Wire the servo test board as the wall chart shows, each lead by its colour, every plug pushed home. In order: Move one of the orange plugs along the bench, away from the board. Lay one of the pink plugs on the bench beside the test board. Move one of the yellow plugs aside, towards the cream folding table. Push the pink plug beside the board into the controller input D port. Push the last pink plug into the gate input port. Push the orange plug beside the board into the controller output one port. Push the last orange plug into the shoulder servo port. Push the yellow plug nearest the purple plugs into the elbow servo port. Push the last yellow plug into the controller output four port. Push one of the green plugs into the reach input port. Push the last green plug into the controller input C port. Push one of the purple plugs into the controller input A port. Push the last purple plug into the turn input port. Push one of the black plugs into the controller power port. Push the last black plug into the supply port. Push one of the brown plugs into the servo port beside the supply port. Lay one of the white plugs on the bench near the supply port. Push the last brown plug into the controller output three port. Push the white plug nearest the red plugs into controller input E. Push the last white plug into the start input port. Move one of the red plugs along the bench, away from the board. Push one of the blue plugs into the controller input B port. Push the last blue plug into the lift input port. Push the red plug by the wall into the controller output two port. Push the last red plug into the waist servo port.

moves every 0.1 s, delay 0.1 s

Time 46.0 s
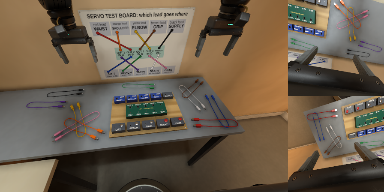C547 R570559357500600500400500490110e596491301 L435566357500600500400500491110e415499298

hold
R500498500 L500498500
R500493500e500494500 L500493500e500494500
R500487500e501487500 L500487500e499486500
R500481499e501480500 L500480499e499480500
R500476499e499477499 L500475499e501477499
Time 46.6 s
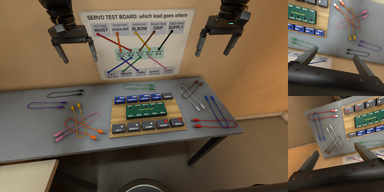C547 R570559357500600500400500490110e596490300 L435566357500600500400500491110e415497298

R500472500e497475499 L500472500e503475499
R500472500e497475499 L500473500e503476499
R500475500e499477500 L500476500e501477500
R500478500e500478500 L500478500e500478500
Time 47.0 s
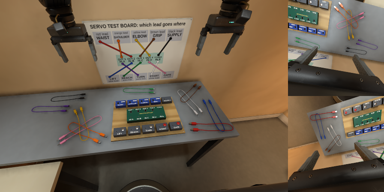C547 R570557357500600500400500491110e595489300 L435565357500600500400500491110e416497298

R500479500e500478500 L500479500e500478500
R500478500e500478500 L500478500e500478500
R500478500e500478500 L500478500e500478500
R499478500e501478500 L500478500e499478500
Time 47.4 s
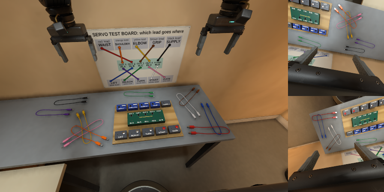C547 R570557357500600500400500490110e595489300 L435565357500600500400500491110e416497298

R499478499e501478500 L500478500e499478500
R500477499e500477500 L500477500e500477500
R500478500e500478500 L500478500e500478500
R500478500e500478500 L500478499e499478500
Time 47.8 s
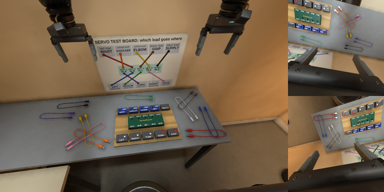C547 R570557357500600500400500490110e595490300 L435565357500600500400500491110e416497298

R500481500e502479501 L500481499e497479500
R500486500e504483501 L499486500e496483501
R500493500
hold
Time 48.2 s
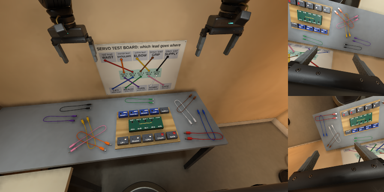C547 R570559358500600500400500490110e596491301 L435566357500600500400500491110e415499298

hold
hold
hold
R506501493501496500500e511496492 L502501492500505500500e494494494
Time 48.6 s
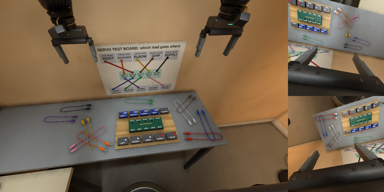C547 R570559357500600500400500490110e596491300 L435566357500600500400500491110e415499298

R513506487502491500481e522495484 L504504486500510500493e489491489
R517515482503486501500e532501482 L505512483500514500500e485492489
R517523481503483501462 L505520484500517500478e485497492
R517530484503482501500 L504527486500519500500e484502496
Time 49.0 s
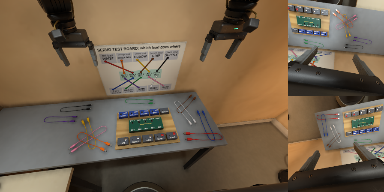C547 R575563353500600503403500476091e607492295 L436570352500600500400500506098e410496295

R516533486503482501472 L504529489500519500486
R515533486503481502500 L503531490500519500500
R515532484503481502480 L503531489500519499489
R516531482503482502500 L503531488500519500500
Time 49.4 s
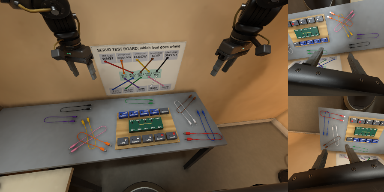C547 R582577346496600507413500452049e622500290 L438583347499600500405499532070e404500295

R518531481503482502487e536530488 L503531488500519500489
R518531482503482503500e535533487 L504531488500519500500
R519531483502482503500e532532485 L504531488500519500489
R519529482502482502500e531534484 L503531487500519500500
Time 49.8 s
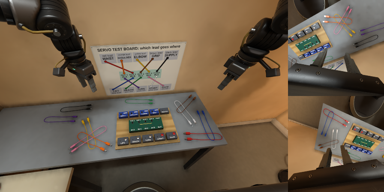C547 R589590339491599509428500431029e636512285 L439595343499600500418500557047e401505297

R519528481502481502500e530537483 L503530486500519499489e490519508
R520528480502482503500e528535480 L503530486500519499500e490521509
R520527479502482503500 L504530486500519500500
R521526478502482503500 L504530485500519500497
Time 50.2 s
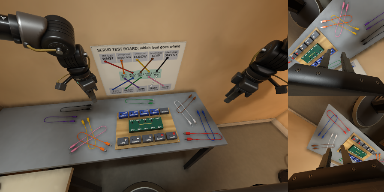C547 R597602331484598509448500414029e648527277 L441608337500600500436500577031e398513301

R522526478502481503500e521539475 L505530485500519500500
R521529479501482503500 L504530485500519500500
R519532481501483503500 L504530485500519500500e498521509
R513530487501486502500e508526487 L503530485500519500500e495526509
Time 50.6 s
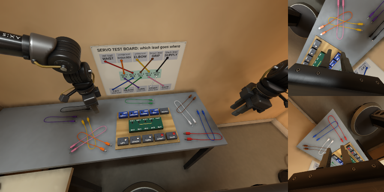C547 R605613323478597507472500404029e655542267 L442621331500600500459500591028e397520304

R506523494500491501500e505518495 L504530485500519500500
R502512498500496500500e501506499 L504530485500519500500
R500504500e500500500 L504529485500519500500
R500500500 L504529484500519500500
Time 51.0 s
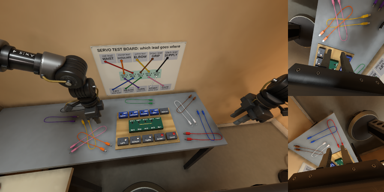C547 R608621320476597504483500401029e656546265 L444633325500600500485500599028e398529308

L504529483500519500500e500527508
L504530483500519500500e496533507
L505530484500519500500
L505531483500519500500
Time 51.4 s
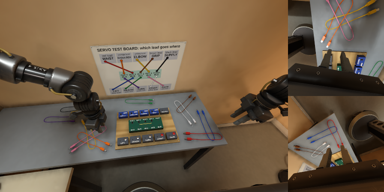C547 R608621320476597504483500401029e656546265 L446645318500600500513500599028e398541311

L505532483500518500500e504532506
L504529487500514500500e499534503
L502522494500510500500e498526501
L500513498
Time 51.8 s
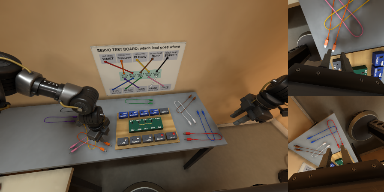C547 R608621320476597504483500401029e656546265 L448658313499600500535500594028e398554313

hold
hold
hold
hold
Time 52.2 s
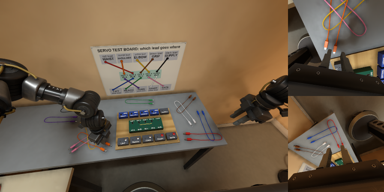C547 R608622320476597504483500401029e656546265 L448660312499600500537500593028e399555313

L500506499
L500512498
L501518497500499500500
L501520497
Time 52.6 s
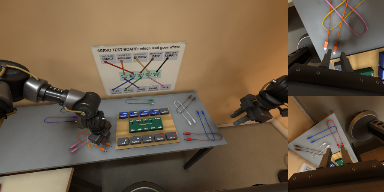C547 R608622320476597504483500401029e656546265 L448664312499600500537500593028e399559313

L500522498
L500521499
L500516500500499499500
L500510500
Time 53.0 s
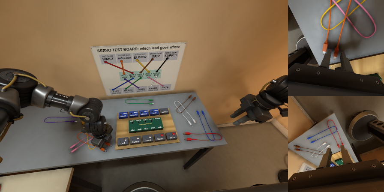C547 R608622320476597504483500401029e656546265 L448672311500600500536500593028e400566313

L499505500
hold
L500500500
L500500500500500500472
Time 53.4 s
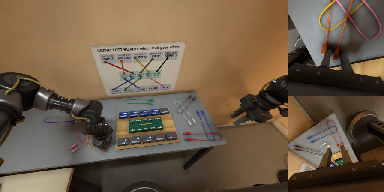C547 R608622320476597504483500401029e656546265 L448674311500600500536500593028e399567312

hold
hold
hold
hold
hold
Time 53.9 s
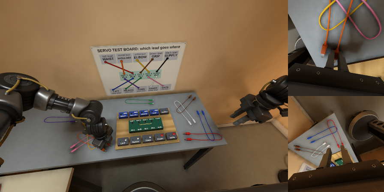C547 R608622320476597504483500401029e656546265 L448674311500600500536500593011e399567312

hold
hold
L499487501500497500500
L498473504500494500500e496476501
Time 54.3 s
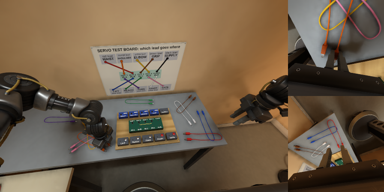C547 R608622320476597504483500401029e656546265 L448673311500600500534500594011e399566312

L496462509500488500500
L494460513500483500500
L492462516500481500500
L491466516500481500500
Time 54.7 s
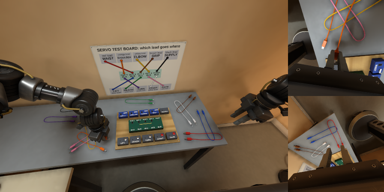C547 R608621320476597504483500401029e656546265 L446656316500600500514499599011e395553311

L490470516500481501500
L488473516500481500500
L485476515500481500500e488480491
L483477514500480500500
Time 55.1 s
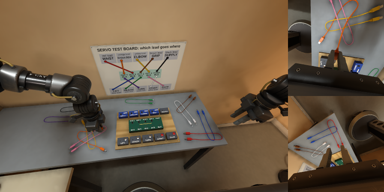C547 R608621320476597504483500401029e656546265 L441645323500600500487500599011e390544308

L480479513500480500500
L478481512500481500500
L476483512500481500500
L474485512500481500500
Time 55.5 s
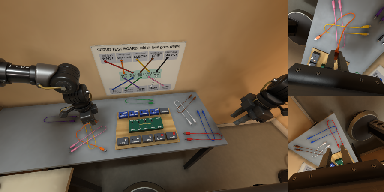C547 R608621320476597504483500401029e656546265 L432636328500600500460500592011e384539303

L472486511500481500500
L471487510500481500500
L470487509500481500500
L469489509500480501500e486493487
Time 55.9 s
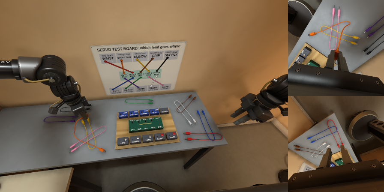C547 R608621320476597504483500401029e656546265 L421631332500600500437500577011e377537297

L468491508500480501500e488494488
L468493507500481500500
L468494505500481500500
L468496504500481500500
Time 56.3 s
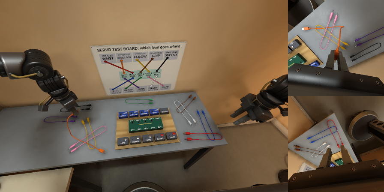C547 R608621320476597504483500401029e656546265 L407628335500600500418500557011e371536291

L469498503500481500500
L469500502500481500500
L469502500500480501500
L468504499500480501500
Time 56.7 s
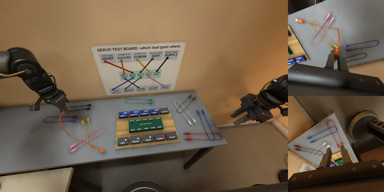C547 R608621320476597504483500401029e656546265 L395628336500600500405500532011e366537286

L468506497500481500500e489504488
L468508496500481500500
L469510495500481500500
L469511493500481500500
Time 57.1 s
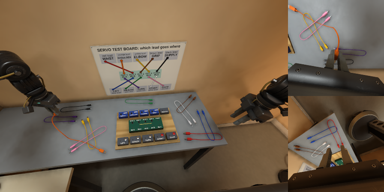C547 R608621320476597504483500401029e656546265 L382631334500600500400500505011e361540281

L469512493501481500500
L470514492501481501500
L471516492500481501500
L472516492500481500500
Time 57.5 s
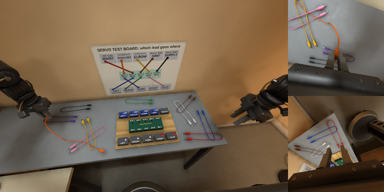C547 R608621320476597504483500401029e656546265 L369637331500600500403500478011e357545276

L473517492500480500500
L475519492500480500500e495509493
L477521491500481500500
L479522491500481500500
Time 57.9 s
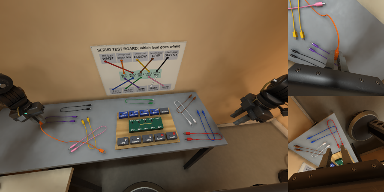C547 R608621320476597504483500401029e656546265 L359644328500600500413500451011e354549273

L481524491500481500500
L483527491501481501500
L485530490501481501500
L487533491501481500500
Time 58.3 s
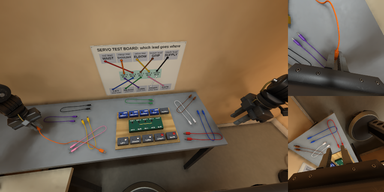C547 R608621320476597504483500401029e656546265 L352655324499600500429500429011e353556271

L489539491500481500500
L490543492500483500500
L494533495500489500500
L497519498501495500500
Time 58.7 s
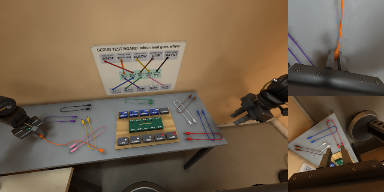C547 R608621320476597504483500401029e656546265 L348671321500600500447500415011e354565271

L500507499
L500502499500500500518
hold
L500500500
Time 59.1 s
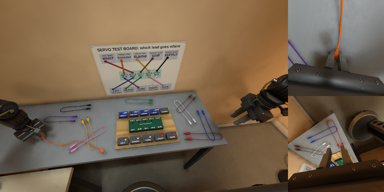C547 R608621320476597504483500401029e656546265 L347673321500600500448500415026e354567272

hold
L500498500
L500490500
L500482500
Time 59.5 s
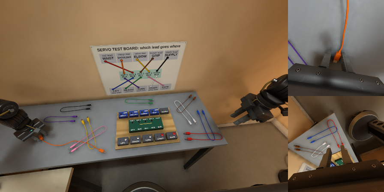C547 R608621320476597504483500401029e656546265 L347671321500600500448500415029e354566271

L501473500
L501468500
L500472500
L500481500
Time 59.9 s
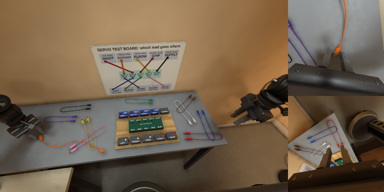C547 R608621320476597504483500401029e656546265 L348660321500600500448500415029e351560268

hold
L499498500
hold
hold
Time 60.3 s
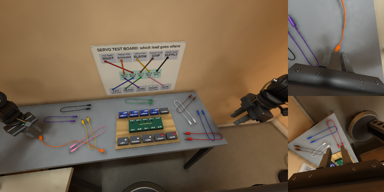C547 R608621320476597504483500401029e656546265 L347658321500600500448500415029e351559267

hold
L506499498500504499500
L512500496499509499500
L516500495499514498500
L518500494498517498500
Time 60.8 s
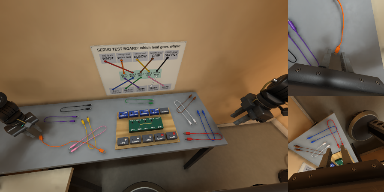C547 R608621320476597504483500401029e656546265 L351658320501600499441500419029e351559267

L519500494498519498500
L520500494498519498500
L519500494497519498500
L519500493497519498500
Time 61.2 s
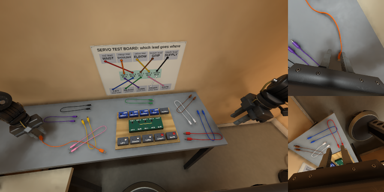C547 R608621320476597504483500401029e656546265 L358658317503600496422500437029e351559268

L519500494497519498500
L519500494497519498500e504497508
L519500494497519499500e505496509
L519500494497519499500e506495509
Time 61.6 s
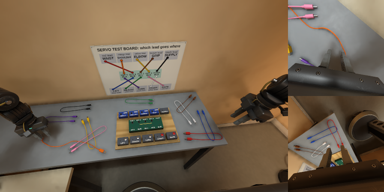C547 R608621320476597504483500401029e656546265 L366658315504600491408500461029e353558271

L519500493497519499500
L519500494497518499500
L519500494497518499500
L519500494497519500500
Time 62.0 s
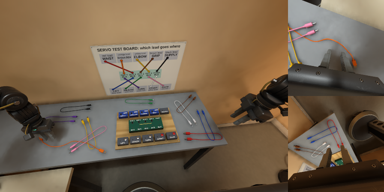C547 R608621320476597504483500401029e656546265 L374658312502599486401500487029e355557274

L519500494497519500500
L519500494497519500500
L519500494497519500500
L518500494497519501500
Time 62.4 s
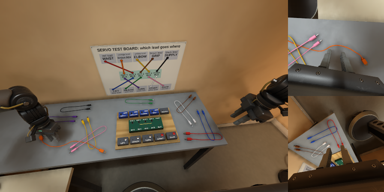C547 R608621320476597504483500401029e656546265 L382658310497598482401500514029e358557279

L519500494497518501500
L519500494497518501500e512497517
L519500494497519501500e513496518
L519499494497519501500
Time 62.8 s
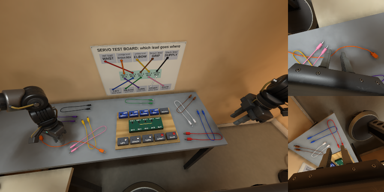C547 R608621320476597504483500401029e656546265 L389659308491598480408499540029e363556286

L519500493497519501500
L519500493497518502500
L519501493497519502500
L519501494498518502500
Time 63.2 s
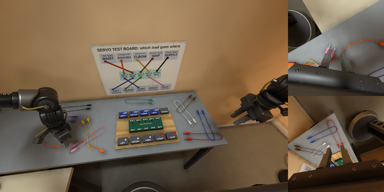C547 R608621320476597504483500401029e656546265 L397658305483596480422500563029e370556293

L516501495498514501500
L511500496499509501500
L506500498499505501500
hold
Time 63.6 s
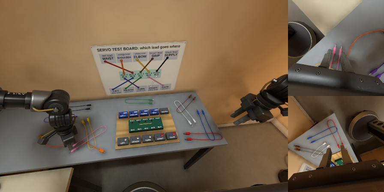C547 R608621320476597504483500401029e656546265 L403659303478596481435500576029e374557297

hold
hold
L500506499500500500495
L501513498
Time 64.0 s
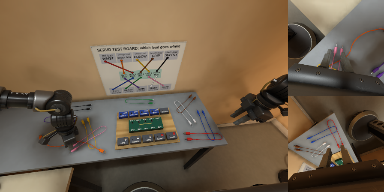C547 R608621320476597504483500401029e656546265 L403659303477595481435500576029e375558298

L501518497
L501520498
L501522498e505514503
L501521499e505512503
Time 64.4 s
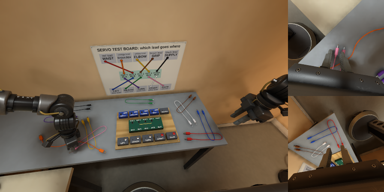C547 R608621320476597504483500401029e656546265 L404666302477595481435500576024e376563299

L501516500
L500510500
L500505500
hold
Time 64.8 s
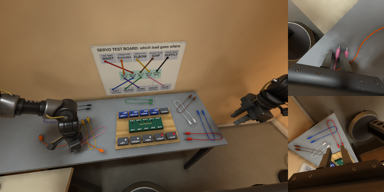C547 R608621320476597504483500401029e656546265 L404672302477595481435500576024e378566299

hold
L500499500500499500476
hold
hold
hold
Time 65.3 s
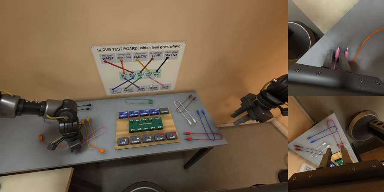C547 R608621320476597504483500401029e656546265 L404672302477595481435500576011e377566299

hold
hold
L501486501500503500500
L502472502500506500500
L505459504500511500500
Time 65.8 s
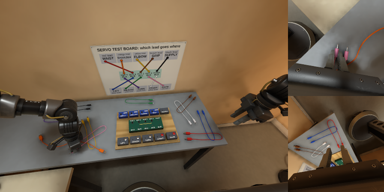C547 R608621320476597504483500401029e656546265 L404669302477595482437500578011e377563299

L508454506500516500500e507460506
L511455509500519500500e515454510
L513460511499520500500e518459510
L515466513499520500500
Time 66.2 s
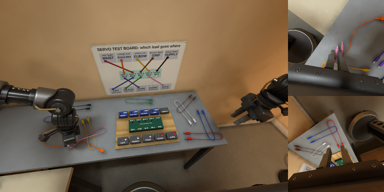C547 R608621320476597504483500401029e656546265 L408651305473596488456499590011e381546302

L517471515499520500500e521471509
L520474518500520500500e527468510
L522476520500520500500e527471509
L524478523500521500500
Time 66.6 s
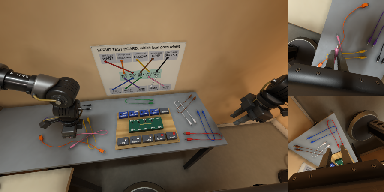C547 R608621320476597504483500401029e656546265 L415639312471596495483500599011e391534306

L525480524500520500500
L525483525500520500500
L525485526500520500500
L524487527500520500500
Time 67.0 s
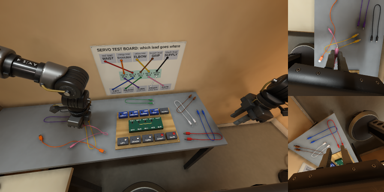C547 R608621320476597504483500401029e656546265 L425631322471595503513500599011e400528309

L522490528501520500500
L520494530501520500500
L518498531501520500500e515497505
L515502532500520500500e513500505
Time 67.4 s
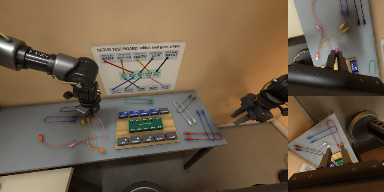C547 R608621320476597504483500401029e656546265 L434628334472595512540500592011e407526311

L513504533500520500500e509505505
L511508534500520499500e504513505
L510511534501520499500
L508514535501520500500
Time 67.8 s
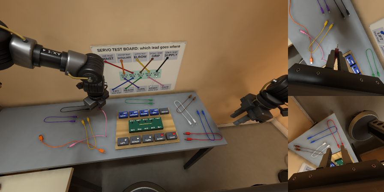C547 R608621320476597504483500401029e656546265 L440630347477596518564501577011e410530313

L507516536501520500500e503520506
L506519535500520500500e499527506
L504521533500520500500e500524505
L503523531501520500500e501522504
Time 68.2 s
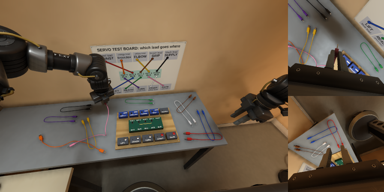C547 R608621320476597504483500401029e656546265 L442637362483596524583501555011e412539316

L503524529501521499500e501524504
L503527526501521499500e499531504
L501530523501520500500e497532502
L499535520501520500500e500533502
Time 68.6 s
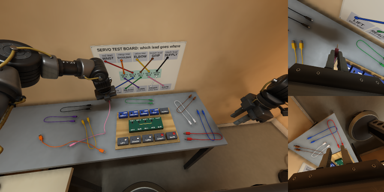C547 R608621320476597504483500401029e656546265 L444647373491596528596500529011e412551317

L498540517500520500500e501535500
L499546514500519499500e503541500
L499548511500517499500e505542498
L499536507501511500500e504532497
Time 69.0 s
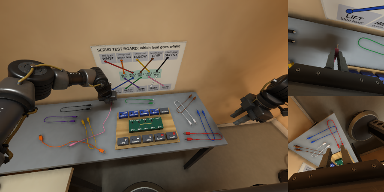C547 R608621320476597504483500401029e656546265 L443664380499596529600500502011e415566317

L499522502501505500500e502522498
L499509499
L499502499500500500518
hold
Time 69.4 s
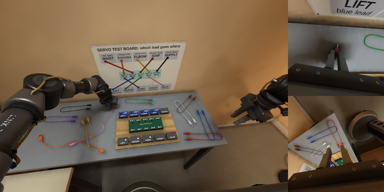C547 R608621320476597504483500401029e656546265 L443672382501595530600500495011e415572317

hold
hold
L500499500
L500491500
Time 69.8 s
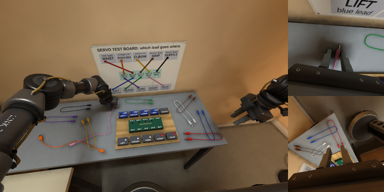C547 R608621320476597504483500401029e656546265 L443672381501595530600500495029e415572317

L500482500
L500472500
L500468499
L500472499
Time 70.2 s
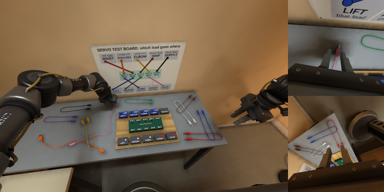C547 R608621320476597504483500401029e656546265 L443664382501595530600500495029e412564317

L500481499
L500491500
hold
hold
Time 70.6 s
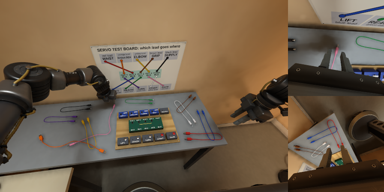C547 R608621320476597504483500401029e656546265 L443657381501595530600500495029e411561317

hold
L489498492498497500500
L478497483496492500500
L467497475494488499500
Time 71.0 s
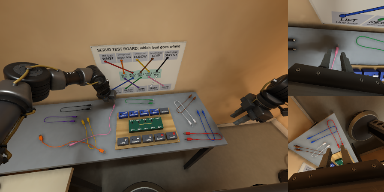C547 R608621320476597504483500401029e656546265 L440657379500596528600500498029e407560316

L460499470492485499500
L457500467491483499500
L458500466491483499500e469494485
L458500467491483498500
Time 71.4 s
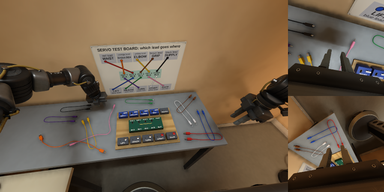C547 R608621320476597504483500401029e656546265 L425656367497598518598500519029e394558311

L457501467491483498500
L458502467492484497500
L460504468492485497500
L468506475494488497500
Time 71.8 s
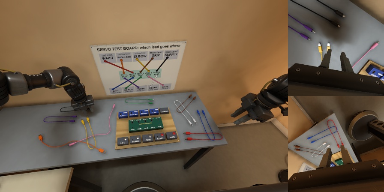C547 R608620320476597504483500401029e656546265 L407656354498600505591500541029e381558303

L479508484496492498500
L490506492498496499500
hold
hold
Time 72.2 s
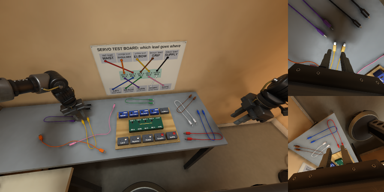C547 R608620320476597504483500401029e656546265 L400659348500600500586500550029e377559300

hold
hold
L499506499500496500500
L499512497500493500500
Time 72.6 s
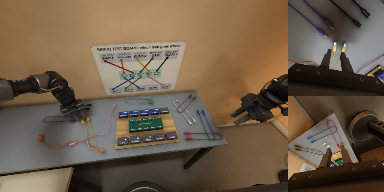C547 R608620320476597504483500401029e656546265 L400660348500600500585500552029e377560300

L499518496500491500500
L499520497500491500500
L500522497500493500500
L500521498
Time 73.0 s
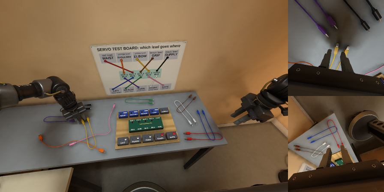C547 R608620320476597504483500401029e656546265 L400668346500600500579500562029e378566300

L500516500
L500510500
L500504500
L500502499500499500500
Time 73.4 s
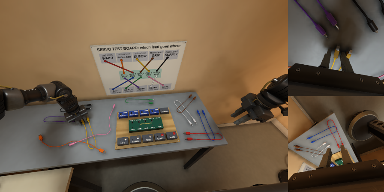C547 R608620320476597504483500401029e656546265 L400672346500600500578500562029e379569300

hold
L500500500500500500471
hold
hold
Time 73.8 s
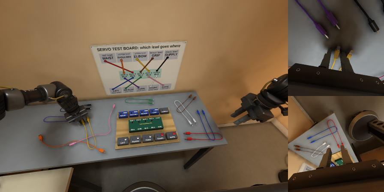C547 R608620320476597504483500401029e656546265 L400673346500600500578500562027e379569300

hold
hold
hold
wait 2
L500487499500498500500e497489499
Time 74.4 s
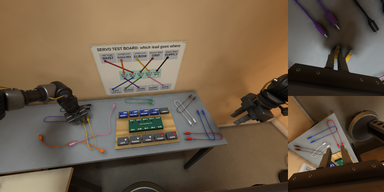C547 R608620320476597504483500401029e656546265 L400673346500600500578500562011e379569300

L499473498500496500500e493479497
L496459495500492500500
L492454490500488500500
L489456483500485500500
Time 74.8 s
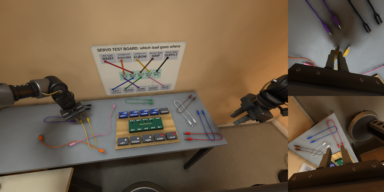C547 R608621320476597504483500401029e656546265 L398659344500600501571500570011e373560296

L485463474499483500500
L483472465499481499500
L481479460499481499500
L481487456500481500500
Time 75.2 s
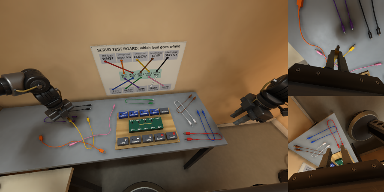C547 R608621320476597504483500401029e656546265 L392646332500600501551499586011e362554284

L482494454499481500500
L484502454499481500500
L486509454499481500500e479504463
L488517455500482500500e481507465
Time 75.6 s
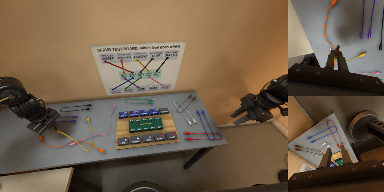C547 R608621320476597504483500401029e656546265 L385646313500600500526500597011e351555268

L490523458500482500500
L490530463500482500500
L491536471500482499500
L493544481500484499500
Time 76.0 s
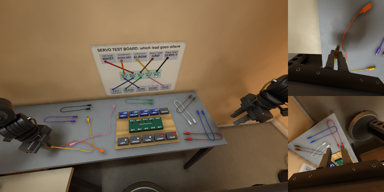C547 R608621320476597504483500401029e656546265 L381658298500600500501500600011e347561257

L495547490500487500500
L498536496500493500500
L500519499
L500507500
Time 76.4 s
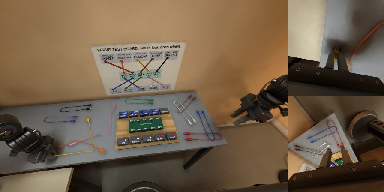C547 R608621320476597504483500401029e656546265 L380673295500600500488500599011e348567257

L500502500501500500518
hold
L500499500500500500500
hold
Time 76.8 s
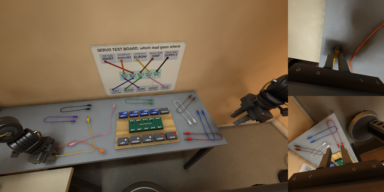C547 R608621320476597504483500401029e656546265 L380673295500600500488500599029e347568257

hold
L501500500
L501499500
L500491500
L499482500
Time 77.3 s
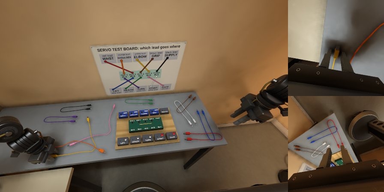C547 R608621320476597504483500401029e656546265 L380673295500600500488500599029e347567257

L500473500e497486495
L500469499e497485494
L500472500e498488495
L500481500e499492497
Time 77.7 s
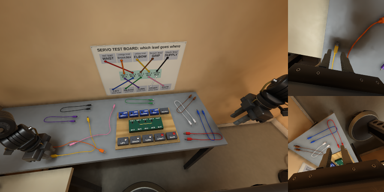C547 R608621320476597504483500401029e656546265 L380661295500600501488499599029e346561254

L500491500
hold
hold
L508497511500495499500
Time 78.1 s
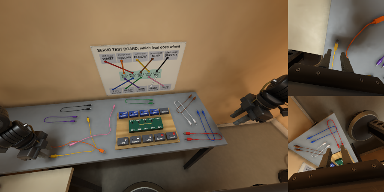C547 R608621320476597504483500401029e656546265 L380658295500600500488500599029e346560253

L516495523500490498500
L524496534501486496500
L529498540501483495500
L531499543502481495500
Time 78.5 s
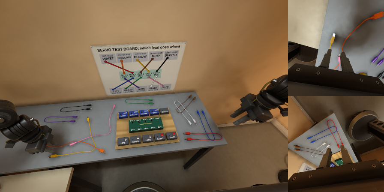C547 R608621320476597504483500401029e656546265 L387657305504600501474500596029e350561264

L532499544502480495500
L532500544503481495500e519503533
L532500544503481495500e521503533
L532499544503481496500e521504530
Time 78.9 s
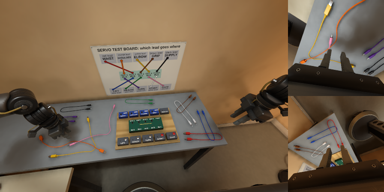C547 R608621320476597504483500401029e656546265 L400657323510599506448500586029e358563279

L532499543504481496500e523506530
L532499543504481496500
L531500543504481496500
L531500543505481496500
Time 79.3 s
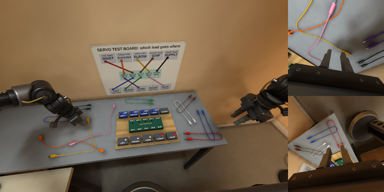C547 R608621320476597504483500401029e656546265 L413656341513598514427500568029e368565291

L531500543505481497500
L532499544505480497500
L531499544506481498500
L532499544506481498500e536504525
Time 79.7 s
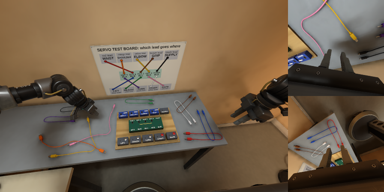C547 R608621320476597504483500401029e656546265 L426656359512596523411500545029e381569301

L532499544506481498500
L532498544506480499500
L530498542506481499500
L524499534505486500500
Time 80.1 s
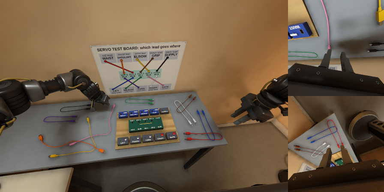C547 R608621320476597504483500401029e656546265 L439656377507594533402500519029e398571311

L516500523503491500500
L507499511502495500500
L502499503
hold
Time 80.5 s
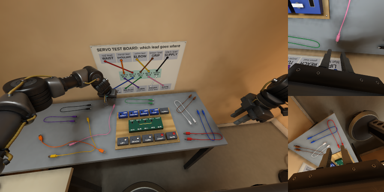C547 R608621320476597504483500401029e656546265 L445655385503593537400500507029e406572314

hold
hold
L500504499505501500500
L499508498510501499500
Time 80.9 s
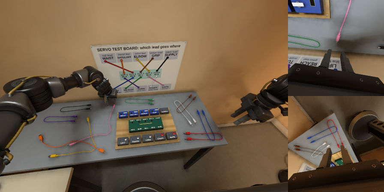C547 R608621320476597504483500401029e656546265 L445656385503592538400500507029e405573313

L499512496514500499500
L499514495517500499500
L500515494518500498500e476519483
L500516494517500498500
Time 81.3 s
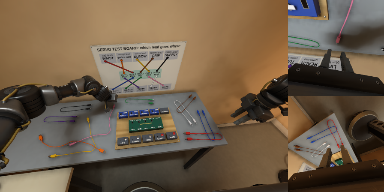C547 R608621320476597504483500401029e656546265 L445661384504583556400499508029e395580308

L500520495514501498500
L500523495510501499500
L499519498506500500500
L500512500
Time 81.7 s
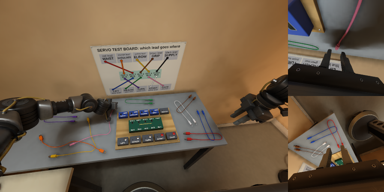C547 R608621320476597504483500401029e656546265 L445669382506572570400500508029e392588303

L500506500
hold
hold
L500500500500500499471
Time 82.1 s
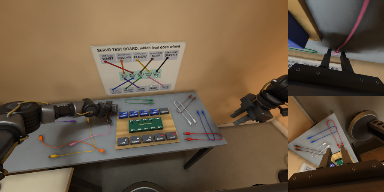C547 R608621320476597504483500401029e656546265 L445672382505571570400499508029e392589303

hold
L500500500500500500500
hold
hold
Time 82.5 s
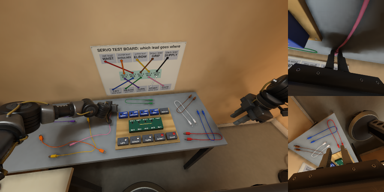C547 R608621320476597504483500401029e656546265 L445672382506571570400500508010e392590303

hold
L500493499498504500500
L501486499496509501500e492484502
L501479499494514501500e490475504
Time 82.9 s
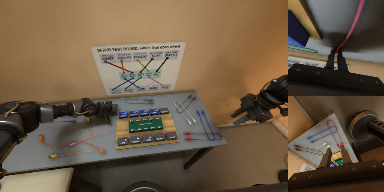C547 R608621320476597504483500401029e656546265 L445669381509572568401500514010e391587303

L502476498493517501500e491471505
L503475498492518502500
L503477497492518503500
L503479497492518503500
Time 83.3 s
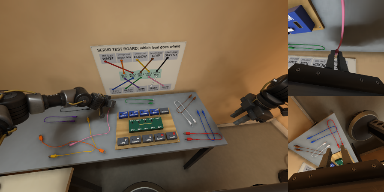C547 R608621320476597504483500401029e656546265 L446659381522579557407499537010e388575305

L503479497493518503500
L505482496493518504500
L506485494493518505500
L508488493493518505500
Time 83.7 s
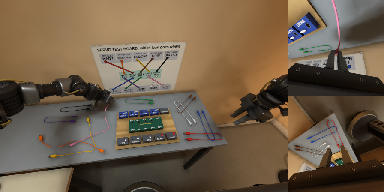C547 R608621320476597504483500401029e656546265 L448652379531586542420500560010e389567307

L509489493494518505500
L510492492494518506500e518483510
L511493491495518506500e520482512
L511495490495518506500
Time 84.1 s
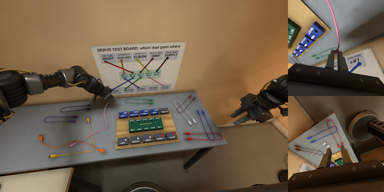C547 R608621320476597504483500401029e656546265 L452648376533591526438500578010e396560311

L512496489495518507500
L512497489496518507500
L513497489496518507500
L513498489497518507500
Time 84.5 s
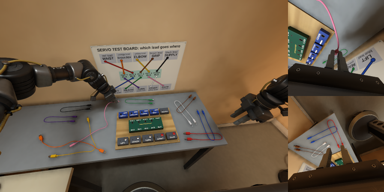C547 R608621320476597504483500401029e656546265 L457647371529595513460500592010e405555315

L513498489497518508500
L513499489498518508500
L513499489498518508500
L513499488499518508500
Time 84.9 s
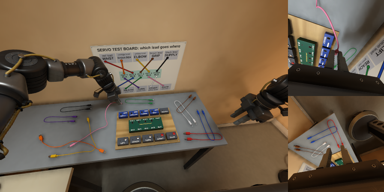C547 R608621320476597504483500401029e656546265 L463646367520598503485500599010e416551318

L513498488500518508500
L513499488500517508500
L513499489500518508500e528487502
L513499489501518508500
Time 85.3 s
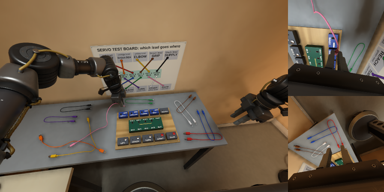C547 R608621320476597504483500401029e656546265 L468646362509600499510500599010e427547319

L513499489501518508500
L513499488502517508500e521497501
L513500488502518508500e520501501
L513500488503518508500e520498500
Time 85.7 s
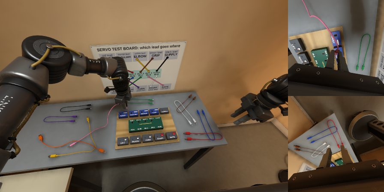C547 R608621320476597504483500401029e656546265 L473646357498600501535500594010e436545320

L513501488503518507500e522495499
L513500489504518507500e518493498
L514499489504518507500e515500499
L513499489505518506500e514500499
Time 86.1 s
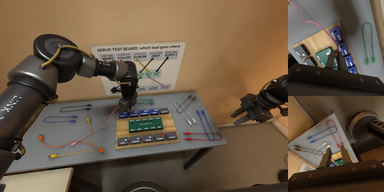C547 R608621320476597504483500401029e656546265 L479646353489599508558500581010e443543319

L512500489505518506500e515496498
L512500489505518506500e515497498
L514500488506518505500e511502499
L514501488506518505500e509503499
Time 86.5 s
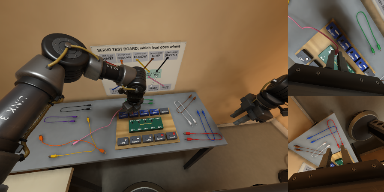C547 R608621320476597504483500401029e656546265 L484646348484597519577500564010e448543319

L513500488506518505500e506508500
L513500489507518504500
L512500489507518503500
L513500488507518503500
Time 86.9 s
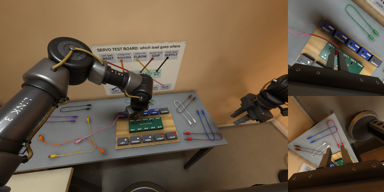C547 R608621320476597504483500401029e656546265 L490646343485594532591500542010e452544318

L513500488507518503500
L513500489508518503500
L513500489508518502500e504507500
L513499488508518501500e501510501
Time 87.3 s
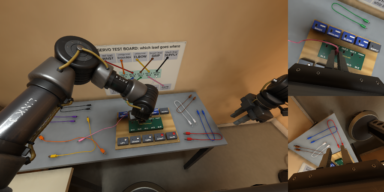C547 R608621320476597504483500401029e656546265 L495646339492589545598500518010e456545318

L512499488508518500500e503505500
L513499489508518500500
L513498489508518500500e502505500
L513496489508518499500e495513503
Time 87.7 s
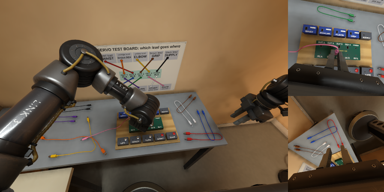C547 R608621320476597504483500401029e656546265 L501645334504583555600500492010e457547318

L512495489507518499500
L511498490507518498500
L510501491507517498500e487513503
L507506494506513498500e481523504
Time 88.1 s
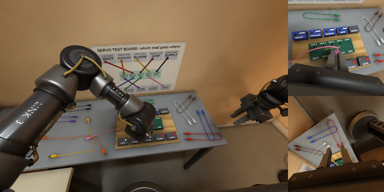C547 R608621320476597504483500401029e656546265 L505645330521577560594500467010e454551319

L504510497503508498500e481523503
L501508499e487516501
hold
hold
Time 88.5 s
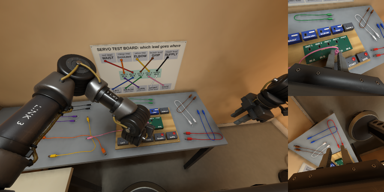C547 R608621320476597504483500401029e656546265 L507647329526575561592500461010e449557319

hold
hold
hold
L507500507506500498500e502513499
L515500514511500496500e502524499
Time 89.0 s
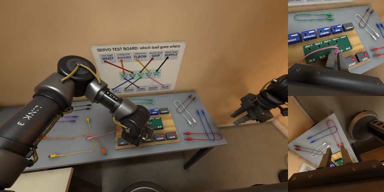C547 R608621320476597504483500401029e656546265 L507647329526575561592500461010e448559319

L520503517e502521498
L520506518504500498500e502511499
L513512512e500509500
L505519504e493518500
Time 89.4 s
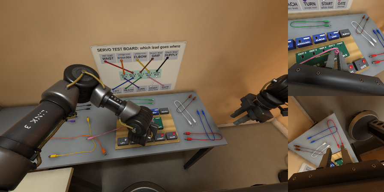C547 R608621320476597504483500401029e656546265 L514649337529567568592501461010e450566319

L500521500e488524499
R499499500 L499518499
L499513500
L500509500
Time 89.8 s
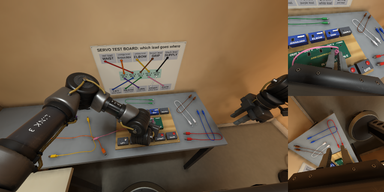C547 R608621320476597504483500401029e656546265 L515657337529567568592500461010e447573318

L500507500
L499506499
hold
L499503500
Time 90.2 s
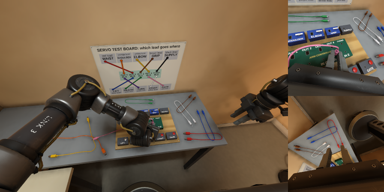C547 R608621320476597505483500401029e656546266 L515659337529567568592500461010e447574318

hold
hold
hold
L499504501e498505499
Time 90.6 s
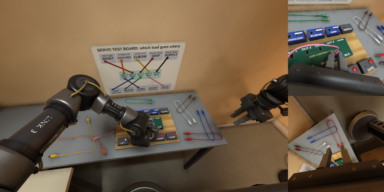C547 R608621320476597504483500401029e656546265 L515660337529567568592500461010e447574318

L499506501e495508499
L499506501
hold
hold
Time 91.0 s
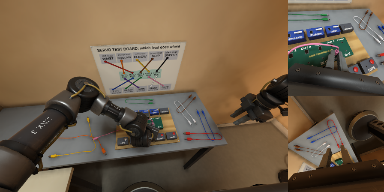C547 R608621320476597505483500401029e656546266 L515661337530567568592500461010e446576318

hold
L499507501
L499511501
hold
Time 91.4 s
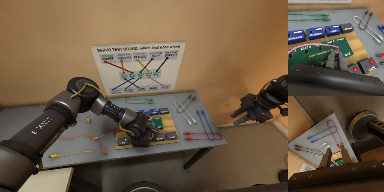C547 R608621320476597505483500401029e656546266 L515662337530566569592500461010e446576318

hold
L499506501
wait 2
L499504501
L499502501498500501514
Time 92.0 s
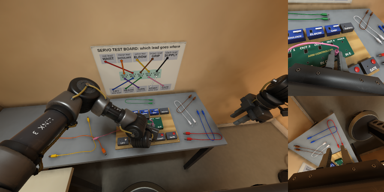C547 R608621320476597505483500401029e656546266 L515662337530566569592500461010e446577318

L499501501498500501512
hold
hold
L500498498
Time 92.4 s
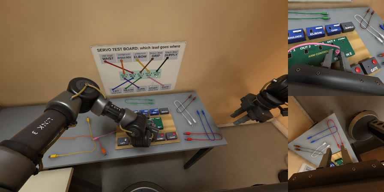C547 R608621320476597504483500401029e656546265 L515663337529567568592500461022e446576318

L497490492498502501500
L492481484496504502500
L487470478494506503500
L483462476492507504500e488469506
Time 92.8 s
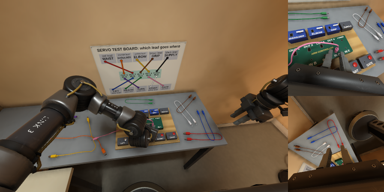C547 R608621320476597504483500401029e656546265 L512656331531571563590500456022e442573319

L480458480490508505500
L475459486489509507500
L466468493489511508500
L457478498488512509504
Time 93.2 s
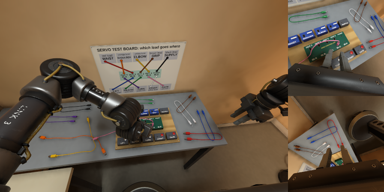C547 R608621320476597504483500401029e656546265 L501640325531582548583501445022e430556320

L450488501488512509500
L447494502488512509506
L446497500488512509500
L446498499489511510500e453484483
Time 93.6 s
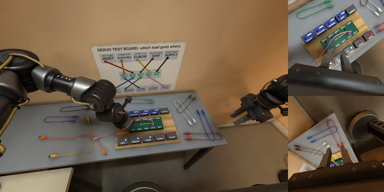C547 R608621320476597504483500401029e656546265 L481636326527592529573500431028e406550315

L446499498490511511500
L446500497490512511500
L446501495490512511500
L446502494491511512500
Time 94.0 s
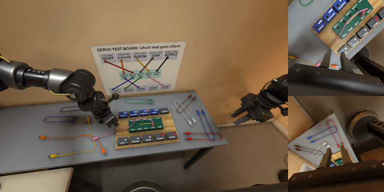C547 R608621320476597504483500401029e656546265 L459636324516598512560500420028e392544309

L447503493492511513500
L448505491492511513500e489490492
L450509491492511513500
L453516491493511513500
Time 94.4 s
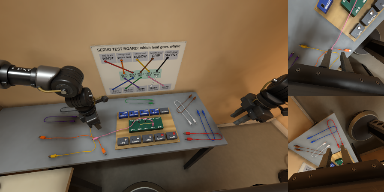C547 R608621320476597504483500401029e656546265 L437638321499600500547500412028e386541305

L462529492494511513500
L474539495495510511500
L485536497497507508500
L493526499499504506500
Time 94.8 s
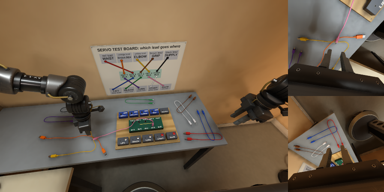C547 R608621320476597504483500401029e656546265 L425652319484599494534499406028e389549307

L498513499500502503500
L499504499500501501500
hold
L500500500
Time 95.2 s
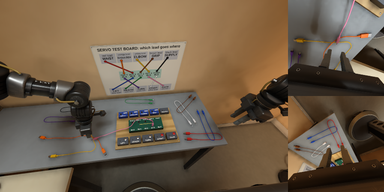C547 R608621320476597504483500401029e656546265 L424655318481598494533500405028e391552309

hold
L502504500500501502500
L504509500498502505500
L507516501497503509500
L508521502497503511500
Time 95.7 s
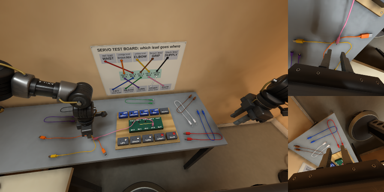C547 R608621320476597504483500401029e656546265 L426658319477597492531500405028e398555312

L507524501497503510500
L505525501498502507500e532520510
L502522500499501504500
L501516500
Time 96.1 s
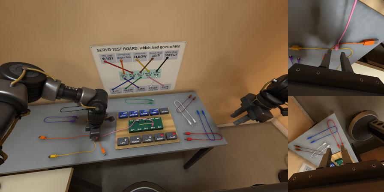C547 R608621320476597504483500401029e656546265 L428668319464593489528500404028e410563316

L500510500
L500504500
hold
hold
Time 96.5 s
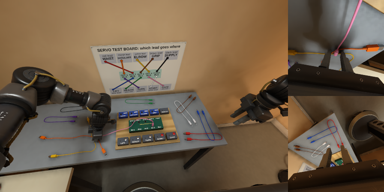C547 R608621320476597504483500401029e656546265 L428671319464593490527500404028e411565317

L500500500500500500472
hold
hold
hold
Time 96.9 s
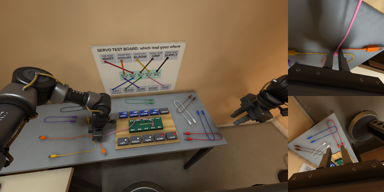C547 R608621320476597504483500401029e656546265 L428671319464593490527500404011e411565317

hold
hold
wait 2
L501487500501500498500
L502472499502499496500
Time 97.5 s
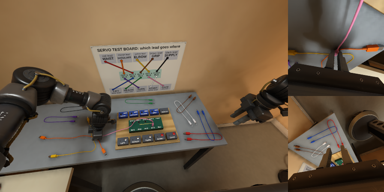C547 R608621320476597504483500401029e656546265 L428670319465593490527500404011e410564316

L504457499502498494500
L506451498502497492500
L515451497503497490500
L525456494503497488500e483463490
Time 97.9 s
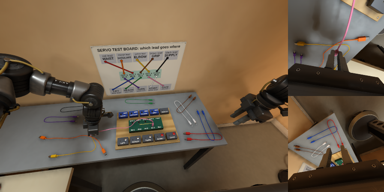C547 R608621320476597504483500401029e656546265 L432651319475597493531501405011e401549313

L539468492504496486500e494472494
L550479490504495485500e504485499
L556488488504496486500
L557493488505496486500
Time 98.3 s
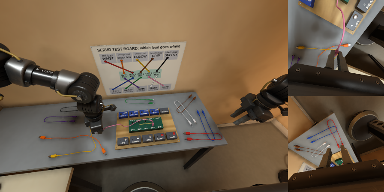C547 R608621320476597504483500401029e656546265 L450641315495600498536501407011e401542313

L557495488505496486500
L557496489506496486500
L557497489506496486500
L558498488506496486500e530510509
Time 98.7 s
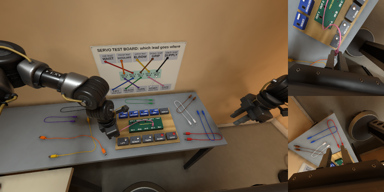C547 R608621320476597504483500401029e656546265 L474639310513599507542500409011e410546316

L558498488506496487500
L557498488506496487500
L556498489506497487500
L556498489507497487500
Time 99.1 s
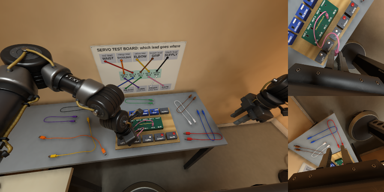C547 R608621320476597504483500401029e656546265 L497638305530594516546500411011e425550320

L556499489507496488500
L556498489507496488500e550512501
L556498489507496488500e551511498
L556499489507496488500
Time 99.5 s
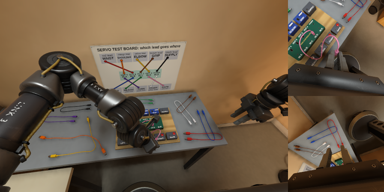C547 R608621320476597504483500401029e656546265 L520637301544586527551500414011e445555320

L555499490508496488500
L553499493508497488500
L540501505509496487500
L523504518509496487500
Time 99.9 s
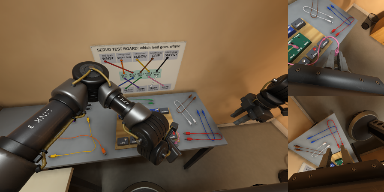C547 R608621320476597504483500401029e656546265 L541637299556573538556500417011e461564317

L502511526508496488500e462534505
L486518528506497491500e444539503
L482521523505498493500e444541499
L488519513e463533495
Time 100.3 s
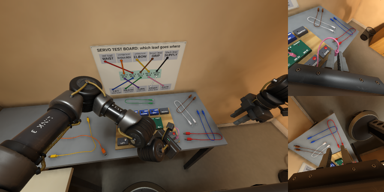C547 R608621320476597504483500401029e656546265 L540644308563562547560499420011e445579317

L495513505
L499506501501500500500
hold
L499501500
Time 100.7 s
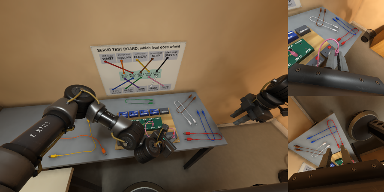C547 R608621320476597504483500401029e656546265 L539647310564560548560500420011e440584316

hold
hold
hold
L500500511
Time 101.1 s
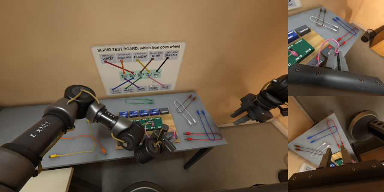C547 R608621320476597504483500401029e656546265 L539647310564560548560500420011e441584316

L499500522501500499500
L498502529
L498505526
L499512517
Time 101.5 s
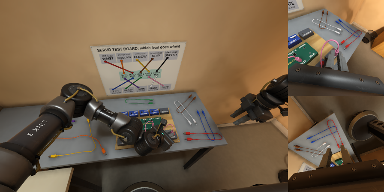C547 R608621320476597504483500401029e656546265 L539648320564559549560500420011e438582317

L500519506
L500520500
L500517499
L499513499
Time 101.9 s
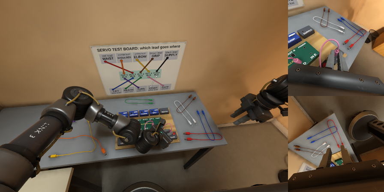C547 R608621320476597504483500401029e656546265 L538656321564559549560500420011e438586316

L500509500
L500506500
L500506500
hold
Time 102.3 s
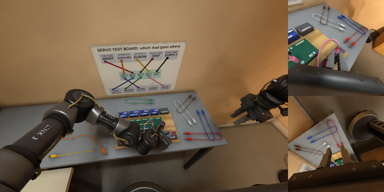C547 R608621320476597504483500401029e656546265 L539659321564559549560500420011e438588315

L499502500
hold
hold
L499504500
L499506500
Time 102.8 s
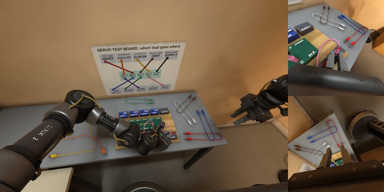C547 R608621320476597504483500401029e656546265 L539660321564559549560500420011e438589315

L499506500
L499503500
hold
hold
L499506500
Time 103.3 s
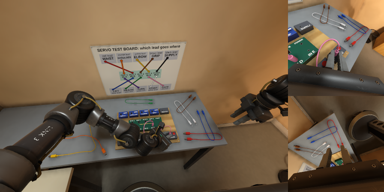C547 R608621320476597504483500401029e656546265 L539661321565559549560500420011e439589314

L499510500e499509497
Le498509497
L499507500
L499505500
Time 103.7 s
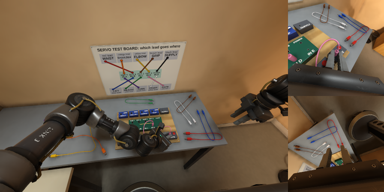C547 R608621320476597505483500401029e656546265 L539662321565558549560500420011e438592314

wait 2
L499503500
L499501500499500502515
L499501500499500502511
hold
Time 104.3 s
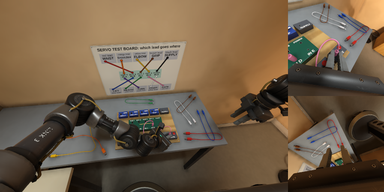C547 R608621320476597504483500401029e656546265 L539662321564559549560500420011e438591314

hold
L499498499
L493490494498497502500
L486481490496493504500
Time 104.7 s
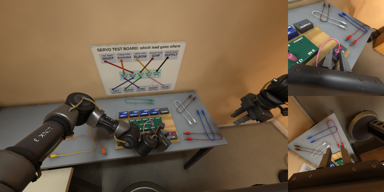C547 R608621320476597504483500401029e656546265 L538662321563560549561500420022e437590314

L484476488495491505500e499488504
L484476489495491506500e509485505
L485477490495491506500e519484506
L485477491495491506500e531480505
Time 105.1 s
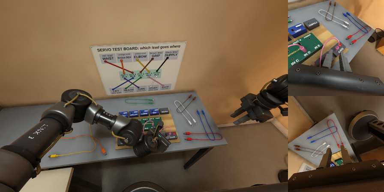C547 R608621320476597504483500401029e656546265 L532653316553568551569500428022e439585316

L486475494494489506500e543469506
L485474495493488506500e548454504
L481476496492486507500e547439501
L476480497491484508503e538435499
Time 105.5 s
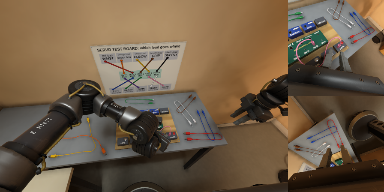C547 R608621320476597504483500401029e656546265 L525643313541575551579498438022e455569318

L470485498490483508500e525439498
L467489497489484508504e513444496
L465494497489484507500e503450496
L465496496488484506500e496458496
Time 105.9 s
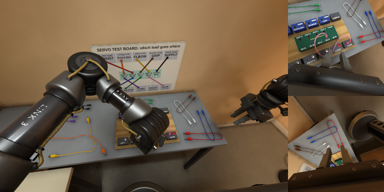C547 R608621320476597504483500401029e656546265 L514637312522585547590500457026e461546317

L464498495488484505500e485471500
L464498495487485504503e475483503
L464499495487485503500
L464499495487484502500
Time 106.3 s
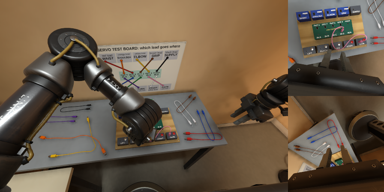C547 R608621320476597504483500401029e656546265 L499636310508593535598500478029e452538317

L464500495487484502500
L464500494487485501500
L465501494488485501500
L465501494488485500500
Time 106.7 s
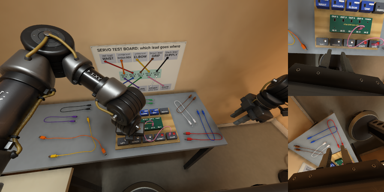C547 R608621320476597504483500401029e656546265 L485636308500598519600500500029e436538319

L465502493487485499500
L465502493487484498500
L465502493488484498500e450504492
L466503492488485497500e450505489
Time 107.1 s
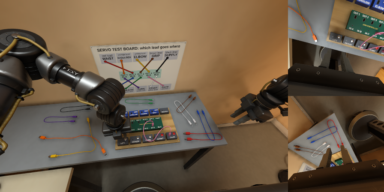C547 R608621320476597504483500401029e656546265 L471637305500600501597500522029e416540317

L466505492488485496500
L468507492488485495500
L470512493489485495500
L472516494489485495500
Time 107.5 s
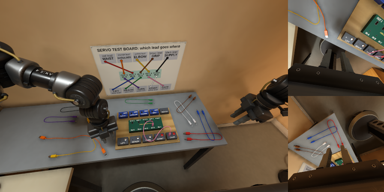C547 R608621320476597504483500401029e656546265 L457639302508599485590499543029e395545310

L477526494489484494500
L483534496490485493500
L488534498492488494500
L492527499495491496500
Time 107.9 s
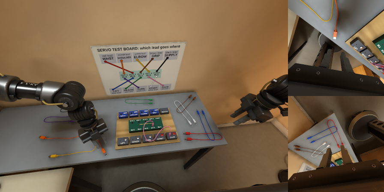C547 R608621320476597504483500401029e656546265 L449651300520594474579500561029e381558303

L497515499498495498500
L500506499
hold
hold
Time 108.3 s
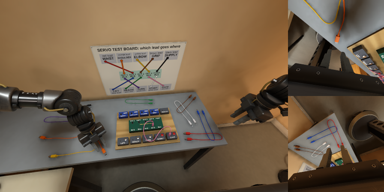C547 R608621320476597504483500401029e656546265 L447656300525593472575500566029e379562301

hold
L499503501496500497500e499501499
L498507501492500493500
L497511502489500490500
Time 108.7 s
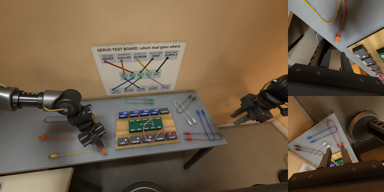C547 R608621320476597504483500401029e656546265 L447657300527591469575500566029e379563301

L496514502488500489500
L496516501487500489500
L497516501487500489500
L498519501490500491500
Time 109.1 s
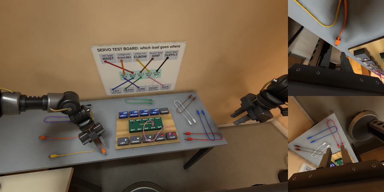C547 R608621320476597504483500401029e656546265 L446663301540579454576500565029e380571300

L498523501493500494500
L498520500496500497500
L499513500
L500506500
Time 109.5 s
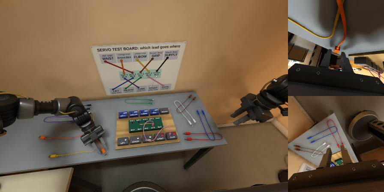C547 R608621320476597504483500401029e656546265 L445671301546571447576500565029e383577301

L501502500500500500500
hold
L500500500500500500471
hold
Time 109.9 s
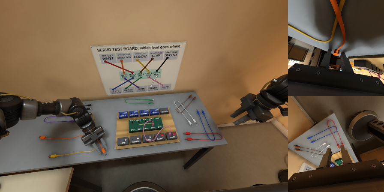C547 R608621320476597504483500401029e656546265 L445672301546571446576500565029e384578301

hold
hold
hold
hold
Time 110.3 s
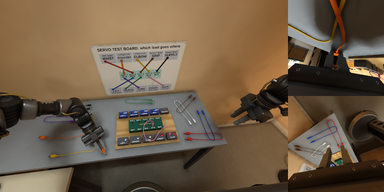C547 R608621320476597504483500401029e656546265 L445672301546571447576500565014e383578301

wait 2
L500493500502504502500
L500487501505508504500
L501480501508512505500
L502477501509515506500
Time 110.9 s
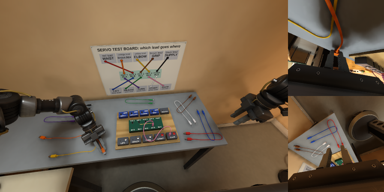C547 R608621320476597504483500401029e656546265 L445667301538576447582500558014e385572303

L502476501510516506500e513467513
L502477502510516506500e515469513
L502479502510516505500
L502480503510516504500
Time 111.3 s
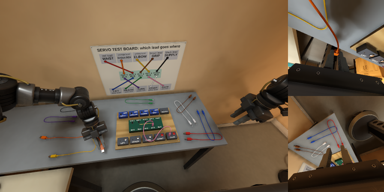C547 R608621320476597504483500401029e656546265 L446658302520586452593500538014e390560308

L503481503511516504500
L504481503512516503500
L504483503512516503500
L505485504511516502500
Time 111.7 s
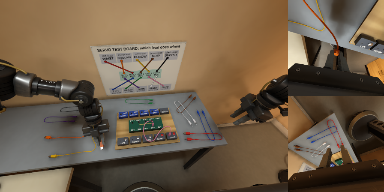C547 R608621320476597504483500401029e656546265 L447650303506593465599500516014e395551311

L506487505511516501500
L506488507511516500500
L507490507512516500500
L509493508512516499500e512486503
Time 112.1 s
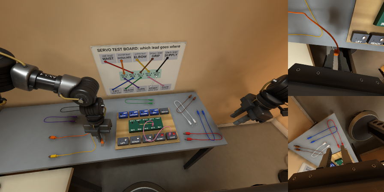C547 R608621320476597504483500401029e656546265 L450645306498598480600500493014e400544312

L511495509512516498500e512489503
L511496510512516498500e511492503
L511497511512516497500e507495502
L511498511511516496500
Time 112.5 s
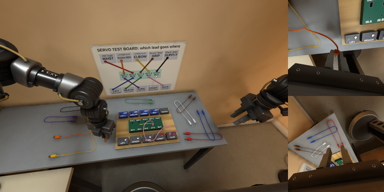C547 R608621320476597504483500401029e656546265 L455644310499600497595500470014e404541314

L511498511511516495500
L512498511511516495500
L511499511510516494500
L511499511510516494500
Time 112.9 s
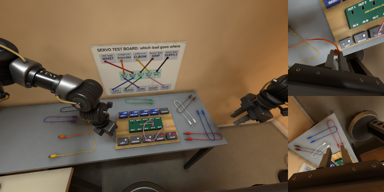C547 R608621320476597504483500401029e656546265 L459643315507599511586500449014e403541313

L511500511510516493500
L512500510510516492500
L512500510509516492500
L511500511508516491500
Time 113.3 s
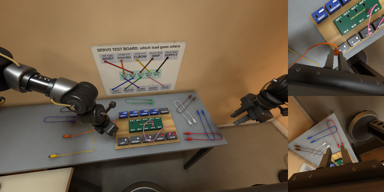C547 R608621320476597504483500401029e656546265 L464643319520595522572500431014e397546311

L511500511508516491500
L511500511508516490500e474518488
L512501511507516490500
L512501511506516489500
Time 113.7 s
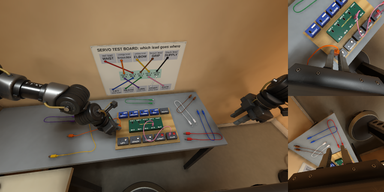C547 R608621320476597504483500401029e656546265 L469643324538589525555500416014e387553306

L512500511506516489500
L511500511506516489500
L511500511505516488500
L512500511504516488500
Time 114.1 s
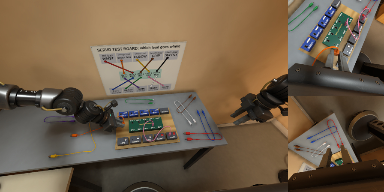C547 R608621320476597504483500401029e656546265 L474643328556580521534500406014e379562301

L512502510503516488500
L511506510503516489500
L507510507502511491500
L503513503501506495500
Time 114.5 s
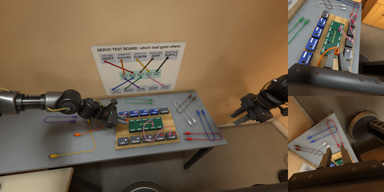C547 R608621320476597504483500401029e656546265 L478645332570570510514500401014e378568300

L501509500500503498500
hold
L500500499500500500500
hold
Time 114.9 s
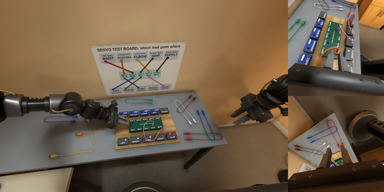C547 R608621320476597504483500401029e656546265 L478648332572569509512500401014e379571300

hold
L500500500
hold
hold
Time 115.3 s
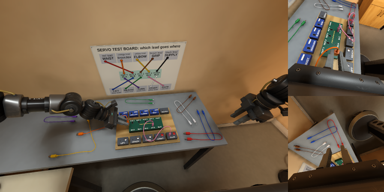C547 R608621320476597504483500401029e656546265 L478648332572569509512500401014e379571300

hold
hold
hold
hold
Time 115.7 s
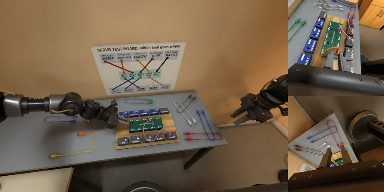C547 R608621320476597504483500401029e656546265 L478648332572569509512500401014e379571300

hold
L504500510
L508500520500500501500
L511502525
L510505524
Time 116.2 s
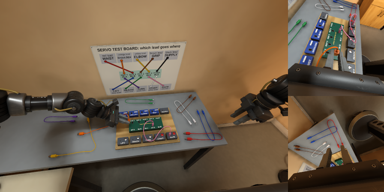C547 R608621320476597504483500401029e656546265 L480648337572569509512500401014e384571303

L506513515e514505508
L502520505
L500521500
L499518500
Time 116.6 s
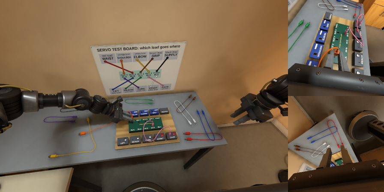C547 R608621320476597504483500401029e656546265 L483654342571569509512500401014e388574305

L499513500
L500509500
L500506500
L500506500
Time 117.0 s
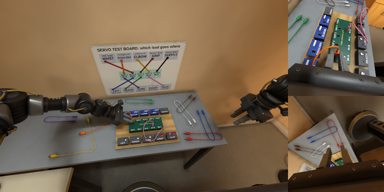C547 R608621320476597504483500401029e656546265 L482659343571569509512500401014e389577305

hold
hold
L500502500
hold
hold
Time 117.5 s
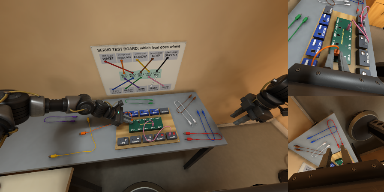C547 R608621320476597504483500401029e656546265 L482660343572569509512500401014e389578305

L500504500
L500505500
L500505500
hold
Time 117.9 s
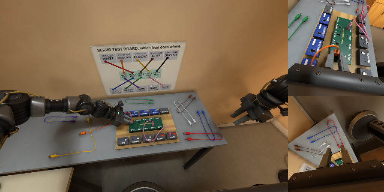C547 R608621320476597505483500401029e656546266 L482661343572569509512501401014e389579305

hold
hold
L500507500
L500510500
L500510500
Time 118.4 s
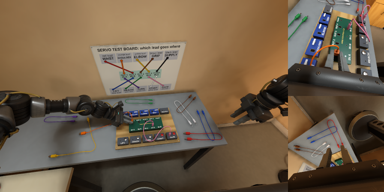C547 R608621320476597505483500401029e656546266 L482662343572569509512501401014e389580305

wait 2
L500504500
L500502500499500501515
L500501500499500501508
hold
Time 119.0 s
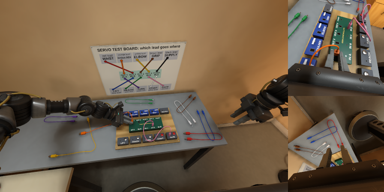C547 R608621320476597504483500401029e656546265 L482662343572569509512500401017e390580305

hold
L498498500
L491490499500500503500
L482480498500500505500
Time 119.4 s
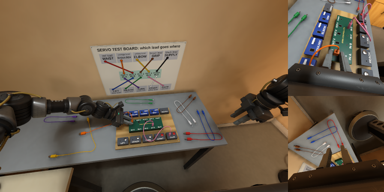C547 R608621320476597504483500401029e656546265 L482662342571570508512500401022e389578305

L474469497499500508500
L469462495499499510500
L468456495498499513500
L467457494498500515503
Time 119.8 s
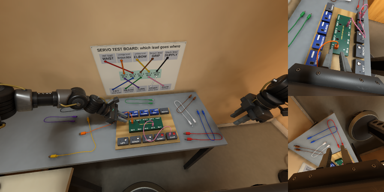C547 R608621320476597504483500401029e656546265 L471649341562578509513501401022e382562303

L461467492497500516500e493451495
L453478490497500517503
L445488488497500518500
L442495487497500519500
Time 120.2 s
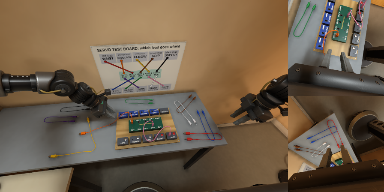C547 R608621320476597504483500401029e656546265 L454637338543590506513501401028e378545299

L440499488497499519500
L441501488497499518500e495479491
L442503488497499518500e495485492
L441505489497500519500e493496493
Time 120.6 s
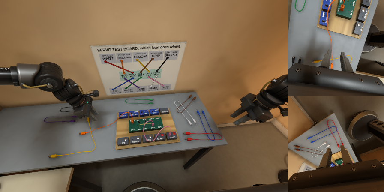C547 R608621320476597504483500401029e656546265 L430636333520598503514500401028e375537295

L443512489497500519500e495505497
L447520490497500519500e500513503
L459534492497499518500e505525510
L472543495497499515500e512531516
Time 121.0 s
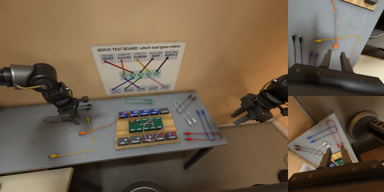C547 R608621320476597505483500401029e656546265 L408642329494600500515500401028e374543296

L485540497498500511500
L493528499499500507500
L498515499500500504500
L499505499
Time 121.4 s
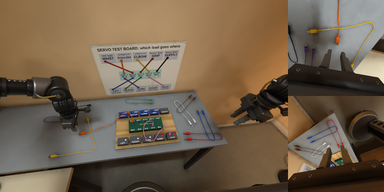C547 R608621320476597504483500401029e656546265 L402656327481598497515500401028e378551300

hold
hold
hold
L502504500499499504500
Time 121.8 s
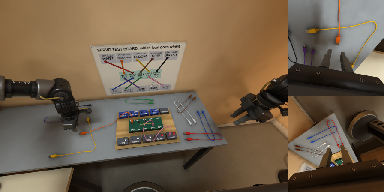C547 R608621320476597504483500401029e656546265 L402656327480598497515500401028e378551301

L504508500498498509500
L506511501498497514500
L507513501497497516500
L508515501497497517500
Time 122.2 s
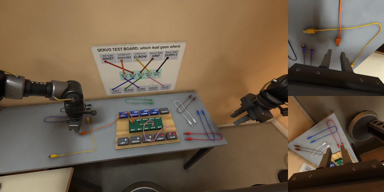C547 R608621320476597504483500401029e656546265 L404661328464593493519500402028e391555309

L507517500497497516500
L505520500498498513500
L504522500498499509500
L501518500499499505500
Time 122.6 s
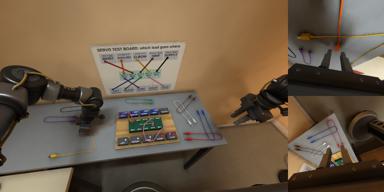C547 R608621320476597504483500401029e656546265 L407669328448585488522500402028e408566316

L500512500
L500506500
hold
hold
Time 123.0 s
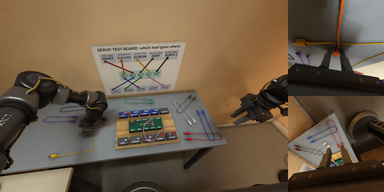C547 R608621320476597504483500401029e656546265 L407672328447584488523500403028e410569316

L500500500500500500472
hold
hold
hold
hold
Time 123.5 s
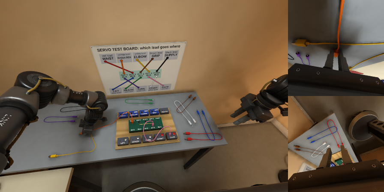C547 R608621320476597504483500401029e656546265 L407672328447584488523500403014e410569316

hold
L500487500501501498500
L501473501501501495500
L502459503502500491500e474458495
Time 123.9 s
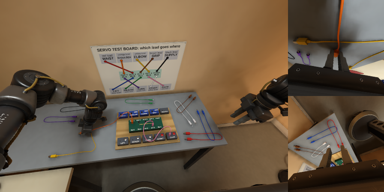C547 R608621320476597504483500401029e656546265 L407667328449586489522500402014e407564315

L504453504502500489500e476447492
L508450507503501487500e473446487
L513453511503501485500e471455483
L521464519503501483500e477470485
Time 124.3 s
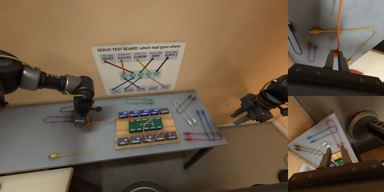C547 R608621320476597504483500401029e656546265 L410648331465594494521501402014e396544311

L528476528503501482500
L534485534503501481500
L537489536503501481500
L539493537504501481500
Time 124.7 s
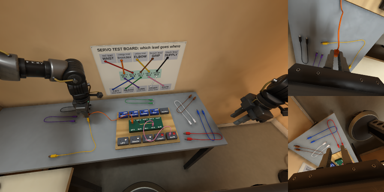C547 R608621320476597504483500401029e656546265 L424640344490600498519500402014e393540308

L540495538504501481500
L541497539504502481500
L541497540504502482500
L541498539504501482500
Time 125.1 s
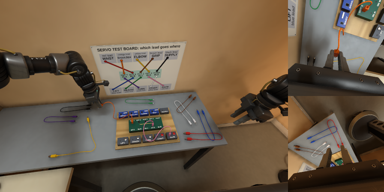C547 R608621320476597504483500401029e656546265 L440638360516599503517500401014e396545311

L542498539504501481500
L543499538503501481500
L543499535503501481500
L542500527504501481500
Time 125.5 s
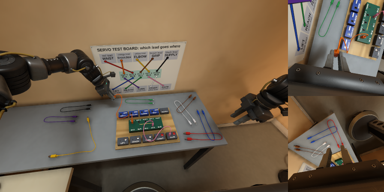C547 R608621320476597504483500401029e656546265 L457637375542591506515499401014e405553315

L540501513504501481500
L530502489503501481500
L519503466502501481500
L510503452503501481500
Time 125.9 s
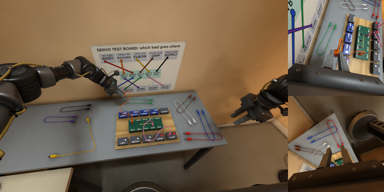C547 R608621320476597504483500401029e656546265 L470637373563577509514500401014e398563312

L506505446502501481500
L505513450502501483500
L506521456501501485500
L504522472500501490500
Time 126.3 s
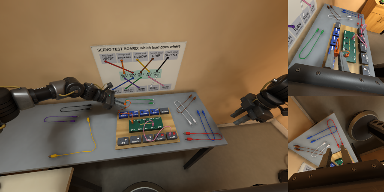C547 R608621320476597504483500401029e656546265 L473642354580560510512501401014e381577300

L501518487500501495500
L500510497
L501505499
hold
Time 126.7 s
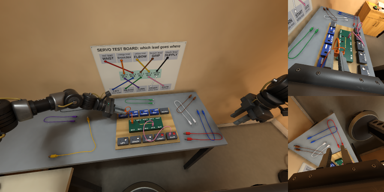C547 R608621320476597504483500401029e656546265 L473647350582556510512500401014e379581297

hold
hold
L506500509
L512500520
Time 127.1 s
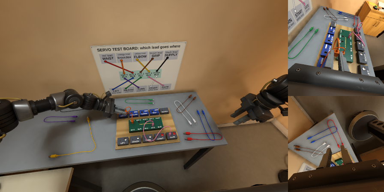C547 R608621320476597504483500401029e656546265 L474647352582556510512500401014e381582298

L516502525
L515505524500499500500
L509513515
L503519506
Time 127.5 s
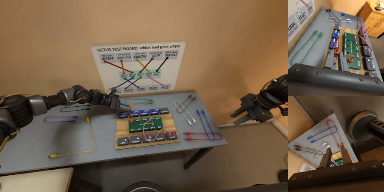C547 R608621320476597504483500401029e656546265 L479650360582556510512500401014e390583304

L499521500
L499518500
L500512500
L500509500
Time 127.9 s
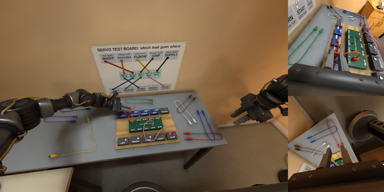C547 R608621320476597504483500401029e656546265 L479657361582556510512500401014e393587304

L500507500
L500506500
hold
L499502499
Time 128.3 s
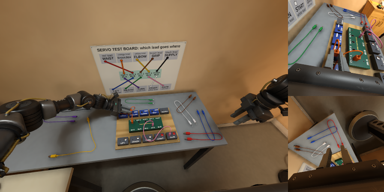C547 R608621320476597504483500401029e656546265 L480659361582556510512500401014e394589304

hold
hold
hold
L499503500
L499505500
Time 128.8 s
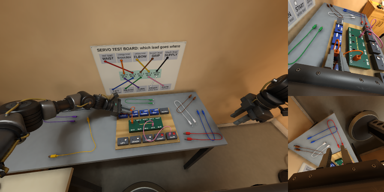C547 R608621320476597504483500401029e656546265 L479659361582556510512500401014e394589304

L499505500
hold
hold
L499506500
L499510500
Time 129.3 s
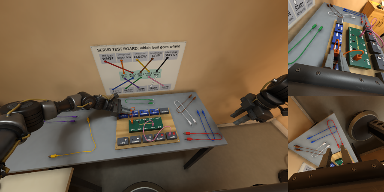C547 R608621320476597504483500401029e656546265 L479660361583555510512500401014e394590304

hold
hold
hold
hold
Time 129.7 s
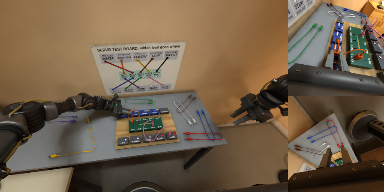C547 R608621320476597505483500401029e656546266 L479662361583555510512500401014e394591304

L499503500
L499501500500500501514
L499501500500500501508
hold
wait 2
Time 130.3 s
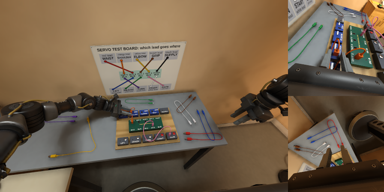C547 R608621320476597504483500401029e656546265 L479662361582556510512500401028e394590303

hold
hold
hold
hold
L497496499500496501500
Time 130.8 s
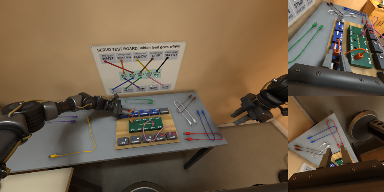C547 R608621320476597504483500401029e656546265 L479662361582556510512500401022e394590304

L493493499499490503500
L489489498499485504500
L488487498499483504500
L488486498499481505500
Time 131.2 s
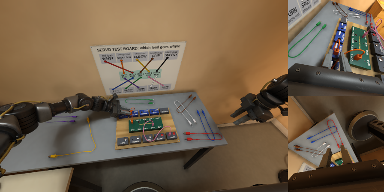C547 R608621320476597504483500401029e656546265 L476659360577559522527500404022e386589299

L488486499498480505500
L489486499498480504500
L489487499497481504500
L490487499497481504500
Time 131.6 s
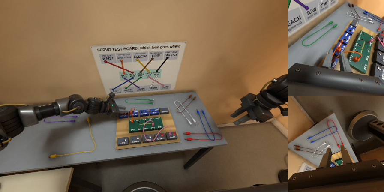C547 R608621320476597504483500401029e656546265 L471653360565565540553500415022e379587295

L490487499497481504500
L491487499497481504500
L491488499496481504500
L493488499496481504500
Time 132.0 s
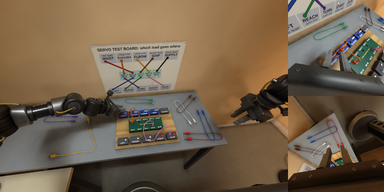C547 R608621320476597504483500401029e656546265 L467648359548570552573500432022e379584296

L493488500496480503500
L494489500495480503500
L494489500495480503500
L494490499495481503500
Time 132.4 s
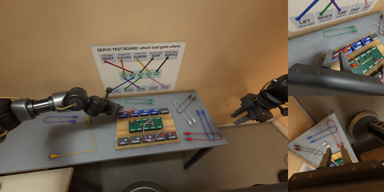C547 R608621320476597504483500401029e656546265 L464643359530575559589500455022e384579302

L493491499495481502500
L492492500495480502500e527480521
L491493500494480502500e529475521
L491494500494480501500e529467520
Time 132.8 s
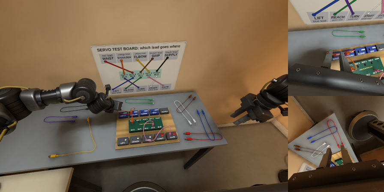C547 R608621320476597504483500401029e656546265 L462639359512579560598500481022e394571309

L490495499494480501503e528464518
L489496499494480501500e529464515
L489497499494480501500e529465513
L488498499494480500500e527467510
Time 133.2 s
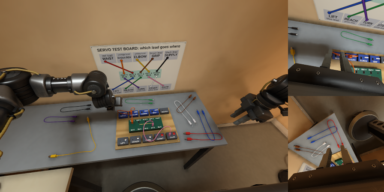C547 R608621320476597504483500401029e656546265 L457637359496584554600500509025e405558315

L488498499494480499500e522470506
L488498499494481499500e520473504
L488497500495480498500e520473503
L488498499495480498500e519476502
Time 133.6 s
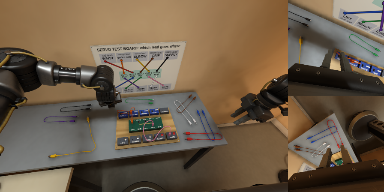C547 R608621320476597504483500401029e656546265 L453636358483588545593500535025e413546317

L488498499495481498503e514483501
L488499499495481497500e510486500
L488500499496481497500e508490500
L488499499496481497500
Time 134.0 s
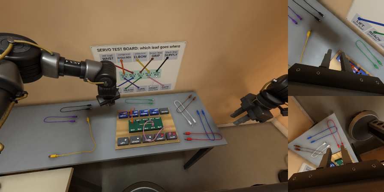C547 R608621320476597504483500401029e656546265 L448636358476591533580500560028e418540317

L488499499496481497500
L488499500496480496500
L488500499497480496500e497499499
L488500499497481496500e499496499
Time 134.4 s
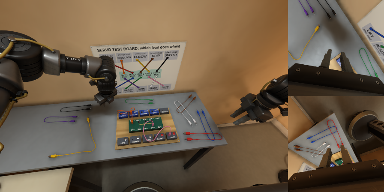C547 R608621320476597504483500401029e656546265 L443636358473594520560500580028e417540317

L488500499497481496500e501493499
L488499500498481495500e495495498
L488500499498481495500
L488500499498481495500
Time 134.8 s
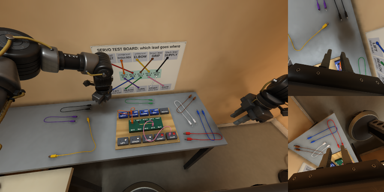C547 R608621320476597504483500401029e656546265 L438636358475596510536500593028e415539316

L488501499499480495500
L488500499499480495500
L488500499499481495500
L489500499500481495500
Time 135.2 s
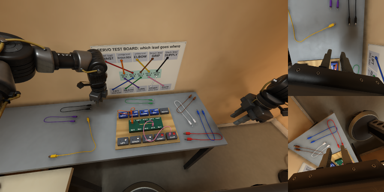C547 R608621320476597504483500401029e656546265 L433636357480598502509500600028e410541316

L488501499501481495500
L488501499501481495500
L488501499501481495500
L488501499501481495500
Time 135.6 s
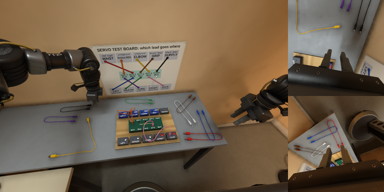C547 R608621320476597504483500401029e656546265 L429636357487599498482499598028e403544314

L488500499501481495500
L488501499502481495500
L488501499502480495500
L488501499503481495500e481502491
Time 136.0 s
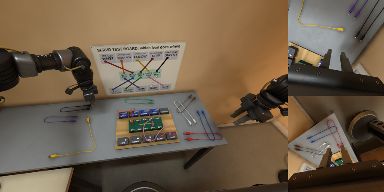C547 R608621320476597504483500401029e656546265 L424637357495600498456500590028e395546310

L489501500503481495500
L489501499503481496500
L489501499503480496500
L489502499504481496500
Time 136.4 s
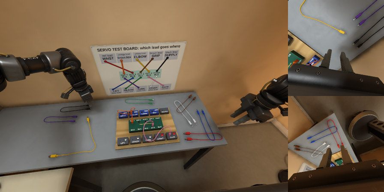C547 R608621320476597504483500401029e656546265 L419637357501600501433500574028e387547306

L488503499504481496500
L489503499504481497500
L489503499504481497500
L490504499505481498500
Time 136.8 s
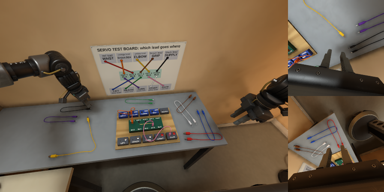C547 R608621320476597504483500401029e656546265 L415638356505600508415500553028e380551301

L490504499505481498500
L491505500505481498500
L491506499505481498500
L491508499505481499500
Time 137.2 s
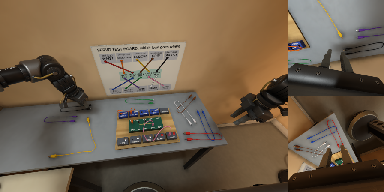C547 R608621320476597504483500401029e656546265 L411640356504599516404500528028e374554297

L492508500505480499500
L493509500505480499500
L494511499506481500500
L494512499506481501500
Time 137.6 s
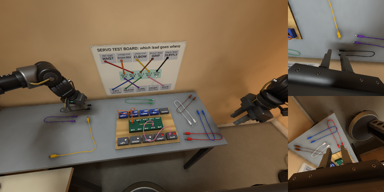C547 R608621320476597504483500401029e656546265 L407643356500597524400500500028e371558294

L494513499505481501500
L495514500505481501500
L496515500505481501500
L497516500505481501500
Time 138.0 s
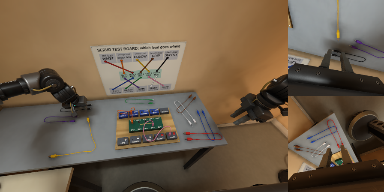C547 R608621320476597504483500401029e656546265 L405649356491595530404500473028e372563295

L497516500505481502500
L498513499504486502500
L498509499503490501500
L499505499501495501500
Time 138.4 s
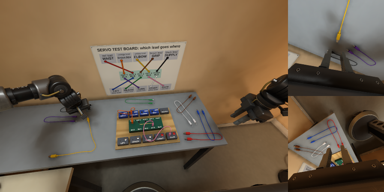C547 R608621320476597504483500401029e656546265 L404655356482593532413500451028e374568296

hold
L500500501500500500500
hold
L500500500
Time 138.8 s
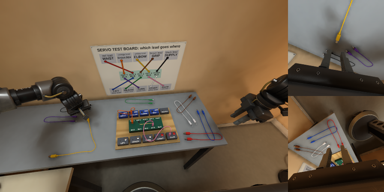C547 R608621320476597504483500401029e656546265 L404656356481593532414500449028e375568297

L501502499502500501500e499498500
L502505497506501504500
L503509495510502507500
L504513494514502508500
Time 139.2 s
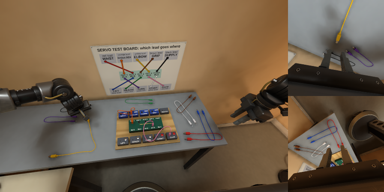C547 R608621320476597504483500401029e656546265 L404657355478590538414500449028e375569296

L504515494515502508500e498527492
L504516494516502508500e498533489
L503518494514502508500e498534487
L503521495511502506500e498530486
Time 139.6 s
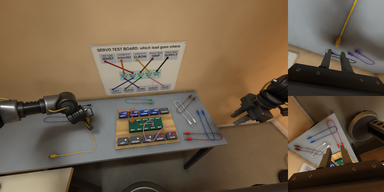C547 R608621320476597504483500401029e656546265 L406663353469577556412500452028e374581293

L501520497507501504500e497522488
L500516498e498514492
L500509500e498507495
L500504500
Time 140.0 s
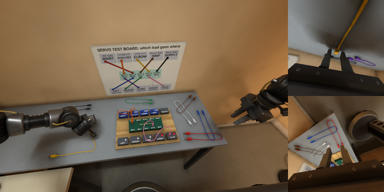C547 R608621320476597504483500401029e656546265 L407671352466571562412500452028e374588289

hold
hold
L500499500500500500472
L500500500
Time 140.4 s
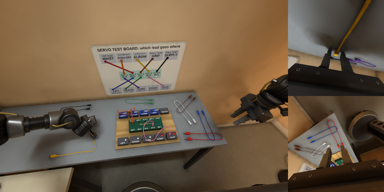C547 R608621320476597504483500401029e656546265 L406671352466571562412500453028e374588289

hold
hold
hold
hold
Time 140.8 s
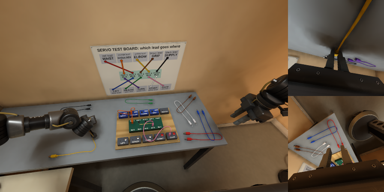C547 R608621320476597504483500401029e656546265 L406671352466571562412500453011e374589289

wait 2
L501492500498505499500e491495494
L501484500496509498500e483489489
L501476500495514497500
L502473499493517497500
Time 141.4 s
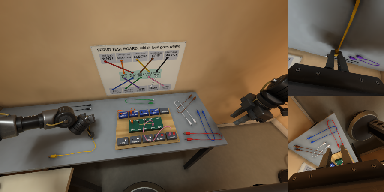C547 R608621320476597504483500401029e656546265 L407666352475574562407500463011e368584285

L503471500492518497500
L504472500492518498500
L504474500492518499500
L504475500492518499500
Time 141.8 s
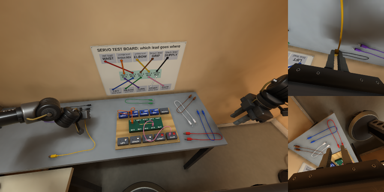C547 R608621320476597504483500401029e656546265 L408655351493581558401500488011e362574281

L504476500492518499500
L505478500491518500500
L507482500491518501500e500480505
L509484500492518502500e505481509
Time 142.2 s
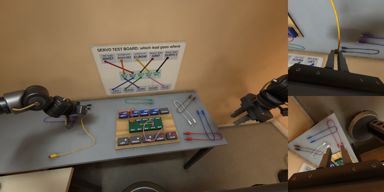C547 R608621320476597504483500401029e656546265 L411645352507588548401500514011e360566281

L511487500492518502500
L513488500492518502500
L514491500492518503500
L515492500492519504500
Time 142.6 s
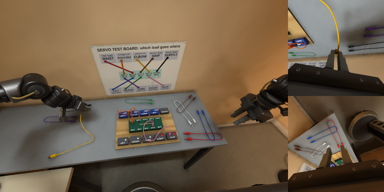C547 R608621320476597504483500401029e656546265 L416641352515592535408500539011e363560286

L517494500492519504500
L518495500493518504500
L518496500493518505500
L519497500494518505500e524486522
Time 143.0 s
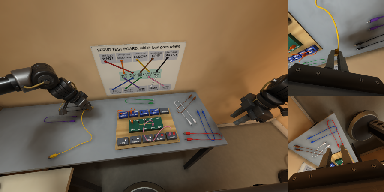C547 R608621320476597504483500401029e656546265 L423638351516596521422500562011e371556294

L520498500494518506500e526484523
L519498500494518506500e528486522
L519498499494518507500
L519498499495518507500
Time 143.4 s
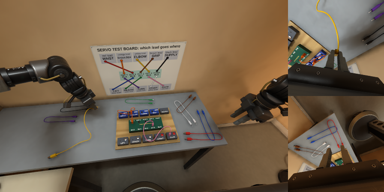C547 R608621320476597504483500401029e656546265 L431637351512599509440500580011e382551303

L519498500496518507500
L520499500496518507500e533488518
L520499500497518507500e535488517
L520499500497518508500e536485515
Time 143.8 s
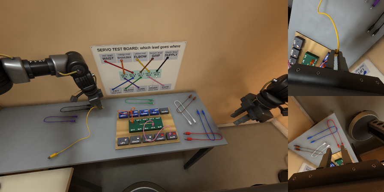C547 R608621320476597504483500401029e656546265 L439637351503600502463500593011e396547311

L520499499498518508500e540483514
L519498500498518508500
L519499500499518508500
L519500499499518508500
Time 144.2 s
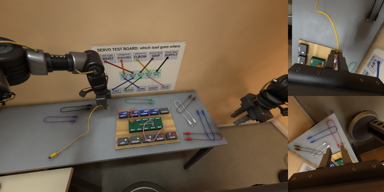C547 R608621320476597504483500401029e656546265 L447637351492600499488500599011e411541316

L519500499500518508500
L520500500500519509500
L520500500501518509500
L520500500502518508500
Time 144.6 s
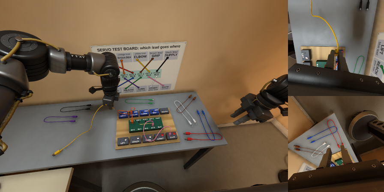C547 R608621320476597504483500401029e656546265 L455637351480598503514500599011e425540318

L519500499502518508500
L519500499502518508500
L520500500503518508500e532494499
L520500500503519507500
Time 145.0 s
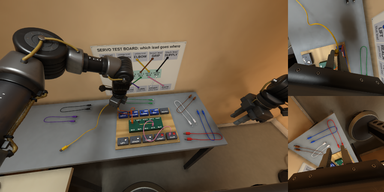C547 R608621320476597504483500401029e656546265 L463637351471595512539500592011e438539319

L520500500504519507500
L520500499505518507500
L519501499505518507500
L519501499505518506500
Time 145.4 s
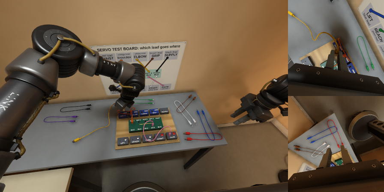C547 R608621320476597504483500401029e656546265 L471637351467591526562500579011e449538318

L520501499505519506500
L519500500506518506500
L519501500507518505500
L519502500507518504500
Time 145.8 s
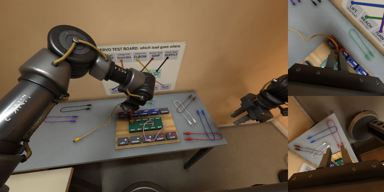C547 R608621320476597504483500401029e656546265 L479638351468585542580500560011e457537316

L520502499507518504500
L519503499507518504500
L519504500507518503500e509508499
L519506500507519503500e505513501
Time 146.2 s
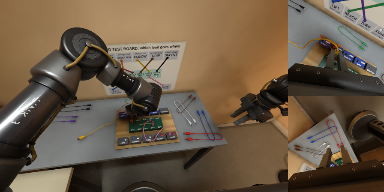C547 R608621320476597504483500401029e656546265 L487639351477579557593500537011e463539315

L518511500508519502500e502522503
L516517499508517502500e498528504
L511519499506513501500e495528504
L505516500504507500500e494525504
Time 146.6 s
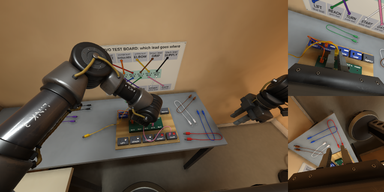C547 R608621320476597504483500401029e656546265 L494645351490572569599500515011e463549316

L501510500502503500500e493518503
Le497507501
hold
hold
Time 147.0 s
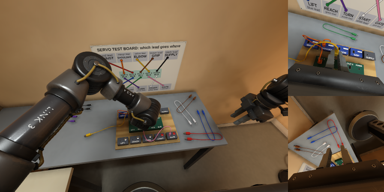C547 R608621320476597504483500401029e656546265 L494647351491571570599500512011e462553317

hold
L504500512e493507503
L507500523e487512503
L508502529e486516503
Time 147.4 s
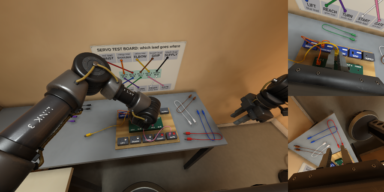C547 R608621320476597504483500401029e656546265 L496648355491571570599500512011e459556318

L507506527e488518503
L505513517e490524501
L502519506e492526500
L500521500e495523499
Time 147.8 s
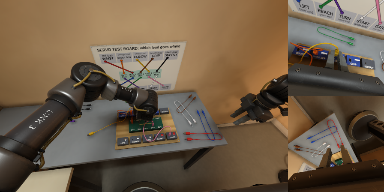C547 R608621320476597504483500401029e656546265 L498652363491571570599500512011e455565318

L499519499e495522498
L500513499e494517499
L500509499e495514499
L500506500
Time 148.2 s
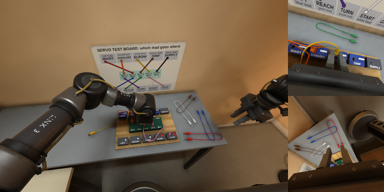C547 R608621320476597504483500401029e656546265 L498658362491571570599500512011e454572317

L500506500
hold
hold
hold
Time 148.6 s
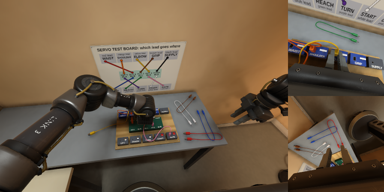C547 R608621320476597504483500401029e656546265 L498659363491570571599500512011e454573317

L500504500
L500506500
hold
hold
hold
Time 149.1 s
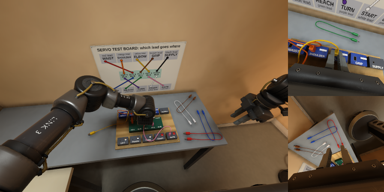C547 R608621320476597505483500401029e656546265 L498660363491570571599500512011e454574317

L500507500
L500510500e496509499
L500509500e497510498
L500506500
hold
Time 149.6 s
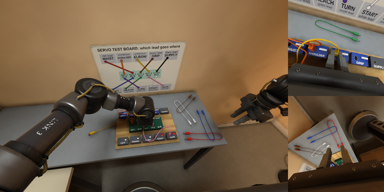C547 R608621320476597505483500401029e656546266 L498662363491570571599500512011e453577317

hold
hold
L499503500
L500501500499500500515
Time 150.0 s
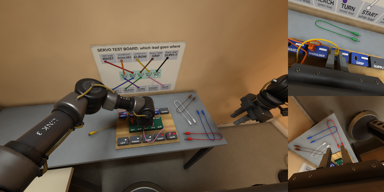C547 R608621320476597505483500401029e656546266 L498662363491570571599500512011e453577317

L500501500499500500511
hold
hold
L499497498
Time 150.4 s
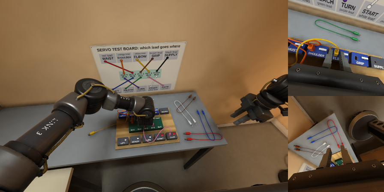C547 R608621320476597504483500401029e656546265 L498662363491570570599500512022e453576317

L499489491498502500500
L500479482496504499500
L500467474494507499500
L497459471493509500500e487455509
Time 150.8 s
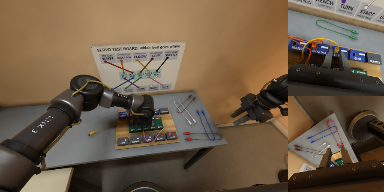C547 R608621320476597504483500401029e656546265 L498655356496574567600500507022e449571318

L487456473491511500500e481436507
L475461477489512501500e464440504
L461471479487514501500e441458501
L452483480487514502503
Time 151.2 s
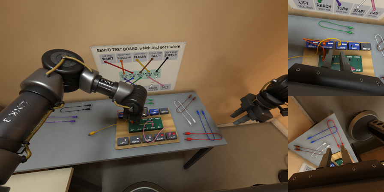C547 R608621320475597504483500401029e655546265 L488639346506582556599500490022e434549320

L447491481488514502500
L446495481488514502504
L446497481488514503500
L446497480488514503500
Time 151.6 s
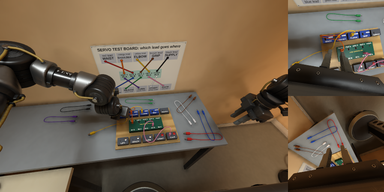C547 R608621320476597504483500401029e656546265 L467636338512591540596501471026e405545314

L445497480489514504500e441493472
L445498479489514505503e449491471
L445498478489514505500e453491469
L446498477489514505500e459492469
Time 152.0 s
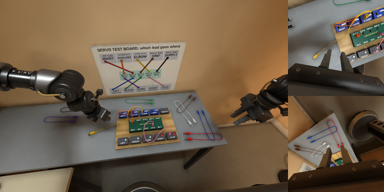C547 R608621320476597504483500401029e656546265 L445635330513596524588500452029e382542302

L446497477490514506500
L446495477490514507500
L445493476490514508500
L447490475490514509500
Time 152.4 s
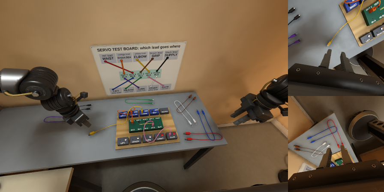C547 R608621320476597504483500401029e656546265 L423633320507599508576500435029e369539290

L447487474491515509500
L448485474492515509500e484485475
L449483473492514510500
L450481473492514511500
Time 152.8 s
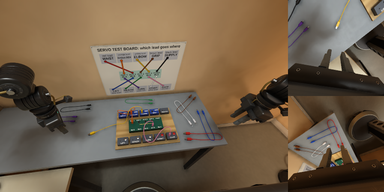C547 R608621320476597504483500401029e656546265 L402628309495600496561500421029e361534279

L449481473493514511500e491481476
L451483474494513511500e492481476
L460488479495510509500e493488481
L472494486497507506500e496493488
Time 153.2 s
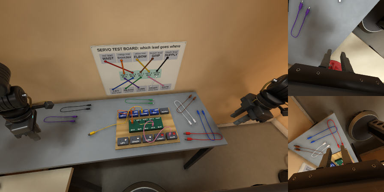C547 R608621320476597504483500401029e656546265 L383621299481598490546500411029e356528269

L485498494
L495500498499501502500
hold
hold
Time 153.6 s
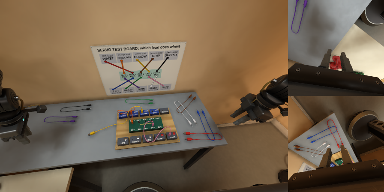C547 R608621320476597504483500401029e656546265 L379621297478597489543500410029e356527267

hold
B501500496
B502500485
B505500469
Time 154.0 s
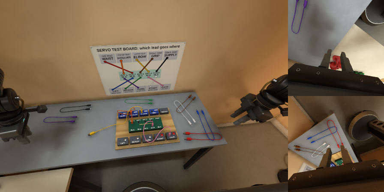C547 R608621320476597504483500401029e656546266 L379621297478597489543500410029e357527268

R502501500 L502499502 B507500454
B509500442
R502501500 B510499434
R501500499 B511499430
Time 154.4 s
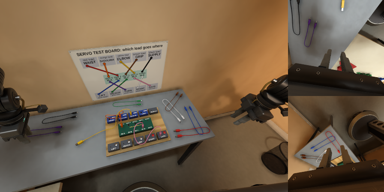C547 R608621320476597504483500401029e656546265 L379621297478597489543500410029e356527268

L500500500 B511499433
B510499439
B509500447
B507500459
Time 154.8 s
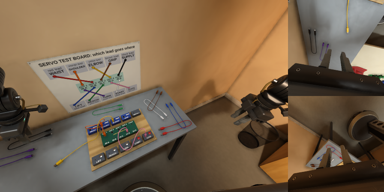C547 R608621320476597504483500401029e656546265 L379621298478597489543500410029e356527268

R499499500 B504500474
L499500498 B501500489
R498499500 L498500497
hold
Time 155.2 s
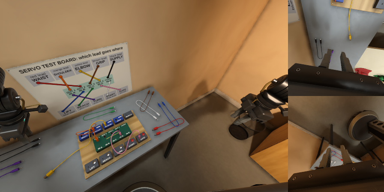C547 R608621320476597505483500401029e656546265 L379621297477597489543500410029e356527268

hold
hold
hold
hold
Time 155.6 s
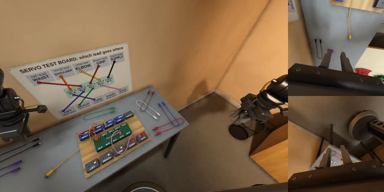C547 R608621320476597504483500401029e656546265 L379621297478597489543500410029e356527267

hold
L501508491500496501500
L502518482499491502500
L503532476498486503500
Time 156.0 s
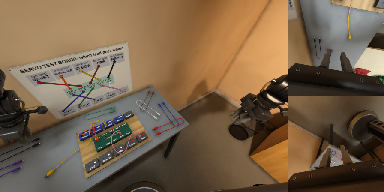C547 R608621320476597504483500401029e656546265 L380624294477596487548500412029e356529268

L503542473497483504500
L504546469497482504500
L504544466497482504500e501528513
L505540465497483503500e501526510
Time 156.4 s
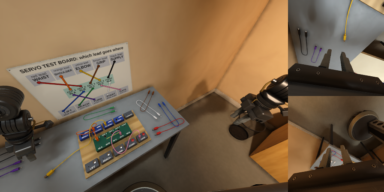C547 R608621320476597504483500401029e656546265 L381642282476594477568500427029e356540274

L505537466497484503500
L503531478498488502500
L501524490499493501500
L500513498500497500500e498512499
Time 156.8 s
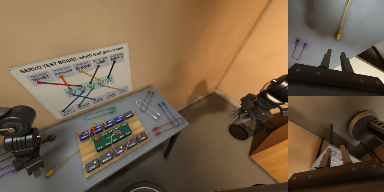C547 R608621320476597504483500401029e656546265 L382655272477593470580500440029e357550277

Le498508497
hold
L500500500500500500500
hold
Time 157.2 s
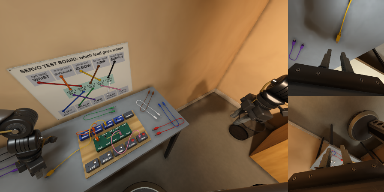C547 R608621320476597504483500401029e656546265 L382656272478593470581500441029e356552277

L501502501498500501500
L502505502494500504500
L502509504490500507500
L503512506487501510500
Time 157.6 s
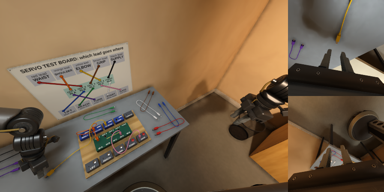C547 R608621320476597505483500401029e656546266 L383658273473589463581500441029e362554285

L504514506486501511500
L504515505486501511500
L503518504488500509500
L503522503491500507500
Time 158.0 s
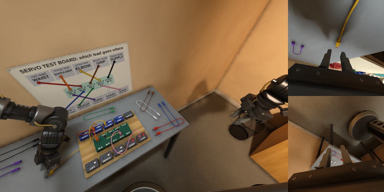C547 R608621320476597504483500401029e656546265 L384665275461575447580500440029e377564300

L502521502494500504500
L500516501497501502500
L499509501
hold
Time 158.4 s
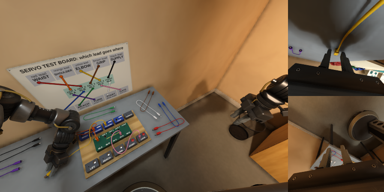C547 R608621320476597504483500401029e656546265 L385672276457570443580500440029e384572303

hold
L500500500500500500471
L500500500
hold
hold
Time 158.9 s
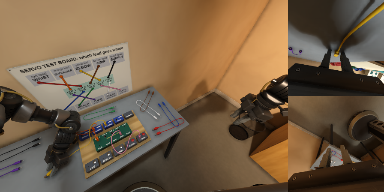C547 R608621320476597504483500401029e656546265 L385672276457570443580500440014e384572303

hold
hold
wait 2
L501489500503504498500
L501476501505508496500e489473497
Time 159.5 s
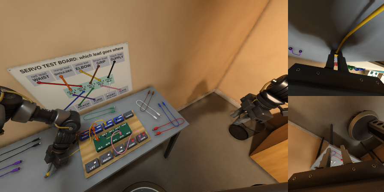C547 R608621320476597504483500401029e656546265 L385672276457571444580500439011e383571303

L502465501507511494500
L503461501508513492500
L504461503508515491500
L505463504508515491500
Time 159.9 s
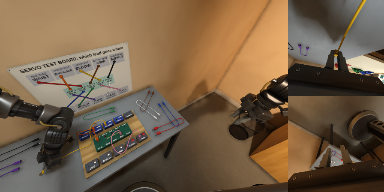C547 R608621320476597504483500401029e656546265 L386657276456580459568500427011e376555299

L507467505507515490500
L508472507506515490500
L511477509506516490500
L514482511506515489500
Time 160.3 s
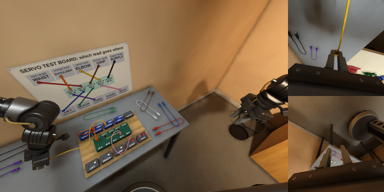C547 R608621320476597504483500401029e656546265 L389644279461589477550500414011e369543292

L517487513505515489500e489485486
L518491516504515488500e492486487
L521494517504516488500e491492488
L522495518503515488500e489497487
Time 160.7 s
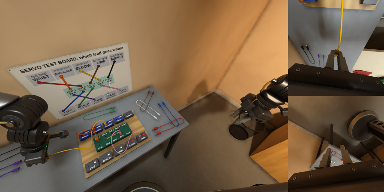C547 R608621320476597504483500401029e656546265 L396639285473596491530500405011e366538286

L522497518503515488500e489500487
L522497518502515487500
L523498518501515487500
L523499518501515487500
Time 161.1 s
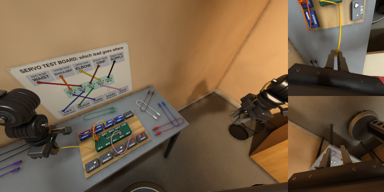C547 R608621320476597504483500401029e656546265 L405638292489599499509500400011e362538282

L522499518500515487500
L522499519500516487500
L523499519499516487500
L523500518498515488500
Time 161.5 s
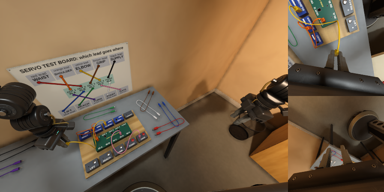C547 R608621320476597504483500401029e656546265 L414637300507600499486500401011e360541280

L523500518497515488500
L523500519497515488500e508503511
L523500518496515488500e509502513
L523500518495515488500e513504517
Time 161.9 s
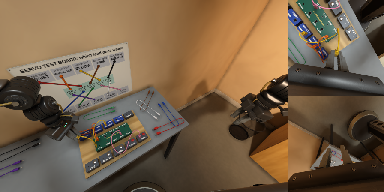C547 R608621320476597504483500401029e656546265 L424637307522597492465500406011e363543284

L523501518495515488500e515506519
L522501519494515489500
L523501519494515489500
L523501518493516490500
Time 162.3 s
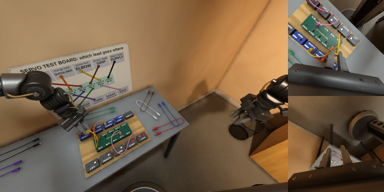C547 R608621320476597504483500401029e656546265 L433638315534591478446500416011e371545293

L523501518493516490500
L523502518492515491500
L523504518491514491500
L523507518491515492500e557495534
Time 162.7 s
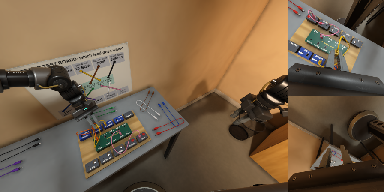C547 R608621320476597504483500401029e656546265 L443639322540582460429500430011e386548306

L522514517491515493500e569493533
L518518516492514494500e568505528
L512520510494510496500e548515516
L505517504497505497500
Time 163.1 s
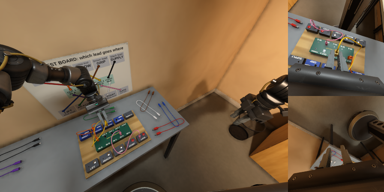C547 R608622320476597504483500401029e656546265 L451645329537572442416500446011e411550317

L500511499
hold
hold
hold
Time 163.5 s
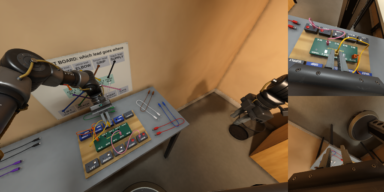C547 R608621320476597505483500401029e656546265 L452648330537571440414501448011e413551318

hold
hold
hold
L499500500
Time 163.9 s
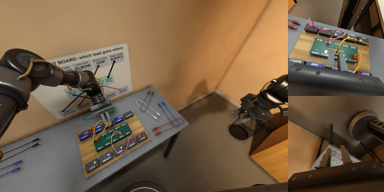C547 R608621320476597504483500401029e656546265 L452648330537571440415501448011e413551317

hold
hold
hold
hold
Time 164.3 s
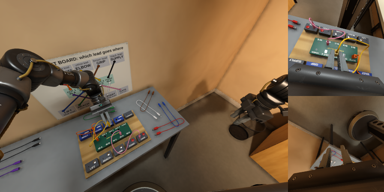C547 R608621320476597504483500401029e656546265 L452648330537571440415501448011e413551317

L509500501499501500500
L519500502498501500500
L526502502
L525505502
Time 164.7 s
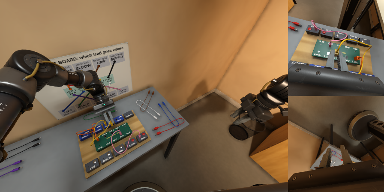C547 R608621320476597504483500401029e656546265 L458648330536570438414500449011e418553319

L516513501
L506519500
L500521500
L499518500
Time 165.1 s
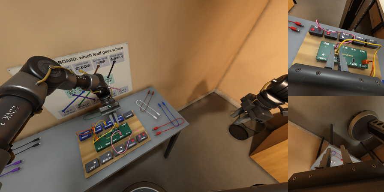C547 R608621320476597504483500401029e656546265 L462655331537569438414500449011e422559319

L500513500
L500509500
L500507499
L500506500
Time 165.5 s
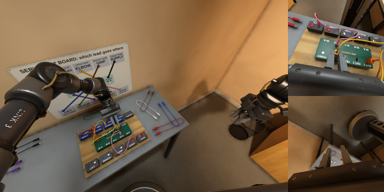C547 R608621320476597504483500401029e656546265 L462659331537569438414500449011e423563319

L500504500
hold
hold
L499501500
hold
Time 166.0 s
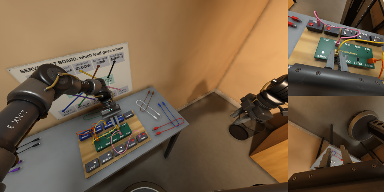C547 R608621320476597504483500401029e656546265 L462660331537569438414500449011e423564319

L499502500
L499504500
L499505500
L499504500
hold
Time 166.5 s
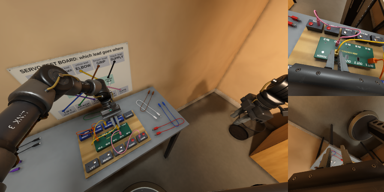C547 R608621320476597505483500401029e656546265 L462661331537569438414500449011e424565319

hold
L499507500
L499510500
hold
hold
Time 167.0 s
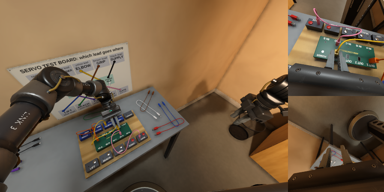C547 R608621320476597505483500401029e656546266 L462662331537569438414500449011e424567319

L499503500
L499501500501500500514
L499501500501500500511
hold
hold
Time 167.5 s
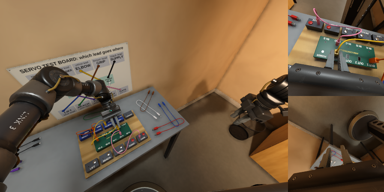C547 R608621320476597504483500401029e656546265 L462662331537569438414500449022e424566319

L500498500500499501500
L499496502501495501500
L498494505502491501500
L496492506503486502500
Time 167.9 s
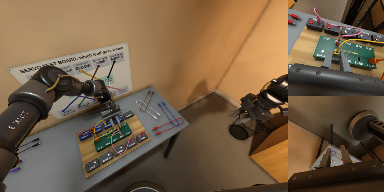C547 R608621320476597504483500401029e656546265 L461661331539570441416500445022e419564319

L495491507503482502500
L494490508503481502500
L495489508503481503500
L496489508503481503500
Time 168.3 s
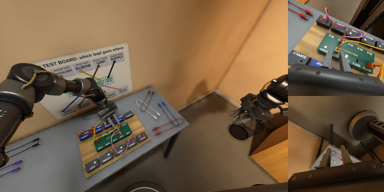C547 R608621320476597504483500401029e656546265 L460658334550574454432500427022e405561315

L496489508502480503500
L496490507502480503500
L496490507502481504500
L496490507502481504500
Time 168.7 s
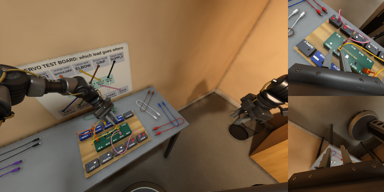C547 R608621320476597504483500401029e656546265 L458654337556578472455500411022e392559309

L496490507502481504500
L497490506501481504500
L497490505501481504500
L497490505501481504500
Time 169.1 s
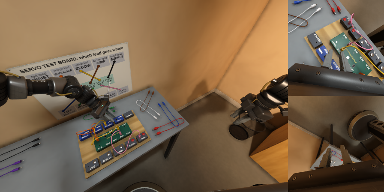C547 R608621320476597504483500401029e656546265 L457649340557582489481500402022e383557304

L497491504500481504500
L498491504500480504500
L499491504500481504500
L498490505500481504500
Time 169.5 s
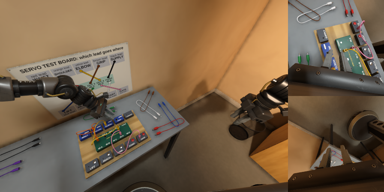C547 R608621320476597504483500401029e656546265 L456646342553585505509500400022e379555301

L498491504499481504500
L499491504499481504500
L499492503498481504500
L499492504498481504500
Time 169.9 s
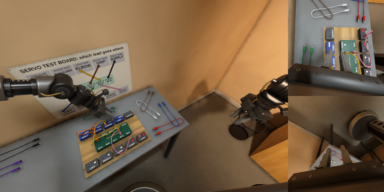C547 R608621320476597504483500401029e656546265 L455642344545588517535500406022e378553300

L499492504498481504500
L500491504498481504500
L501492504498481504503
L501493505498481503500
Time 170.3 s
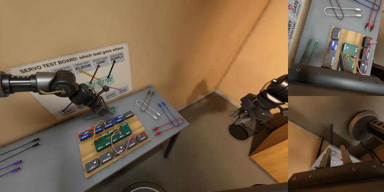C547 R608621320476597504483500401029e656546265 L455638345534591525559500420022e382549303

L502494506497481503505
L501496507497480503500
L501498507497480503500
L500499507496481503500e521492511
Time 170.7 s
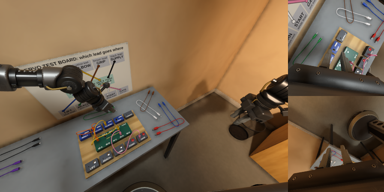C547 R608621320476597504483500401029e656546265 L455636348523593529579500439027e388547307

L499499508496481503500e522492511
L499499509496481502500e521494510
L499500509496481502500
L498500508496481502500
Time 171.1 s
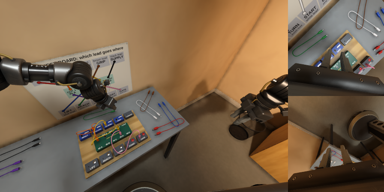C547 R608621320476597504483500401029e656546265 L455636351512595528593500463027e396544311

L498500508496480501500
L498500508496480501500
L498500508496481501500
L498501509496481500500
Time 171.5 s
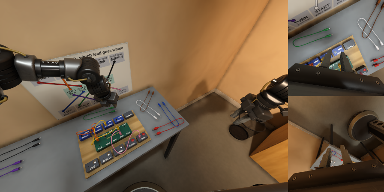C547 R608621320476597504483500401029e656546265 L454636355503597525599500490027e403544314

L498501509496481500500
L497501509496481500500
L498501508496481500500
L498501508496481499500
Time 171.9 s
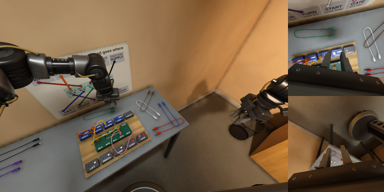C547 R608621320476597504483500401029e656546265 L453637358497598519599500517027e409546316

L498501508496481499500e513503504
L497502508496481499500e514495503
L497503507496481498500e513497503
L497502508497481498500e512500503
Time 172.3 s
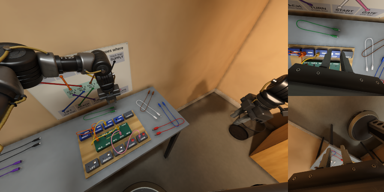C547 R608621320476597504483500401029e656546265 L453637362494599512590500543027e414546317

L497503508497481498500e510506503
L497503507497480498500
L498504506497481497500e508504502
L498505506497481497500e509503502
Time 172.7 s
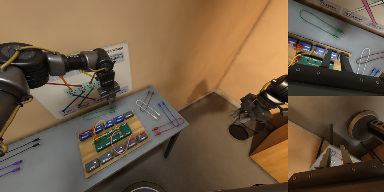C547 R608621320476597504483500401029e656546265 L452639365495600505575500566027e418548318

L498505506497481497500e507506502
L498506505498481497500e503509501
L498507505498481496500e500509501
L498508504498481496500
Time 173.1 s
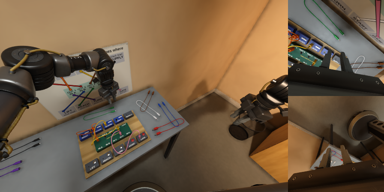C547 R608621320476597504483500401029e656546265 L451641367499600501554500584027e419551319

L499507504498481496500
L499509503498481496500
L499509503499481496500
L499510503499480496500
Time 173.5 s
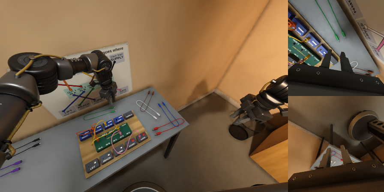C547 R608622320476597504483500401029e656546265 L450645369505600498529500596027e419556319

L499511503499481496500
L498511503500481496500
L498511502500481496500
L499511502501481496500
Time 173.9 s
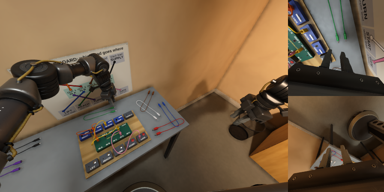C547 R608622320476597504483500401029e656546265 L450649370511599500502500600027e416562318

L500512502501481495500
L499513501501481495500
L499513501501481496500
L499511501501485497500
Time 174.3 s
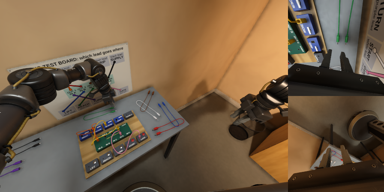C547 R608622320476597504483500401029e656546265 L450655370517598505475500597027e410568316

L500507501501490498500
hold
hold
hold
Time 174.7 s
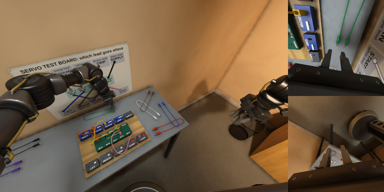C547 R608622320476597504483500401029e656546265 L449657371518598508463500593027e408570315

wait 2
L501500500
hold
L501500499
hold
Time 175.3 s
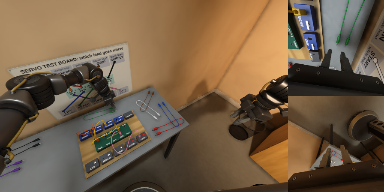C547 R608622320476597504483500401029e656546265 L450657371518598508463500593027e408570315

hold
hold
L498502500502499495500
L497505500503499490500
L494509499505500487500
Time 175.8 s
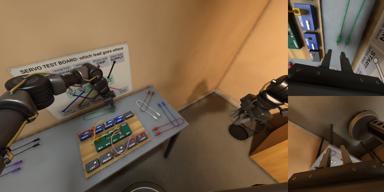C547 R608622320476597504483500401029e656546265 L449658371522597509462500593027e403572313

L495510498506500485500
L494511498506500484500
L495511499507500483500
L495512499507500483500
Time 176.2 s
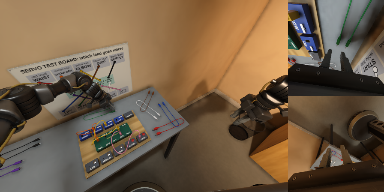C547 R608622320476597504483500401029e656546265 L448662370541589516463500593027e391580306

L494513499507500484500
L495517499505500487500
L496520499504500490500
L498518499
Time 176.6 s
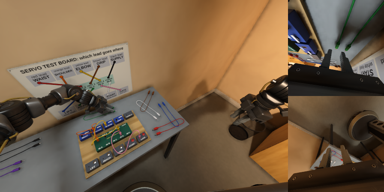C547 R608622320476597504483500401029e656546265 L446668370559578523463500593027e386589299

L499512500
L501505500
hold
hold
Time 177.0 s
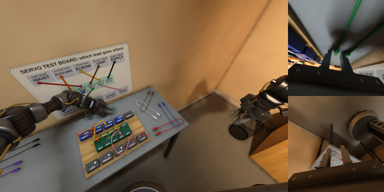C547 R608622320476597504483500401029e656546265 L445672370561576524463500593027e387592298

L500500500500500500473
hold
hold
L500500500
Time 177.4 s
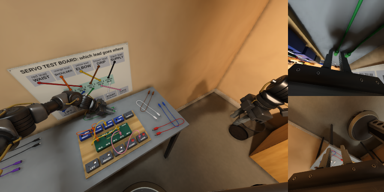C547 R608622320476597504483500401029e656546265 L445672370561576524463500593011e387592298

hold
hold
L500488499499499503500e494488503
L500474498497499507500
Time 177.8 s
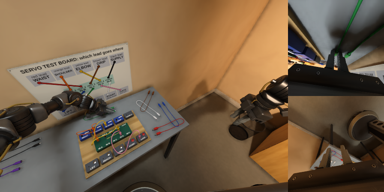C547 R608622320476597504483500401029e656546265 L446671370560577524462500593010e386590298

L500459497495499512500
L500452494493499516500
L501452492492498518500
L501457490492498518500
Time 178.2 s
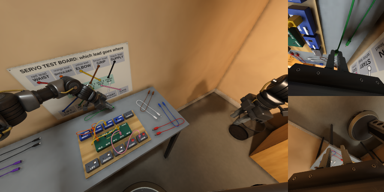C547 R608621320476597504483500401029e656546265 L446653368543589519460500592010e386575304

L501464486492499518500
L501471481492499518500e521464516
L502479474491498518500e524464516
L502485468491498518500e525462514
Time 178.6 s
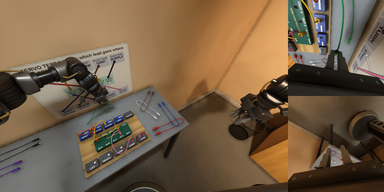C547 R608621320476597504483500401029e656546265 L446641360519598509458500591010e393560310

L502491464491498518500e527465512
Re500501500 L502494463491498518500e532467512
L501497462490498518500e537472512
L502496463491498518500e541471511
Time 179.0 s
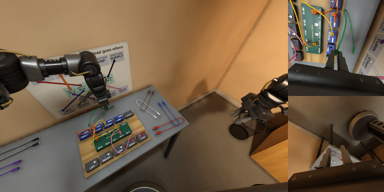C547 R608621320476597505483500401029e656546265 L447638346495600498455500590010e405547314

L502500461491498517500e544476509
L503499461490498517500e548479508
L502499462490498517500e550483506
L502500462490498517500e552487504
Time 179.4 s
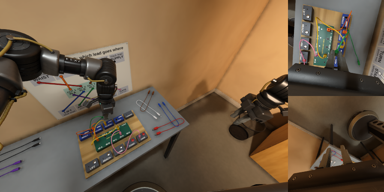C547 R608621320476597504483500401029e656546265 L448638330471595485453500588010e423538318

L502501462490498517500e553492502
L503501462490498517500e554496500
L502503463491498517500e549507500
L502505463491498517500e548512498
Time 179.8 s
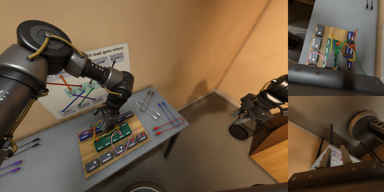C547 R608621320476597504483500401029e656546265 L448638315450582472451500587010e443536318

L502513464490498516500e549522497
L502520468491498515500
L502521479494499510500
L501517491497500505500
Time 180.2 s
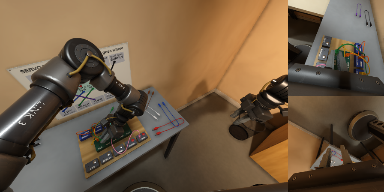C547 R608621320476597504483500401029e656546265 L449645302436567462449500586010e460548317

L499510498
hold
hold
hold
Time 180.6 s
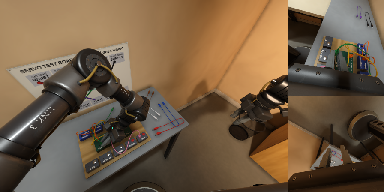C547 R608621320476597504483500401029e656546265 L449648302435566462449500586010e461551317

L501500489
L500500478499500501500
L499502472
L499505473
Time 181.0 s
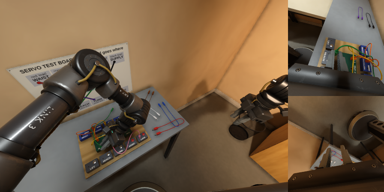C547 R608621320476597504483500401029e656546265 L449648295434565461449500586010e460552317

L500512483
L500519493
L500521500e506516498
L500518500
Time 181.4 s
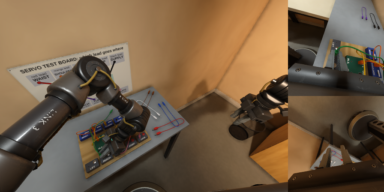C547 R608621320476597504483500401029e656546265 L449654290434564461449500586010e460558317

L500513500
L500509500
L500506500
L500506500
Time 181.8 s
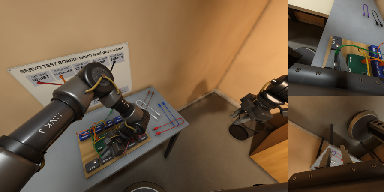C547 R608621320476597504483500401029e656546265 L449659290434565461449500586010e461561317

L500504500
hold
hold
L501504500
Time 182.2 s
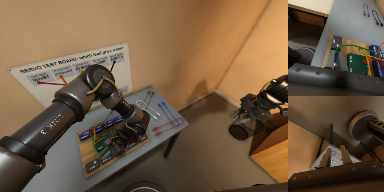C547 R608621320476597504483500401029e656546265 L449660290434564461449500586010e462563317

L501506500
L501505500
L501503500
hold
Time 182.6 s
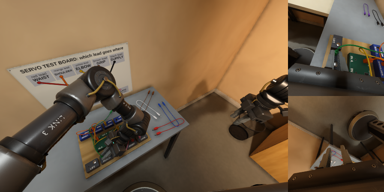C547 R608621320476597504483500401029e656546265 L449661290434564461449500586010e462564317

hold
L501506500
L501510500
L501510500
hold
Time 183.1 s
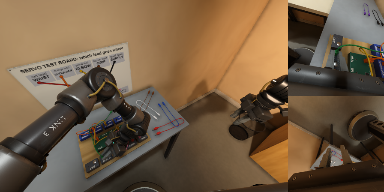C547 R608621320476597505483500401029e656546266 L449662291433563461449499586010e463566316

hold
L501503500
L501501500501500498515
L501501500501500498512
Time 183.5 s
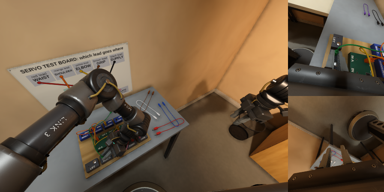C547 R608621320476597504483500401029e656546265 L449662291433563461449499586010e463565316

hold
L500500500
L501498501500499499500
L506490505501498497500
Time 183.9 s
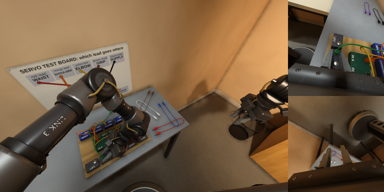C547 R608621320476597504483500401029e656546265 L449662290434565461449500586022e462565316

L513480510503497495500
L519469515505495493500
L520462519506494492500e486454503
L514458523507493490500
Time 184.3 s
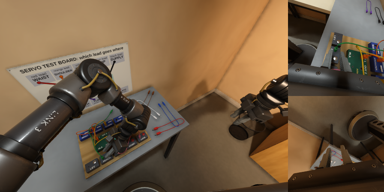C547 R608621320476597504483500401029e656546265 L455653295442571461444500583022e458551318

L506460525508492488503
L494470531509491487500
L485481538510490487504
L479490544510490488500
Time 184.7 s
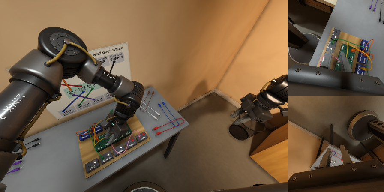C547 R608621320476597504483500401029e656546265 L456639307459584465435500576026e439535318

L479494547511491488500
L480498547512491489500
L482499549513491489500e456500494
L484500549513491490500e462507495
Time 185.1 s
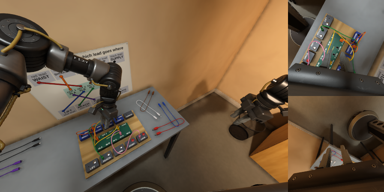C547 R608621320476597504483500401029e656546265 L448636326478594475425500567026e420532316

L486502550513491490503
L488504551513490490500e470515496
L491506551514490490500e475518497
L493512548514491491500
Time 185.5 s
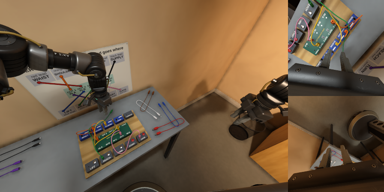C547 R608621320476597504483500401029e656546265 L443637347494599491417500556029e408538314

L495520543515491492500
L497533534514491493500
L498542524513492493500
L499539514510495495500
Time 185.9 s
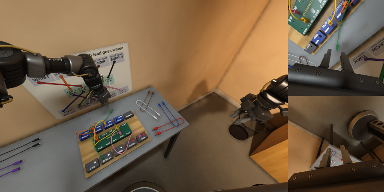C547 R608621320476597504483500401029e656546265 L440647363505599510411500545029e402550314

L500528506507497497500
L502514501
hold
L501501500
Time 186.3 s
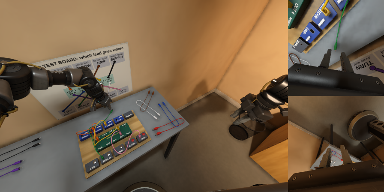C547 R608621320476597504483500401029e656546265 L440657366508598518409500541029e400556313

L500501500500499500500
hold
L500500500500500500500
L501501500502500499500e497497500
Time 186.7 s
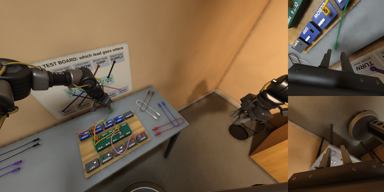C547 R608621320476597504483500401029e656546265 L440657366508598518409500540029e400556313

L501503501507499497500
L501507503511497495500
L501509504514497494500
L501511504515496494500
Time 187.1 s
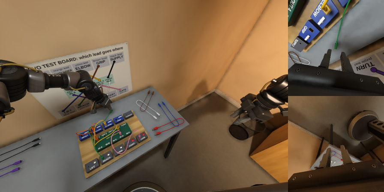C547 R608621320476597504483500401029e656546265 L441659367512595529408500538029e394558311

L502511504516496494500
L503511504516497493500
L502511505517497493500
L501514504515496495500
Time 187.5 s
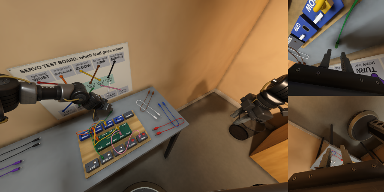C547 R608621320476597504483500401029e656546265 L442663368518585549406500534029e386568305

L500519503512497496500e495526492
L501520502508498497500
L500516501
L501509500
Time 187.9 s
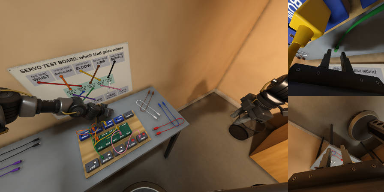C547 R608621320476597504483500401029e656546265 L442670370520576562405500530029e385576303

hold
hold
L500500500501500500500
L500500500501500500471
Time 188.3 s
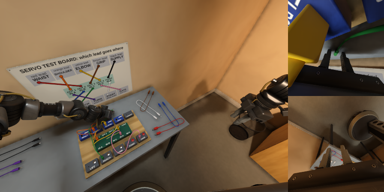C547 R608621320476597504483500401029e656546265 L442672370520576562405500530029e385577303

hold
hold
hold
hold
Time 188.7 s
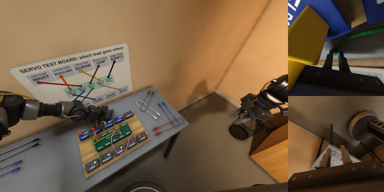C547 R608621320476597504483500401029e656546265 L442672370520575563405500530011e385577302

hold
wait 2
L499487500498499501500
L498473499495497501500e499475505
L497458498492495502500e501461508
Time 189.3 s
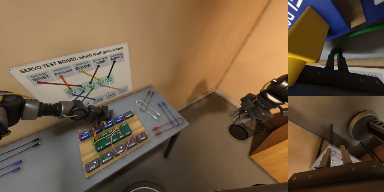C547 R608621320476597504483500401029e656546265 L442668369519577562404500529011e384573303

L496452496489494503500e504455509
L492449493486493504500e506453508
L487453488484492504500e506455505
L478464480483491504500e501463500
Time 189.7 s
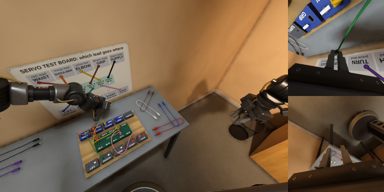C547 R608621320476597504483500401029e656546265 L439649367511586550402500521011e385555306

L471475474483491503500e495470495
L466485469483490502500e491478492
L464490466482490502500
L462493465482491501500
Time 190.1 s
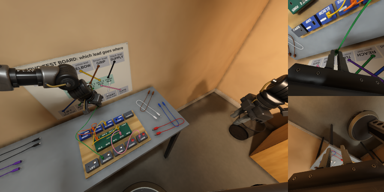C547 R608621320476597504483500401029e656546265 L428640356503595530400500508011e382545302

L461495464482491501500
L460496463482490500500
L461497462482490500500e483494485
L461497462482491499500e484495485
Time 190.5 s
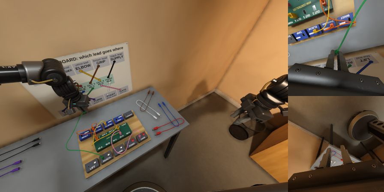C547 R608621320476597504483500401029e656546265 L412638342500600506400500495011e374543296

L463497461482491498500e486497486
L468498460482490497500
L476498461482490497500
L501499472483491497500
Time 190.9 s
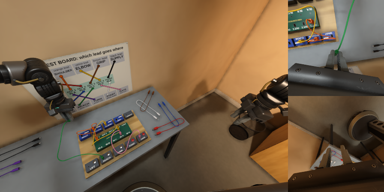C547 R608621320476597504483500401029e656546265 L399637326504598482402501481011e368543290

L527501485483491497500e522504522
L546501496483491496500e535501532
L552501502483491495500e539505533
L553501504484491494500
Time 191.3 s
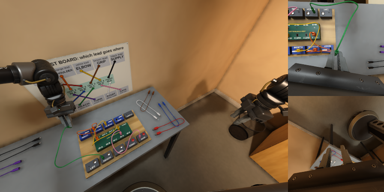C547 R608621320476597504483500401029e656546265 L410638320513591460405500469011e380544301

L552502504484491493500
L552503504484491493500
L553505505485491493500e542517523
L550512504486491493500e540520519
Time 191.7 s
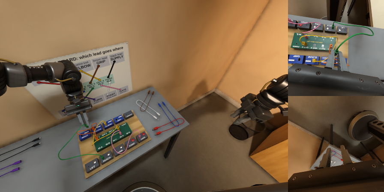C547 R608621320476597504483500401029e656546265 L432638322527578443410500457011e397552312

L543518503488492493500
L527520502492495495500
L510518501
L501511501499499499500
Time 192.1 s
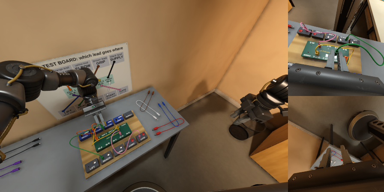C547 R608621320476597504483500401029e656546265 L446646323538566435414500449011e408562316

L499504500
hold
hold
hold
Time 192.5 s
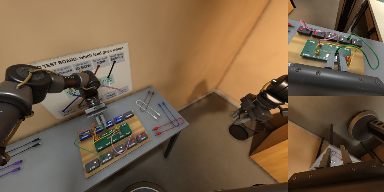C547 R608621320476597504483500401029e656546265 L447648324539566435414500449011e409563316

hold
hold
hold
hold
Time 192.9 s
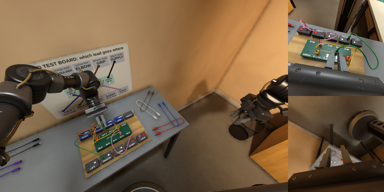C547 R608621320476597504483500401029e656546265 L447648324539566435414500449011e409563316

L511500494
L522500489
L527502485
L525505486
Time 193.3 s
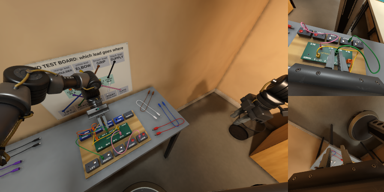C547 R608621320476597504483500401029e656546265 L452648321538566435414500449011e407565315

L516512491
L506519497
L501521500
L500519500
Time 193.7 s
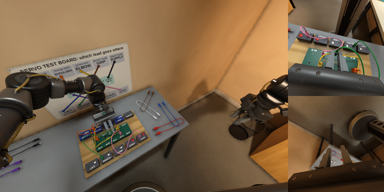C547 R608621320476597504483500401029e656546265 L458653318538565435414500449011e408571315

L500513500
L500508500501500500500
L500506500
L499506500
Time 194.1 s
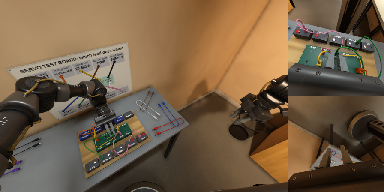C547 R608621320476597504483500401029e656546265 L458658318539566435414500449011e410573315

L499505500
hold
hold
hold
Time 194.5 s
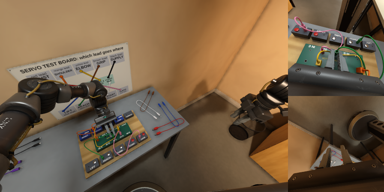C547 R608621320476597504483500401029e656546265 L458660318539566435414500449011e410574315

L501503501
L501506501
hold
L500503501
hold
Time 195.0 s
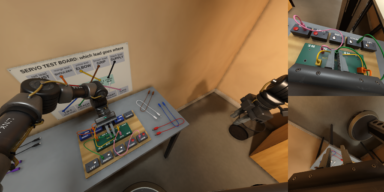C547 R608621320476597504483500401029e656546265 L458661318538565435414500449011e412575315

hold
L500506500
L500510500
hold
L500507500
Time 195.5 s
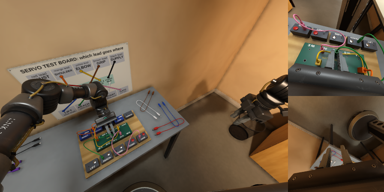C547 R608621320476597505483500401029e656546266 L458662318539565435414500449011e412576316

hold
hold
L500499500
L500492500
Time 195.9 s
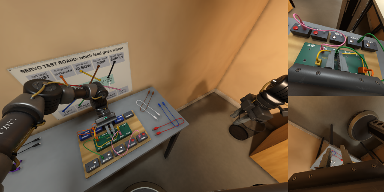C547 R608621320476597504483500401029e656546266 L458662318539565435414500449011e412576315

L500484500
L500477500
L500472500
L500471500
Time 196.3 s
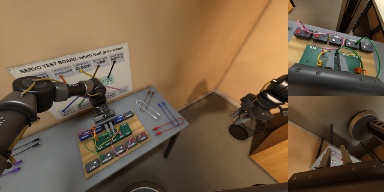C547 R608621320476597504483500401029e656546265 L458654318539566436414500449011e407571315

L500468501
L500469500
L500475499
L500483499e496487501
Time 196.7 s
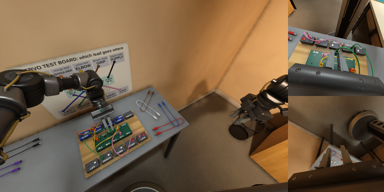C547 R608621320476597504483500401029e656546265 L458642318539566436414500449011e403564314

L500491500
hold
hold
hold
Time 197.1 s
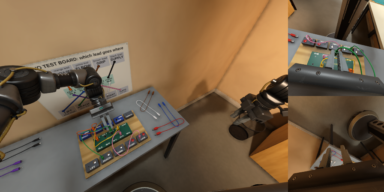C547 R608621320476597504483500401029e656546265 L458640318539566435414500449011e403562314

hold
L500500499
hold
hold
hold
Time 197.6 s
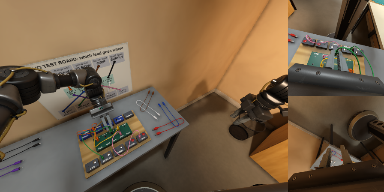C547 R608621320476597504483500401029e656546265 L458640318539566435414500449011e403562314

L495500495
L491501489
L487503484
L485506482499500500500
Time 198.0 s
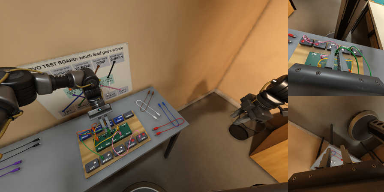C547 R608621320476597504483500401029e656546265 L455640314539566436414500449011e397563312

L486511484
L490516487
L494521492
L497524496
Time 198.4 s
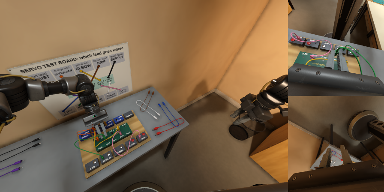C547 R608621320476597504483500401029e656546265 L450646309539565435414500449011e393567309

L499525499
L501524501
L506519506
L511514511
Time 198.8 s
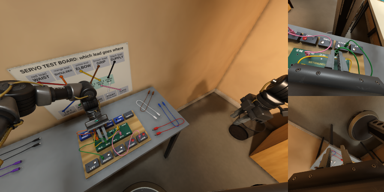C547 R608621320476597504483500401029e656546265 L451656309539565435414500449011e397573310

L514507516
L515502518
L512499516
L508499512
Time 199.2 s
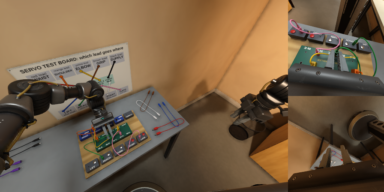C547 R608621320476597504483500401029e656546265 L456658316538565435414500449011e407574314

L504499507
hold
hold
hold
L496501502
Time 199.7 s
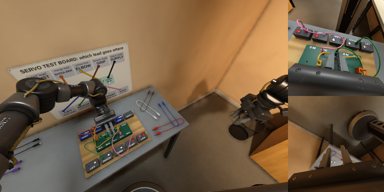C547 R608621320476597504483500401029e656546265 L458657318539565435414500449011e410574315

L492502506
L489501511
L488500512
L491500509
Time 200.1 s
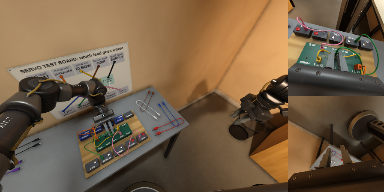C547 R608621320476597504483500401029e656546265 L454658321539565435414500449011e413573316

L497500503e502496501
L504499496
L510498491
L512499488
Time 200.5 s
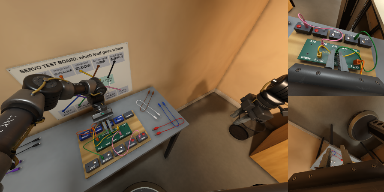C547 R608621320476597504483500401029e656546265 L454657321538565435414500449011e412572316

L511500489
L507500493
hold
hold
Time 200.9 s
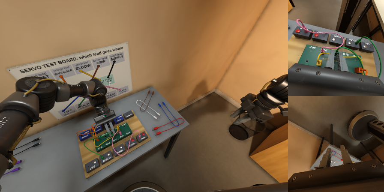C547 R608621320476597504483500401029e656546265 L458657317538566435414500449011e410573315

hold
L499494500
L499487500
L498481499
L498479499
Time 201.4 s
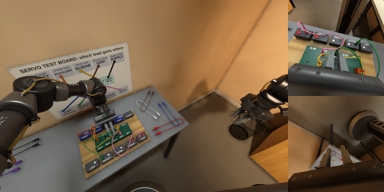C547 R608621320476597504483500401029e656546265 L458654317539566435414500449011e407571315

L498478500500500499500
L496480501
L492486506
L488495510
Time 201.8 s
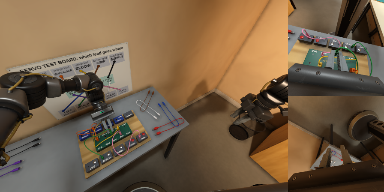C547 R608621320476597504483500401029e656546265 L456646318539565435414500449011e404566314

L489501511
L492503509
L496503505
hold
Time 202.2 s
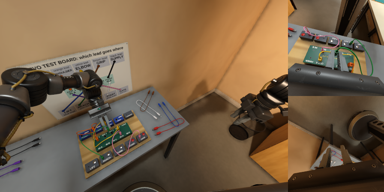C547 R608621320476597504483500401029e656546265 L452646322539565435414500449011e408565316

hold
hold
hold
hold
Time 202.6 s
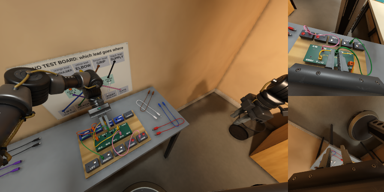C547 R608621320476597504483500401029e656546265 L452646322539565435414500449011e408565316

hold
hold
hold
L500507500
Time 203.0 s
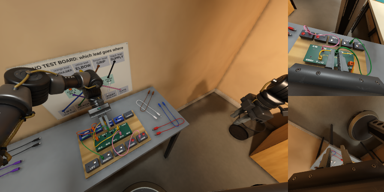C547 R608621320476597504483500401029e656546265 L452646322539565435414500449011e408565316

L501515500
L501523500
L502525500
L507520496
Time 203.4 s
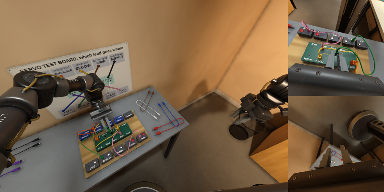C547 R608621320476597504483500401029e656546265 L453654322539565435414500449011e412571316

L511513491
L512506488
L510502490
L505500494
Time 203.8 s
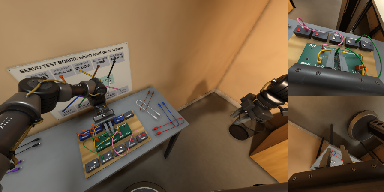C547 R608621320476597504483500401029e656546265 L457658318539565435414500449011e410574315

hold
hold
hold
L500498500
L500497500
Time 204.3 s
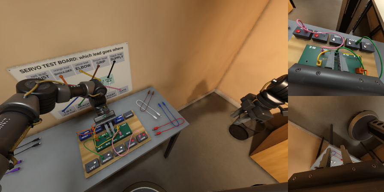C547 R608621320476597504483500401029e656546265 L458658318539565435414500449011e410574315

L500500500
L500504500
L500506500e504501502
L500506500e503500501
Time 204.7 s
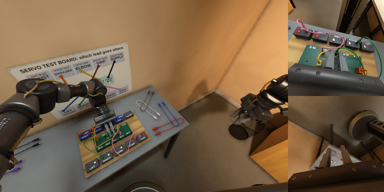C547 R608621320476597504483500401029e656546265 L458658318539565435414500449011e410575315

L500504500
hold
hold
L500504500
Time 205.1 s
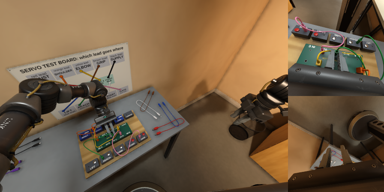C547 R608621320476597504483500401029e656546265 L458659318539565435414500449011e411575315

L500506500
L500506500
hold
hold
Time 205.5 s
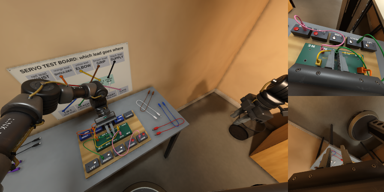C547 R608621320476597504483500401029e656546265 L458661318539565435414500449011e412576315

hold
L501506500
L501509500
L500509500
hold
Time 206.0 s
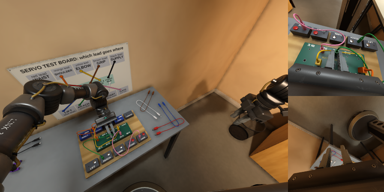C547 R608621320476597505483500401029e656546266 L458662318539565435414500449011e413577315

hold
L500503500
L500501500501500500514
L500500500501500500511
hold
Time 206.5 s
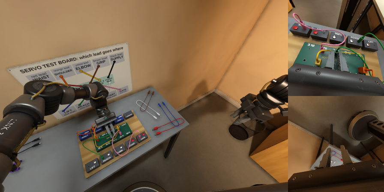C547 R608621320476597504483500401029e656546265 L458662318539565435414500449017e412577315

L500500500
L499498501
L495490507502502501500
L489479515504506502500
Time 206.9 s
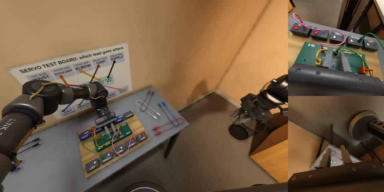C547 R608621320476597504483500401029e656546265 L457661318539565435414500449022e412575315

L483467520506510504500
L479459520507512504500
L476458512509514504500
L473463502510516504500e486455497
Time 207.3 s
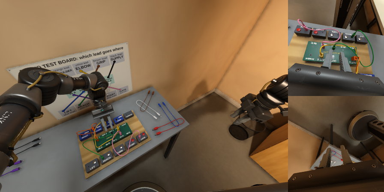C547 R608621320476597504483500401029e656546265 L450648326527573437408501461022e414559318

L467473492511517504500e472459492
L462483486511517503503e466467487
L458491482511516502500e460475483
L458495481511516501504e461479481
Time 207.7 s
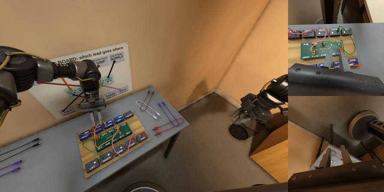C547 R608621320476597504483500401029e656546265 L436637322509583445401500484025e401545313

L457496480511516501500
L456497480511516500500
L455498480511516500500
L455498481511516499500
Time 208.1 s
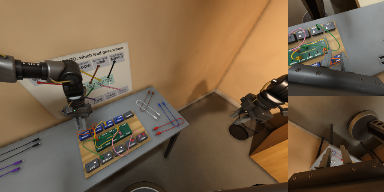C547 R608621320476597504483500401029e656546265 L418636314498591459400501507026e384538302

L455499481511516498500
L455499482510516498503e459491461
L455500482510516497500e460494457
L455500483510516497500e459497451
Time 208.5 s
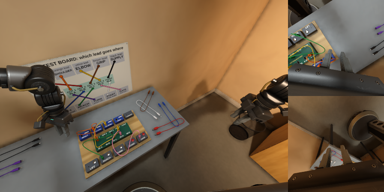C547 R608621320476597504483500401029e656546265 L400636307493596475404500529026e367535286

L454501483511516496500
L454501484510516495500
L454501485510516495500e461521431
L454502485510516495500e467528429
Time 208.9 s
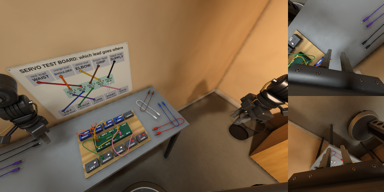C547 R608621320476597504483500401029e656546265 L381636300495599491414501550029e350539261

L453503486509516494500e475533431
L454503487508516493500
L454504488508517493500
L455506489508517493500
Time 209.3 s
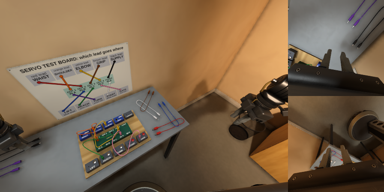C547 R608621320476597504483500401029e656546265 L362637294505600504427501569029e342552234

L457510490508516492500
L460516491507516491500
L467529493506516491500
L475539494506515492500
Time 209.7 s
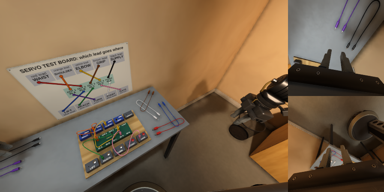C547 R608621320476597505483500401029e656546265 L345642290519597511445501584029e341557226

L485537496504511495500
L493527498503507497500
L499514500
Le501504501
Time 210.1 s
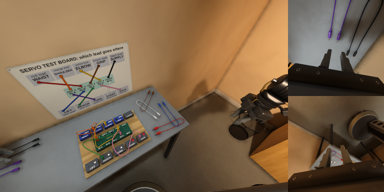C547 R608621320476597504483500401029e656546265 L340656289528595513457500590029e342558230

hold
L500500499500500500500
hold
hold
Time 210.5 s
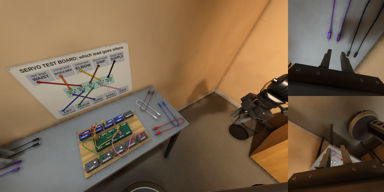C547 R608621320476597504483500401029e656546265 L340656289528595513458500591029e341558230

L500503496502500495500
L500507492505500490500
L499511488507500485500
L499513486508500483500
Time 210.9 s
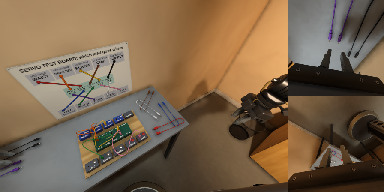C547 R608621320476597504483500401029e656546265 L340658287537591517458500591029e341560229

L499514486509500482500e501512504
L499515486509500482500e502517506
L499520487507500485500e502521510
L499522490506500489500
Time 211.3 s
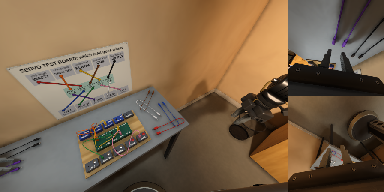C547 R608621320476597504483500401029e656546265 L339664281558577527458500591029e342566232

L500519494503500493500
L501514496
L501507500
hold
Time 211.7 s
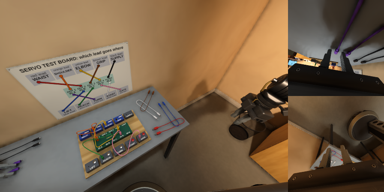C547 R608620320476597504483500401029e656546265 L340671279565571529458501591029e343572234

hold
L500500500500500500471
hold
hold
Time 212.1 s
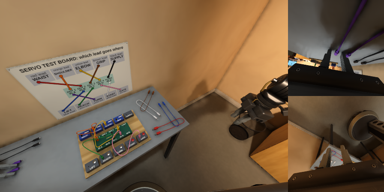C547 R608621320476597504483500401029e656546265 L339671279564571529458500591027e343572234

hold
hold
hold
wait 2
L500488501499500503500
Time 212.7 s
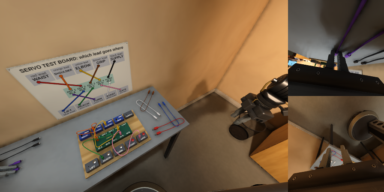C547 R608621320476597504483500401029e656546265 L339671279564571529458500591010e343572234

L501474501498502505500
L503461501497504508500
L506456501496505509500
L510452502495506511500
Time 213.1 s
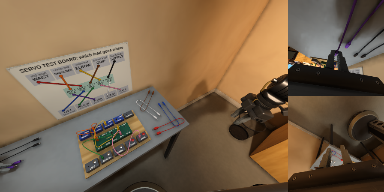C547 R608621320476597504483500401029e656546265 L340658280557578525461499592010e341562227

L514453503494507512500
L521460506494508514500
L530469509494509516500
L538480512494509517500
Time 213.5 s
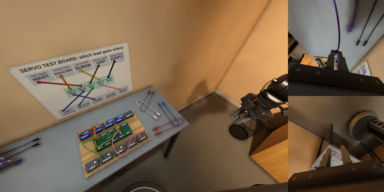C547 R608620320476597504483500401029e656546265 L349642282542590514470500596010e342559219

L543487515495508517500
L546492516496507516500
L548495516497507516500
L548497516497508516500
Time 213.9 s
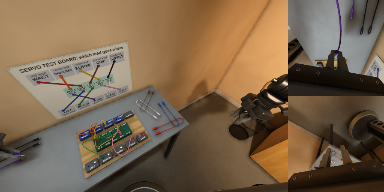C547 R608621320476597504483500401029e656546265 L367638288520598504481500598010e341557227

L548498515497508516500
L548498516498507516500
L548498516498507516500e523485582
L549499516498507517500e535474594
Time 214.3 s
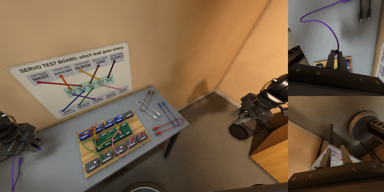C547 R608621320476597504483500401029e656546265 L387637294498600500491500600010e346552255

L548499516499507517500e553466599
L548499515500507517500e571463598
L546499515500507516500e585468588
L546500515500507516500e600473578
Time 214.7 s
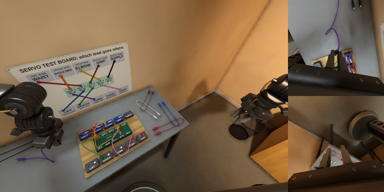C547 R608621320476597504483500401029e656546265 L406637301474596501502499600010e374539295

L546501515500507516500e611477564
L546501515501507516500e619479548
L548500516502507517500e620489532
L549501515502508517500e619498516
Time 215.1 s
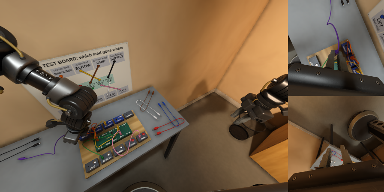C547 R608621320476597504483500401029e656546265 L425638307452588506512499599010e420531316

L549503515502508517500e610507504
L546509515503507516500e596520496
L543519513503507515500
L530522509503506511500
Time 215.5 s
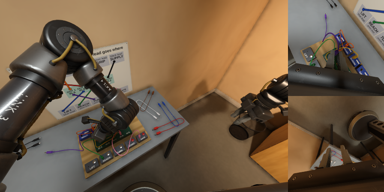C547 R608621320476597504483500401029e656546265 L443641313434574514521500598010e460539316

L515519505
L503512502501501502500
L499506500
hold
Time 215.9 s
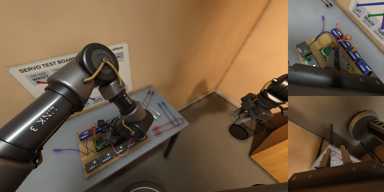C547 R608620320476597504483500401029e656546265 L448647314431570517524500597010e468547314

hold
hold
L499492499
L497485497
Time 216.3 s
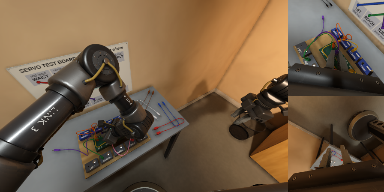C547 R608621320476597504483500401029e656546265 L447646314431570517524500597010e468546314

L492486490
L487493484500500501500
L485504482
L486514485
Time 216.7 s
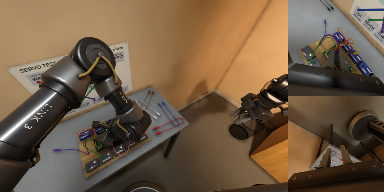C547 R608621320476597504483500401029e656546265 L443643309430570518525500597010e466544315

L490522491
L494525495
L498523498
L500516499
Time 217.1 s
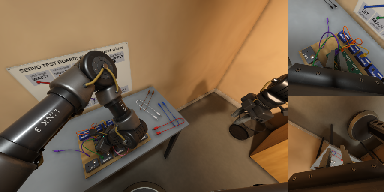C547 R608621320476597504483500401029e656546265 L440652306430569517524500597010e466553316

L500509500
hold
hold
hold
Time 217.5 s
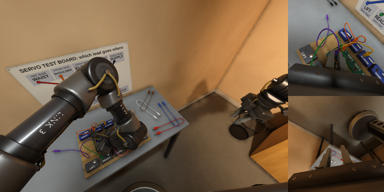C547 R608621320476597504483500401029e656546265 L440655306430569518524500597010e466556316

L500503499e504501500
L500507499
L500508500
L500507500
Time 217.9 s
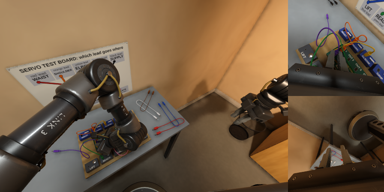C547 R608621320476597504483500401029e656546265 L440657306430569517524500597010e467557315

L500507500
L500506500
L500504500
hold
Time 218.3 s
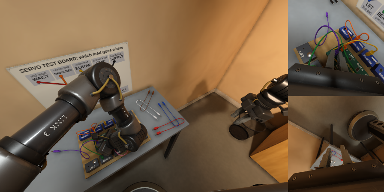C547 R608621320476597504483500401029e656546265 L440659306430569518524500597010e467560315

hold
hold
L500504499
L500506499
L500505499
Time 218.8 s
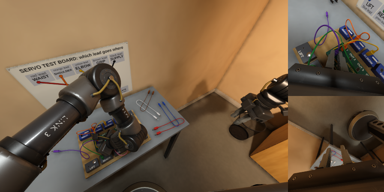C547 R608621320476597504483500401029e656546265 L440660306430569518524500597010e467561315

L500503499
hold
hold
L500506499e496506501
L500510499e494513501
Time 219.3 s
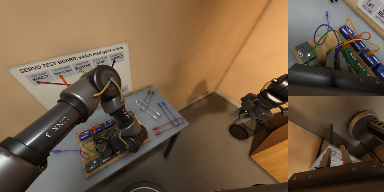C547 R608621320476597504483500401029e656546265 L440660306430569518525500597010e467562315

L500510499
hold
hold
L500503499
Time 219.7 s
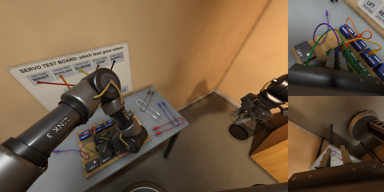C547 R608621320476597505483500401029e656546266 L440662307429568518524500597010e466564315

L500501499499500498515
L500501499499500498512
hold
L500499500
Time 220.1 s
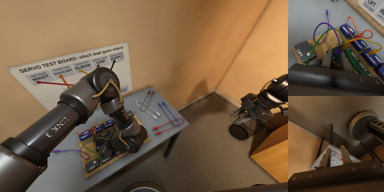C547 R608621320476597504483500401029e656546265 L440662306430569518525500597022e466563315

L501498500
L505492499500504499500
L511485498499509497500
L516478497498514495500
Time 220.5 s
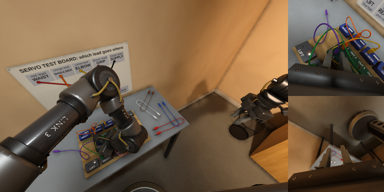C547 R608621320476597504483500401029e656546265 L442659306433571521530500595022e467560315

L519473496498517495500
L517471497498518495500
L513471499497518495500
L508473502496518494500
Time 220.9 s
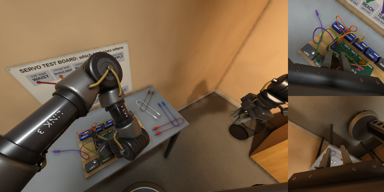C547 R608621320476597504483500401029e656546265 L449647305445577534553500585022e469548314

L503476504496518495500
L497480507496518495500
L493484509496518495500e476473502
L488488512495518496500e465475504
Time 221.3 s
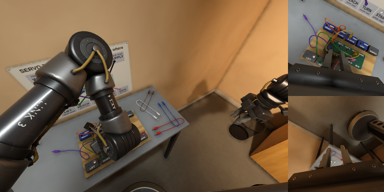C547 R608621320476597504483500401029e656546265 L449639307461582542573500569022e462537315

L485491514495519496503e453478505
L483495515494518496500e438484505
L481497515494518496504e424490502
L479498513494518497500e411496498
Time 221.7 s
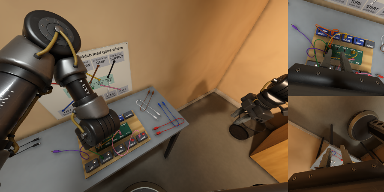C547 R608621320476597504483500401029e656546265 L443636313477587543588500548027e438529317

L478498509494519497500
L477499505494519498500
L476499502494519498500
L476500500494519498500e409516462
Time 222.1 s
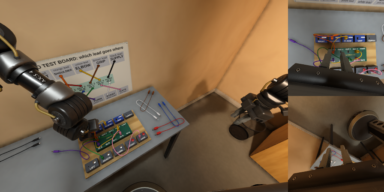C547 R608621320476597504483500401029e656546265 L434636316490591539597500523027e400531310

L476500498494519499500e414523456
L475501496494519499500
L475501494494519500500
L476501494494519500500
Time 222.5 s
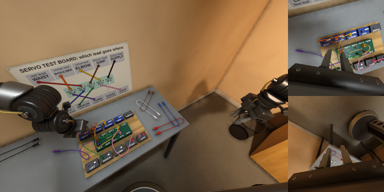C547 R608620320476597504483500401029e656546265 L424636315501595533600500497027e370539291

L477500494494519501500
L477500494494518501500
L477501493494518501500
L476502494494519502500
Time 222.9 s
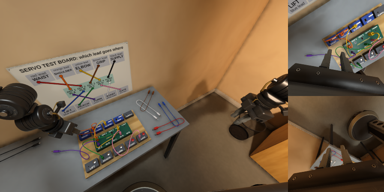C547 R608621320476597504483500401029e656546265 L414636312507597523596500472027e357542277

L476501494494519502500
L477501493494518503500e490507483
L477501492494518503500
L476502493494519504500
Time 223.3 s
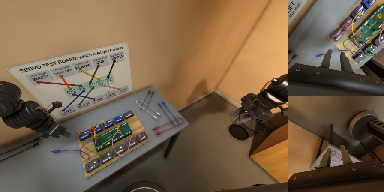C547 R608620320476597504483500401029e656546265 L404636309508599513585500447027e352544268

L476502493495518504500
L477502493495518505500
L477502493495518505500
L477503493496519505500
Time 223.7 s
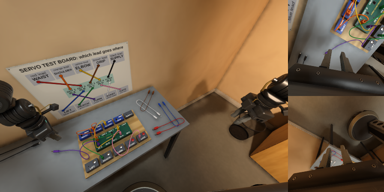C547 R608620320476597504483500401029e656546265 L395637306504600504569500427027e351544266

L478504493496519505500
L478504493496518506500
L479505494497518506500
L479507494497518506500
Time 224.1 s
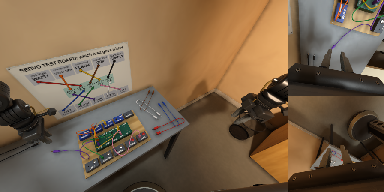C547 R608620320476597504483500401029e656546265 L386639304497600499547500412027e350545264

L481509494497518506500e500500501
L483514495498518506500e501502503
L486519496499518506500
L489526496499518507500
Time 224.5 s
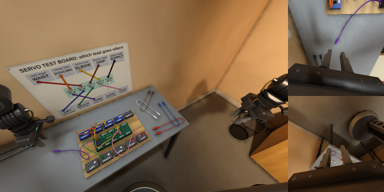C547 R608620320476597504483500401029e656546265 L378645302488599497523500403027e351546265

L491529497499518507500
L494525498499514505500e502519507
L497518500500509503500
L498509499
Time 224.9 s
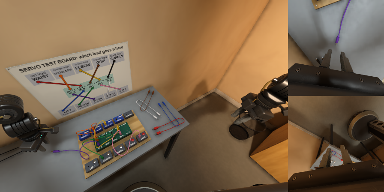C547 R608620320476597504483500401029e656546265 L376655301481598499503500400027e352553268

hold
L500500500
L500500500500501500500
L500500500
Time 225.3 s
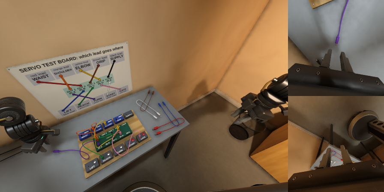C547 R608620320476597504483500401029e656546265 L375655301480598500501500400027e352553268

L500500500500500500500
L501502500500499503500
L503506500500499507500
L504510500500499511500
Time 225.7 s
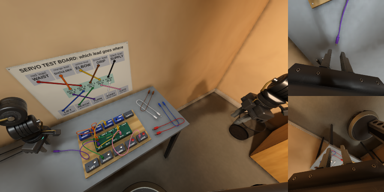C547 R608620320476597504483500401029e656546265 L376657301476597500502500400027e354554272

L505513501500499515500
L505514501499499517500
L506516501499499517500e542518550
L506519501500500515500e545518546
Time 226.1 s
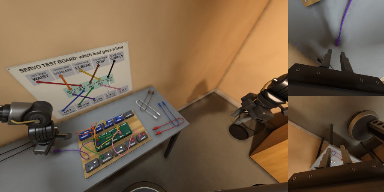C547 R608620320476597504483500401029e656546265 L378662301455589498503500400027e367560290

L504522500500500511500e538518534
L502520500500500507500e525517520
L500515500e512513508
L499509499
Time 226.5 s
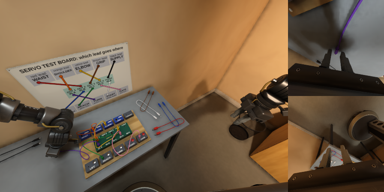C547 R608621320476597504483500401029e656546265 L379671301446584498503500400027e378567300

hold
hold
hold
L501500501500500500473
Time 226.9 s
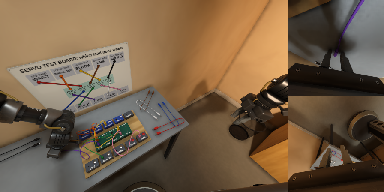C547 R608621320476597504483500401029e656546265 L379672301446584498503500400027e378568300

hold
L500500500
hold
hold
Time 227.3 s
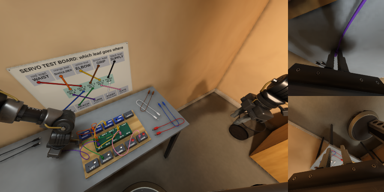C547 R608621320476597504483500401029e656546265 L379672301446584498503500400011e378568300

hold
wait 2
L501487500500502496500
L502474500500505492500
L503461500500508488500
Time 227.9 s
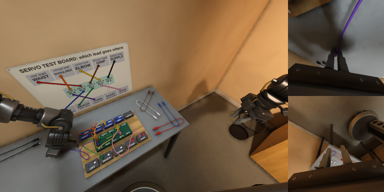C547 R608621320476597504483500401029e656546265 L379667301450587500500500400011e374562296

L504457499499510486500
L506456500499511484500
L508460500498511484500
L511466501497510484500
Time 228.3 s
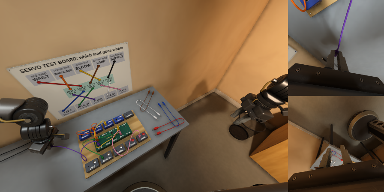C547 R608621320476597504483500401029e656546265 L382649301470595505485500401011e358548279

L515472502496510484500
L520478502496511484500e487488474
L524484502496511484500e494491484
L528489503495511484500
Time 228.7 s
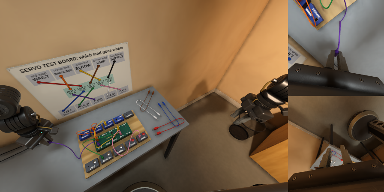C547 R608621320476597504483500401029e656546265 L390639302492600503470500405011e353542268

L531493503494511484500
L533495503493511485500
L533497503493511485500
L533498503493511485500
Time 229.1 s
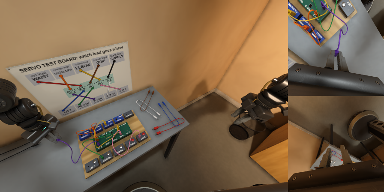C547 R608620320476597504483500401029e656546265 L403637303513599493455500410011e354542270

L533499502492511486500
L533499502491510486500
L534500503491510486500
L533500503491510487500
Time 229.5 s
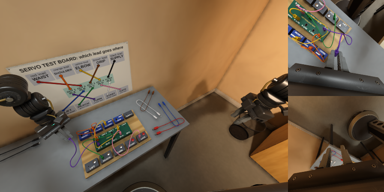C547 R608620320476597504483500401029e656546265 L416636304530593478442500418011e358544278

L534500503490511487500e520504529
L533501503490511487500
L533501503489511488500
L533502503489511489500
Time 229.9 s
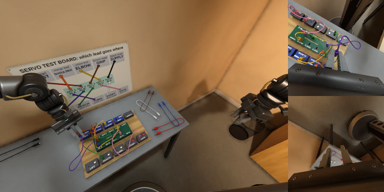C547 R608621320476597504483500401029e656546265 L430637305541582460430500428011e367547290

L534502502488511489500
L534503502488510489500e540502534
L533505503488510490500e548494536
L531512503488510491500e556499535
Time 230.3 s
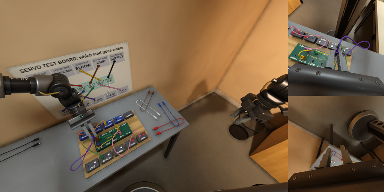C547 R608621320476597504483500401029e656546265 L444639306545566440420500440011e384549304

L528519502488510492500e556512531
L517520502492507494500e539517520
L507517501496503497500e520516509
L501510500e506508503
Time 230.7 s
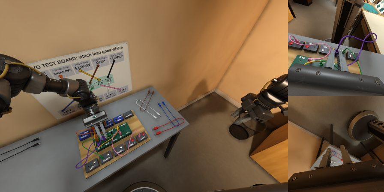C547 R608621320476597504483500401029e656546265 L452646307543554428414500449011e400554313

hold
hold
hold
L500500500
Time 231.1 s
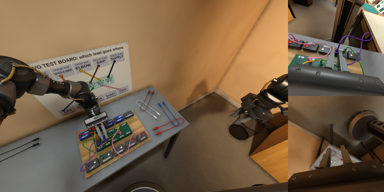C547 R608621320476597504483500401029e656546265 L452647307543555428414500448011e401555314

L504500498
L512500495
L519500493
L523502491
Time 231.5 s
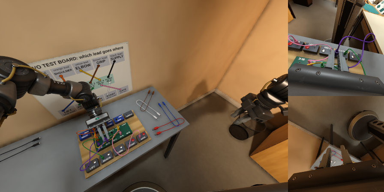C547 R608620320476597504483500401029e656546265 L456647306543555428414500449011e402555314

L523505489
L520510489
L514514491
L508518493
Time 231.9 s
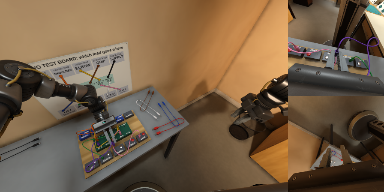C547 R608621320476597504483500401029e656546265 L464651301543554428414500449011e404560315

L504517497
L502515498
L500511500
L500507499
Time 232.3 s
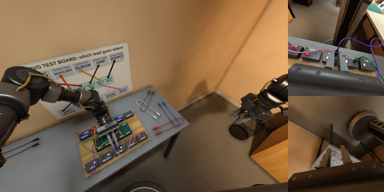C547 R608621320476597504483500401029e656546265 L465657301543554428414500448011e406565315

L500504499
L499501500
L498500500
L497500499
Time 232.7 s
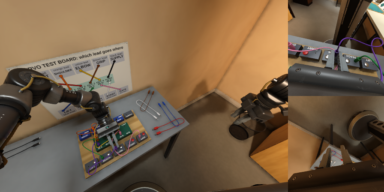C547 R608621320476597504483500401029e656546265 L465658300543555428414500448011e406565315

L497500498
L497500498
hold
hold
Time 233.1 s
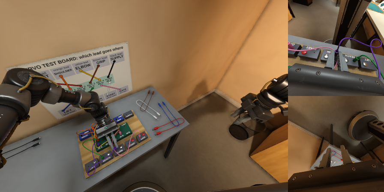C547 R608621320476597504483500401029e656546265 L464658300543555428414500448011e405565315

L500501500
L500504500
L500505500
L500503500500500500500
hold
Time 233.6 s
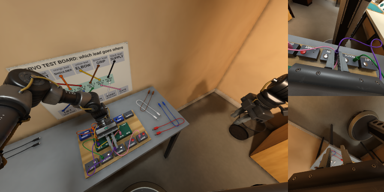C547 R608621320476597504483500401029e656546265 L464659300543554428414500449011e406566315

hold
L500504501
L500506500
L500506500
hold
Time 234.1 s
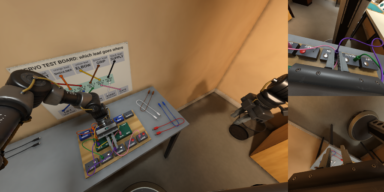C547 R608621320476597504483500401029e656546265 L464660300543554428414500449011e406567315

hold
hold
L500506501
L500510501
hold
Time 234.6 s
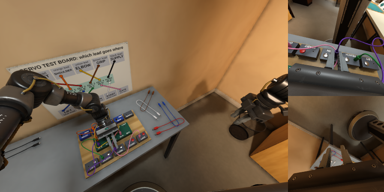C547 R608621320476597505483500401029e656546266 L464661300543554428414500449011e407568315

hold
L500505501
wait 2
L500503501
L500501501500500500514
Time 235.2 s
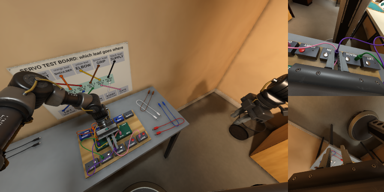C547 R608621320476597505483500401029e656546266 L464661300543554428414500449011e407568315

L500501501500500500511
hold
hold
hold
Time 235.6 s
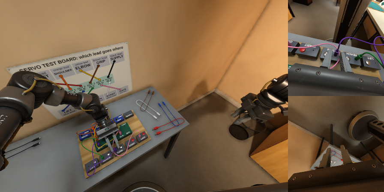C547 R608620320476597504483500401029e656546265 L464661300543555428414500448024e406568315

hold
hold
hold
L500500500
L497495503500496501500
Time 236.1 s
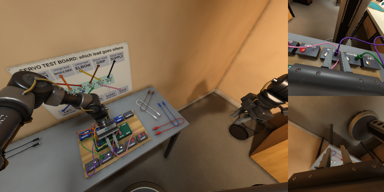C547 R608621320476597504483500401029e656546265 L464661300543555428414500448021e407568315

L494490508502491502500
L491484512503486502500
L489480513504483503500
L489478513504481504500
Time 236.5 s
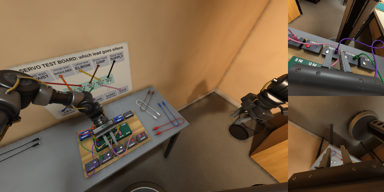C547 R608621320476597504483500401029e656546265 L461656304553559439425500434022e394563310

L489478512504481504500
L490479511504481504500
L490480509503481504500
L491481507503481505500
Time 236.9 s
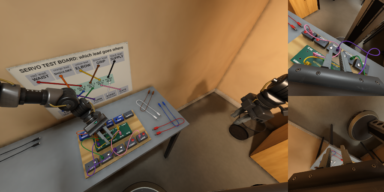C547 R608621320476597504483500401029e656546265 L457647309563566459445500416022e377558300

L491482504503481505500
L490484502503481505500
L488487501502481505500
L486490500501481506500
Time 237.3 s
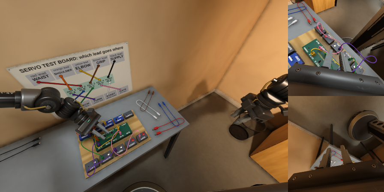C547 R608621320476597504483500401029e656546265 L453640310566572479470500405022e366554289

L485492500501481506500
L485494499501482506500e480502474
L484495498501482506503
L483496498500481506500
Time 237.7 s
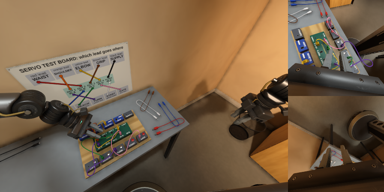C547 R608620320476597504483500401029e656546265 L446637310563578497496500400025e357553278

L483497498500481506500
L483498498499482506500
L482498498499481506500
L481498497499481506500
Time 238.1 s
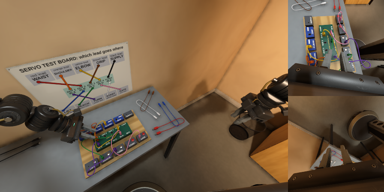C547 R608620320476597504483500401029e656546265 L439636309555583513523500403025e353552270

L481498497498481506500
L482499498498482505500
L482500498497481505500
L482500498497481505500
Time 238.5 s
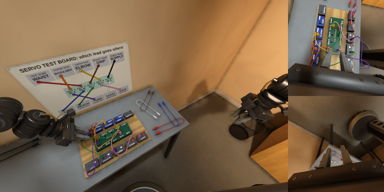C547 R608620320476597504483500401029e656546265 L431636308544587524548500412025e350551265

L481499498497482506503e501491500
L481499498496482505500e501489500
L481499499496481505500
L481500499496481505500
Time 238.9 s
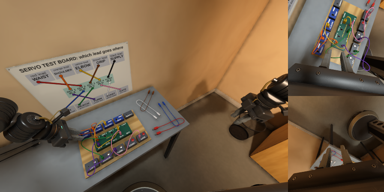C547 R608620320476597504483500401029e656546265 L424635307530591529570500428028e350548264

L482500499495481505500
L482500499495481504500e502499505
L481500499495481503500
L481500499495481503500
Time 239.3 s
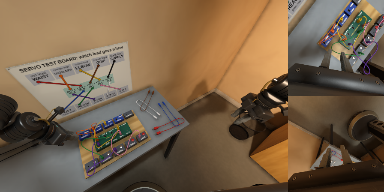C547 R608621320476597504483500401029e656546265 L416636307518594529586500450028e351547266

L481500500494481503500
L482499500494482503500
L481500500494481502500
L481500500494481502500
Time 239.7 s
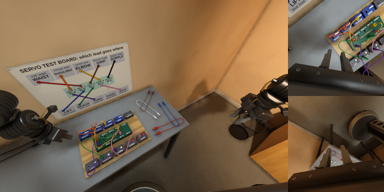C547 R608621320476597504483500401029e656546265 L408636307507597525597499474028e352545267

L481500500494481502500
L481500500494482501500
L481500500494482500500
L481500500494481500500e501494499
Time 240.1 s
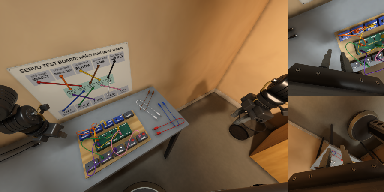C547 R608621320476597504483500401029e656546265 L400636307501599517600499501028e352543267

L482500500494481500500
L482500501494481500500
L481500501494481499500
L481501501494481498500
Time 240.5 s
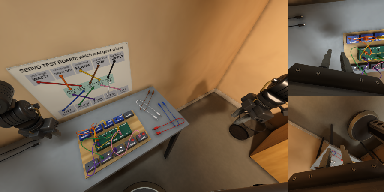C547 R608621320476597504483500401029e656546265 L393636307498600508596500528028e352542266

L481501501495482498500
L481501501495482498500
L481501501495481498500
L482501501494481497500
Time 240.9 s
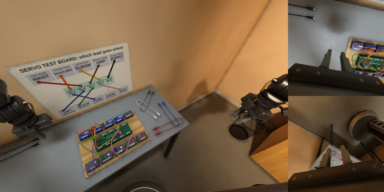C547 R608620320476597504483500401029e656546265 L385636307500600500585500552028e350543264

L482501502495481496500
L481501502496481496500
L481501502496481496500e498500495
L481501502496482496500
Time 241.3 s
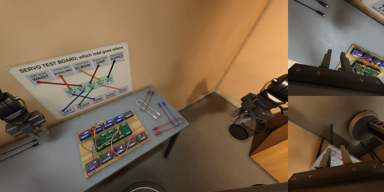C547 R608621320476597504483500401029e656546265 L378637308507600494568499573028e349544261

L482500503496482496500
L482501502496481495500
L482501503497481495500
L481502502498481495500
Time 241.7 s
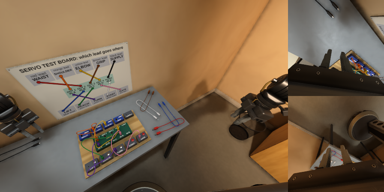C547 R608621320476597504483500401029e656546265 L370637309516598492546500589028e348545259

L482502502498481495500
L482503502498481495500
L482503503498481494500
L483504503499482494500
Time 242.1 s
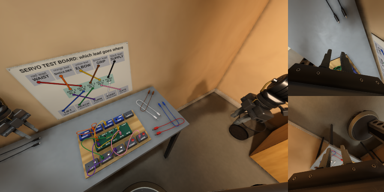C547 R608621320476597504483500401029e656546265 L363638310525597495520500598028e347548257

L484505502499482494500
L484506502500481494500
L484507502500481495500
L485509502501481495500
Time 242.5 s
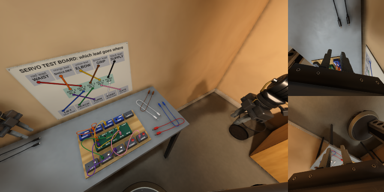C547 R608621320476597504483500401029e656546265 L356640311534594502494500600028e346551254

L488512502501481494500
L489517501501481494500
L491520501502482494500
L492522501503482495500
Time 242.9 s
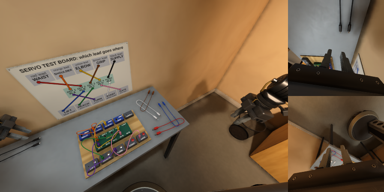C547 R608621320476597504483500401029e656546265 L351647312540591513468500595028e344556249

L494523501503482495500
L496520501502485496500
L498514500502490497500
L499507500501495499500
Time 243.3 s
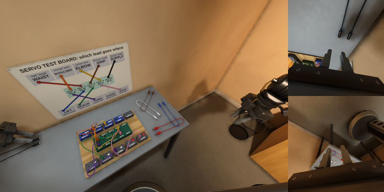C547 R608621320476597504483500401029e656546265 L350655312541588524449500586028e344561245

hold
hold
L500500500
hold
L498503499502500497500
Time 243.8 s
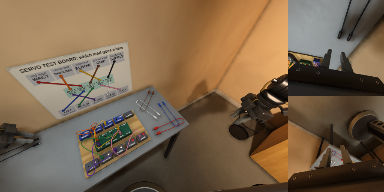C547 R608621320476597504483500401029e656546265 L349656312541588525448500585028e343561244

L496509498505500493500
L493515496507500489500
L490520496509500486500
L490523495508500487500
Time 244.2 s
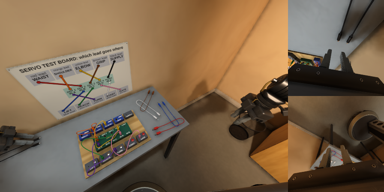C547 R608621320476597504483500401029e656546265 L347660312550581531448500585028e344566245

L493526496506500490500
L497523497504500494500
L499517498502500497500
L500510500
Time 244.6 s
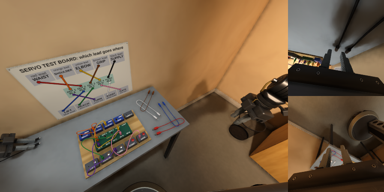C547 R608621320476597504483500401029e656546265 L345670310560571536448500586028e346576248

hold
L500501500
hold
L500500500500500500472
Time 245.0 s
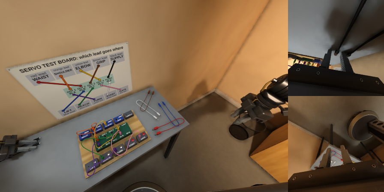C547 R608621320476597504483500401029e656546265 L345671310561571536448500586028e347577249

hold
hold
hold
hold
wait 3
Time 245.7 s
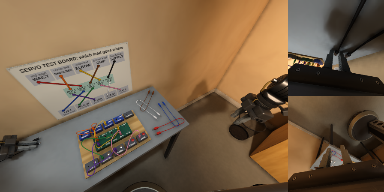C547 R608621320476597504483500401029e656546265 L345671310561571536448500585011e347577249

hold
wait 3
L500487501499497502500
L501472501498495504500
L503457502496493506500
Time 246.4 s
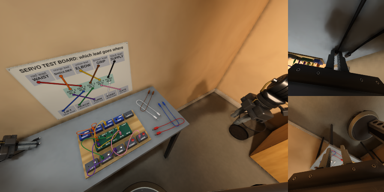C547 R608621320476597504483500401029e656546265 L345668310558572537446500584010e345572244

L506451503494491507500
L511451505493489509500
L515455508492488510500
L523466514491488510500
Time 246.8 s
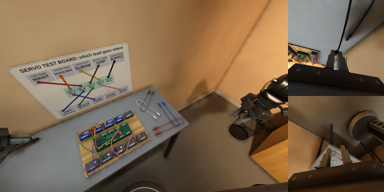C547 R608621320476597504483500401029e656546265 L348649312544581539434500576010e342560232

L530477520490487509500
L535486524489487509500
L538490526489486509500
Re500500499 L540492527489486508500e509492549
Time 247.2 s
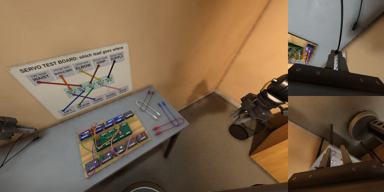C547 R608621320476597504483500401029e656546265 L360640320526591533422500562010e343558240

L542494527488486507500
L541495527488487507500
L543498527487487507500
L543498526487486506500
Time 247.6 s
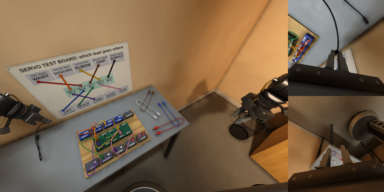C547 R608620320476597505483500401029e656545265 L377638331511597521411500546010e350554265

L544498526487486505500e541483568
L544498524487486504500e550474566
L544497524487486504500e558473563
L544498522486486504500e560484556
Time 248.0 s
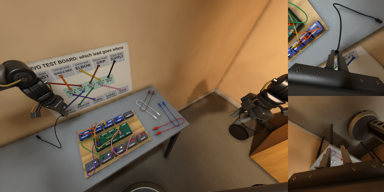C547 R608621320476597504483500401029e656546265 L395637341502600503404501527010e370546292

L545498520486487503500e561490548
L547500515487487502500e564492542
L547500511487487502500e563497535
L548500505486486501500e562501529
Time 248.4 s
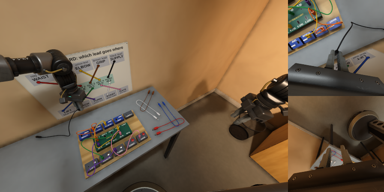C547 R608621320476597504483500401029e656546265 L414637349499599484400500508010e396543310

L549500499486486500500e555505522
L548501494487487499500e549507516
L548502490487487498500e546510512
L547503487486486497500e541512509
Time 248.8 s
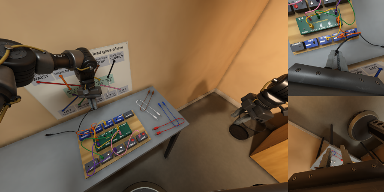C547 R608620320476597504483500401029e656545265 L434637348504594465401500489010e417545318

L547503485486486497500e536513507
L546504484487486496500e530515505
Re500501500 L546505484487486496500e525519503
L545509485487487495500e523523502
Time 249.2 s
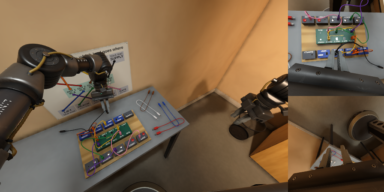C547 R608622320476597504483500401029e656546265 L453640342516585450405500469010e430554320

L542516486487487494500e518528501
L534526489489488494500
L524538491491489495500
L513536495494493497500
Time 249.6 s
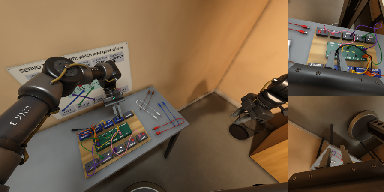C547 R608621320476597504483500401029e656546265 L469647337532574440412500453010e438566320

L504524499498497498500
L500511500500499499500
L500504500
hold
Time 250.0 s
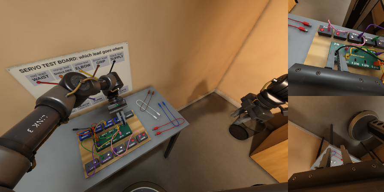C547 R608621320476597504483500401029e656546265 L471656336536570439414500449010e440572319

hold
hold
hold
hold
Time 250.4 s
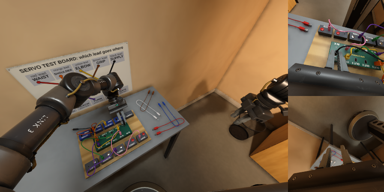C547 R608621320476597504483500401029e656546265 L471656336536570439414500449010e440572319

hold
hold
L499504499
L498508499
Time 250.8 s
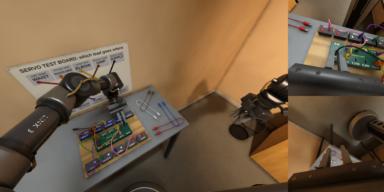C547 R608621320476597504483500401029e656546265 L471656336536570439414500449010e440573319

L499509499
L500507500
L500507501
L500506500
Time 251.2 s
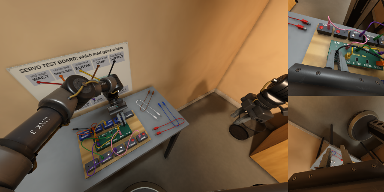C547 R608621320476597504483500401029e656546265 L471659336536570439414500449010e442575318

L500504500
hold
hold
hold
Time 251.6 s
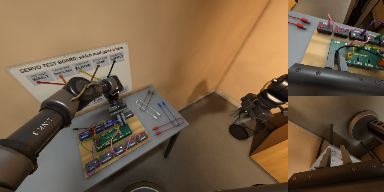C547 R608621320476597504483500401029e656546265 L471660336537570439414500449010e442576318

L499503500
hold
L499503500
hold
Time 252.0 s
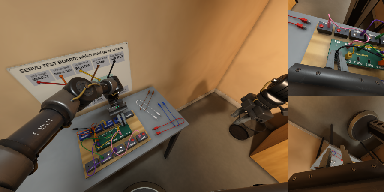C547 R608621320476597504483500401029e656546265 L471660336537570439414500449010e442576318

L500503500500500500500
hold
hold
hold
L500507500
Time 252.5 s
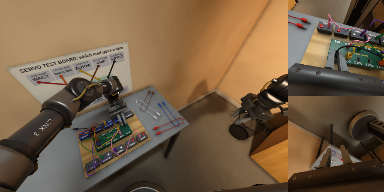C547 R608621320476597504483500401029e656546265 L471660336537570439414500449010e442577318

L500511500
L499510499
hold
L499506500
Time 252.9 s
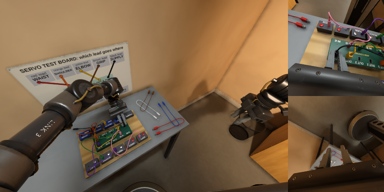C547 R608621320476597505483500401029e656546266 L471662336537570439414501449010e443578318

hold
hold
L499504500
L499501500501500501514
L499501500501500501512
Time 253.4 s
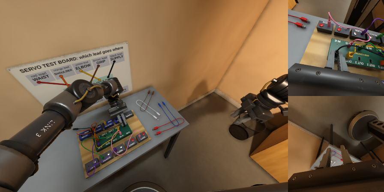C547 R608621320476597505483500401029e656546266 L471662336537570439414501449010e443578318

hold
L500500500
L499498501
L496489508503501502500
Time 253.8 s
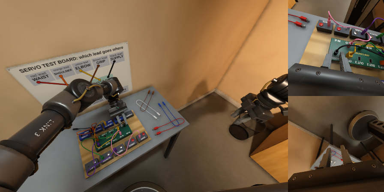C547 R608621320476597504483500401029e656546265 L471662336537570439414500449022e443578318

L491479515506503504500
L489471518509507505500
L489468516511511506500
L492469513512514505500
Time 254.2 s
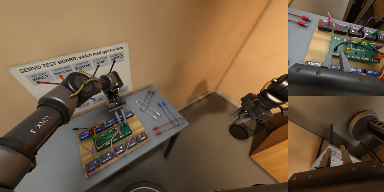C547 R608621320476597504483500401029e656546265 L467653342529578444411500455022e442566320

L495473509512516505500
L496477505511517504500
L496480502511517503500
L496484500509517502500
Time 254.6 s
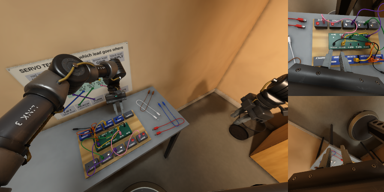C547 R608621320476597504483500401029e656546265 L465643345512588453403500476022e439552320

L495486499508518501500
L494488497507519501500
L494490495506519500503
L494493494505519499500
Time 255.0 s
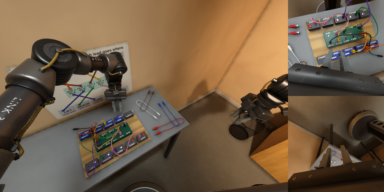C547 R608621320476597504483500401029e656546265 L463637344499593462400500501022e436543319

L493494494504519499500e494479496
L492495493504519499500e493484497
L492496492504519499500e490490498
L491498492503520499500e489492498
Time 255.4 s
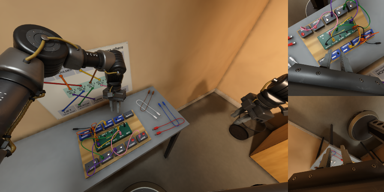C547 R608620320476597504483500401029e656546265 L460635342491595470404500528025e432536318

L491499491502520499500e492492498
L491499491502520499500
L492499491502519499500
L491499491502519499500
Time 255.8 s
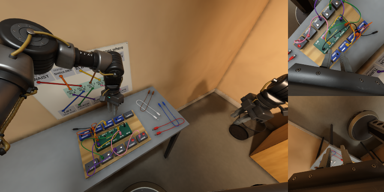C547 R608621320476597504483500401029e656546265 L457634338485596477416500554025e429533317

L491500492501520499503
L490500493501520499500
L490500493501520498500e488495497
L489500493502519498500e482501498
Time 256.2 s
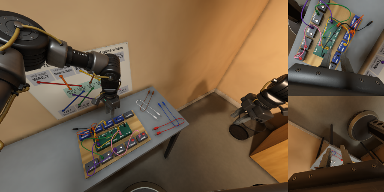C547 R608621320476597504483500401029e656546265 L453634335481597483435500576028e425530316

L489500494502519498500e481503498
L489500495501520498500
L489500495501520498500
L489500495501519498500
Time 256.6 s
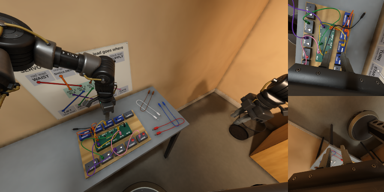C547 R608621320476597504483500401029e656546265 L449634333481598491458500591028e418530315

L489500496501519498500
L489500497500520497500
L489500497500520497500e479503495
L488500497500519498500e477504495
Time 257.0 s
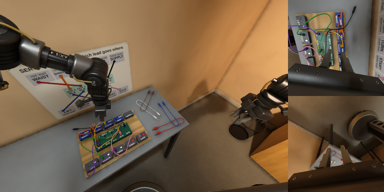C547 R608621320476597504483500401029e656546265 L444634331482598497485500599028e411529313

L487500497500519498500e479501494
L488499498500520497500e482498493
L488500498500520497500
L488500498500519497500e476505492
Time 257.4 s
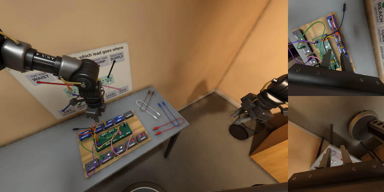C547 R608621320476597504483500401029e656546265 L439634330486599502513500599028e403529310

L487500498499520497500e474508491
L487500499499520497500
L487500500499519498500
L487500500499519498500
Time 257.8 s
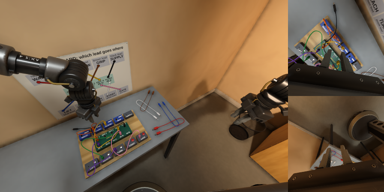C547 R608620320476597504483500401029e656546265 L434634330491599504541500591028e394530306

L487500499498520498500
L487500499498520497500
L487500500498519497500e480509490
L487500500498519498500e479510490
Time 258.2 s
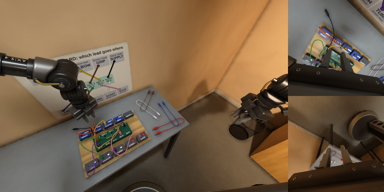C547 R608621320476597504483500401029e656546265 L429634330495600504564500577028e386532302

L487500500498520498500e485505491
L487500501498520498500
L487500500498520499500
L487499500498519499500
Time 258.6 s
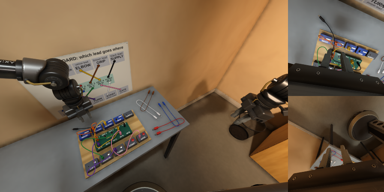C547 R608620320476597504483500401029e656546265 L424634330499600502583500556028e381533299

L487500500497519499500e490504494
L487500501497519499500e490509495
L487500501497520499500e491506495
L487500501498520499500e495500496
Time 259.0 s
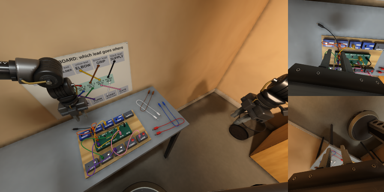C547 R608621320476597504483500401029e656546265 L418634330501600498595500531028e377535297

L487500501498520499500
L488500500497520500500
L487500501497519500500e498504499
L487500501497519500500e497506499
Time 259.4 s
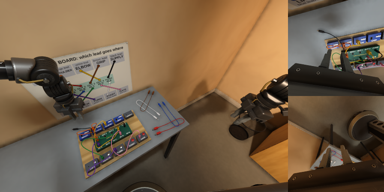C547 R608621320476597504483500401029e656547265 L413634330500600494600500503028e376535296

L487500502497520500500e499504500
L487500502498520501500
L487500501498520501500
L487499501497520501500
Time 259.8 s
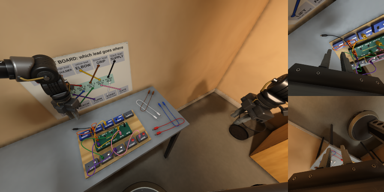C547 R608620320476597504483500401029e656546265 L408634331498600491597500475028e376535296

L487500502497519501500
L487500502498519501500
L487500502498520502500
L488500502498520502500
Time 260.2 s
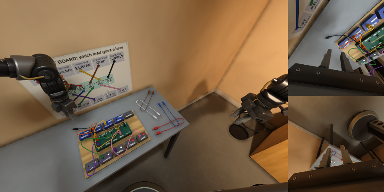C547 R608620320476597504483500401029e656546265 L402634332493599488586500449028e377534296

L488501502498519502500
L488503502498519502500e501503502
L488504502498520502500e499506501
L487506502498520502500e499506501
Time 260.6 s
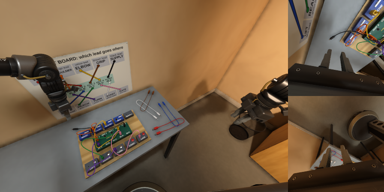C547 R608621320476597504483500401029e656546265 L397635333487598488568500427028e378535297

L488508502499519502500e501501501
L489510502499519502500e502501502
L490511501499520502500e501504502
L490515501499520502500e496512500
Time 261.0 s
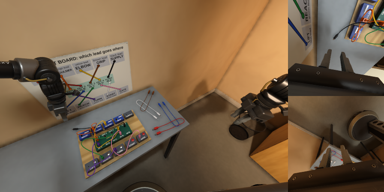C547 R608621320476597504483500401029e656546265 L393638334482598490545500411028e378536298

L490520501500520502500e495517500
L491526502500520502500e494523500
L493529501500518501500e493526499
L496521500500512501500e495520499
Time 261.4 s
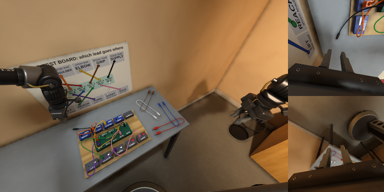C547 R608621320476597504483500401029e656546265 L389647334477597496518500402028e376545298

hold
hold
hold
hold
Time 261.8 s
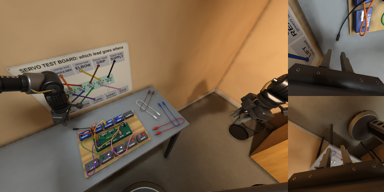C547 R608620320476597504483500401029e656546265 L388651334476597497511500401028e375547298

L500509500500503500500e499510500
L499516500500505500500e497517499
L499514500500504500500e497515499
hold
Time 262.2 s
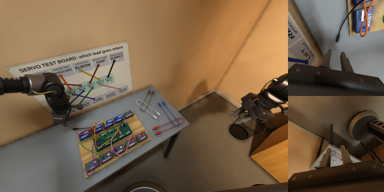C547 R608620320476597504483500401029e656546265 L388654334476597498507500400028e375551298

hold
hold
hold
L501504500500500505500
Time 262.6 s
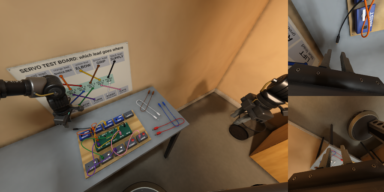C547 R608621320476597504483500401029e656546265 L388656334476597499506500400028e374552298

L503508500499499510500
L505512500499499514500
L506513501499499517500
L506515500499499518500
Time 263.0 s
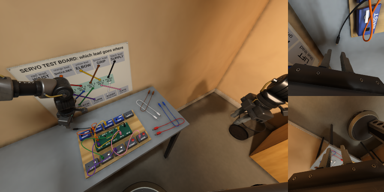C547 R608621320476597504483500401029e656546265 L389659334462592497507500400028e386557306

L506516501499499518500
L504520500499499514500
L504523500499499510500
L501519500
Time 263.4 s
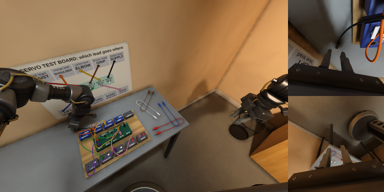C547 R608621320476597504483500401029e656546265 L391667334443582495509500400028e401567313

L501513500500500502500
L499506500
hold
L500500500
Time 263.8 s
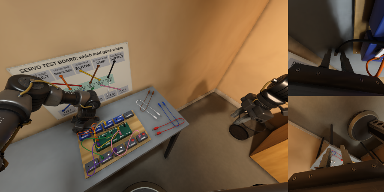C547 R608621320476597504483500401029e656546265 L392672335440580494509500400028e404571314

L500500500500500500472
hold
hold
hold
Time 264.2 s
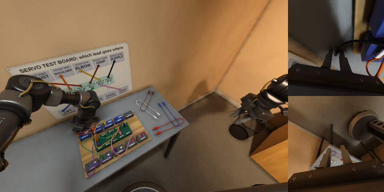C547 R608621320476597504483500401029e656546265 L392672335440580494509500400011e404571314

hold
hold
L501486500500497497500
L501471501501494494500
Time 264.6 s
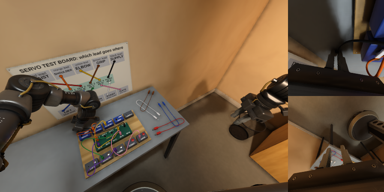C547 R608621320476597504483500401029e656546265 L392670334441581494510500401011e403569313

L502457502502490491500e480456496
L503450501502487489500e478450492
L504447503502485487500e477448488
L506449504503484487500e480451486
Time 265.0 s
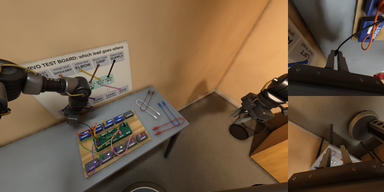C547 R608620320476597504483500401029e656546265 L393650336455589488526501404011e394550310

L508457506504484487500
L512464509505485487500
L516473512505485487500
L520479515506485488500
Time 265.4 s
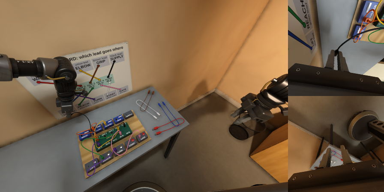C547 R608621320476597504483500401029e656546265 L398635339475596487547500412011e387538305

L524485518507485489500
L526489520508485489500
L528492522508485489500
L530494523509485490500
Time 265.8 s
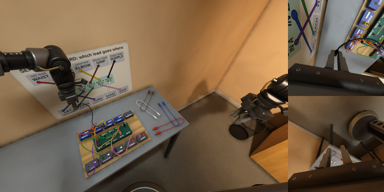C547 R608621320476597504483500401029e656546265 L408630347492600494565500424011e385538303

L531496522509485490500
L532497522510485491500
L532497522511485491500
L533497520511486492500
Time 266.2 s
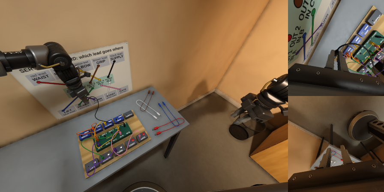C547 R608621320476597504483500401029e656546265 L421629356505600507580500440011e385540304

L534498517511485492500
L536498515512485493500
L536499510512485493500e503506503
L538500505513486494500
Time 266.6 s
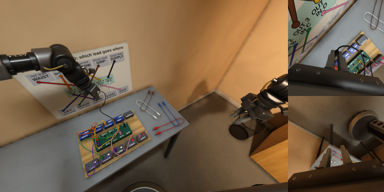C547 R608621320476597504483500401029e656546265 L436628363511596525591500458011e386544305

L539501500513485495500
L539502496513485496500
L538502493513485496500
L538502492513485497500
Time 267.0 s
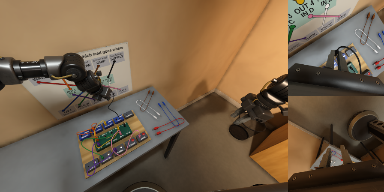C547 R608621320476597504483500401029e656546265 L451629362510589544598500478011e391547309

L538503491513485498500
L538504490513485499500e554502522
L537505489513485500500e570494522
L537507490514485500500e586485518
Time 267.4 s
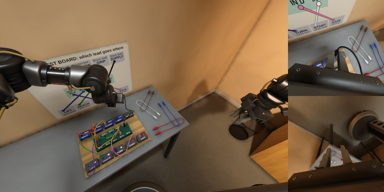C547 R608621320476597504483500401029e656546265 L467630357501579561600500499011e412548317

L534510491514485501500e598487511
L531516491513485502500e605498502
L525528493512485503500e602514493
L518538495511486503500e585533488
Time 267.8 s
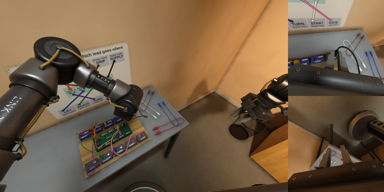C547 R608621320476597505483500401029e656546265 L480638354486567573598500519011e452547319

L510533497508491502500
L503523499
L498512500501498500500
hold
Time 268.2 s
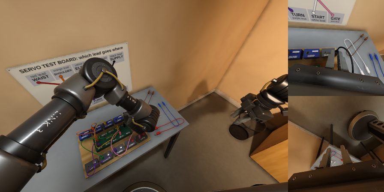C547 R608621320476597504483500401029e656546265 L483648353478561576596500527011e465558316

hold
hold
hold
hold
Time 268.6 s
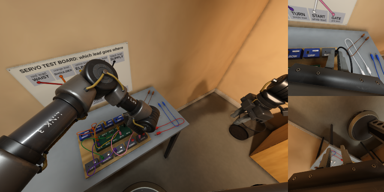C547 R608621320476597504483500401029e656546265 L482648353478561576596500527011e465558316

L489500504
L478500507
L472502509
L473506509
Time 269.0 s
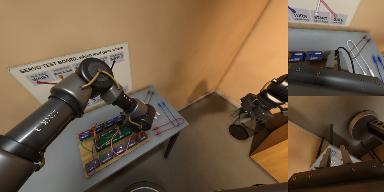C547 R608621320476597504483500401029e656546265 L476649356478561576596500528011e459557318

L483513506
L494520502
L500521500e495521501
L501518500e491522501
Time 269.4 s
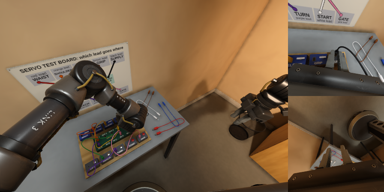C547 R608621320476597504483500401029e656546265 L471655357478561576596500528011e455563318

L499513500e492517500
L499509500
L500507499
L501506499
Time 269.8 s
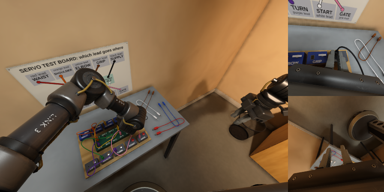C547 R608620320476597504483500401029e656546265 L472659357478561577596500527011e453568318

L500504499499500500500
hold
hold
L500502499
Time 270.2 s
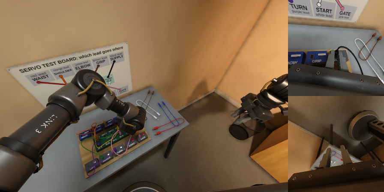C547 R608621320476597504483500401029e656546265 L471660358478561576596500527011e453568318

hold
L500503499
L500504499
hold
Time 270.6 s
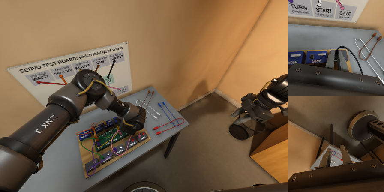C547 R608621320476597504483500401029e656546265 L471660358478561577596500527011e453569318

hold
hold
L500507499
L500510499e495510499
L500510499
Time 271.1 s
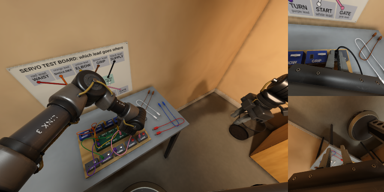C547 R608621320476597505483500401029e656546266 L471661358478560577596500528011e452570318

hold
hold
L499504499
L499502499499500499514
L500501499499500499511
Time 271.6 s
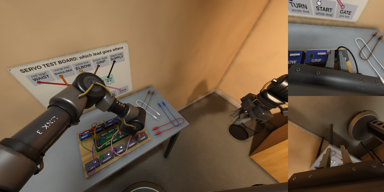C547 R608621320476597504483500401029e656546266 L471662358478560577596500528011e452571318

hold
L499500500
L499498499
L501490492498501499500
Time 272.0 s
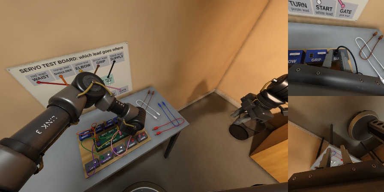C547 R608621320476597504483500401029e656546265 L471662357478561576596500528022e451571318

L503479483496503499500
L503466475493504498500e501458503
L500458471491505498500e503440502
L490457472488505498500e486431500
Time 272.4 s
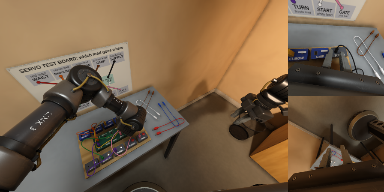C547 R608621320476597504483500401029e656546265 L472652350483567572597500524022e451555319

L477461476485506498503e455439499
L462472478484507497500e427454496
L452483480484507497504e409471491
L448492479483507497500e398491483
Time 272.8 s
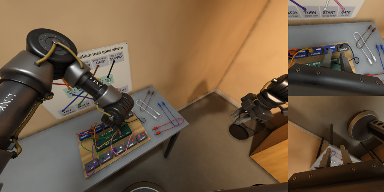C547 R608621320476597504483500401029e656546265 L461638340491580559599500515026e426536318

L446495479484507498500e395503474
L446497478484507498500
L446497477484507499503
L447497477484507499500
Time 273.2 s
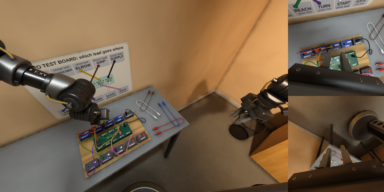C547 R608621320476597504483500401029e656546265 L440636331498592540600500505029e388536305

L446498476484507500500
L448496475484507500500
L448493474484507501500e457503457
L448490472484507501500
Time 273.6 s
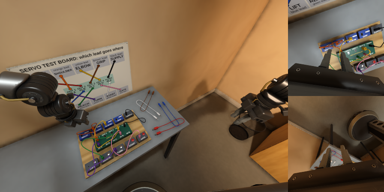C547 R608621320476597504483500401029e656546265 L418634321501598519600500495029e366537286

L450486472484507502500
L451482471484508503500
L452478471483508503500e489483475
L453478470483507504500e492482479
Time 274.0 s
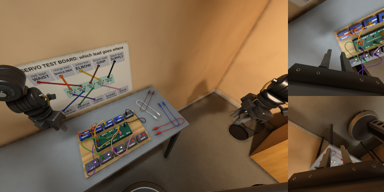C547 R608621320476597504483500401029e656547265 L398628309500600497599499484029e357534272

L454478471484507504500e495487484
L463486476488505504500e497493490
L473494484492503503500e499493494
L486498492496502502500e502494499
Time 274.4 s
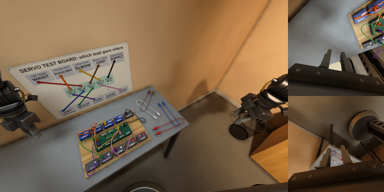C547 R608621320476597504483500401029e656546265 L382621299496598479597499476029e355530266

hold
hold
L500500500
hold
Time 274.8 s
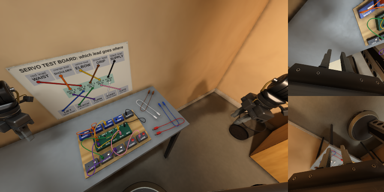C547 R608620320476597504483500401029e656546265 L379620297494597476597499475029e355529266

hold
hold
B501500505
B503500515
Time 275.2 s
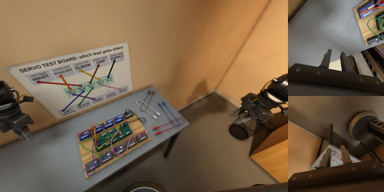C547 R608620320476597504483500401029e656546266 L379621297494597476597500475029e355529266

B506500528
R498500501 L498501500 B508500539
B510500548
R498500501 B512501556
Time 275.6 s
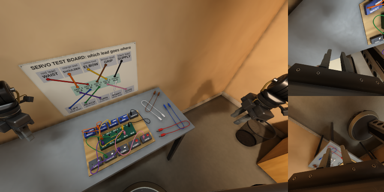C547 R608620320476597505483500401029e655546269 L379620297494597476597500475029e354529264

L499500499500499500500 B513501564
B514501569
L499500499 B516501574
R499499501 B517501577
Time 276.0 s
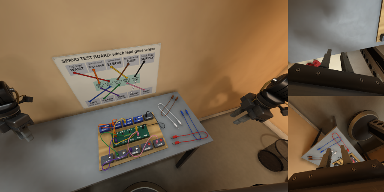C547 R608621320476597504483500401029e654546271 L379620297494597476597500476029e353529262

B516501579
B516501579
B516501576
B516501573
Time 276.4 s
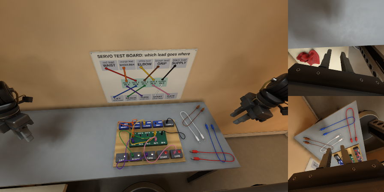C547 R608620320476597504483500401029e654546271 L379621297494597476597500476029e353529262

R500500499 B514501568
B513501562
B512501554
B510501545
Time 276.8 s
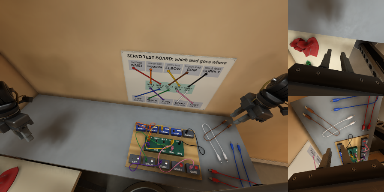C547 R608620320476597504483500401029e655546269 L379621297494597476597500476029e354529263

R501500499 L501499500 B507501535
B505500525
L501499500 B503500514
R502500498 L501500501 B500500506
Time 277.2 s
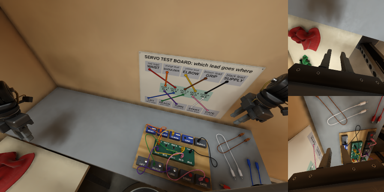C547 R608620320476597504483500401029e656546266 L379620297494597476597500476029e355529265

L501500501 B495500509
L501499500500501500500 B490500519
R499499499 L499499497 B484500531
R498498499 L498500497500500500500 B479500541
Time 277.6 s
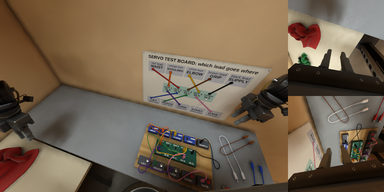C547 R608621320476597504483500401029e655546265 L379620297494597476597500475029e354529263

B474499552
R499499500 L500500498 B471499560
L500500498 B467498567
B464498572
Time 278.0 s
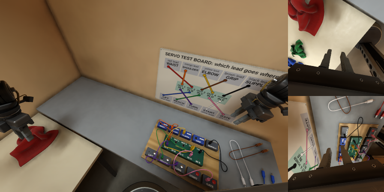C547 R608620320476597504483500401029e655546268 L379621297494597476597500475029e354529260

B461497577
B460497578
L500499499 B460497579
B460497579
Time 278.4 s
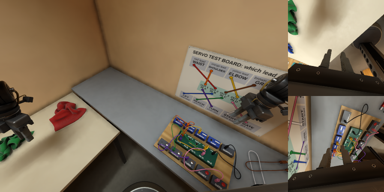C547 R608620320476597504483500401029e655546268 L379621297494597476597500475029e354529259

R500500500 B462497576
B462497573
R500500500 B465498568
B469498561
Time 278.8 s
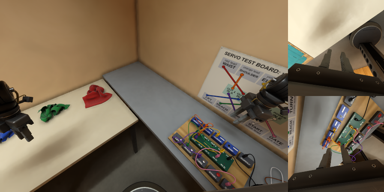C547 R608620320476597504483500401029e655546268 L379621297494597476597500475029e354529260

B473498553
R502501501 B477499544
L501500502 B482499534
B487499524
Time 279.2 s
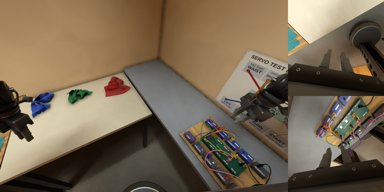C547 R608620320476597504483500401029e656546267 L379621297494597476597500475029e354529264

L501500502 B493499514
R501501500 B498499501
B500499489
B500499476
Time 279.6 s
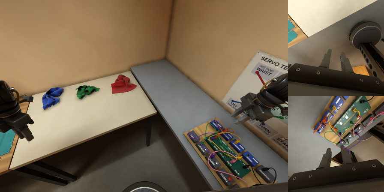C547 R608620320476597504483500401029e657546264 L379621297494597476597500475029e356529268

R501500499 L502499500 B500499463
R502499498 L502499500 B500499450
B500499440
B500500434
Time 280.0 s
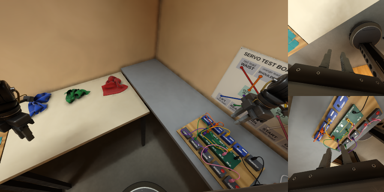C547 R609620320476597504483500401029e658547261 L379620298494597476597500475029e357529271

R501501500 B500500429
R500500499 L500500500 B500500427
B500500426
B500500429
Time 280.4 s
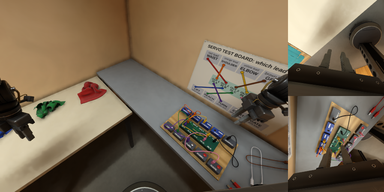C547 R609620320476597504483500401029e658547260 L379620298494597476597500475029e357529271

B500500432
B500500440
B500500450
B499500461
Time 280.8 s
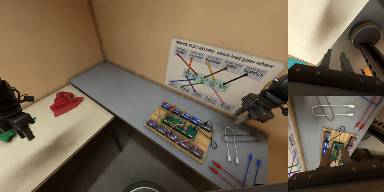C547 R608620320476597504483500401029e657547262 L379620298494597476597500475029e356529269

L499500499 B499500474
R499500500 B500499488
R498500501 L498500498
hold
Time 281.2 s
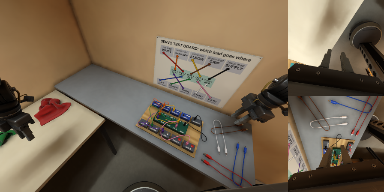C547 R608620320476597505483500401029e656547265 L379620298494597476597500475029e355529267

hold
hold
hold
hold
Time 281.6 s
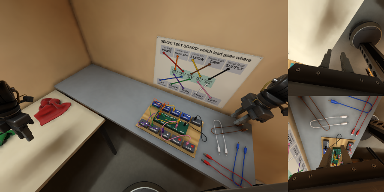C547 R608620320476597504483500401029e656546265 L379620297494597476597500475029e355529266

hold
R503500500500495500500 B500500500
R508501500500490500500
R511502501500485501500
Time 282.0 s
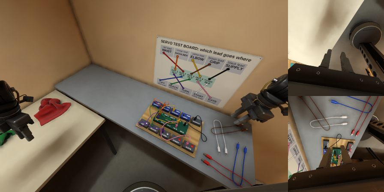C547 R609620320476597503487500401029e656546265 L379620297494597476597500475029e355529266

R513503501500482501500
R512505501500480501500
R511506500500480500500
R510508500500480500500
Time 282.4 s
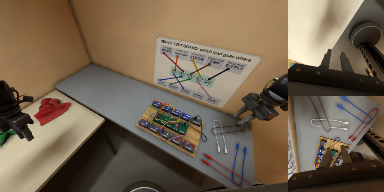C547 R614622320474597497513500401029e655546268 L379620297494597476597500475029e355529266

R510508501500480500500
R510509500499480501500
R510510500499480501500e495493512
R510510501500480501500e493492514
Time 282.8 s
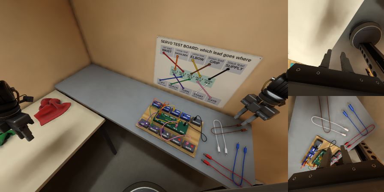C547 R618626320475596489541500409029e653544273 L379620297494597476597500475029e355529266

R510509501500480500500
R510509501500480500500
R510509501500480500500
R510509501500480501500
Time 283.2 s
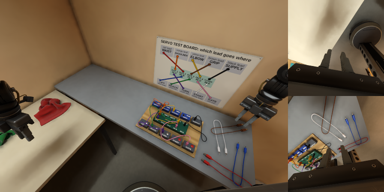C547 R622630321479596482565500424029e650542278 L379621297494597476597500475029e355529266

R510508502499480501500
R511508501499480500500
R511508502500480500500
R511508502500480500500
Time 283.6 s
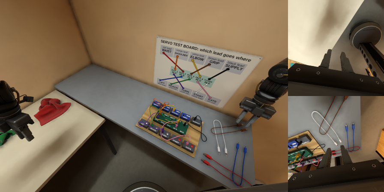C547 R626633321484596475584500446029e647541284 L379620297494597476597500475029e355529266

R511508502500480500500e493502512
R511508502499480500500e493503512
R511508502499480500500
R511507503499480500500
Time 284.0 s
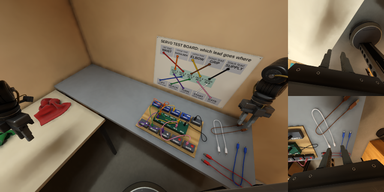C547 R631636322491595471596500472029e644541290 L379620297494597476597500475029e355529266

R511507503500480500500
R511506503500480500500
R512506503499480500500
R512506503499481499500e496505507
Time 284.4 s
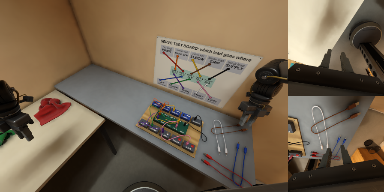C547 R636639324500595469600500500029e641541294 L379620297494597476597500475029e355529266

R511506503500480499500
R512506503500480500500
R512505503499480500500
R512504503499480500500
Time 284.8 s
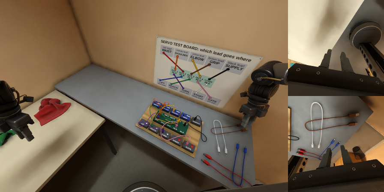C547 R640642325509595469596500528029e640543296 L379621297494597476597500475029e355529266

R512504504500480499500e499504502
R511504505500480499500e500505501
R512503504499480499500
R512502504499480500500
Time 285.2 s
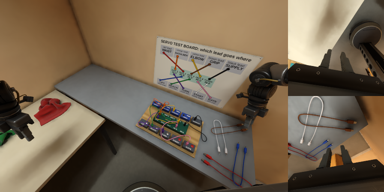C547 R645644327518594472584500554029e639544297 L379620297494597476597500475029e355529266

R513502504500480500500e504505496
R513502505500480499500e506505493
R513502504500480499500e505503494
R512502505500480499500e506505493
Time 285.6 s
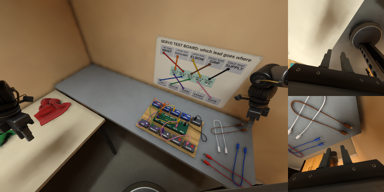C547 R651644329526594478565500576029e641545295 L379620297494597476597500475029e355529266

R512502505500480499500e507507492
R512503505500480499500e509509489
R512504504500480499500e508508490
R512506504500480499500e508507489
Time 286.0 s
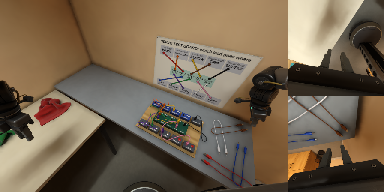C547 R655646331533593486541500591029e644549291 L379621297494597476597500475029e355529266

R511507504500480499500e508509489
R510509504500480499500e508510489
R509511504500480499500e508510488
R508515502500480499500e509513487
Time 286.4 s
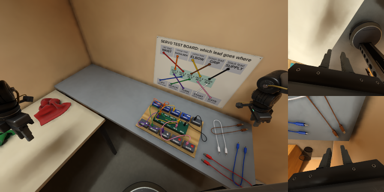C547 R660649332537593495513500599029e647552286 L379620297494597476597500475029e355529266

R507516502500481500500e509513487
R505513501500485500500e507510488
R503509501501490500500e505507491
R501505501501495500500e503504494
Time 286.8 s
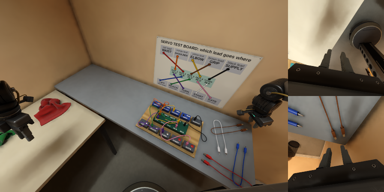C547 R662655333537593504489501599029e650556282 L379620297494597476597500475029e355529266

hold
hold
hold
hold
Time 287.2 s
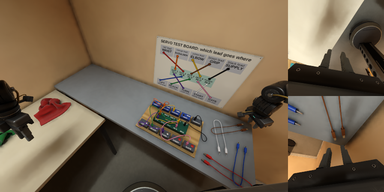C547 R663655333537593505487500599029e650556281 L379620297494597476597500475029e355529266

R498504500500500495500
R497508499501500490500
R496511499502500485500
R496513499502501483500
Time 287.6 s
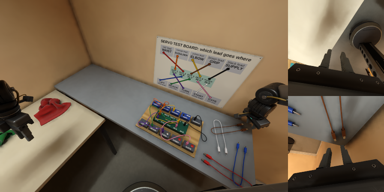C547 R662658333548588506487500599029e648558286 L379620297494597476597500475029e355529266

R495515499502501482500
R495516500502500483500
R495520500502500486500
R497523499502500490500
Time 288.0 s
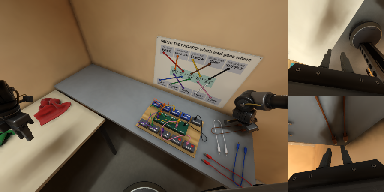C547 R660665333567574508487500599029e638566298 L379620297494597476597500475029e355529266

R498519499501500495500e489521508
R499512500e497514500
R501506499
R500502500
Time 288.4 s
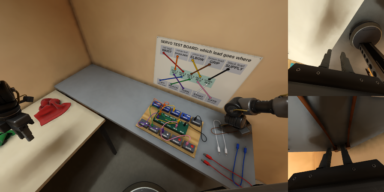C547 R659671333570571509487500599029e635572301 L379621297494597476597500475029e355529266

R500500500500500500471
hold
hold
hold
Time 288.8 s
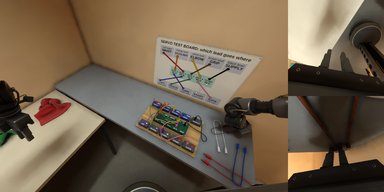C547 R659671333570571509487500599011e635572301 L379621297494597476597500475029e355529266

hold
hold
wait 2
R499488500500504503500
R498475501499508506500
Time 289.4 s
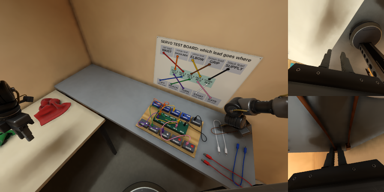C547 R659670333569572508489500599011e636571300 L379620297494597476597500475029e355529266

R497464501499512508500
R496459500500515510500
R495458501500516511500e508470494
R493461501501516511500e504469498
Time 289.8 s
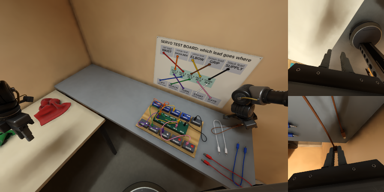C547 R657654333559581496508500600011e640561297 L379620297494597476597500475029e355529266

R490467502501516510500e500473500
R487473503502516510500e498478502
R483479505502516511500e497479502
R480484505503516511500e497484502
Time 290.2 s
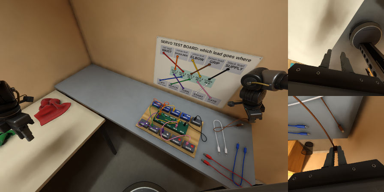C547 R652642335544589486530500595011e640550297 L379621297494597476597500475029e355529266

R477488506504516510500e498489501
R474491506504516510500e498490501
R472494507505516510500e497490502
R471496507506516510500e498491501
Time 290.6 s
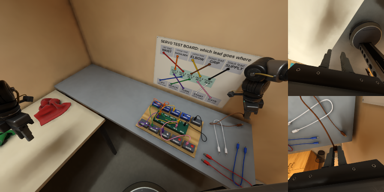C547 R642638337528595484551500586011e639546298 L379620297494597476597500475029e355529266

R470497507506516509500e501494498
R470497507507516509500e503498496
R470498507507516509500
R470498507508515508500
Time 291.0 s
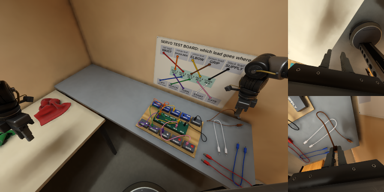C547 R630637340512599488569500572011e640544296 L379620297494597476597500475029e355529266

R470499507508515508500
R470499507509516508500
R470499507509516507500
R471499507510516506500
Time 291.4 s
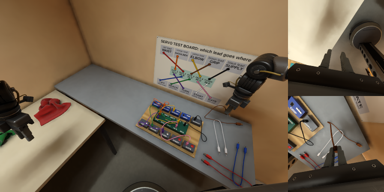C547 R617637343501600499584500555011e642546293 L379620297494597476597500475029e355529266

R470499508510516506500
R470500507510515505500
R470500507510515504500
R470500507510516504500
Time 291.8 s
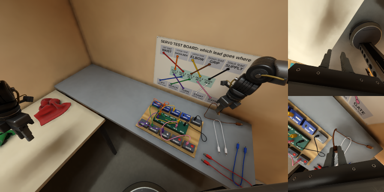C547 R605637346496599514594499535011e644548292 L379620297494597476597500475029e355529266

R469500508511516504500
R469500508511516503500
R470500507511515502500
R470500507511515501500
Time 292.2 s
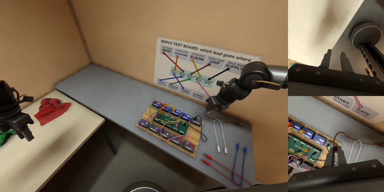C547 R592637349496595530599500513011e641550295 L379620297494597476597500475029e355529266

R470501507511516501500
R470501507511516500500
R470501507511516499500
R469501507511515499500e455494541
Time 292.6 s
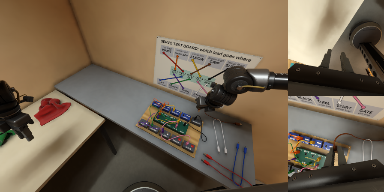C547 R580637352505590544600500490011e631551306 L379620297494597476597500475029e355529266

R469502507511516498500e442492545
R470502507511516497500e429489546
R470503507511516496500e414484544
R470505508511516496500e401483538
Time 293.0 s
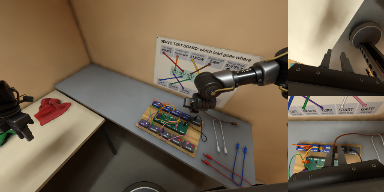C547 R568638355518582555595500469011e604547324 L379620297494597476597500475029e355529266

R471512507510517495500e394494529
R474518506509516495500e400504517
R484520504507511496500e428508507
R494517502e458509502
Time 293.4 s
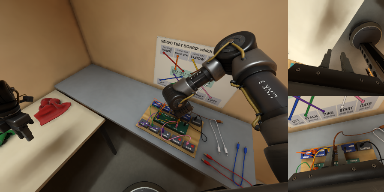C547 R558644357534572560587500451011e567546332 L379620297494597476597500475029e356529266

R500509500501502500500e482502500
R501504499e494500500
Re500501500
hold
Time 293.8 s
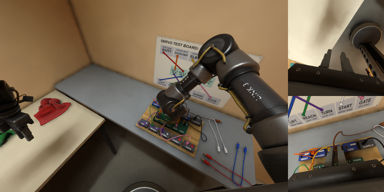C547 R557647358535572560586500449011e562547332 L379620297494597476597500475029e355529266

hold
R511500499501500499500
R522500498
R528502498501499500500
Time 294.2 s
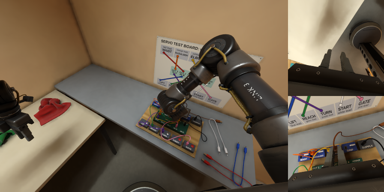C547 R561647357536571561586500449011e565547332 L379620297494597476597500475029e355529266

R527505499
R517512499
R506518499
R500520500
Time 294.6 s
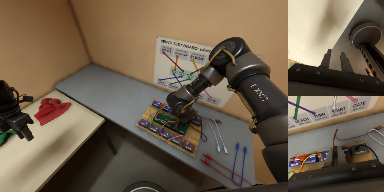C547 R568651357535571561587500450011e571551333 L379620297494597476597500475029e355529266

R500518500
R500512500
R501508499
R500507499
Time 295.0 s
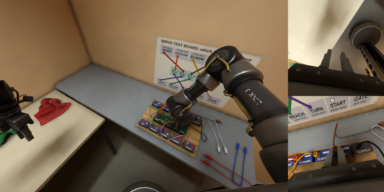C547 R568657357535571561587500450011e571556333 L379620297494597476597500475029e355529266

R500507500
hold
hold
R500501500500500500500
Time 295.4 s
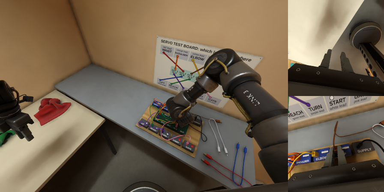C547 R569659357535571561587500450011e571558333 L379620297494597476597500475029e355529266

hold
hold
R500503500
R500505500e496501500
R500505500e496501500
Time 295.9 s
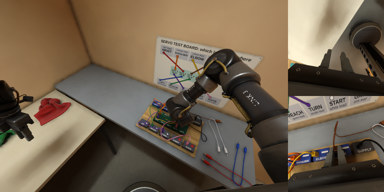C547 R569659357536570561587500450011e571558333 L379620297494597476597500475029e355529266

Re499501500
hold
hold
hold
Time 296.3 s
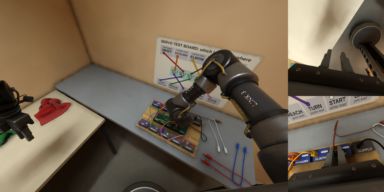C547 R569660357536570562587500450011e570559333 L379620297494597476597500475029e355529267

R500507500
R500511500e507512499
R500510500
R500507500
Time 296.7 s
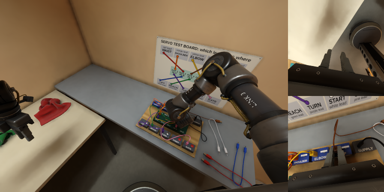C547 R569661357536570562587500450011e571561333 L379620298494597476597500475029e355529267

hold
hold
R500504500
R500502500498500501515
R500501500498500501511
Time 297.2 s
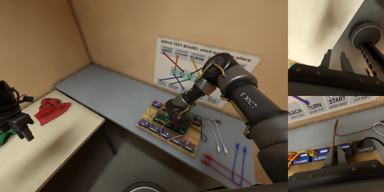C547 R569661357536570562587500450011e571561333 L379620297494597476597500475029e355529267

hold
hold
R500498499500501500500
R497493494500505500500
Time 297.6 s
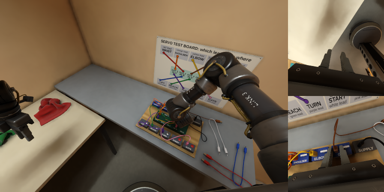C547 R569661357536571561586500450022e572561333 L379620297494597476597500475029e355529266

R494486488500509501500
R492478483499514501500e470480501
R492473481499518500500e458470499
R493471481499519500500e458463496
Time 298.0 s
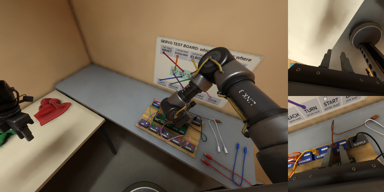C547 R566654351545572553576500435022e561553333 L379620297494597476597500475029e355529266

R496471482499520500500e467462494
R500474485499520501500e482468494
R503475488499520501500
R507479489498520501500
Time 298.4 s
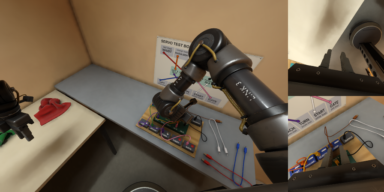C547 R565642344557573539556501417022e553540331 L379620297494597476597500475029e355529266

R511484489499520501500e505480497
R514488489499520501500
R517490490499520501503
R520494490499519501500
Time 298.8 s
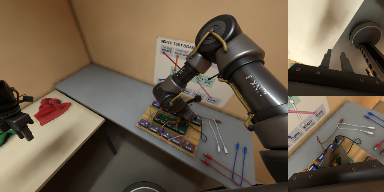C547 R571637340564574520530500405022e557534330 L379620297494597476597500475029e355529266

R522496490500519501504
R522498489500519501500
R522498488500520502500
R521498487500520502500
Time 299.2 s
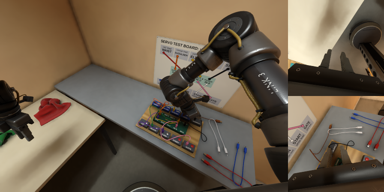C547 R579636336565576503503500400026e567533330 L379620297494597476597500475029e355529266

R521498487500519501500
R521499486499519501503
R521500486500519501500
R521500486500520501500e527498496
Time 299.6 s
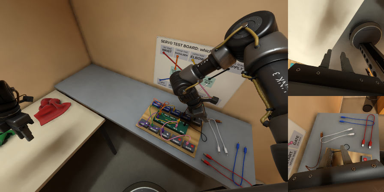C547 R588635330562577485476500403029e578533329 L379620297494597476597500475029e355529266

R520500485500519501500
R520500485500519501500
R520500484501519501500
R519501484501519501500
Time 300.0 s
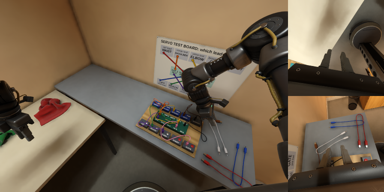C547 R596635324555578469451500413029e590533327 L379620297494597476597500475029e355529266

R519501484501519502500
R518502484501520501500
R518502483501520501500
R517503482501519501500
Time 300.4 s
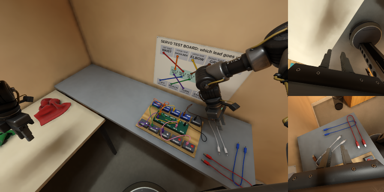C547 R603636317543579457428500430029e604534322 L379620297494597476597500475029e355529266

R517504482501519501500
R516506482501519501500
R515508483501519501500
R513511485501519500500
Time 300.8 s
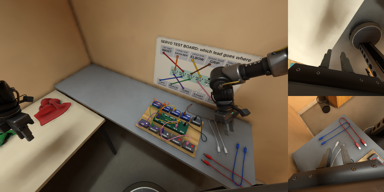C547 R610638310528581448412500452029e618537315 L379620297494597476597500475029e355529266

R512514487501519500500
R510519489501519501500
R509524491501519501500e525523484
R507528492501519500500e523528485
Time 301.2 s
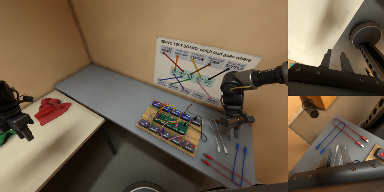C547 R614646305513582444403500477029e628544309 L379620297494597476597500475029e355529266

R506531493502519500500
R504526495501515500500e514524489
R502519498501510500500e510520492
R501509500
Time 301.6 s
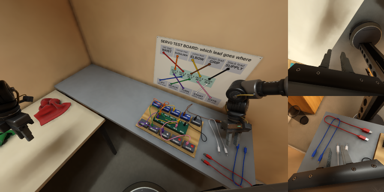C547 R616656303501582443400500499029e633554305 L379620297494597476597500475029e355529266

R500503500
hold
hold
R500500500
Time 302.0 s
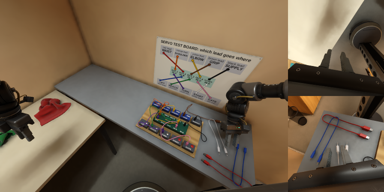C547 R616658303500582443400500500029e634556304 L379621297494597476597500475029e355529266

R500503499500502500500
R500509498500505500500
R499515497500507500500
R499519496500508500500
R499521497500507500500e503519495
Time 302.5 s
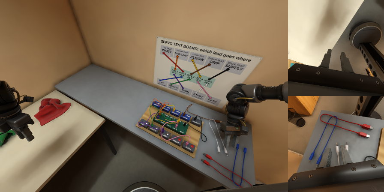C547 R616662302496582443400500507029e634559303 L379621297494597476597500475029e355529266

R500522498500505500500
R500519499
R500513500
R500508500
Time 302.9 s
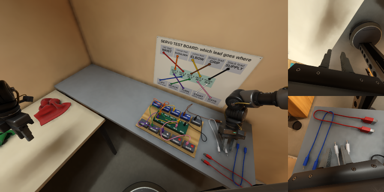C547 R616670302493582443401500513029e634565303 L379620297494597476597500475029e355529266

R500503500
hold
hold
R500500500500500500471
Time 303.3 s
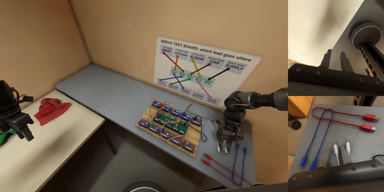C547 R616671302493582444401500513029e634566304 L379620297494597476597500475029e355529266

hold
hold
hold
hold
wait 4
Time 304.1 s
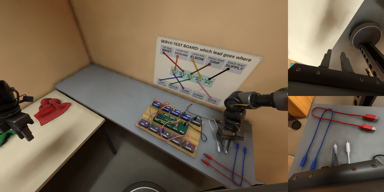C547 R616671302493582444401500513011e634566304 L379620297494597476597500475029e355529266

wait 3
R500487501500496500500
R501475503500491500500
R501469505500486500500
R501471505500483500500
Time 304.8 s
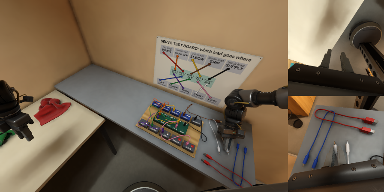C547 R616665303498583444400500504011e634561304 L379620297494597476597500475029e355529266

R501474507500480500500
R502478508500480500500
R502481509499480500500
R502483509499480499500
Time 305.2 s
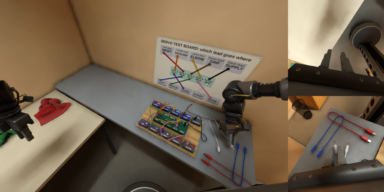C547 R617654306513583445403500477011e631554307 L379620297494597476597500475029e355529266

R501485510500480499500e485487512
R502487511500480500500e486485511
R502487512500480500500e483482512
R503488513500480500500e482481512
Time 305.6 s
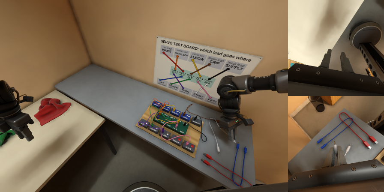C547 R617649310528582451413500451011e625548312 L379620297494597476597500475029e355529266

R502489514500480500500
R503490515500480500500
R503491515500480500500
R504492515500480500500
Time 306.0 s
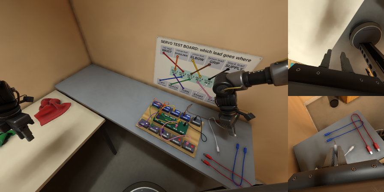C547 R619644316541583461431500428011e620543315 L379621297494597476597500475029e355529266

R504493516500480500500
R504493517500480500500
R503493517500480500500
R503494518501479500500
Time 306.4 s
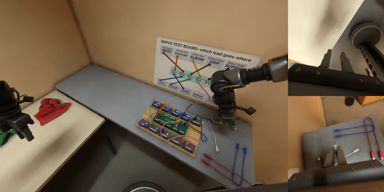C547 R620642323550583474454499411011e617540316 L379621297494597476597500475029e355529266

R503494518501480500500e495491501
R503495518500480500500
R502495517500480499500
R502496517500480500500
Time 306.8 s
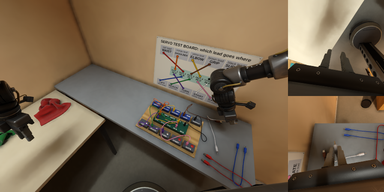C547 R621639330555583489481499402011e616537316 L379621297494597476597500475029e355529266

R501497517500480500500
R500498517501480500500
R499498517501480500500
R499499517500480500500
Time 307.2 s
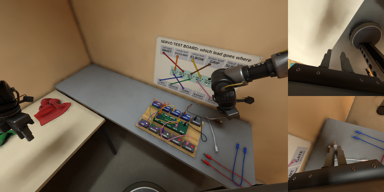C547 R621638337556582506510500400011e617536315 L379620297494597476597500475029e355529266

R498499517500480500500
R497500517500480500500
R496501516501480500500e516505490
R495502515500480500500e522514487
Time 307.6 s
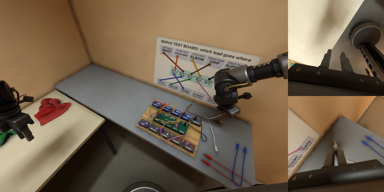C547 R620638344553582521537499407011e621536313 L379621297494597476597500475029e355529266

R495503516500480500500e521515487
R494504517500480500500e521516486
R492505516501480501500e523517483
R492505515501480500500e524521481
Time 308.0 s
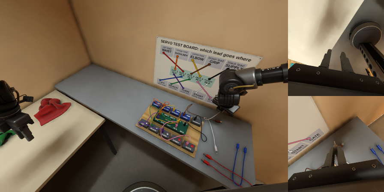C547 R618639351545583535562499422011e629543307 L379620297494597476597500475029e355529266

R491506515501479500500e524525480
R491506515500479500500e523526479
R491507515500480501500e521522480
R491507514500480501500e517514481
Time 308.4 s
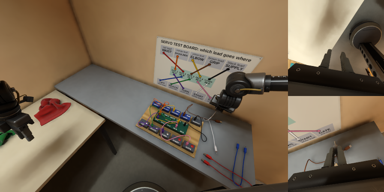C547 R614642357533583546582499443011e638552299 L379620297494597476597500475029e355529266

R490507513501479500500
R489507513501479500500
R488508513500480501500
R488508513500479501500
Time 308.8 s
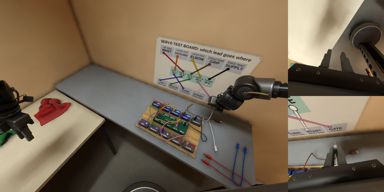C547 R610644363519582554595499468011e642556294 L379620297494597476597500475029e355529266

R488509511500479501500
R488509511500479501500
R487510510500479501500
R487510510500480501500
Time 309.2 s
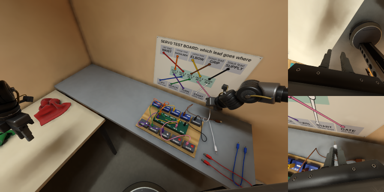C547 R606648367503583556600499496011e644558291 L379620297494597476597500475029e355529266

R486511508500480500500e499502503
R486511508500480500500
R486511507500479500500
R488511506500480501500
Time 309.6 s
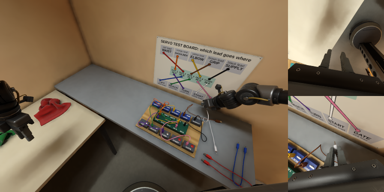C547 R600653371487583555597499524011e643560293 L379620297494597476597500475029e355529266

R489512505500480501500
R490512505500480500500e496511504
R491513503500479500500e495511505
R494516500500480500500
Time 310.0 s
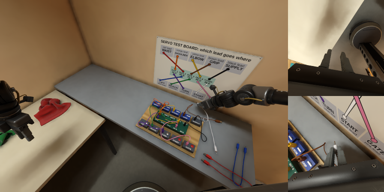C547 R596658373472583548586500551011e641564296 L379620297494597476597500475029e355529266

R499524498500480500500
R501531496500482500500
R502527497500488501500
R501517499500494500500
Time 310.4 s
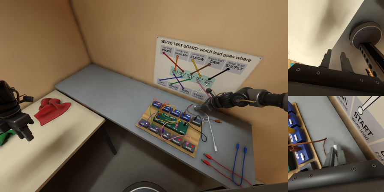C547 R595668372460583539569500572011e637570299 L379620297494597476597500475029e355529266

R501507499
R499502499500500500518
R500500499
hold
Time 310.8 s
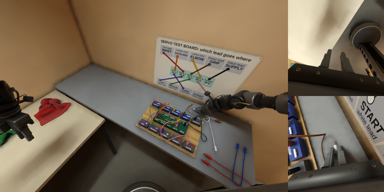C547 R595671372458583538567500574011e636571300 L379620297494597476597500475029e355529266

hold
hold
hold
R500498500
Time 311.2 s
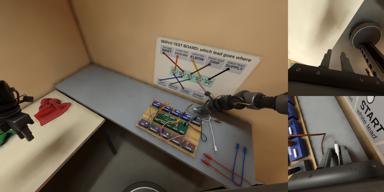C547 R595671372458583538567500574029e636571300 L379620297494597476597500475029e355529266

R500491500
R500482500
R500473500
R500468500
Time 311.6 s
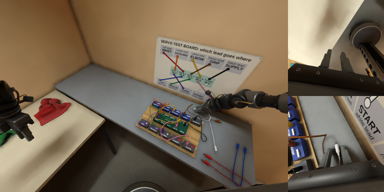C547 R595666372458583538567500574029e638567298 L379620297494597476597500475029e355529266

R499472500
R499480500
R500491500
R500497500
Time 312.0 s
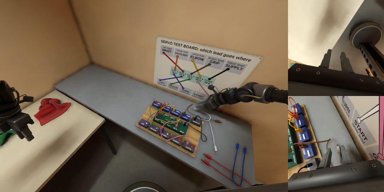C547 R595656372458583538567500574029e641562296 L379620297494597476597500475029e355529266

hold
hold
hold
R501488499498499497500
R503474498495497494500e498477505
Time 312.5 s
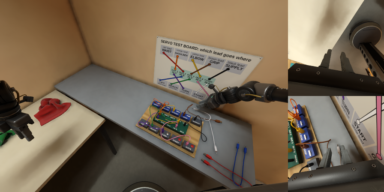C547 R595656372459583537567500574029e640561296 L379620297494597476597500475029e355529266

R506462497492495491500e495471507
R509458493490494488500e493469508
R515464489489494486500e491473509
R521475484489494486500
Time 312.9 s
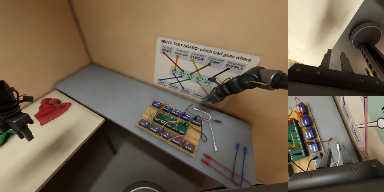C547 R598641370468591526562499579029e638550299 L379621297494597476597500475029e355529266

R528486481489494485500
R532492478489494485500e493489506
R533497476489494485500
R532500476489494484500
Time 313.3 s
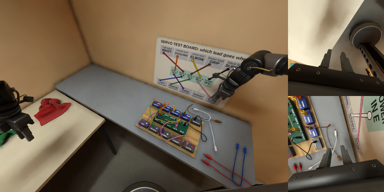C547 R609635362486599510555499583029e636544300 L379620297494597476597500475029e355529266

R533503476490493484500
R533506476490493484500
R530513478491494484500
R525521482491494483500
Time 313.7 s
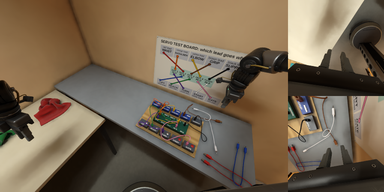C547 R623637353507600496547500588029e633543303 L379620297494597476597500475029e355529266

R519533486492494483500
R513540491493494484500
R507537495494495488500
R503526498496497492500
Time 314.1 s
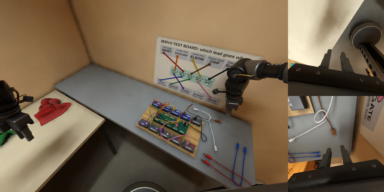C547 R630650348530595487540500592029e625550312 L379620297494597476597500475029e355529266

R501513499499498496500
hold
hold
hold
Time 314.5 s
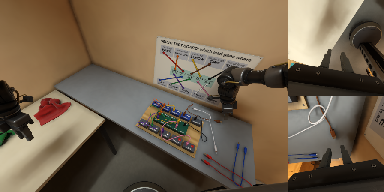C547 R630655348535593486537500593029e623553314 L379620297494597476597500475029e355529266

hold
R498504501498500495500
R496507501496499490500
R494511502494498486500
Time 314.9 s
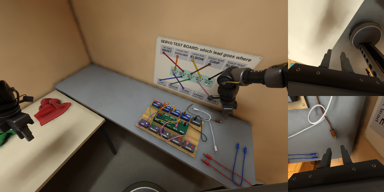C547 R629656348539591484537500593029e618555317 L379620297494597476597500475029e355529267

R494513502494497485500
R493515502494497484500
R494516502494497484500
R495520502496498487500
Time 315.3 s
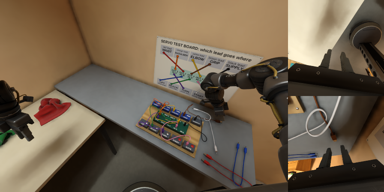C547 R627662348558579479534500594029e601565326 L379620297494597476597500475029e355529266

R496523501497498490500
R498519500
R499512500
R501505500
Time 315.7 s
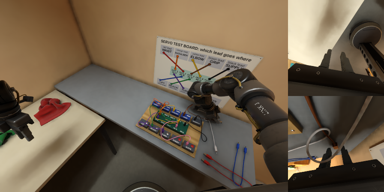C547 R626670349567571477532500595029e591575327 L379620297494597476597500475029e355529266

hold
R500500500
R499500500500500499471
hold
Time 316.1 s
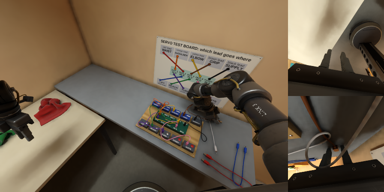C547 R626671349567571477532500595029e590576327 L379620297494597476597500475029e355529266

R500500500500500500500
hold
hold
hold
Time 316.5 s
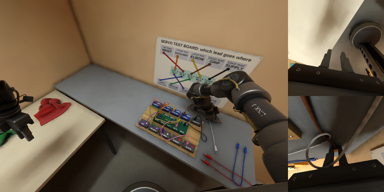C547 R626671349567571477532500595014e590576327 L379620297494597476597500475029e355529266

R501492497501500503500
R502485492502500507500
R504483481504500512500
R505488470505500516500e562462477
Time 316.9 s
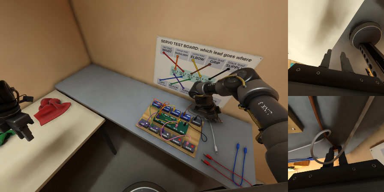C547 R626667347563575479532500595014e602567325 L379620297494597476597500475029e355529266

R504492464506501518500e565468469
R501496463506503518500e564480460
R497497464506504518500e563490452
R494496465506504518500e556494451
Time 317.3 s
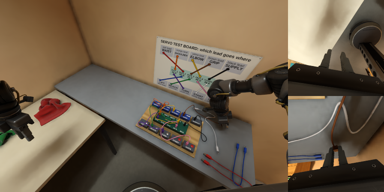C547 R627664333543589485533500594014e628558310 L379620297494597476597500475029e355529266

R490493469506504518500e549499448
R487490473506505517500e543502448
R484483479507505517500e536498451
R480476486507504516500e528493455
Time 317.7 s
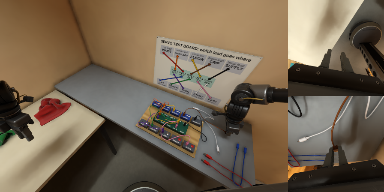C547 R623661321519598492539500592014e646557289 L379620297494597476597500475029e355529266

R477470495506503515500e521491464
R477467502505503514500e515492472
R478466508505503512500e508492481
R480467511505503510500
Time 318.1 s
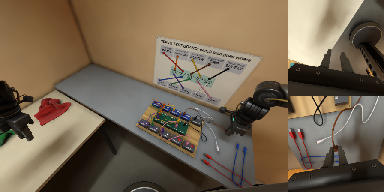C547 R614648319498600501543500590014e652553277 L379620297494597476597500475029e355529266

R483473510504502508500
R488480508502501506500
R493490504501500504500
R498496502
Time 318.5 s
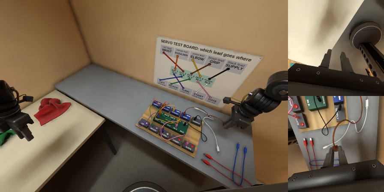C547 R608638323488599506546500589014e653551275 L379620297494597476597500475029e355529266

hold
hold
hold
R490498510501501502500
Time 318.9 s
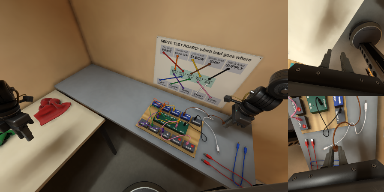C547 R608637323487599506545500589014e653552274 L379620297494597476597500475029e355529266

R480497522503501505500
R470497534505501508500
R464498541506501511500
R460499544506501512500
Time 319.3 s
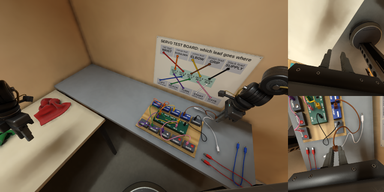C547 R597636335478597512547500588014e650551282 L379620297494597476597500475029e355529266

R460499545507501512500e485502526
R459499545507501512500e485503526
R459499544507501513500e485507524
R457500542508501513500e484509523
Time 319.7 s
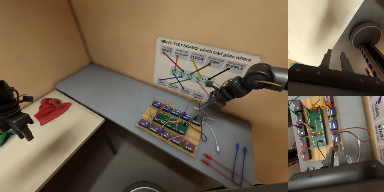C547 R580636354462590520548501588014e643553294 L379620297494597476597500475029e355529266

R457500534508501513500
R460501506508502513500
R467505476508502513500
R477513459507501512500
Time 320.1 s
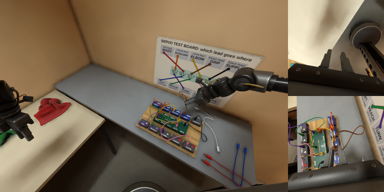C547 R564637357448580530549500587014e642558295 L379620297494597476597500475029e355529266

R485521459506501510500
R492523474504501507500
R496519490
R499511498
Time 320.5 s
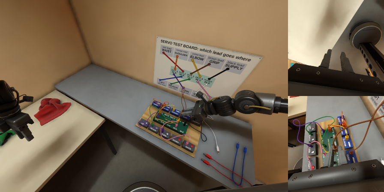C547 R559646347440572535550500586014e645566289 L379620297494597476597500475029e355529266

hold
hold
hold
hold
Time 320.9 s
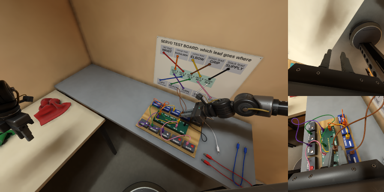C547 R559647346440572535550500586014e645567289 L379620297494597476597500475029e355529266

hold
hold
hold
hold
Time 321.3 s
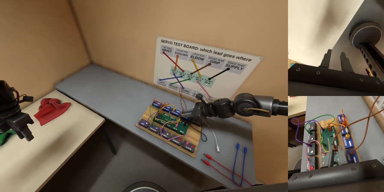C547 R559647346440572535550500586014e645567289 L379620297494597476597500475029e355529266

hold
hold
hold
hold
R488500501501500501500
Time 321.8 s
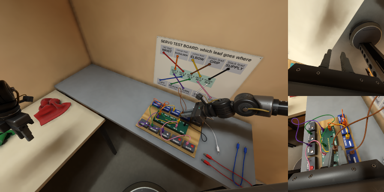C547 R559647346440572535550500586014e645567289 L379620297494597476597500475029e355529266

R476500503501500502500
R470502504e485506520
R472505504e483506521
R482512502e487507515
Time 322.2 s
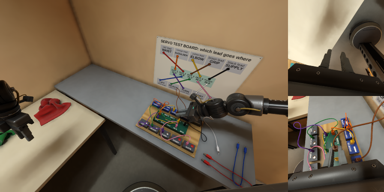C547 R549648348439571535550500586014e640569296 L379620297494597476597500475029e355529266

R493519500
R500520499
R501518499
R501513500
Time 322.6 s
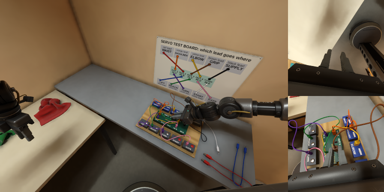C547 R547656348439571535550500586014e637574298 L379620297494597476597500475029e355529266

R500508500
R500507500
R500506500
R501504500
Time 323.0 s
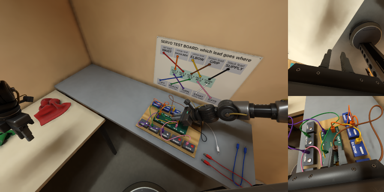C547 R547659348439571535550500586014e637575298 L379620297494597476597500475029e355529266

hold
hold
R500501500
R500502500
R500504500
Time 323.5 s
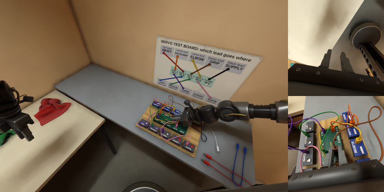C547 R547659348439571536550500586014e637576298 L379620297494597476597500475029e355529266

R500506500
hold
hold
hold
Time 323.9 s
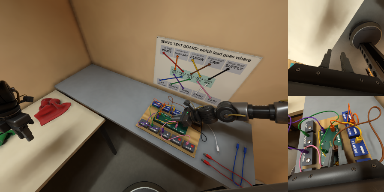C547 R547660348439571536551500586014e636576298 L379620297494597476597500475029e355529267

R500506500
R500510500
R500510500
hold
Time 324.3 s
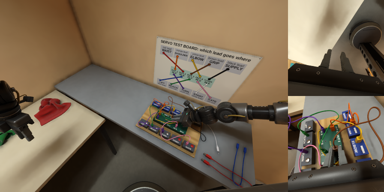C547 R547661348439570536551500586014e636577298 L379620298494597476597500475029e355529267

hold
hold
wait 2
R500503501
R500501501499500499514
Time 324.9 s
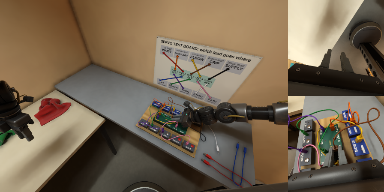C547 R547661348439570536551500586014e636577298 L379620297494597476597500475029e355529267

R500501501500500499508
R500500500500500500500
hold
R500499500
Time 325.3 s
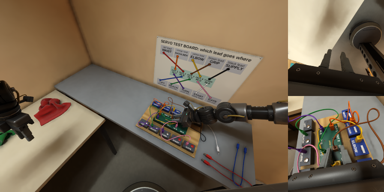C547 R547662348439571536551500586022e636577298 L379620297494597476597500475029e355529266

hold
R501499500
R508490495499503497500
R516480490497507494500
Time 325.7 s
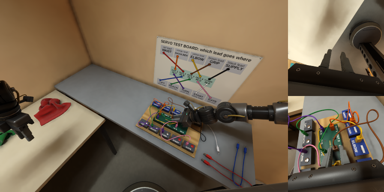C547 R548660347441572536552500586022e637576297 L379620297494597476597500475029e355529266

R522469486494511492500
R525463484492513490500
R523462485491514489500e506464500
R520465486490515489500e498462509
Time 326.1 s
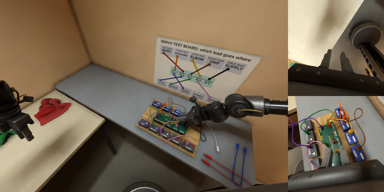C547 R558646341457582538566500575022e642564294 L379620297494597476597500475029e355529267

R518471485490515490500
R520477483489515490504
R523485480489515491500
R526491477488515491506
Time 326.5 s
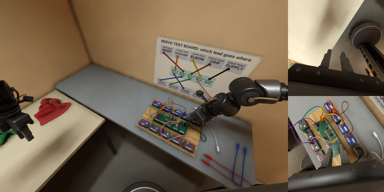C547 R566636334475591533580500560024e640552297 L379620297494597476597500475029e355529266

R527496476487515491500
R526498476487515492500
R526500476487515493500
R527500475487515494500
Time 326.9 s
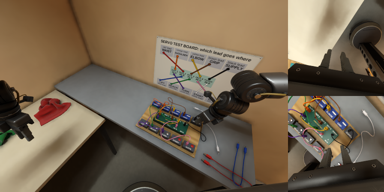C547 R577635325490597520591500542028e639547298 L379620297494597476597500475029e355529266

R528501475486515494500
R529502476486515495500
R528503477486515496500e507497490
R528503477486515497500e509498487
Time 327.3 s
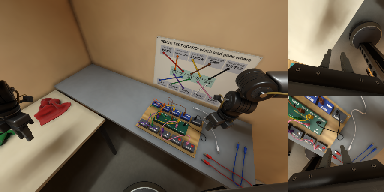C547 R588636315499600502598500522028e641546294 L379620297494597476597500475029e355529266

R527505477486515498500
R526508478486514498500
R524513480486514499500
R522519482486515500500
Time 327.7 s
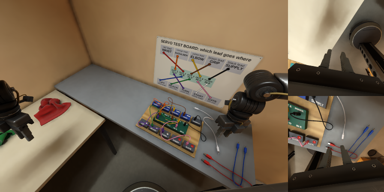C547 R598639306500599483600500501028e646548289 L379620297494597476597500475029e355529266

R518529486486515500500
R513536490487514501500
R508533493490511501500
R505525496493507501500
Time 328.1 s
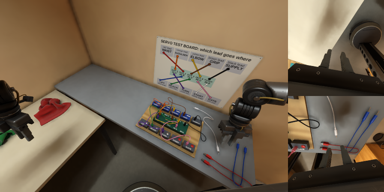C547 R604652301494594466598500482028e646555289 L379620297494597476597500475029e355529266

R502513498
hold
hold
hold
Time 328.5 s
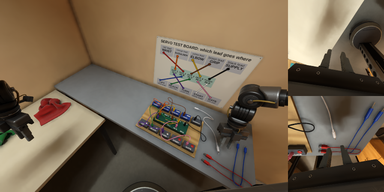C547 R605655301492593463598500479028e645557290 L379620297494597476597500475029e355529266

hold
R500504502495501501500
R501508503490501502500
R501512504486501503500e480508526
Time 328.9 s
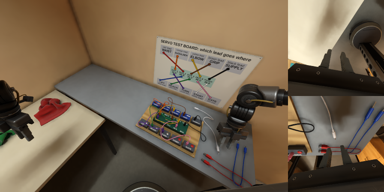C547 R605657302491590457598500478028e643558294 L379620297494597476597500475029e355529267

R501513504484501504500e475509532
R501515504483501504500e470515533
R501516503483501504500
R500520503487501503500
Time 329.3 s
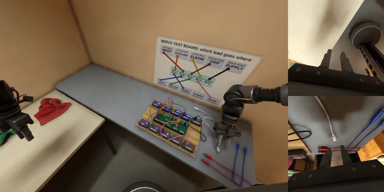C547 R605662303485577437597500477028e631564306 L379620297494597476597500475029e355529266

R500522502491501502500
R501519501
R501513500
R500506500500500500500
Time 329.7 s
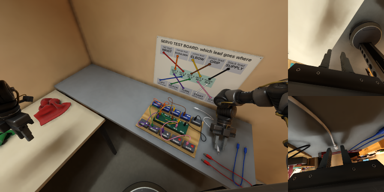C547 R606670304483571431597500476028e623572312 L379620297494597476597500475029e355529266

hold
hold
R500500499500500500472
hold
hold
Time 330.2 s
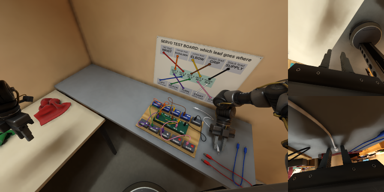C547 R605671303483571431597500476028e623572312 L379620297494597476597500475029e355529266

hold
hold
hold
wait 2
R500491501504497499500
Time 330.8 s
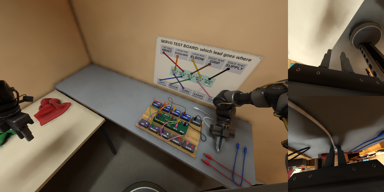C547 R605671303483571431597500476010e623572312 L379620297494597476597500475029e355529266

R500482501508495498500
R499473501512492498500
R498469500514491498500
R497468501516490498500
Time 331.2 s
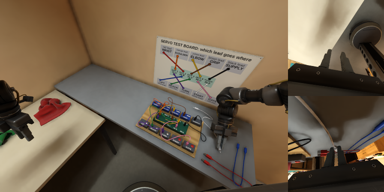C547 R605663304490579440599500484010e632561306 L379620297494597476597500475029e355529266

R497469501516490498500
R497472502515490499500
R497474502515489500500
R496475503516489501500
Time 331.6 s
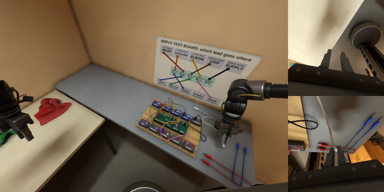C547 R604650305500591459600500499010e641552296 L379620297494597476597500475029e355529266

R495477503516490501500e513485480
R493479504515490501500
R491482505515490502500
R489485507516490503500
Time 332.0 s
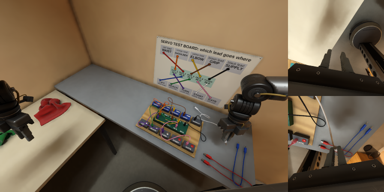C547 R602641306503598481599500514010e645548289 L379620297494597476597500475029e355529267

R487488508516490503500
R485492509515490504500
R482495511515489505500
R482498511515489505500
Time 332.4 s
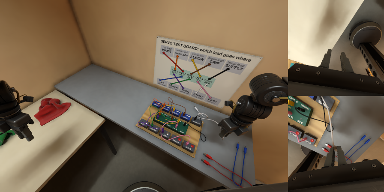C547 R596637310499600503596500528010e648548284 L379620297494597476597500475029e355529266

R481498512516490506500
R482499511515490507500
R482499511515490507500
R481500511515490507500
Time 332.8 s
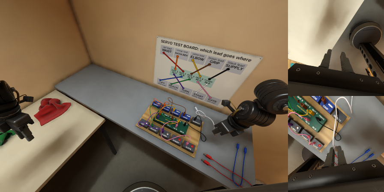C547 R588636314489597523591500542010e651551279 L379620297494597476597500475029e355529266

R481501512514490508500
R482502511514490509500
R482502511514489510500
R482503511514489510500
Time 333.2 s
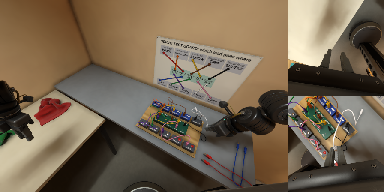C547 R581637319474589539584500555010e655557270 L379620297494597476597500475029e355529266

R483506511513489510500
R484513511513490511500
R487520510512491511500
R493521506509493508500
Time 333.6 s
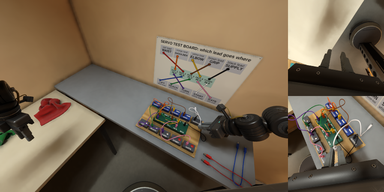C547 R574641323457576548575500566010e657562265 L379620297494597476597500475029e355529266

R498517502506496505500
R500510500
hold
hold
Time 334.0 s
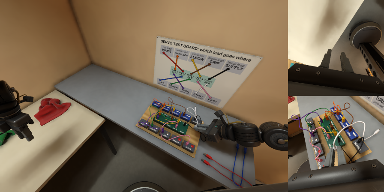C547 R572647324450569551571500570010e656565265 L379620297494597476597500475029e355529266

hold
R488500504
R477501509499500499500
R470503511
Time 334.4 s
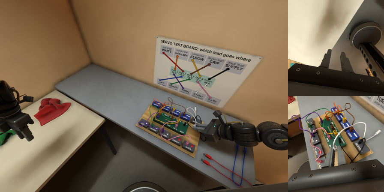C547 R568647326450570551571500570010e654566271 L379620297494597476597500475029e355529267

R472505511
R482513506
R494519502
R500521499
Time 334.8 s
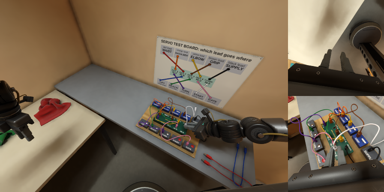C547 R560652329450571550571500570010e650570280 L379621297494597476597500475029e355529266

R501518499
R500513500
R500508500
R500506500
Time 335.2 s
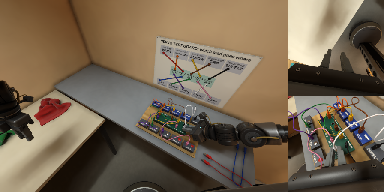C547 R560658329450570551571500570010e648574281 L379620297494597476597500475029e355529266

R501506500
R501505500
R500503499
hold
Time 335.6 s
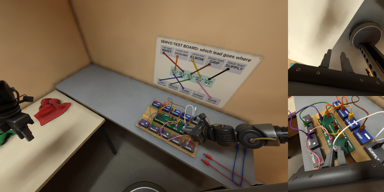C547 R560659329450570551571500570010e648575282 L379620297494597476597500475029e355529266

hold
R500504499
R500506499
R500506499
hold
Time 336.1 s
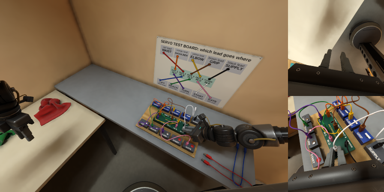C547 R561660329450570551571500570010e648576282 L379620297494597476597500475029e355529266

hold
R500507499
R500511499
R500511499
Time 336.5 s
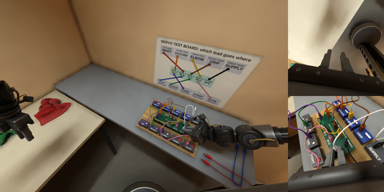C547 R561661329450570552572500570010e647577282 L379620297494597476597500475029e355529267

hold
hold
R500504499
R500502499499499499514
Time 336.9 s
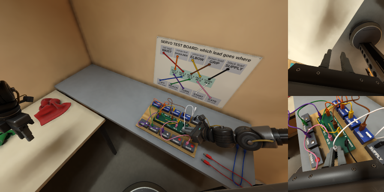C547 R561662329450569552572500570010e647577282 L379621297494597476597500475029e355529267

R500502499499499499512
hold
R499500500
R500498499499501500500
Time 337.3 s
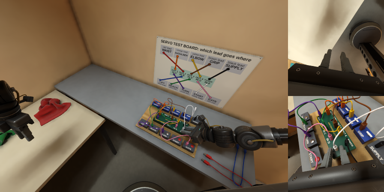C547 R560662329450570551571500570022e647577282 L379620297494597476597500475029e355529266

R504492496499505499500
R510485493498510498500
R515479491497514498500
R517475491497517498500e508485490
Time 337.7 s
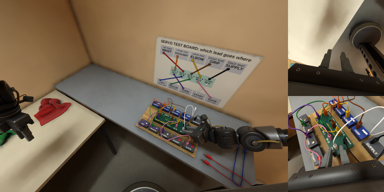C547 R564657326458572554579500561022e650574279 L379620297494597476597500475029e355529266

R518474494496519497500
R517475500495520497500
R516476506494519497500
R516478511493519497500
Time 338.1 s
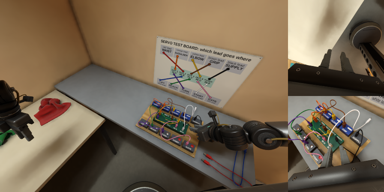C547 R571646326475577558592501538022e650566280 L379620297494597476597500475029e355529266

R518482511493520497500e479470541
R520486509493520497500e476473541
R521490505492519498500e475473537
R522493503492519498500e475477532
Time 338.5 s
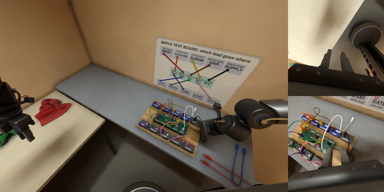C547 R578641329492583555599501513022e643556294 L379622297494597476597500475029e355530267

R523494501492520498500e478479525
R522494500492520499500
R522496498491520500500
R522497497491520500500
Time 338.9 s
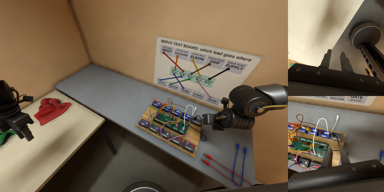C547 R587637329506589546599501486022e637547300 L379620297494597476597500475029e355529266

R522498496492519501500
R521498496492519502500
R521498495492519502500
R521498494493519503500
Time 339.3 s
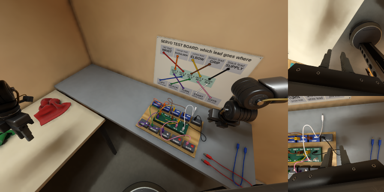C547 R595636327514593533591500459022e639544297 L379620297494597476597500475029e355529266

R521499494493518503500
R521499494493518504503
R521499494494518504500e511498484
R521499494494519505500e511499483
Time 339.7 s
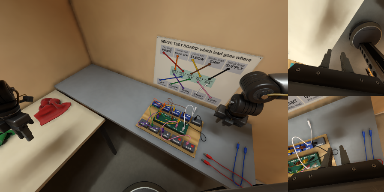C547 R604636325516597520578500437024e643543291 L379620297494597476597500475029e355529266

R521499494495519505500e512501481
R521499494495519505500
R521499495495518506500
R521498496495518506500
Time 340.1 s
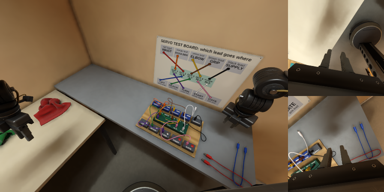C547 R613635322512599509558500419025e649544283 L379620297494597476597500475029e355529266

R520499496496518506500
R519499496497519507500
R519499497497519507500
R519499498498519507503
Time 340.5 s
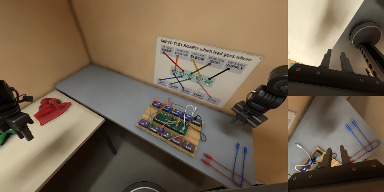C547 R621635321503600501535500406025e653547274 L379620297494597476597500475029e355529266

R517500500498519506500
R516500502498519506500
R513500507499519506500
R509499512500519505500
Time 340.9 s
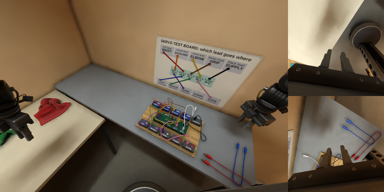C547 R627635322494600499508500400028e655550270 L379620297494597476597500475029e355529266

R502500518500519504500e497495508
R496500521500520502500e494494515
R493500522500520501500e493494517
R491501521501520501500e494496514
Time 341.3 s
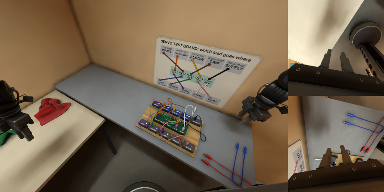C547 R627635330490600501480499402028e653549274 L379620297494597476597500475029e355529266

R490501522501520501500
R489501521501520501500
R489501521501520501500
R489501521501520501500
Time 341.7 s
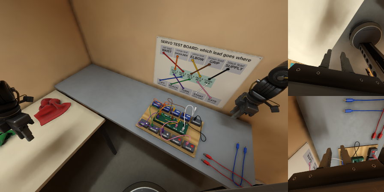C547 R622636339490599506453500412028e650547281 L379620297494597476597500475029e355529266

R488501521500520501500
R487500521501520501500
R487500520501519500500
R487501520501520500500
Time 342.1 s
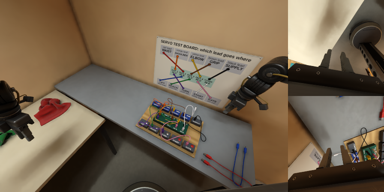C547 R617636347491599509430500428028e646547288 L379620297494597476597500475029e355529266

R487501521501520501500e487498519
R487501521501520501500e487497518
R488501520500520500500
R488502520500520500500
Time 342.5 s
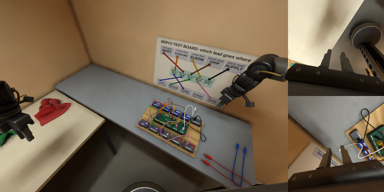C547 R612637356493599512412500452028e640546296 L379621297494597476597500475029e355529266

R487502520501519500500
R487503520501520500500
R487502520501520500500
R488503519501520500500
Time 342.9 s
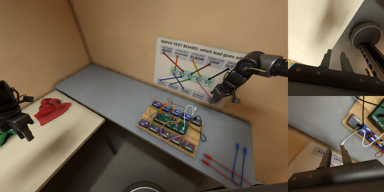C547 R607638364497599514402500478028e634548303 L379620297494597476597500475029e355529266

R488504519501520500500
R488505519501520500500
R488506519501520500500
R490509517501520500500e480505517
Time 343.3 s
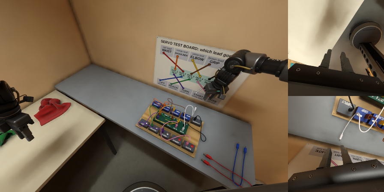C547 R602640372501599515400500507028e627550310 L379621297494597476597500475029e355529266

R491515514501520500500
R492520511502519500500
R494526509502519499500
R496528508502519499500
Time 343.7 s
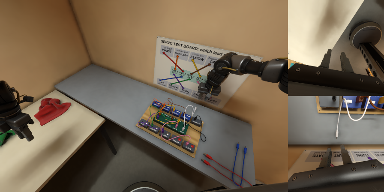C547 R599648377506599516406500534028e620555316 L379621297494597476597500475029e355529266

R497525505502515499500
R498518503502510499500
R499509501502505499500
hold
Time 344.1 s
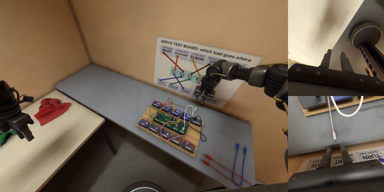C547 R598656379510598517413500549028e616561318 L379621297494597476597500475029e355529266

hold
hold
R500503499504500498500
R499506498508501495500
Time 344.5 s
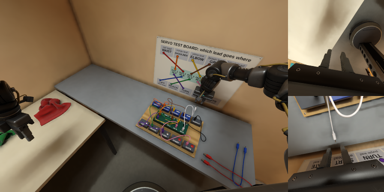C547 R598656378511597519413500549028e617561318 L379621297494597476597500475029e355529266

R499508496512502493500
R498509497514501492500
R498510496515501492500e506514494
R498511496514502492500e504522494
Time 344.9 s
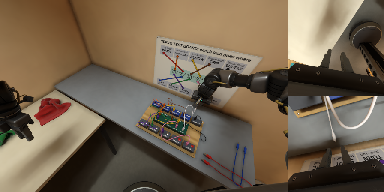C547 R597660377522591536414500551028e620565316 L379621297494597476597500475029e355529266

R498511496514502491500e502525495
R498512496514501491500e500526495
R498511497512501493500e499522496
R499510498508501495500e498518497
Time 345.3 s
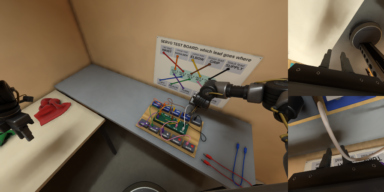C547 R596664376533579551415500553028e620575313 L379620297494597476597500475029e355529266

hold
R500502500
R500500500
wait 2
R500505500501500500500
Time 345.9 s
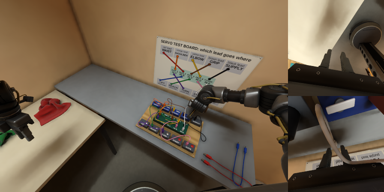C547 R596666375535577554416500554028e620577313 L379620297494597476597500475029e355529266

R500509500502500499500e501511496
R500512499e501514495
R501511499e502512495
R500507500
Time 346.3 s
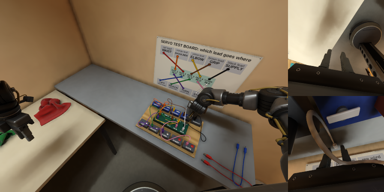C547 R596670375535576555416500554028e620582312 L379621297494597476597500475029e355529266

R500502500
hold
R500500499500500500472
hold
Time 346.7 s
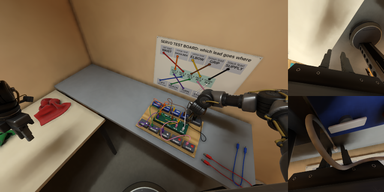C547 R596671375535576555416500554028e620582311 L379620297494597476597500475029e355529266

hold
hold
hold
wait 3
R500488500496500503500e506498496
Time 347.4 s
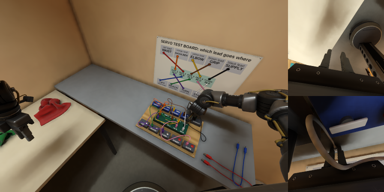C547 R596671375535576555416500554010e620582311 L379620297494597476597500475029e355529266

R500475500492499505500e511494494
R500461500488497507500
R498452498486495508500
R496448496485492509500
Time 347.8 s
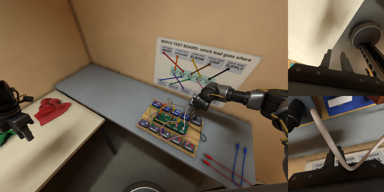C547 R596659375528584547414500551010e624576310 L379620297494597476597500475029e355529266

R494450493484489508500e507462502
R491458490484488507500e503460504
R488466486484488506500e498461506
R483476481484488506500e495466507
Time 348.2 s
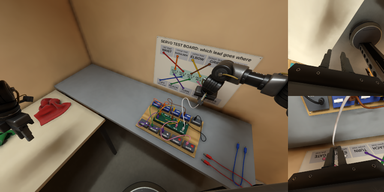C547 R593641372512594531407500538010e627561311 L379620297494597476597500475029e355529266

R479484477484488505500e491470507
R476491474484488504500e488473509
R475495472483488504500e484476511
R475496472483488503500e481477512
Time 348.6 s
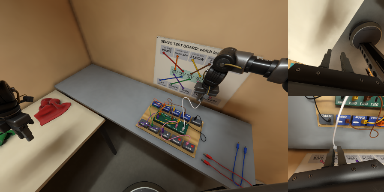C547 R585635363503599511402500522010e622550314 L379620297494597476597500475029e355529266

R474497471483487502500e476477514
R474499471483487501500e473480515
R474499471483488501500e470481515
R475499471483488500500e468485515
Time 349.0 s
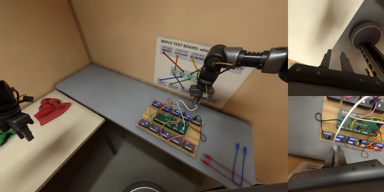C547 R574634351500599488400500504010e612542320 L379620297494597476597500475029e355529266

R475500471483488500500e468493515
R474500471483488499500e464497516
R474502471483488498500e459497516
R475502471484488497500e455498515
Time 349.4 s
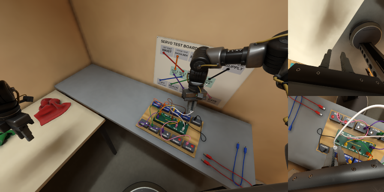C547 R564634339505594465401500487010e597539326 L379620297494597476597500475029e355529266

R475502472484488497500e456502513
R475504472484488496500e450504512
R476507472484488496500e445506510
R478513474485488495500
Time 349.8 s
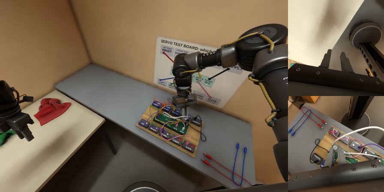C547 R554635327517583447405500470010e577540331 L379620297494597476597500475029e355529266

R480519476485488494500e440522506
R483531481486488494500e433533501
R487540486488490494500e435541497
R493535492493494496500
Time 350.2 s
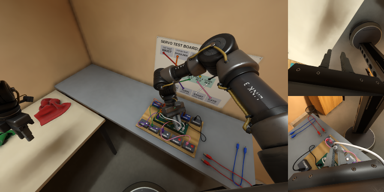C547 R546646319533568435411500455010e551553332 L379620297494597476597500475029e355529266

R497523497497497498500
R501512499
hold
hold
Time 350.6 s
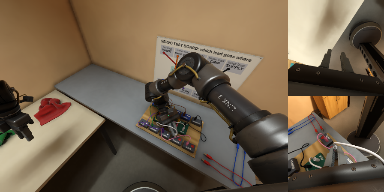C547 R545654317538564433413500451010e545560331 L379620297494597476597500475029e355529266

hold
hold
R500503501
R501507501
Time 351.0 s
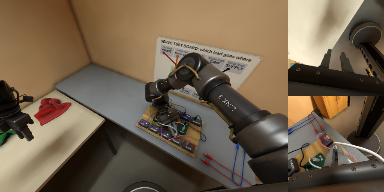C547 R545654317538564433413500451010e545560330 L379620297494597476597500475029e355529266

R500508500
R500507500
R500507500
R500506500
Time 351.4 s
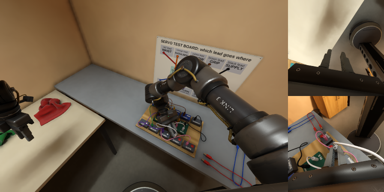C547 R545657317537564433413500451010e544563330 L379620297494597476597500475029e355529266

R500504500
hold
hold
hold
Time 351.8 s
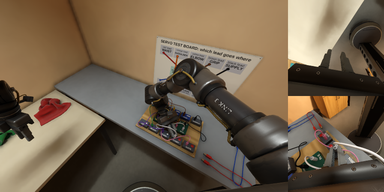C547 R545658317538564433413501451010e544564330 L379620297494597476597500475029e355529266

R499503500
R499506500
R499506500
hold
hold
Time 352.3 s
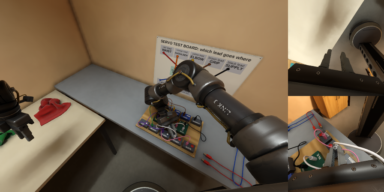C547 R545660317538564433413501451010e543566330 L379620297494597476597500475029e355529266

hold
R499506500
R499509500
R499509500
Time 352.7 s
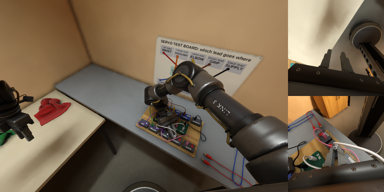C547 R545661318538564433413501451010e543567330 L379620297494597476597500475029e355529267

hold
hold
hold
R499503500
R499501500501500502514
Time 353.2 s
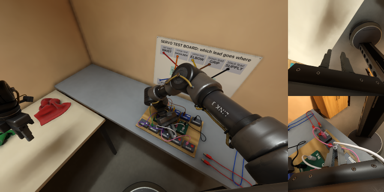C547 R545661318538564433413501451010e542568329 L379620297494597476597500475029e355529267

R499500500501500502512
hold
hold
R499499501
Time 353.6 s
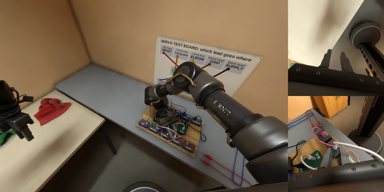C547 R545661317537565433413500451022e544567330 L379620297494597476597500475029e355529266

R496492509502499501500
R491483518505498503500
R486473527507497504500
R485466530509496506500
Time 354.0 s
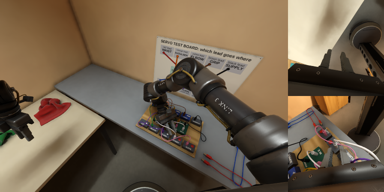C547 R541655324537570438414500449022e543561330 L379620297494597476597500475029e355529266

R489459527511495507500
R496456520512495508500
R508461504513495508500
R520468489514495510503
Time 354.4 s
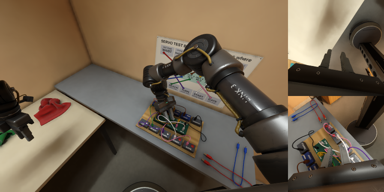C547 R540638332533582454418500443022e554541331 L379620297494597476597500475029e355529266

R529479476514494510500
R534487469513494511505
R536494467512494511500
R538496469512495511500e571488480
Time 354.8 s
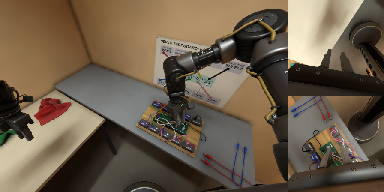C547 R552632321522594474423500436027e585531327 L379620297494597476597500475029e355529266

R541498473513494512500e571492474
R543499476512494512500e576499467
R545502480512494512500e581516459
R547504483512495512500e586526446
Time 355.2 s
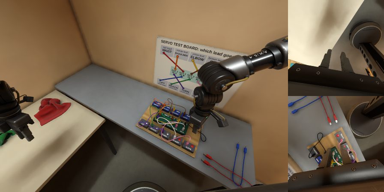C547 R570632311507599493429500430027e617531314 L379620297494597476597500475029e355529266

R546510486511495511500
R542515486510495510500
R527516487507496508500e546526446
R510515488504497505500e521507472
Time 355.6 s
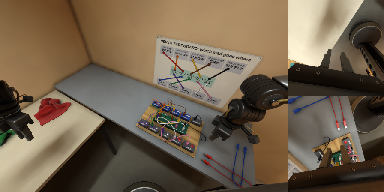C547 R585637305492599507434500425027e644544289 L379620297494597476597500475029e354529267

R502513490503498503500e504486491
R501513491503499503500e504492491
R502510493
hold
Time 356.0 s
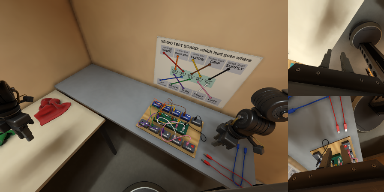C547 R587642301488599510435500424027e648542284 L379621297494597476597500475029e356529266

R502501498500500501500
hold
hold
hold
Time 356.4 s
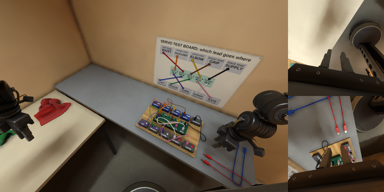C547 R587642301487599510435499424027e648543283 L379620297494597476597500475029e355529266

R500501500
R502508497501499501500
R502515493503499502500e512524483
R503522490503499504500e517533472
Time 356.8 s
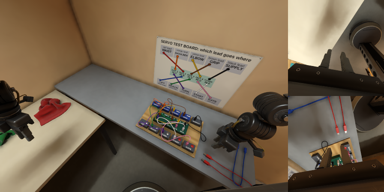C547 R587645300486598512436500423027e650547281 L379620297494597476597500475029e355529266

R503525489504498504500e516533470
R504527490504498504500e514528470
R503528490504499504500e511522473
R503528492503499503500e507519479
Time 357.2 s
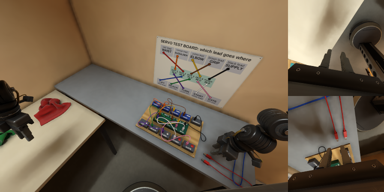C547 R588656296480597516438500422027e655558270 L379620297494597476597500475029e355529266

R502528493502499502500
R502529496502499502500
R501528498
R501522499e498512502
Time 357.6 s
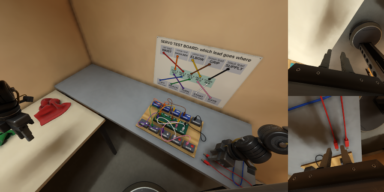C547 R589668294477596518439500421027e655564268 L379620297494597476597500475029e355529266

R500514499e499510500
R500506499
hold
hold
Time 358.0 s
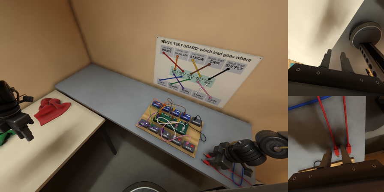C547 R589672294477596518439501421027e655567268 L379620297494597476597500475029e355529266

R500500500500500500473
hold
hold
hold
hold
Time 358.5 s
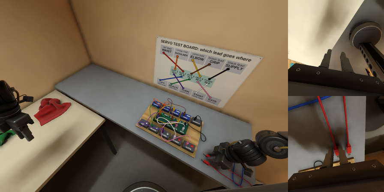C547 R589672294477596518439501421011e655567268 L379620297494597476597500475029e355529266

hold
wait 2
R500487501500502500500
R502472503500505500500
R508460508500510500500
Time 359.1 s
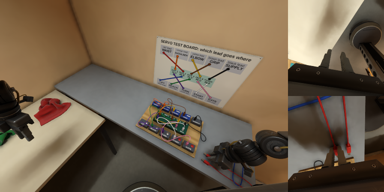C547 R589669294477596519437500422011e656565265 L379620297494597476597500475029e355529266

R514456512500514500500
R522459514500518500500
R528465514500520500500
R533470512500520500500
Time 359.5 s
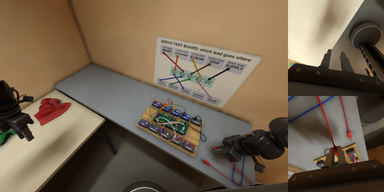C547 R596652299481595523422500437011e659560253 L379620297494597476597500475029e355529266

R536472511500520500500
R539475511499520500500
R540477511499520499500
R540481511500520499500
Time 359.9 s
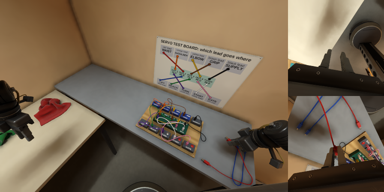C547 R611641303488596527408500461011e661559242 L379620297494597476597500475029e355529267

R541486512500520500500
R541492513500520500500
R542497515500520499500
R540504517500519499500
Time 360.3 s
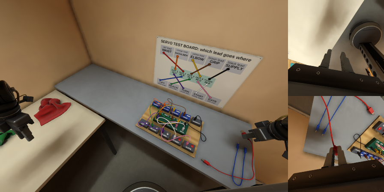C547 R628636308496596529401500488011e661559237 L379620297494597476597500475029e355529266

R540510518500519499500
R538516519500520500500
R534521519501520500500
R528527519501520499500
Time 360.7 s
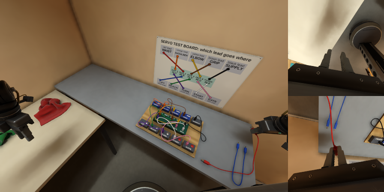C547 R643640316504596529401499516011e661558241 L379620297494597476597500475029e355529266

R523532519501520499500
R517537519500519499500
R513541516500519500500
R507546509501517500500
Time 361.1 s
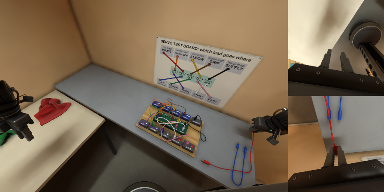C547 R652654323513596526409500542011e659559255 L379620297494597476597500475029e355529266

R502548502501514499500
R499536498501508499500
R498520498500503500500
R499508499
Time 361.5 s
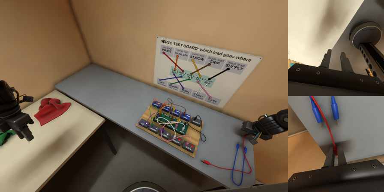C547 R654670324518595524418501557011e657563263 L379620297494597476597500475029e355529266

hold
hold
hold
R502497505e500497503
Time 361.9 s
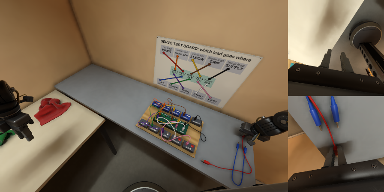C547 R653672324517596524418500557011e657563264 L379620297494597476597500475029e355529266

R506495510e498497507
R509495516e497498511
R511498519
R512500522
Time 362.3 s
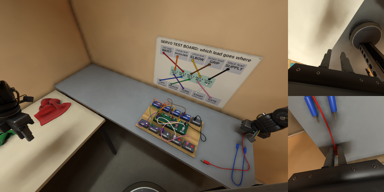C547 R657670330517596524418500557011e656563268 L379620297494597476597500475029e355529266

R512502521
R509503516
R506503510
R503502505
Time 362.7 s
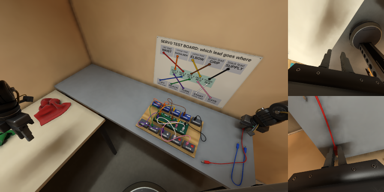C547 R661671337517596524418500557011e653564273 L379620297494597476597500475029e355529266

hold
hold
hold
R500500499500500500518
hold
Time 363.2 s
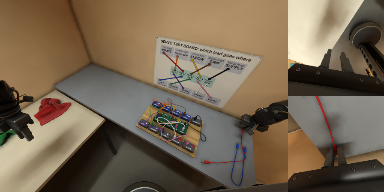C547 R661671337517596524418500557011e653564274 L379620297494597476597500475029e355529266

hold
hold
hold
hold
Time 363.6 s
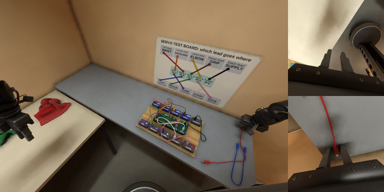C547 R661672337517596524418500557029e653564274 L379620297494597476597500475029e355529266

R500494500
R499485499
R496474495
R491468490
R485469483501501500500
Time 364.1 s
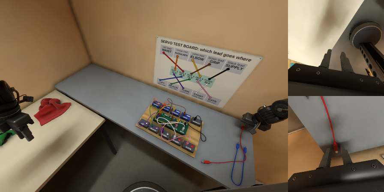C547 R660664336517595524418500557029e656561268 L379620297494597476597500475029e355529266

R478477476
R474486471500501500500
R472492469
R471497469500501500500
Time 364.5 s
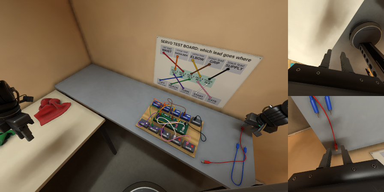C547 R651656326518595525419500558029e659559258 L379620297494597476597500475029e355529266

R471499468
R475500472500501500500
R482501479
R489501488
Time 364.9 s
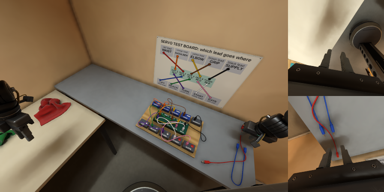C547 R640655314518595525419500559029e660560253 L379620297494597476597500475029e355529266

hold
hold
hold
R499504498505500496491
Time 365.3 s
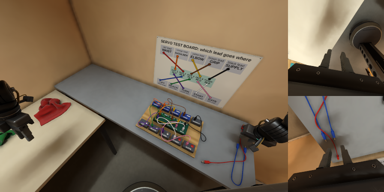C547 R638655312518595525419500559029e659559252 L379620297494597476597500475029e355529266

R498508497509500493500
R497511496513499490500
R496512496515499490500
R497511496513499491500
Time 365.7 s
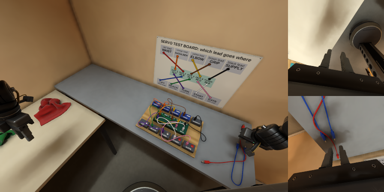C547 R637659311528588538419500559020e660561251 L379620297494597476597500475029e355529266

R498508497511500493500
R497507498509499494500
R498507498508499494500
R498510499508499495500
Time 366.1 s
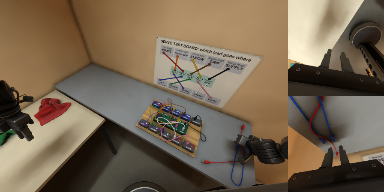C547 R636663310536579550419500558020e659563252 L379620297494597476597500475029e355529266

R500513499507500495500
R501515499506500495500e491530525
R501514499505500497500e491530517
R501513498
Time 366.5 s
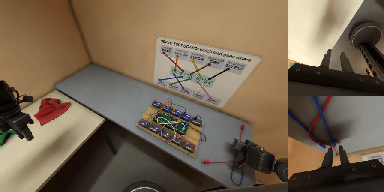C547 R636668309541572556419501558020e656573260 L379620297494597476597500475029e355529266

R500508500
hold
hold
R500500500500500499480
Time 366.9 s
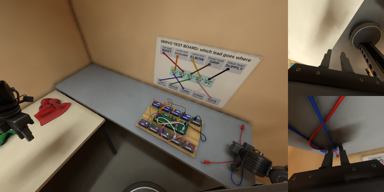C547 R636671309541571557419500558020e656576262 L379620297494597476597500475029e355529266

R500500500
hold
hold
hold
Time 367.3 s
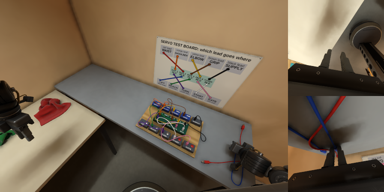C547 R636671309542570557419500558010e655576262 L379620297494597476597500475029e355529266

hold
R500491501499495501500
R499481501497491503500
R497471501495486504500
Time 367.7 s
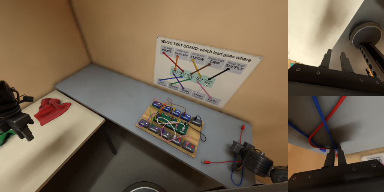C547 R636667309537572559415500553010e657571257 L379620297494597476597500475029e355529266

R496467500493483504500
R495467499492482504500
R495468499491482504500
R495470500491481503500e499474467
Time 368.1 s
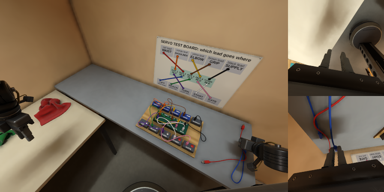C547 R634654310519579558405500531010e661555238 L379620297494597476597500475029e355529267

R495472500491481502500
R493476501491482502500
R491479502492482501500
R488484503491482500500
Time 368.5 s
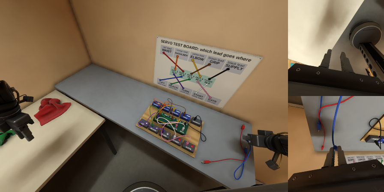C547 R631644310503586551400500505011e660549231 L379620297494597476597500475029e355529266

R485487504491482500500
R483490505491482499500
R481492505492481499500
R480494504492482498500
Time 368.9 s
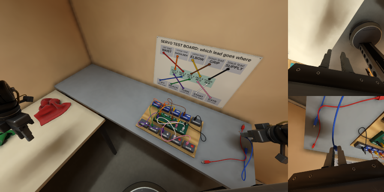C547 R624639311492592540402500479011e660550236 L379620297494597476597500475029e355529266

R479495505492482498500
R478496505492482497500
R478497506492482497500
R477498506492482496500
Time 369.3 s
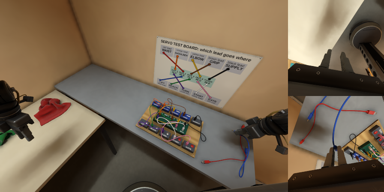C547 R616638313487596526411500455011e660555248 L379620297494597476597500475029e355529266

R477498505493482496500
R477498505493482495500
R477499505493482494500
R476499506494481494500e486508546
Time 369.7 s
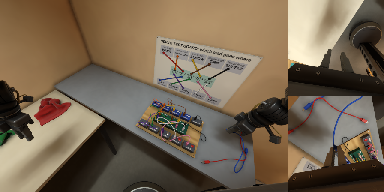C547 R606637316488598513425500434011e657561265 L379620297494597476597500475029e355529266

R476499506494482494500e485502543
R477499505495482494500e482493544
R477500504495482493500e479486546
R477499505495482493500e476482545
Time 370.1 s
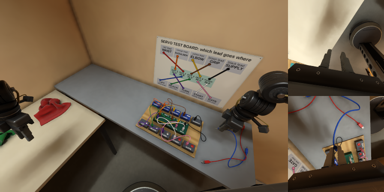C547 R597637318495600504445501416011e649559283 L379620297494597476597500475029e355529266

R478499505496482493500e473483544 Le500501500
R477499505496482492500e471483543
R477499505497482492500e465483542
R477499505497482492500e463481540
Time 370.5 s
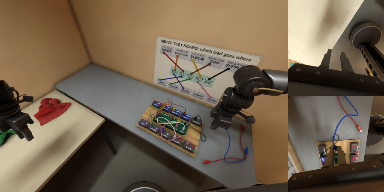C547 R588636320506600498468500405011e637552300 L379620297494597476597500475029e355529266

R477499505498482493500e461477536
R477501505498482492500e456475536
R476500505499481492500e451474534
R476500505500481492500e447474531
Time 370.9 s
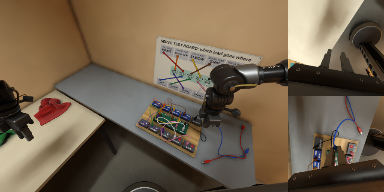C547 R578637322517598499494500400011e619542315 L379620297494597476597500475029e355529266

R477500505500482492500e446475526
R477499505501482492500e443476522
R477499505501482492500e444483519
R477500505502482492500e448492516
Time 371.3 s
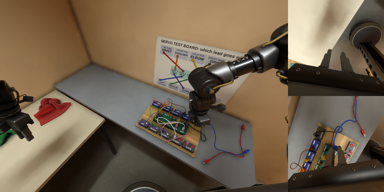C547 R569636324528596506520500402011e596533325 L379620297494597476597500475029e355529266

R477501505502482492500e451497514
R477501504502482493500e446493509
R477500505503482493500e445491506
R478500505504482493500e448497503
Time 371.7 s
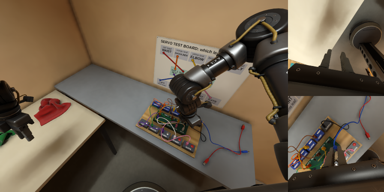C547 R559637326535592517544500410011e574531329 L379621297494597476597500475029e355529266

R477500505505482493500e451501502
R477501504505482493500e446498498
R477501505505481493500e446497495
R478501505505482494500e452501493
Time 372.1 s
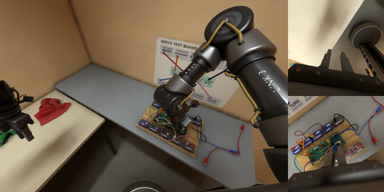C547 R550637328538586533566500425011e553530328 L379620297494597476597500475029e355529266

R477500505506482495500
R477501505507482495500
R478502505507481495500
R477503505507481495500e458511488
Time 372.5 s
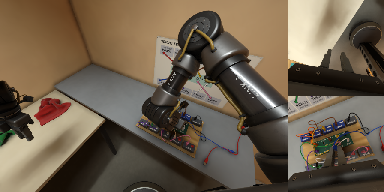C547 R540638330533580550583500445011e536534325 L379620297494597476597500475029e355529266

R477503505507482496500e455507483
R477508505508482497500e456514483
R479513504507483497500e464525486
R487517502505488498500e476527492
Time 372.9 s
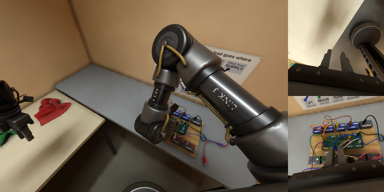C547 R531641333523573565595500467011e520540319 L379620297494597476597500475029e355529267

R494516502503493499500e488523497
R499511501e496514500
Re500506501
hold
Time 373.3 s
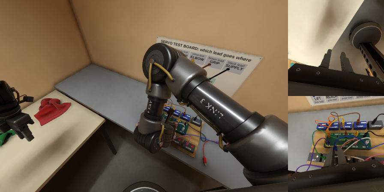C547 R530646333519571568596500473011e516547318 L379620297494597476597500475029e355529266

hold
hold
R502503508501500500500e508505505
R504507515502500500500e517509511
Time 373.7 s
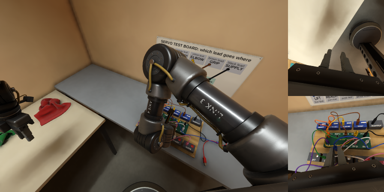C547 R530646334519571568596500473011e518547319 L379621297494597476597500475029e355529267

R505511518e522514513
R504513516e521514512
R503514513e519514510
R503514510e515512507
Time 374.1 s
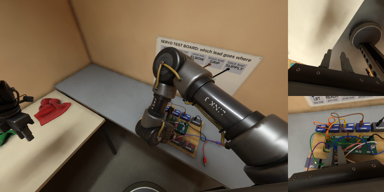C547 R531651340519570569596500473011e526553324 L379621297494597476597500475029e355529266

R503513509e513512507
R503510509e513509507
R503509508
R503507506
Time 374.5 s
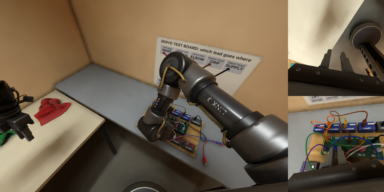C547 R532656344519570569596500473011e531557326 L379620297494597476597500475029e355529266

R502505503
R501504501
R500505500
R500506500e503508501
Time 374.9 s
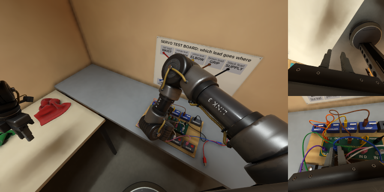C547 R533658345519570569596500473011e533559327 L379621297494597476597500475029e355529266

hold
hold
hold
hold
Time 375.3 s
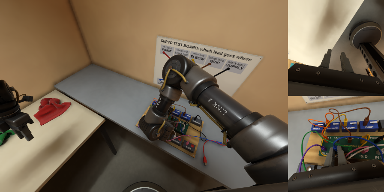C547 R533658345519570569596500473011e533559327 L379620297494597476597500475029e355529266

R500504500
R500506500
R500506500
hold
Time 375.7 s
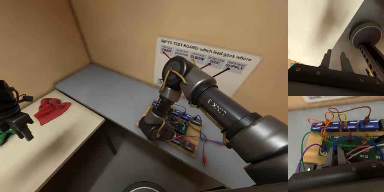C547 R533659345519569569596500473011e533561327 L379620297494597476597500475029e355529266

hold
hold
R500506500
R500510500e506509502
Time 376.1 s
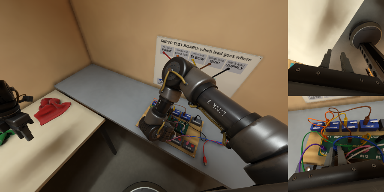C547 R533660345519569570596500473011e533561327 L379620297494597476597500475029e355529266

hold
R500507500
hold
hold
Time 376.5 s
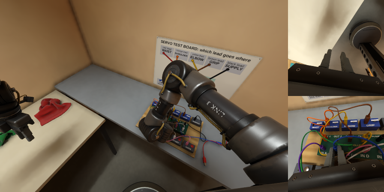C547 R533662345520569570596500473011e533564327 L379621297494597476597500475029e355529267

hold
R500503500
R500501500498500500515
R500500500499500500511
hold
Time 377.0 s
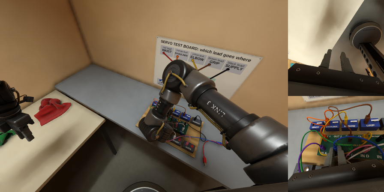C547 R533662345520569569596499473024e534564327 L379621297494597476597500475029e355529266

hold
R500498499499499501500
R499490492497497501500
R498479484495494501500
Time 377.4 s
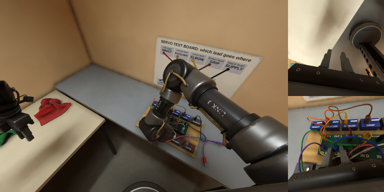C547 R533660344518571568597500475022e535562327 L379621297494597476597500475029e355529266

R497467477493490501500e495456498
R499459474491487502500e503445498
R505457476489485501500
R511460482488485501500
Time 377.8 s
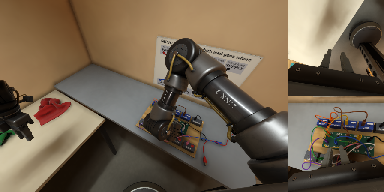C547 R533644334506579562600499492022e539542328 L379620297494597476597500475029e356529267

R520470489488485500500
R528478493488484500503
R534487495488484499500
R538491496488484499504e627507479
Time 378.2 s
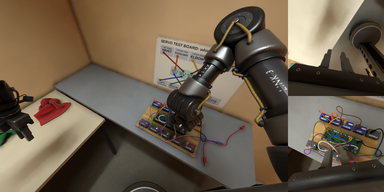C547 R543635330495588548599499513025e578531328 L379620297494597476597500475029e355529266

R540494495488484498500e621520467
R541496495489485498500e600523460
R542498494489484497500e579517457
R541498494489484497503e560507458
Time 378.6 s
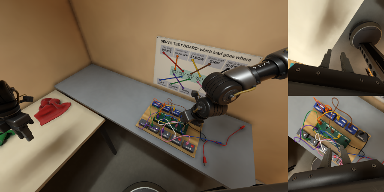C547 R559633328489594531594499535026e620538314 L379620297494597476597500475029e355529266

R539499493490484496500
R540500492490484495500
R540500491490485494500e527508473
R540500490490485493500e523508477
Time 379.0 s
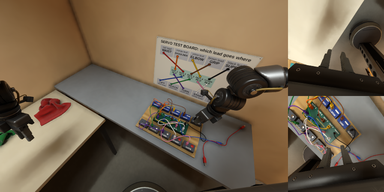C547 R576633325490598515584500555029e636540300 L379620297494597476597500475029e355529266

R540501490491485493500
R540502489491484492500
R540503487492484491500
R539504486492485491500
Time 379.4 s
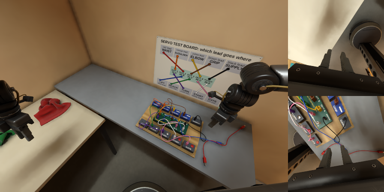C547 R592633321499600501569500572029e642542293 L379620297494597476597500475029e355529266

R538506486493485491500
R536509486493484490500e503501497
R533515487494484490500e499502502
R528521489494485490500
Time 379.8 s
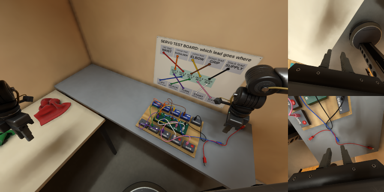C547 R607637315513599493552500586029e643543291 L379620297494597476597500475029e355529266

R522533491494485490500
R517542493495486490500
R510538496497489492500
R505527498499493494500
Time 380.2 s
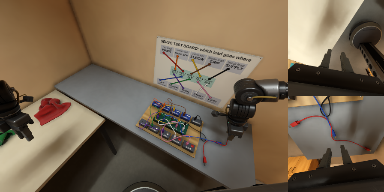C547 R614652312527596489535501594029e639550298 L379620297494597476597500475029e355529266

R502513499500496497500
hold
hold
hold
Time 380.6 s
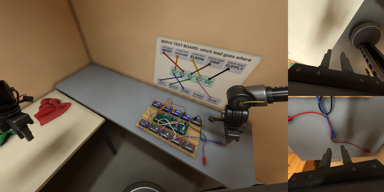C547 R615655312530595490531500595029e637552301 L379620297494597476597500475029e355529266

hold
R501500501500505501500
R502500501501510502500
R504500502501515503500
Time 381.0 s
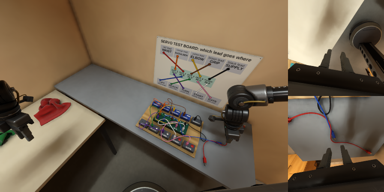C547 R615655312528595489537500593029e638552299 L379620297494597476597500475029e355529266

R504501501502517503500
R504502502502519503500
R504502501502519503500
R505502502502519502500e507500491
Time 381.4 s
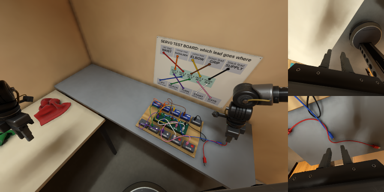C547 R617656313520597485560500580029e642553295 L379620297494597476597500475029e355529266

R505502502502519502500e507500491
R504502502502519502500e507500491
R504502502503519502500e508502489
R504501501503519502500e508502488
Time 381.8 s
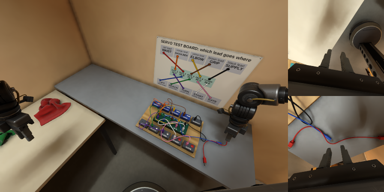C547 R619657314513598483579500561029e644553291 L379620297494597476597500475029e355529266

R505501502503519502500e510506486
R505501502503519502500e510508485
R505501501503519502500
R505501502504519501500
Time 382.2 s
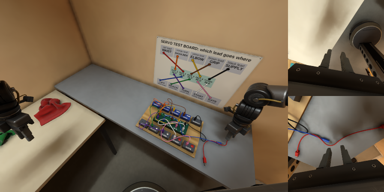C547 R621657314506599485593500537029e648556285 L379620297494597476597500475029e355529266

R505501502504519501500
R504500502504519501500
R505500501503519500500
R505500501503519500500
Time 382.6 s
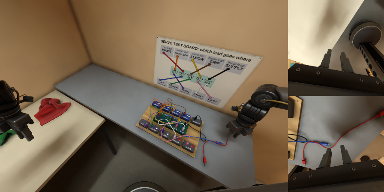C547 R623658315502599489599500511029e651557280 L379620297494597476597500475029e355529266

R505501502504519500500
R504501502504519500500
R504501501503519500500
R504501501503519500500
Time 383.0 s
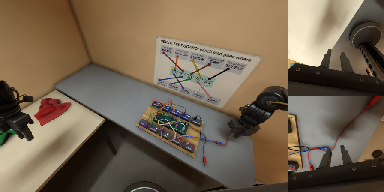C547 R625658316499600494599500483029e653558276 L379620297494597476597500475029e355529266

R504502502504519499500
R504504502504519499500
R503505501503518499500
R502504500502514499500
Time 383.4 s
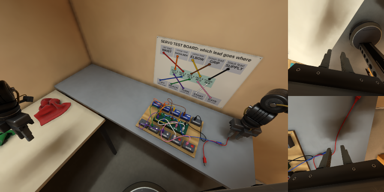C547 R626659316499600499591500458029e654559273 L379620297494597476597500475029e355529266

R501503500501510499500
R500502500501505499500
hold
hold
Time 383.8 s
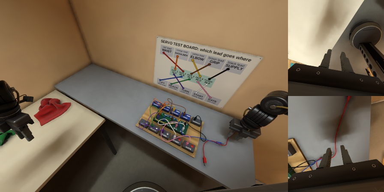C547 R626660316501600500586500449029e654559273 L379620297494597476597500475029e355529266

hold
R500508500500500500490
R500517500
R500524500
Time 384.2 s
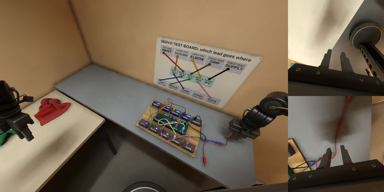C547 R626664316501600500586500449018e654560274 L379620297494597476597500475029e355529266

R500526500
R500522500
R500514500
R500506500
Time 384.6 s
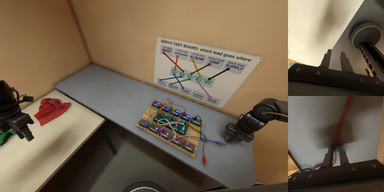C547 R626672316501600500586499449019e652563277 L379620297494597476597500475029e355529266

hold
hold
R500500500500500500481
hold
hold
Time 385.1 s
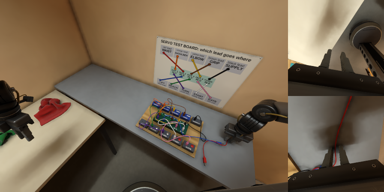C547 R626673316500600500586500449018e652563277 L379620297494597476597500475029e355529266

hold
hold
hold
R500493501
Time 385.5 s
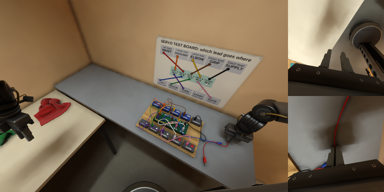C547 R626673316500600500586500449002e652563277 L379620297494597476597500475029e355529266

R500484502
R500477505
R499475510
R499481519
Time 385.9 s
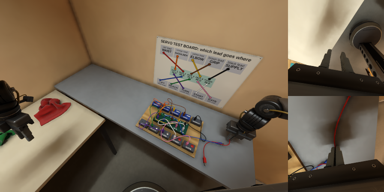C547 R626665319500600500586500449002e653561276 L379620297494597476597500475029e355529266

R499491527
R498499531
R499505530
R500516522
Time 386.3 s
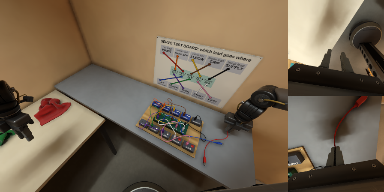C547 R626663330500600500586500449002e648561284 L379620297494597476597500475029e355529266

R500523514
R500522507
R500516504
R500508501
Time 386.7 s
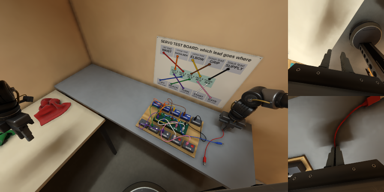C547 R626671334500600500586500449002e645565290 L379620297494597476597500475029e355529266

R500502500500500500526
R500500499
hold
hold
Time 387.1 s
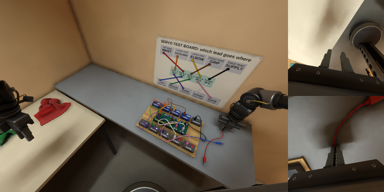C547 R626672334500600500586500449018e645565290 L379620297494597476597500475029e355529266

hold
hold
R500498500
R500493500
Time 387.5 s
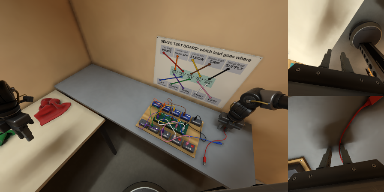C547 R626672334500600500586500449028e645565290 L379620297494597476597500475029e355529266

R500486500
R500479500e504487495
R500474500
R500471500
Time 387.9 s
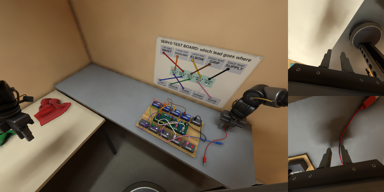C547 R626664334500600500586500449028e646561288 L379620297494597476597500475029e355529266

R500472500
R499478500
R500486499
R500493500
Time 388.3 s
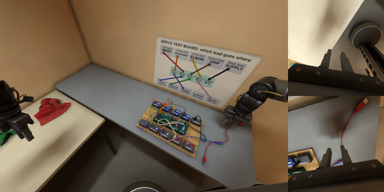C547 R626655334500600500586500449028e648557285 L379620297494597476597500475029e355529266

hold
hold
hold
R499491499500504500500
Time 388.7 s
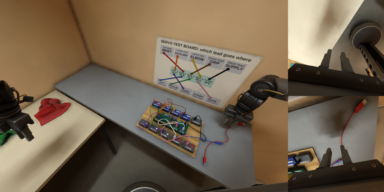C547 R626655334500600500586500449028e648557285 L379620297494597476597500475029e355529266

R497482498500509500500
R494476496500514500500
R491476494500517500500
R488480492500518500500
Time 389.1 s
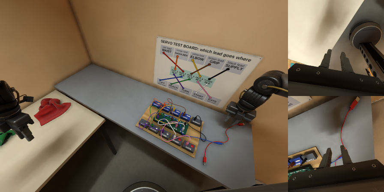C547 R623646333500600500576500435028e649555283 L379620297494597476597500475029e355529266

R485487490500518500500
R482493488500519500500
R480496487500519500500
R479498487499518500500
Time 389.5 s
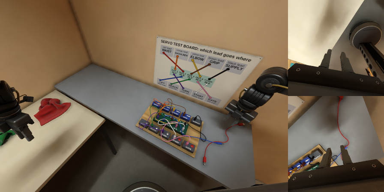C547 R616642328501600501556500417028e650554282 L379620297494597476597500475029e355529266

R479499487499518500500e497497505
R479501486500518501500e498497503
R479501486500519501500
R480502486500519500500
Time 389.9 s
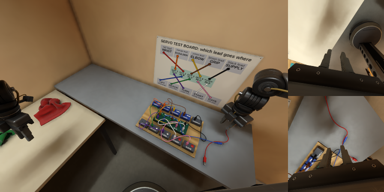C547 R608642323500600500533500405028e649553284 L379620297494597476597500475029e355529266

R480504487500518500500
R481507488500518500500
R482511489499519501500
R486516491500519501500
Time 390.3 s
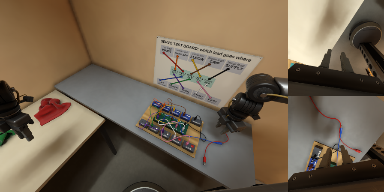C547 R600645318501600500507500400028e647555287 L379620297494597476597500475029e355529266

R489521493500519500500
R493527495500518500500
R495530497500518500500
R497525498500514500500
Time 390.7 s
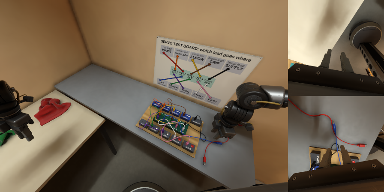C547 R597655315501600500481500402028e645560291 L379620297494597476597500475029e355529266

R498518499500509500500
R499509499500504500500
hold
R500500500
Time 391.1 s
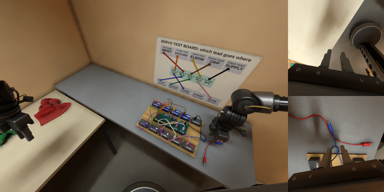C547 R596660315501600500472500404028e644563292 L379620297494597476597500475029e355529266

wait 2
R501508500500500500484
R502516501e499505502
R502522500e497509503
R501524500e498509503
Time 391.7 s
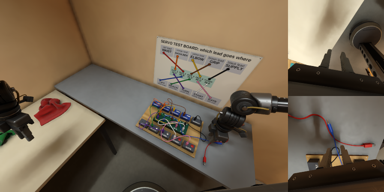C547 R596664315501600500472500404022e643565293 L379620297494597476597500475029e355529266

R501520500
R501513500
R500506500
hold
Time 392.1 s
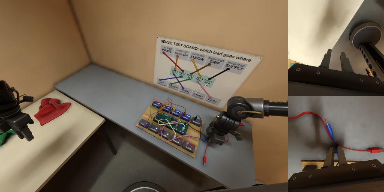C547 R597672315501600500472500404012e642568293 L379620297494597476597500475029e355529266

hold
R500499500501500501488
hold
R500500500500500500500
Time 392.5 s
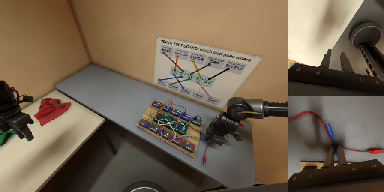C547 R597672315500600500472500404011e642568293 L379620297494597476597500475029e355529266

hold
hold
hold
R499493499500504500500
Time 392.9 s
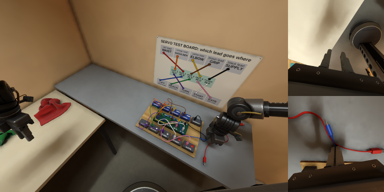C547 R597672315500600500472500404002e642568293 L379620297494597476597500475029e355529266

R498486497500508500500
R496486492500512500500
R493491486500515500500
R492499483500517500500
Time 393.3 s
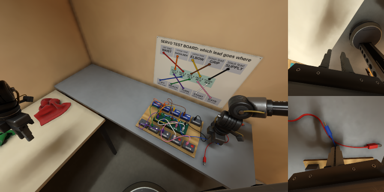C547 R595667313500600500460500408002e643566292 L379620297494597476597500475029e355529266

R492506484500516500500
R495511489500512500500
R497511495500508500500
R500507498
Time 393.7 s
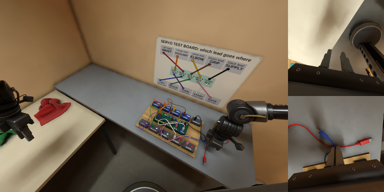C547 R593670308501600500443501418002e642569292 L379620297494597476597500475029e355529266

R500503499500502500526
hold
hold
hold
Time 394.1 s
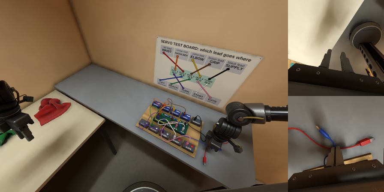C547 R593671308501600500440501420010e642570292 L379620297494597476597500475029e355529266

hold
hold
R500498500
R500493500
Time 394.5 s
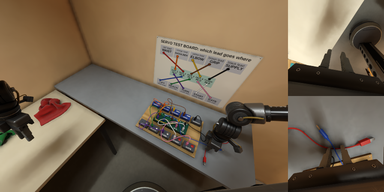C547 R593671308501600500440501420028e642570292 L379620297494597476597500475029e355529266

R500486500
R500479500
R500474500
R500472500e504483498
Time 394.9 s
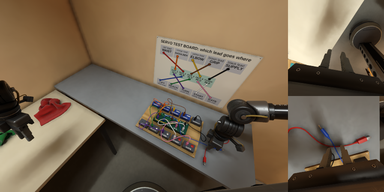C547 R593665308501600501440501420028e644566291 L379620297494597476597500475029e355529266

R500473500e503482499
R500478500
R500485500
R500493500
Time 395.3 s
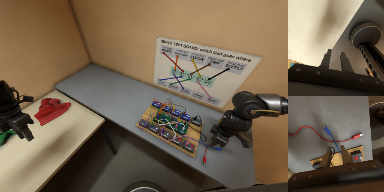C547 R593655308501600501440501420028e645560290 L379621297494597476597500475029e355529266

hold
hold
R500497500500495501500
R500494500500490501500
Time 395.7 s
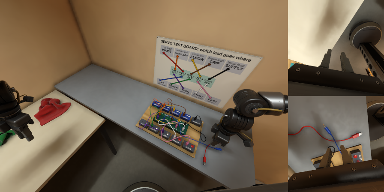C547 R593654308501600500441501419028e645560290 L379620297494597476597500475029e355529266

R500492500500485501500
R501491500500481501500
R501490500501480501500
R501490499501480501500
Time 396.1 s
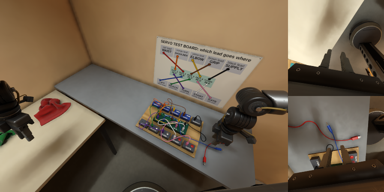C547 R593650308499600501461500408028e646558288 L379620297494597476597500475029e355529266

R501490499500480501500
R501491500500480501500
R501492500500481502500
R502492500500481502500
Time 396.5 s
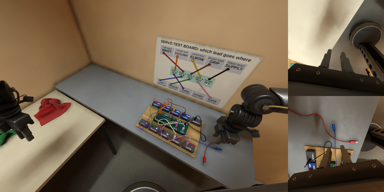C547 R593646308497600501488500401028e648557285 L379620297494597476597500475029e355529266

R502492499500480501500
R502493499500480501500
R502494499500480501500
R503494500500481501500
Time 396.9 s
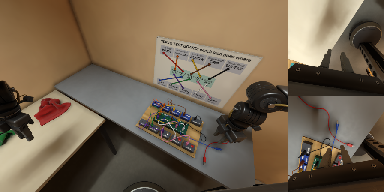C547 R594643307495600499516500401028e649556283 L379620297494597476597500475029e355529266

R504495500499480501500e502495496 Le500500500
R504496499499480501500e503495497
R505496499499480502500
R505497498499481502500
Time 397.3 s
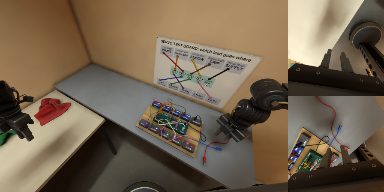C547 R596641307494600497544500410028e650555281 L379620297494597476597500475029e355529266

R506498498499481501500
R507499498499480501500
R507499499499480501500
R506499499499480501500
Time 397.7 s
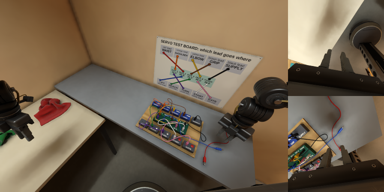C547 R598641306493600493567500426028e651555279 L379620297494597476597500475029e355529266

R506499498499480501500e501494499
R507500498499481501500e499492500
R507500498499481500500
R506500498499480500500
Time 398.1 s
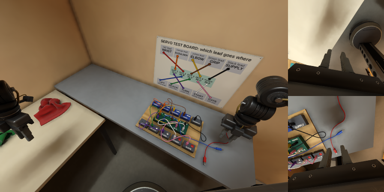C547 R601640306494599490585500447028e651553279 L379620297494597476597500475029e355529266

R506500498499480500500
R507500499499480501500
R507501499499480501500
R506501498499481500500e497493504
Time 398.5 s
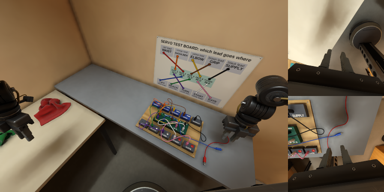C547 R604640305497599487597500474028e651553279 L379620297494597476597500475029e355529266

R506501498499481500500e496492505
R506501499498480500500
R506502498498480500500
R506503498499481500500
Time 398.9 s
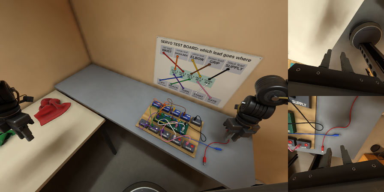C547 R606641305500599485600500502028e650551281 L379621297494597476597500475029e355529266

R505504499499480500500
R505505499499480499500
R504505499499480499500
R503505499498481499500
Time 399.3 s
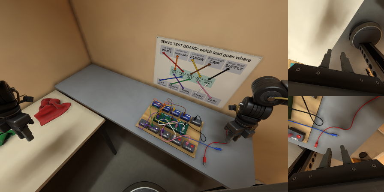C547 R608643304505599484595500530028e649552283 L379620297494597476597500475029e355529266

R503506499498481499500
R502506499499480499500
R502507499499480500500
R502507499499480500500e495498507
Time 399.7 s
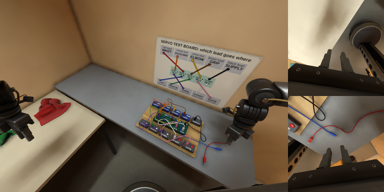C547 R609645304511598484583499556028e647553286 L379621297494597476597500475029e355529266

R501508500499480499500e495500509
R501508500499480499500e494502509
R501508500499481499500
R501509500499481499500
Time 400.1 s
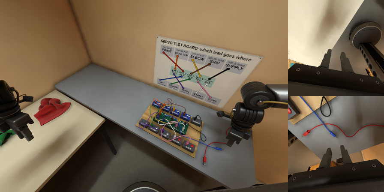C547 R610648304516598486564500577028e645553290 L379620297494597476597500475029e355529266

R501509500500480499500
R501509499500480499500
R501510499500480499500
R501510500500481499500
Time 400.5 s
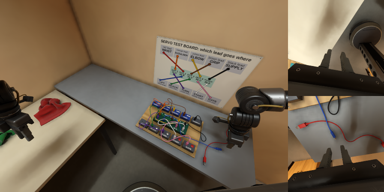C547 R610652303521597491540500592028e644555292 L379620297494597476597500475029e355529266

R501508500500485499500
R500505500500490499500
R500503500
hold
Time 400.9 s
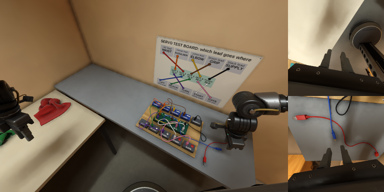C547 R610655303524597495522500598028e643557293 L379620297494597476597500475029e355529266

R500500500500500500500
hold
hold
R498503500499500495500
R497507500497500489500e467500540
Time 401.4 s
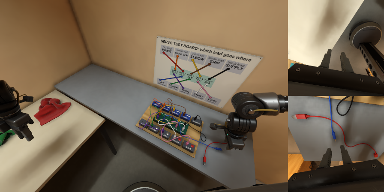C547 R610656304526596495522500598028e641557296 L379620297494597476597500475029e355529267

R495511501496500484500e446500557
R494512503496500481500e432503561
R494514502496500480500e426512555
R495514501496500481500e427518543
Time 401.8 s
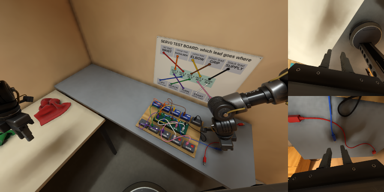C547 R609661304549587489522500598028e617559318 L379620297494597476597500475029e355529266

R496519500496500484500e436525530
R497522500497500487500
R499520500
R499514500
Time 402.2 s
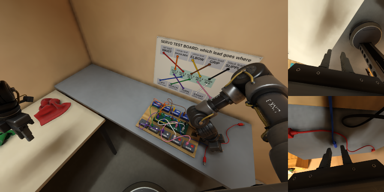C547 R607669304564576486522500598028e597570327 L379621297494597476597500475029e355529266

R500506500500500500500
R500502500
hold
R500500500500500500472
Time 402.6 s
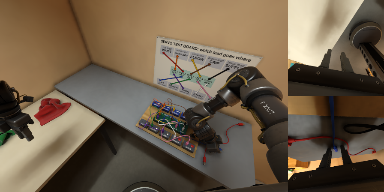C547 R607671304564575486522500598028e596571327 L379620297494597476597500475029e355529266

hold
hold
hold
hold
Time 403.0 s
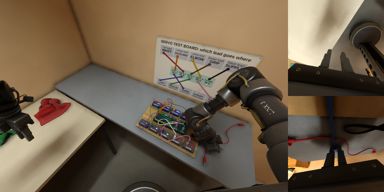C547 R607671304564575486522500598010e596571327 L379620297494597476597500475029e355529266

hold
R499487500501501502500
R498473501501503505500
R496460501502506508500
R495453501503508510500
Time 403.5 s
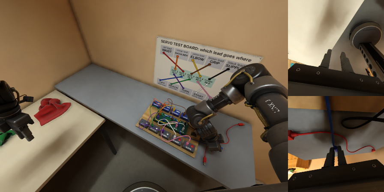C547 R606664304560579485524500597010e603561325 L379621297494597476597500475029e355529266

R491450502504510512500
R486453503504510513500
R477462506505511514500e528460478
R469473508505511514500e519472483
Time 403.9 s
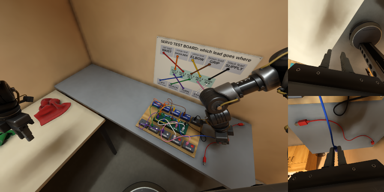C547 R602645306544589484537499593010e617542317 L379620297494597476597500475029e355529266

R462483511506511514500e509481490
R458490512507511514500e503489495
R455494513508511514500e501494498
R453496513508511514500e497498501
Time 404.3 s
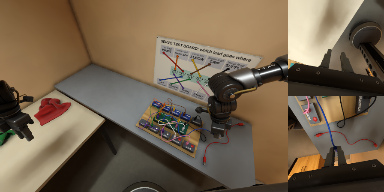C547 R586638310523596487551499586010e619536314 L379620297494597476597500475029e355529266

R453497513509511513500
R452498513510511513500
R453499512510511513500
R453499513510511512500
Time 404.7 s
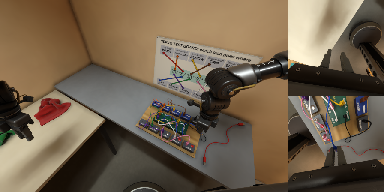C547 R567637315504600498564499577010e616537316 L379620297494597476597500475029e355529266

R453499513511511512500e480504512
R453500513512511511500
R453500512512510511500
R452500513512510511500
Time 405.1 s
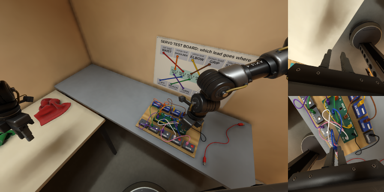C547 R547637321489598514575499566010e606539322 L379621297494597476597500475029e355529266

R454501513512511510500
R453501513513511509500e447505519
R453501513514511508500e438501517
R453501513514511508500
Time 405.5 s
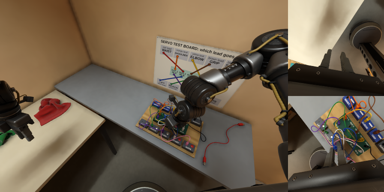C547 R528637326479592533584500553010e585542330 L379620297494597476597500475029e355529266

R453501512514511507500
R453501512515511507500
R454503513515511506500e403501492
R454505513515511505500e396498479
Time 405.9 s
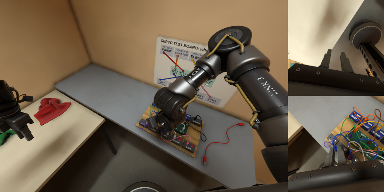C547 R509637331477581554592500540010e551542331 L379620297494597476597500475029e355529266

R457513512514510504500e403510472
R463520510513509504500e423525472
R477520507509506503500
R492517504505503501500
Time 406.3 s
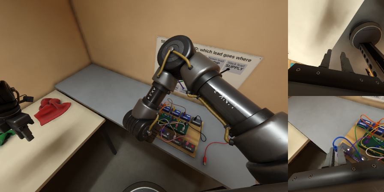C547 R492644336480569570596500527010e521550321 L379621297494597476597500475029e356529267

R501510502
hold
hold
hold
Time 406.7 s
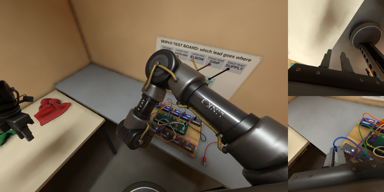C547 R491647336481567572597500526010e518553320 L379620297494597476597500475029e355529266

hold
R508500508
R516500516
R520502520
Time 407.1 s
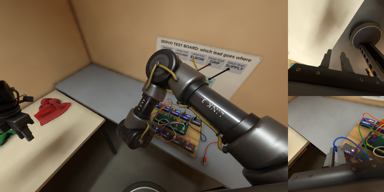C547 R493647338481567572597499525010e523552323 L379620297494597476597500475029e355529266

R519505518e533504516
R512512512e529516513
R504518505e518524507 Le499498500
R500519500501500501500e512527504
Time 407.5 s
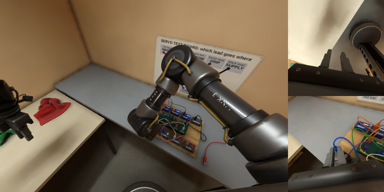C547 R498649344481567572597499525010e534555327 L379619297494597476597500475029e355528266

R500517499e513526503
R501514499500500500500e511520503
R500508500
R500507499e505509501
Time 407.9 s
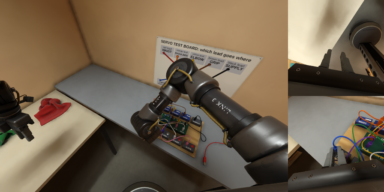C547 R499657344481566573597500525010e537565328 L379620297494597476597500475029e355529266

R500506500e507509502
R501504500e506507501
hold
hold
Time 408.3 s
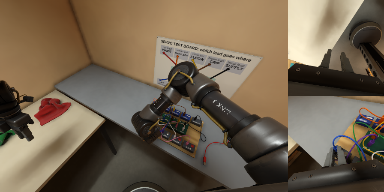C547 R499659344481566573597500525010e540568329 L379620297494597476597500475029e355529267

hold
R500504500
R500506500e506508501
R501505500e507508501
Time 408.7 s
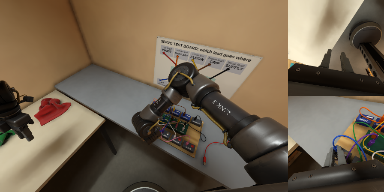C547 R499660344481566573597500525010e540569329 L379621297494597476597500475029e355529267

hold
R501503500
hold
hold
R500507500e504506501
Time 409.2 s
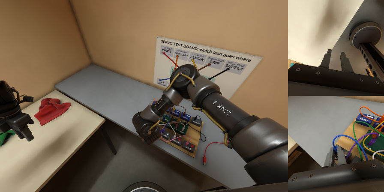C547 R499660344481566573597500525010e541570329 L379621297494597476597500475029e355529267

R501510500e507510500
R501509500e506508500
hold
hold
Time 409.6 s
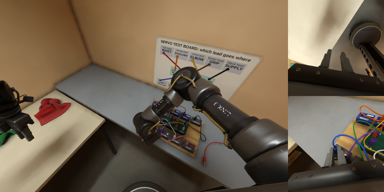C547 R498661345481565573597500525010e543573329 L379621298494597476597500475029e355529267

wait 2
R500504500
R500502500498500499514
R500501500498500499512
hold
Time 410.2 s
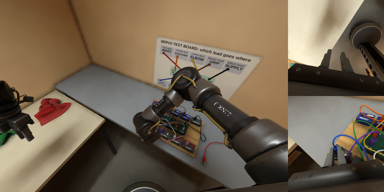C547 R498661344481566573597500525010e543572329 L379621297494597476597500475029e355529267

hold
R501501500500500500500
hold
R501498498
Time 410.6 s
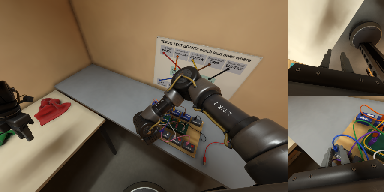C547 R499662344481566573597500525022e543572329 L379621297494597476597500475029e355529266

R503489491498498500500
R506478483496496499500e495477501
R510466476495493498500e484453501
R515459474493492497500e490439500
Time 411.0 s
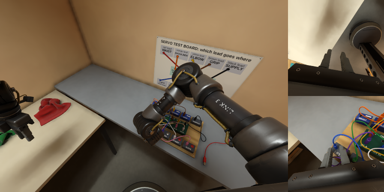C547 R501654338478569569595500531022e541563329 L379620297494597476597500475029e355529266

R526458481491490496500e533443508
R536464491490488495500e584460512
R546474499489487495500e617479507
R552484504489487496503e630494493
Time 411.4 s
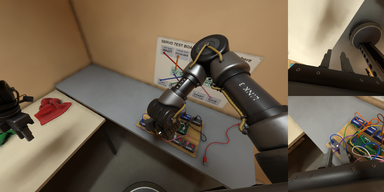C547 R515639333474579555589498545022e567546332 L379621297494597476597500475029e355529266

R555490505490486496500
R555493506491486495500
R556495506491486494500
R557497507491487494500e573496458
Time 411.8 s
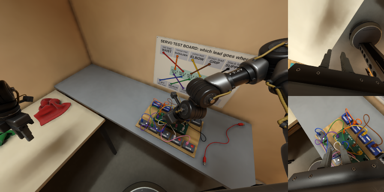C547 R537636336471588539579499561025e611546321 L379620297494597476597500475029e355529266

R558498506491487493500
R559499506492487493500
R559499506492487492500
R560499505492487491503
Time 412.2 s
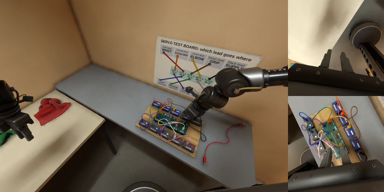C547 R561635338475594523567500575025e632544305 L379620297494597476597500475029e355529266

R559499504493487491500e519492478
R560500504493487490500
R560500505494487490500e511500486
R560500504494487490500e510504488
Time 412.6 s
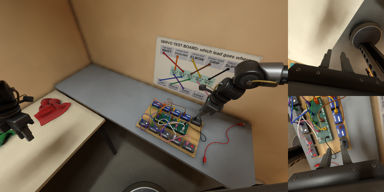C547 R585635340484598510552500586028e639543297 L379620297494597476597500475029e355529266

R560501503495487489500e507501491
R561501502495486488500e504496494
R561501502496486488500
R562501502496487488500
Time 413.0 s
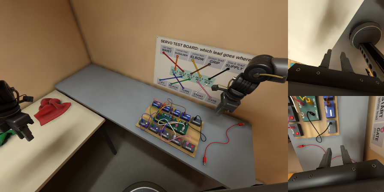C547 R610635341497600501534500594028e642543293 L379620297494597476597500475029e355529266

R562502501497487488500
R561503500497486488500
R562503500498486487500e503500496
R562504499499486487500e503500496
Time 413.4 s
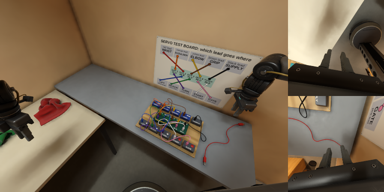C547 R635636341513599497516501599028e644543290 L379620297494597476597500475029e355529266

R562508500500486486500e506505492
R559513499500486486500e507513492
R549527499500486487500e507523493
R535539500501488489500e505531497
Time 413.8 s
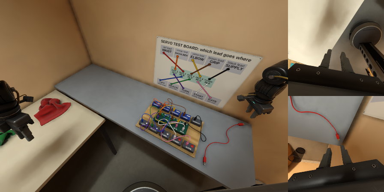C547 R658643340529596501496500600028e646548287 L379620297494597476597500475029e355529266

R521539501501491491500e501526501
R510529501501494494500e500518503
R502515502e498508503
hold
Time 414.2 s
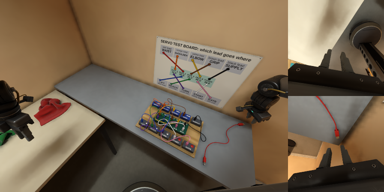C547 R664655340537593504487501599028e646556288 L379620297494597476597500475029e355529266

R500500500501500499500
hold
hold
R499503501501501496503
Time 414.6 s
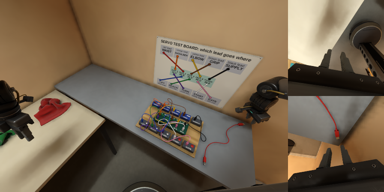C547 R664655340538592505487500599028e646556288 L379620297494597476597500475029e355529266

R497506501501501491500
R496508502501501487500
R496509502501502485500
R497511501502503484500e483519521
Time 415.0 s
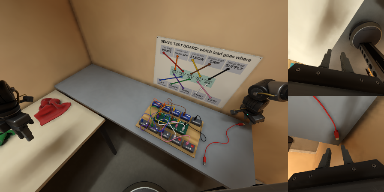C547 R663658341552585505489500599031e642558294 L379620297494597476597500475029e355529266

R497512501502502483500
R497513501501502483500
R496513502501502484500
R496517502501502488500
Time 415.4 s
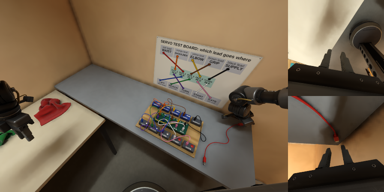C547 R661664342571571505493500600031e632568304 L379620297494597476597500475029e355529266

R498520501501501492500
R500517500500500495500
R500511499500500498500
R500505500
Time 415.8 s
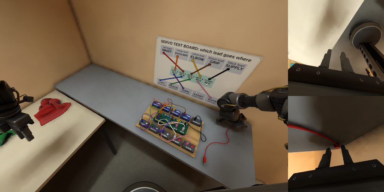C547 R661670342576565505494500600031e626575309 L379620297494597476597500475029e355529266

hold
hold
R500500500500500500469
hold
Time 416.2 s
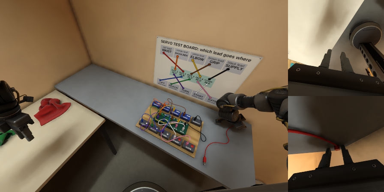C547 R661671342576565505494500600031e626575309 L379621297494597476597500475029e355529266

R500500499
hold
hold
hold
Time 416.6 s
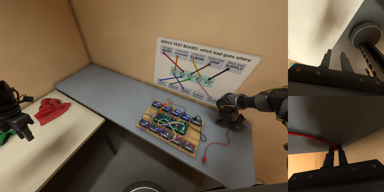C547 R661671342576565505494500600014e626575309 L379620297494597476597500475029e355529266

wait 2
R499487500500501503500
R498473500500502506500
R496459500500503509500
R494451500499505511500
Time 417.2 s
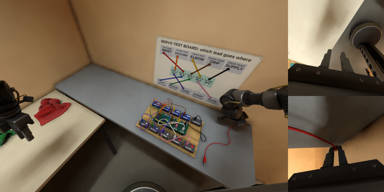C547 R660661342571570503496500600014e631567305 L379621297494597476597500475029e355529266

R489448500499506514500
R484452500500506516500e515460485
R474463501500507517500e506461492
R464473501500507518500e501471497
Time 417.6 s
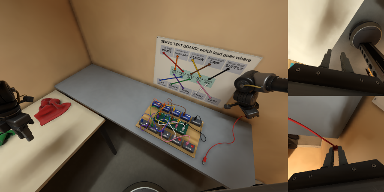C547 R653642342555584498504499600014e638551299 L379620297494597476597500475029e355529267

R455483502501507518500e500482498
R450490502502507519500e498484500
R447495502502507519500e498487500
R447496502502507519500
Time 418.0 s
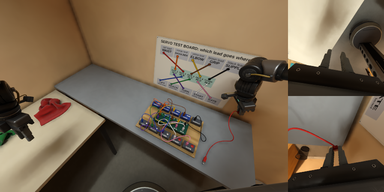C547 R634637343532595496514499599014e638544299 L379620297494597476597500475029e355529266

R446498502503507518500
R446499502503507518500
R446500502504507519500
R446500502504507519500
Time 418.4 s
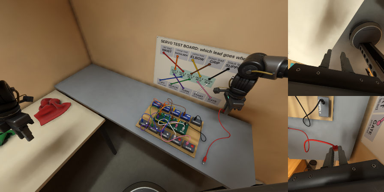C547 R612636343507600499524499597014e639545298 L379620297494597476597500475029e355529266

R446500502505507518500
R445500502505507518500
R446501502506507518500
R445501502506507519500
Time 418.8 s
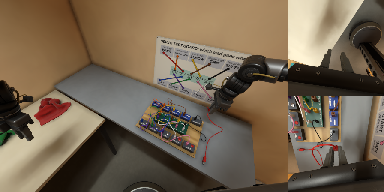C547 R590636344483598507533499594014e641549296 L379620297494597476597500475029e355529266

R446501502507507519500
R446501502507507518500
R445501501507507517500
R445500502508507517500e498515503
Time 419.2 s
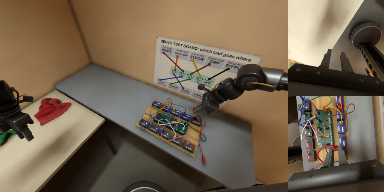C547 R568637345461590518542500591014e641555295 L379620297494597476597500475029e355529266

R446501502509507517500e496517504
R450502502508507516500e497520504
R467508500506505512500e497520502
R486512500
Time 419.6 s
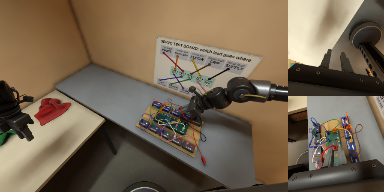C547 R550638346446578531550499587014e640562297 L379621297494597476597500475029e355529266

R497510500
hold
R499501500
hold
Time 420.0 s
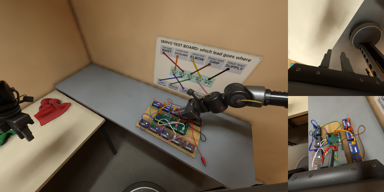C547 R549640346445577532550500587014e639564297 L379620297494597476597500475029e355529266

hold
hold
R490500507501500502500
R479501514501500503500
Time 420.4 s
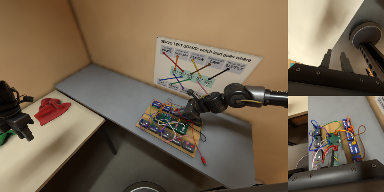C547 R548640347445577533550500587014e639564298 L379620297494597476597500475029e355529267

R473504518501500502500
R476509516
R484518510
R494525504
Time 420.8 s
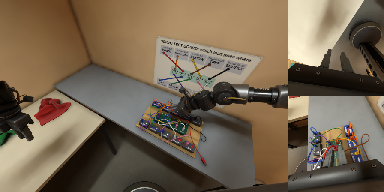C547 R539644353443575533550500587014e631568306 L379621297494597476597500475029e355529266

R500528500
R501525500
R500523500
R500521500e496510501
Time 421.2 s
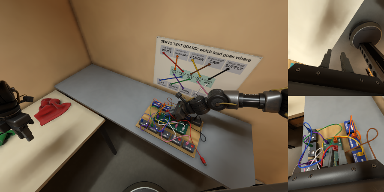C547 R538655353443575533550500587014e629575306 L379620297494597476597500475029e355529266

R501515499e497506501
R501509499
R501505499
hold
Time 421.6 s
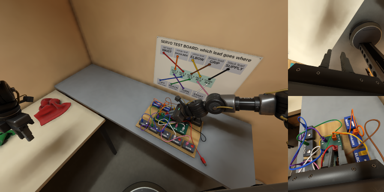C547 R538659353443575533550500587014e628577307 L379620297494597476597500475029e355529267

R500502500
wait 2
R500504500
R500506500
hold
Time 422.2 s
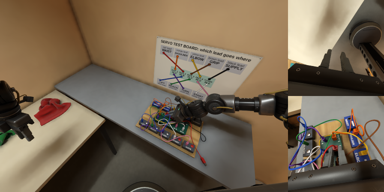C547 R538660353443575533550500587014e628577307 L379620297494597476597500475029e355529267

R500503500
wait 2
R500507500
R500511500
hold
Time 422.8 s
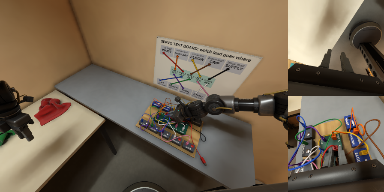C547 R538661353443575534550500586014e628578307 L379620297494597476597500475029e355529267

R500507500
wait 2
R500504500
R500502500499500499515
R500501500499500499508
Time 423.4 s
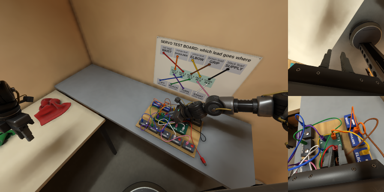C547 R538662353443575534550500586014e628578306 L379621297494597476597500475029e355529267

hold
R500500500500500500500
hold
hold
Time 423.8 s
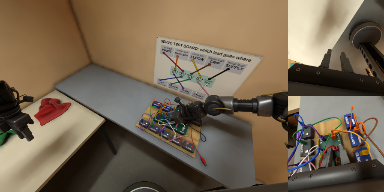C547 R538662353443575533550500586022e628578306 L379620297494597476597500475029e355529266

R501498499
R507490495499502498500
R515480490497505496500
R522467484496507493500
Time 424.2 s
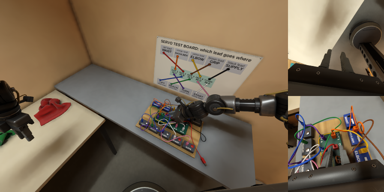C547 R541658351446577534553500585022e630575305 L379621297494597476597500475029e355529266

R525460480494509491500
R524456478492510490500e508458499
R520459476491512489503e498458506
R517469469490512488500e491462511
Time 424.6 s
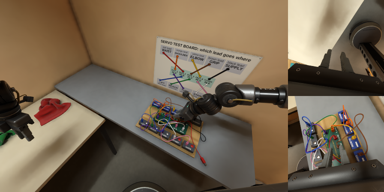C547 R550641342461586532564500577022e634560304 L379620297494597476597500475029e355529267

R517480462489513488506e486468514
R519490459488513488500e484473514
R521495460488513489500e484478513
R523498463487513490500e488482509
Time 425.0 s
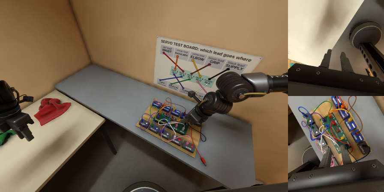C547 R558636326480595524577500564028e629549308 L379620297494597476597500475029e355529266

R524500466487513490500e491485507
R525502468487512491500e494489503
R527503468486512491500
R528505468486513492500
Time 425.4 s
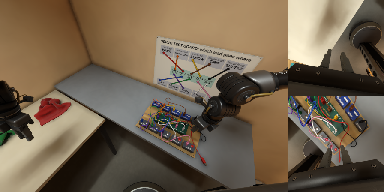C547 R569636313495600509587500549028e628544309 L379620297494597476597500475029e355529266

R528508466485513493500
R525515461486512494500
R519522456487511495500
R512531455488510495500e498524505
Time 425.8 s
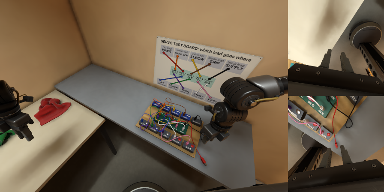C547 R578641297504599490594500534028e631549307 L379620297494597476597500475029e355529266

R506536461489509496500
R503533474492507497500
R502525488495505499500
R501513496
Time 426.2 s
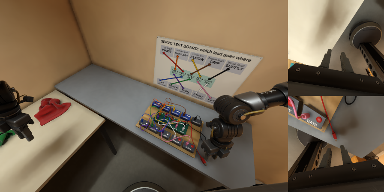C547 R580655286506597477597499524028e629559308 L379621297494597476597500475029e355529266

hold
R500500499
R500500500
hold
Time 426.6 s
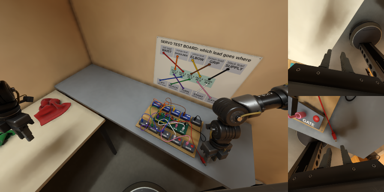C547 R580656286506597477597500523028e629560308 L379621297494597476597500475029e355529266

R500502501497499499500
R499506503493498498500
R499510505490497498500
R498513506487497497500
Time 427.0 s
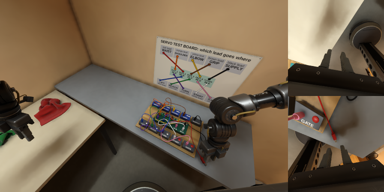C547 R580658287508595469597500525028e626562311 L379620297494597476597500475029e355529266

R499515506485497496500
R499517506485496496500
R499519505488497496500
R500521504492498497500
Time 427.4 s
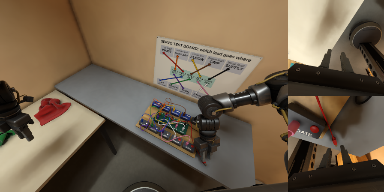C547 R580665289515586452595500530028e616568317 L379621297494597476597500475029e355529266

R500520502496499498500
R500515501
R500508500
R500503500500500500500
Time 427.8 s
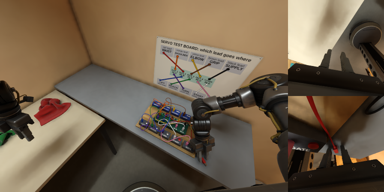C547 R580671290517584448595499531028e612573319 L379621297494597476597500475029e355529266

hold
hold
R500500500500500500472
hold
hold
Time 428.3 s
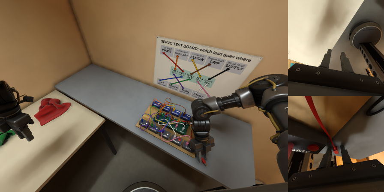C547 R580672290517584448595500531028e612573319 L379621297494597476597500475029e355529266

hold
hold
hold
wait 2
R500487500503501501500e506487499
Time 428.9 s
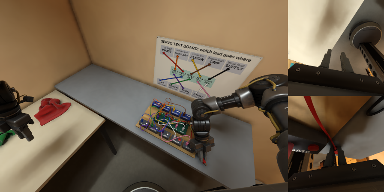C547 R580672290517584448595500531011e612573319 L379621297494597476597500475029e355529266

R499473501505503502500
R498459503508505503500
R497452504510506503500
R494449508513507503500
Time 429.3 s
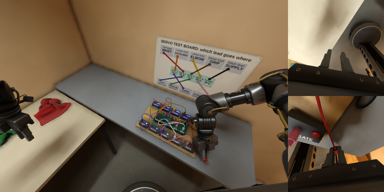C547 R579659291512589455597500526011e621561315 L379620297494597476597500475029e355529266

R491453511514508503500
R485462519515509503500
R480472527515509502500e497473500
R475483534516509502500
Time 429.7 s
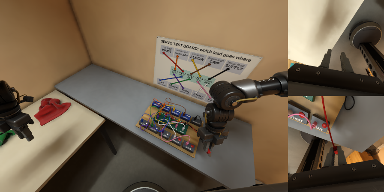C547 R574642297504596474599500515011e625548312 L379620297494597476597500475029e355529267

R471490538517509502500
R469494540517509501500
R469496541517509500500
R469497542517509500500
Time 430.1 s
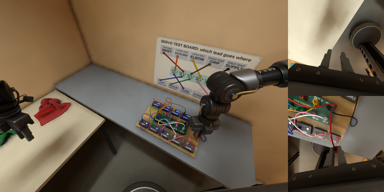C547 R563638312501600496600499502011e616544318 L379620297494597476597500475029e355529266

R469498541517509500500e459488520
R469498541517509499500e453483520
R469498542517509498500e449487519
R469499541517509498500e448496517
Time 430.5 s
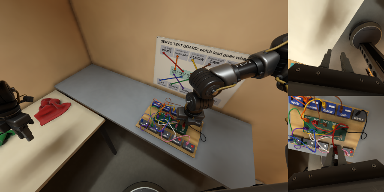C547 R550637329503598519599499489011e597539326 L379620297494597476597500475029e355529266

R469500541517509497500e442493515
R470501541517509497500e435491511
R470500542517509496500
R469500542517509495500
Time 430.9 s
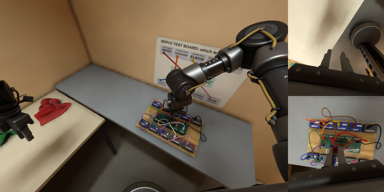C547 R537637346510591541597500476011e573537331 L379620297494597476597500475029e355529266

R469501541517509495500e431502500
R470501541517509494500e429503495
R470501541516508494500
R470503541516509493500
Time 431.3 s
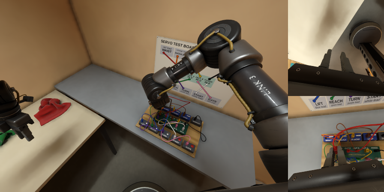C547 R525637363523578558593500464011e547540329 L379620297494597476597500475029e355529266

R471505541516509493500
R472513538515508493500
R476520533513507493500
R485521520509505495500e472545486
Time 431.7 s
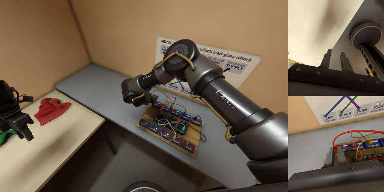C547 R513641379537562569588500452011e524556323 L379620297494597476597500475029e355529266

R494517508e492534494
R502510501
hold
hold
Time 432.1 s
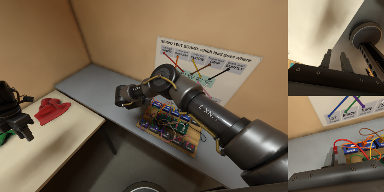C547 R510647383541557571586500450011e522565322 L379620297494597476597500475029e355529266

hold
hold
R500500500
hold
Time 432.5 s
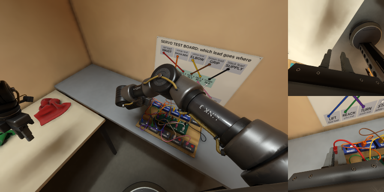C547 R510647383541557571586500450011e523565322 L379621297494597476597500475029e355529266

hold
R511500499
R521500499
R527502499
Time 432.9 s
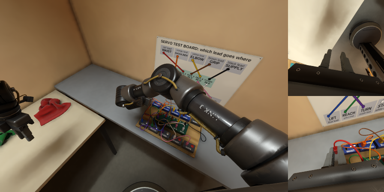C547 R513647383541557571586500450011e526564324 L379621297494597476597500475029e355529266

R526506498
R517513499
R506519499
R500521500
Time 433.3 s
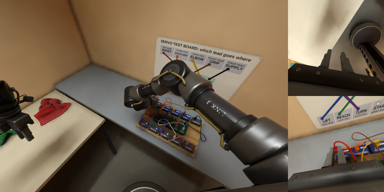C547 R521650382541557571586500450011e530567326 L379620297494597476597500475029e355529266

R499518500e502519498
R500512500e504516499
R502508499
R501503500500500500500
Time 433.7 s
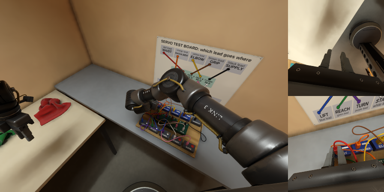C547 R521657382541557571586500450011e532573325 L379620297494597476597500475029e355529266

R501501501
R505500509
R510500517e513504504
R511500519e517506505
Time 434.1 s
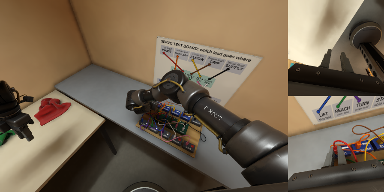C547 R522657385542557571586500449011e534574326 L379621297494597476597500475029e355529267

R509500514e514504504
R505500507e508503502
R501500501e505503501
R495499491
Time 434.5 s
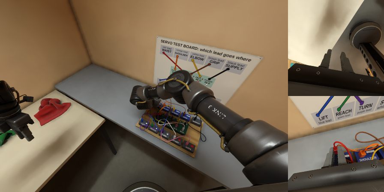C547 R525657389542557571586500450011e537575326 L379620297494597476597500475029e355529266

R491499484
R492500487
R497501495
R500504499
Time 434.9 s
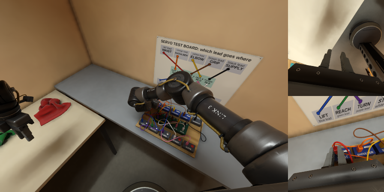C547 R522657385542557571586500450011e536576326 L379620297494597476597500475029e355529266

R500506500
hold
hold
hold
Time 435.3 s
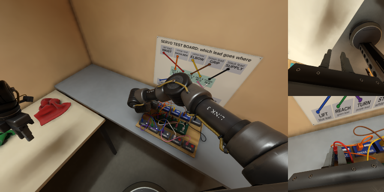C547 R522658385542557571586500450011e536577326 L379620297494597476597500475029e355529267

R501504500
R501506500
R501505500
R501504500
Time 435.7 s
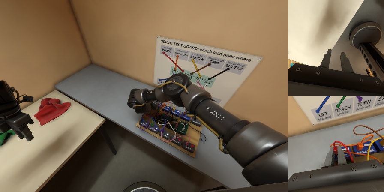C547 R522659385542556571586500450011e535578326 L379620297494597476597500475029e355529267

hold
hold
R501507500
R501510500
hold
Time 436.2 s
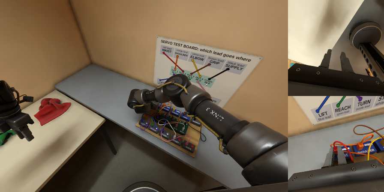C547 R522660385542556572586500450011e535579325 L379620298494597476597500475029e355529267

hold
hold
R501500500
R501493500
R501483500
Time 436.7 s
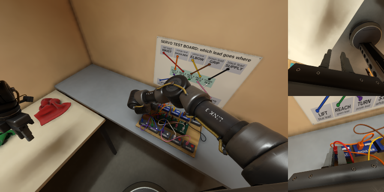C547 R522660385542556571586500450011e536578325 L379620297494597476597500475029e355529266

R501474500
R500469500
R499474499e499480503
R492482499e490484499
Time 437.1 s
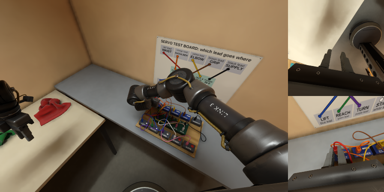C547 R522650385541557571586500450011e537570328 L379620297494597476597500475029e355529267

R483492498e480493494
R476497496
R475498496
R480500497
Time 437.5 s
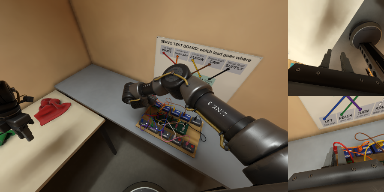C547 R515647384542557571586500449011e529568324 L379621297494597476597500475029e355529266

R487501498
R494500499
hold
hold
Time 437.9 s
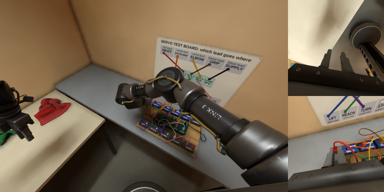C547 R510647383542557571586500450011e526569323 L379621297494597476597500475029e355529266

R500500500
hold
R506501501
R517501502
R526503503
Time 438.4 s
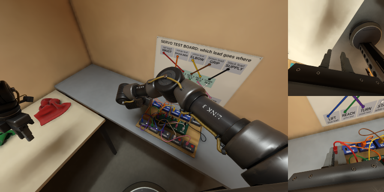C547 R513647383542557571586500450011e529569324 L379621297494597476597500475029e355529266

R529507503
R523511503
R513515502
R504519501
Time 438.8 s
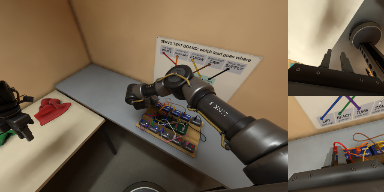C547 R522651384542557571586500450011e535571327 L379620297494597476597500475029e355529266

R501520501
R500517501
R501512501
R500507500
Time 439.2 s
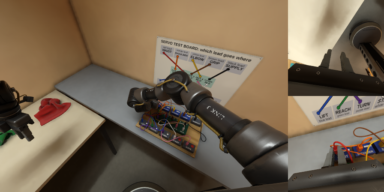C547 R522658385542557571586500449011e535576326 L379621297494597476597500475029e355529267

hold
hold
hold
hold
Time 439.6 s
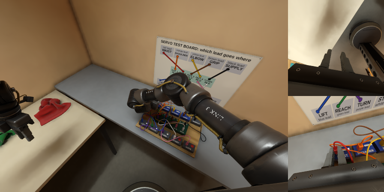C547 R522659385542557571586499449011e535577325 L379621297494597476597500475029e355529267

hold
R501503501
R501505501
R501505501
hold
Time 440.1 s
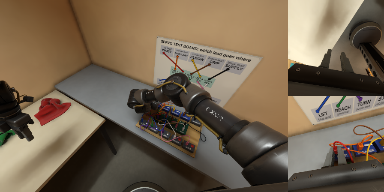C547 R522659385542557571586500450011e535577326 L379621298494597476597500475029e355529267

hold
R500507501
R501510501
hold
hold
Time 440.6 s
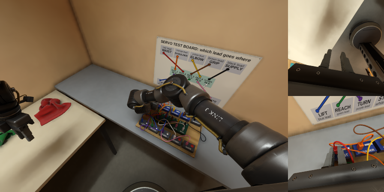C547 R522661385542556571586500450011e534579325 L379621298494597476597500475029e355529267

R501505501
hold
hold
hold
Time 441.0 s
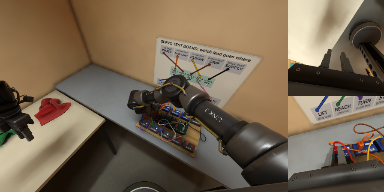C547 R522661385542556571586500450011e534579325 L379621298494597476597500475029e355529267

hold
R501503501
R501502501499500501514
R501501501499500501511
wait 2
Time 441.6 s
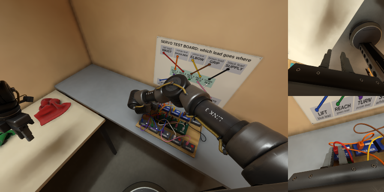C547 R522661385541557571586500450022e535578325 L379621297494597476597500475029e355529266

R500498499499500500500
R496490492496501502500
R493481484493503504500
R491471479489505507500e509467509
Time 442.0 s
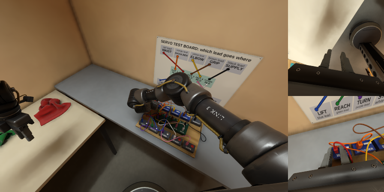C547 R521657382541561567586500448022e536574326 L379621297494597476597500475029e355529266

R491466476486505509500e508453509
R495464477485506510500e512445509
R501467480485506510500e517448506
R508473483485506511500e526453505
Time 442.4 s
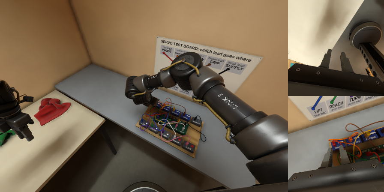C547 R519644373536578551581500442022e541555330 L379621297494597476597500475029e355529267

R515478485484506511503e535461505
R521485485485506511500e539465503
R524489485485506512504e544472502
R527494484485506512500
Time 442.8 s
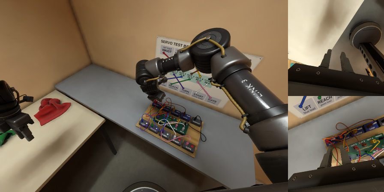C547 R526637367526591531576500436026e556540331 L379620297494597476597500475029e355529266

R528496484486506513500
R529498483486506513500
R529498482486506513500
R528498482487506513500
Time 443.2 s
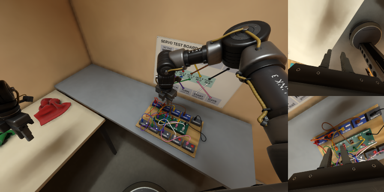C547 R538636360511599511571500429026e579538330 L379620297494597476597500475029e355529266

R526499481487506513503
R526500480488505513500
R525500480488505514500
R525500479488506514500
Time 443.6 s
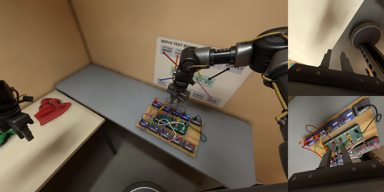C547 R548635352492600494565500424029e601541325 L379620297494597476597500475029e355529266

R525500478488506514500
R524500478489506514500e543509478
R523500477489506515500
R522500476489505515500
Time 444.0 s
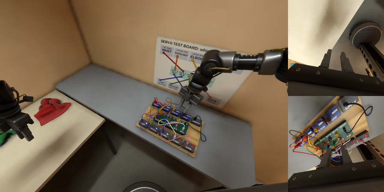C547 R558636343471594480558500419029e619546316 L379620297494597476597500475029e355529266

R522500475490505515500
R522500475490506515500
R521501475490506514500
R518500480493504512500
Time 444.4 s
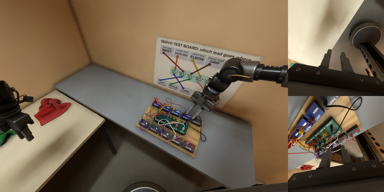C547 R567636333451582471551500414029e633552305 L379620297494597476597500475029e355529266

R512500486495502508500
R506499492497501504500
hold
hold
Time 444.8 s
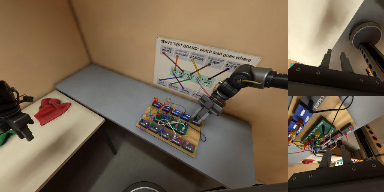C547 R570635329444577468549500413029e638554300 L379620297494597476597500475029e355529266

hold
hold
R503504509500498502500
R505509518499497503500
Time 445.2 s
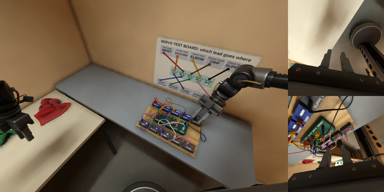C547 R571636330444576467550500414029e637554301 L379620297494597476597500475029e355529267

R508514528497495504500
R509516532496494505500
R508514528497494505500
R505509519498496503500
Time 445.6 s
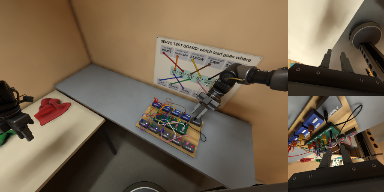C547 R574642341442570460557500418029e624557313 L379620297494597476597500475029e355529266

R502504509
R501501502
hold
hold
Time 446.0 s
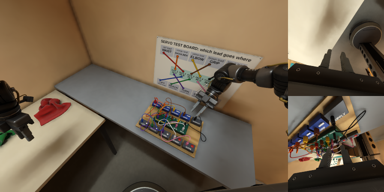C547 R575643344442570458558500419029e620558316 L379620297494597476597500475029e355529267

hold
R504490498502499498500
R509481493504499495519
R520479485506498491500e525474480
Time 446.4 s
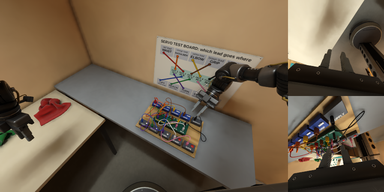C547 R576639343444573460559500419029e623554313 L379621297494597476597500475029e355529266

R531484477508498489537e531477471
R536485474509498488500
R536483474510497487500
R535480474510497487500
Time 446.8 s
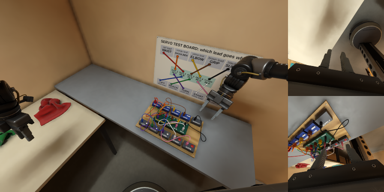C547 R590633333459585468561500421066e636545300 L379620297494597476597500475029e355529266

R533476475510497487500
R532474476509497487500
R531475477509497488500
R526483482507498491500
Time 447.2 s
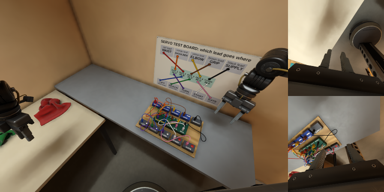C547 R603623323476595480564501423066e647540284 L379620297494597476597500475029e355529266

R518492487504499494500
R510498493502499496500
hold
hold
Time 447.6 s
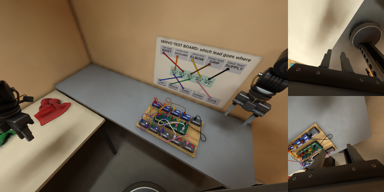C547 R608621320482597485565500424066e650541279 L379620297494597476597500475029e355529266

hold
hold
hold
hold
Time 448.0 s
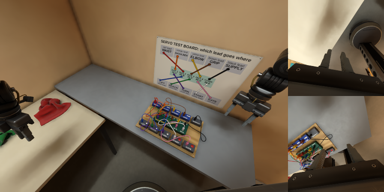C547 R608621320482597484565500424066e650541279 L379620297494597476597500475029e355529266

hold
hold
hold
hold
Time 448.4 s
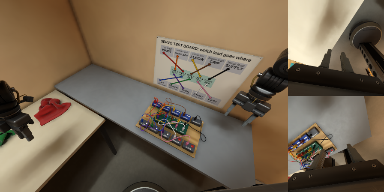C547 R608621320482597484565500424066e650541279 L379620297494597476597500475029e355529266

hold
hold
hold
hold
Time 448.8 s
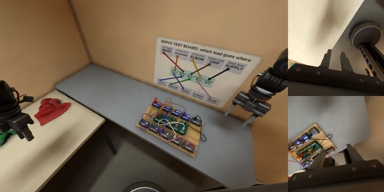C547 R608621320482597484565500424066e650541279 L379620297494597476597500475029e355529266

done
